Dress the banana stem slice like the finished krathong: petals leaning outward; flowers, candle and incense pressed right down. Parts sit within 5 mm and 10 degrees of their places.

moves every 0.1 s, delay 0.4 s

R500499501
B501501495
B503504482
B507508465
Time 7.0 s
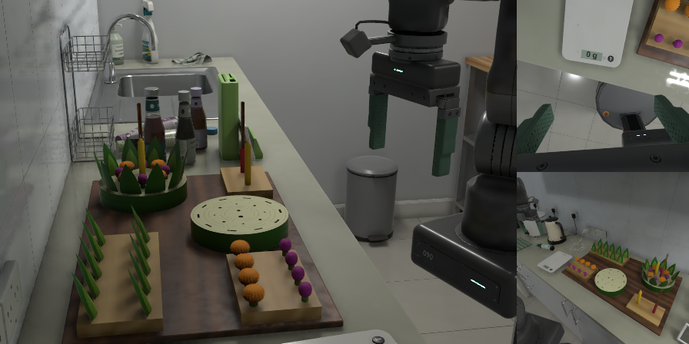C520 R546569457500600500452500588110e604487526

B510512449
B512514439
B513515434
B513515434
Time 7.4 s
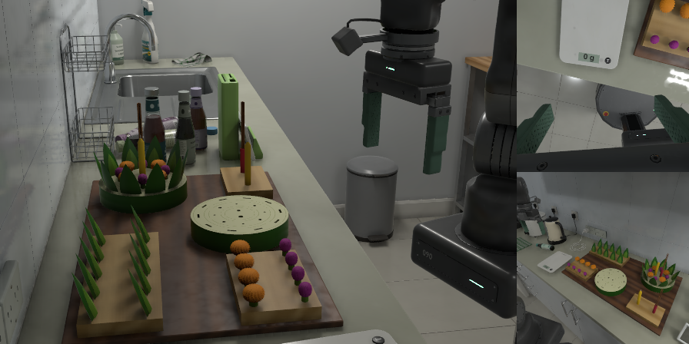C520 R543569459500600500455500589110e603487526

B511514439
R501500501 B509511450
B507508465
B504504482
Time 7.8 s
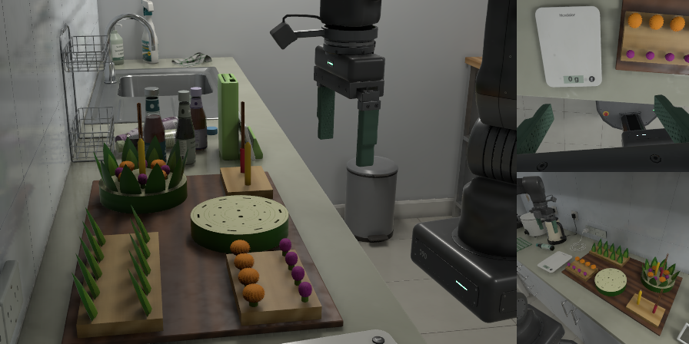C520 R525569468500600500472500596110e597487523

hold
hold
hold
hold
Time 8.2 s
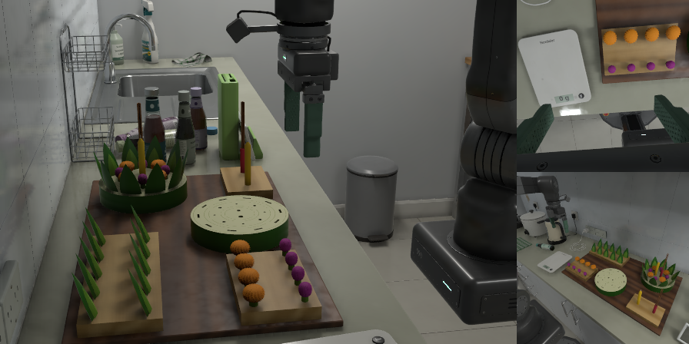C520 R514569477500600500484500599110e591487522

hold
R500514502500501500460
R496529505500503500460
R482535515502511500460
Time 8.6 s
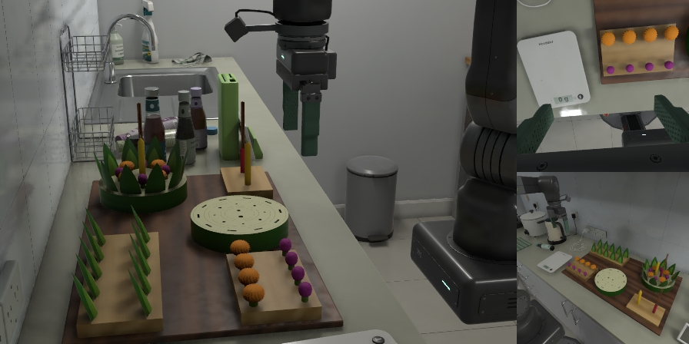C520 R513569478500600500485500599110e591487522

R468534527503519500500
R458532536504525500460
R455527539504528500460
R454523540504529500460
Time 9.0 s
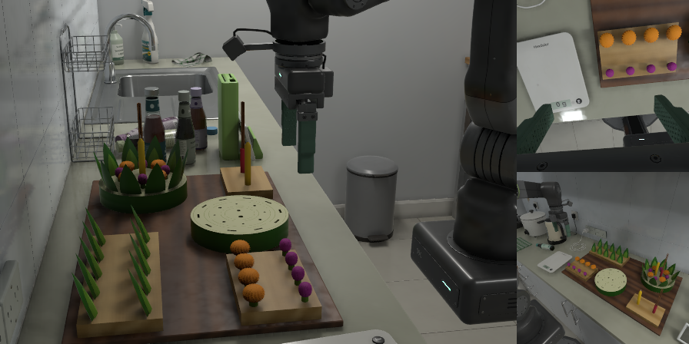C520 R512577479500600500489500599110e589487521

R454521541504529499500
R454520541505530499500
R454520541505530498500
R454519540504530498500
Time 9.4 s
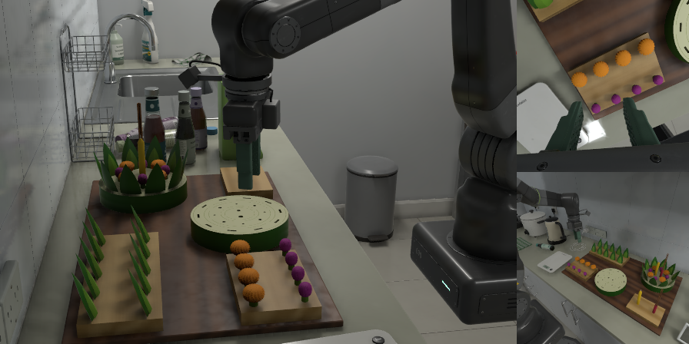C520 R494590494502600506526494596033e574492517

R454519540503530498500
R455518540503529497500
R455519539503529497500
R457520537502528497500
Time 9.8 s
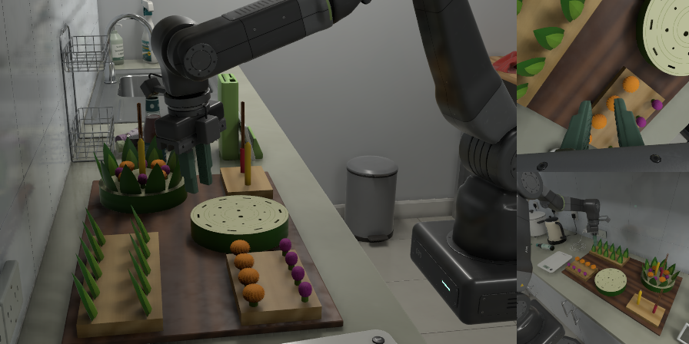C520 R473600511509599510565487575024e554501517

R462519534501526497500
R473517526501519498500
R484514516501512499500
R494507507500506500500
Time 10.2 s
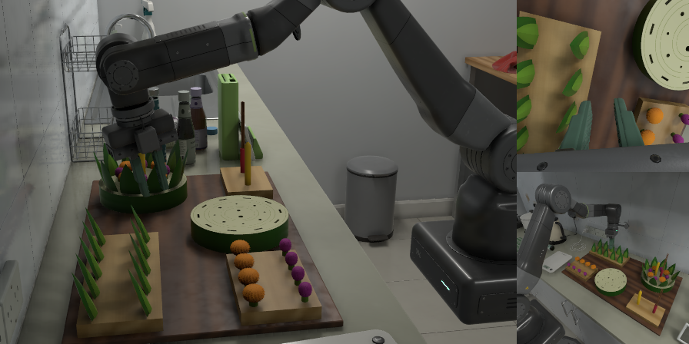C520 R453608527518598508590480539024e533517522

hold
hold
R501499499
hold
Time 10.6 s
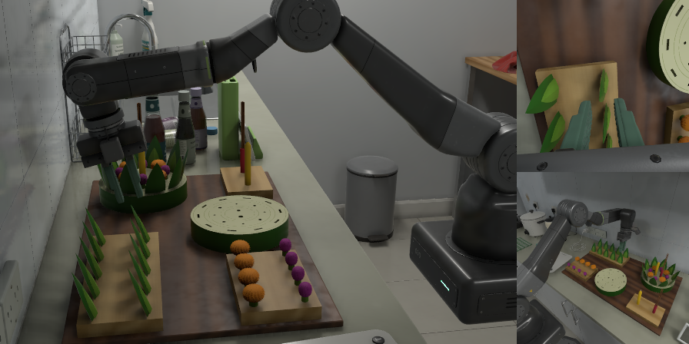C520 R443615537523597504596477516024e519533528

hold
hold
R502498499
hold
hold
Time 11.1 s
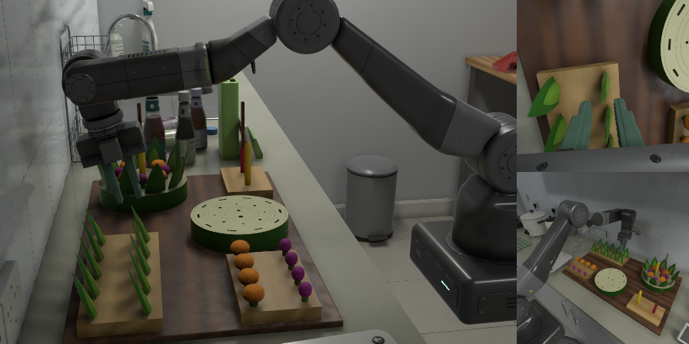C520 R442615537523597503596477515024e518534528

hold
R504510501
R508521502
R511530502
R511531502
R510528502
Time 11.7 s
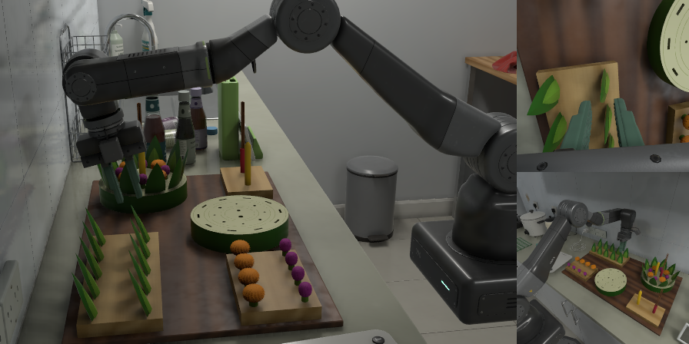C520 R442615537523597503596477515024e518533528

R507520502
R504510501
R502503500
hold
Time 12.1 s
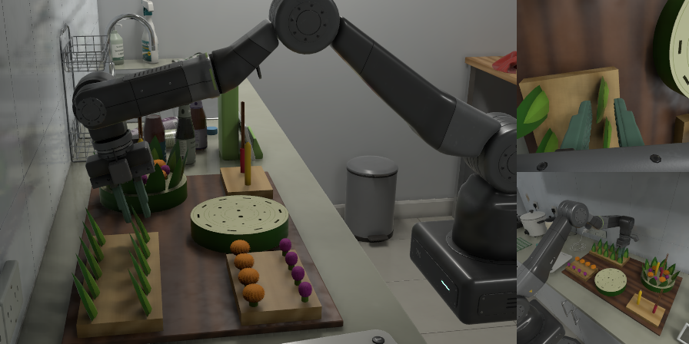C520 R446626538523597503596477515024e518534528

R501499500501500500497
R501499500501500500496
R501499500500500500500
R501499500500500500497
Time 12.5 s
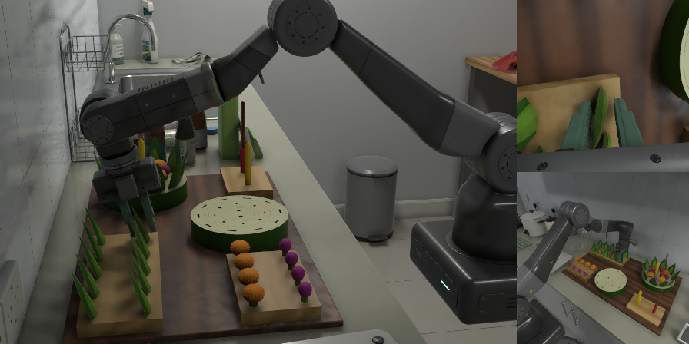C520 R448632538523597503596477515024e518535528

hold
R501499499500500500497
hold
R501499500500500500497
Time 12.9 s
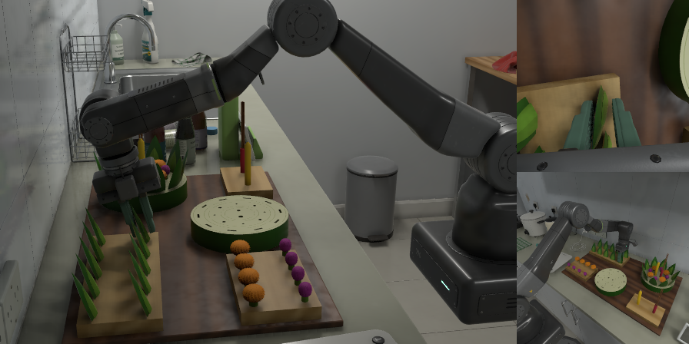C520 R448632538523597504596477515020e517535528

hold
R501499500500500500497
hold
hold
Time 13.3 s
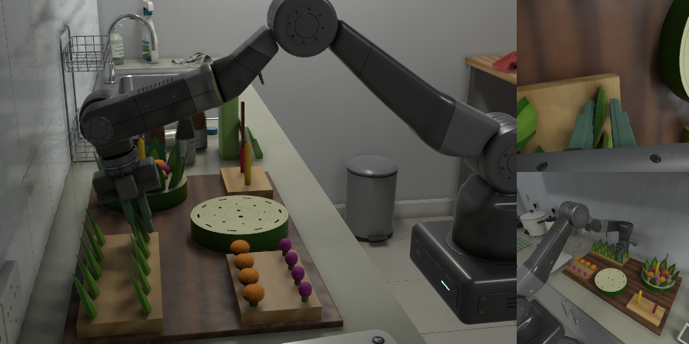C520 R448632538523597504596476515014e517535528

hold
hold
R501485500
R503470500500498500500
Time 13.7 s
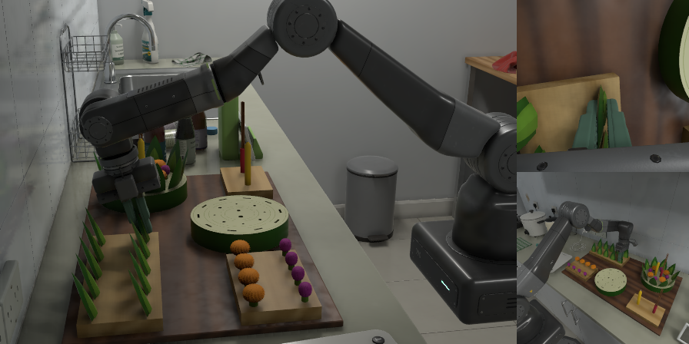C520 R448632538523597504596476515008e517535528

R513457500500490500500
R525455499500479500500
R539465499500467499500
R549480498501458499500
R553492498501453499500
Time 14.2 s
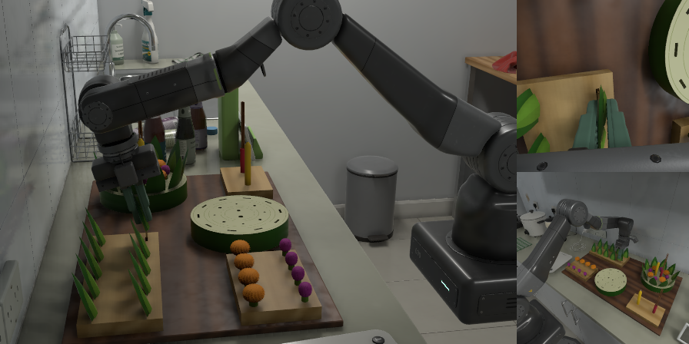C520 R448626538523597504596476516008e519532528

R553498498501453499500
R550504498501456498500
R544508498501461499500
R530511498501473499500
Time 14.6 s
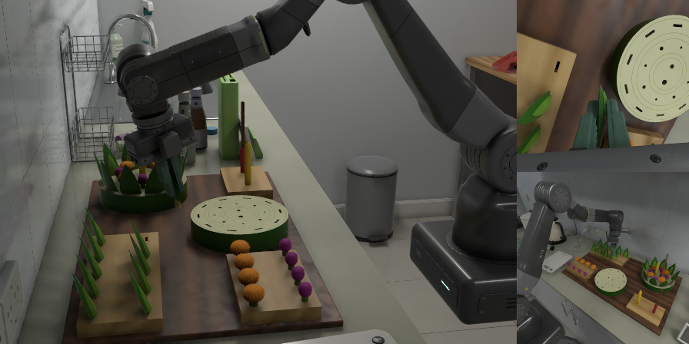C520 R466612538518597516574476563008e534514526

R517510499501485499500
R506508500500494500500
R503504500
hold
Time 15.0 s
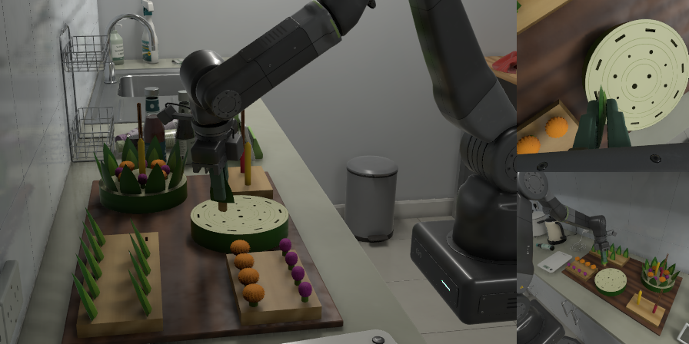C520 R485614537506597525524474593008e552501524

R501500500
hold
hold
hold
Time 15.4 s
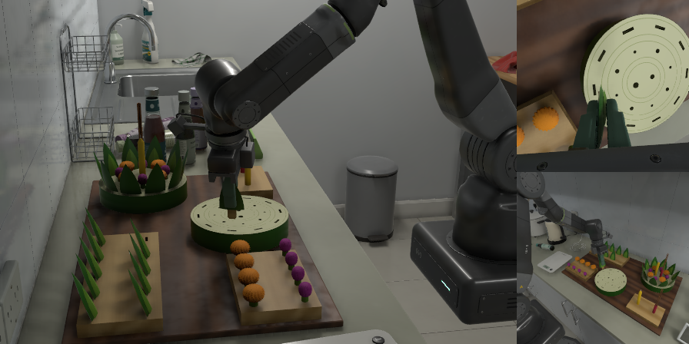C520 R488617537504596526516473595008e555500523

hold
R501499501
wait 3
R501506500
R500513500
R500513500
R501508500
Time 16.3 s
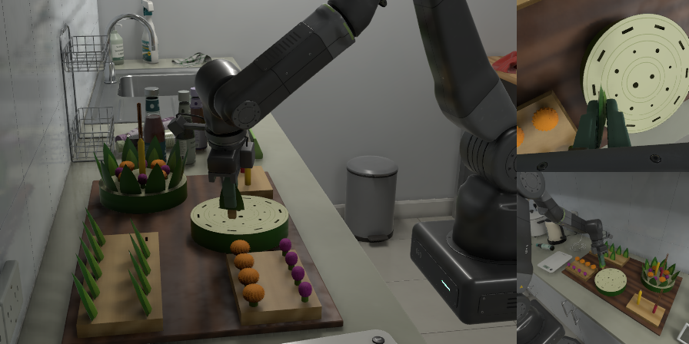C520 R488617537504596526516474595008e555500523

R502505500500499500500
R501504500
R501505500500500500500
R501506500
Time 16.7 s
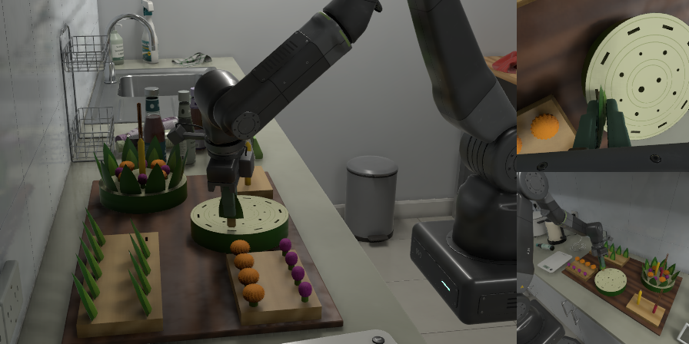C520 R488622537504596526516474595008e552501523

R501509500
R501511500
R501507501
R501502501
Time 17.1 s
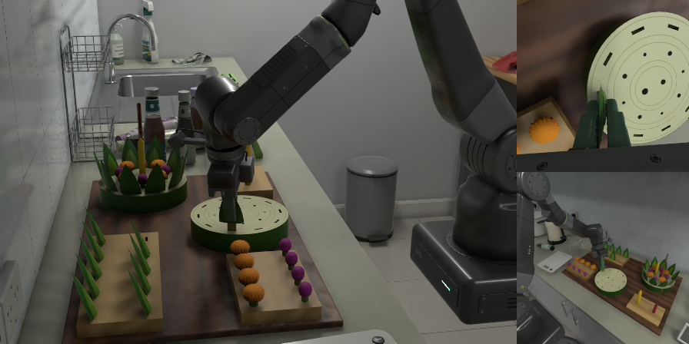C520 R488624537504596526516473595008e551502522

hold
hold
R501499500500500500509
hold
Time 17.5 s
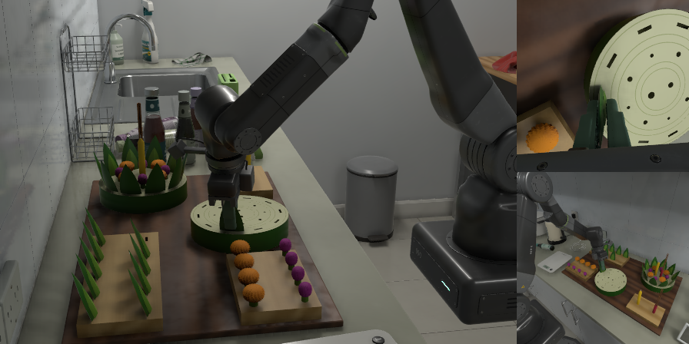C520 R488628537505596526516473595008e548504522

hold
hold
hold
hold
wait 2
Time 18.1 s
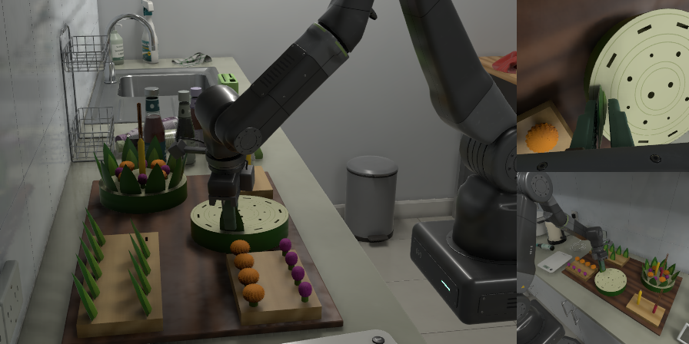C520 R488628537504596526516473595017e548504522

R500486497
R499472493500500500508
R499463490
R498461489500501500500
R489458489499506500500
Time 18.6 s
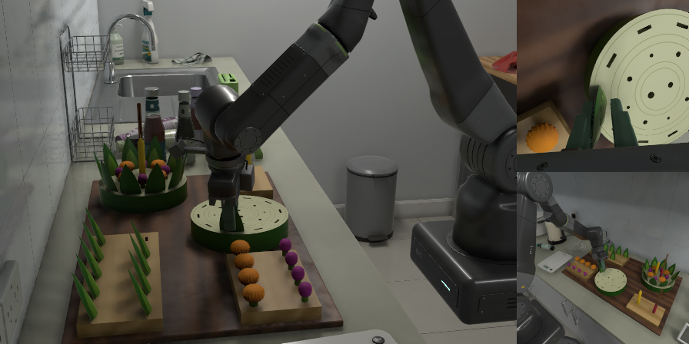C520 R488627537505596526516473595017e548504522

R477459490498513500500
R459473495496523501500
R444490500495532502500
R435503504495537503500
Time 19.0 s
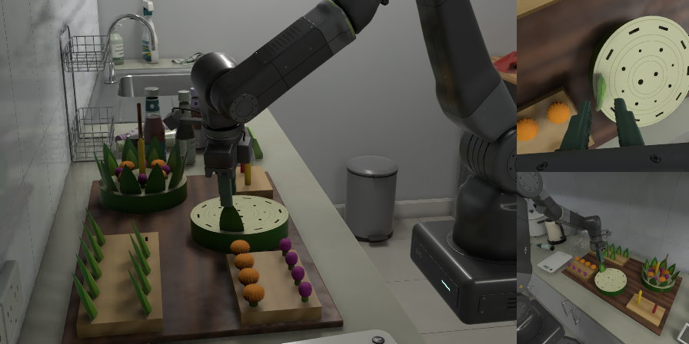C520 R486611532505596526517474595025e556499522

R434509505495538504500
R435512506496537505500
R436514507496537506500
R439517507497535507500
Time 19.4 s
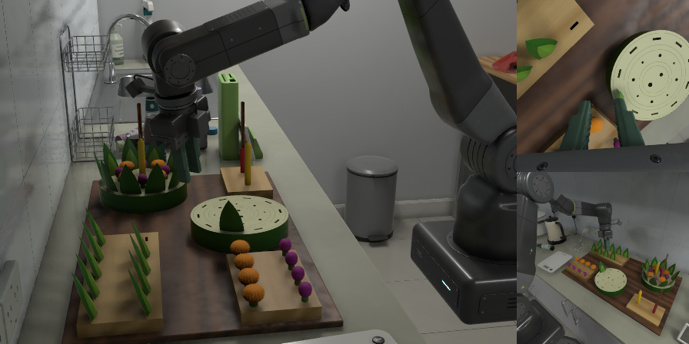C520 R467602531511598517552480583025e547504523

R445519506498531506500
R460518504499523505500
R475516503500515503500
R490508502500507502500
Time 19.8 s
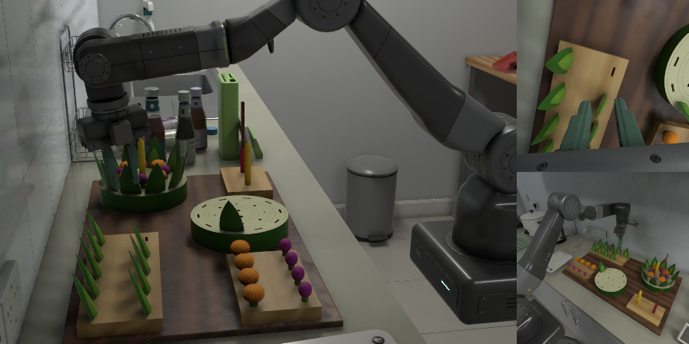C520 R439607533511599505589488544025e525525525

R498503501
hold
hold
R503510500500501497500
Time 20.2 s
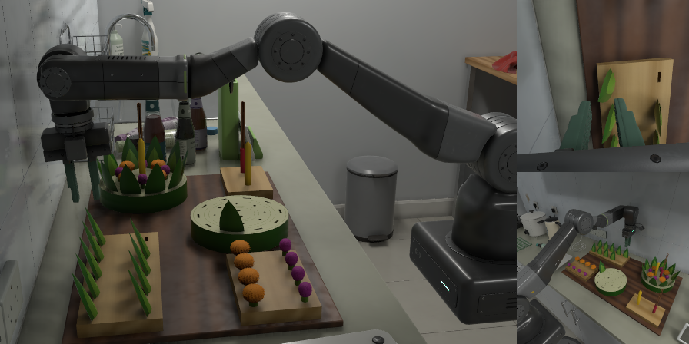C520 R423615534507600501599493515025e512544527

R507521501501502494500
R509531502501502492500
R511532501501502491500
R509528501501502491500
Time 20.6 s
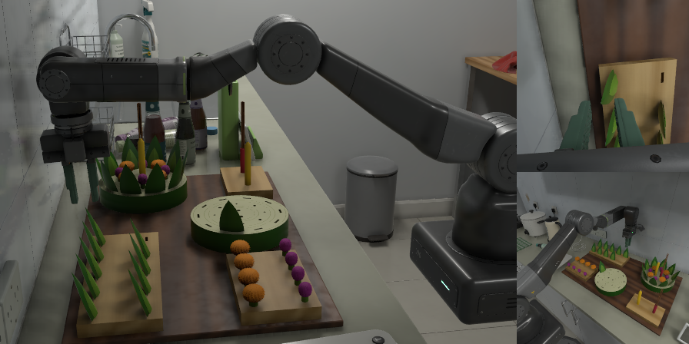C520 R423615535506600501599494515025e512546527

R507520501501502493500
R505510501
hold
hold
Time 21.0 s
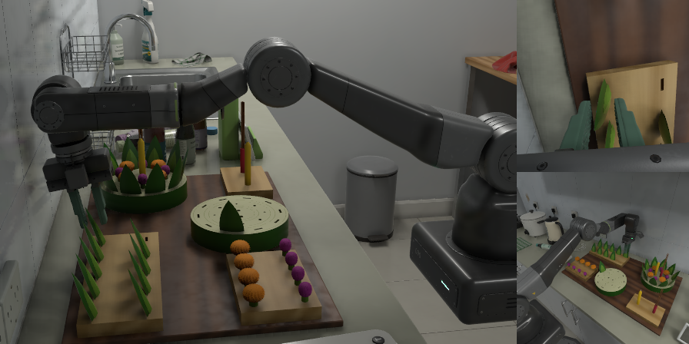C520 R426628535519598502598481512025e508555527

R501499500500500500497
R501500500500500500496
hold
R501499500500500500497
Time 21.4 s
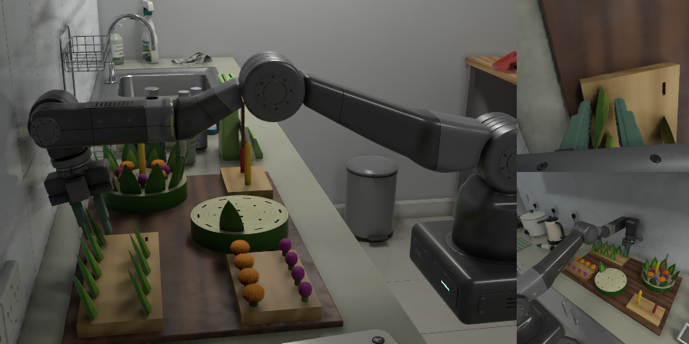C520 R428632536523597502597477510025e506561527

hold
R502499500500500500497
hold
R501499500500500500497
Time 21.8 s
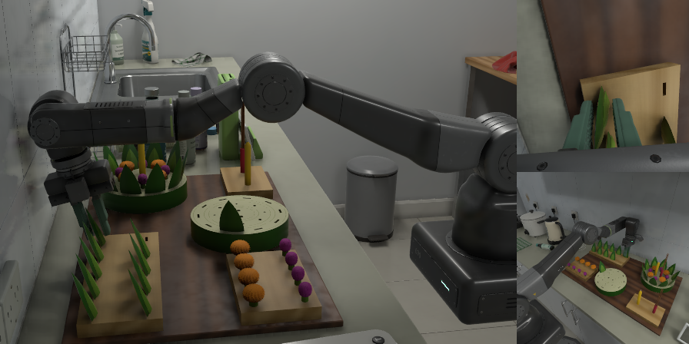C520 R428632536523597502597477510018e506561527

hold
R501500500500500500497
hold
hold
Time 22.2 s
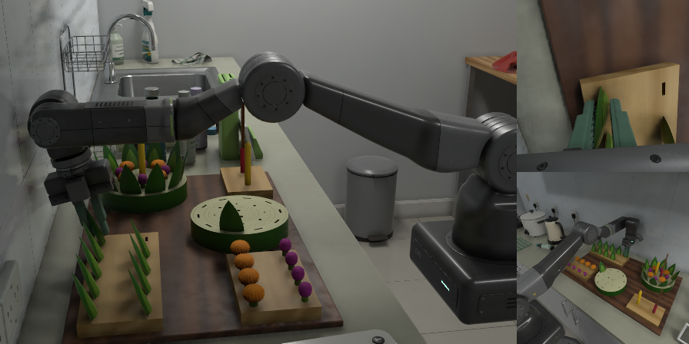C520 R428632536523597502597476510012e506561527

hold
hold
R501485499
R503470499500498501500
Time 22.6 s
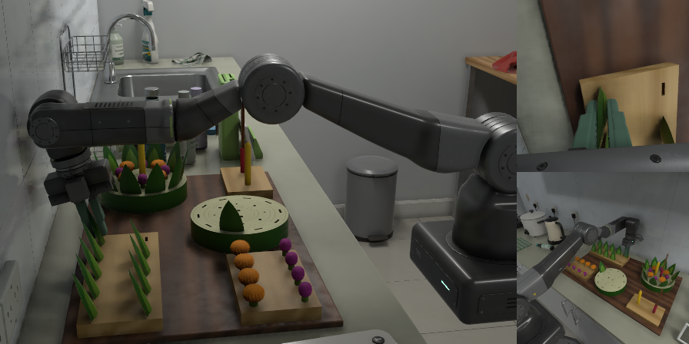C520 R428632536524597502597476510009e505562527

R515459501500490501500
R529458502500480500500
R542468502500471499500
R548481502500465499500
R553489503501461499500
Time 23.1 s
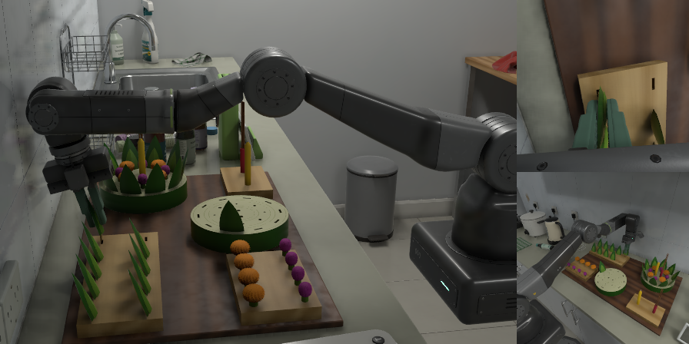C520 R428624535523597503596477513008e506559527

R559493504501457499500
R563496503501454499500
R563498503501453499500
R563500502501452499500
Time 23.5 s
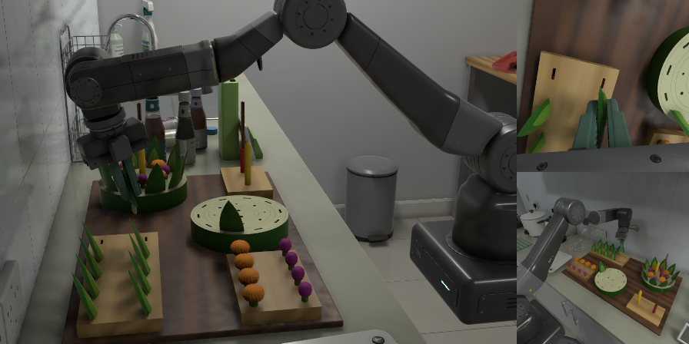C520 R446613537520597513581476554008e520531525

R563503502501453499500
R560505501501456499500
R553508501501460499500
R541509501500469499497
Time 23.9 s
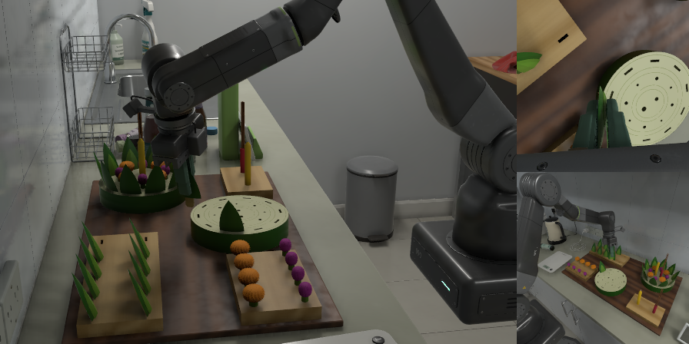C520 R472611538507597524529475592008e543508524

R526509501500481500500
R513508500500490500500
R505506500
R502503500
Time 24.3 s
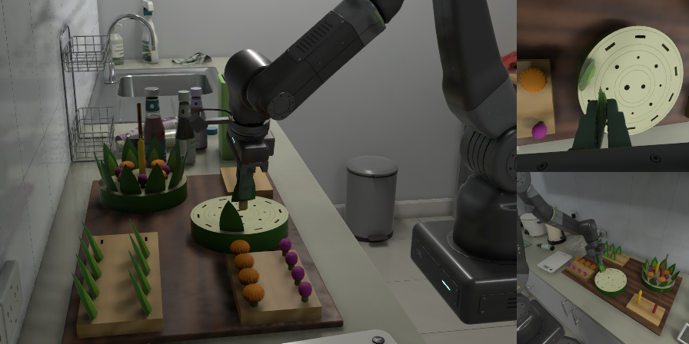C520 R495614539491596525469473591008e564494525

hold
hold
hold
R500506500
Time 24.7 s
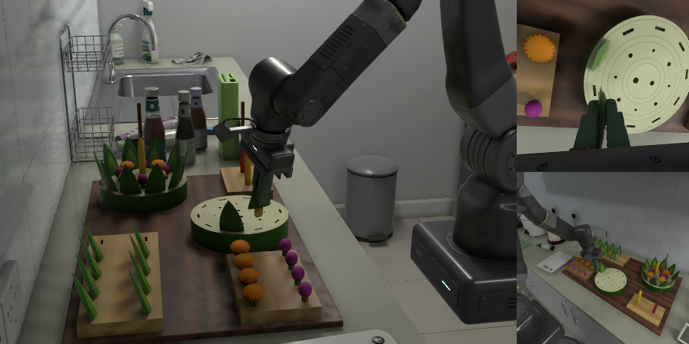C520 R500617539488596524457474586006e569492526

R500512500
R500513500
R501509500
R501505500500500500509
R501504500
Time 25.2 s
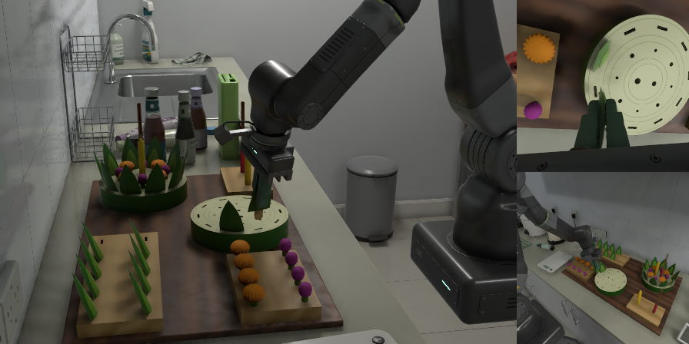C520 R500619539488596523457474586006e568493526

R501504500
R501506500
R501509500
R501511500
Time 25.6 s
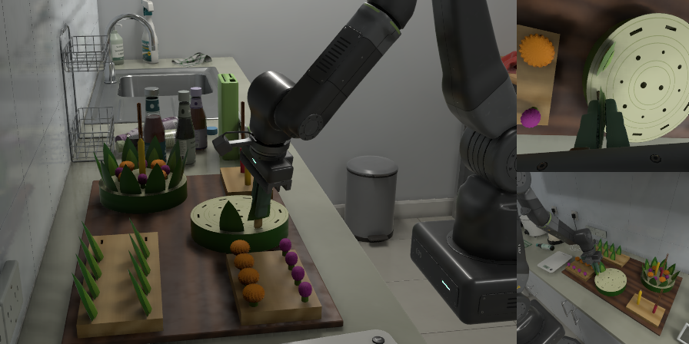C520 R500623539488596524457474586006e564494525

R501508500
hold
hold
R501499500500500500510
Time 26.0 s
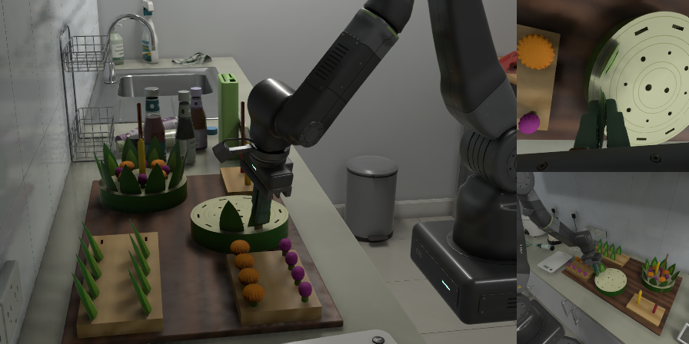C520 R500626539488596524457474586007e562496524

hold
hold
hold
hold
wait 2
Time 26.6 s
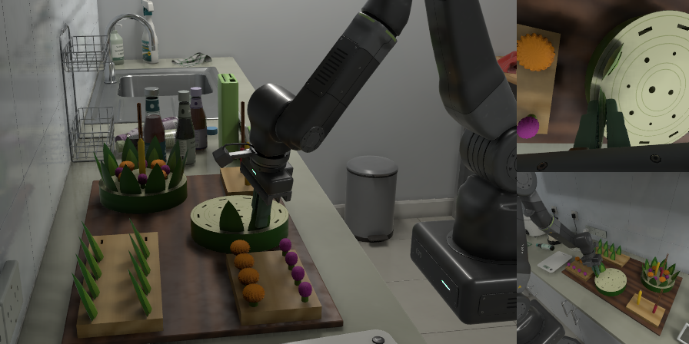C520 R500628539488596524457474586007e560496524

hold
hold
R502487498
R504473494
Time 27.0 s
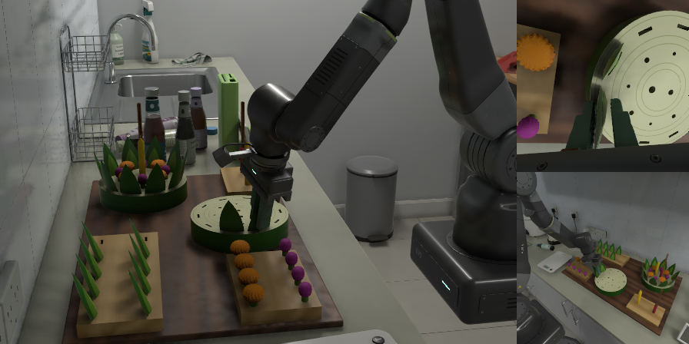C520 R500628539488596524457474586017e560496524

R505464491
R504461490500501500507
R499458489500507500500
R490459488500515500500
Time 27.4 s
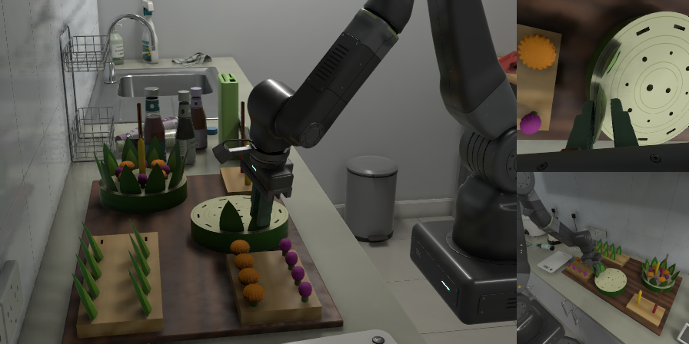C520 R500624538488596524457474586017e562496524

R473472489500528500500
R458488490499540499500
R451500490499547499500
R450505491499548500500
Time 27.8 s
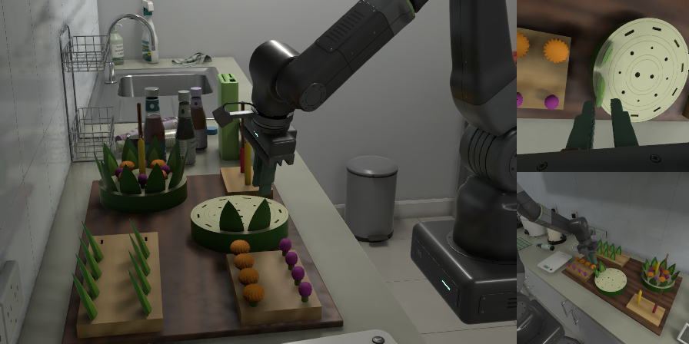C520 R501607533490596524463473589019e575490526

R451508492499547501500
R451509493500547501500
R450511492500547501500
R450513491499546502500
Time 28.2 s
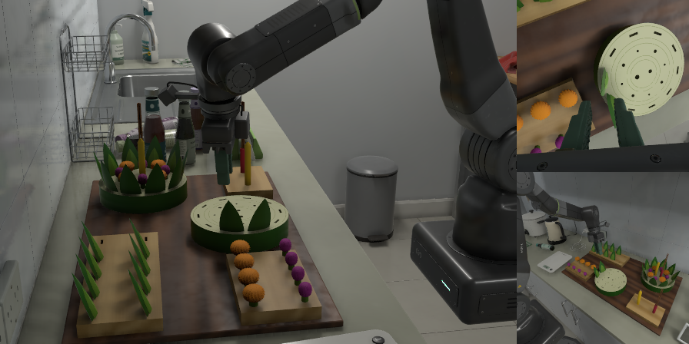C520 R483602528506597525520474595024e561496522

R452515492499544502500
R458515494500540501500
R470515495500529501500
R482513497500518502500
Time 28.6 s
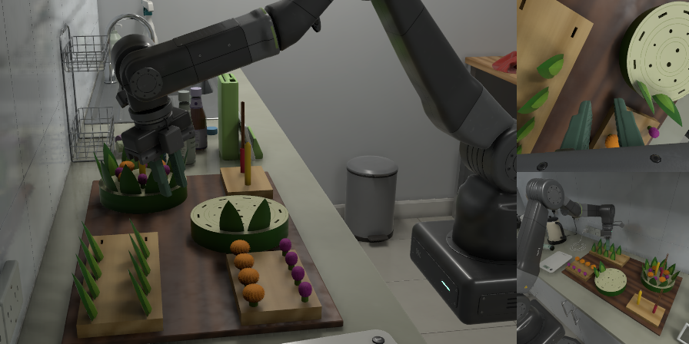C520 R461607525520597515576475560024e538512519

R493506499500509501500
R498502500
hold
R501499500
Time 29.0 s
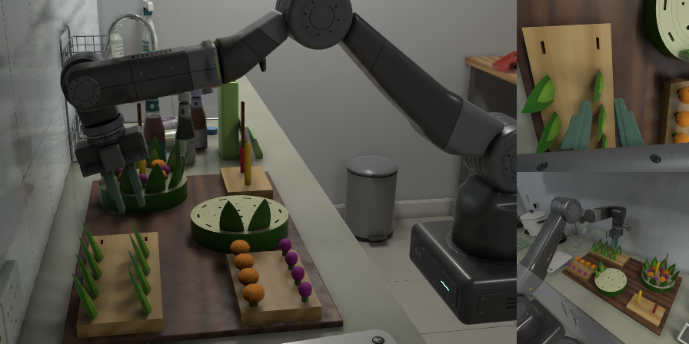C520 R445614522524597504596476515024e522530520

R502500500
R505509500
R508520501500499501500
R511529501
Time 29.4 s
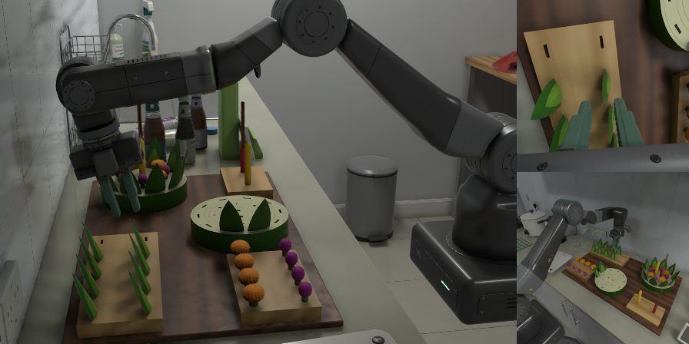C520 R444615522524597503597476510024e519533520

R512531501500498500500
R510527501
R508520501
R505511501
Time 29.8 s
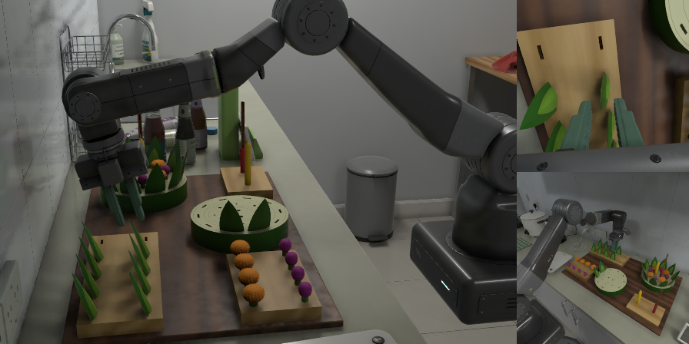C520 R446621522523597503597477511024e520533520

hold
hold
R501499500499500500497
R501499500499500500496
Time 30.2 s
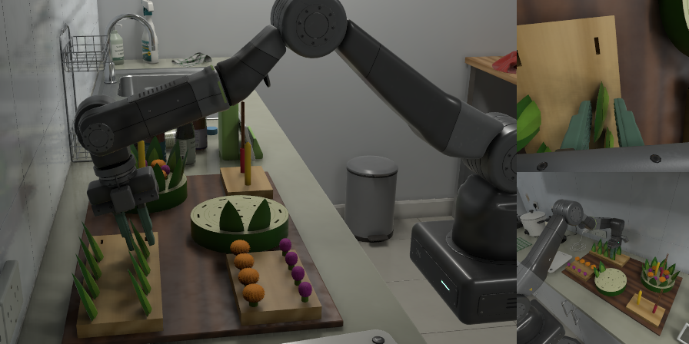C520 R449631522523597503596476512024e519534520

hold
hold
R501499500501500501497
hold
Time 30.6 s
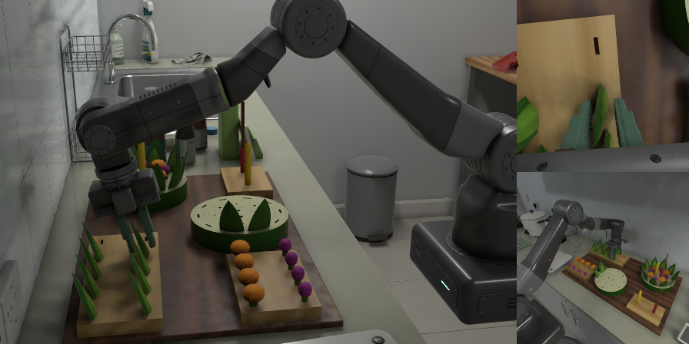C520 R450632522523597503596476512024e519534520

R501499500500500500497
hold
R501500500500500500497
hold
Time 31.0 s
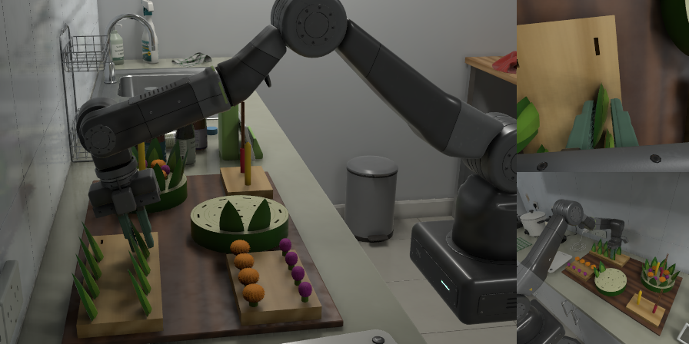C520 R450632522523597503597477512017e519533520

R501499500500500500497
hold
hold
hold
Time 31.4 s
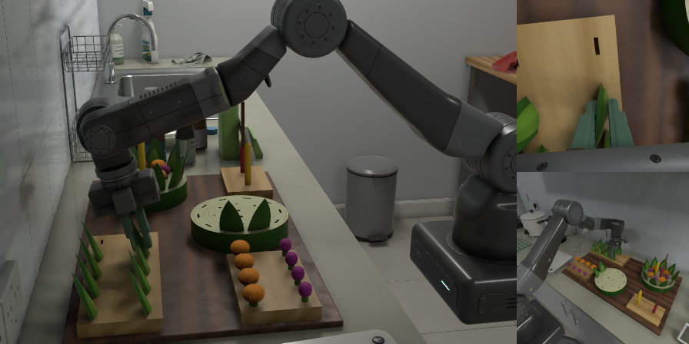C520 R450632522523597503597477512011e519534520

R501486500
R502473501500498500500
R511464505500488500500
R522463510500476500500
R531468514500465500500
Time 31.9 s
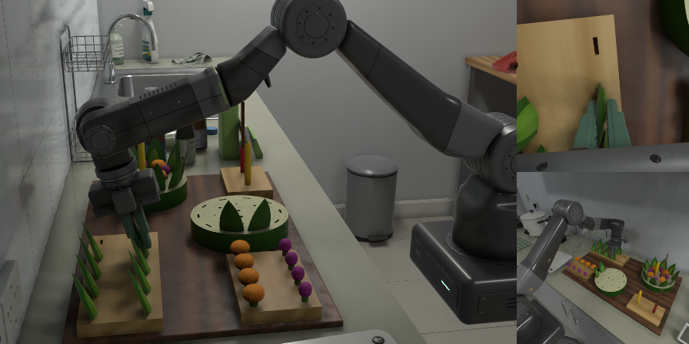C520 R450632522523597503596476512008e519534520

R536477516500458500500
R538484517501456499500
R538487517501456499500
R538490517501455499500
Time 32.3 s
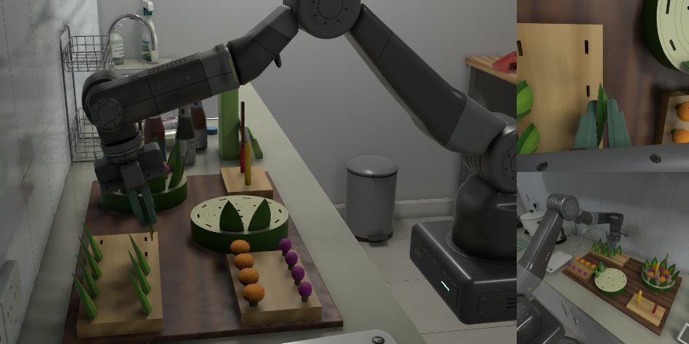C520 R454619524522597507593477529008e526524521

R538492517501455499500
R537494516501455500500
R537495515500455500500
R537497515501456499500
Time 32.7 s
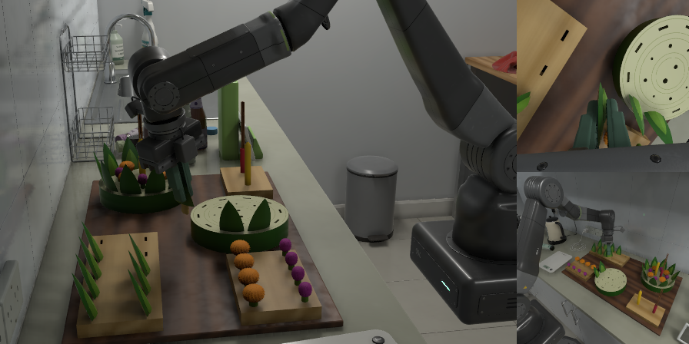C520 R467612531515597518564476573007e542509522

R537499515501456500500
R537501514501455500500
R537504513501456500500
R534509512501459500500
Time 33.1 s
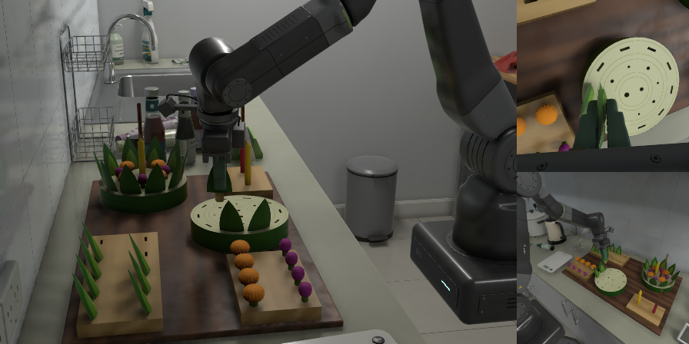C520 R485609539498597525496475597007e560497525

R530514510500464500500
R520515507500476500500
R510514504500488500500
R503510501
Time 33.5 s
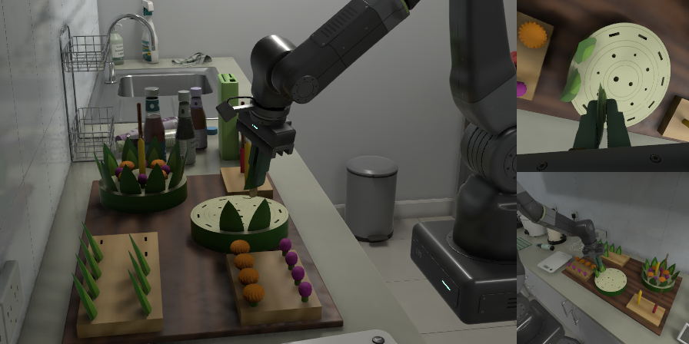C520 R501609545483596520437474573007e577489531

R501505500
R501502500
hold
hold
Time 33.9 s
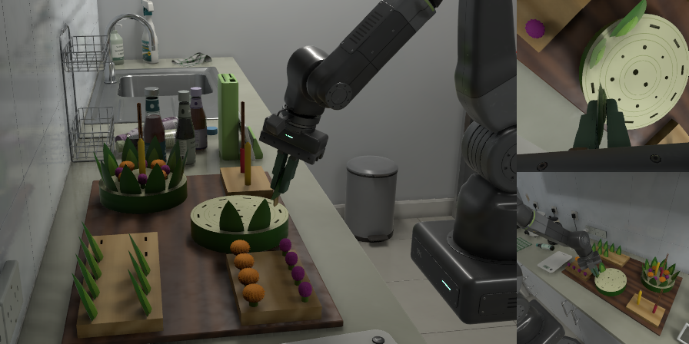C520 R509615548476596512416473546007e581488533

hold
R500506500500499500500
R501513500
R501513500
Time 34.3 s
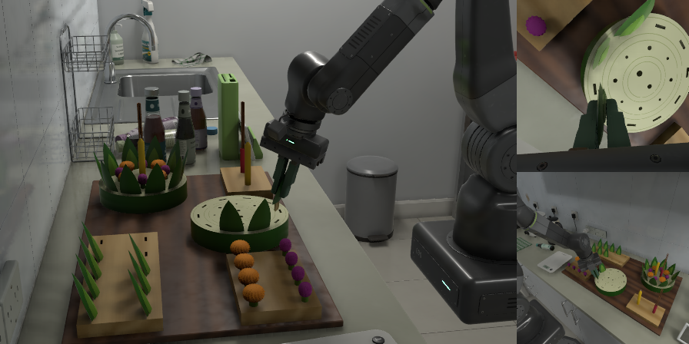C520 R510617548476596512415473545007e580488533

R500508500
R501505501
R501504501
R501505500
R500506499
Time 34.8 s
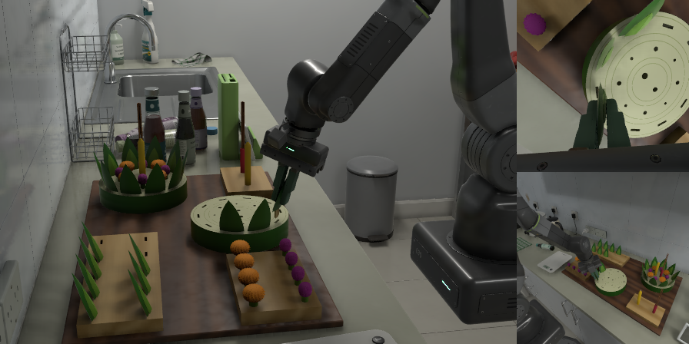C520 R510621548476596512414474544007e576489533

R500509500
R500511500
R501508500
hold
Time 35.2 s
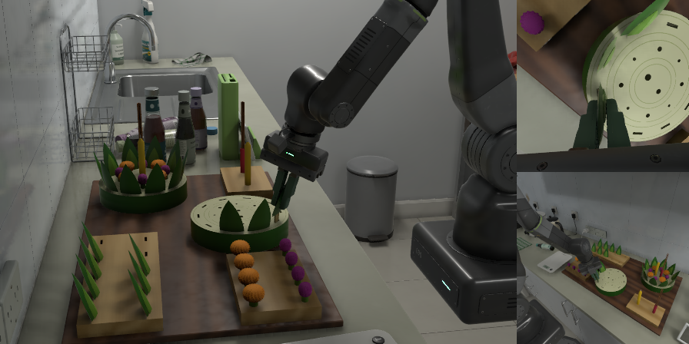C520 R510623548476596512414473544007e573490532

hold
hold
R500500500500500500509
hold
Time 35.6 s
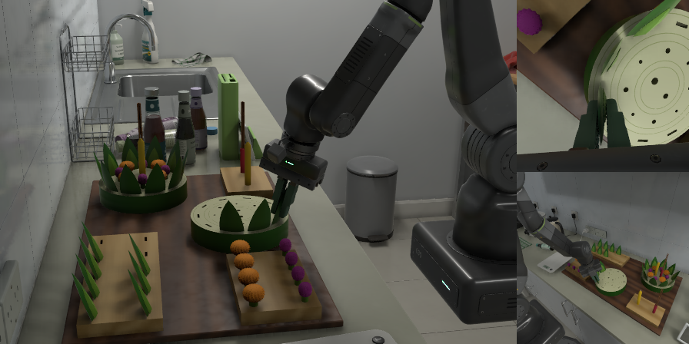C520 R510627548476596512414474544007e569492532

hold
hold
R501499500
hold
hold
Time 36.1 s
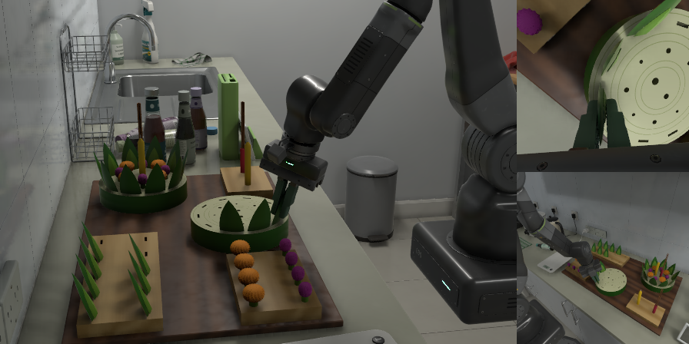C520 R510627548476596512414473544015e569492532

hold
R504487498
R507474497
R510465496
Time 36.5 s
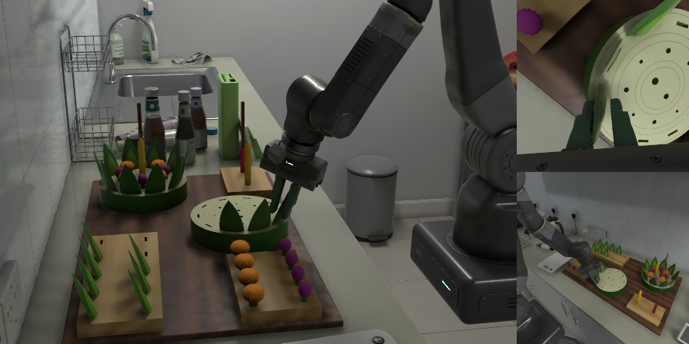C520 R510627548476596512414473544016e569492532

R509462495500501500508
R503459492500506499500
R494460490500513499500
R474471488498527498500
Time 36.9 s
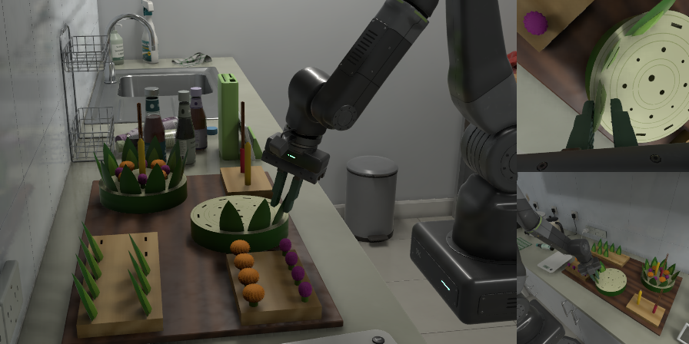C520 R511622548476596512414473544016e576489532

R456485486497539497500
R445497484497545497500
R443501484496546498500
R444503485495546499500
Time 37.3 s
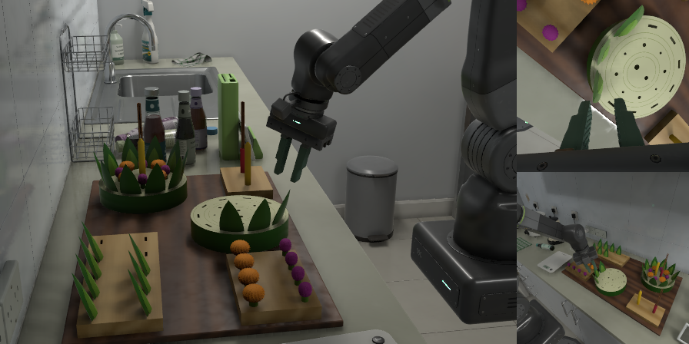C520 R512605545478597514419474552024e592486534

R444505485495546499500
R444506484496546500500
R443506483496546502500
R442507483496546503500
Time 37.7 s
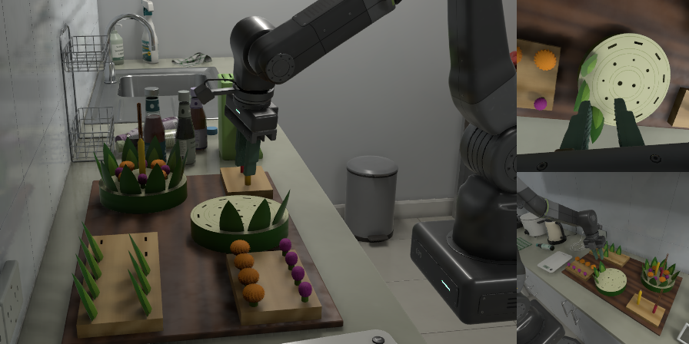C520 R491602538493598518464480591024e571491528

R442508484496546503500
R441510484496546504500
R441511484497546505500
R445512486498543505500
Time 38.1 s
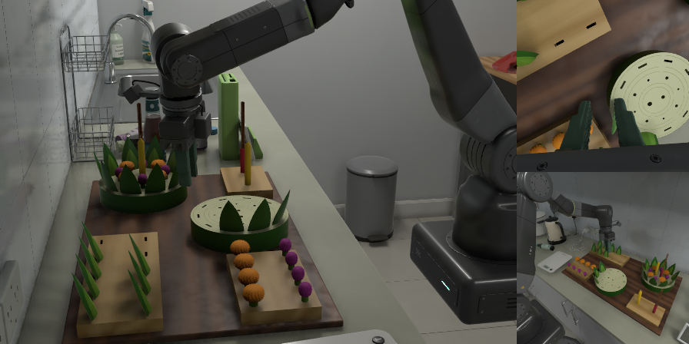C520 R470604532504599514522485596024e547505524

R452512488498537504500
R466511491499527503500
R479510494499517503500
R490505497500508502500
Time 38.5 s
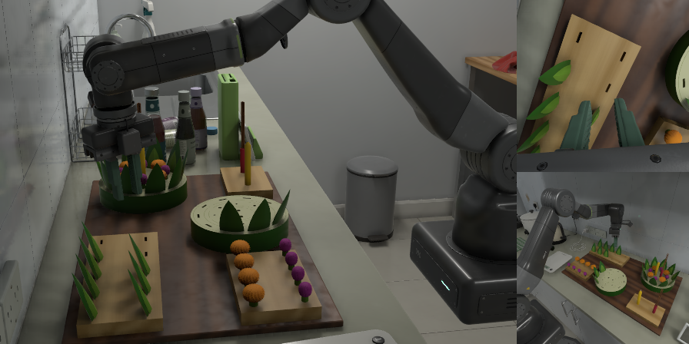C520 R441609523506600504584493554024e526524521

hold
R501499500500500501500
R502499500
hold
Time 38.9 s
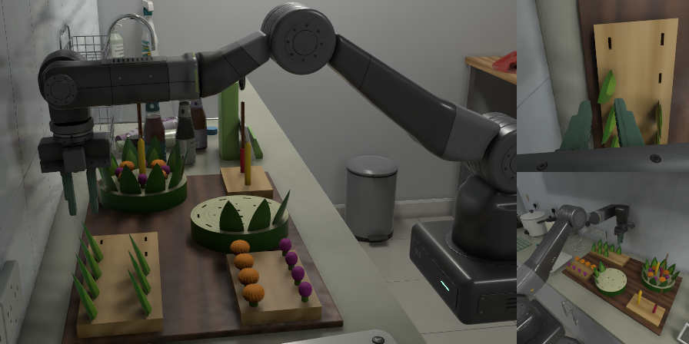C520 R425614519504600500599496515024e515541520

R501500500
R503509501500500497500
R507520501501500494500
R509530502501500491500
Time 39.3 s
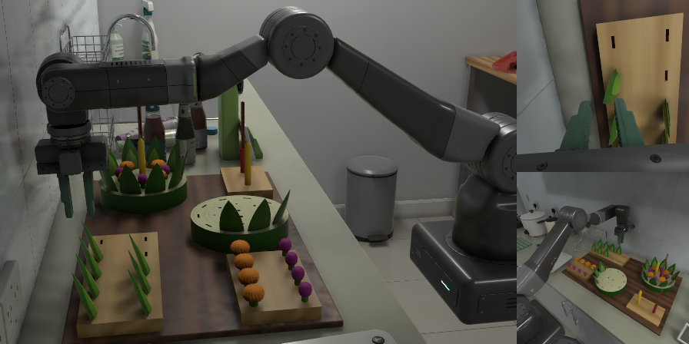C520 R425615519503600501599497512024e515541519

R511532502501500490500
R510528502501501492500
R508520501501501494500
R505510500
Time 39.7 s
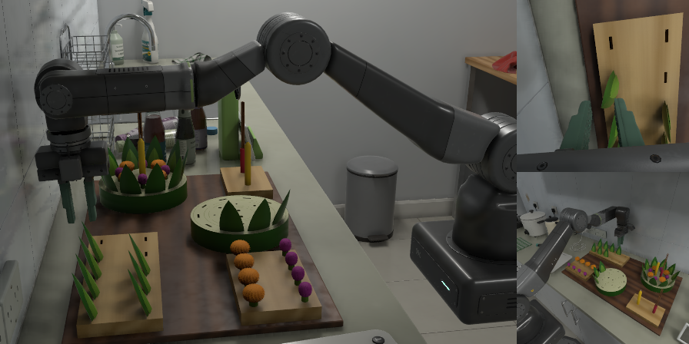C520 R426619519507600501599493512024e513545519

hold
hold
R501499501500500500497
R501499501500500500496
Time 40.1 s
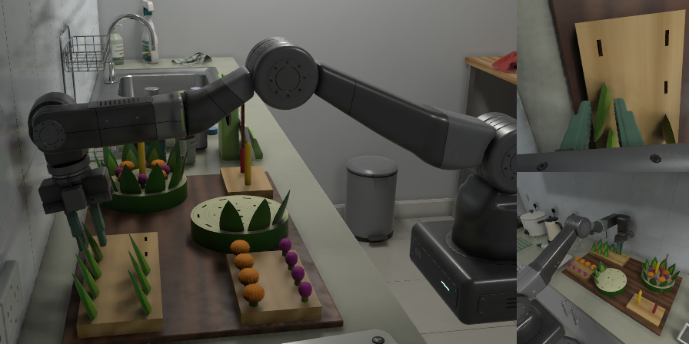C520 R429631520519598502597481511024e509554519

hold
hold
hold
R501499500500500500497
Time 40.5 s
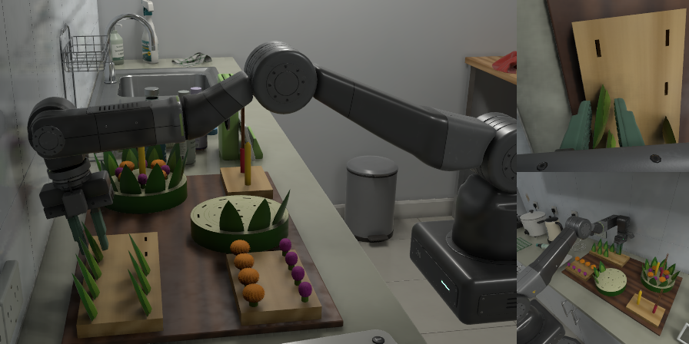C520 R429632520520598503597480511024e509555519

hold
R501500500500500500497
hold
R501499500500500500497
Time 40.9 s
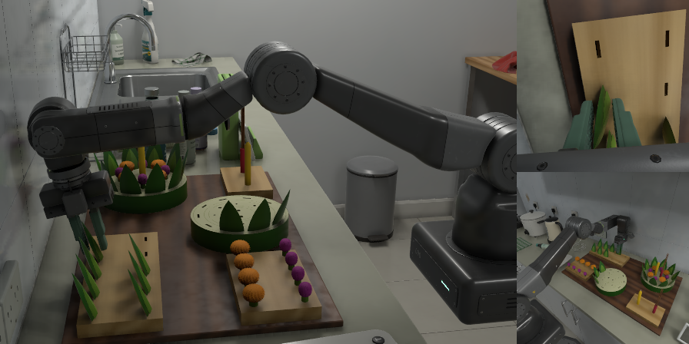C520 R429632520520598503597480511020e509555519

hold
R501499500500499500497
hold
R500500500
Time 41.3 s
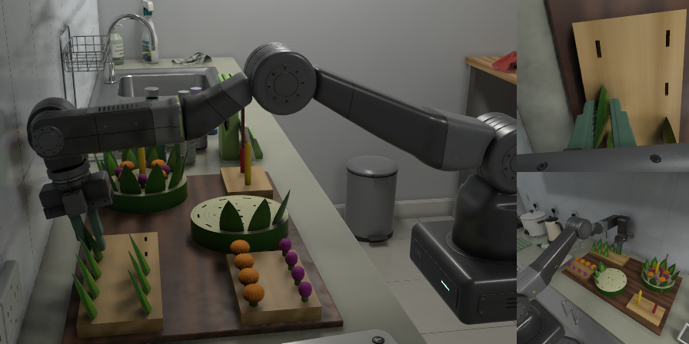C520 R429632520520598503597480511014e508556519

hold
hold
hold
R501485500
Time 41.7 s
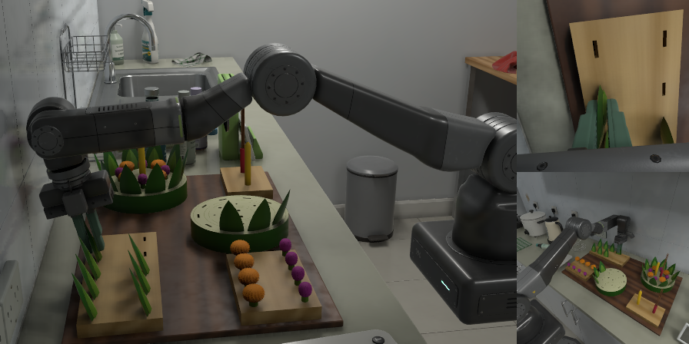C520 R430632520521598503597479512009e508556519

R503471501500498501500
R514464507500487501500
R527468514500473500500
R537476519500462499497
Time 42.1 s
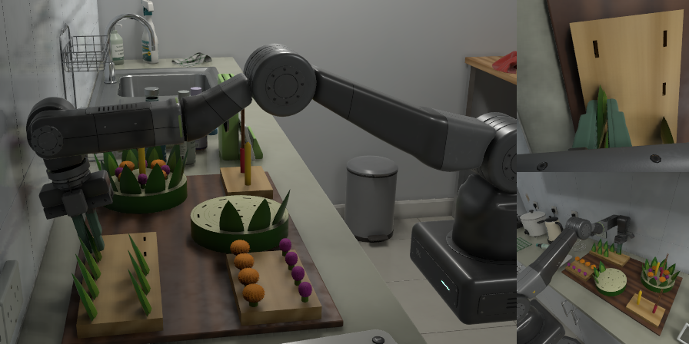C520 R429632520521598503597479512008e508556518

R542486522500455499500
R544492524501452499500
R545493524501451499500
R545494523501452499500
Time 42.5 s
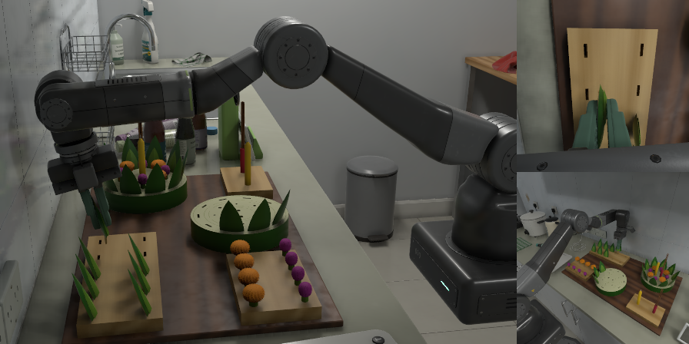C520 R435619523519598507593480531008e514542519

R545495523501452499500
R544497523502452499500
R544497522502451500500
R544497521501451500500
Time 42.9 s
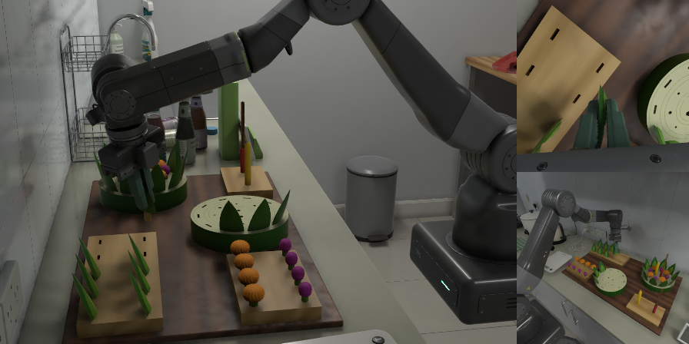C520 R453615533511598518551478583007e530519522

R544498521501452500500
R543499520501452500509
R543499519501452500500
R542500518501454500500
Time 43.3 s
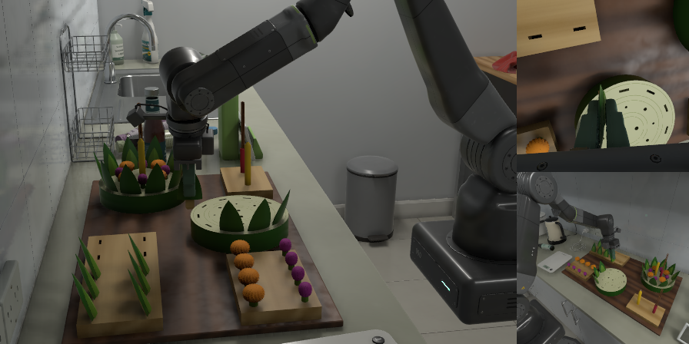C520 R471613543496597523484476596006e549503526

R540501517501457501500
R538502516501459501500
R537503515501460500500
R530504512501467500500
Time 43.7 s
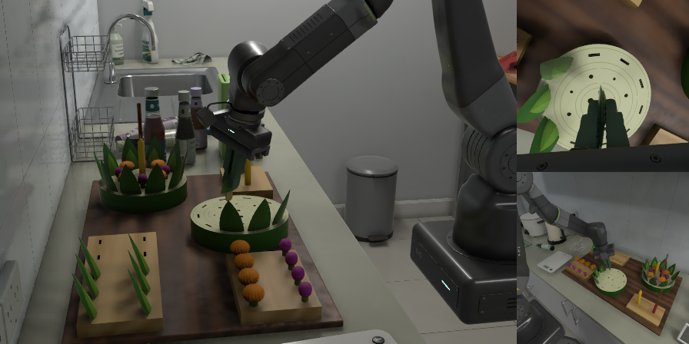C520 R489613551480597515425475561006e567493533

R520506508500478500500
R511506504500488500500
R504505501500495499500
hold
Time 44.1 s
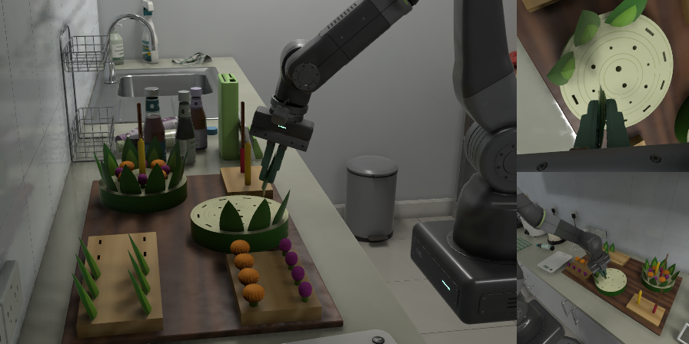C520 R506614559473596502404473507007e580488538

R500501499
hold
hold
hold
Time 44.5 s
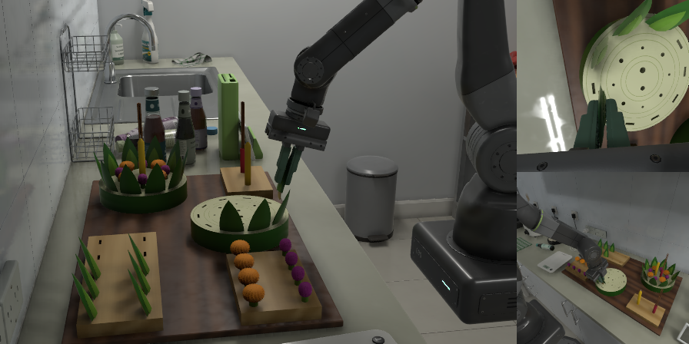C520 R511616561474596496405473486007e581488540

R501506500
R502513500500499501500
R502513500
R501509499
R501506499
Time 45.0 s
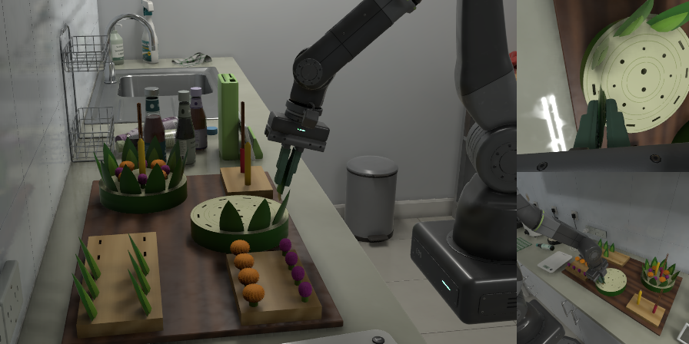C520 R511617561474597496405474486007e580488540

R501504499
R501504500
R500506500
R500509500
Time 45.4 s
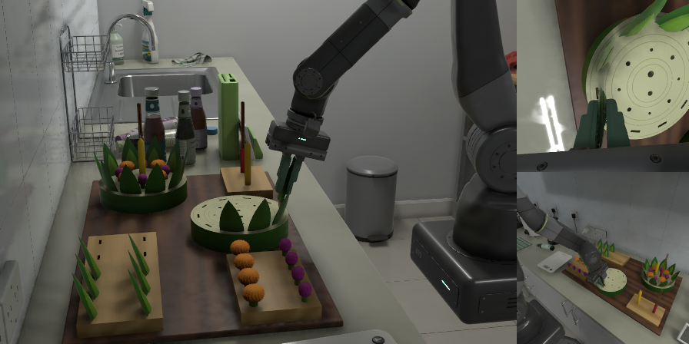C520 R512622561473596496405473485007e576489541

R501511500
R501508500
hold
hold
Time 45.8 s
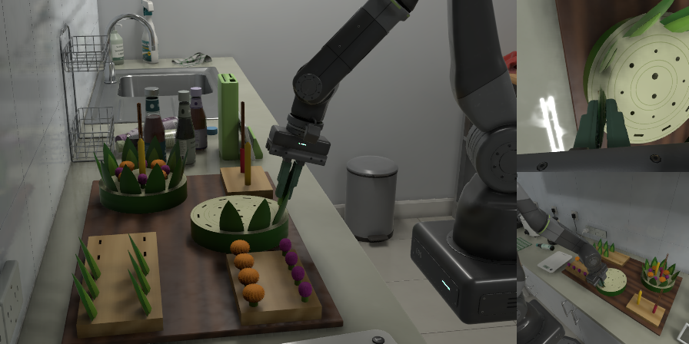C520 R512624561473596496405473485007e574490541

hold
hold
R500500499
hold
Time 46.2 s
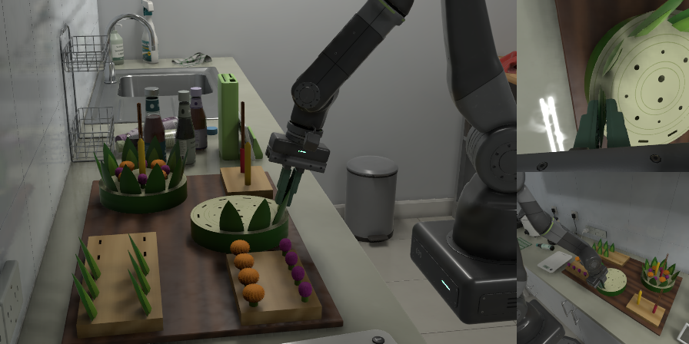C520 R512627561473596496405473485007e570491542

hold
hold
R500500500500500500510
hold
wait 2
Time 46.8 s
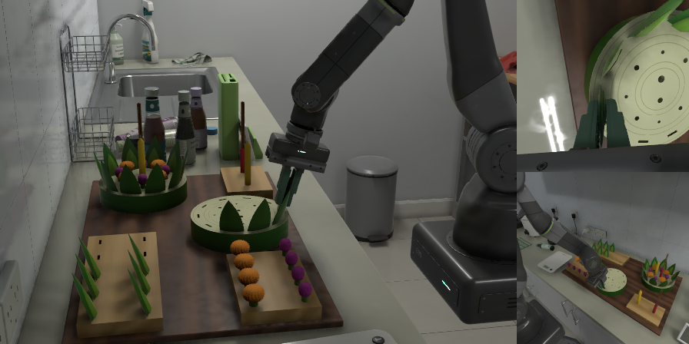C520 R512627561473596496405473485007e570491542

hold
hold
hold
hold
hold
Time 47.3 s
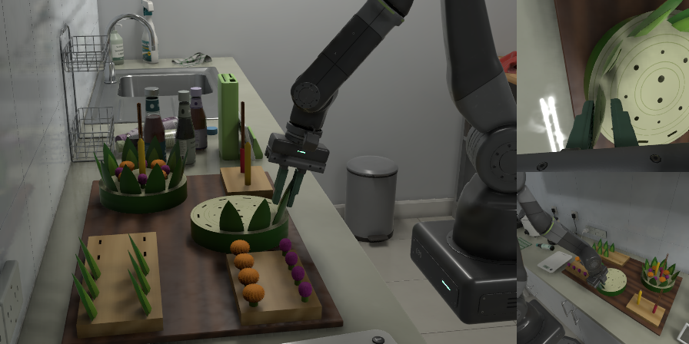C520 R511627561474596496405473485017e570491542

R504487500
R508474500
R511466501
R511463501500500500507
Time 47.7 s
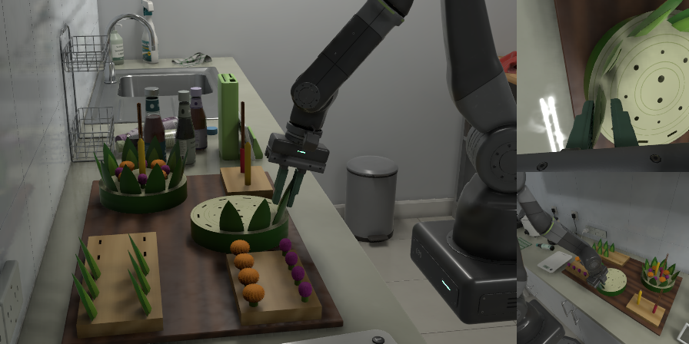C520 R511627561474596496405473485017e570491542

R512457501
R509454499500500499500
R492465487501501496500
R470481474501501493500
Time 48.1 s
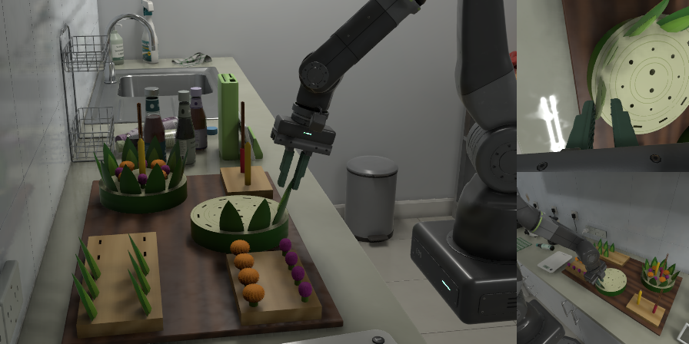C520 R515617561473596496405473485017e581488541

R456496466501500491500
R452503464501500490500
R451506464501501491500
R452507464501501491500
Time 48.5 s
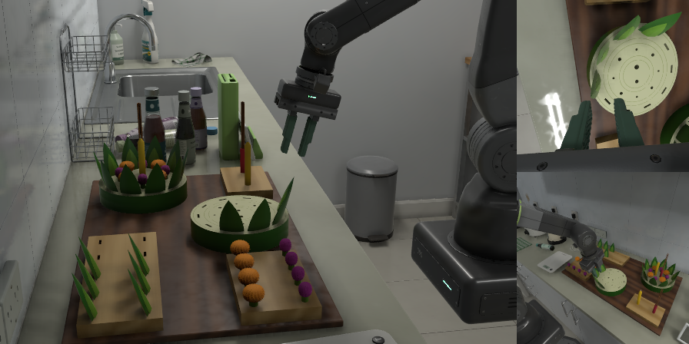C520 R514600558477597497404477486024e597485538

R453508464501500491500
R452509464501500491500
R453509465501501492500
R453510465501501492500
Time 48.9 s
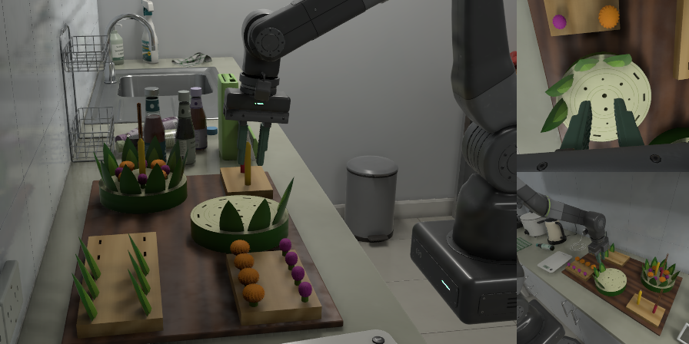C520 R496601544489599499402489486024e577489535

R454511465500501492500
R454512465500501491500
R455512466501500492500
R458513468501500493500
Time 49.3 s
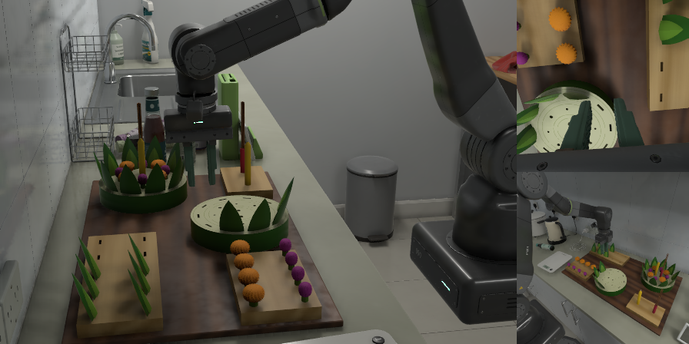C520 R473605527505600501401505487024e554500527

R469513476500501495500
R481512485500501496500
R492506493
hold
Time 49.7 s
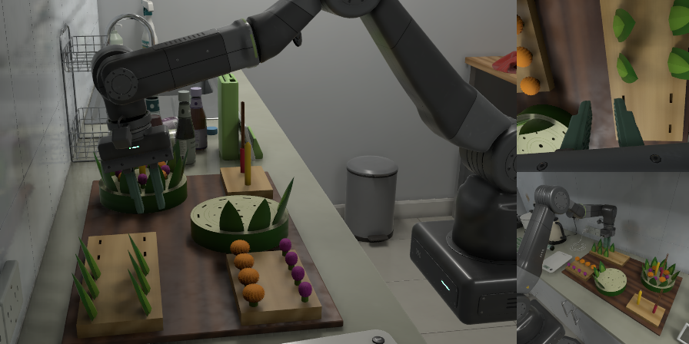C520 R453611512518598503403518488024e532518517

hold
hold
hold
hold
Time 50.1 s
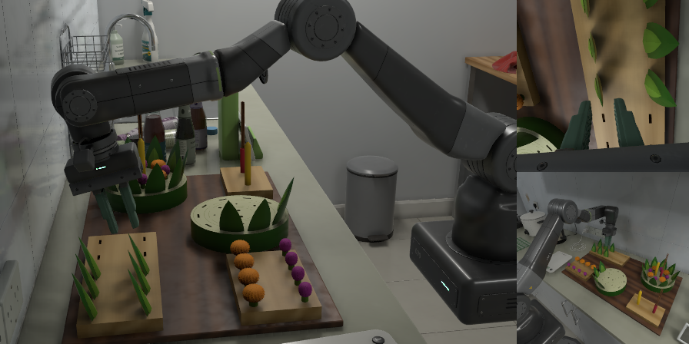C520 R446615506524597503404524489024e521533512

R501499501
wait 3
R506508503500497500500
R510518504500495500500
R512528504
R512532503
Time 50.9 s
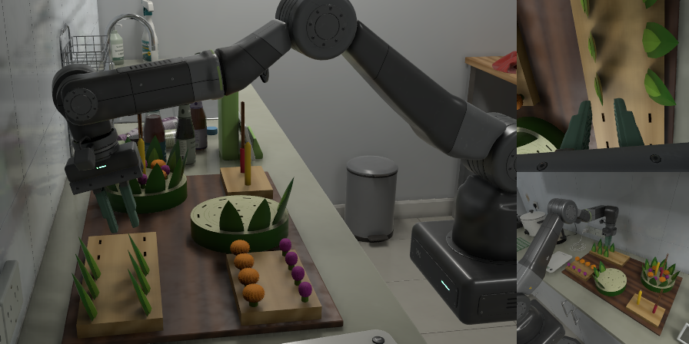C520 R446615506523597503403523489024e521533512

R510529502
R508522501
R505512501
hold
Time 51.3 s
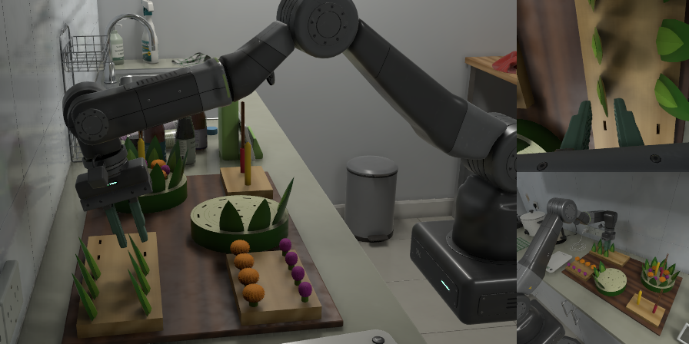C520 R449624507523597504404524484024e522532512

hold
R501499500500499500497
R501499500500499500496
hold
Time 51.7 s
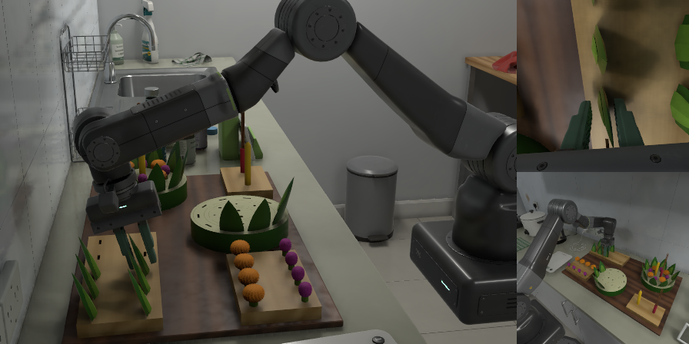C520 R452632508523597504404523484024e521533512

hold
hold
R501499501500500500497
hold
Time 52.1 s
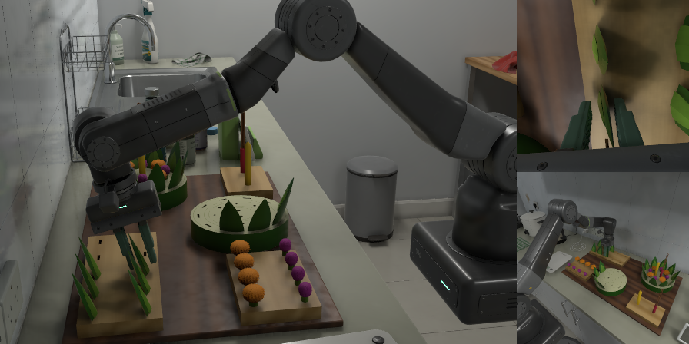C520 R452632508523597504404523484024e521533512

R501499500500500500497
hold
R501499500500500501497
hold
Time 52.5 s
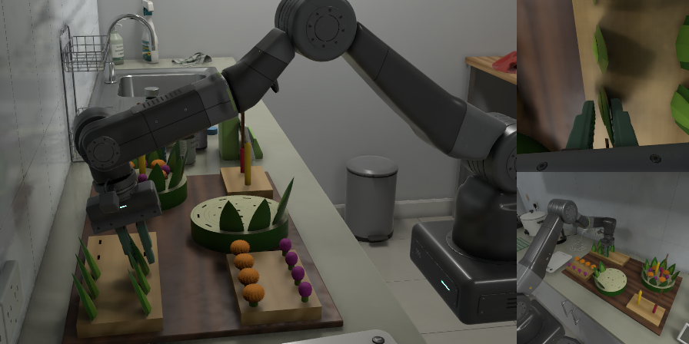C520 R452632508523597504404524484017e521533512

R501499501500500500497
hold
hold
hold
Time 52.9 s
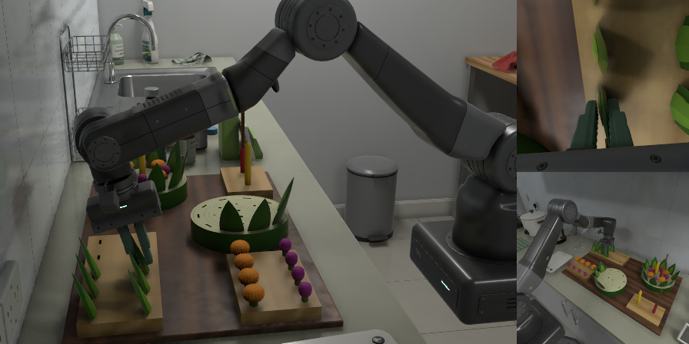C520 R452632508523597504404523484011e521533512

hold
R501487500
R502473502500502500500
R509465509500511500500
R518467518500521500500
R527475528499532500500
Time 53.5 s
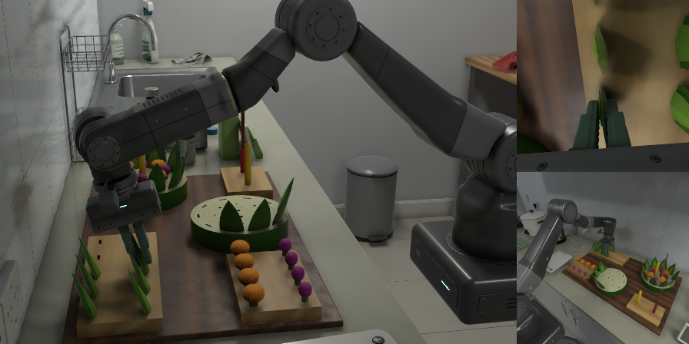C520 R452632508523597504404523484008e521533512

R533484535499541500500
R535490538500544499500
R535493538500545499500
R535495538500545499500
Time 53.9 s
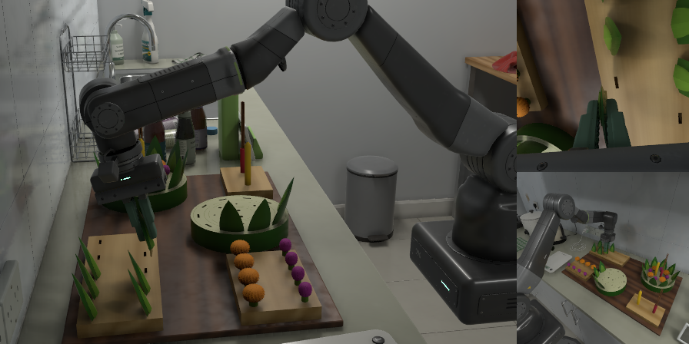C520 R455620511523597501403523499007e527525516

R535495539499545499500
R534496539499544499500
R533496539500544500500
R533497539500545500500
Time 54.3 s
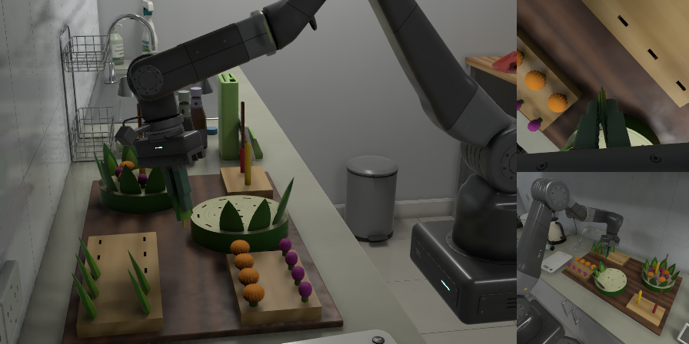C520 R469615527519597486421524557007e538511529

R534498539500545500500
R533500540499544499500
R533501540499543500500
R530503537500540500500
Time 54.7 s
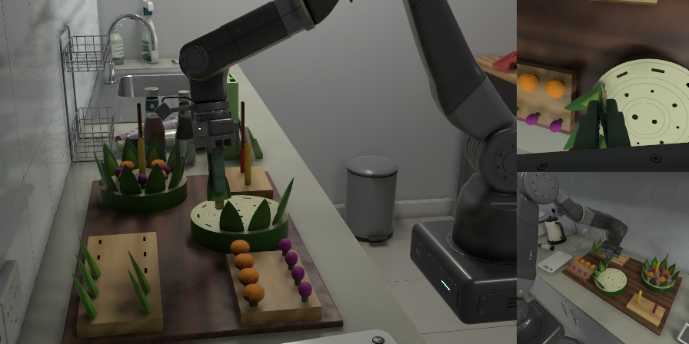C520 R482614542509597476466525590007e552500539

R527504532500535500500
R519506522500525500500
R511506513501514500500
R504505505501506499500
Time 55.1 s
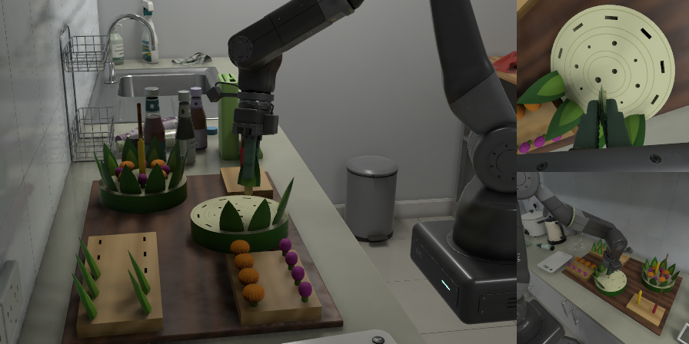C520 R497613562490596475536527589007e565494547

R501504501
hold
hold
hold
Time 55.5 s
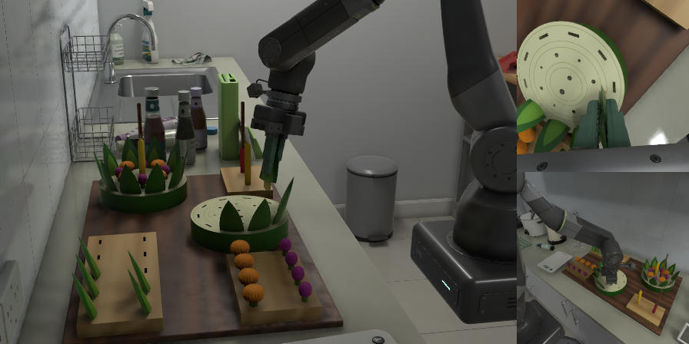C520 R506616572481596481568527569007e571492549

hold
R501499499
hold
hold
R501500499
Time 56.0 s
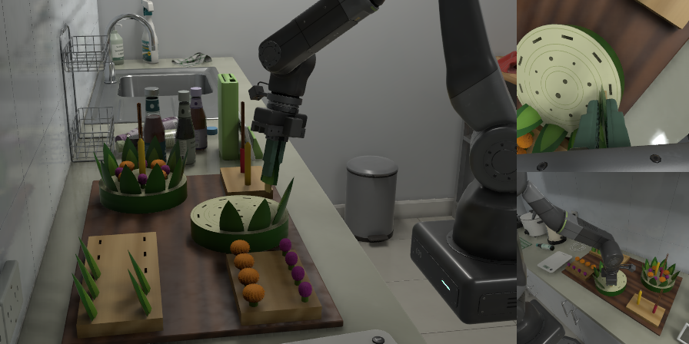C520 R506617572481596482569526568007e570492549

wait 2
R501506499
R501512499
R501512499
R501508499
R501506499
R501504499
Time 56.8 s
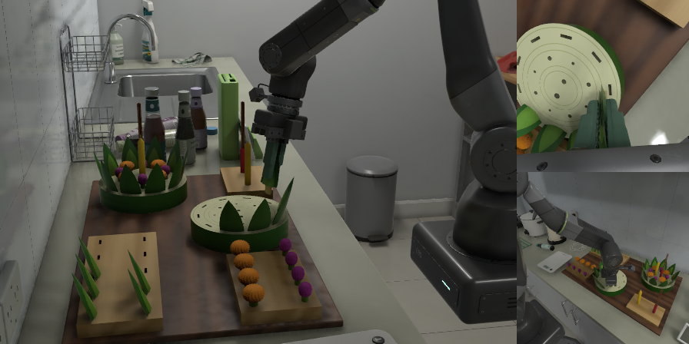C520 R506619572481596482569526568007e570492550

R501504499
R501506500
R501509500
R501511499
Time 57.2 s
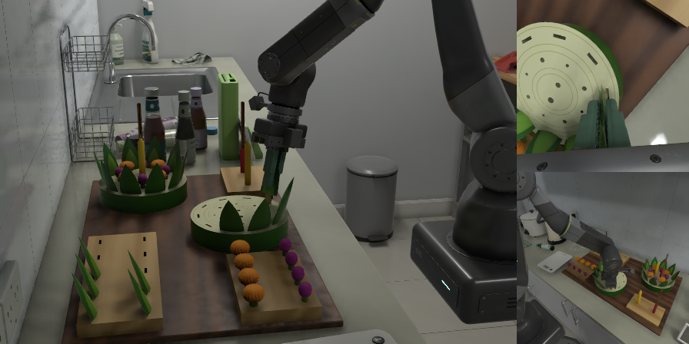C520 R506623572481597482569526568007e567494550

R501507499
hold
R501500500
hold
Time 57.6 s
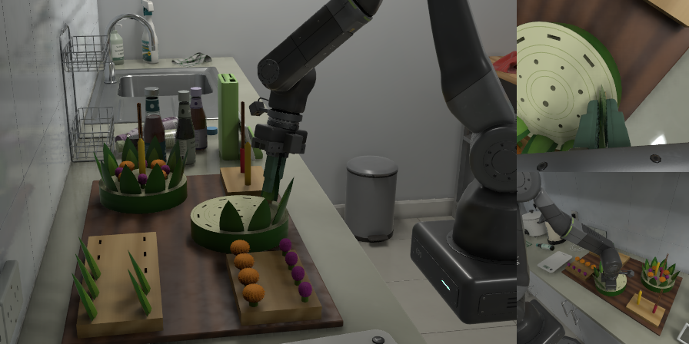C520 R506625572481596482569526568007e564495551

hold
hold
R501499499500500500510
hold
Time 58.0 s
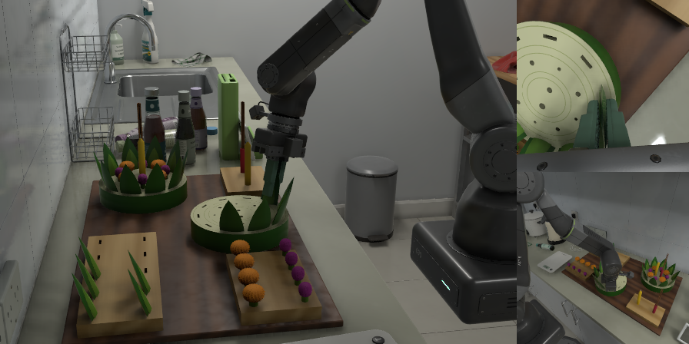C520 R506627572481596482569526568007e563495552

hold
hold
hold
hold
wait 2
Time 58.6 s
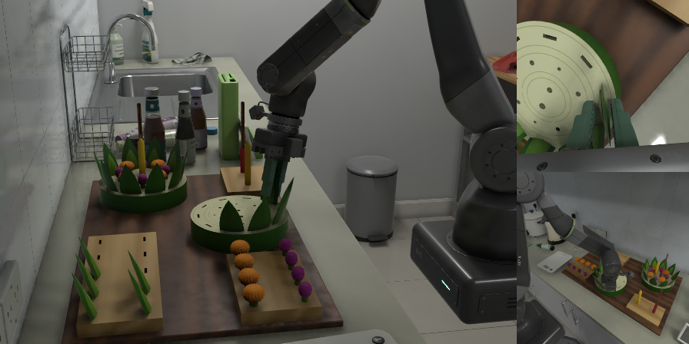C520 R506627572481596481569526568017e563495552

R503487502
R505474505
R508465506
R508462505500499500507
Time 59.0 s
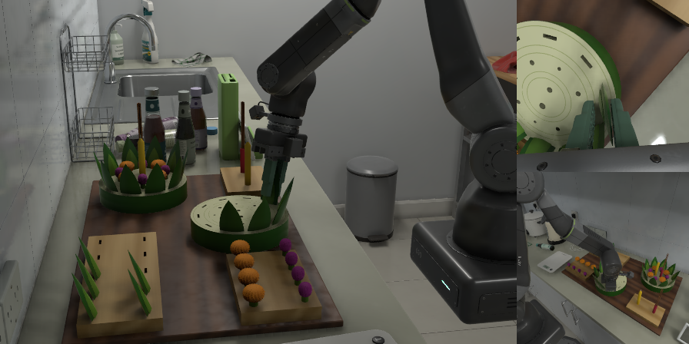C520 R506627572481596481569526568017e563495552

R503458502500495500500
R496457496501488500500
R479467480502476499500
R463481466503464498500
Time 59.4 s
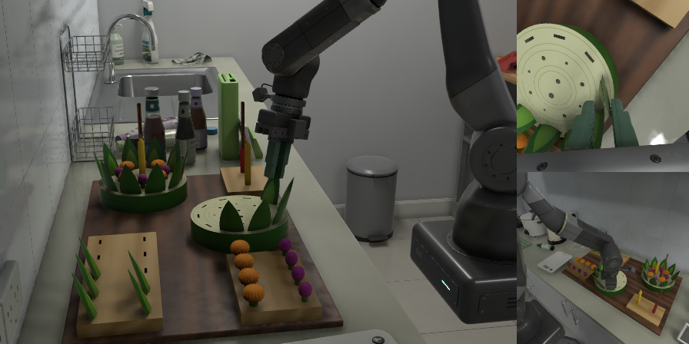C520 R508616574481596481569526568017e571492550

R454492458503459498500
R454496457503458499500
R455498458504458500500
R454499458504459500500
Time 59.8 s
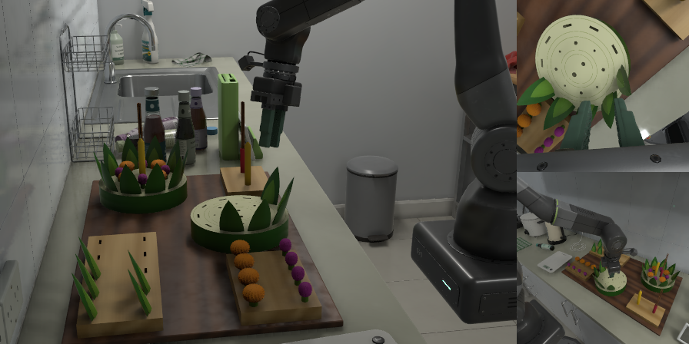C520 R503600569487597479549524584024e579489546

R454501458503460501500
R454503459503460502500
R454504460503459502500
R453506460503460503500
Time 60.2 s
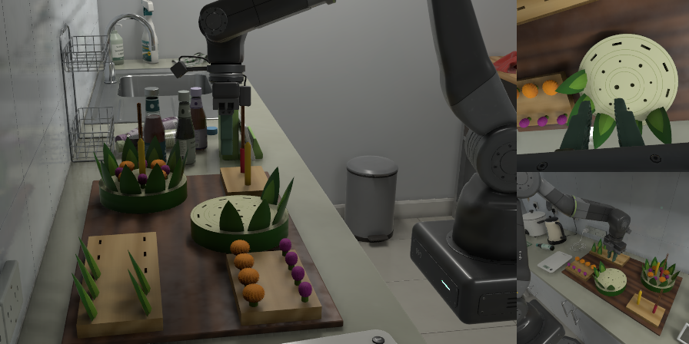C520 R483599551502598482490518598024e562495541

R453508460502460503500
R453508460501460503500
R453510460501460504500
R454513461501461505500
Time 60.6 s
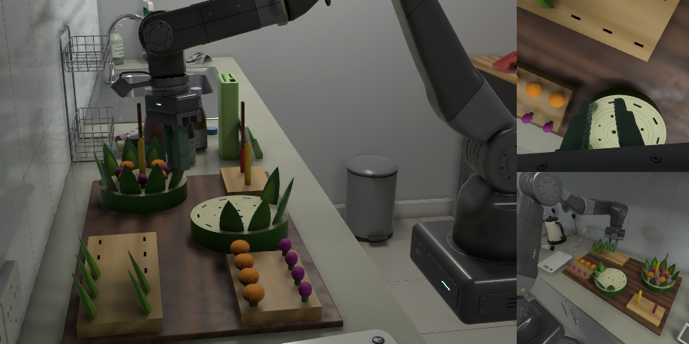C520 R462600533509599490435513575024e545505532

R457516463500464504500
R463519468500469503500
R474520478500478503500
R486517488499488502500
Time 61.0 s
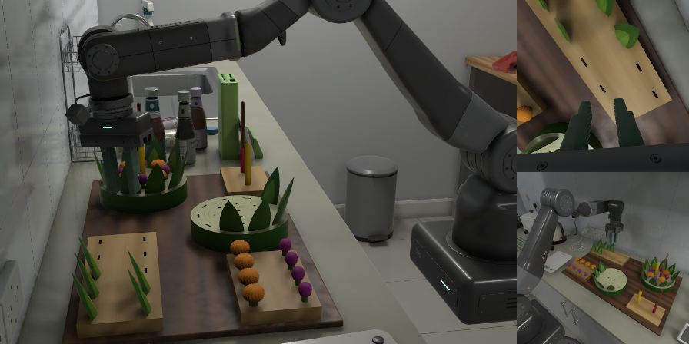C520 R442605516508600498404508526024e529521521

R495509496499495502500
hold
hold
R501499501500500500500
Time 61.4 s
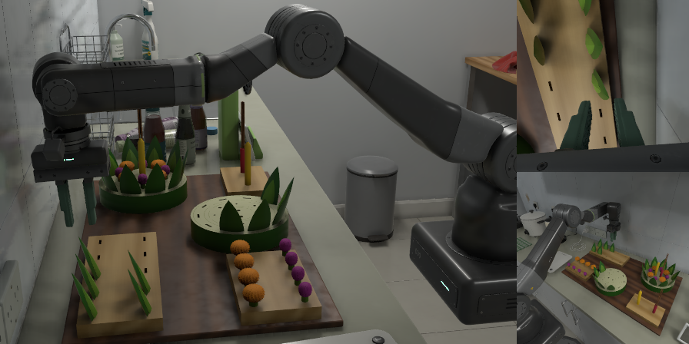C520 R428613504505600501401505486024e517540512

hold
R502505501500500498500
R505515503500500496500
R508526504501500493500
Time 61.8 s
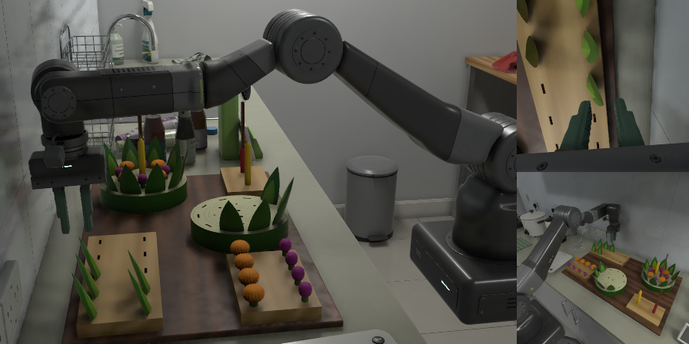C520 R427615503504600501401504483024e517542511

R510532503502500491500
R511531502502500490500
R509525502501500492500
R507515502501500495500
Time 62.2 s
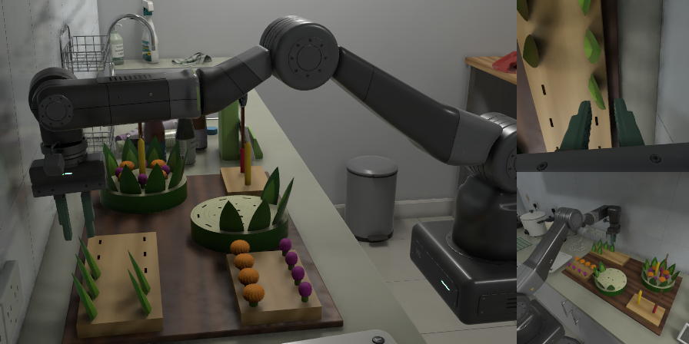C520 R428619504508600501402508483024e515544511

R504506501
hold
R501499500
R501499500500500500497
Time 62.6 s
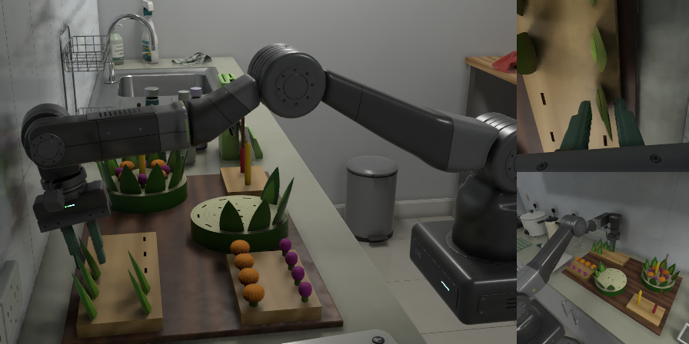C520 R432631504521598503404521484024e511554510

R501499500500500500496
hold
hold
R501499501500500500497
hold
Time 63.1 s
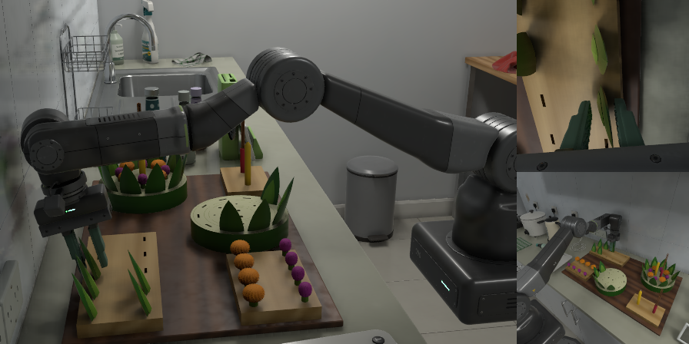C520 R432632504522598504404522484024e510556510

R501499501500500500497
hold
R501499500500500500497
hold
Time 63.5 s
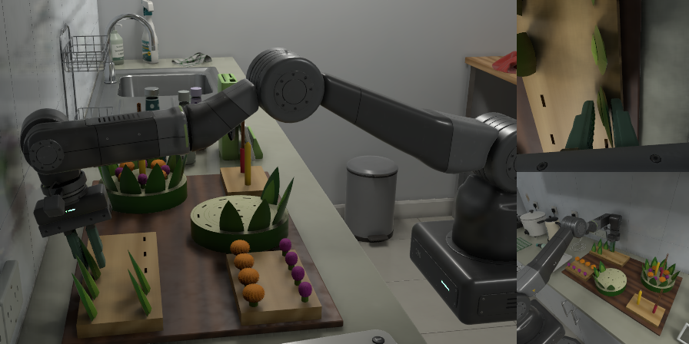C520 R432632504522598504404522484017e510556510

R501499500500500501497
hold
hold
hold
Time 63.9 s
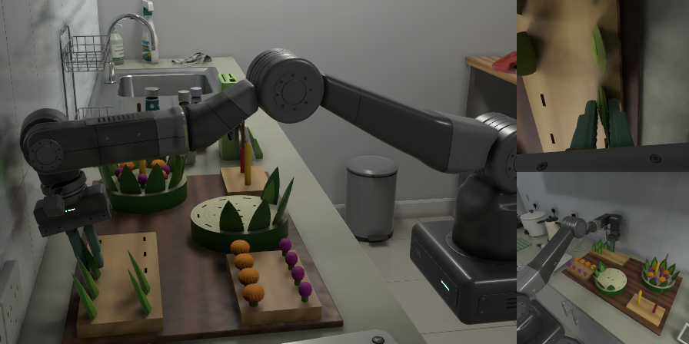C520 R432632505522598504404522484011e510557510

hold
hold
hold
hold
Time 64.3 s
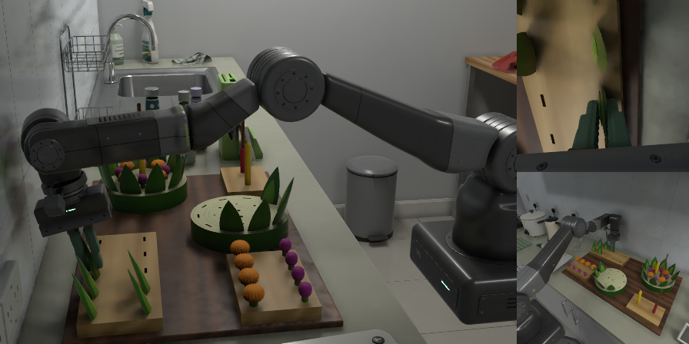C520 R432632504521598504404522484008e510556510

R501499501
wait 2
R501485501
R504470504500502500500
R515464516500512500500
R528467530499523499500
R538474542499531499500
R543483547500535499500
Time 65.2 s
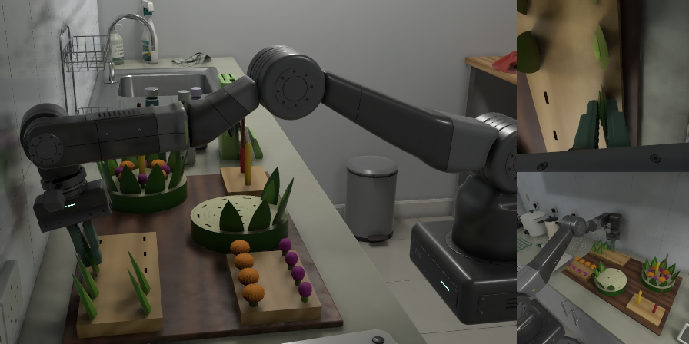C520 R432628505521598504404522484008e511555510

R544489549500536499500
R544491549500537499500
R544494549500537499500
R544495549499537499500
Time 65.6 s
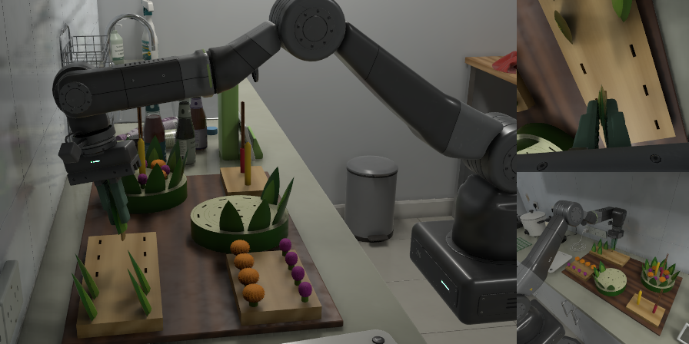C520 R444616519522597495404523519008e519535519

R544497550499537499500
R544498550499537499500
R543500550499537499500
R542501549500536499500
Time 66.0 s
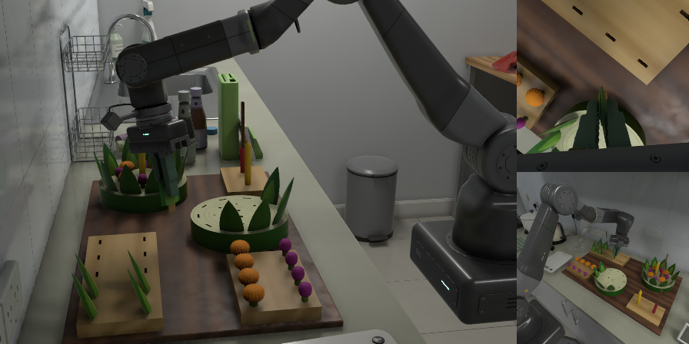C520 R463613540517597484429524566008e533515534

R540503547500534499500
R535505541500531500500
R525507530500522500500
R515507517500512500500
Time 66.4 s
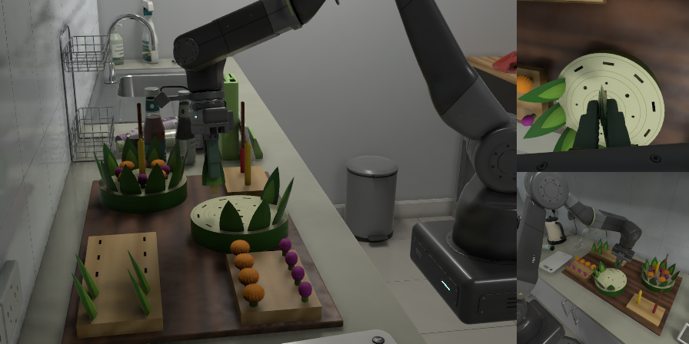C520 R481613562506597475475526593008e547504546

R507506507500505500500
R503504501
hold
hold
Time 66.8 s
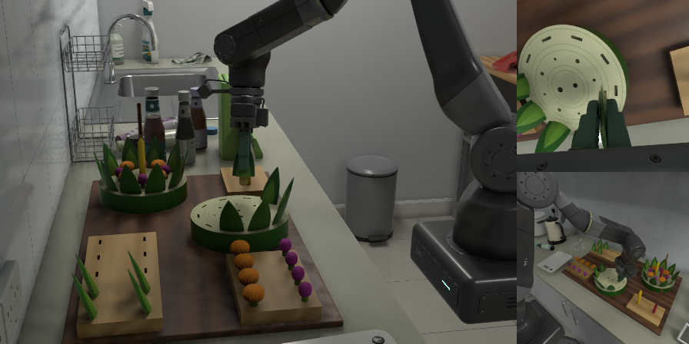C520 R493615577496596474511527596008e556499555

hold
hold
hold
hold
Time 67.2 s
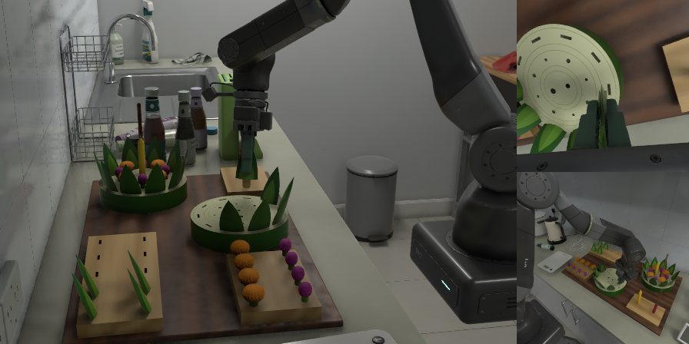C520 R494617579495596474515527595008e557499556

R501499498
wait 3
R501506499
R502512499
R502512499
R501508499
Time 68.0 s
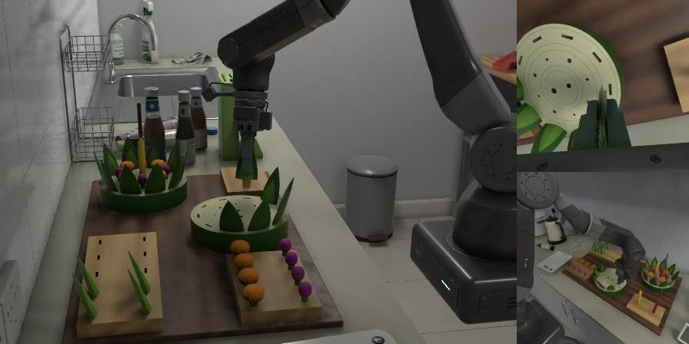C520 R494617578495596474515527595008e557499556

R501505499
R501504499
R501504499
R501505499
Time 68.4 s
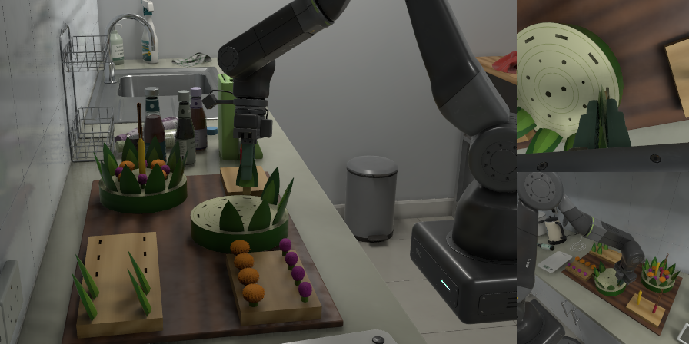C520 R495622578495596474515527595008e555501556

R501509499
R501511499
R501507499
R501502500
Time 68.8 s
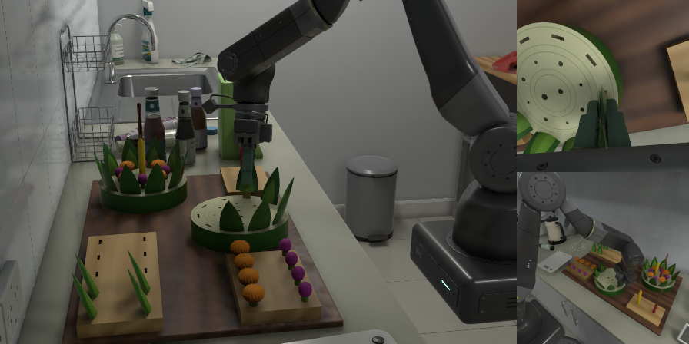C520 R495624578495596474515527595008e553502557

hold
hold
R501499499500500500509
hold
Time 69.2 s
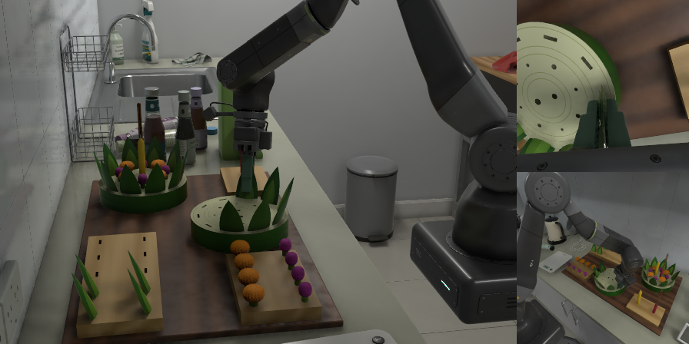C520 R494628578495596474515527595008e551503558

hold
hold
hold
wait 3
R502486503
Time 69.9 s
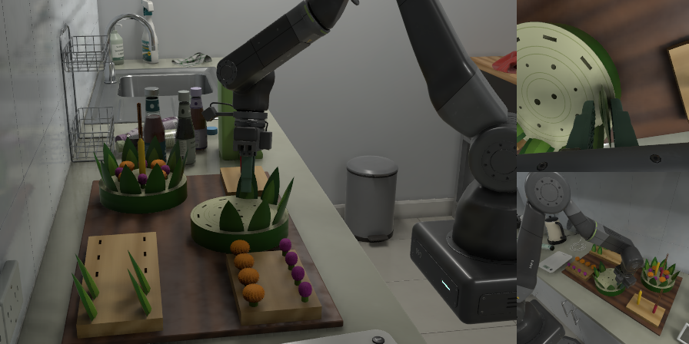C520 R494628578495596474515527595017e551503558

R503472507500500500507
R503463509
R502460508
R498456500500494500500
R492456488500487500500
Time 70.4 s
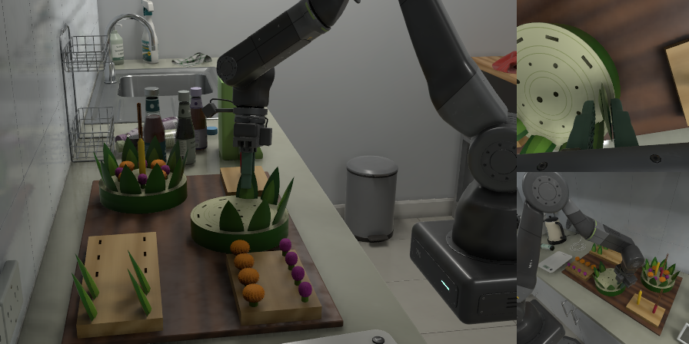C520 R495624579495596474515527595017e552503558

R482468468501478500500
R474483451501470500500
R470493442501466500500
R470497440500465500500
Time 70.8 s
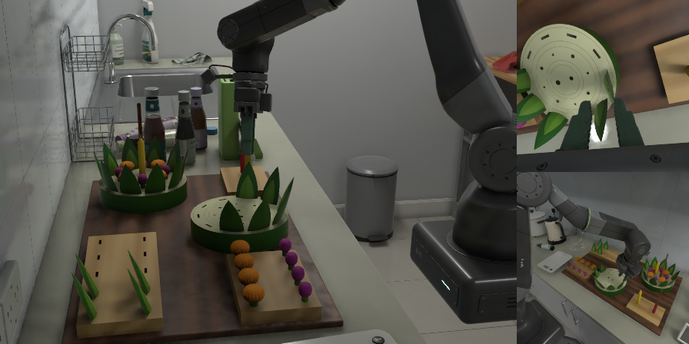C520 R495609581496596473512527596024e560497556

R471499441500466500500
R472501442500466500500
R472503442500467501500
R471505442500467501500
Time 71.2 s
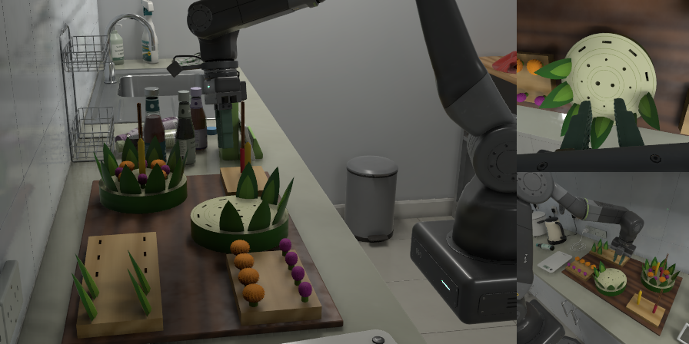C520 R485599563507597476474525593024e557498547

R471506442500467501500
R471508443500467501500
R472510443500467501500
R473513444500467501500
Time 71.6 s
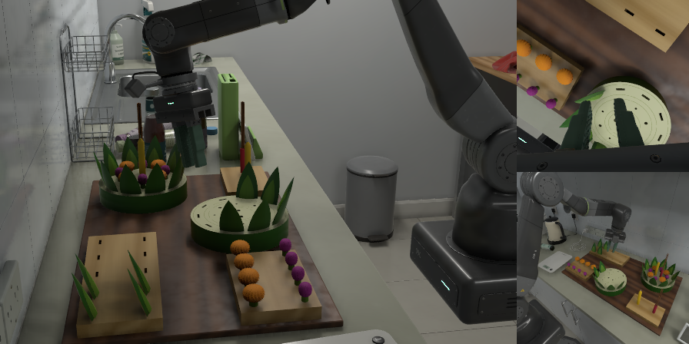C520 R470600535519597484427525564024e545505535

R475517447500469501500
R478520452499472501500
R486520466499480501500
R494519481500489501500
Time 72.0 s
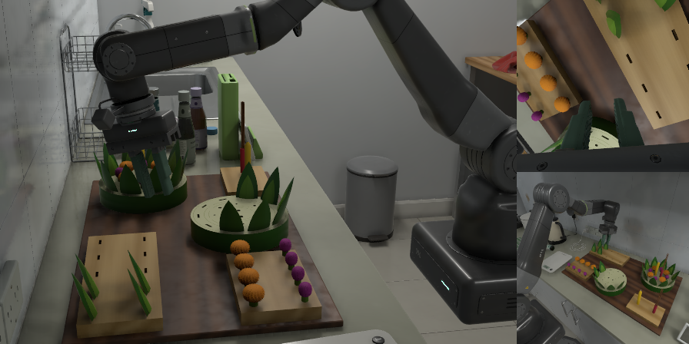C520 R458604510524597495405524521024e534516520

R499511494500495501500
hold
hold
hold
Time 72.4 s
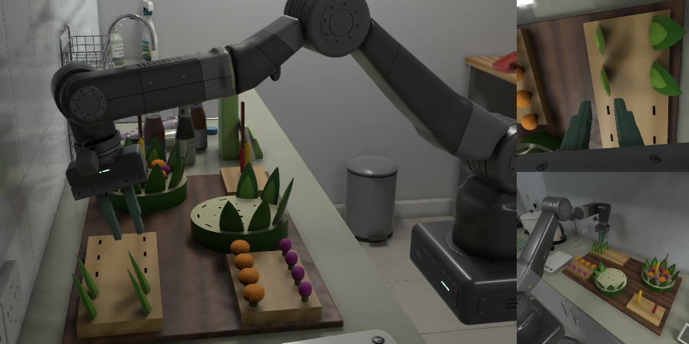C520 R450613492523597504404523486024e525531506

hold
hold
R501499502
hold
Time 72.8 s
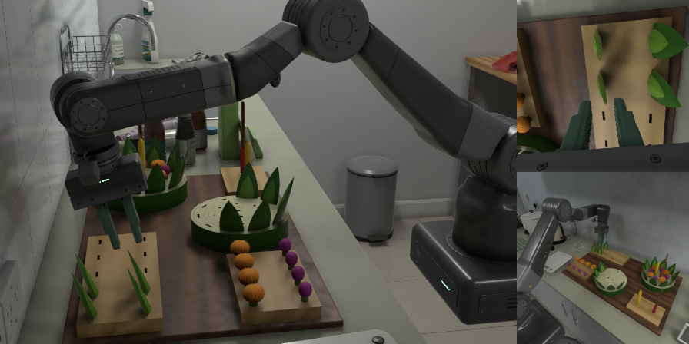C520 R449615491523597504404523484024e524533505

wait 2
R504510501
R507521502
R509529502
R510531502
R509528502
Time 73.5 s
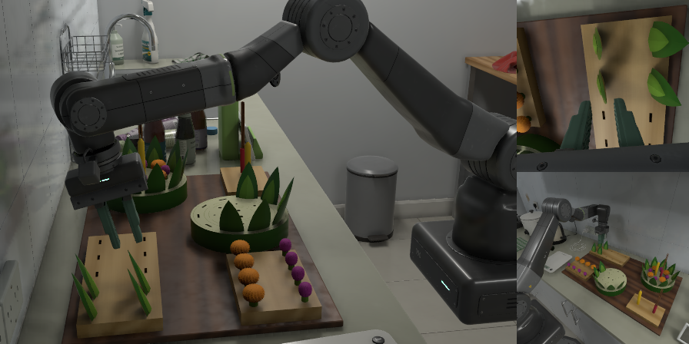C520 R449615492523597504404523484024e524532505

R507521501
R504511501
hold
hold
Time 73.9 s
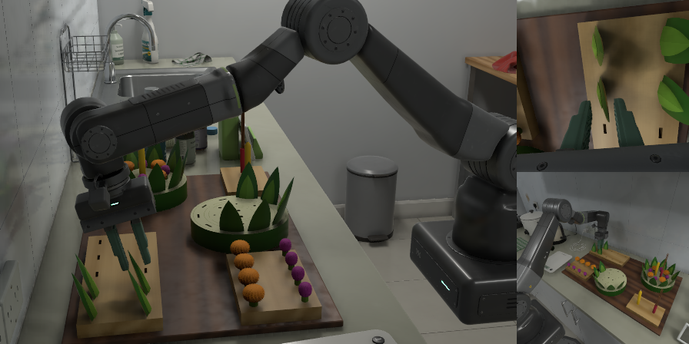C520 R453626492523597504404523484024e524533505

R501499500500500500497
R501499500500500500496
hold
hold
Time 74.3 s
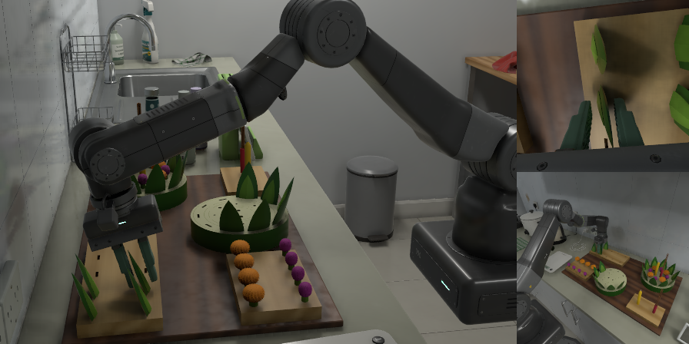C520 R454632493523597504404523484024e523534504

R501499501500500500497
hold
R501499501500500500497
hold
R501499500499500500497
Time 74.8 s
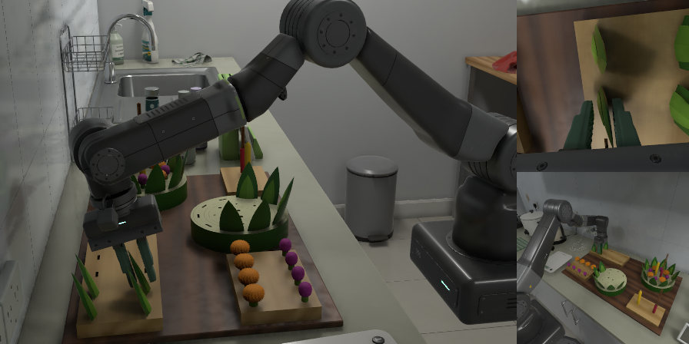C520 R454632492523597504404523484020e523534504

hold
R501499501500500500497
hold
hold
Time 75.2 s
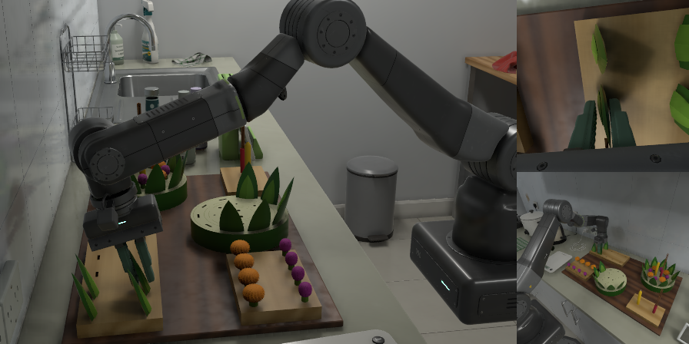C520 R454632493523597504404523484014e523534504

hold
R501486500
R501471502500501500500
R505458513500506500500
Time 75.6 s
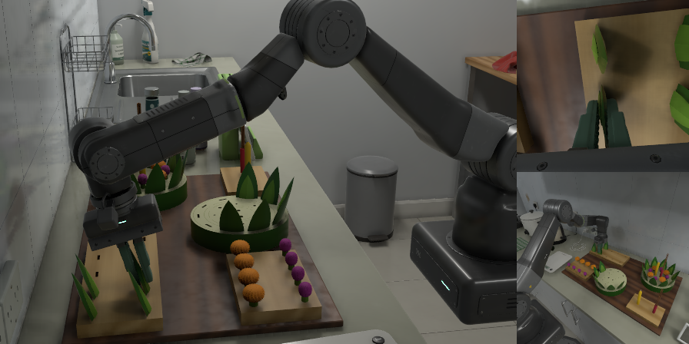C520 R454632492523597504404523484008e523534504

R510456527500511500500
R515464542500518500500
R519475553500523499500
R521483559500525499500
R521488560500526499500
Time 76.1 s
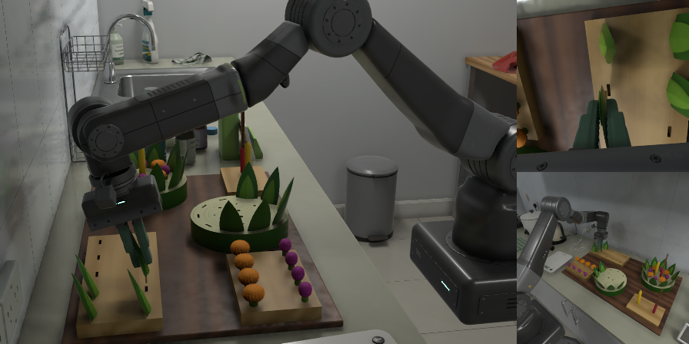C520 R455622494523597503404523487008e526529507

R522491560500526499500
R522494560500526499500
R522496560500526499500
R521499560500527499500
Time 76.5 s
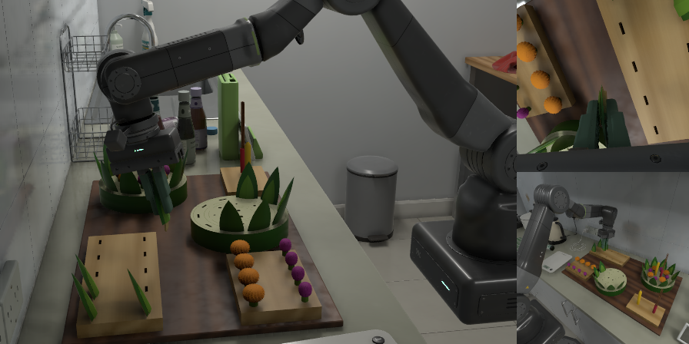C520 R462610515523597496404524517007e534516520

R521502561500527499500
R520505560500526500500
R519510556500524500500
R517515549500521500500
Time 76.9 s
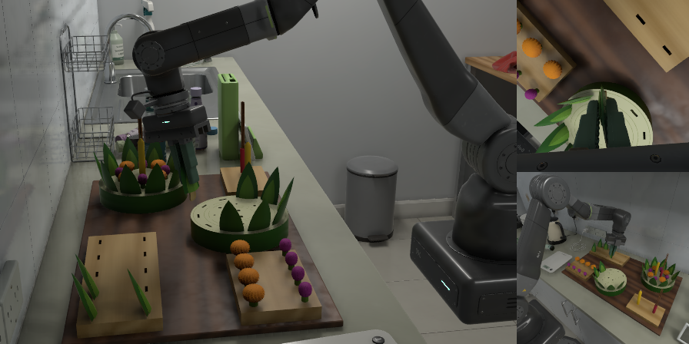C520 R471607541521597486419525553007e540509535

R512517532500514500500
R506516516500507500500
R503511504
R502505500
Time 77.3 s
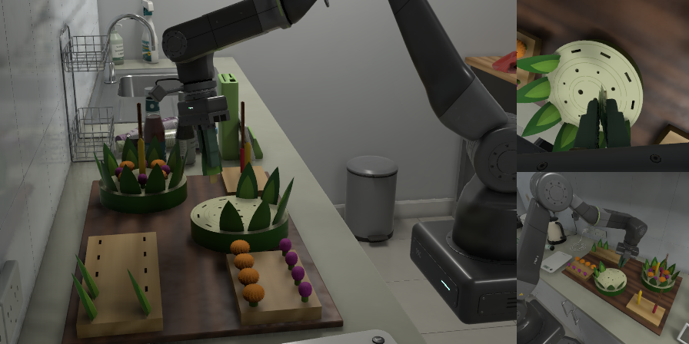C520 R479610567515597478445526579007e545506549

R501500499501500500500
hold
hold
hold
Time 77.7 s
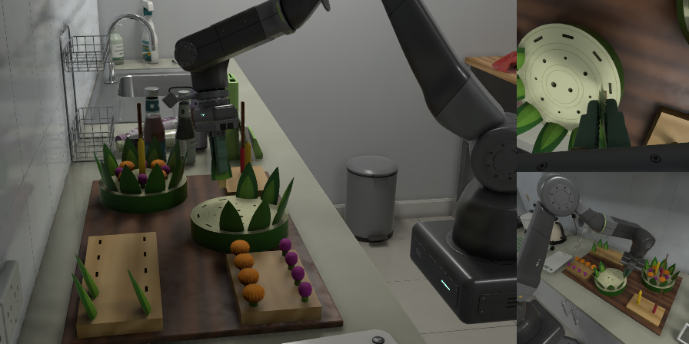C520 R482616576512596476457527586007e543508555

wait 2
R501499498
hold
R502499498
hold
R501499499
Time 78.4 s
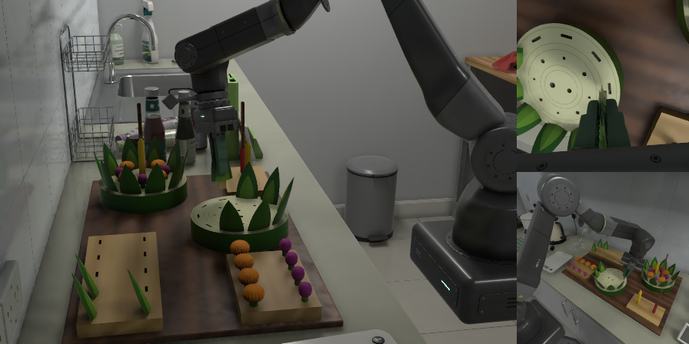C520 R482617576512596476457526586007e543508555

R501501499
R501507499
R501512500
R501511500
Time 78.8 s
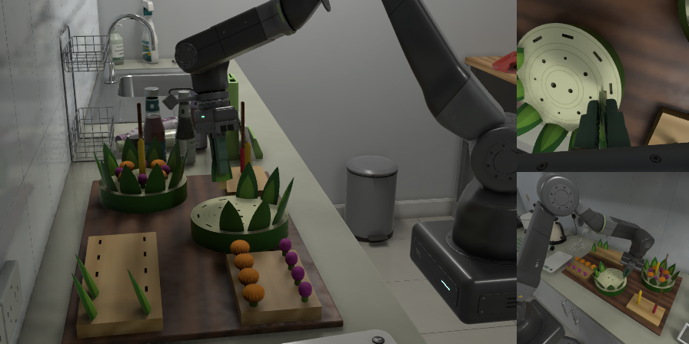C520 R482617576512596477457526586007e543508555

R501508500
R501505499
R501504499
R501504499
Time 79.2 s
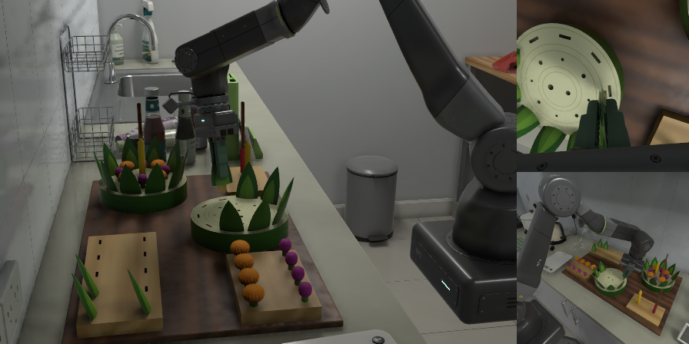C520 R482620576512596476457526586007e542509555

R501506499
R501509499
R501511499
R501507499
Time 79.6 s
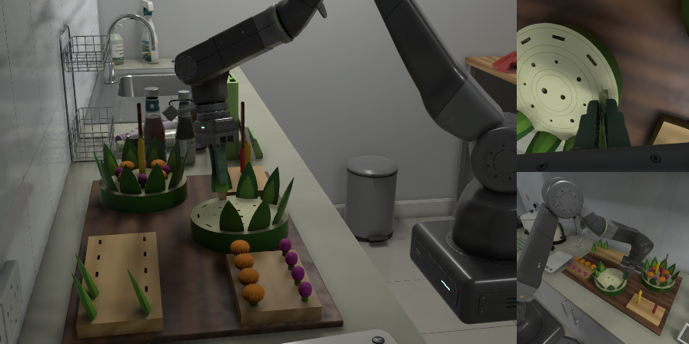C520 R482623576512596476457526586007e541510555

hold
hold
R501499500500500500509
hold
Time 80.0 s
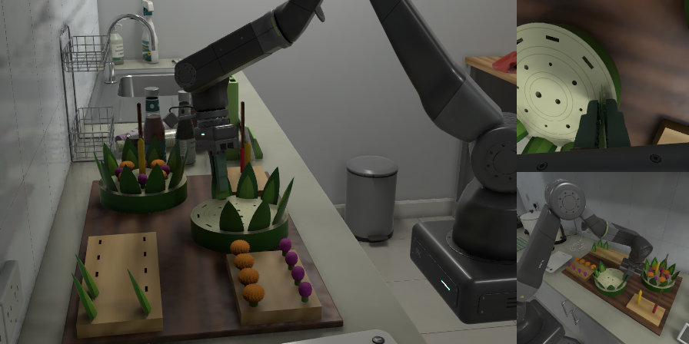C520 R482626576512596476457526586007e539512556

hold
hold
hold
hold
R500486502
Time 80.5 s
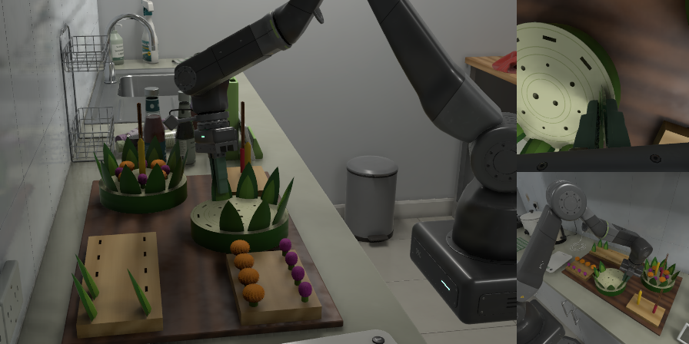C520 R482628576512596476457527586007e539512556

R498472506500500500508
R497463508
R496461507500499500500
R491457500501496501500
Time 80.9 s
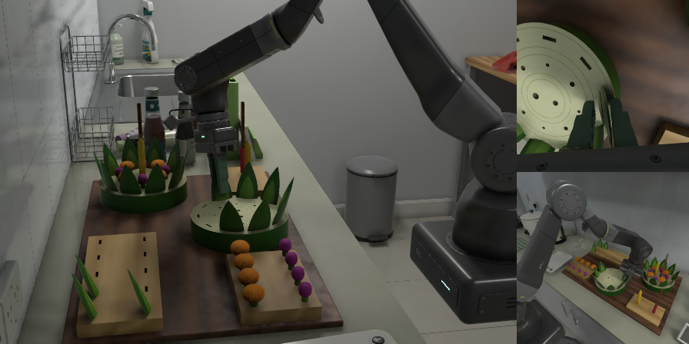C520 R482627576512596476457527586016e539512556

R485456489501492501500
R478467469502485501500
R472482452503480502500
R469493443503478502500
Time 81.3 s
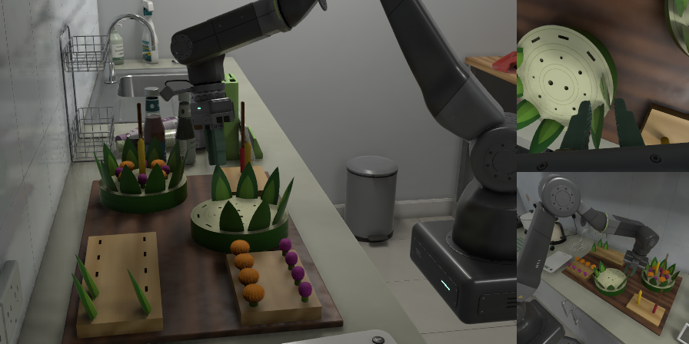C520 R480614579512596476456526586024e543508556

R469496441503477503500
R470499442503477504500
R471501441502477504500
R471503442502478503500
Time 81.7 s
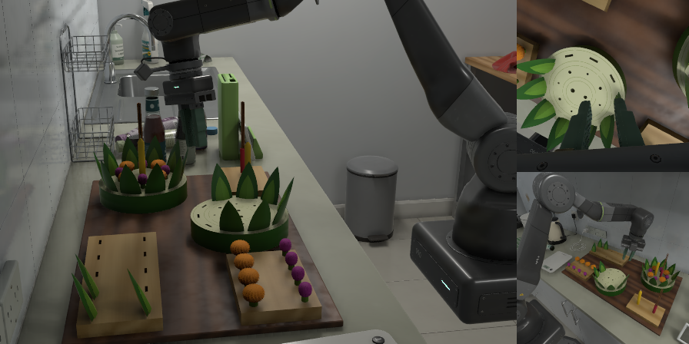C520 R469600565514598483436522574024e543507548

R470504441501478504500
R470506442501478504500
R471508442501478504500
R471511442500478504500
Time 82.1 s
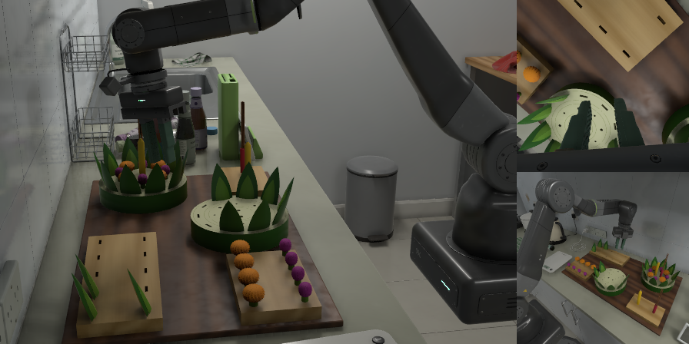C520 R456600540514599492414516548024e536512535

R471513442500478505500
R473516445500479505500
R475519450500481504500
R482521465499486503500
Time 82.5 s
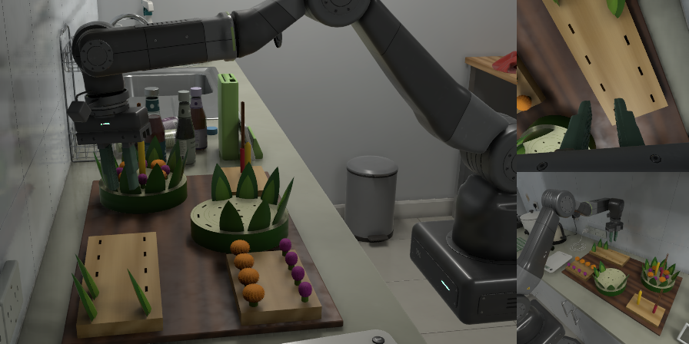C520 R443603514511599499402511518024e528522520

R491520480499492502500
R497511492
hold
hold
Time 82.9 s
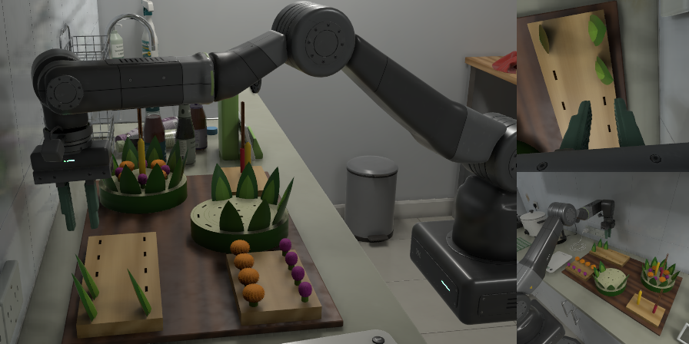C520 R431610491505600501401505488024e520538507

hold
hold
hold
R501499502
R501499503
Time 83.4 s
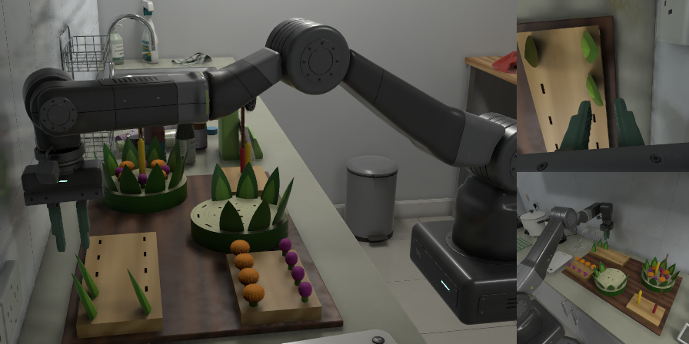C520 R429615488504600501401504483024e518544503

hold
hold
hold
R504510501500500497500
R508521501501500494500
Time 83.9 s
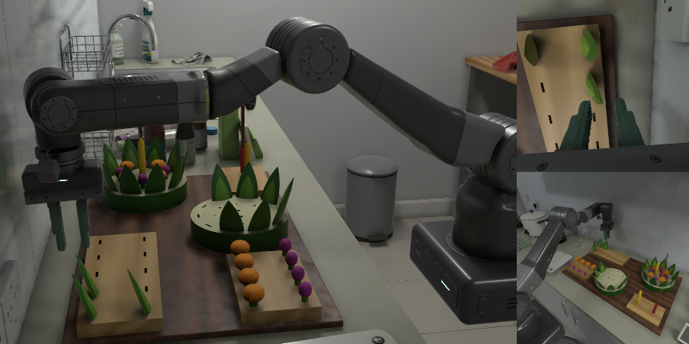C520 R429615488504600501401504484024e518544504

R510530502502500491500
R511532502502500490500
R510529503501500491500
R508521502501500494500
R505510501500500497500
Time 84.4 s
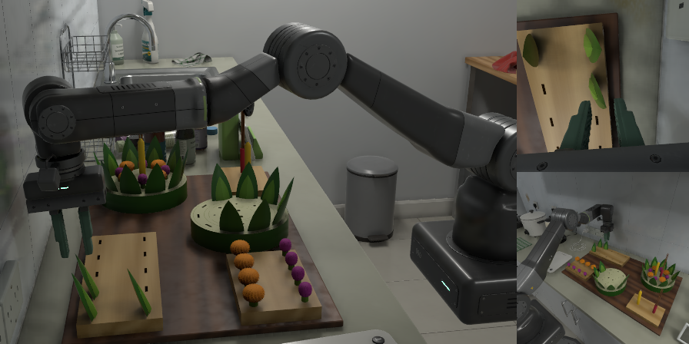C520 R431619489508600501402508484024e516547503

hold
hold
R501499501500500500497
hold
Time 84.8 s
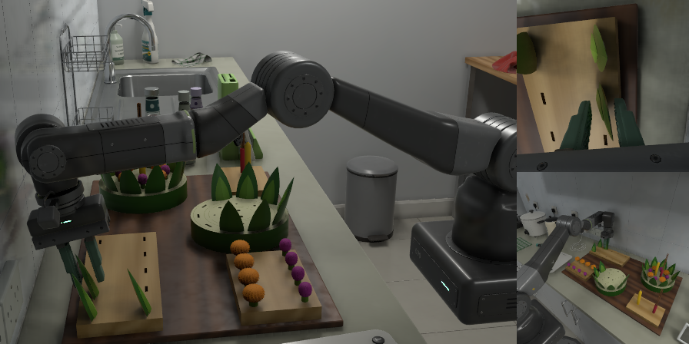C520 R434631489521598504404521484024e512557502

hold
R502499501500500500497
hold
R501499500500500500497
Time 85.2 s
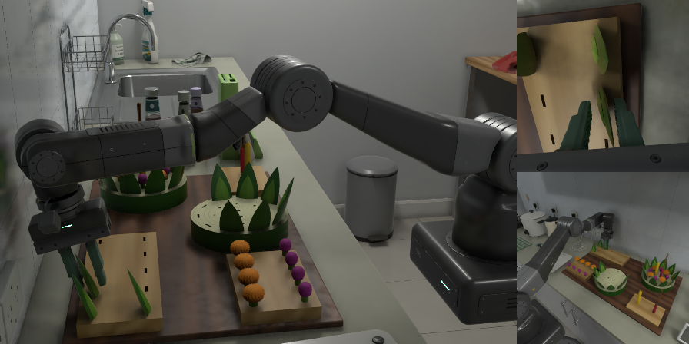C520 R435632489522598503404522484024e512558502

hold
R501499501500500500497
hold
R501499501500500500497
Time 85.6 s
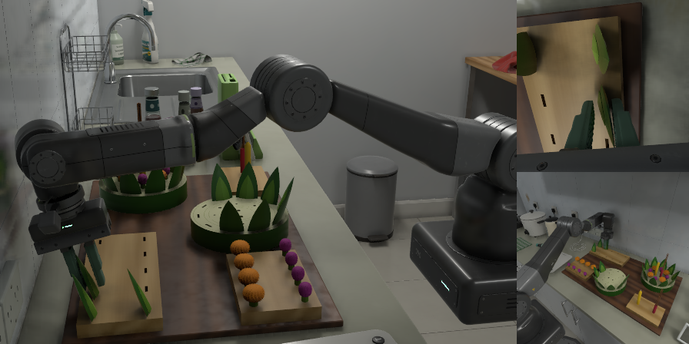C520 R435632489522598503404522484018e512557502

hold
R501499500500500500497
hold
hold
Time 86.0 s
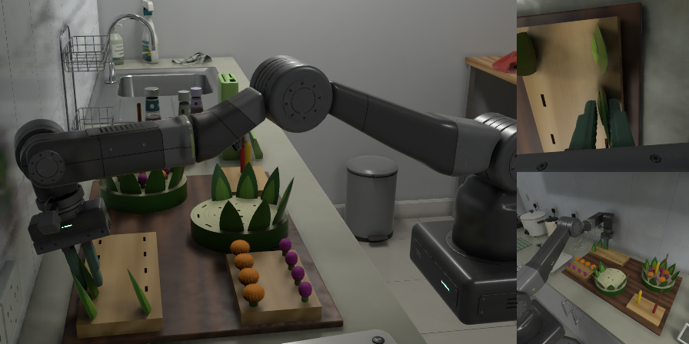C520 R435632489522598504404522484012e512558502

hold
hold
hold
hold
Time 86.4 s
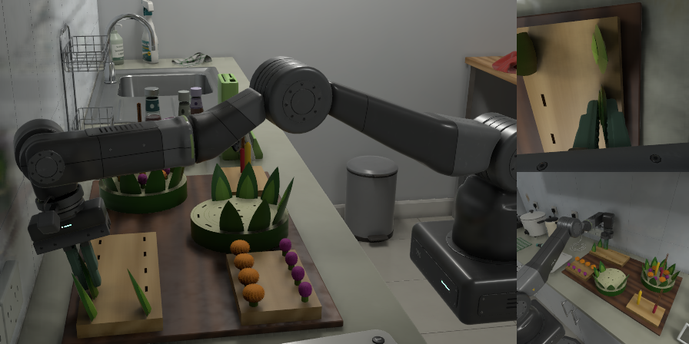C520 R435632489522597504404522484007e512558502

R502500500
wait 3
R501486500
R503472504500501500500
R512467522500505501500
R522472542500510500500
R528479555500513499500
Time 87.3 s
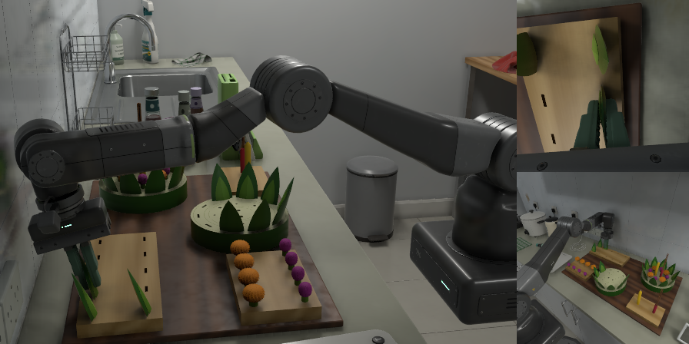C520 R435632489522598504404522484006e512558502

R529486559500514499500
R530490560500514499500
R531491559500514499500
R531492559500514498500
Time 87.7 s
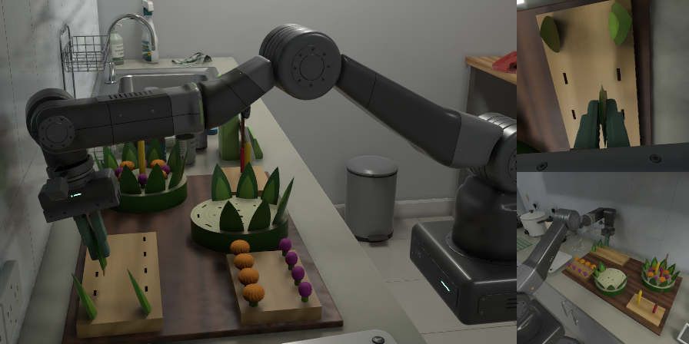C520 R439621498522598502403522491006e517543508

R530493559500514498500
R530495560500514499500
R530497559500514499500
R529499557500513499500
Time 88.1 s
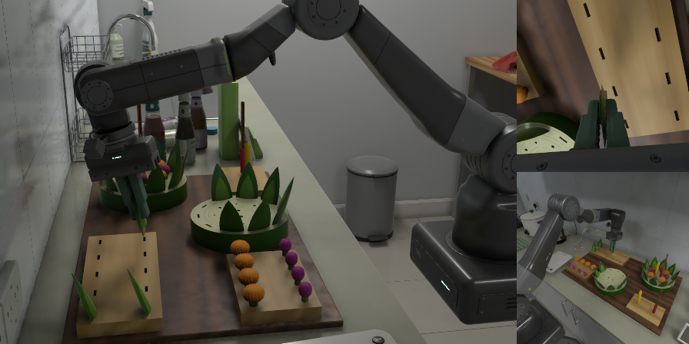C520 R452616523523597497403523512006e525525523

R527501553500512499500
R520504539500509499500
R513506523500505499500
R506506509
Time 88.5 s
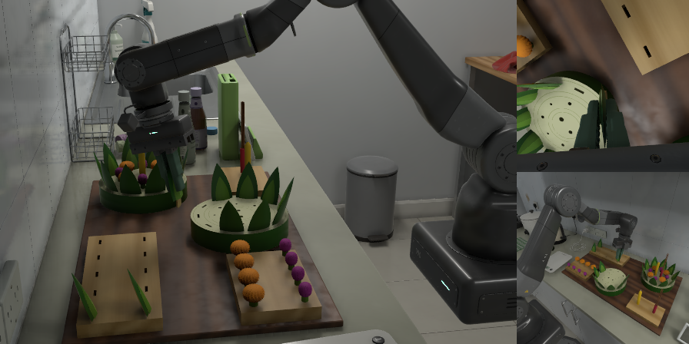C520 R464614549524597491409525532006e532516537

R502504501501501500500
hold
hold
hold
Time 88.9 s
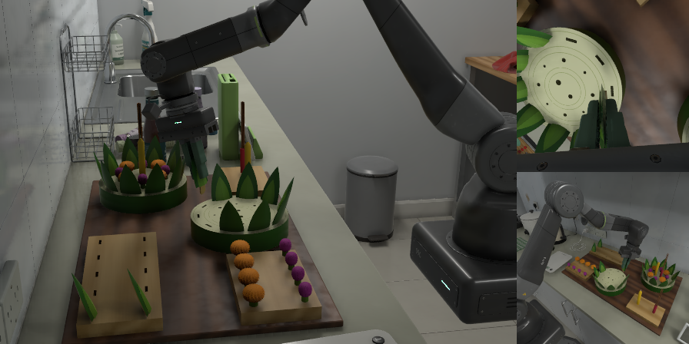C520 R472616567524596487414527544006e535514547

hold
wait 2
R501499499
hold
R501499499
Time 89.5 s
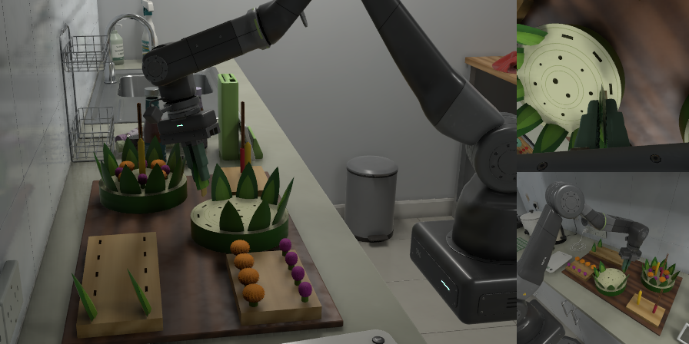C520 R473617567524596488414526545006e535514547

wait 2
R501506500
R502512500
R502512500
R501508500
R501505500
R501504500
R501504500
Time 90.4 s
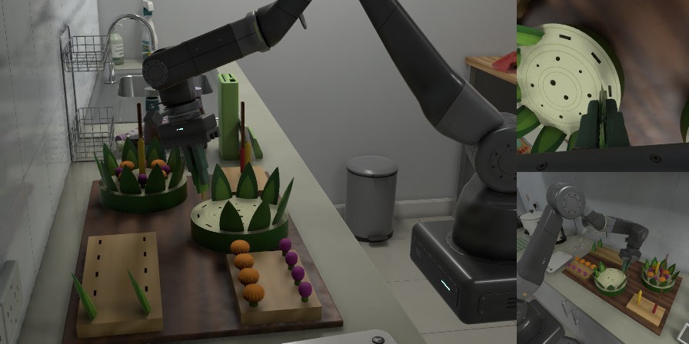C520 R473620567524596488414527545006e534515547

R501505499
R501509499
R501511499
R501507500
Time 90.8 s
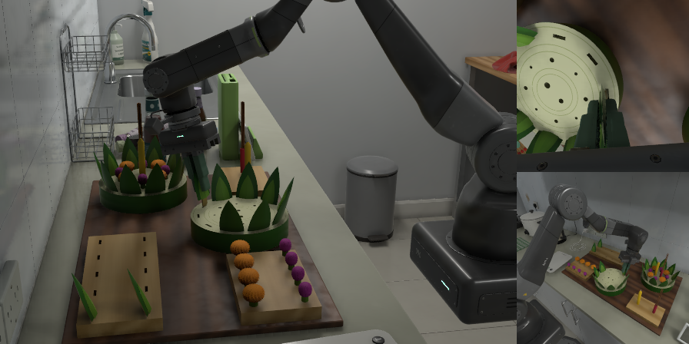C520 R473623567524596488414527545006e533516548

hold
hold
hold
R501500499500499500510
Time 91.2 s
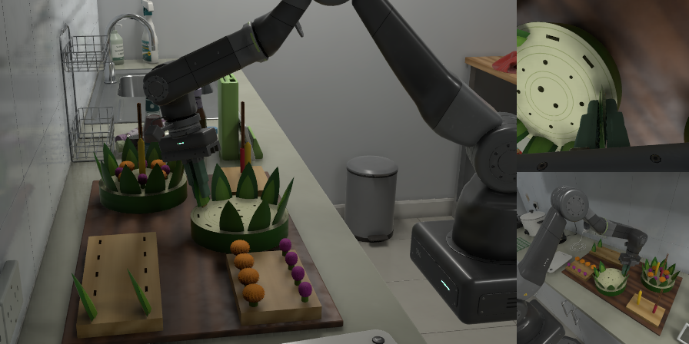C520 R473627567524596488414526545006e531518548

hold
R501499499500500500500
hold
hold
hold
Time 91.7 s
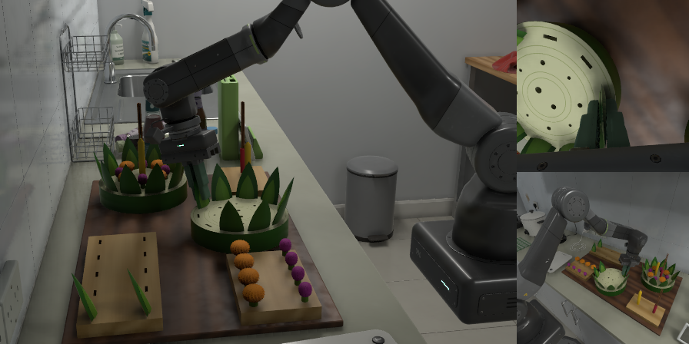C520 R473627567524596488414527544006e531518548

hold
hold
R498486501
R494472503500500500508
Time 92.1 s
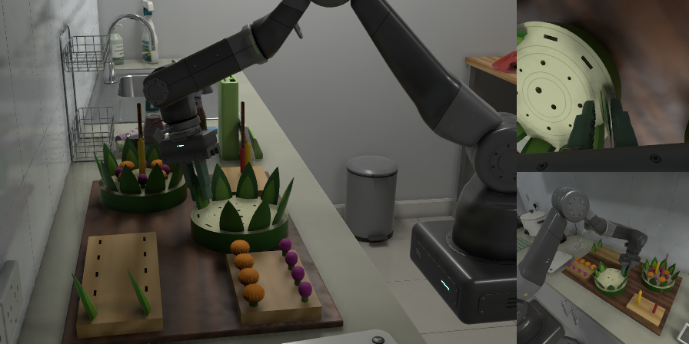C520 R473627567524596488414527544016e531518548

R492463504
R492460503
R489458494500498500500
R487459480500495500500
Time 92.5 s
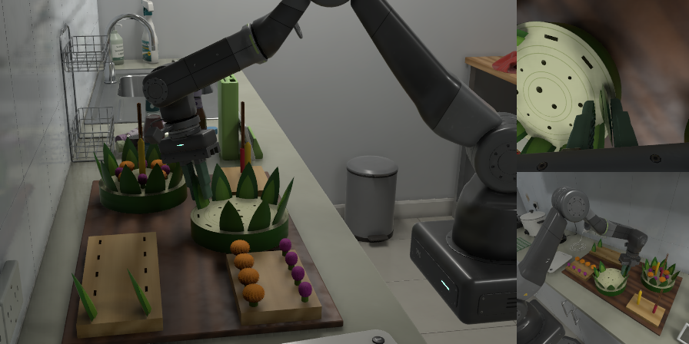C520 R472625567524596488414527544016e531518548

R486472459500491501500
R487487443500489501500
R488498435500488501500
R488502434500487501500
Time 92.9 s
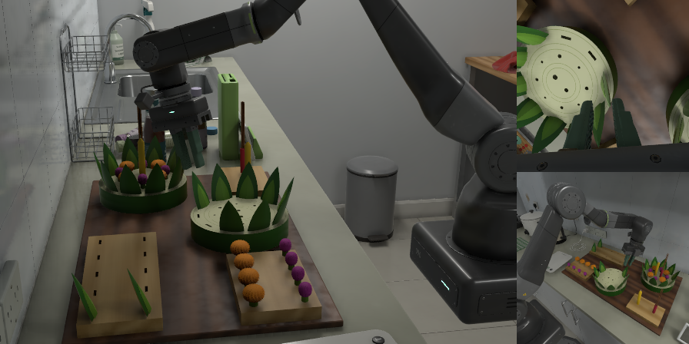C520 R468609568524596488414527543024e534514547

R490504434500487501500
R490506435500487500500
R491507435500488500500
R490509435500488501500
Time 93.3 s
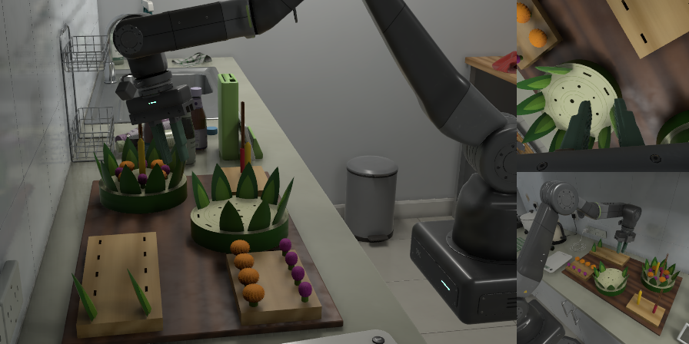C520 R462602546524597492408526530024e534514536

R491510435500487502500
R491511436499487501500
R492513438499488501500
R493515442499489501500
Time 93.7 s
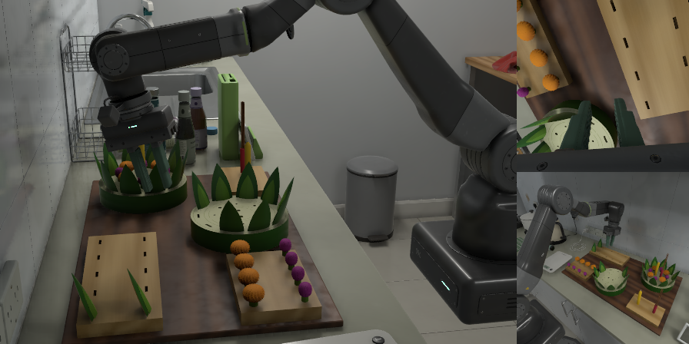C520 R457604518525597497404525512024e531519521

R496514455500492501500
R499513471500495500500
R500507487499497500500
hold
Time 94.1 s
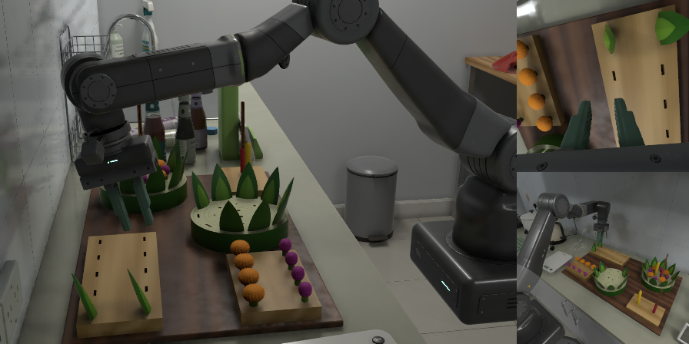C520 R453609490524597502403524493024e527528506

hold
hold
hold
hold
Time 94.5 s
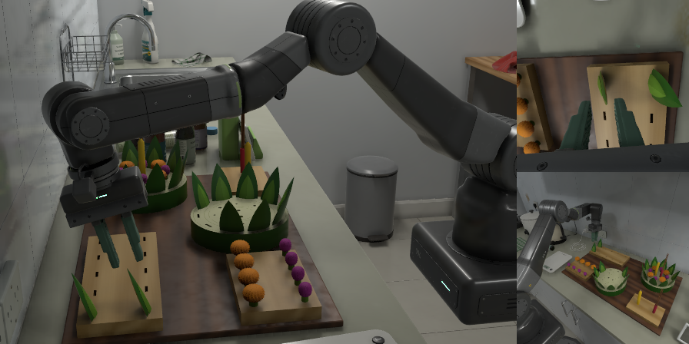C520 R452615476523597504404524484024e526536497

R501499502
R501499503
hold
hold
hold
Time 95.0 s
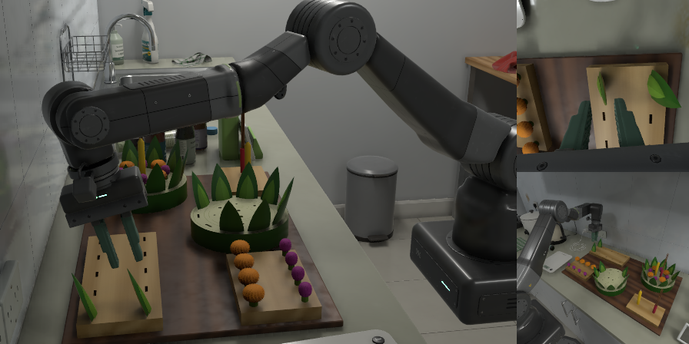C520 R452615476523597504404524484024e526535497

R504510501
R507522502
R509530502
R510532502
R509528502
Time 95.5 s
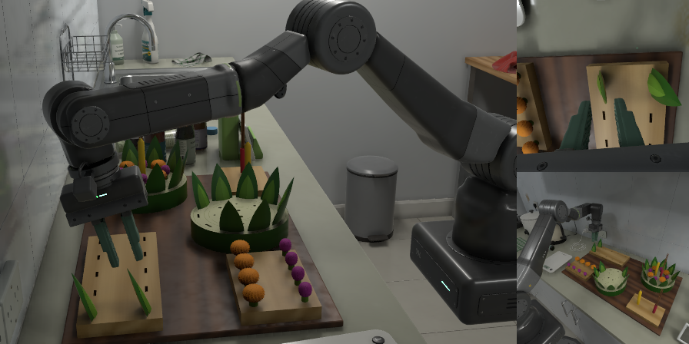C520 R452615476523597504404523484024e526535498

R507520501
R504510501
R503503501
R501500501
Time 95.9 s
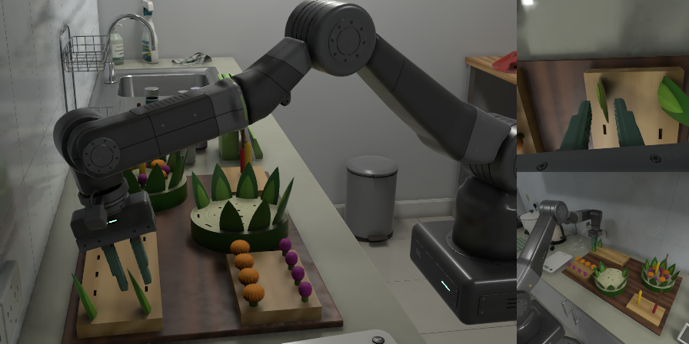C520 R455626477523597504404524484024e525536497

R501499501500500500497
hold
hold
R500499500500500501496
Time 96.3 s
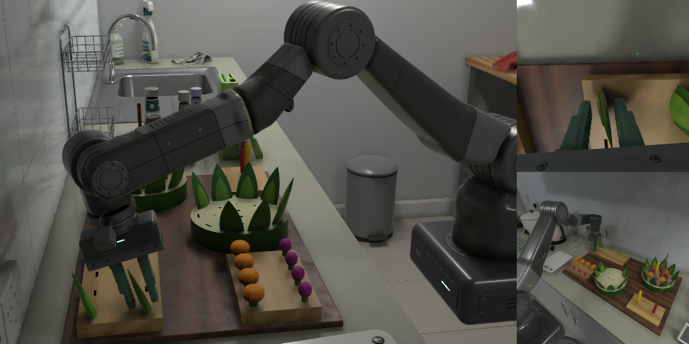C520 R457632477523597504404524484024e525537497

hold
R501499501500500500497
hold
R501499501500500500497
hold
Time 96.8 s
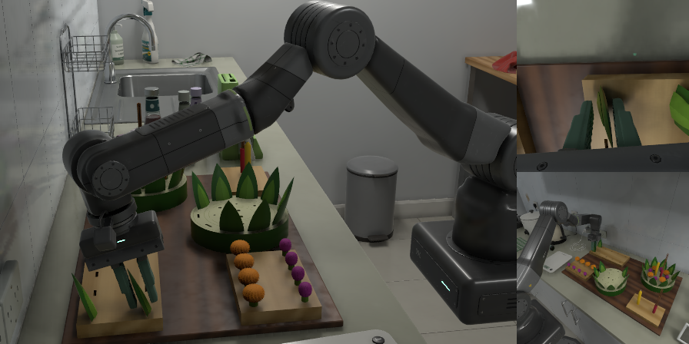C520 R457632477523597504404523484020e525537496

R501499500500500500497
hold
R501499501500500500497
hold
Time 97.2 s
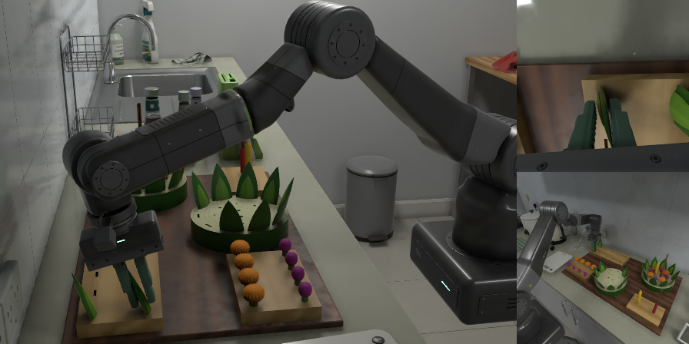C520 R457632477523597504404523484014e525537496

hold
hold
hold
R501485501
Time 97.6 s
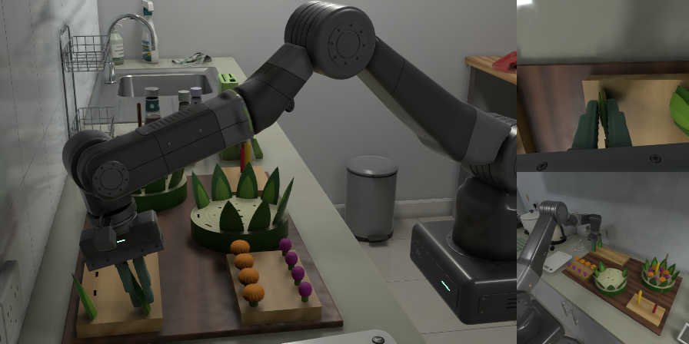C520 R457632477523597504404524484009e525537496

R501471504
R504462520
R508462539
R511469555500501499500
R513478562
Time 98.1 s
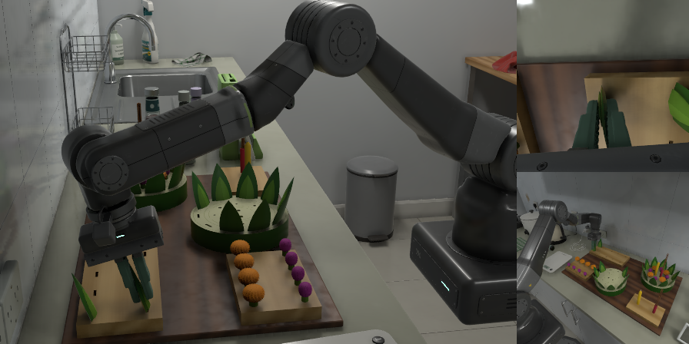C520 R457628477523597504404523484008e526536497

R513485565500500499500
R513488565500500499500
R513491566
R513493566
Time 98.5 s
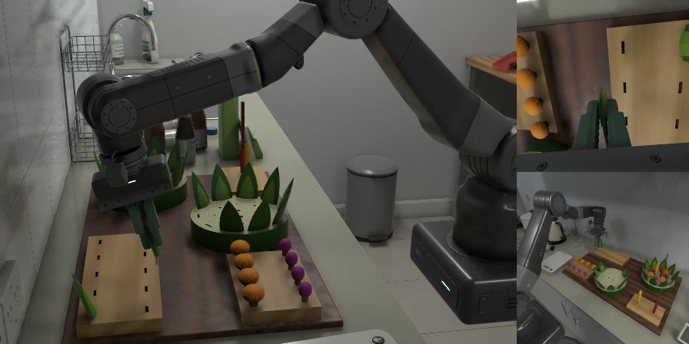C520 R460615495524597504404524485008e530524506

R513495566501500499500
R513498565
R512505560
R511511551500500499500
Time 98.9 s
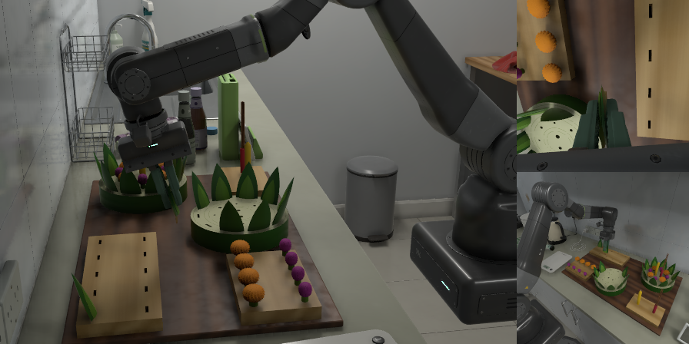C520 R465610523524597503404525485008e535515520

R507516530
R503517510
R501512500501500500500
R501506499
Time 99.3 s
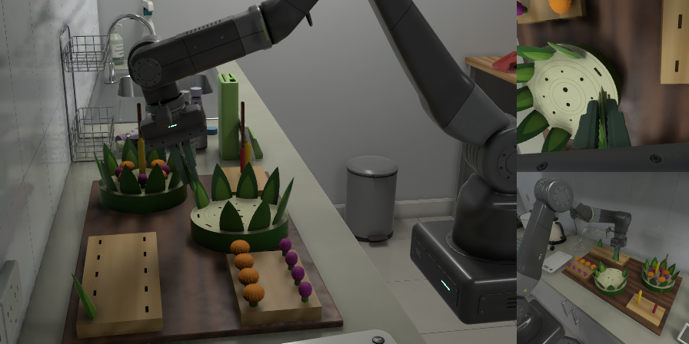C520 R470611550525597504405526485008e536512533

hold
hold
hold
hold
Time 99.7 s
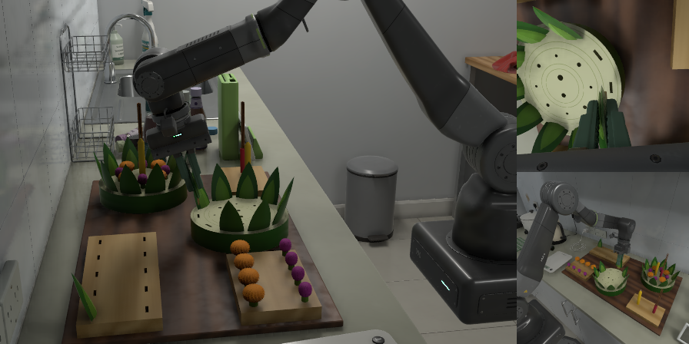C520 R470617555526596504405527485008e534514537

hold
R501499498
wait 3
R501506499
R501512499
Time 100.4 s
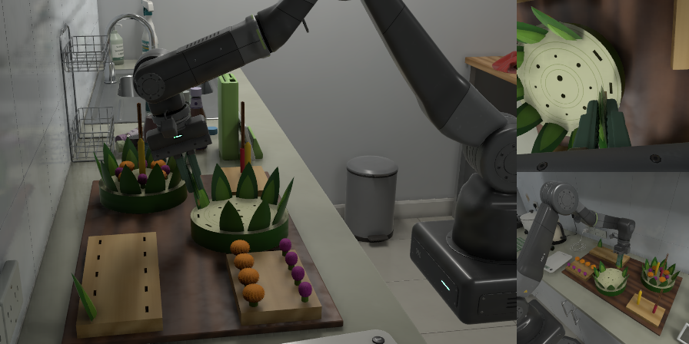C520 R471617555526596504405526485008e534514537

R501512499
R501508500
R501505500
R501504500
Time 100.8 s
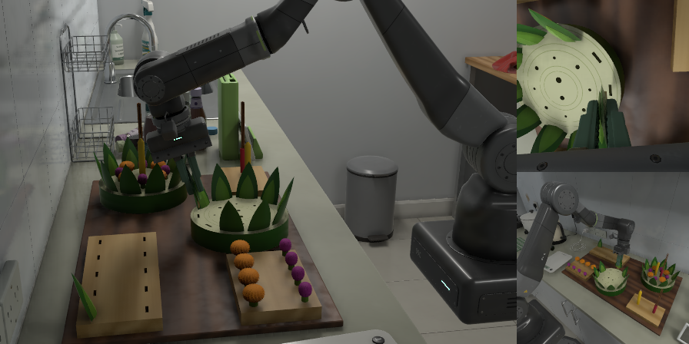C520 R471619554526596504405527485008e534514536

R501504500
R501506500
R501509500
R501511500
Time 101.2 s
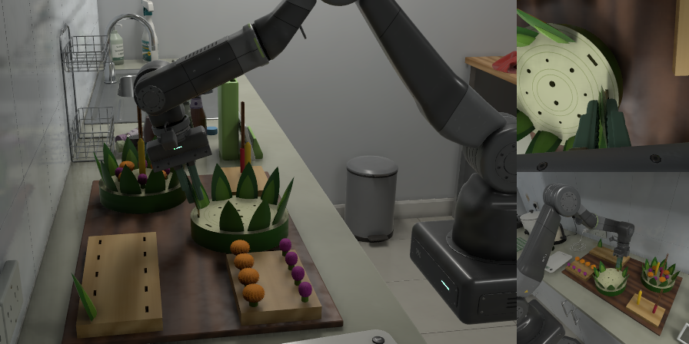C520 R471623554526596504405527485008e532516536

R501507499
hold
hold
R501499500
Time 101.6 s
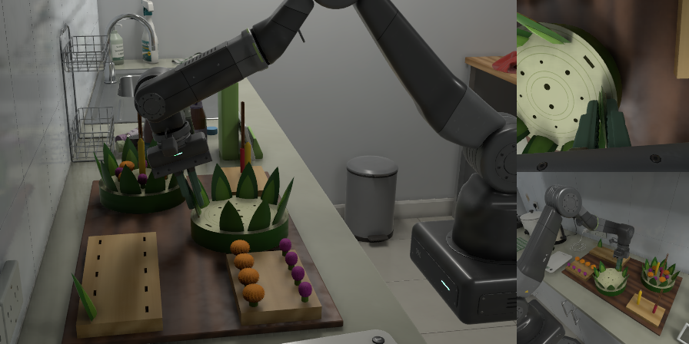C520 R471626554526596504405527485008e531517536

R501500500500500500509
hold
hold
R501499500
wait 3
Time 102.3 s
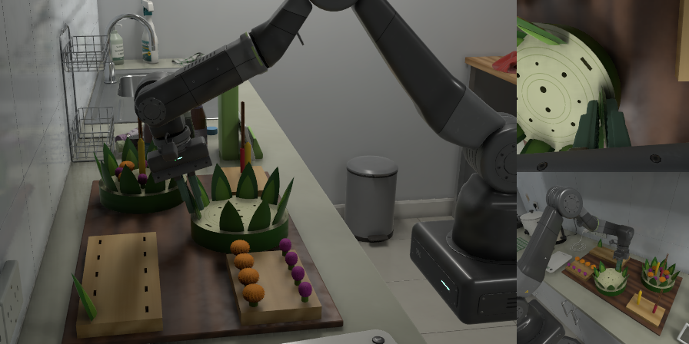C520 R471628554526596504405527485008e530518536

hold
R498487499
R494474499
R492466498
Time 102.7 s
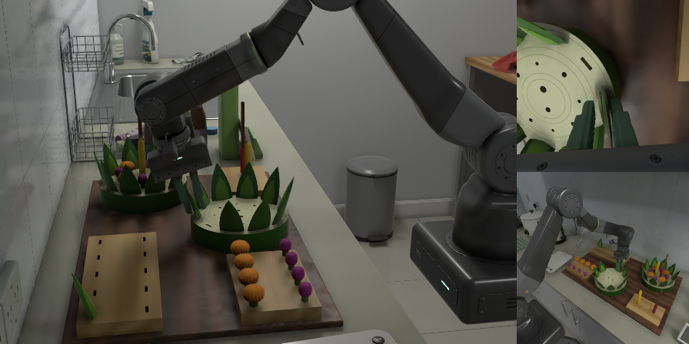C520 R471628554526596504405527485017e530518536

R491463497500500500520
R488459493
R485459486500500501500
R480470469500500503500
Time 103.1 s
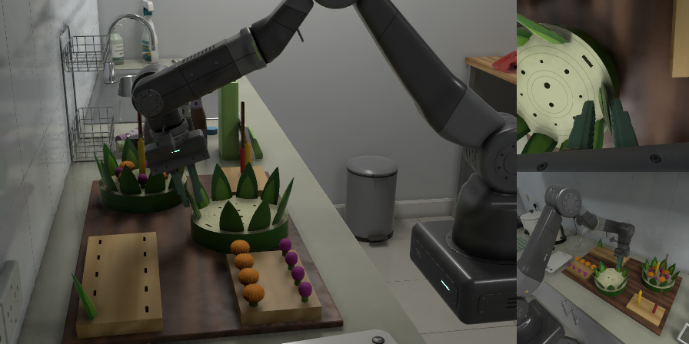C520 R469622554526596504405527485017e531517536

R477483452500500504500
R476495443499500504500
R476501442499500505500
R476504442499500505500
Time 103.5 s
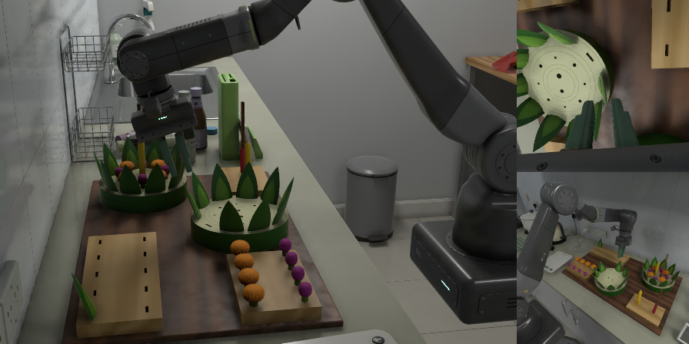C520 R464606551526597504405526485027e534514535

R477505441499500505500
R478507442499500505500
R479509442499499505500
R478510443499499505500
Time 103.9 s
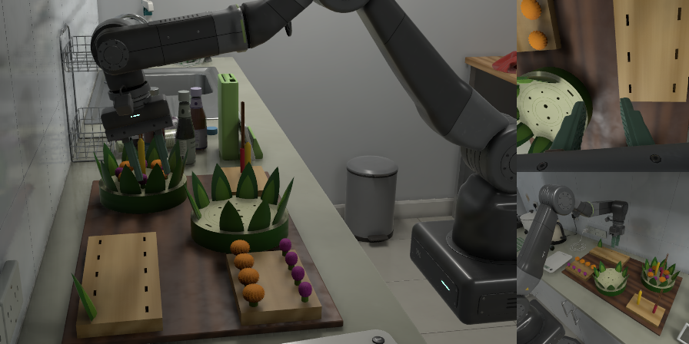C520 R453602529520598503403520485037e531518524

R478512443499500505500
R480514445499500505500
R482515449499500505500
R486514462499500504500
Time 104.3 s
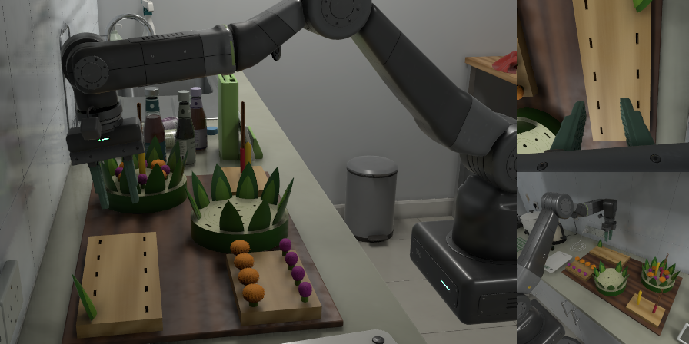C520 R443605503513599502402513485037e526527512

R492513476
R497507490499500501500
R500502497499500501500
hold
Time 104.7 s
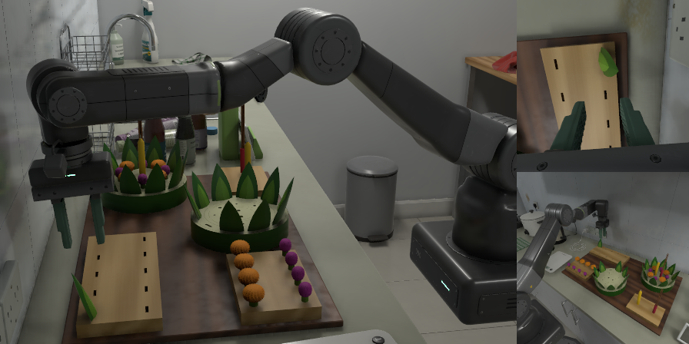C520 R434611479506600502401506484037e521542499

hold
hold
hold
R501499503
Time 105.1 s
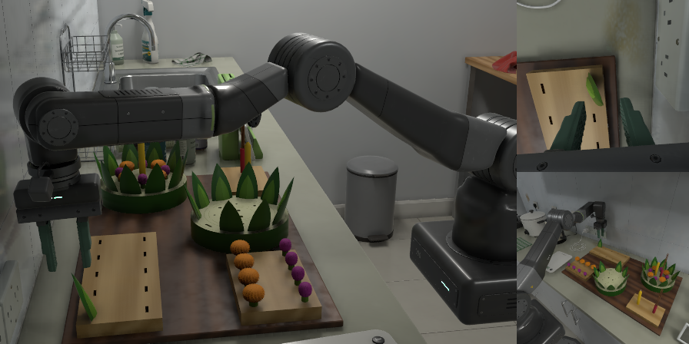C520 R432615472504600501401504484037e519548495

hold
hold
R501498501
hold
hold
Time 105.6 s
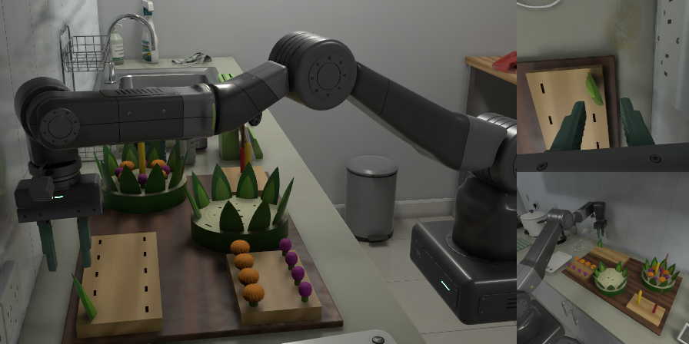C520 R432615473504600501401504484037e519548496

R505510502500500498500
R509521502500500496500
R511530503501499495500
R512532503501499495500
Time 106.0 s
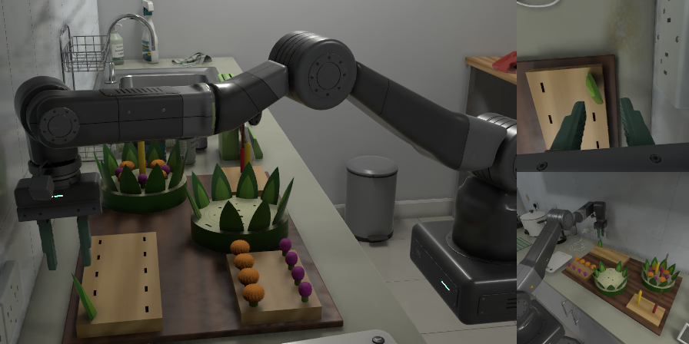C520 R432615473504600501401504484037e519548496

R510529502501500495500
R508520502500500496500
R505510501
R503502501500500500500
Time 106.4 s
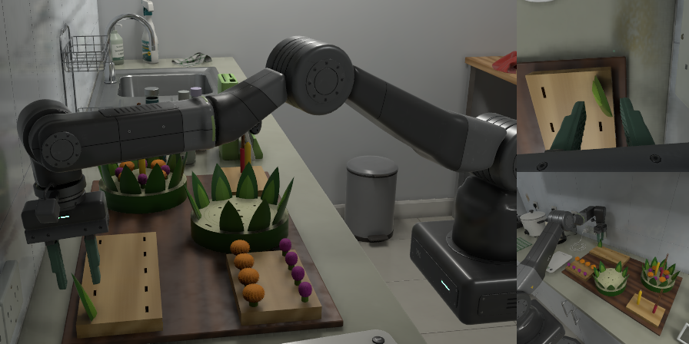C520 R435624474510600502402510483037e518549496

hold
R501499501500500500497
R501500501500500500496
hold
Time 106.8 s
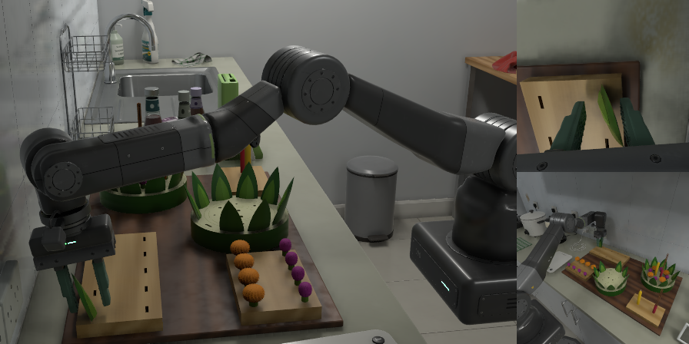C520 R438632474514599502402514484037e517553495

hold
R501498501500500500497
hold
R501499501500500500497
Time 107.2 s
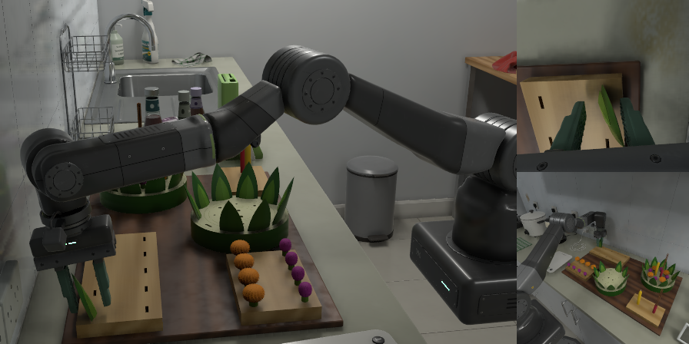C520 R438632474514599502402514484033e517553495

hold
R501499501500500500497
hold
R501499501500500500497
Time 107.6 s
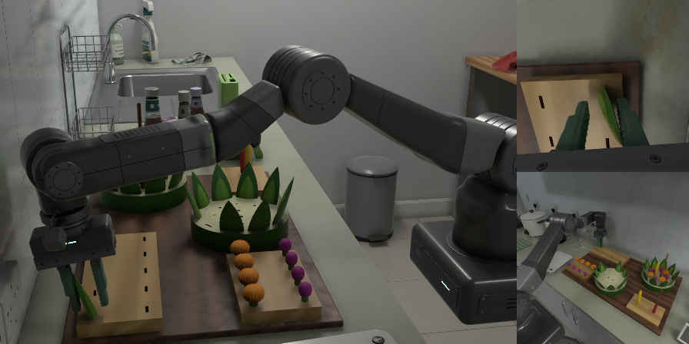C520 R438632474514599503402514484027e517553495

hold
R501499500500500500497
hold
R501499501500500500497
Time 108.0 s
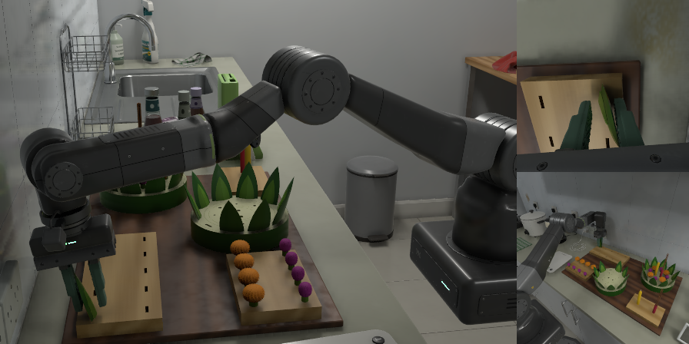C520 R438632474514599503402515484021e517553495

hold
R501499501499500501497
hold
R501499501500500500497
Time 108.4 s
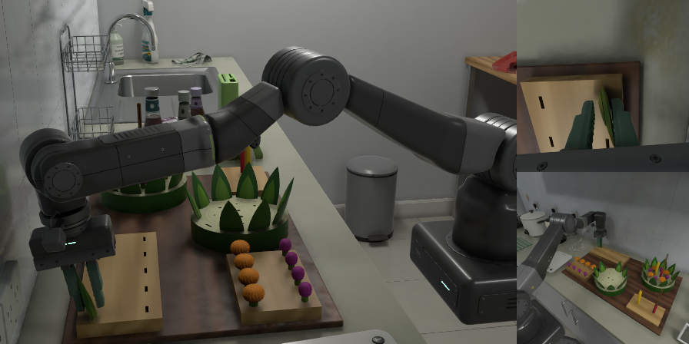C520 R438632474515599503402515484015e517553495

hold
hold
hold
R501485501
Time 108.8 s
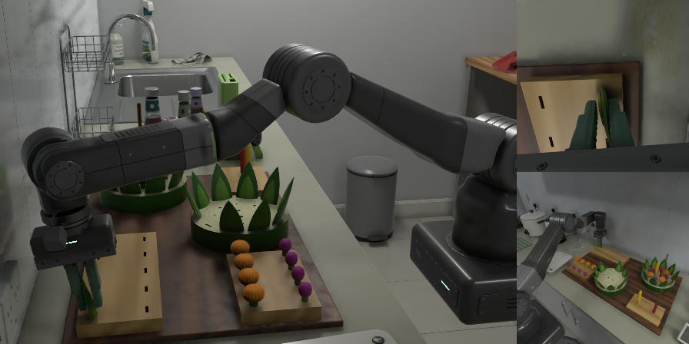C520 R438632474514599502402514484009e517552495

R502471503500499500500
R511461518500496500500
R521462535500492499497
R528468549500488498500
R531478555501486497500
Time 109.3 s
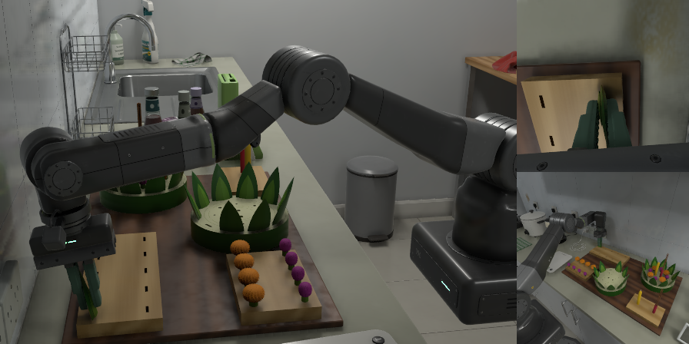C520 R438630474515599503402515484009e517552495

R533485558502485497500
R535488559502485497500
R535490559502485497500
R534492559502485497500
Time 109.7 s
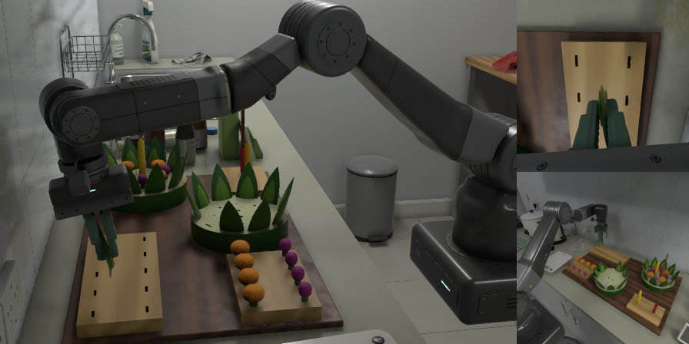C520 R445615487515599504405516473008e524534503

R534495559502485497500
R534499559502485497500
R531505554502486497500
R526512546502488498500
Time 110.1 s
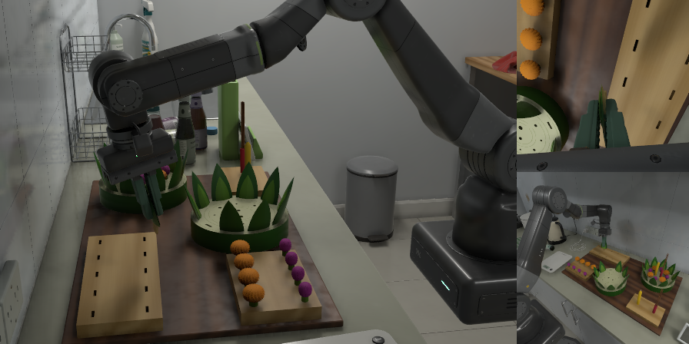C520 R459610512518598510414520453006e534517515

R515516527
R506516509501498500500
R501513500
R500506499
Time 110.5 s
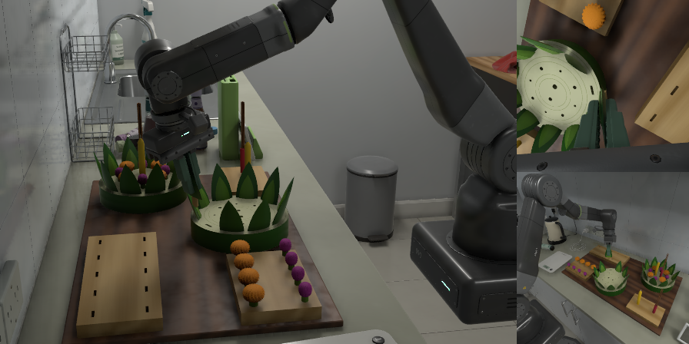C520 R473610536519597516427525436006e542508525

R501501500
hold
hold
hold
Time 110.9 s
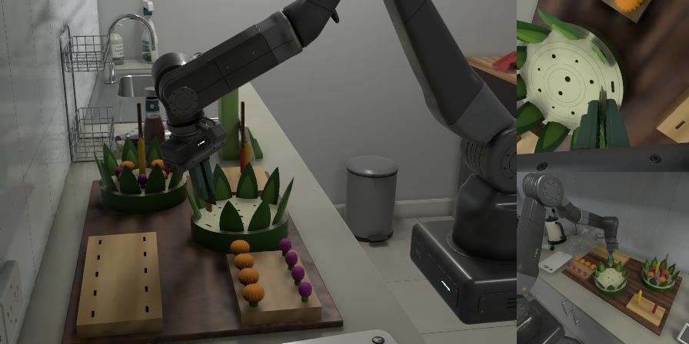C520 R476617543519596518431526432006e542508527

hold
hold
R501500498
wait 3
R500506500
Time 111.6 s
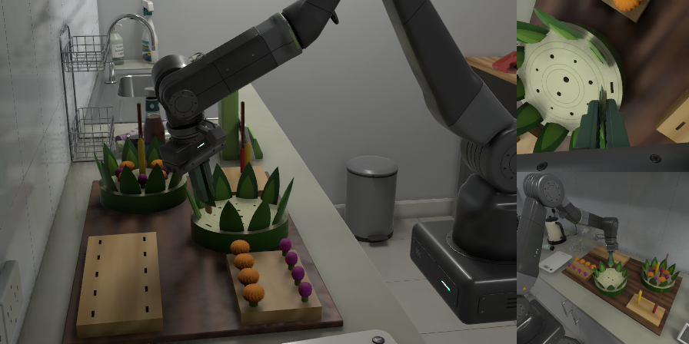C520 R476617543519596519431526432006e541508527

R500512500500500500509
R501512500
R501507500
R501504500
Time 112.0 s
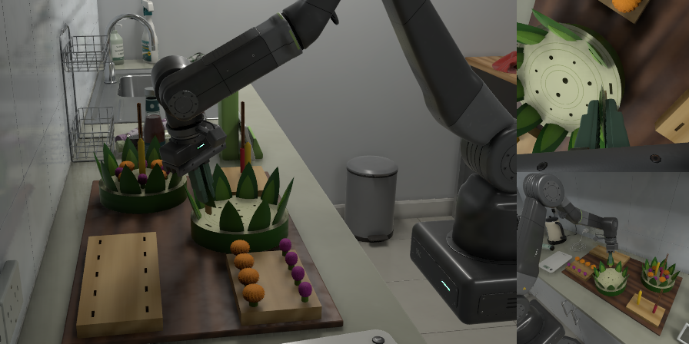C520 R476617543518597519431526432006e541508527

R501504500
R501505500
R501506500
R501509500
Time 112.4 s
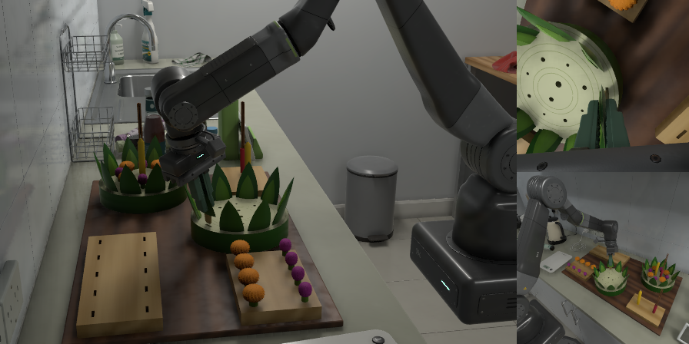C520 R476622543519596519431526432006e539510527

R501511500
R501507500
R501502500
hold
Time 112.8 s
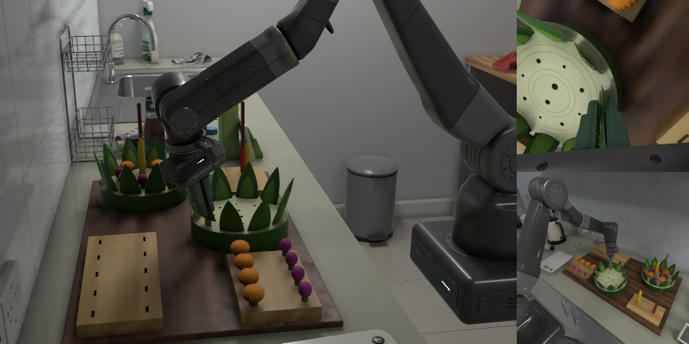C520 R476625543519596519431526432007e538511527

hold
R501499500500500500510
hold
hold
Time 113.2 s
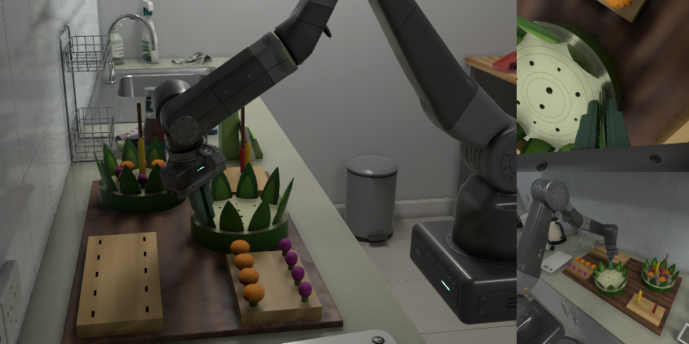C520 R476627543519596519431526432007e537512526

hold
hold
hold
R498486498
R495472495
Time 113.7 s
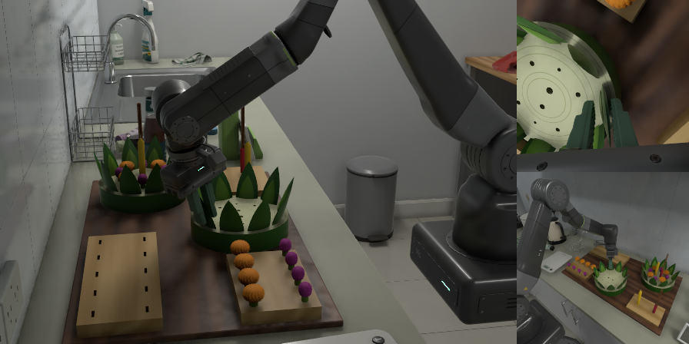C520 R476627543519596519431526432017e537512526

R494464493
R494462491500500500527
R496459484499499501500
R501461473498498502500
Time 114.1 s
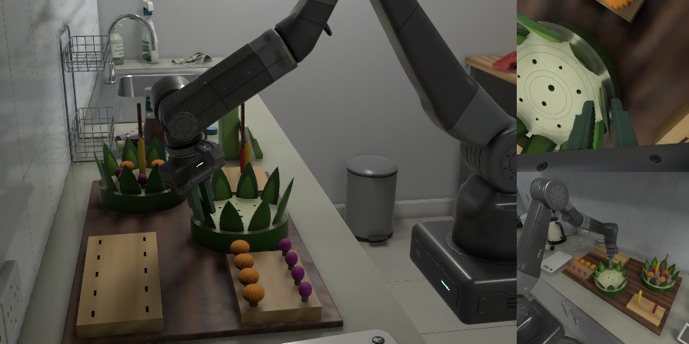C520 R475624542519596519431526432017e537512526

R512477457497497503500
R521498445495496504500
R526511441494496505500
R527516442494495505500
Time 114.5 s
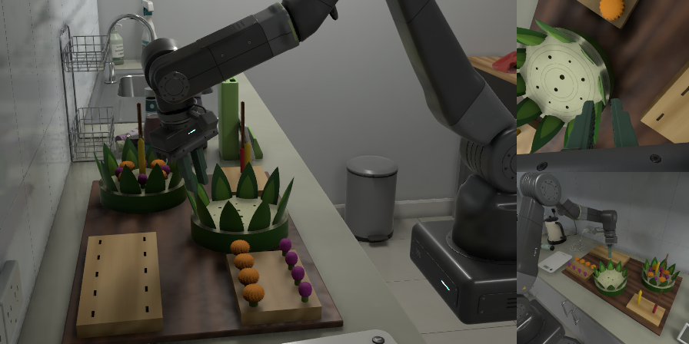C520 R473607537517597518432525431021e543507525

R527520442494495505500
R527524444493496505500
R527526446493496505500
R525526451494496504500
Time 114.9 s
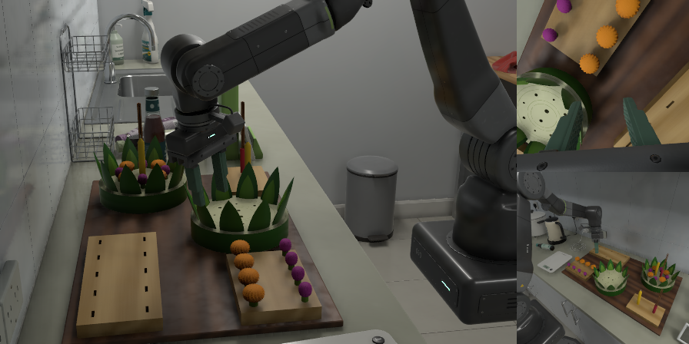C520 R482607514510599512435516426044e553501518

R519524464495497503500
R512519478497498502500
R506510491
R502503498
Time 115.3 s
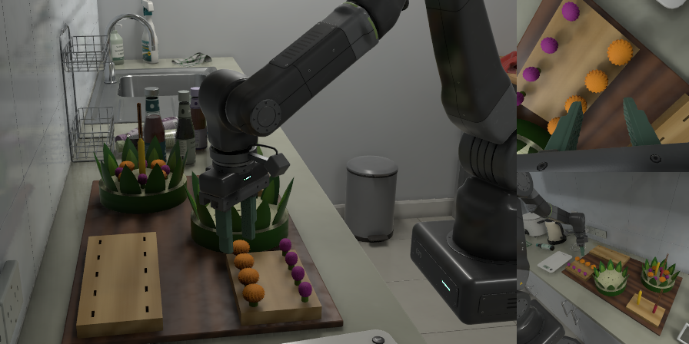C520 R493617490503600504439505421044e560500510

hold
hold
R501499501
hold
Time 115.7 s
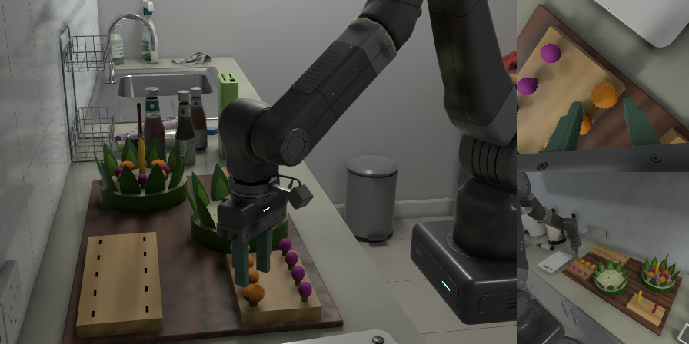C520 R497624481500600501441501419044e560501504

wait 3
R502509499
R503518498
R502521498
R502518500
R501510501
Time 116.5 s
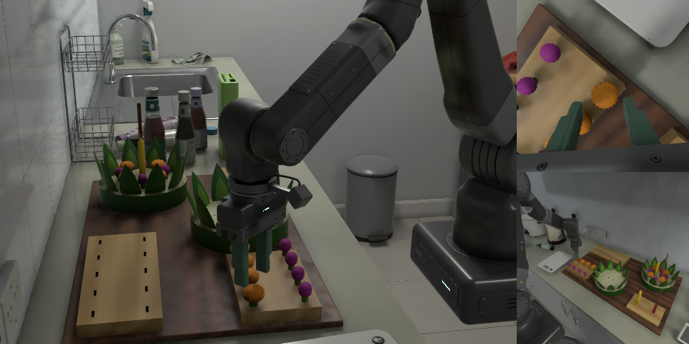C520 R497624481500600500441500419044e560501504

R501503501
hold
R501499501500501500497
R501499501500501500496
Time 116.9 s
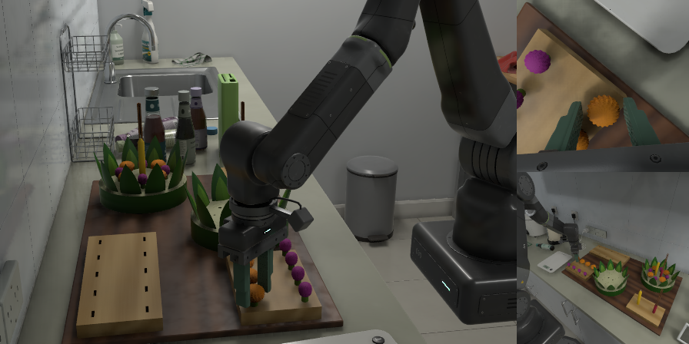C520 R498633480500600500441501419044e556505501

hold
hold
R501499501499500501497
hold
R501499501500500500497
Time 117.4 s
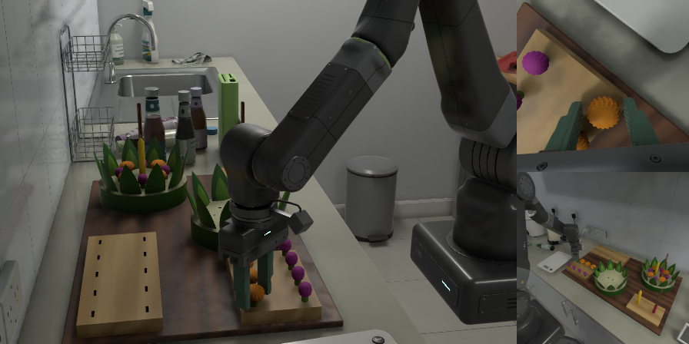C520 R498633480500600500440501420044e556505500

hold
R501499500500500500497
hold
R501499501500500500497
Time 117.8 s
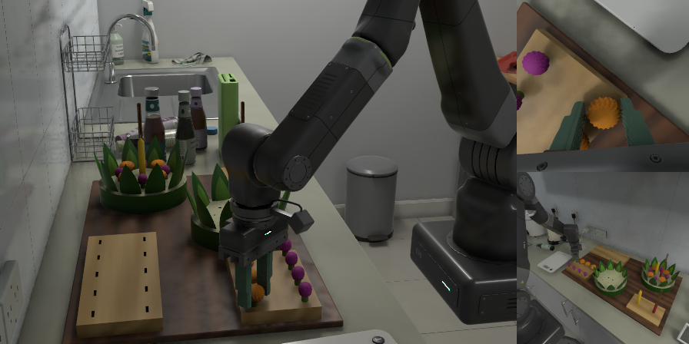C520 R498633480500600500440499420038e556505501

hold
hold
hold
R501486501
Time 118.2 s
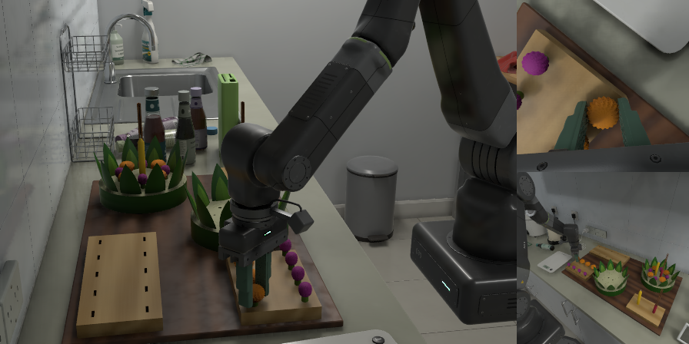C520 R498633480500600500440500420032e556505501

R501470503
R499456513
R496451526
R492456542
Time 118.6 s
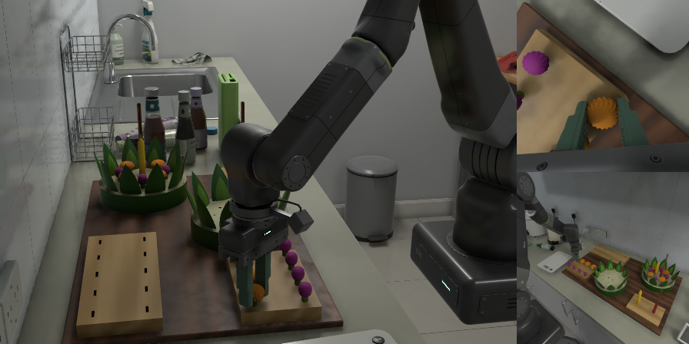C520 R498633480500600500440500420030e556505501

R490466553
R490475560
R489481563
R489487564
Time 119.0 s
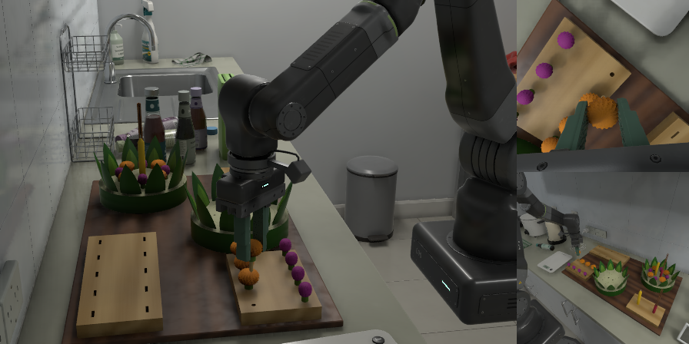C520 R496614488500600500440500420030e564498509

R489491564
R489496565
R488500565
R488506565
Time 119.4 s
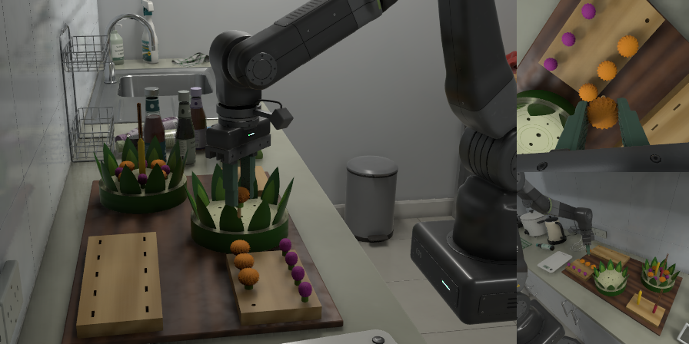C520 R491604513500600499440500420030e567494521

R489513563
R490523557
R492531547
R495529529
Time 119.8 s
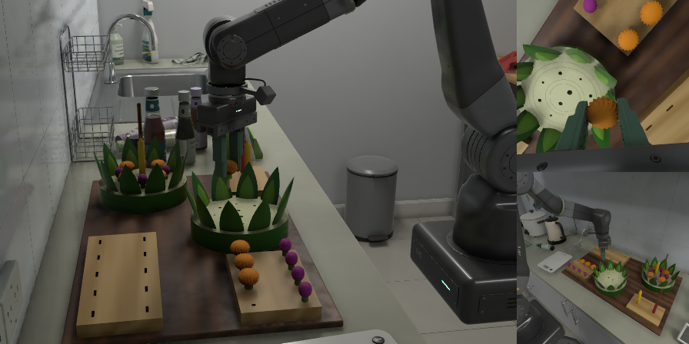C520 R486603541500600499440500420030e564494531

R498523512
R501513502
R501506500
R501501499
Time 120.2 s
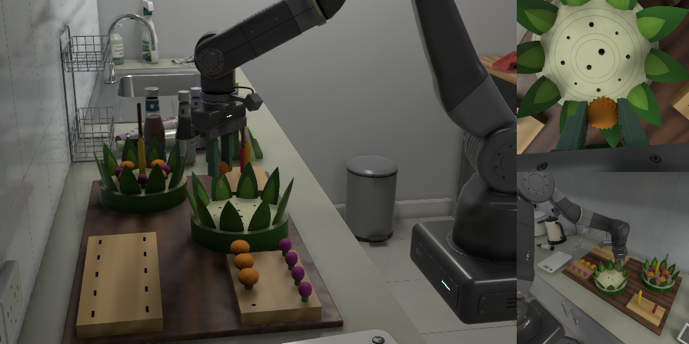C520 R481614564500600499440500420030e554499541

hold
hold
hold
hold
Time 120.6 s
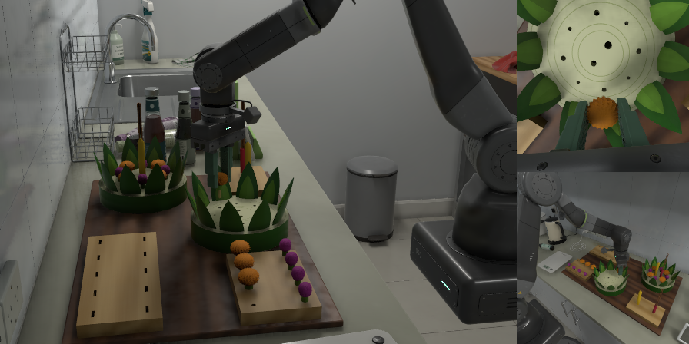C520 R481619565500600500440500420030e550502543

hold
R501499499
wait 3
R501505499
R501510498
R501510498500499500500
R501507499
R502505500
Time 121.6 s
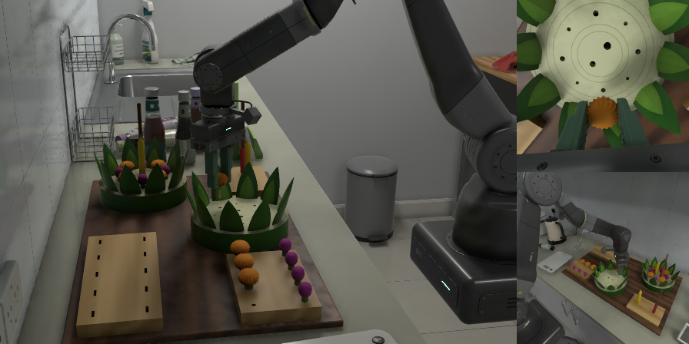C520 R481619565500600500440500420030e550502542

R502504500
R501505500
R501506499
R501509499
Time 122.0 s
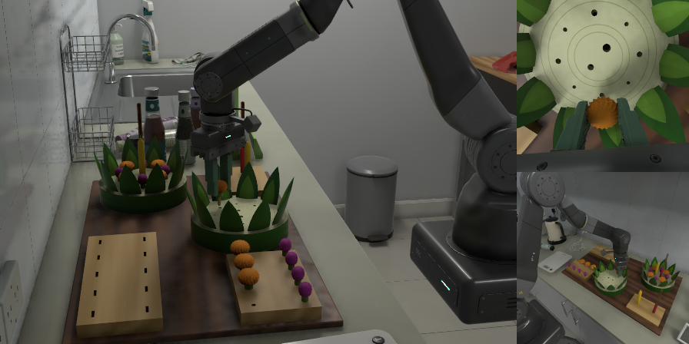C520 R481623565500600500441500419030e547503542

R501510500
R501507500
hold
hold
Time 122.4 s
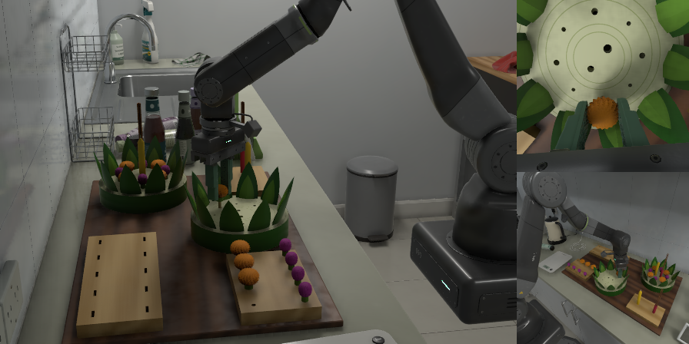C520 R481625565500600500441500419030e546504542

R501500499500500500507
hold
hold
hold
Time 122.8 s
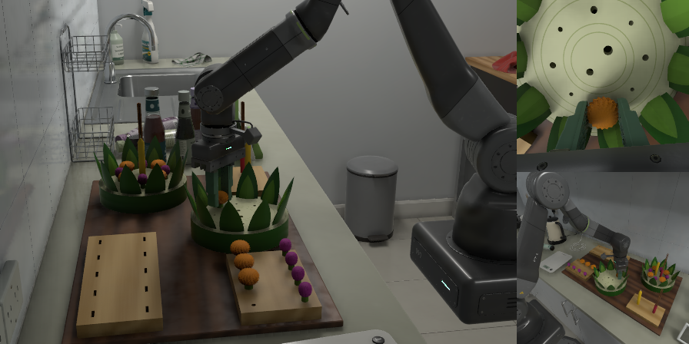C520 R481628565500600500441500419030e544505543

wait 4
R501487500
R500477499
R495481491
R491493483
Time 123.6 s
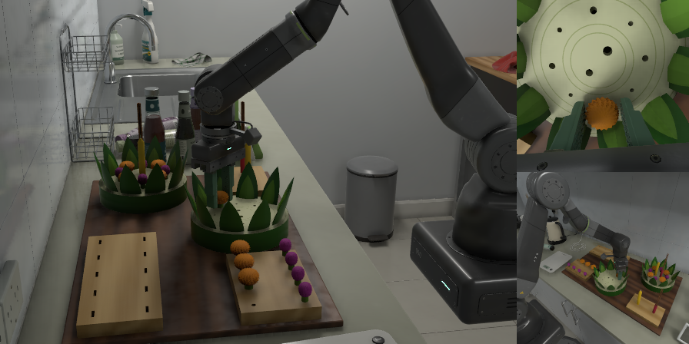C520 R481628564500600500441500419037e544506543

R492504487
R498510495
R501512500
R501516500
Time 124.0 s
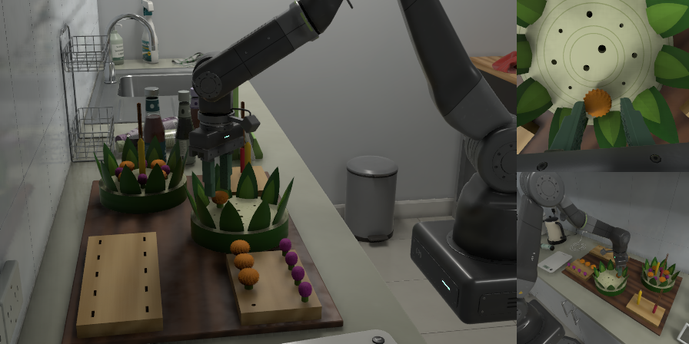C520 R480622562500600500441500419037e547503542

R501517499
hold
hold
R501502499497500501507
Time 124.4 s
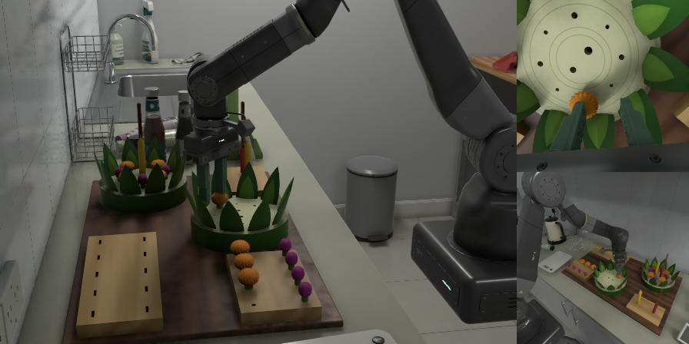C520 R478623560500600501441501419037e545504540

R502488497
R505472484498500501500
R510464467
R515475449
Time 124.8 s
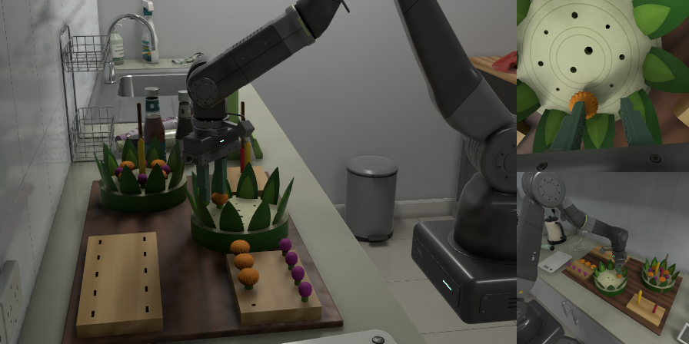C520 R478623560501600502441502419037e545505540

R517490439
R517499434
R518502434
R518506434
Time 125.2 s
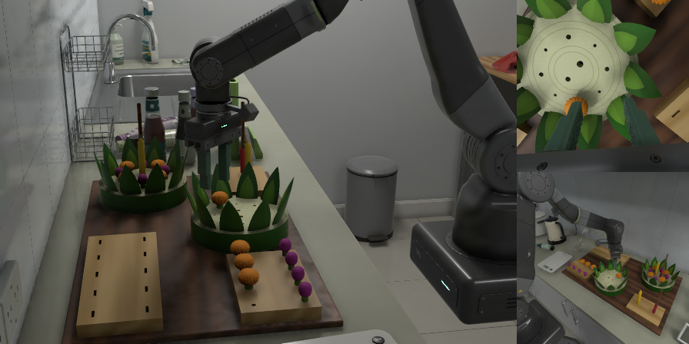C520 R481613550500600500441500419044e552500537

R518509435
R517515437
R516520442
R511522458
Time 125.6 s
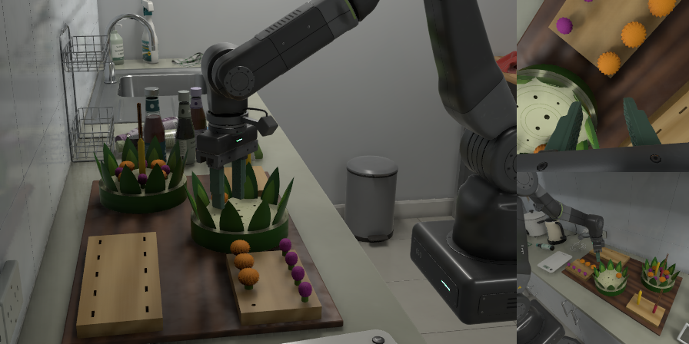C520 R488612522500600500441500419044e560496526

R507521476
R503513491
hold
hold
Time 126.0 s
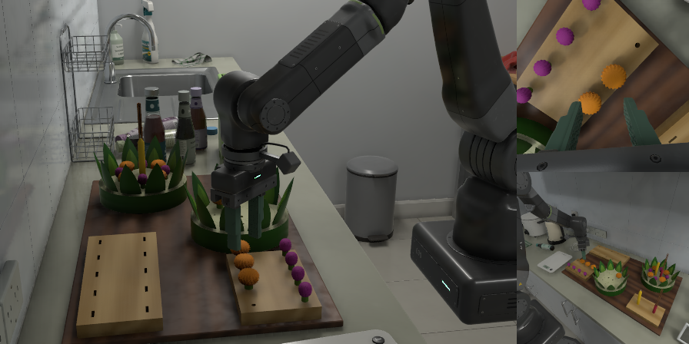C520 R495620497500600501441500419044e562498514

hold
hold
hold
R501500501
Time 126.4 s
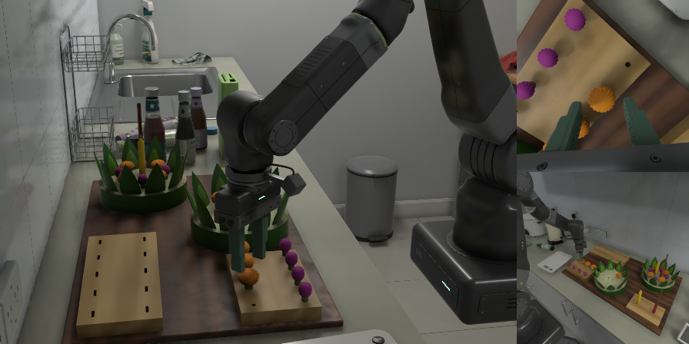C520 R496624492500600500441500419044e559500509

R501500502
hold
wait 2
R501509501
R501519501
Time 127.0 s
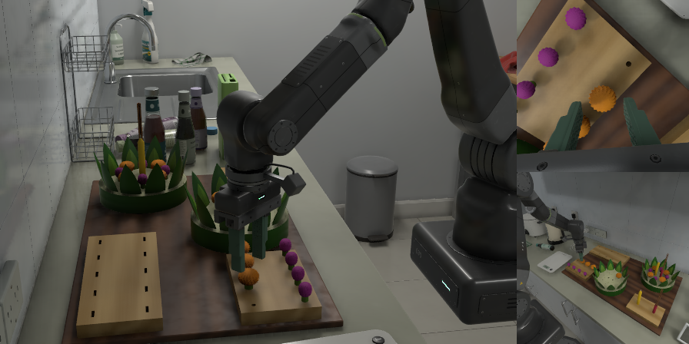C520 R496624493500600500441500419044e559500510

R501521500
R501517500
R501509500
hold
R501499501
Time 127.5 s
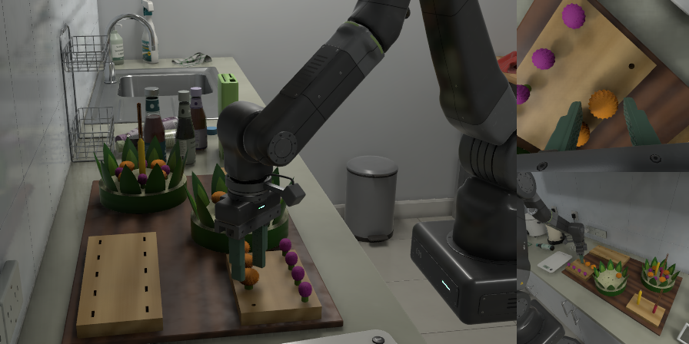C520 R496630493500600500441500419044e557502508

R501499501500501500497
R500500501500501500496
hold
hold
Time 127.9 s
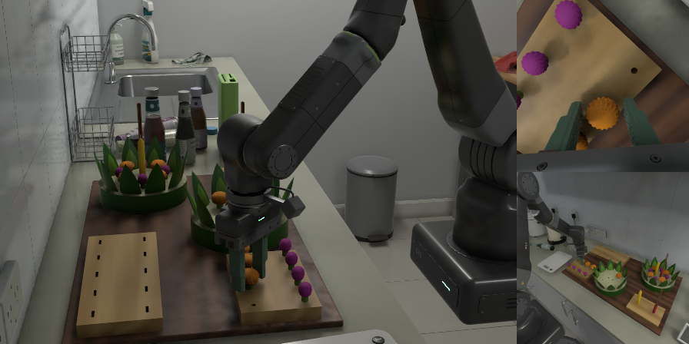C520 R496633493500600500441500419044e554504507

hold
R501499500500500500497
R501499500
R501499501500500500497
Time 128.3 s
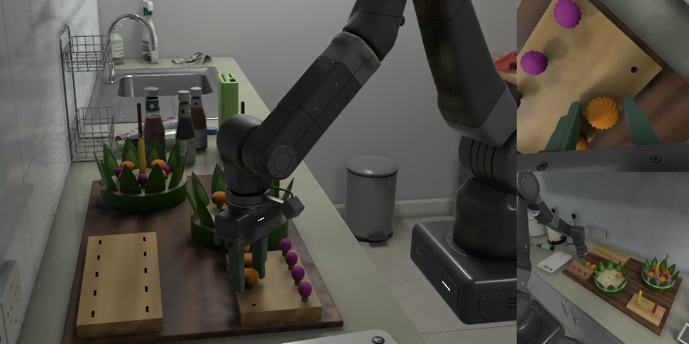C520 R496633493500600500440500420042e554504507

hold
R501499501500500500497
hold
R501499500500500501497
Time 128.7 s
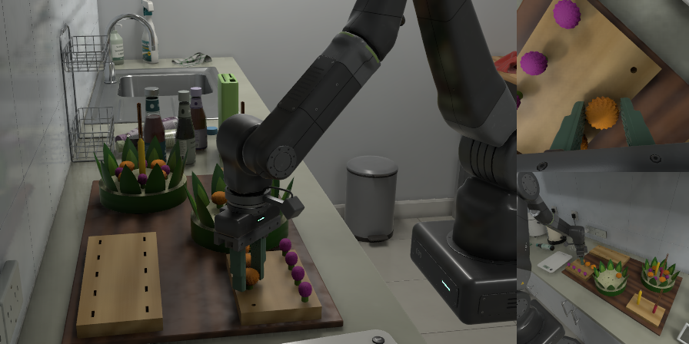C520 R496633493500600500440500420034e554504507

hold
hold
hold
hold
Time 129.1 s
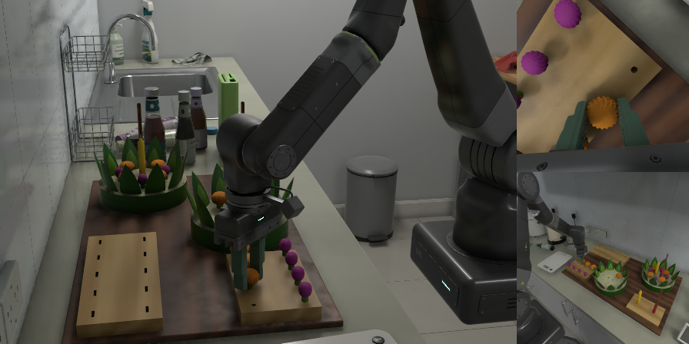C520 R496633493500600500440500420030e554504507

R501485501
R501469504
R502456514
R503451527
R505454542
R506463554
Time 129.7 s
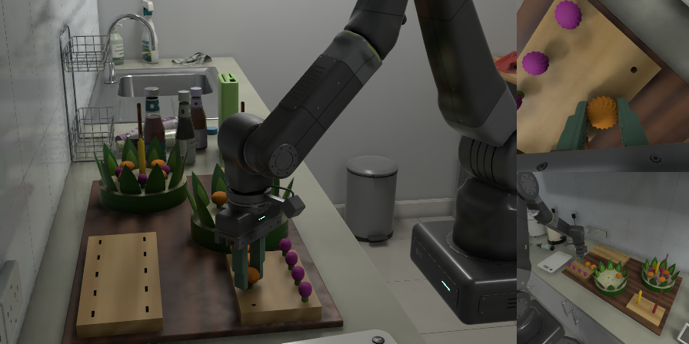C520 R496631493500600500440500420030e556503507

R507474561
R507483563
R507494565500499499500
R506505564
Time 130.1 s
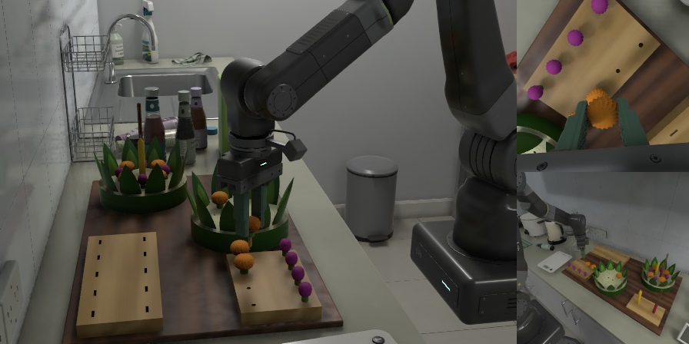C520 R497612504499600500440499420030e567494518

R506521557
R505532547
R503532528
R502525512
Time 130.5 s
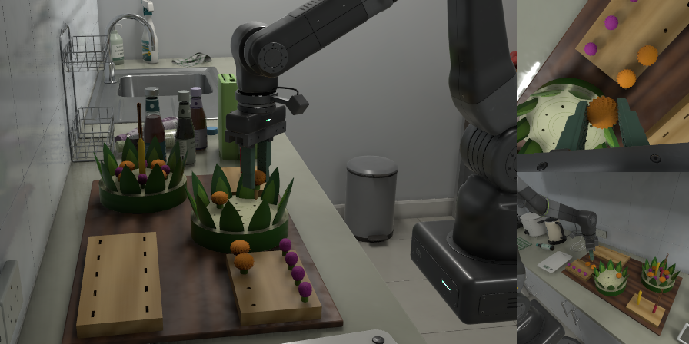C520 R499604527499600499440499420030e574490530

R501514502
R501507500
hold
hold
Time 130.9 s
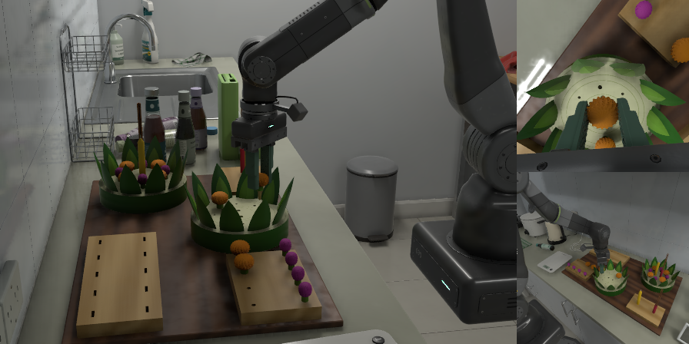C520 R501615550500600499441499419030e567493536

hold
hold
hold
R501499499
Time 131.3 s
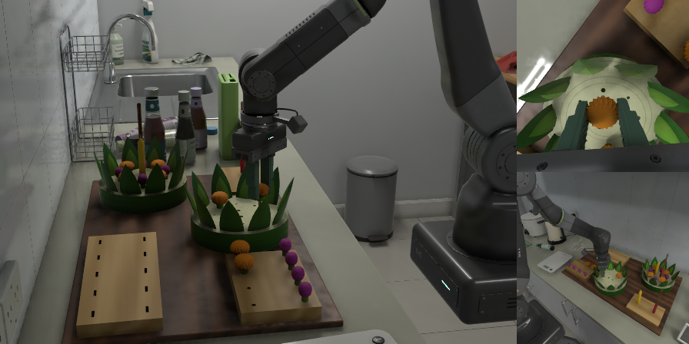C520 R501619551500600500441500419030e564494536

hold
hold
R501500499
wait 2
R501505500
R501510500
R501510500
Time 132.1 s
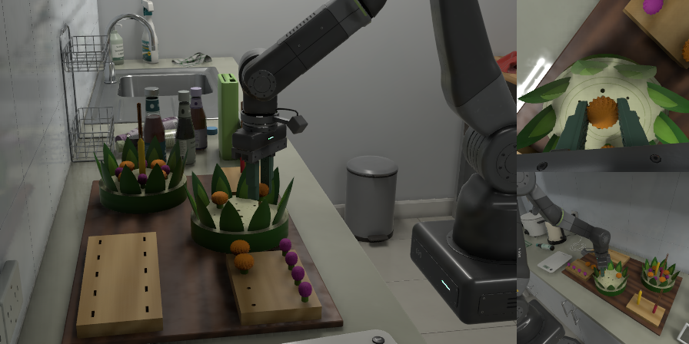C520 R501619550500600500441500419030e564494536

R501507500
R501505500
R501504500
R501504500
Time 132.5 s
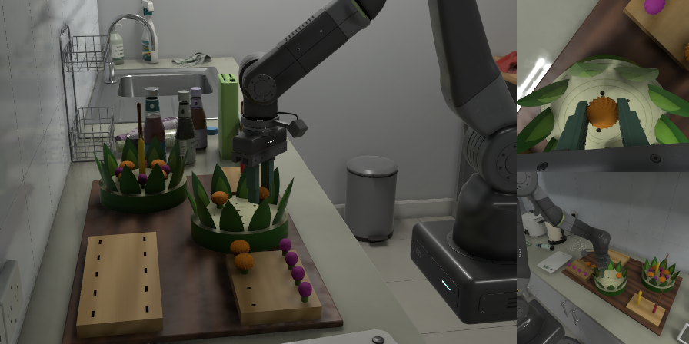C520 R501621550500600500441500419030e562495536

R501506500
R501509500
R501511500
R501507500
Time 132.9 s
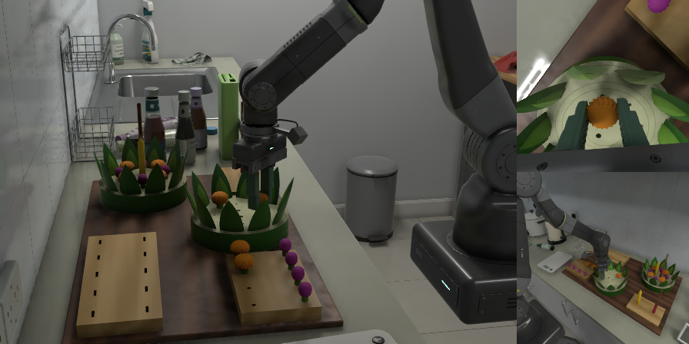C520 R501624550500600500441500419030e560496536

hold
hold
R501499500500500500507
hold
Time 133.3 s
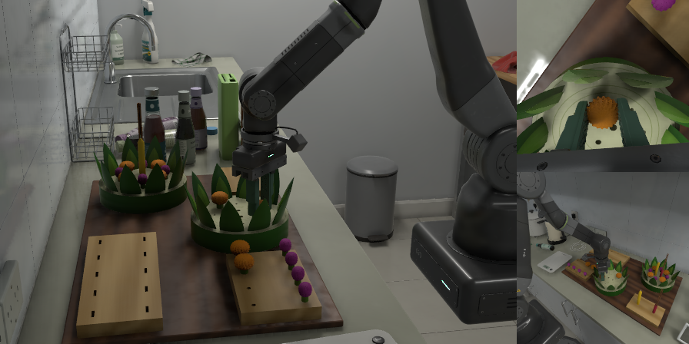C520 R501628550500600500441500419030e557497536

hold
hold
hold
hold
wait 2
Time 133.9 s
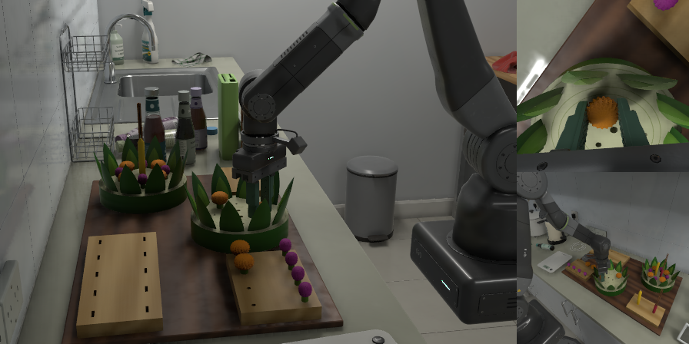C520 R501628550500600500441500419030e557497536

R501488499
R500478498
R495481491
R489492485
R490504488
R496511496
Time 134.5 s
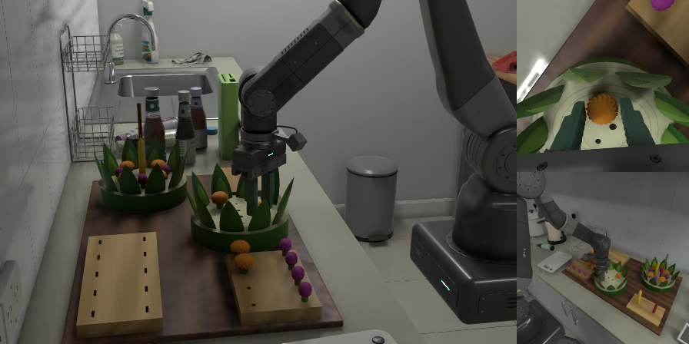C520 R501625550500600500441500419037e558497536

R500513500
R501516500500500501500
R500517500
hold
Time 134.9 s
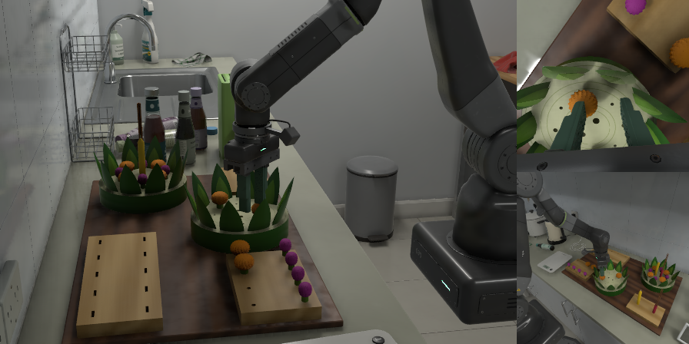C520 R497623546501600500441500419037e559496534

hold
R500503500497500501507
R500489498497502501500
R500472491498511502500
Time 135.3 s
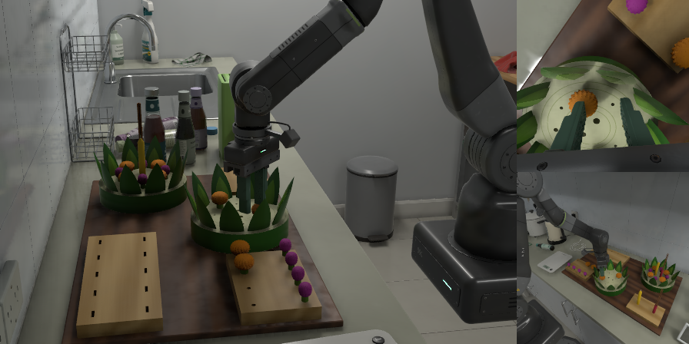C520 R497623546500600502441502419037e558497533

R500462481499521502500
R499471470500533501500
R497485462500542500500
R496496459499545500500
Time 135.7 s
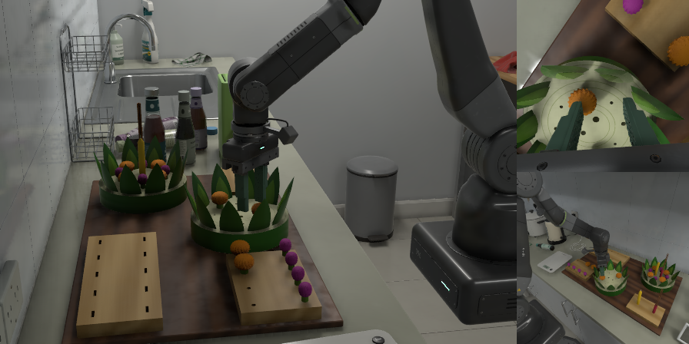C520 R497620545501600501438501421044e560496533

R497501459499546500500
R497507460500547500500
R498512460500546500500
R498519462500543500500
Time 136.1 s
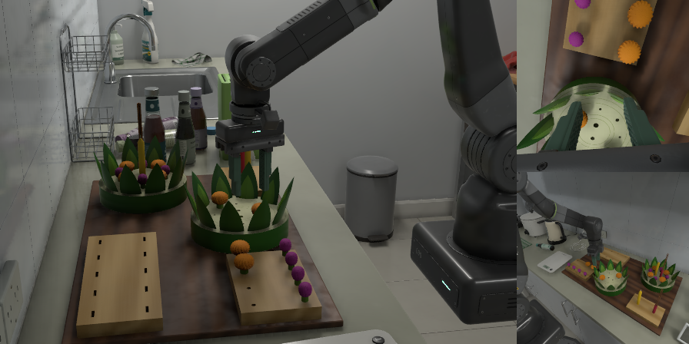C520 R496610531500600500407500462044e568493530

R498524467500539500500
R498525478499527501500
R500521489499514501500
R501512496499506500500
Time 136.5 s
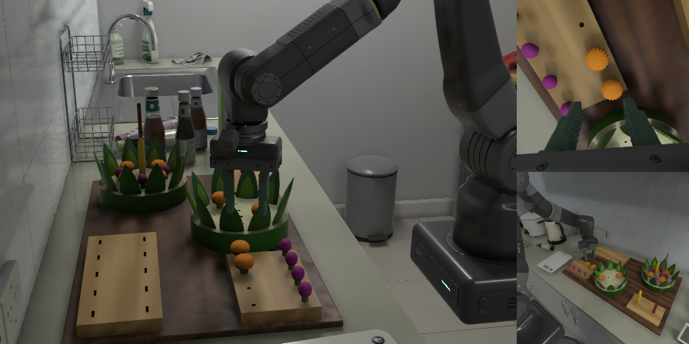C520 R495613516500600500402500521044e565494522

R501504499
hold
hold
hold
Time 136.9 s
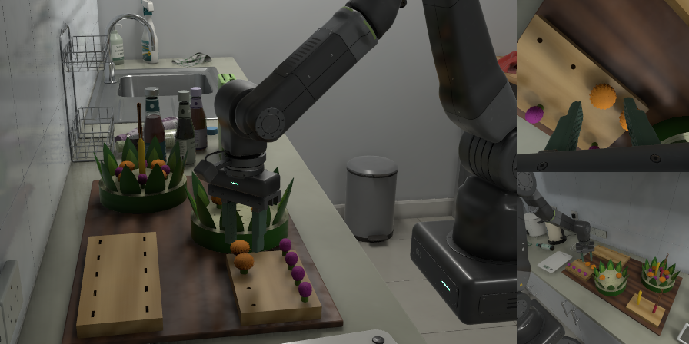C520 R494623506500600500419500558044e559499516

hold
R501499501
hold
R501499501
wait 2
R501509501
R501519501
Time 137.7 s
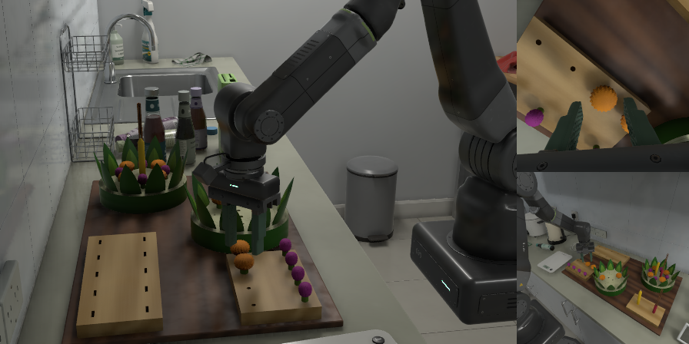C520 R494624506500600500420500560044e558499515

R500522501
R501518500500499500500
R501509500
hold
R501499501
R501500501500500501497
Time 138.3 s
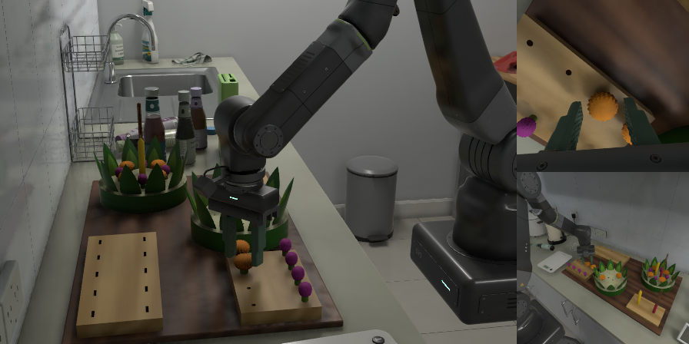C520 R494631506500600500420500560044e554502514

R501500500500500500496
R501499500
hold
hold
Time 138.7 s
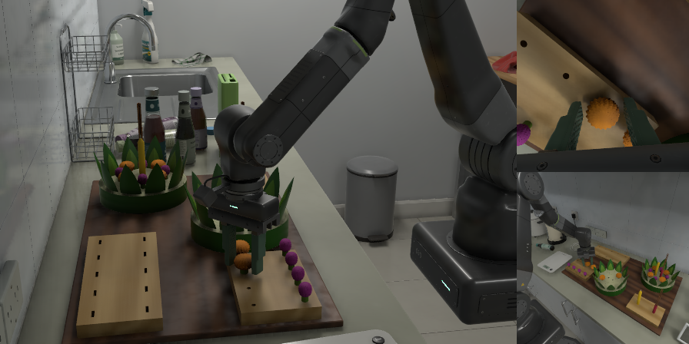C520 R494633506500600500419500559044e552503513

R501499501500500501497
hold
R501499500500500500497
hold
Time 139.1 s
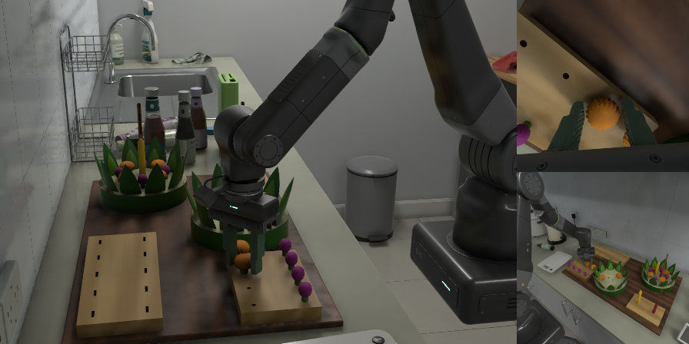C520 R494633506500600500419500559040e552503513

R501500500500500500497
hold
R501499501500500500497
hold
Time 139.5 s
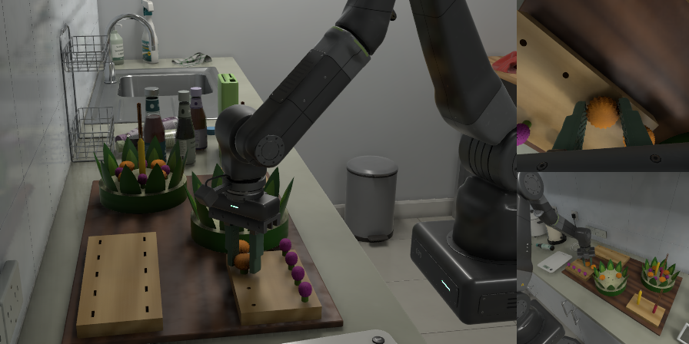C520 R494633506500600500419500559034e553503513

hold
R501500500
hold
hold
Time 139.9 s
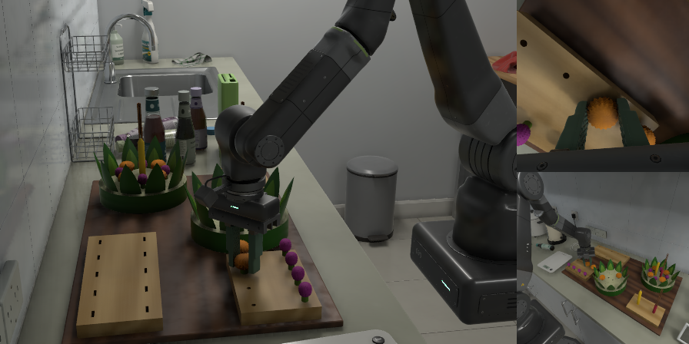C520 R494633506500600500419500559030e552503513

hold
R501485501
R501470502
R502457512
R503454526
R504462543
R505474556
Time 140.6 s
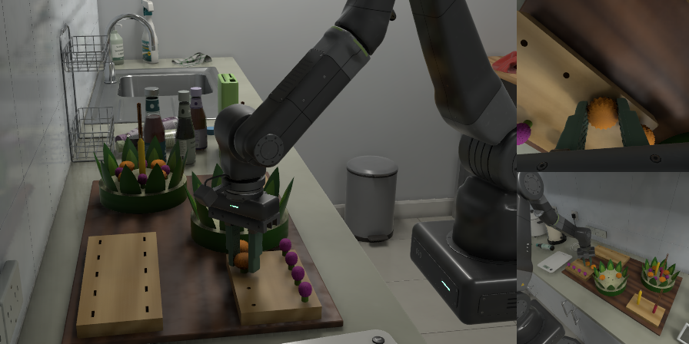C520 R494631506500600500419500559030e554502514

R506484564
R507491566
R506497566
R505502565
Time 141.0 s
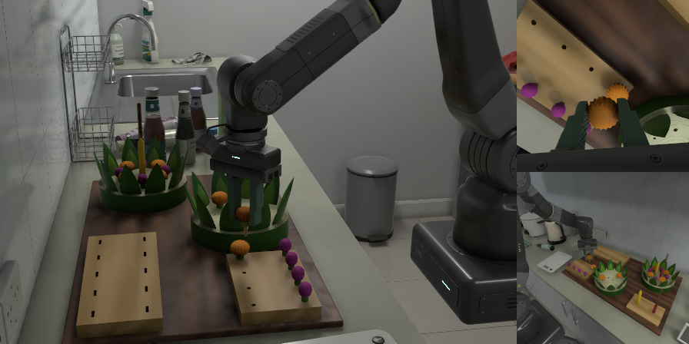C520 R495614516500600500419500559030e565495522

R505511562
R505518556
R504521537
R502519518
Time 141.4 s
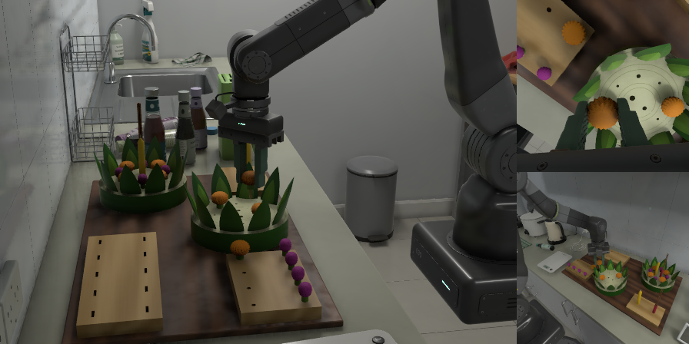C520 R497609544500600499419500559030e568492534

R501513505
R501506501
hold
hold
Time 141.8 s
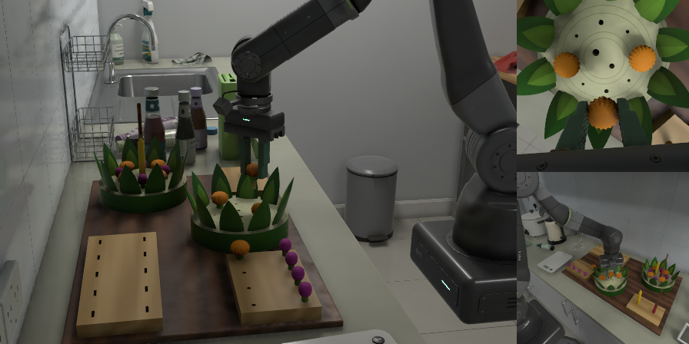C520 R498615566500600499419501559030e563495542

hold
hold
hold
R501500499
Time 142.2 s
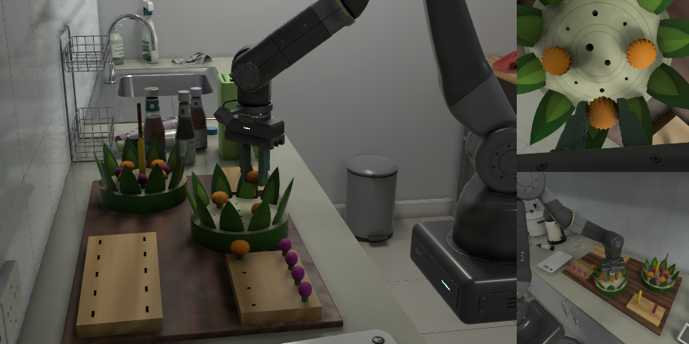C520 R498619568500600500419500559030e560496543

hold
R501499499
R501499499
hold
R501500499
R501505499
R502509499
R502510499
R501507499
R500505500
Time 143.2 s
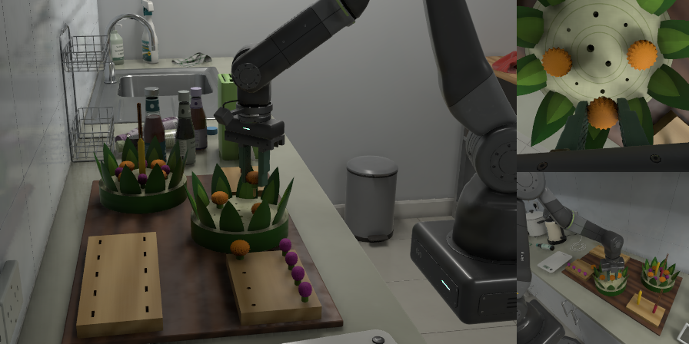C520 R498619567500600500419500559030e560496543

R501504500
R501504500
R501506499
R501509500
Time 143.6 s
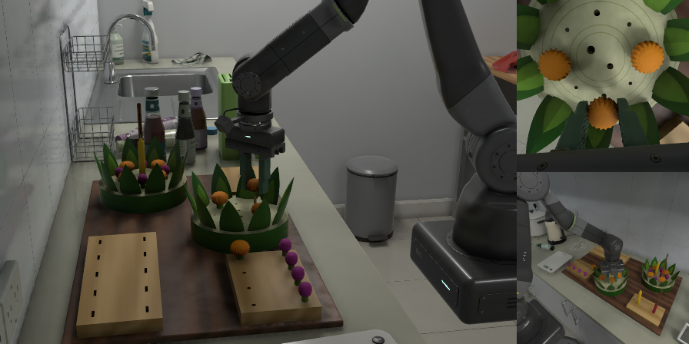C520 R498623567500600500419500559030e558497543

R501510500
R502507500
hold
hold
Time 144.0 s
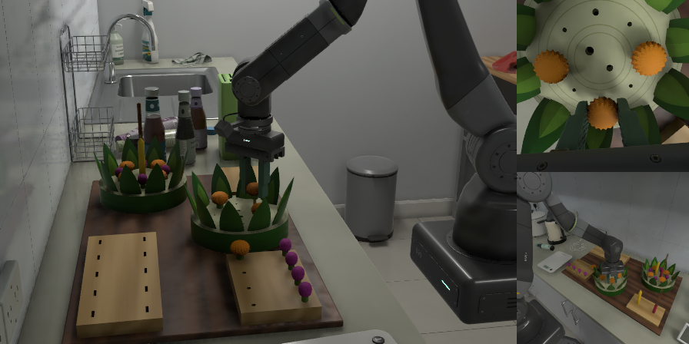C520 R498625567500600500419500559030e556498543

hold
R501500500500501500507
hold
hold
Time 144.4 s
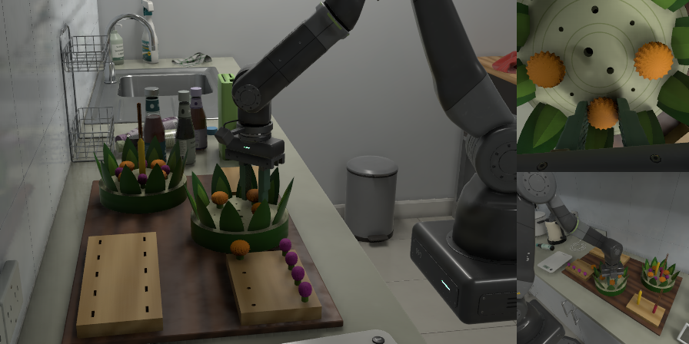C520 R498628567500600500419500559030e554499544

hold
hold
R501499499
hold
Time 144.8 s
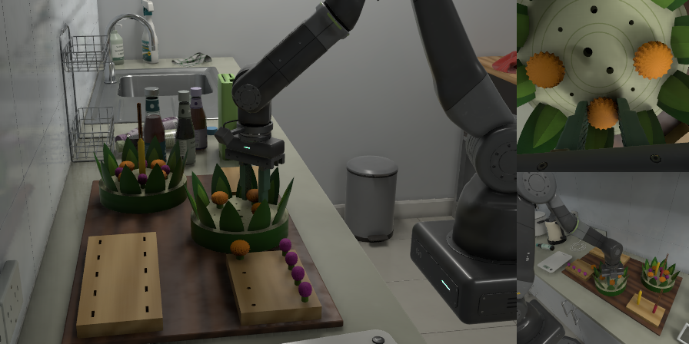C520 R498628567500600500420500560030e554499544

hold
R501499500
hold
hold
R501487500
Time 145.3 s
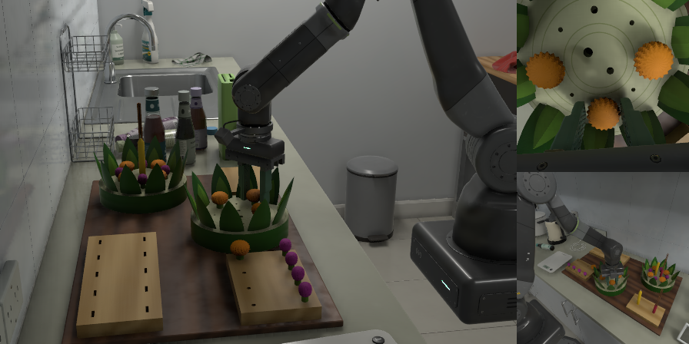C520 R498629567500600500420500560037e554499544

R499477501
R492480506
R484492510
R487504508
R495511503
R501513500
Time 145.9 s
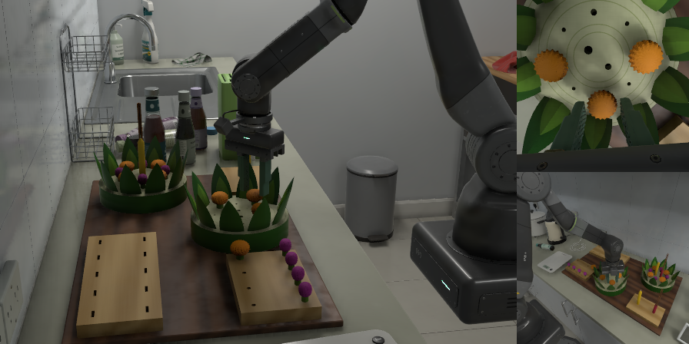C520 R498624567500600500420500560037e557497544

R501517499
R501517500
hold
hold
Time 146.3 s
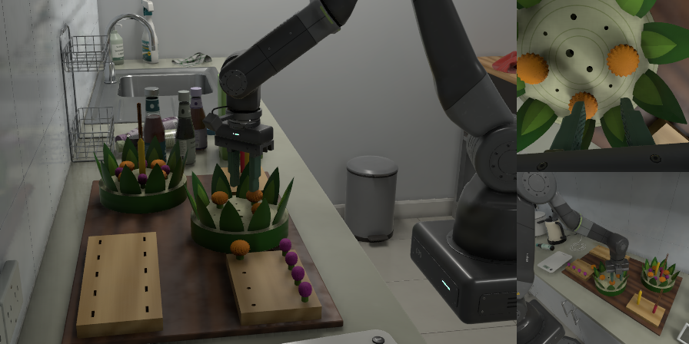C520 R493623570500600500420500559037e554499545

R501503500502500501507
R501490497
R500472484
R500460468
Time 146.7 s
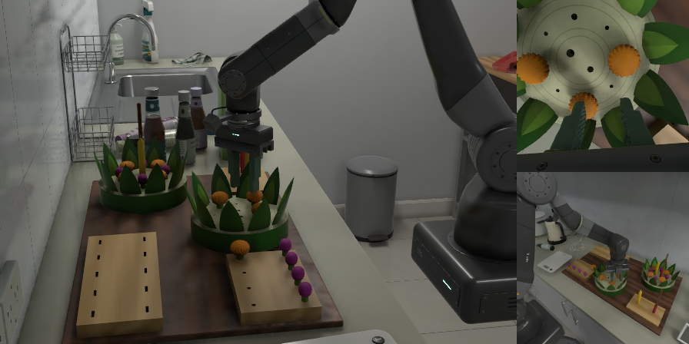C520 R493623570501600499420502559037e553500545

R500464453
R499474444
R499483439
R498490437
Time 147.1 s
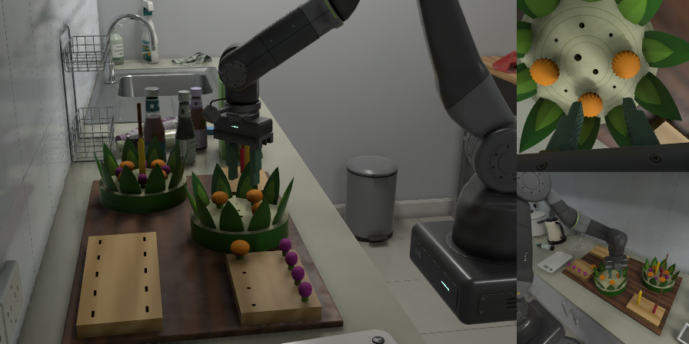C520 R493616566501600500420501559044e557498543

R499499437
R499509440
R499528456
R499543474
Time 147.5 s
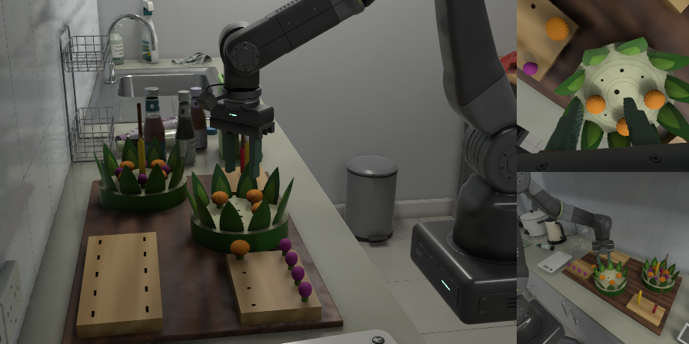C520 R493606545500600501420500559044e566493534

R500542489
R501530497
R501515500
hold
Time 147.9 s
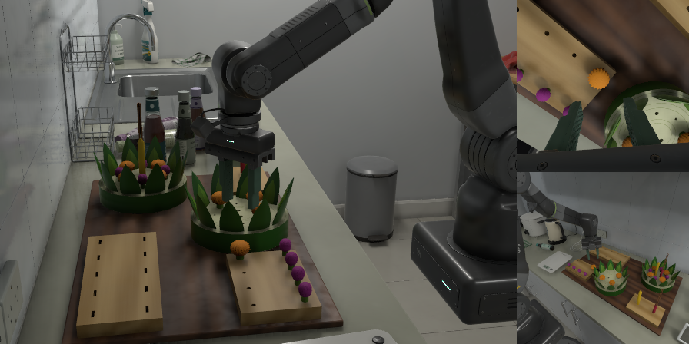C520 R492611521500600501420499559044e564494524

hold
hold
hold
R501500501
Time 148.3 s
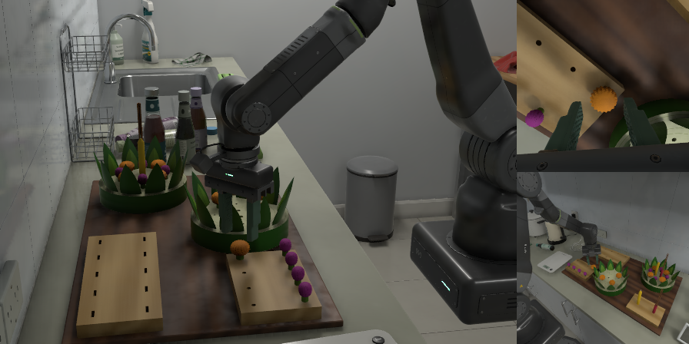C520 R492624518500600501420500559044e556499521

hold
hold
R501499501
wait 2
R501509500
R501519500
R501521500
R501517501
R501509501
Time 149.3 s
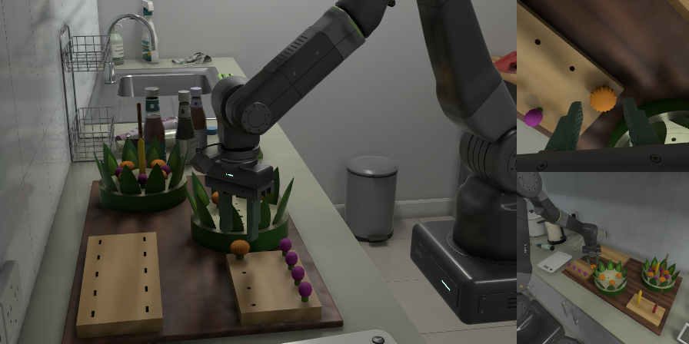C520 R492624519500600500420500559044e556499521

R501503500
hold
R501499500500500501497
R501499501499500501496
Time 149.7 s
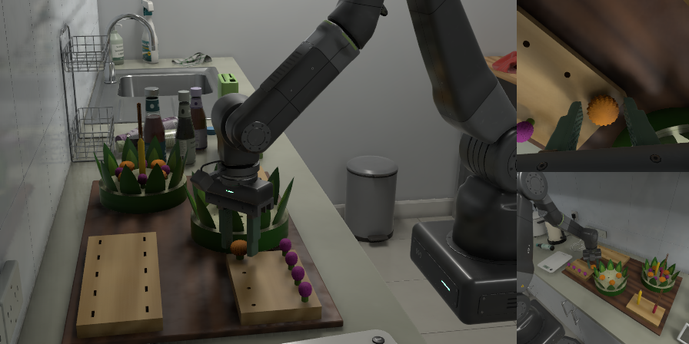C520 R492632519500600501420500559044e551502519

hold
R501500500500500500500
R501500500500500500497
hold
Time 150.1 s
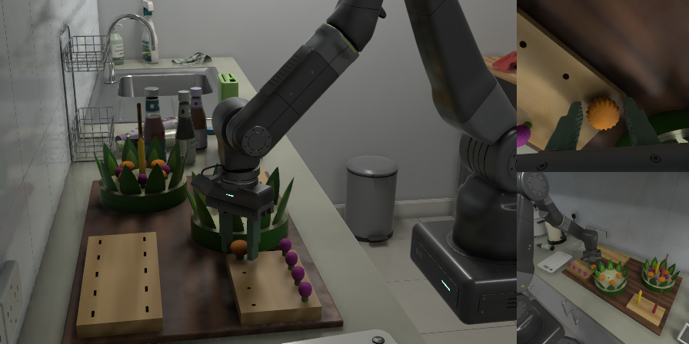C520 R492633519500600500420500559044e551503519

R501499500500500500497
hold
R501499500500500500497
hold
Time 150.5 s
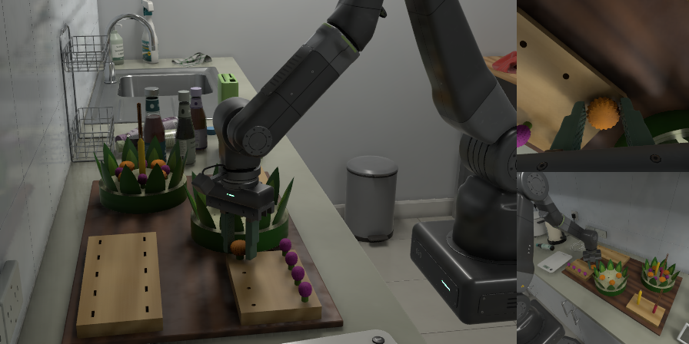C520 R492633518500600500420500559037e551503519

R501499501500500500497
hold
hold
hold
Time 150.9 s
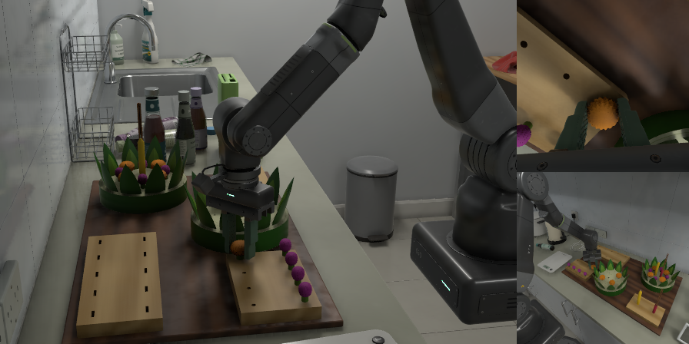C520 R492633518500600500420500559031e551503519

R501485500
R500469501
R499452506
R497443514
R494443527
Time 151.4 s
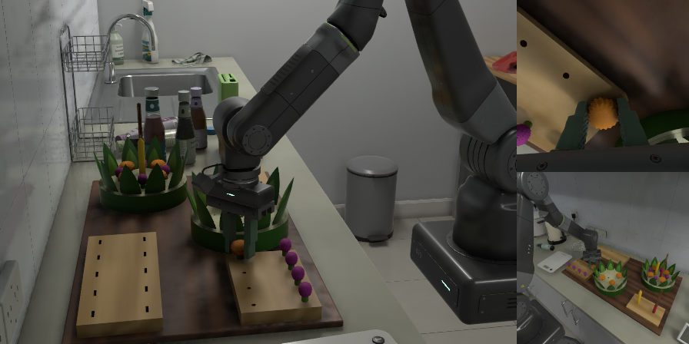C520 R492633519500600500420500559030e551503519

R491451539
R488471551
R487494555
R489524543
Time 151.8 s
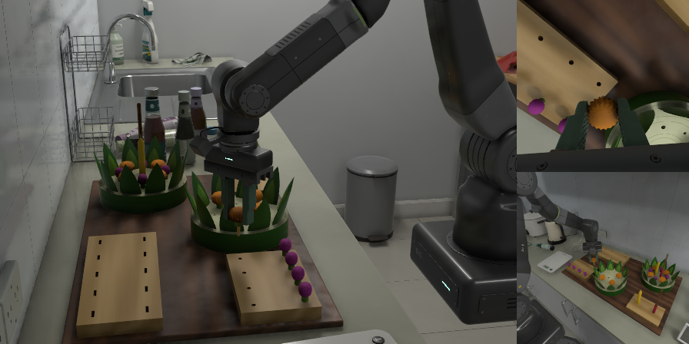C520 R491615521500600500420500559030e562496524

R493543525
R498541510
R501527503
R502513500
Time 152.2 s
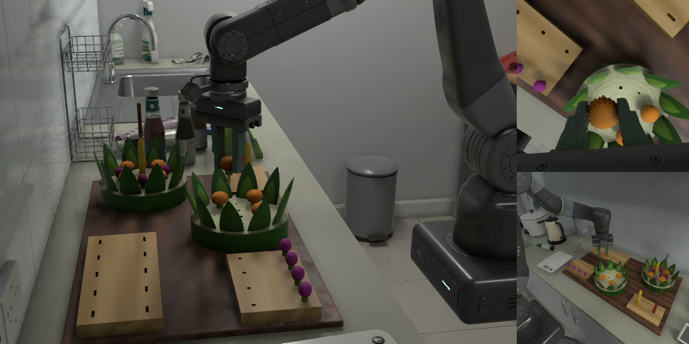C520 R486602541500600499420500559030e564494533

R502506499
hold
R501500500
hold
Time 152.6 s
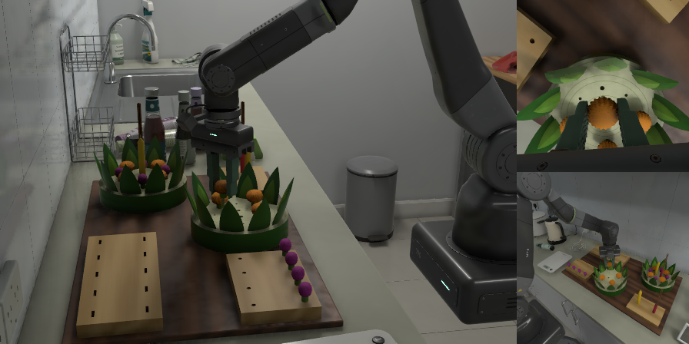C520 R484617548500600500419500559030e554499535

hold
R500504499
R500509498
R500510498
R501508499
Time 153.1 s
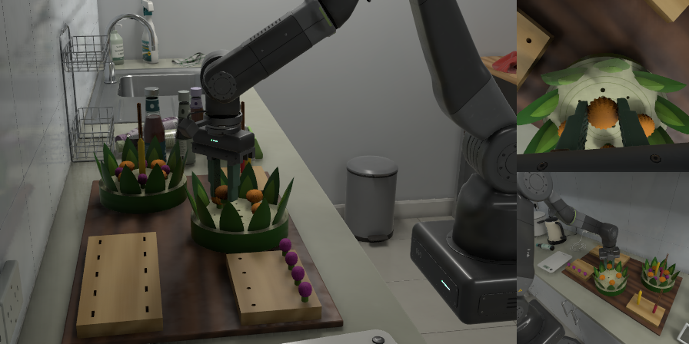C520 R484619548500600500420500559030e553500535

R501505500
R501504500
R501504500
R502506500
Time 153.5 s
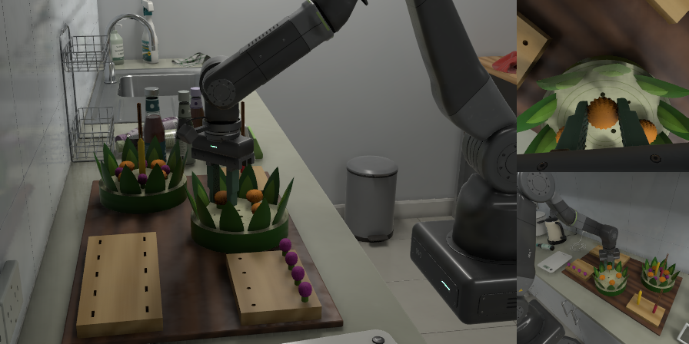C520 R484622547500600500420500559030e551501534

R501509500
R501510500
R501507500
hold
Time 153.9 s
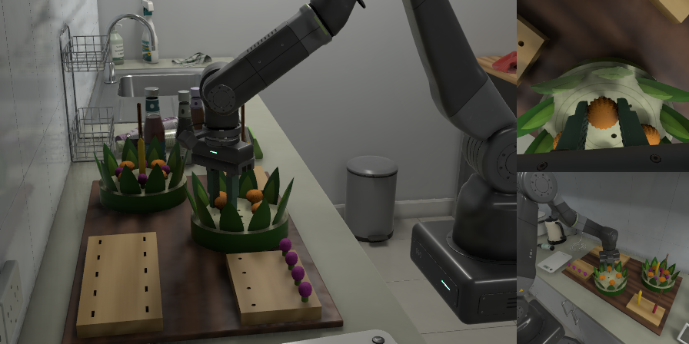C520 R484624547500600500420500559030e549502534

hold
hold
R501499500500500500507
hold
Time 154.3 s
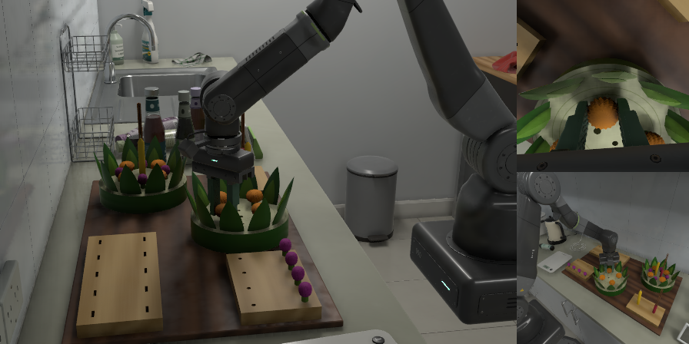C520 R484628548500600500420500559030e547503534

hold
hold
hold
hold
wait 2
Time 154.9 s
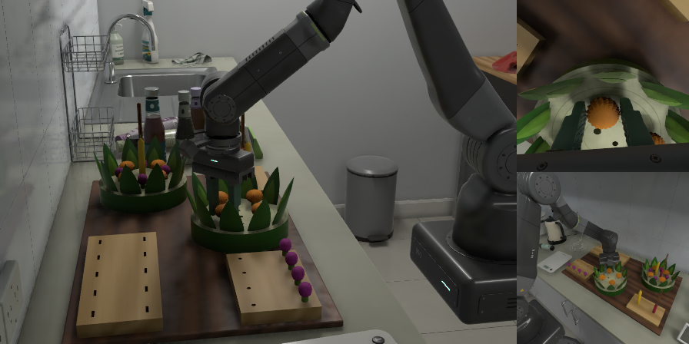C520 R484628548500600500420500559037e547503534

R501487500
R499477501
R493481508
R487493513
R489504511
R496510504
R501513500
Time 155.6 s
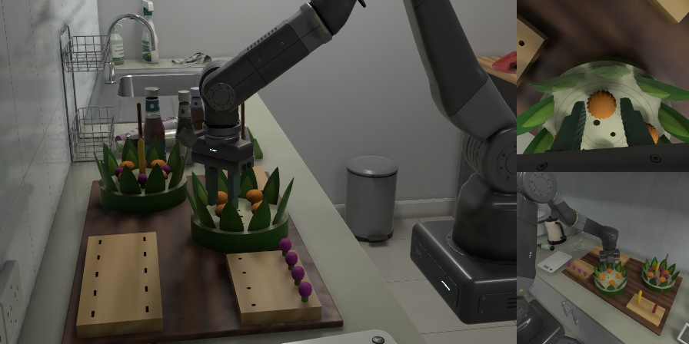C520 R483622548500600500419500559037e550501534

R501515500
R501516500
hold
hold
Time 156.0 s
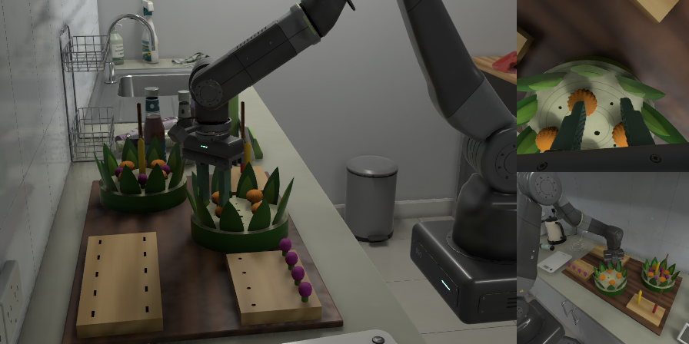C520 R479623552500600499419500559037e547503536

R501503500502500501495
R503489498502499501500
R513473489502492502500
R525462478501484502500
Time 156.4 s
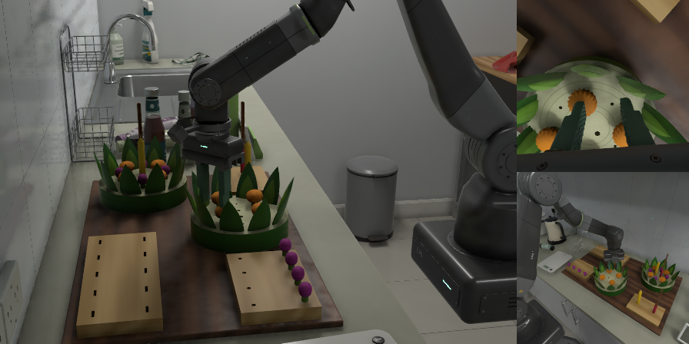C520 R479623552501600498419502559037e546504537

R537468467500476500500
R543481460500470499500
R546495457500468499500
R545505457500468500500
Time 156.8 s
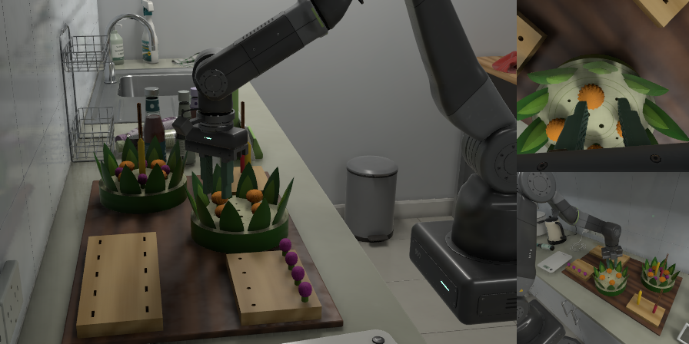C520 R482616548500600500415500553032e552501535

R540520463500472500500
R532531471499478500500
R518533484499487499500
R506527494
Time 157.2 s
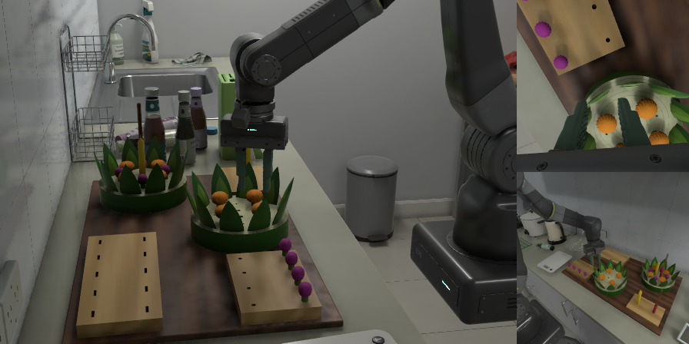C520 R501610532500600500401500512032e570492530

R501516500
hold
hold
R501499500
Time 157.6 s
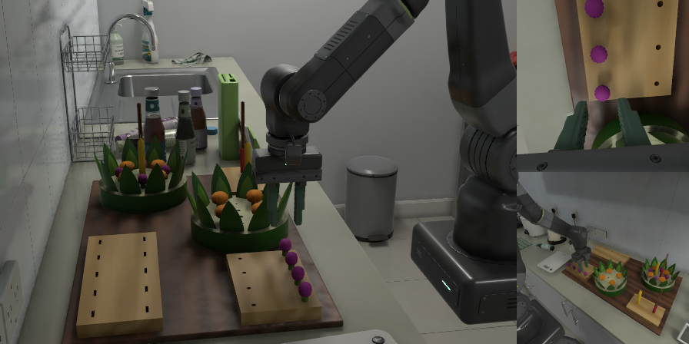C520 R512622521500600500401500484032e572491525

R501501500
R501509500
R500518500
R500520500
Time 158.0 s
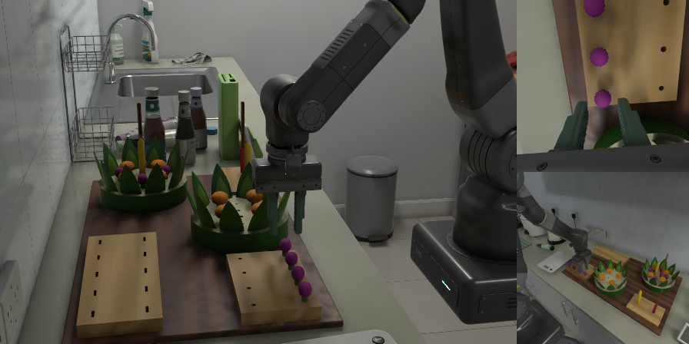C520 R512624522500600500401500484032e568493524

R501517500
R501509500
R501503500
hold
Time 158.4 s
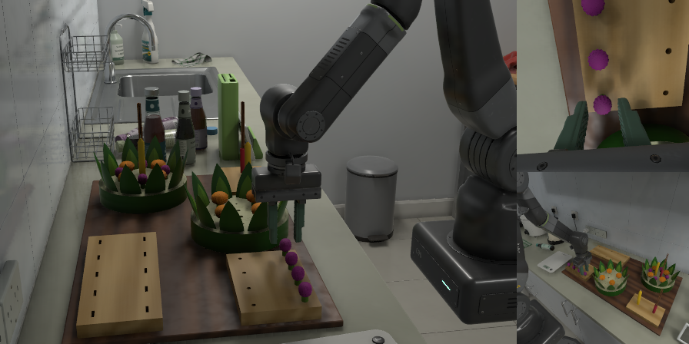C520 R512630521500600500401500485032e565494522

R501499501500500501497
R501499501500500501496
hold
hold
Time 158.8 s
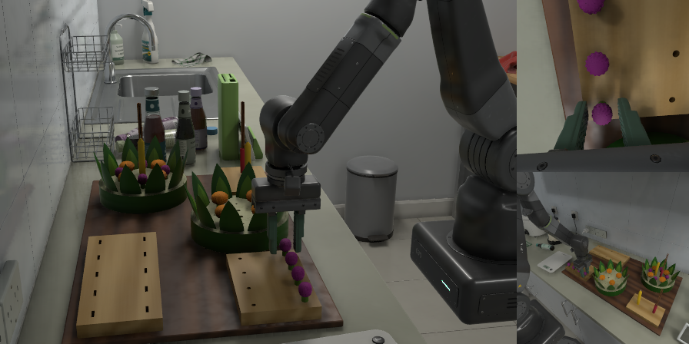C520 R512633521500600500401500485032e561496521

R500500500500500500497
hold
R501499500500500500497
R501499500
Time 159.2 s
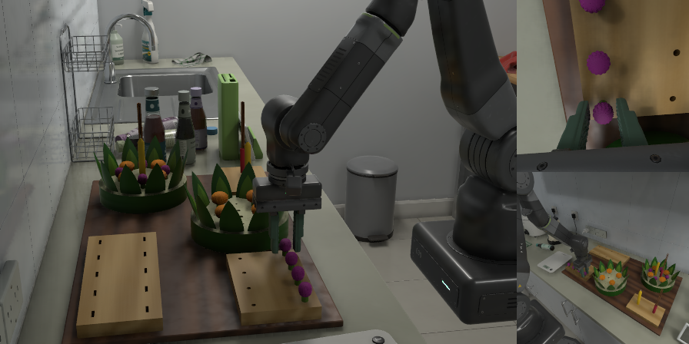C520 R512633521500600500401500485028e562496521

R501499500500500500497
hold
R501500500500500500497
hold
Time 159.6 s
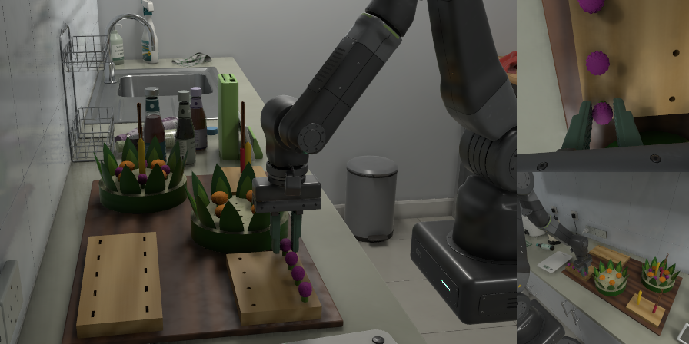C520 R512633521500600500401500485022e561496521

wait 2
R501487500
R501472501
R501457503
R499451508
R495459527
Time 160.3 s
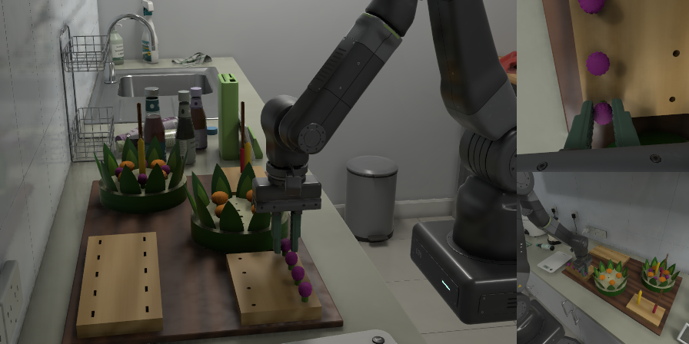C520 R512633521500600500401500485019e561496521

R491474547
R488488558
R487498560
R488509556
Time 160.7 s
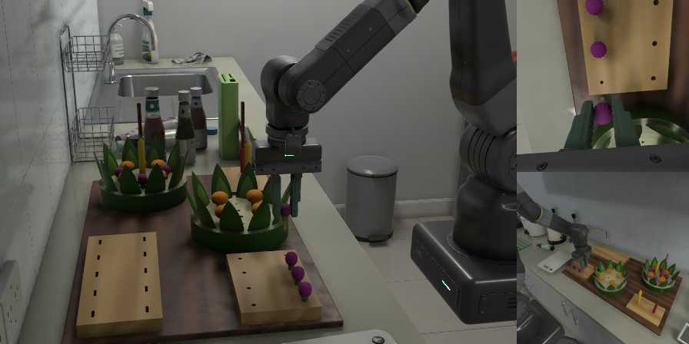C520 R511615524499600500401499484019e574490526

R490518549
R494521531
R497519514
R500512503
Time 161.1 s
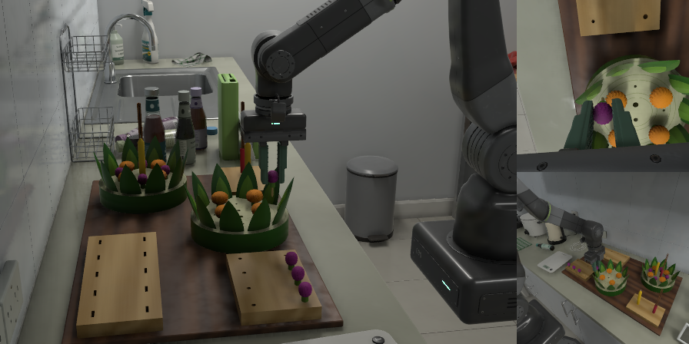C520 R506610548500600499401500485019e575490534

R501506501
R501502500
hold
hold
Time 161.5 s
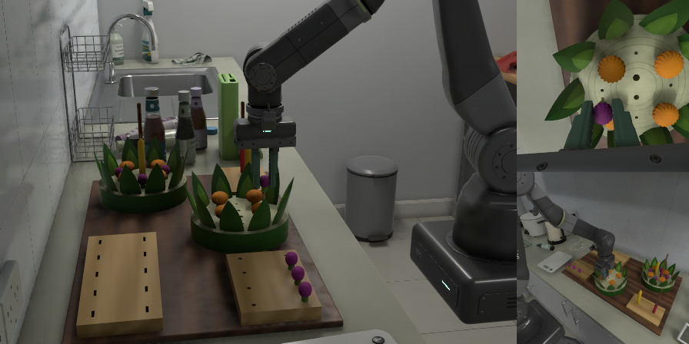C520 R503618559500600500401500485019e565493539

hold
hold
hold
R501499499
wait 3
R501504499
R501508499
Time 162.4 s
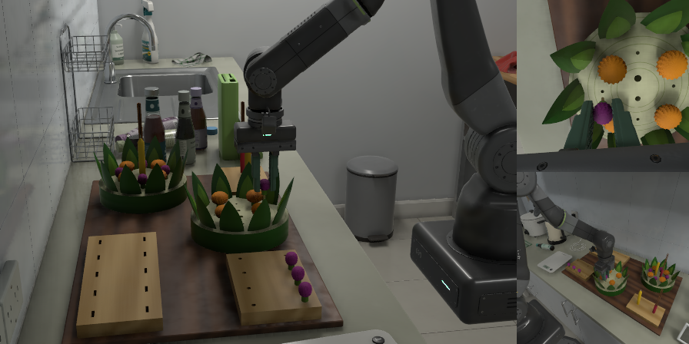C520 R503619559500600500401500485019e564494539

R501509499
R501507500
R501505500
R501504500
R501505500
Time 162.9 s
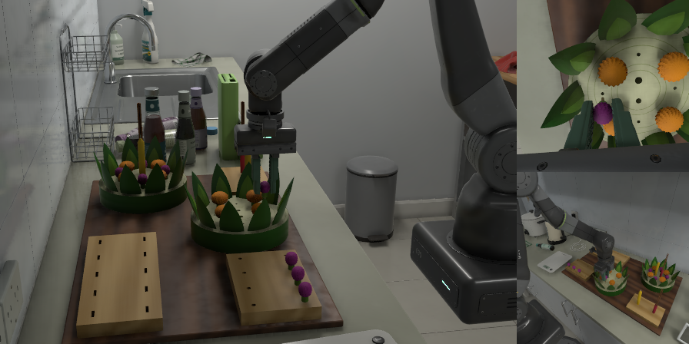C520 R503621559500600500401500485019e563494539

R501506500
R501509500
R502510500
R501507500
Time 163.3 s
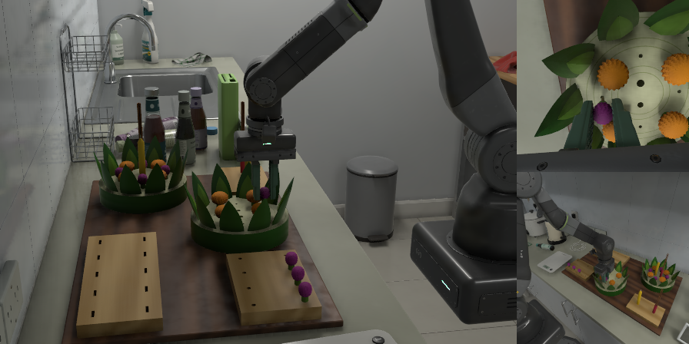C520 R503624559500600500401500485019e561495540

hold
hold
hold
R501500499500500500507
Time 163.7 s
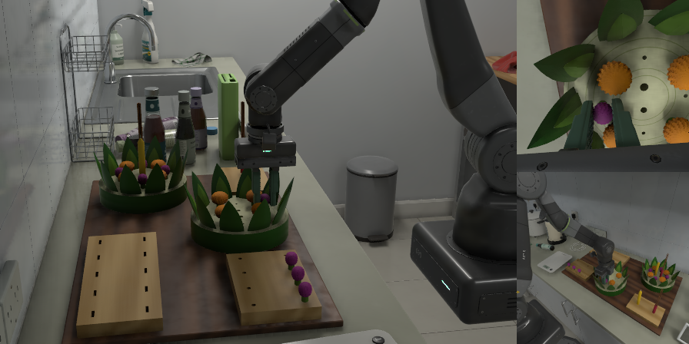C520 R503628559500600500401500485019e558497540

hold
hold
hold
R501499500
hold
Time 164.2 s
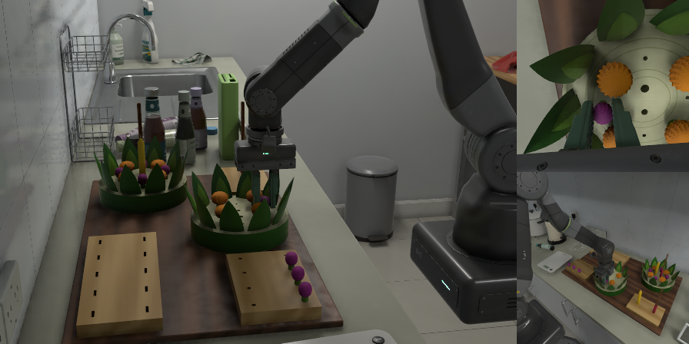C520 R503628559500600500401500485019e558497540

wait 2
R501488500
R500479500
R493482499
R486494498
R488504499
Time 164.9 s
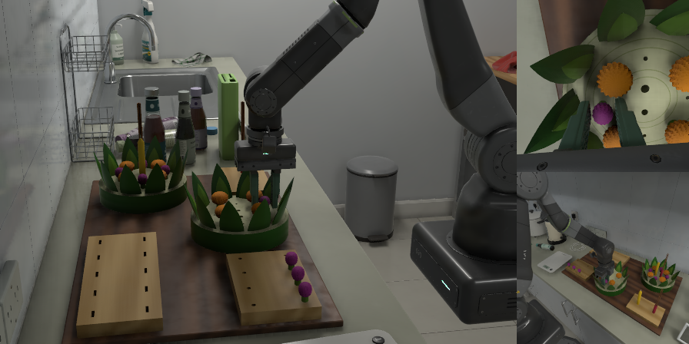C520 R503628559500600500401500485026e558497540

R496510499
R501512500
R501516500
R501517500
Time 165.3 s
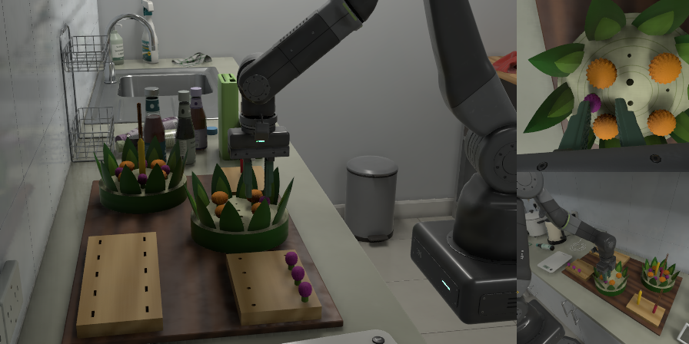C520 R499623559500600500401500485026e560496539

hold
hold
R501503500500501501506
R501488497
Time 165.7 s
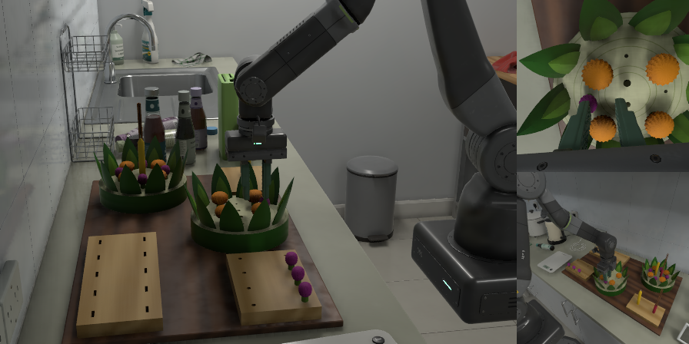C520 R499623559500600500401500484026e558497539

R505470484
R511460468
R516471451500499501500
R518488440
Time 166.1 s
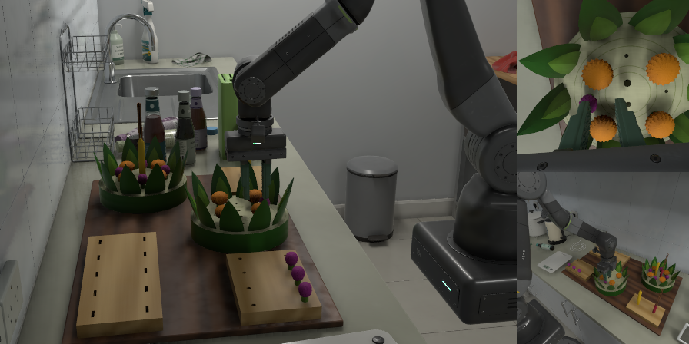C520 R499623559501600500401501485026e558497539

R519501436
R519509436
R518519439
R517526446
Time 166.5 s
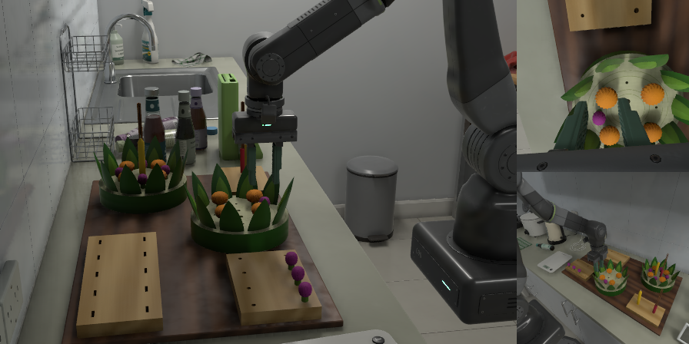C520 R503611546500600501401500485032e571491534

R512528463
R506526480
R502516493
R501505498
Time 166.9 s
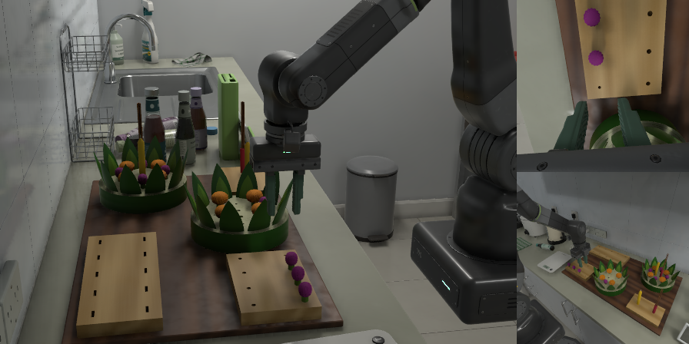C520 R511616516500600501401500484032e576490525

hold
hold
hold
hold
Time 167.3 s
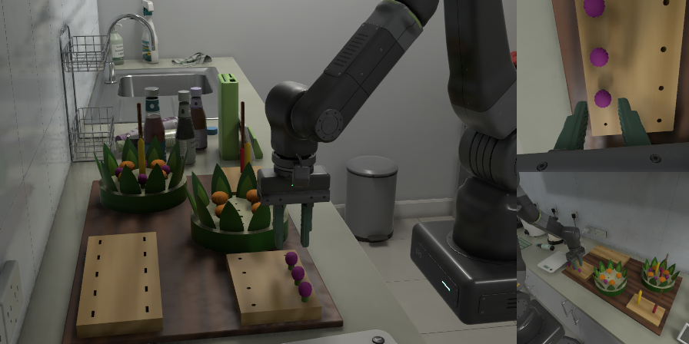C520 R514624508500600501401500485032e570493518

R500500501
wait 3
R501510501
R501519501
R500521501
R500517501
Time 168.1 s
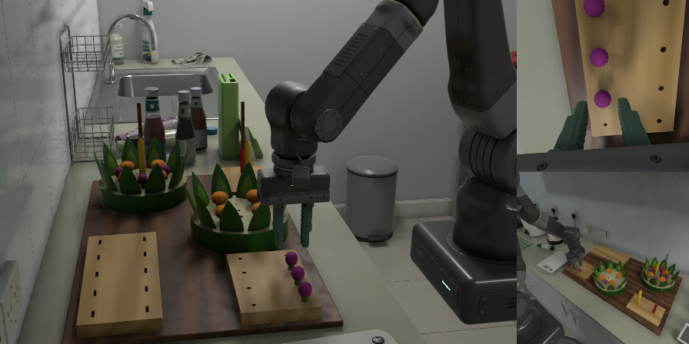C520 R514624509500600500401500484032e570493518

R501509501
hold
hold
R501500500500500500497
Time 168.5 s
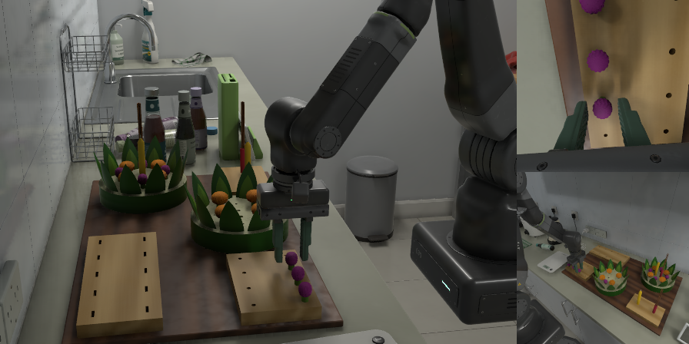C520 R514632509500600500401500484032e565496516

R501500500500500500496
hold
hold
R501499501500500500497
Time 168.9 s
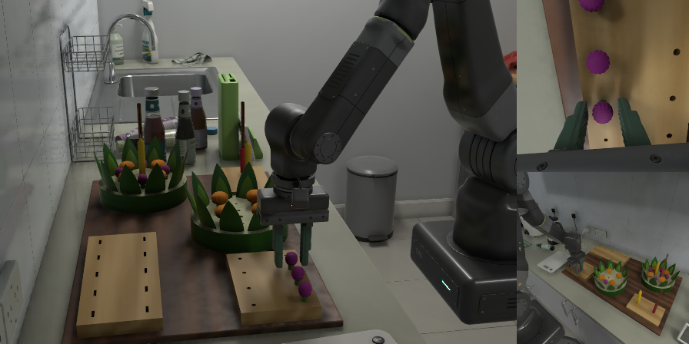C520 R514633509500600500401500484032e563497515

hold
R500500500500500500497
R500500500
R501500500500500500497
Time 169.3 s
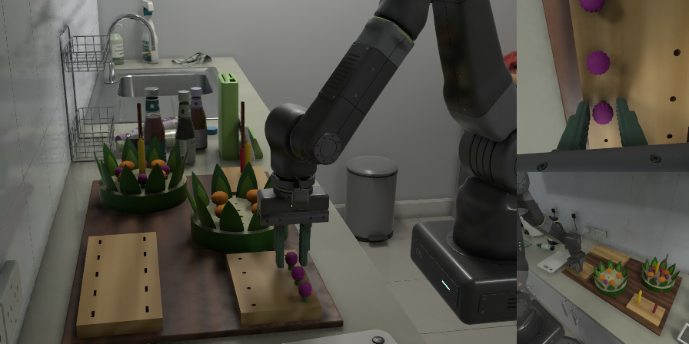C520 R514633509500600500401500484025e563497515

hold
R501499501500500500497
hold
hold
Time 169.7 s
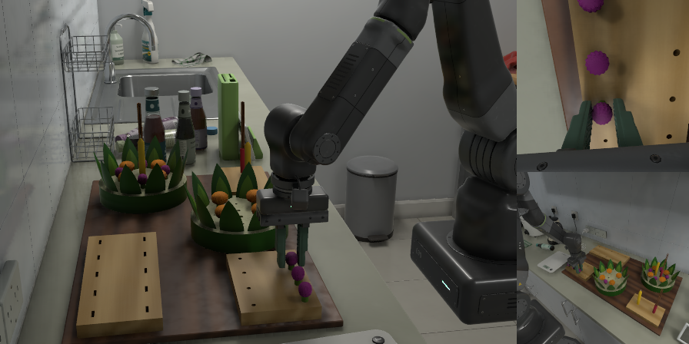C520 R513633509500600500401500484020e563497515

hold
R501486500
R500471502
R495459509
R488455518
R477462532
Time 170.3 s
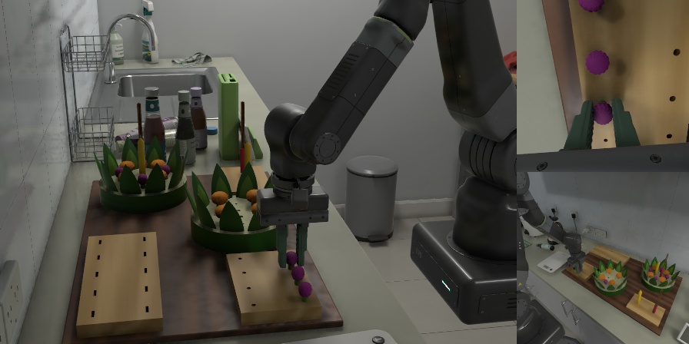C520 R514633509500600501401500484019e563497515

R469473544
R464484550
R463491551
R463498552
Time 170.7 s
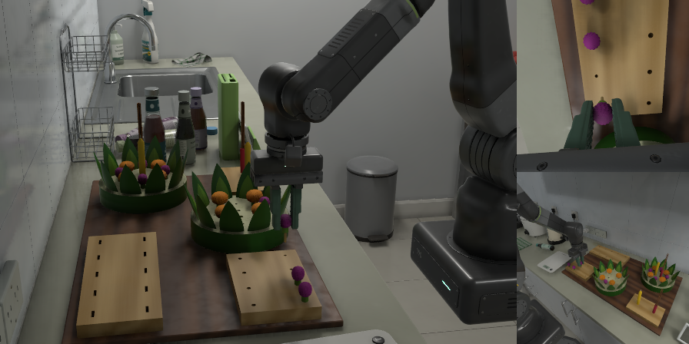C520 R510616514500600500401500484019e573491522

R464504551
R466512548
R470519542500501501500
R481521528
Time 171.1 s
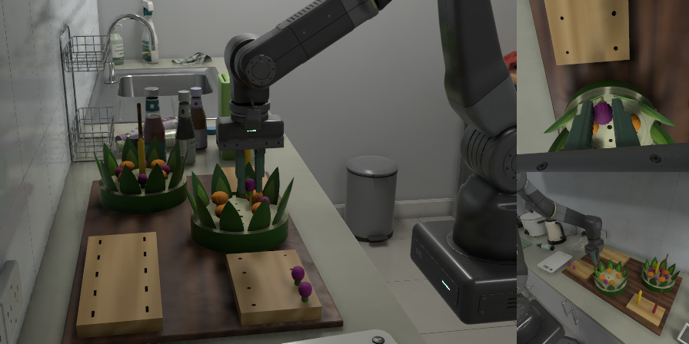C520 R494609535500600500401500484019e568492529

R492518513
R499511503
R501506500
hold
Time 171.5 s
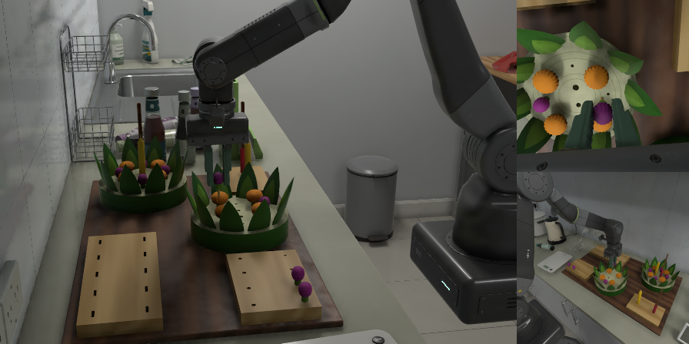C520 R480615554500600499401500485019e553499537

hold
hold
hold
hold
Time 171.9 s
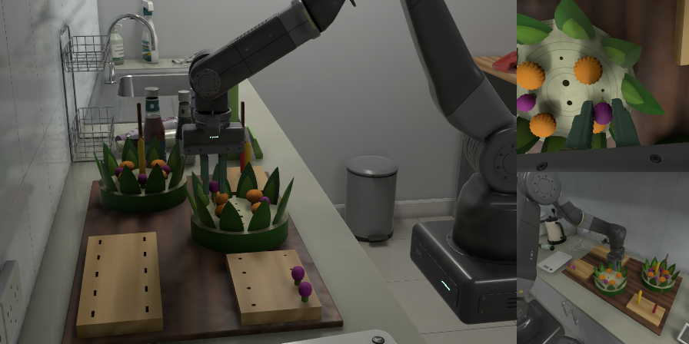C520 R479620556500600500401500485019e549502538

R501499499
R502499498
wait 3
R500503500
R499508500
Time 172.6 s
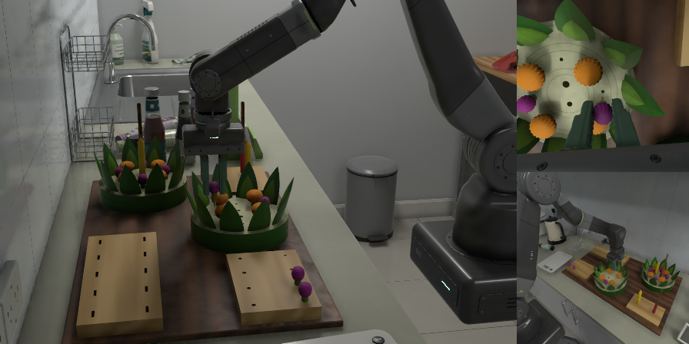C520 R479620556500600500401500485019e549502538

R500509500
R501507500
R501504500
R501504500
R501504500
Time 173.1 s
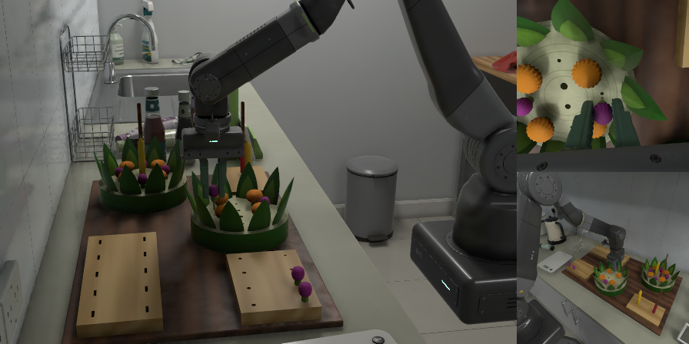C520 R479622556500600500401500485019e548503538

R501506500
R501509500
R501511500
R501507499
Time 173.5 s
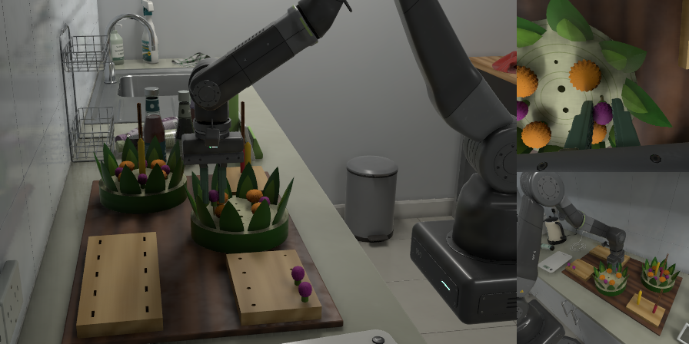C520 R479624556500600500401500485019e546504538

hold
R501499500
hold
hold
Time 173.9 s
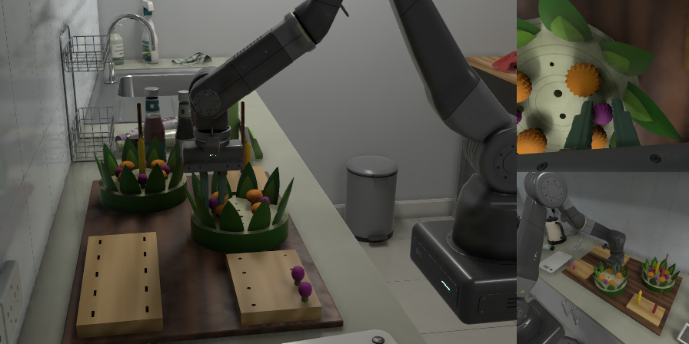C520 R479628556500600500401500485019e544506538

hold
R501499500500500500507
hold
hold
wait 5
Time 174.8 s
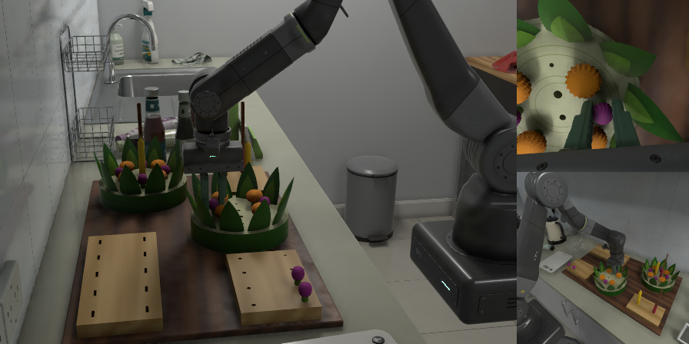C520 R479628556500600500401500485019e544506538

R501488499
R503479500
R510482500
R516493501
R513503501
R506509500
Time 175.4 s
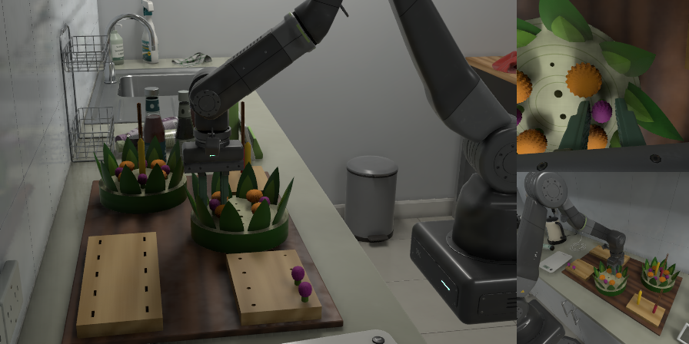C520 R479627556500600500401500485026e545505538

R501512500
R501516500
hold
R502516500
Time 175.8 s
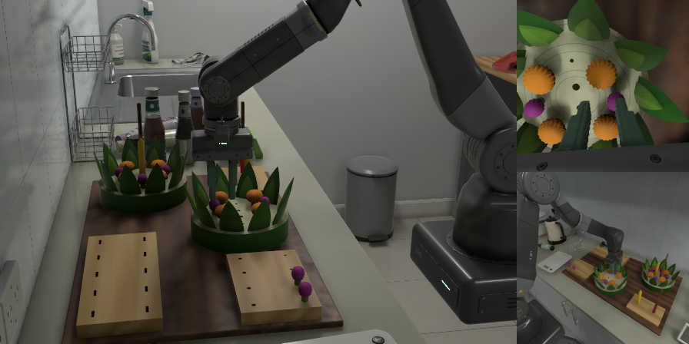C520 R483623556500600500401500485026e549502538

hold
hold
R502504500500500496506
R502491499500501496500
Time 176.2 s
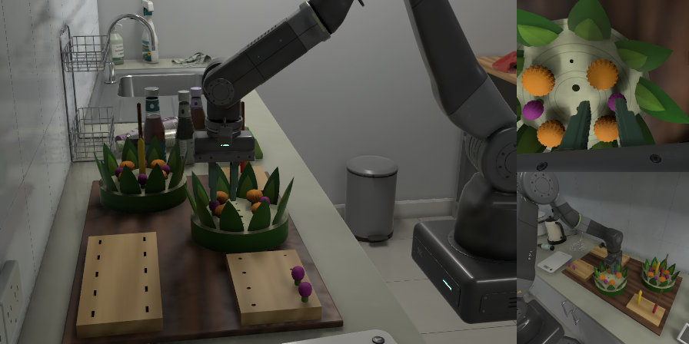C520 R483623556497600500401497485026e549502538

R505473493500505498500
R509460484500511499500
R519469468500523500500
R525486453500534500500
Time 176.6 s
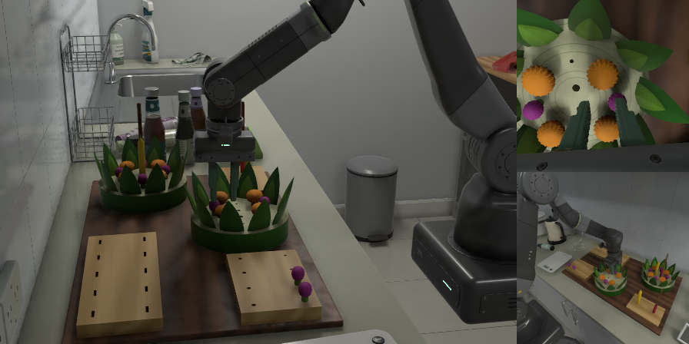C520 R483623556498600500401498485027e550502538

R529499446500539499500
R529505446500540499500
R529508447500540500500
R529510447500540500500
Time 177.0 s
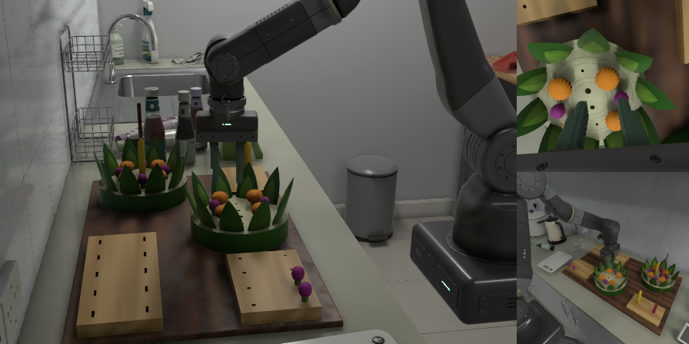C520 R487611549499600500400499504032e560496535

R528513448499539500500
R527515449499538500500
R525517453499535500500
R522517459499531500500
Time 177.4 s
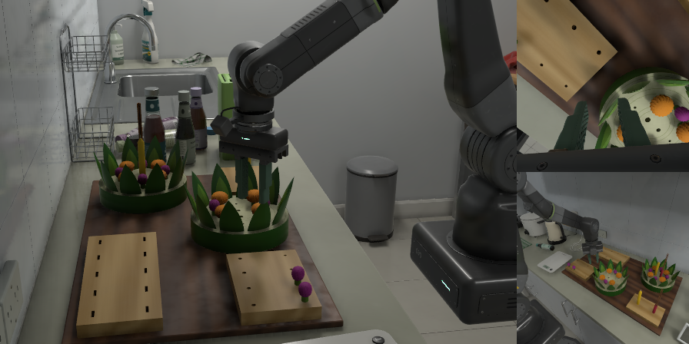C520 R499613526500600501419499558032e569492527

R516516471499523500500
R510513483499514500500
R505508493
R501502498500502500500
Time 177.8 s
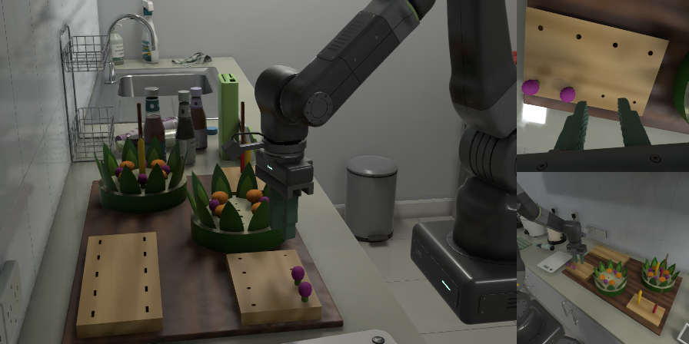C520 R511619505500600501461499592032e572492518

R500500500
hold
hold
hold
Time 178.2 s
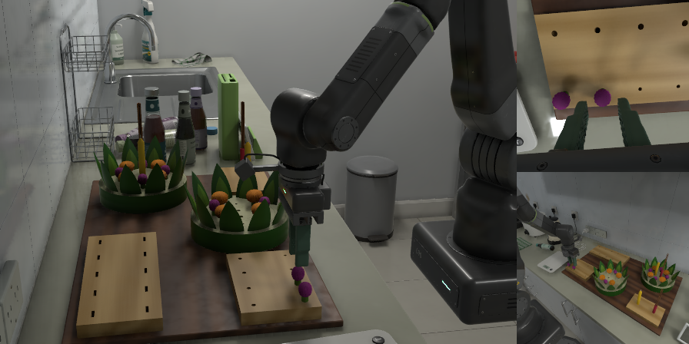C520 R516624496500600500484500599032e572494513

hold
R500500502
hold
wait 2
R501509500
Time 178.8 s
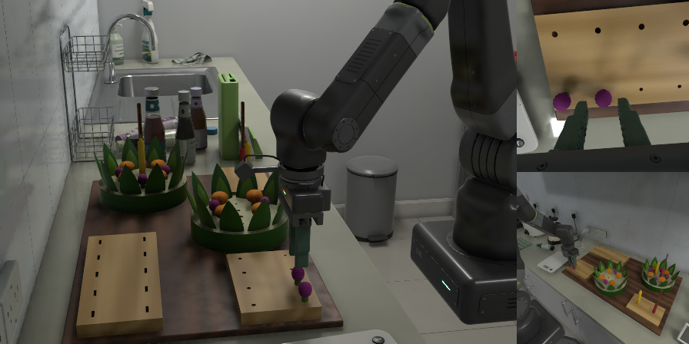C520 R516624496500600500484500599032e571494513

R501518500
R501520500
R500516500
R501509501
R501503501
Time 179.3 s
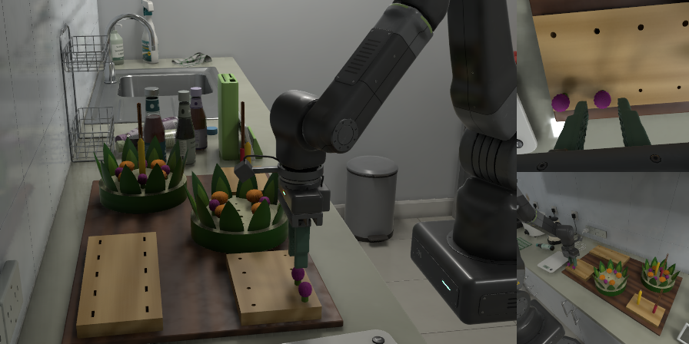C520 R515626496500600500484500599032e570494512

hold
R501500501499500500497
R501499501499500500496
R501499501500500500500
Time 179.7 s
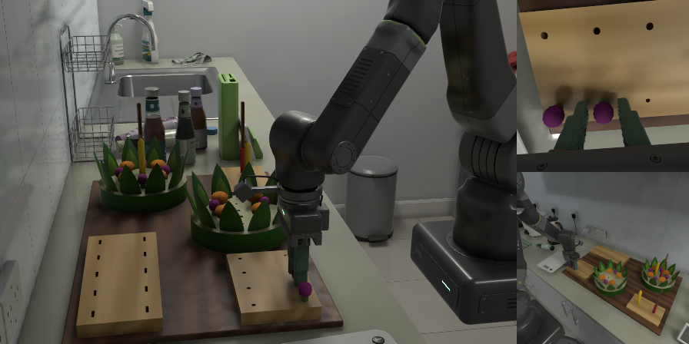C520 R515633496500600501484499599032e565497509

hold
R501500500500500500497
hold
R500499500500500500497
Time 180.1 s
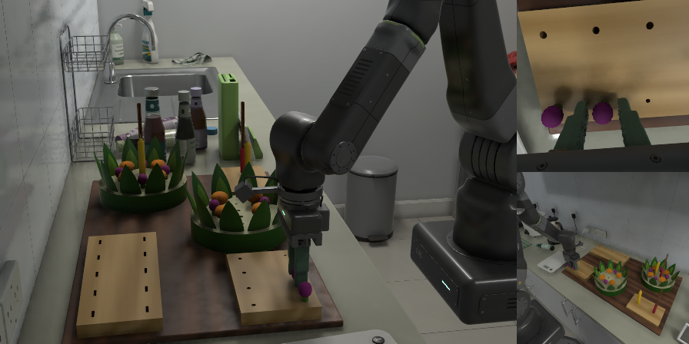C520 R515633496500600500485500599032e565497509

hold
R501500501500500500497
R501500501
R501500501500500500497
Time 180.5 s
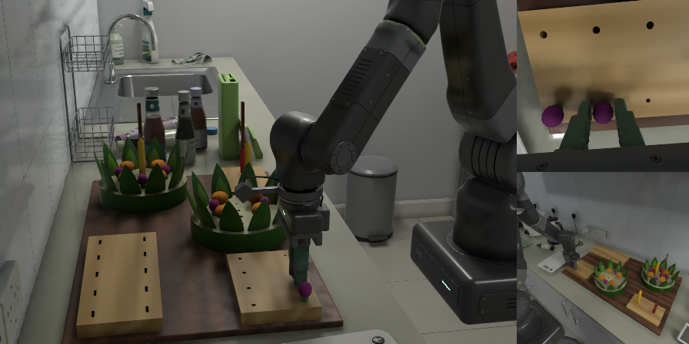C520 R516633496500600500485500599025e565497509

hold
hold
hold
R501486501
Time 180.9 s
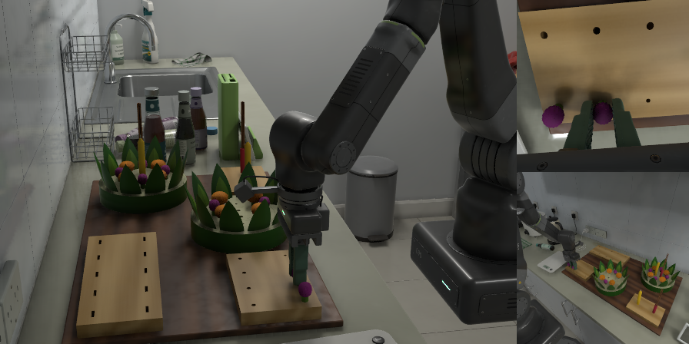C520 R515633496500600500484500599020e565497509

R500470502
R497456510
R491452521
R484458537
R479469549
R476479556
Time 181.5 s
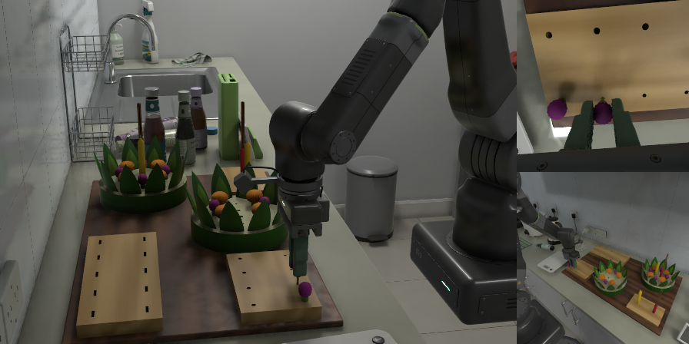C520 R515627496500600500484500599019e569495512

R474486559
R473494560
R474502559
R478517550
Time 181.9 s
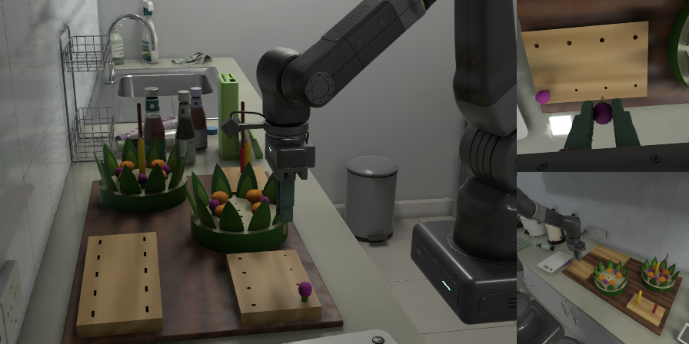C520 R510611507500600500484500599019e577490523

R483529538
R491530521
R498522507
R501513500
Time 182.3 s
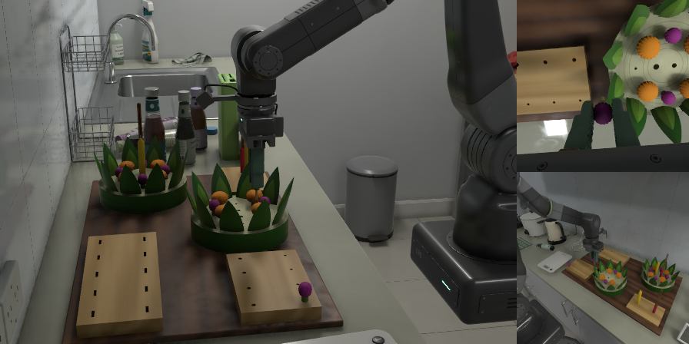C520 R498606535500600499485501599019e571491531

R502506499
R501502500
hold
hold
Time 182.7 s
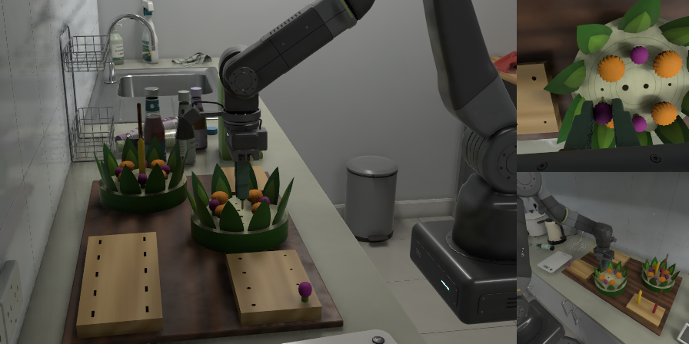C520 R493617546500600500484501599019e560496534

hold
hold
hold
R502499499
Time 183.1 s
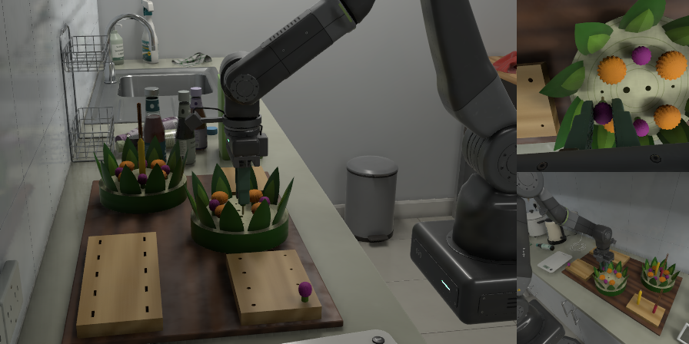C520 R493619546500600500484500599019e559497534

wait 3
R500504500
R500508500
R500509500
R501507500
R502506500
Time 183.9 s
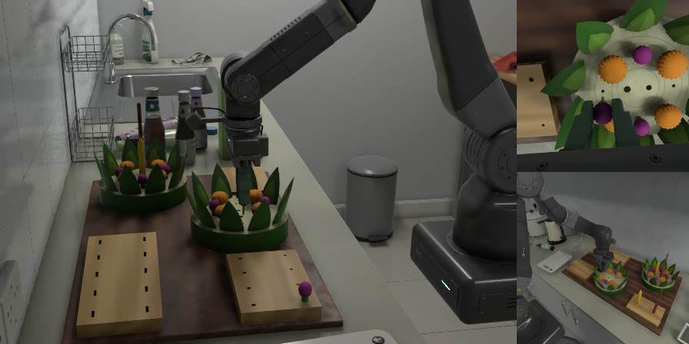C520 R493619545500600500484500599019e559496534

R501504500
R501504500
R501505500
R501509500
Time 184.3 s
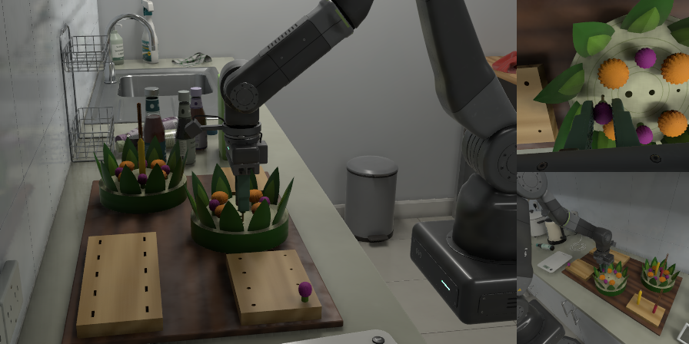C520 R493623545500600500484500599019e556498533

R501511500
R502507500
hold
hold
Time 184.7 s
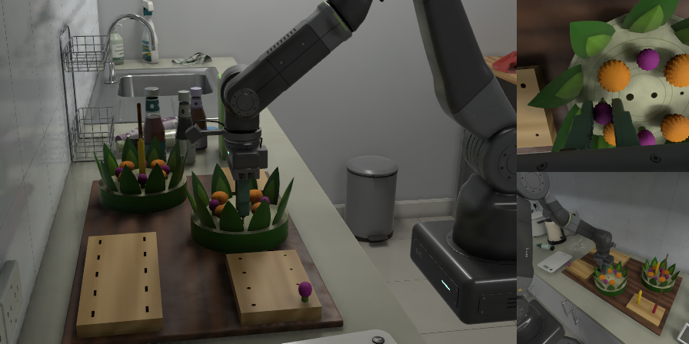C520 R493625545500600500484500599019e555499533

hold
R501500500500500500507
hold
hold
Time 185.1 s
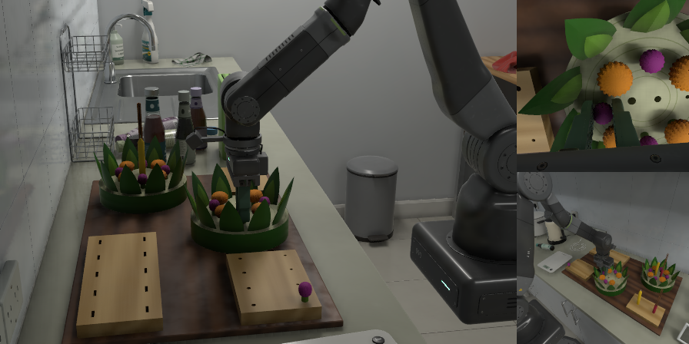C520 R493628545500600500484500599019e553500533

hold
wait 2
R501488499
R501478501
R500482508
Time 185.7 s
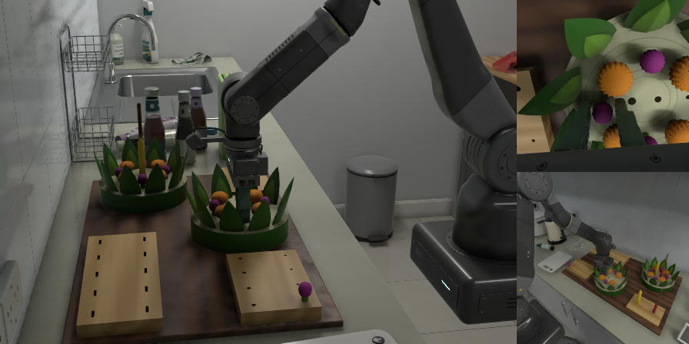C520 R493628545500600500484500599026e553500533

R499494515
R499505512
R500510504
R501512500
R501516500
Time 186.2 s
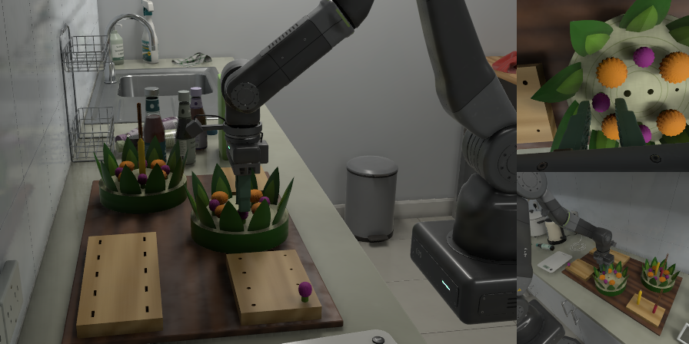C520 R493622547500600500484500599026e556498534

R501517500
hold
hold
R501504500502501499506
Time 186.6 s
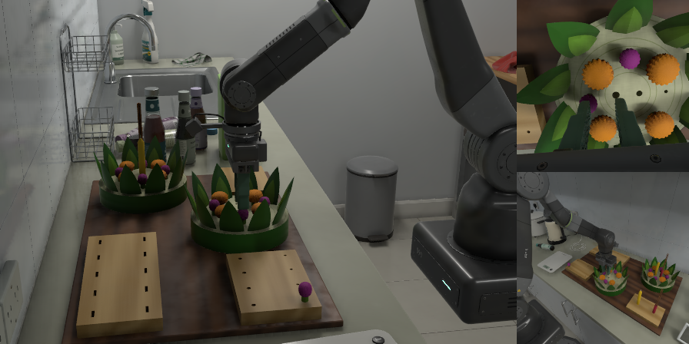C520 R492623550500600499484501599026e555498535

R501491499
R503473492
R508460483
R515470466
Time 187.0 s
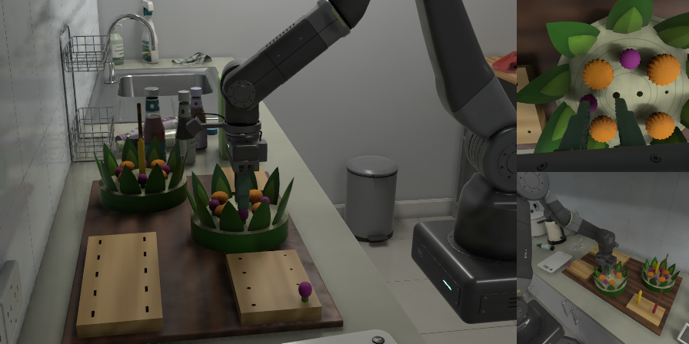C520 R492623550499600498484502599026e555498536

R520486451
R521498443500499500500
R522504443
R522508443
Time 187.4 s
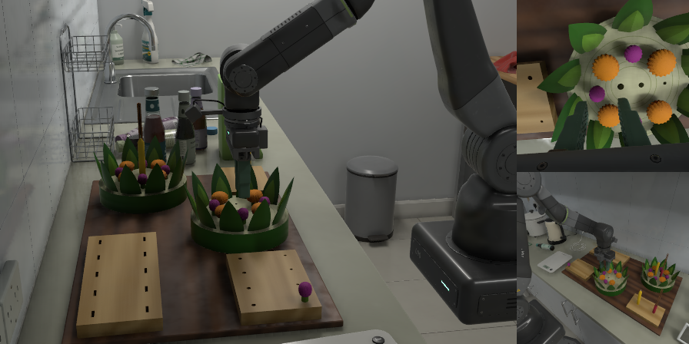C520 R493614546500600500485500599032e563495534

R522510444
R521512444
R521514444
R520517446
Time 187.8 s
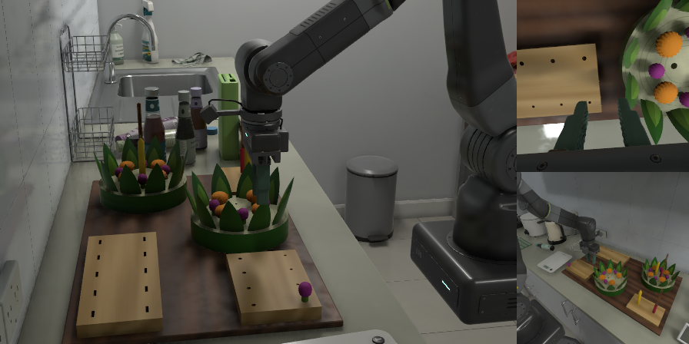C520 R502611524500600500484500599032e571491526

R519518451
R514517464
R509515477
R504509490
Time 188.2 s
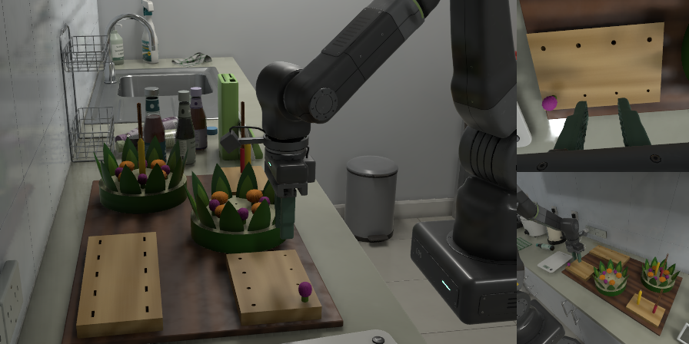C520 R511616500500600501484499599032e574492517

hold
hold
hold
hold
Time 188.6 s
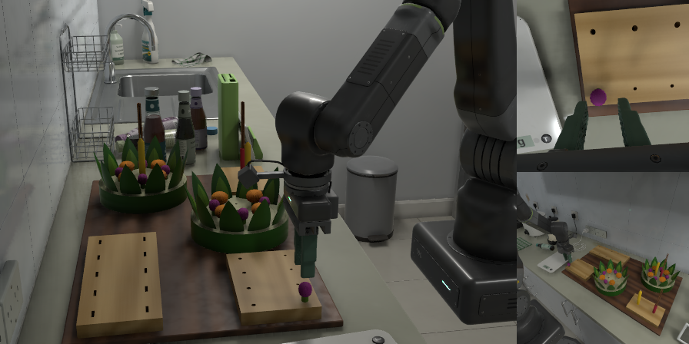C520 R517624484500600501484499599032e573495508

hold
hold
R500500501
hold
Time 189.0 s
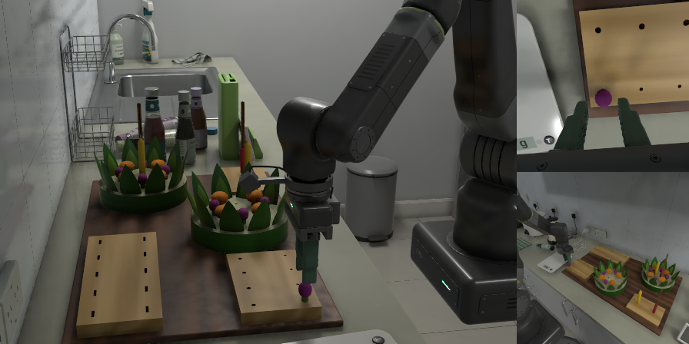C520 R518624483500600500484500599032e572495507

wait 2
R501509501
R501518501
R500521501
R500517501
R501510501
hold
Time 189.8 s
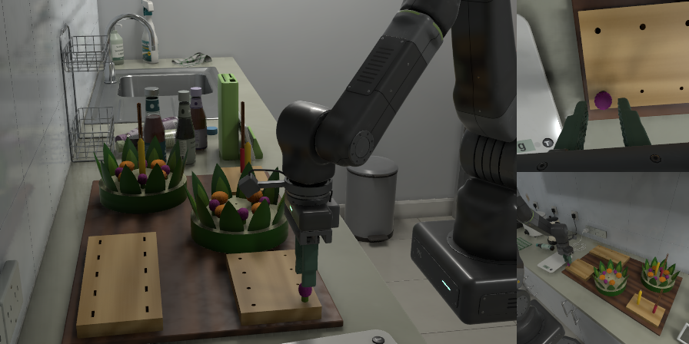C520 R518627483500600500484500599032e571496506

hold
R501499501500500500497
R501499501500500500496
hold
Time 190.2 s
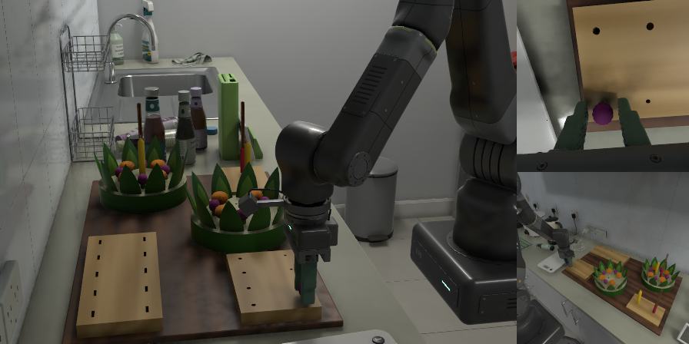C520 R517633483500600500484500599032e567499503

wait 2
R500500501500500500497
hold
R501499501500500500497
hold
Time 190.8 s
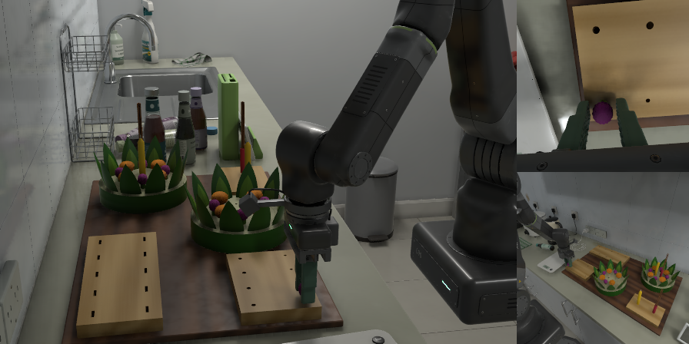C520 R517633483500600500484500599028e567499503

R501499500500500500497
hold
R500500501500500500497
hold
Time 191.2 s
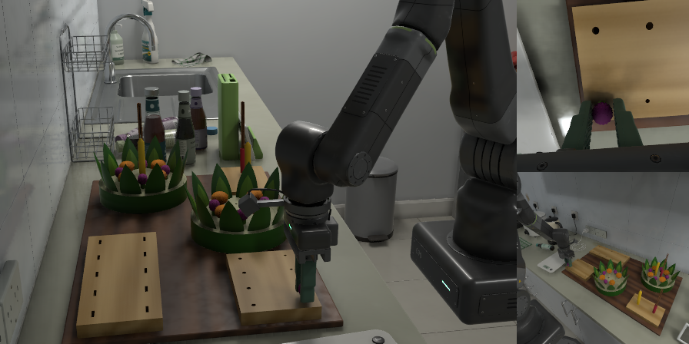C520 R517633483500600500484500599022e567499503

hold
hold
hold
R501485501
R500469503
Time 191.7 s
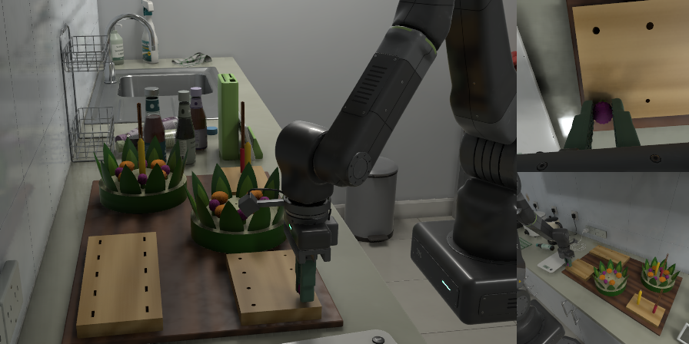C520 R517633483500600500484500599019e567499503

R497455514
R492451529
R487457545
R483467555
R481476561
R481482563
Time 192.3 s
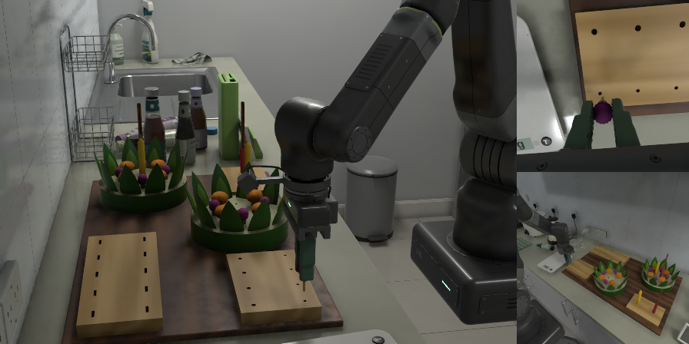C520 R517622485500600500484500599019e573494509

R480488565
R480493566
R479498566
R480502566
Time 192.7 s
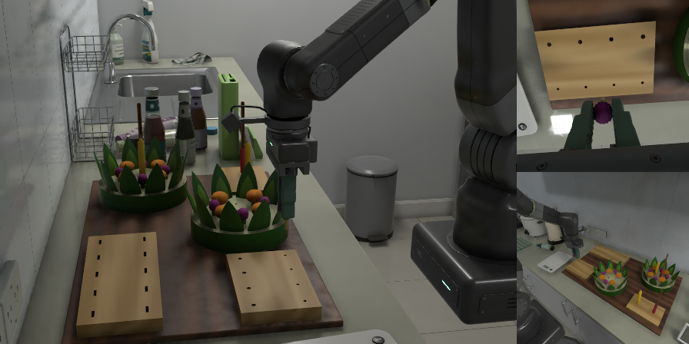C520 R510607507500600500484501599019e579489523

R480507565
R480513564
R481523559
R484531550
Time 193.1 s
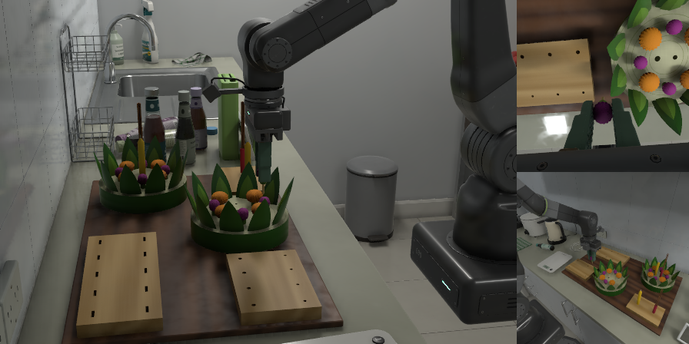C520 R501603534500600499484501599019e575490531

R490531532
R496525514
R500515503
R501507500
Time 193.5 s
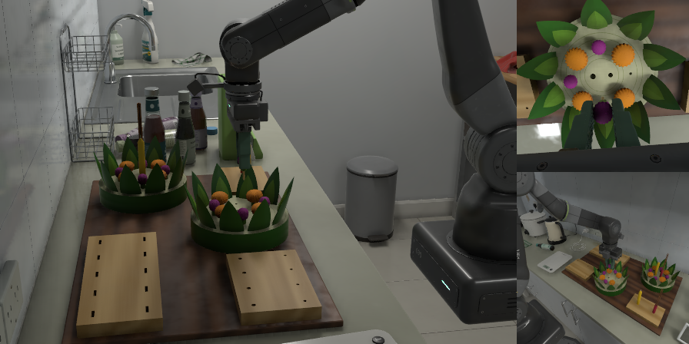C520 R492608561500600499484501599019e563494540

hold
hold
hold
hold
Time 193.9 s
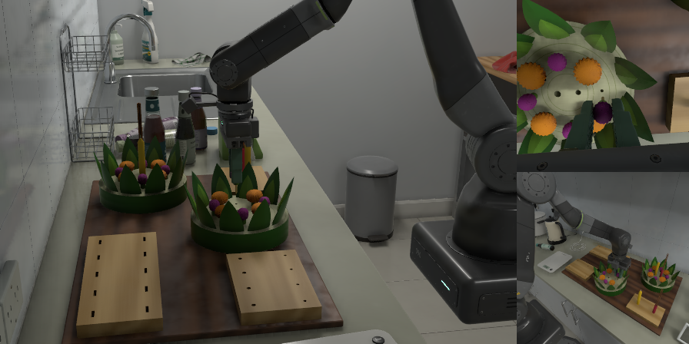C520 R489619570500600500484500599019e554499544

hold
R502499498
hold
R502499499
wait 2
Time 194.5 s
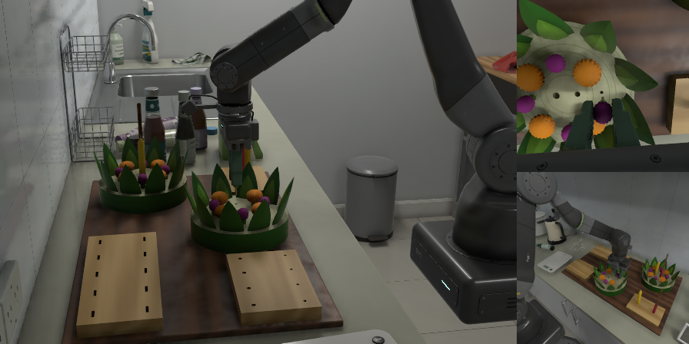C520 R489619570500600500484500599019e554500544

R501504500
R501508500
R501509500
R501507500
R501505499
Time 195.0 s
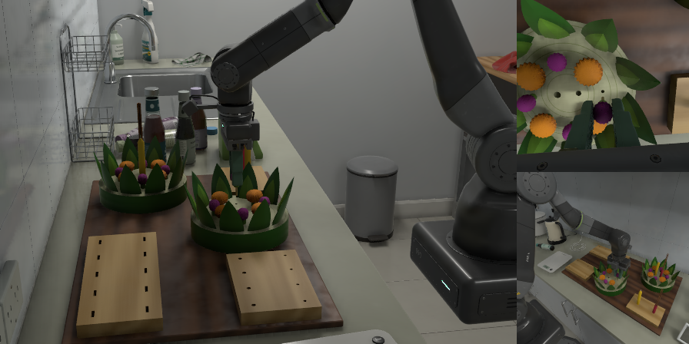C520 R489619570500600500484500599019e554499544

R501504499
R501504499
R501506500
R501508500
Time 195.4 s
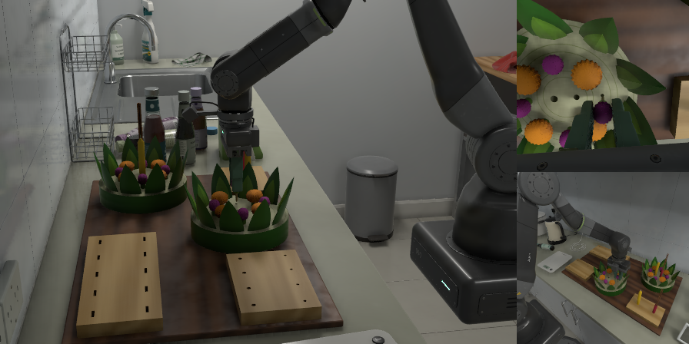C520 R489623570500600500484500599019e552501545

R501510500
R502507500
hold
hold
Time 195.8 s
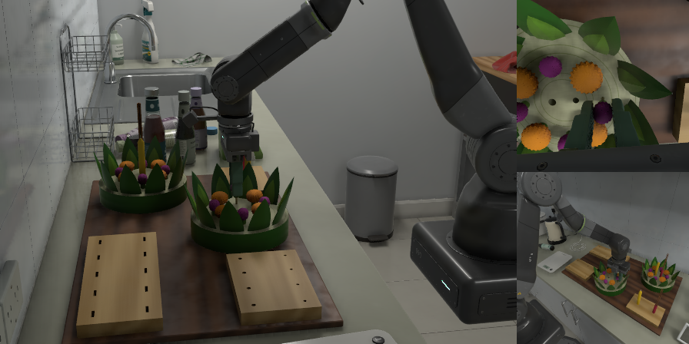C520 R489625570500600500484500599019e550502545

hold
R501500499500501500507
hold
hold
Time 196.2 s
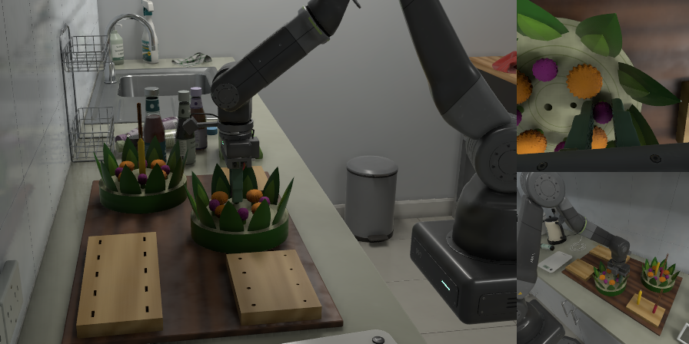C520 R489628570500600500484500599019e549503545

hold
R501499500
hold
hold
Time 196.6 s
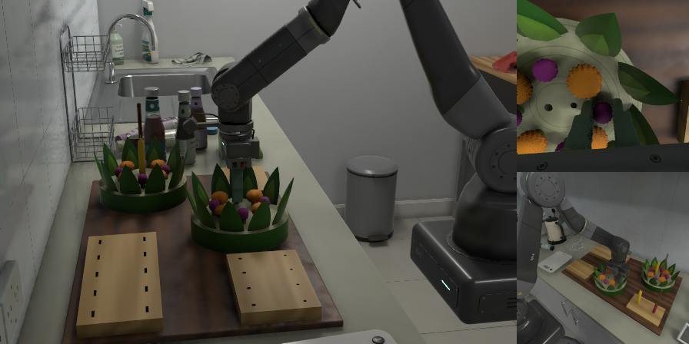C520 R489628570500600500485500599025e548503545

hold
R501488499
R501478498
R503482491
R503494485
R502504488
R502509495
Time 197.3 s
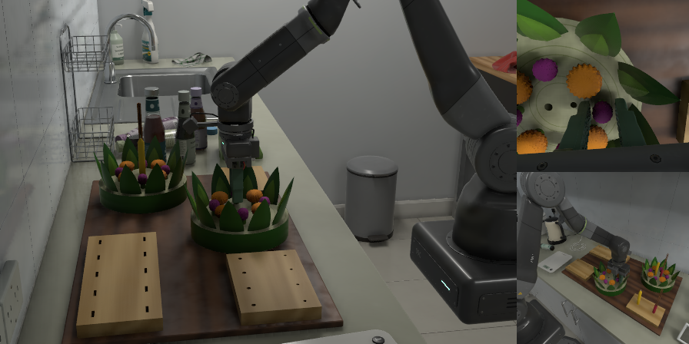C520 R489628570500600500485500599026e549502545

R502512499
R502516499
R502517499
hold
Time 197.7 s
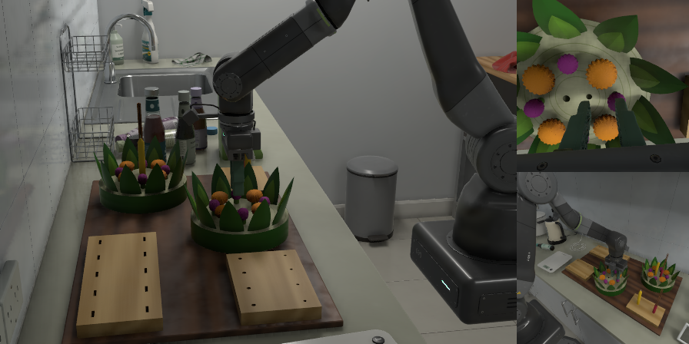C520 R490623565500600500485500599026e552500543

hold
R502505499
R502492501497501499503
R503477510497506499500
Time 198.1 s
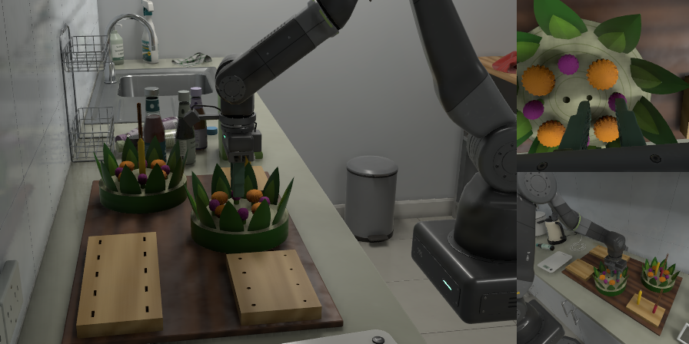C520 R490623565499600502485498599026e552500542

R503465522499513500500
R505467536499522500500
R507472548500529500500
R507478554500533500500
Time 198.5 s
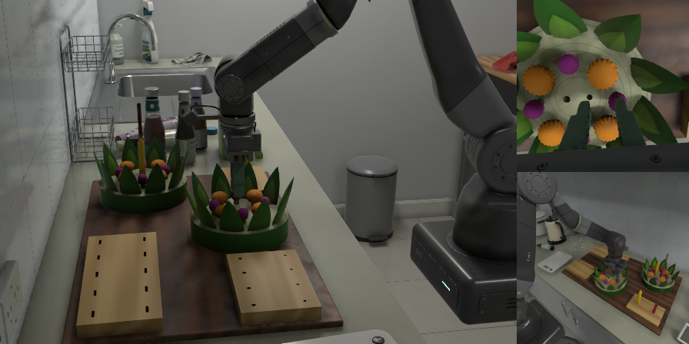C520 R490623565500600501486499599026e553500542

R507482555500534500500
R507488551500531500500
R507493545500527500500
R505500532501520500500
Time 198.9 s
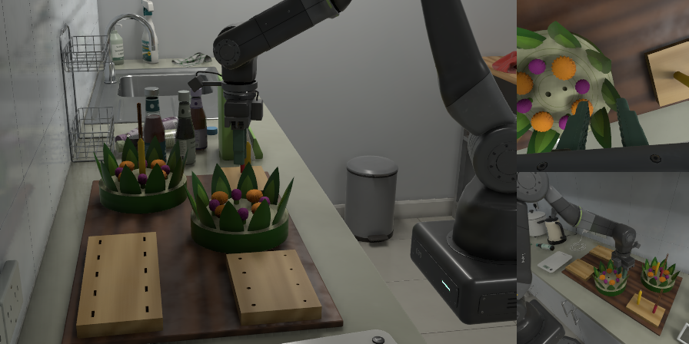C520 R491609580500600500516500599029e560497548

R503505520501513500500
R501504508501506500500
hold
hold
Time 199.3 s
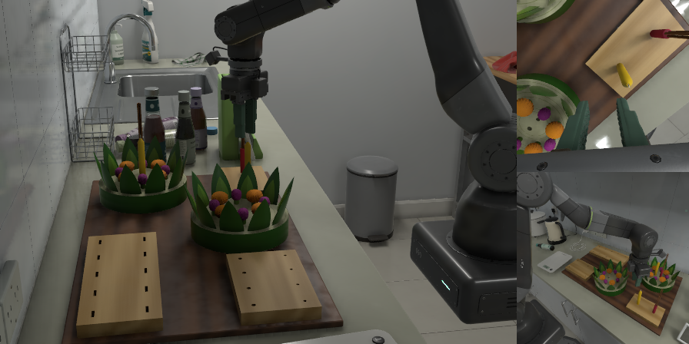C520 R494604602500600499558501581029e560498557

R502499499
R502501500
R503510501
R504521502
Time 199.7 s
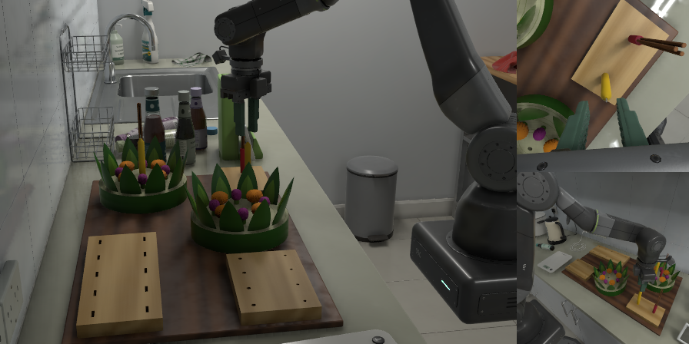C520 R494605608500600500568500574029e558499560

R503531501
R501535500
R501531499
R501523499
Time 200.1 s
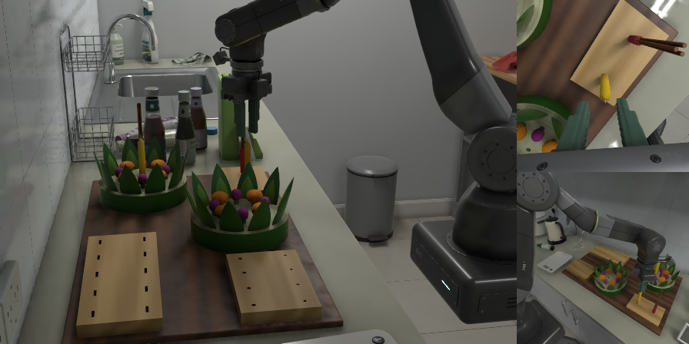C520 R495607608500600500567500574029e558500561

R502512499
hold
hold
R500498499500500500471
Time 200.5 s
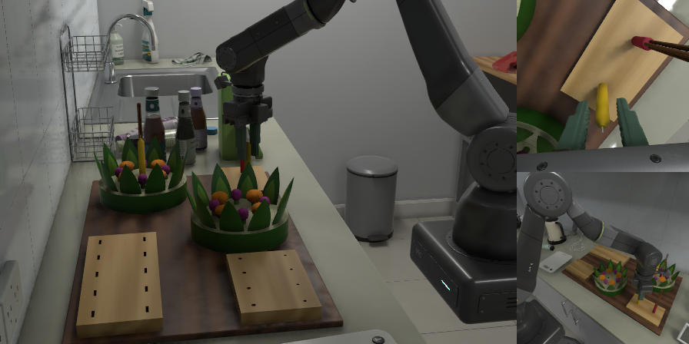C520 R495621609500600500567500574029e552504564

R500499499
hold
hold
hold
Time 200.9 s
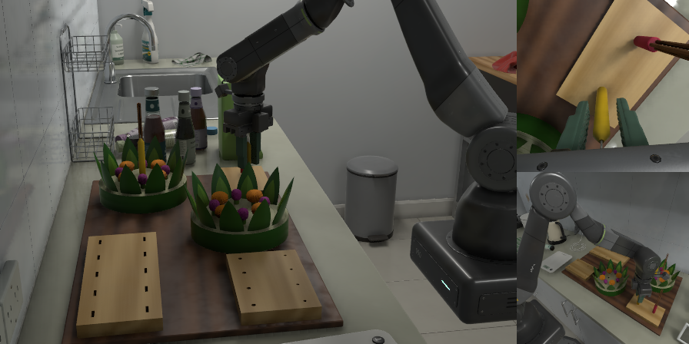C520 R495624609500600500567500574029e550505564

hold
R501485499
R501469498
R501454489
R500447478
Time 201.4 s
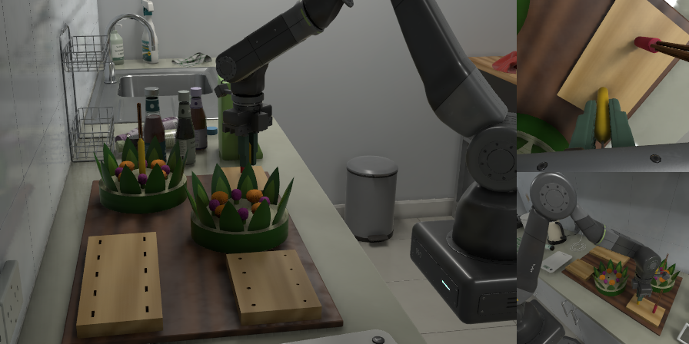C520 R495624609500600500567500574013e550506564

R499450463
R498460450
R497472441500499500500
R497482437
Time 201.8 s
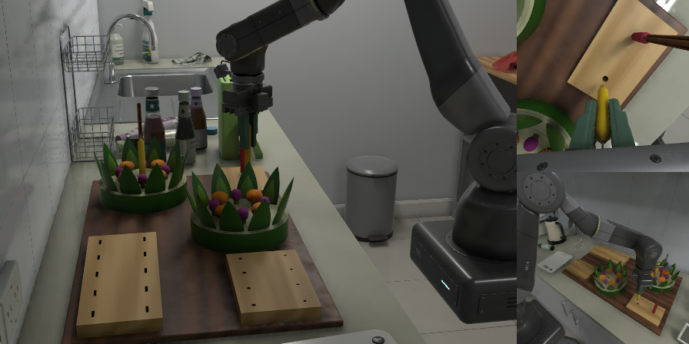C520 R495610606500600500567500574013e556501561

R497494435499499500500
R497506436
R497522443
R498534454
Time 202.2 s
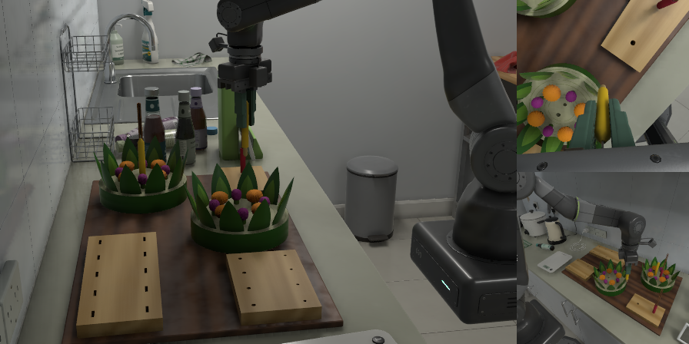C520 R494595587500600501567499574013e566493549

R499533473
R500524489
R501514498
R501506500
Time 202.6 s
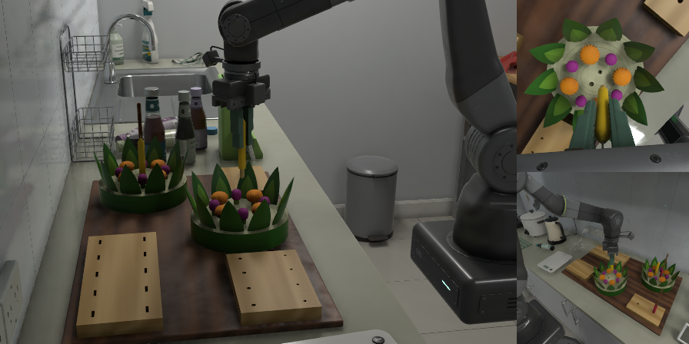C520 R492598561500600501566500575013e569492539

hold
R501500500
hold
hold
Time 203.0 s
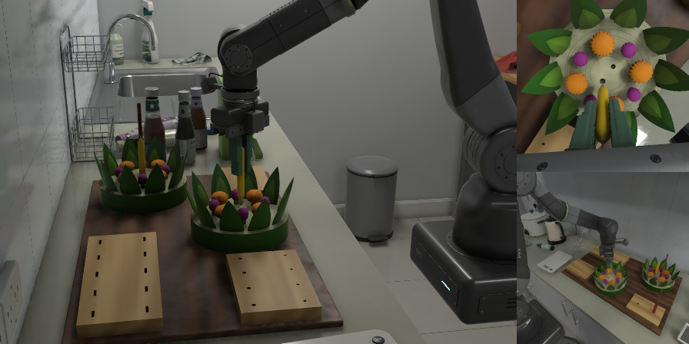C520 R492609554500600500566500575013e564494537

R500506500
R500512501
R500512501
R501508500
R501505499
R501504499
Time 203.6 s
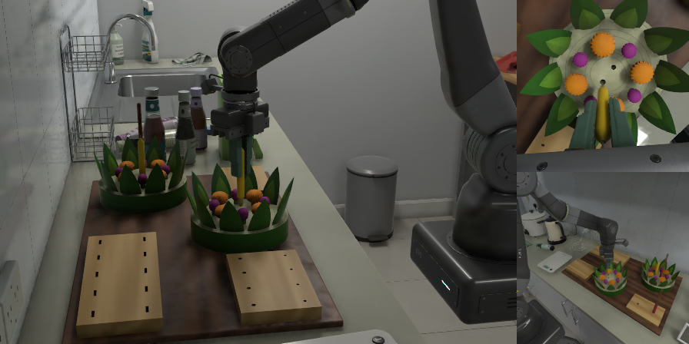C520 R492610554500600500566500575013e563494537

R501504500
R502506500
R501509500
R501511500
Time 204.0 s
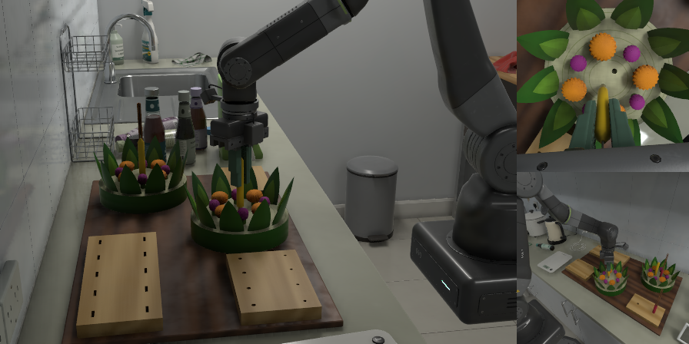C520 R492614554500600500566500575013e560496537

R501511500
R501511500
R501513500
R500516500
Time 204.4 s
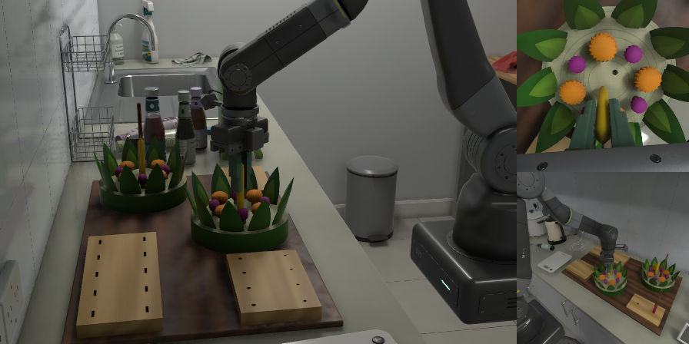C520 R492617554500600500566500575013e558497537

R500517500
hold
hold
R500512501
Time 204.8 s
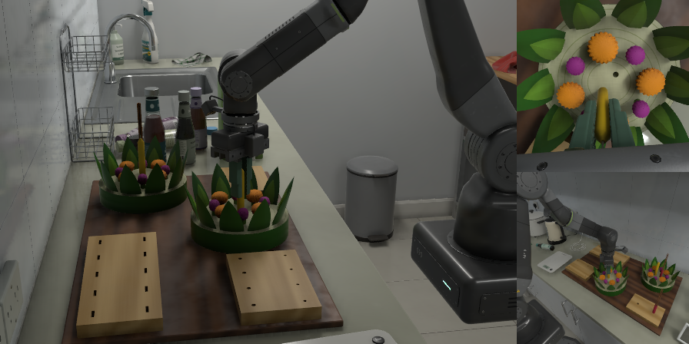C520 R492620554500600500566500575013e556497537

R500507501
R500502500
R501498500
hold
R500497500
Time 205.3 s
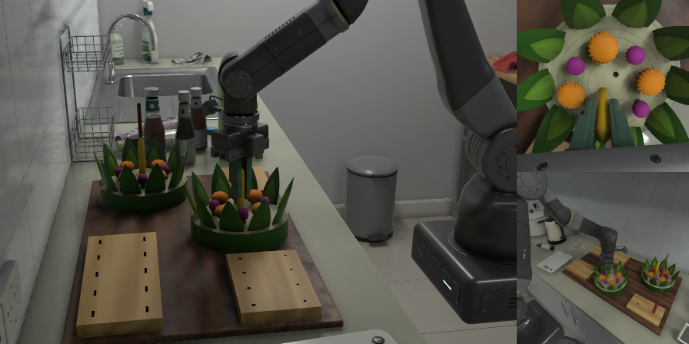C520 R492620554500600500566500575013e556498537

hold
hold
R501499501
R501500501500499501512
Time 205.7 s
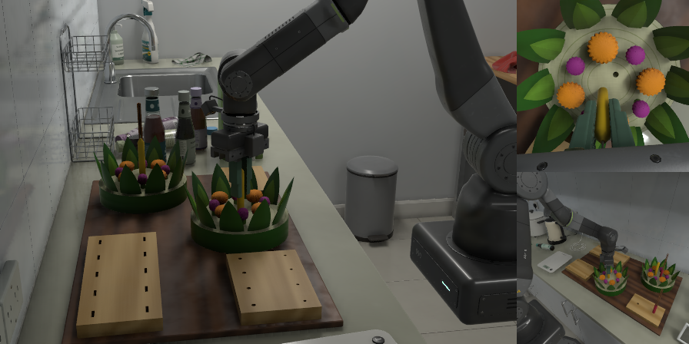C520 R492620554500600500566500575013e557497537

hold
R501500501500500500500
hold
hold
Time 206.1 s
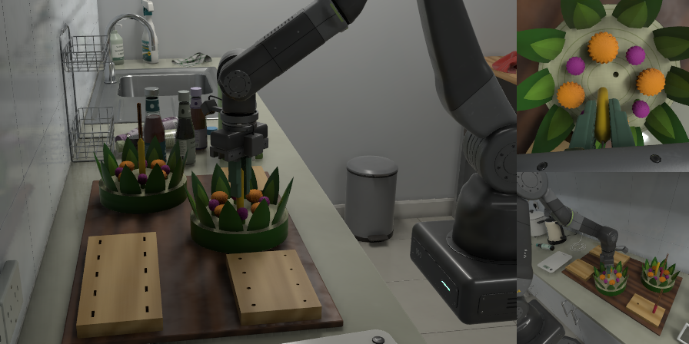C520 R492620554500600500566500575013e557497537

hold
R501499499
hold
hold
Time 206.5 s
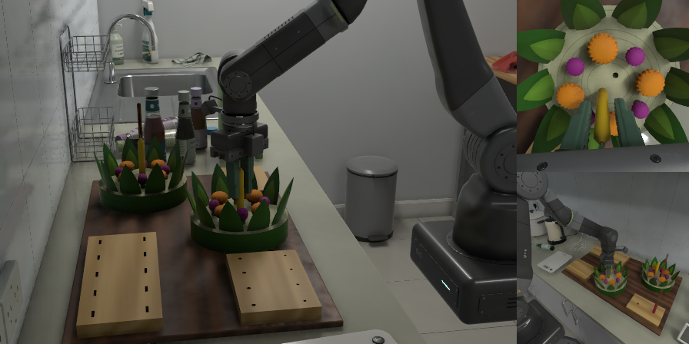C520 R492620554500600500566500575025e557497537

hold
R501487500
R501473500
R502463500
R502461500
R501457504
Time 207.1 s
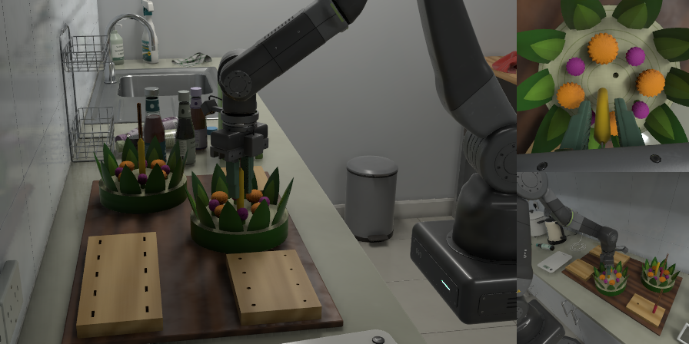C520 R492619554500600500566500575025e557497537

R501457511500501500500
R501465531500502500500
R502477551500504500500
R501486562500505500500
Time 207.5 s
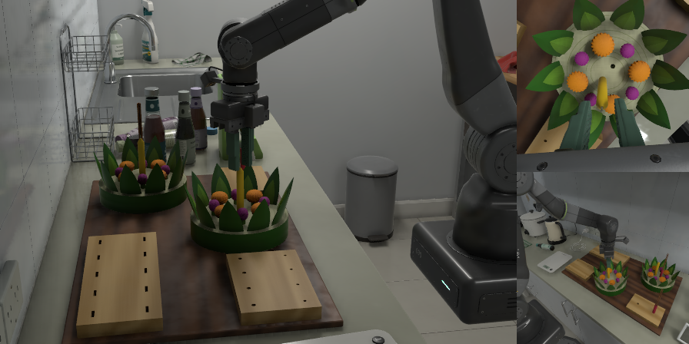C520 R492604554500600500566500575025e565493537

R501490563501505500500
R502493563501504499500
R502494563500504500500
R502495564500505500500
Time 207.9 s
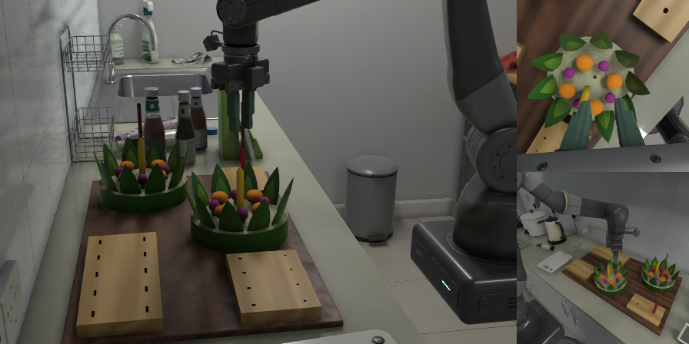C520 R492590570499600499569501572025e571491541

R502497564501505500500
R502500562501505500500
R502502557501504500500
R502505544501503500500
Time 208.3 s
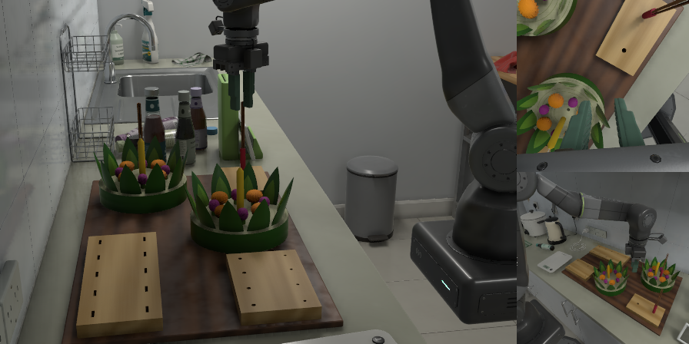C520 R492587597500600499574501567025e566494551

R502507528501502500500
R501504512
hold
hold
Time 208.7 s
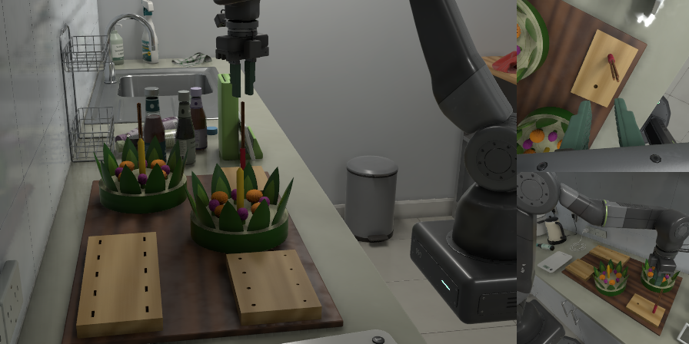C520 R492588623500600499578500562025e560500564

hold
R501510499
R501521499
R501529499
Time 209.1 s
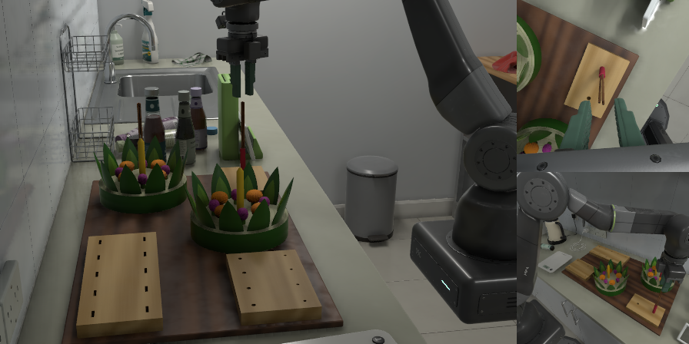C520 R492590628500600500579500561025e557503569

R501531499
R501534499
R500533499
R500526499
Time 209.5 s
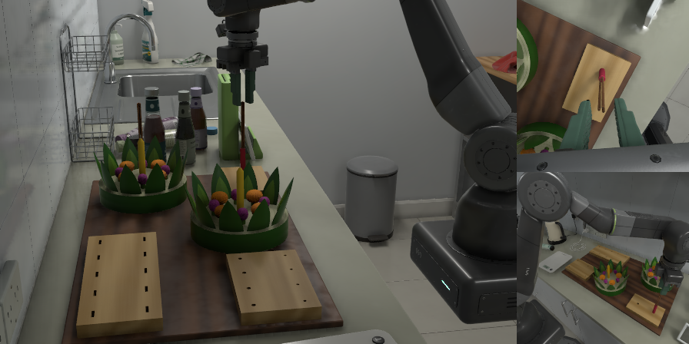C520 R492596629500600500579500561025e556504569

R501519499
R501509499
hold
hold
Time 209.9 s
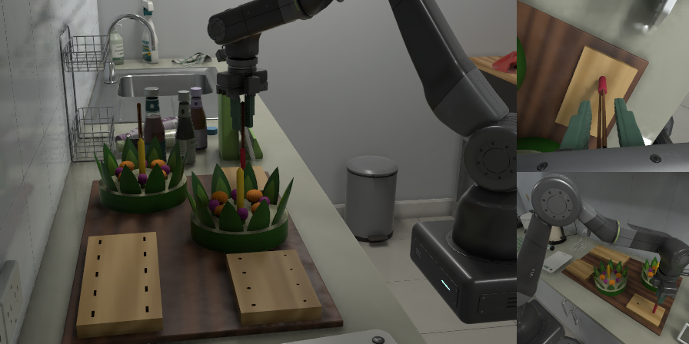C520 R492610629500600500579500561025e552507572

R501499499500500500475
hold
hold
hold
hold
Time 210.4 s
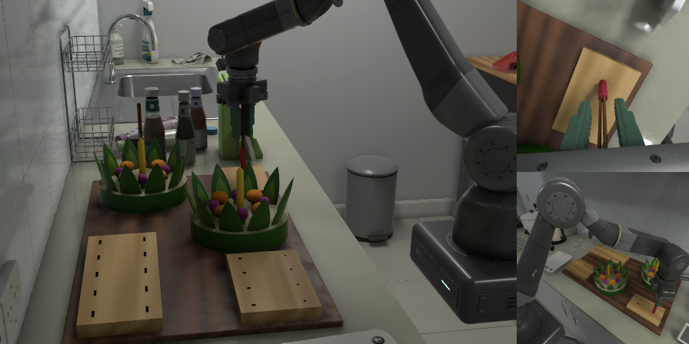C520 R492614628500600500579500561025e550509573

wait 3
R502486500
R502470499
R502454497
R501447491
R500453473
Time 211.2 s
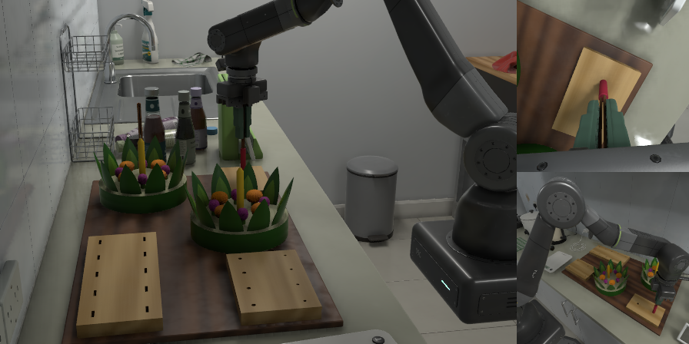C520 R492614628500600500579500561007e550509573

R500466453
R500479440
R499487437
R499493436
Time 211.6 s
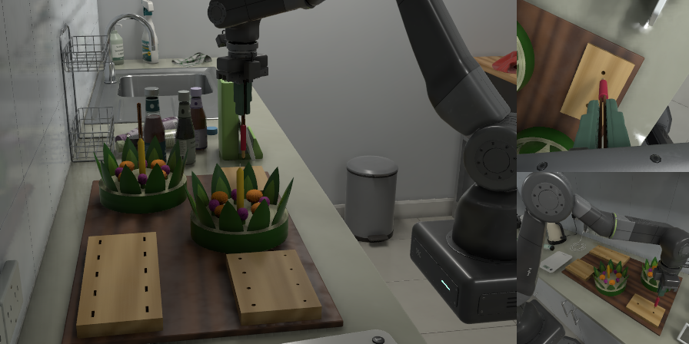C520 R492597627500600500579500561007e556504569

R500498436
R500503435
R499507437
R499514441
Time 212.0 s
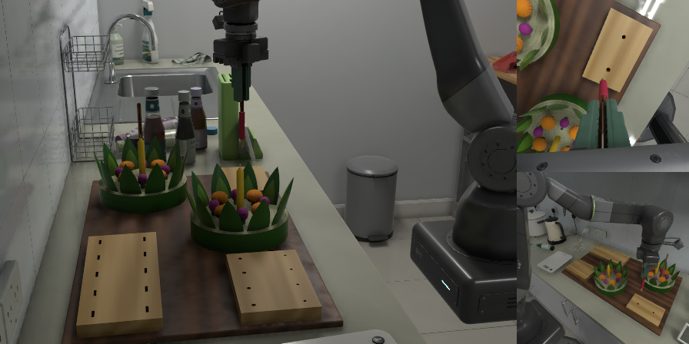C520 R491587604500600501579499561007e564496556

R500520448499499501500
R500521465
R501517483
R501511495
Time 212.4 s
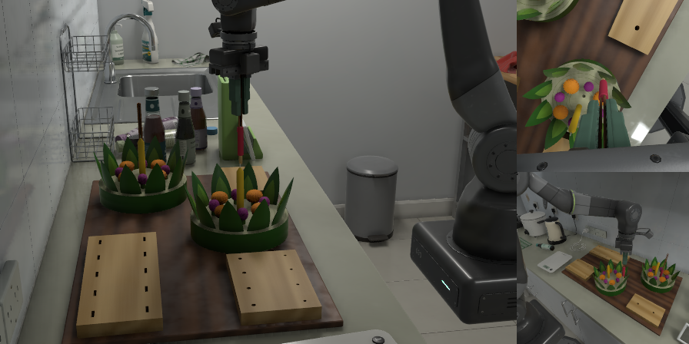C520 R491588577500600501579499561007e569492545

R501505500
hold
R501500500
hold
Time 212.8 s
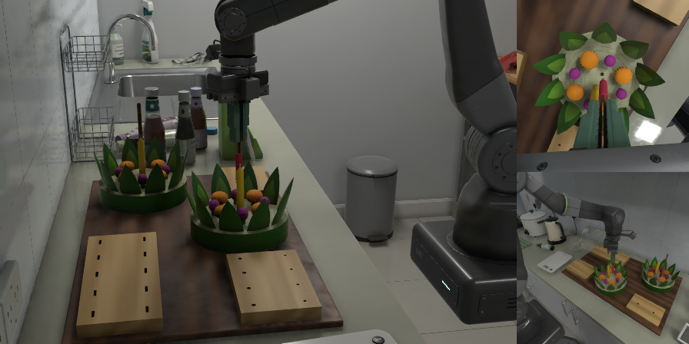C520 R491596561500600500578500562007e569492540

hold
R500509500
R499517500
R500516500
R501509500
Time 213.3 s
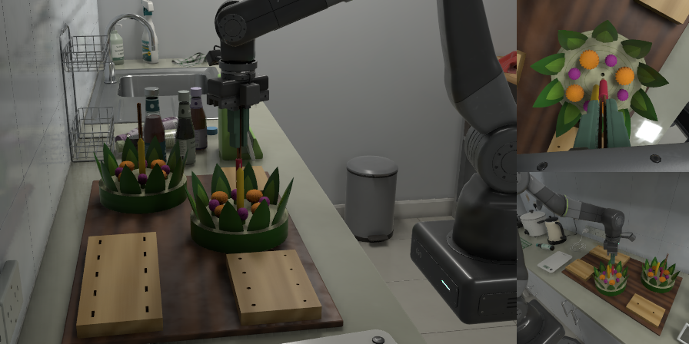C520 R491598561500600500578500562007e568492540

R501505500
R501504500
R501504500
R501505500
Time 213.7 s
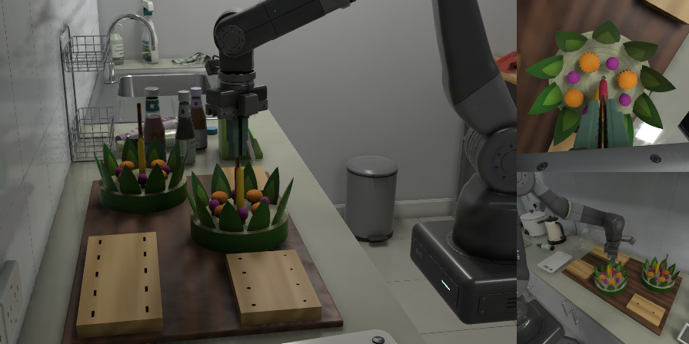C520 R490603561500600500578500562007e565493540

R501509500
R501512499
R501512499
R501511500
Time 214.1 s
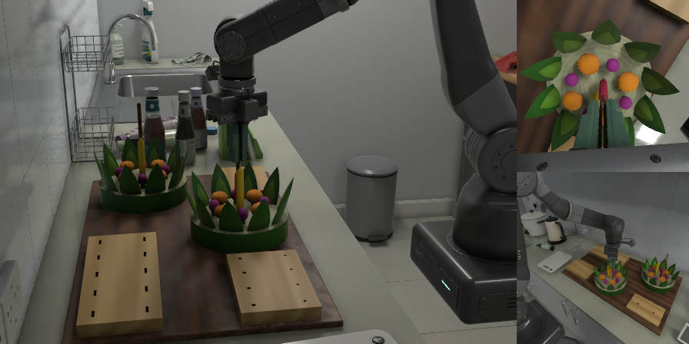C520 R490605561500600500578500562007e564494540

R501512500500500500500
R501516500
R501517500
hold
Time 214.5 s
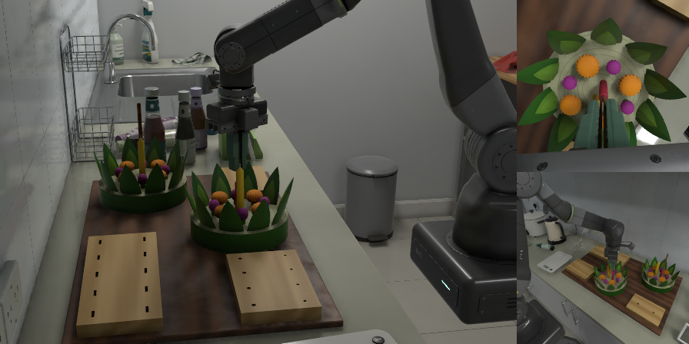C520 R490609561500600500578500562007e561495540

hold
R501511500
R501506500
R501502500
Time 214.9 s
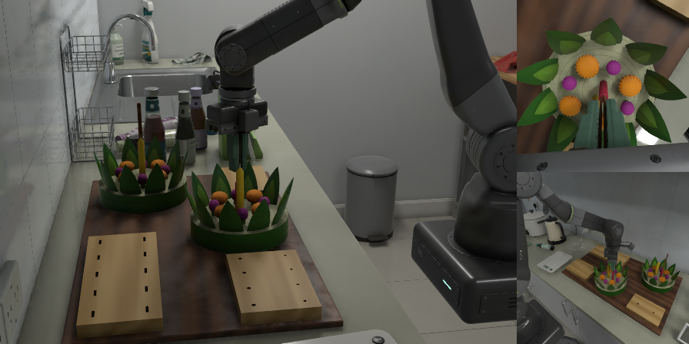C520 R490610561499600500578500562007e561495540

R501498500
R501497500
hold
hold
R501498500
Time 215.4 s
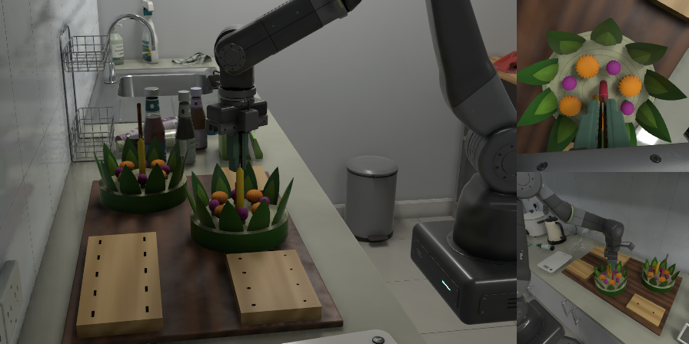C520 R490610561500600500578500562007e561495540

R501499500500500500510
R501500500500500500509
hold
hold
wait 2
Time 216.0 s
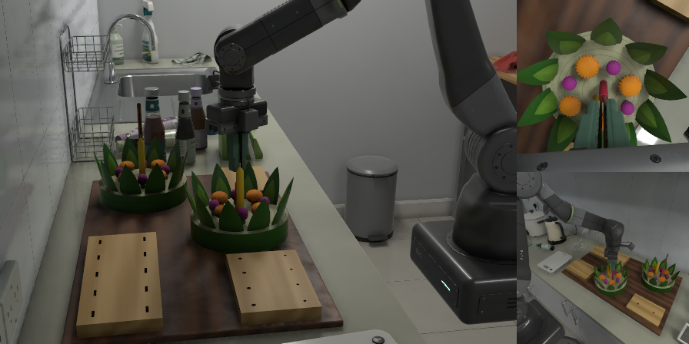C520 R490610561500600500578500562007e561495540

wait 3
R501485499
R503470498500500500540
R509463491500500500540
R516465481500500500540
R526473467500500500540
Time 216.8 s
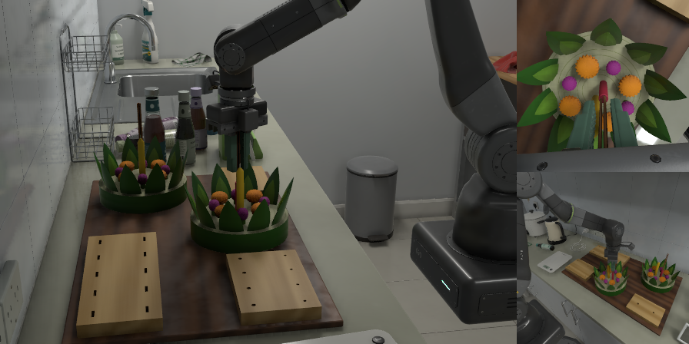C520 R490609561500600500578500562016e561495540

R534482456500500500540
R538487452500500500540
R537489455500500500540
R530491464499500499540
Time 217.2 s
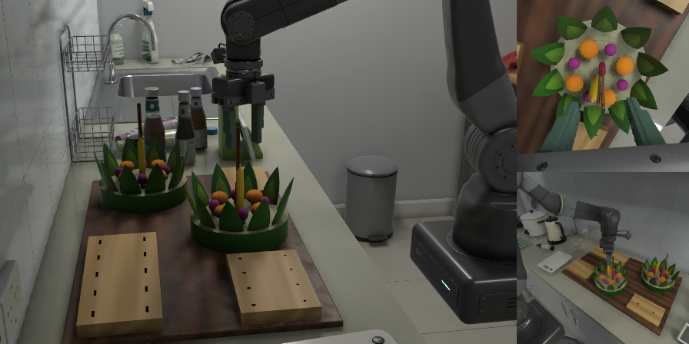C520 R495594556500600500578500562056e571491538

R520494475499500499522
R510497487
hold
hold
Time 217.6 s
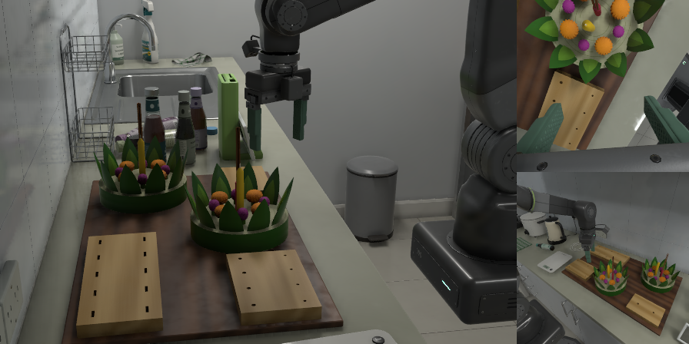C520 R510589536499600501578500562099e589486534

hold
hold
hold
R500500501
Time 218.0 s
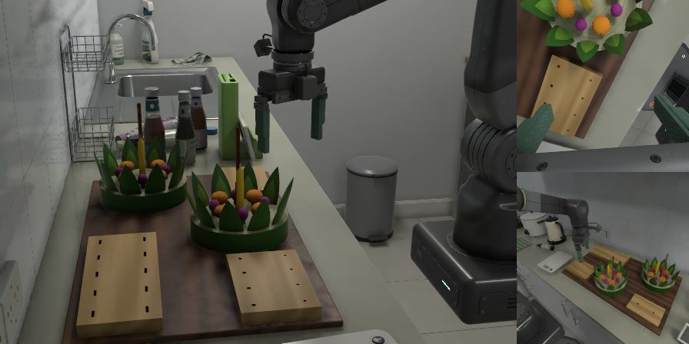C520 R514588532500600500578500562110e595485534

hold
R500500500
hold
hold
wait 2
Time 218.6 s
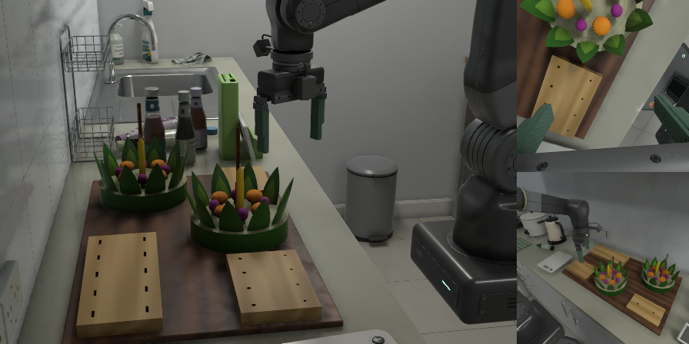C520 R514588532500600500578500562110e595485534

hold
hold
hold
hold
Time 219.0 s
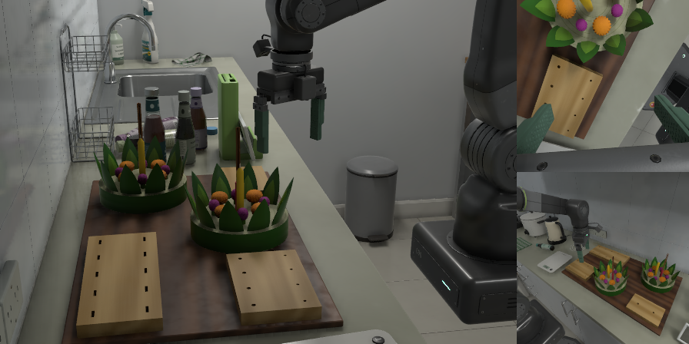C520 R513588532500600500578500562110e595485534

hold
hold
hold
hold
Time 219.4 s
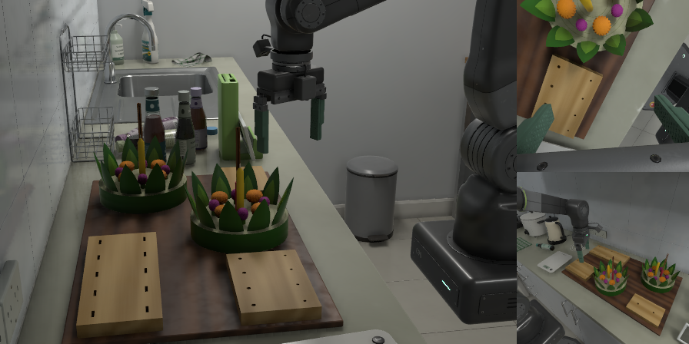C520 R513588532500600500578500562110e595485534

done
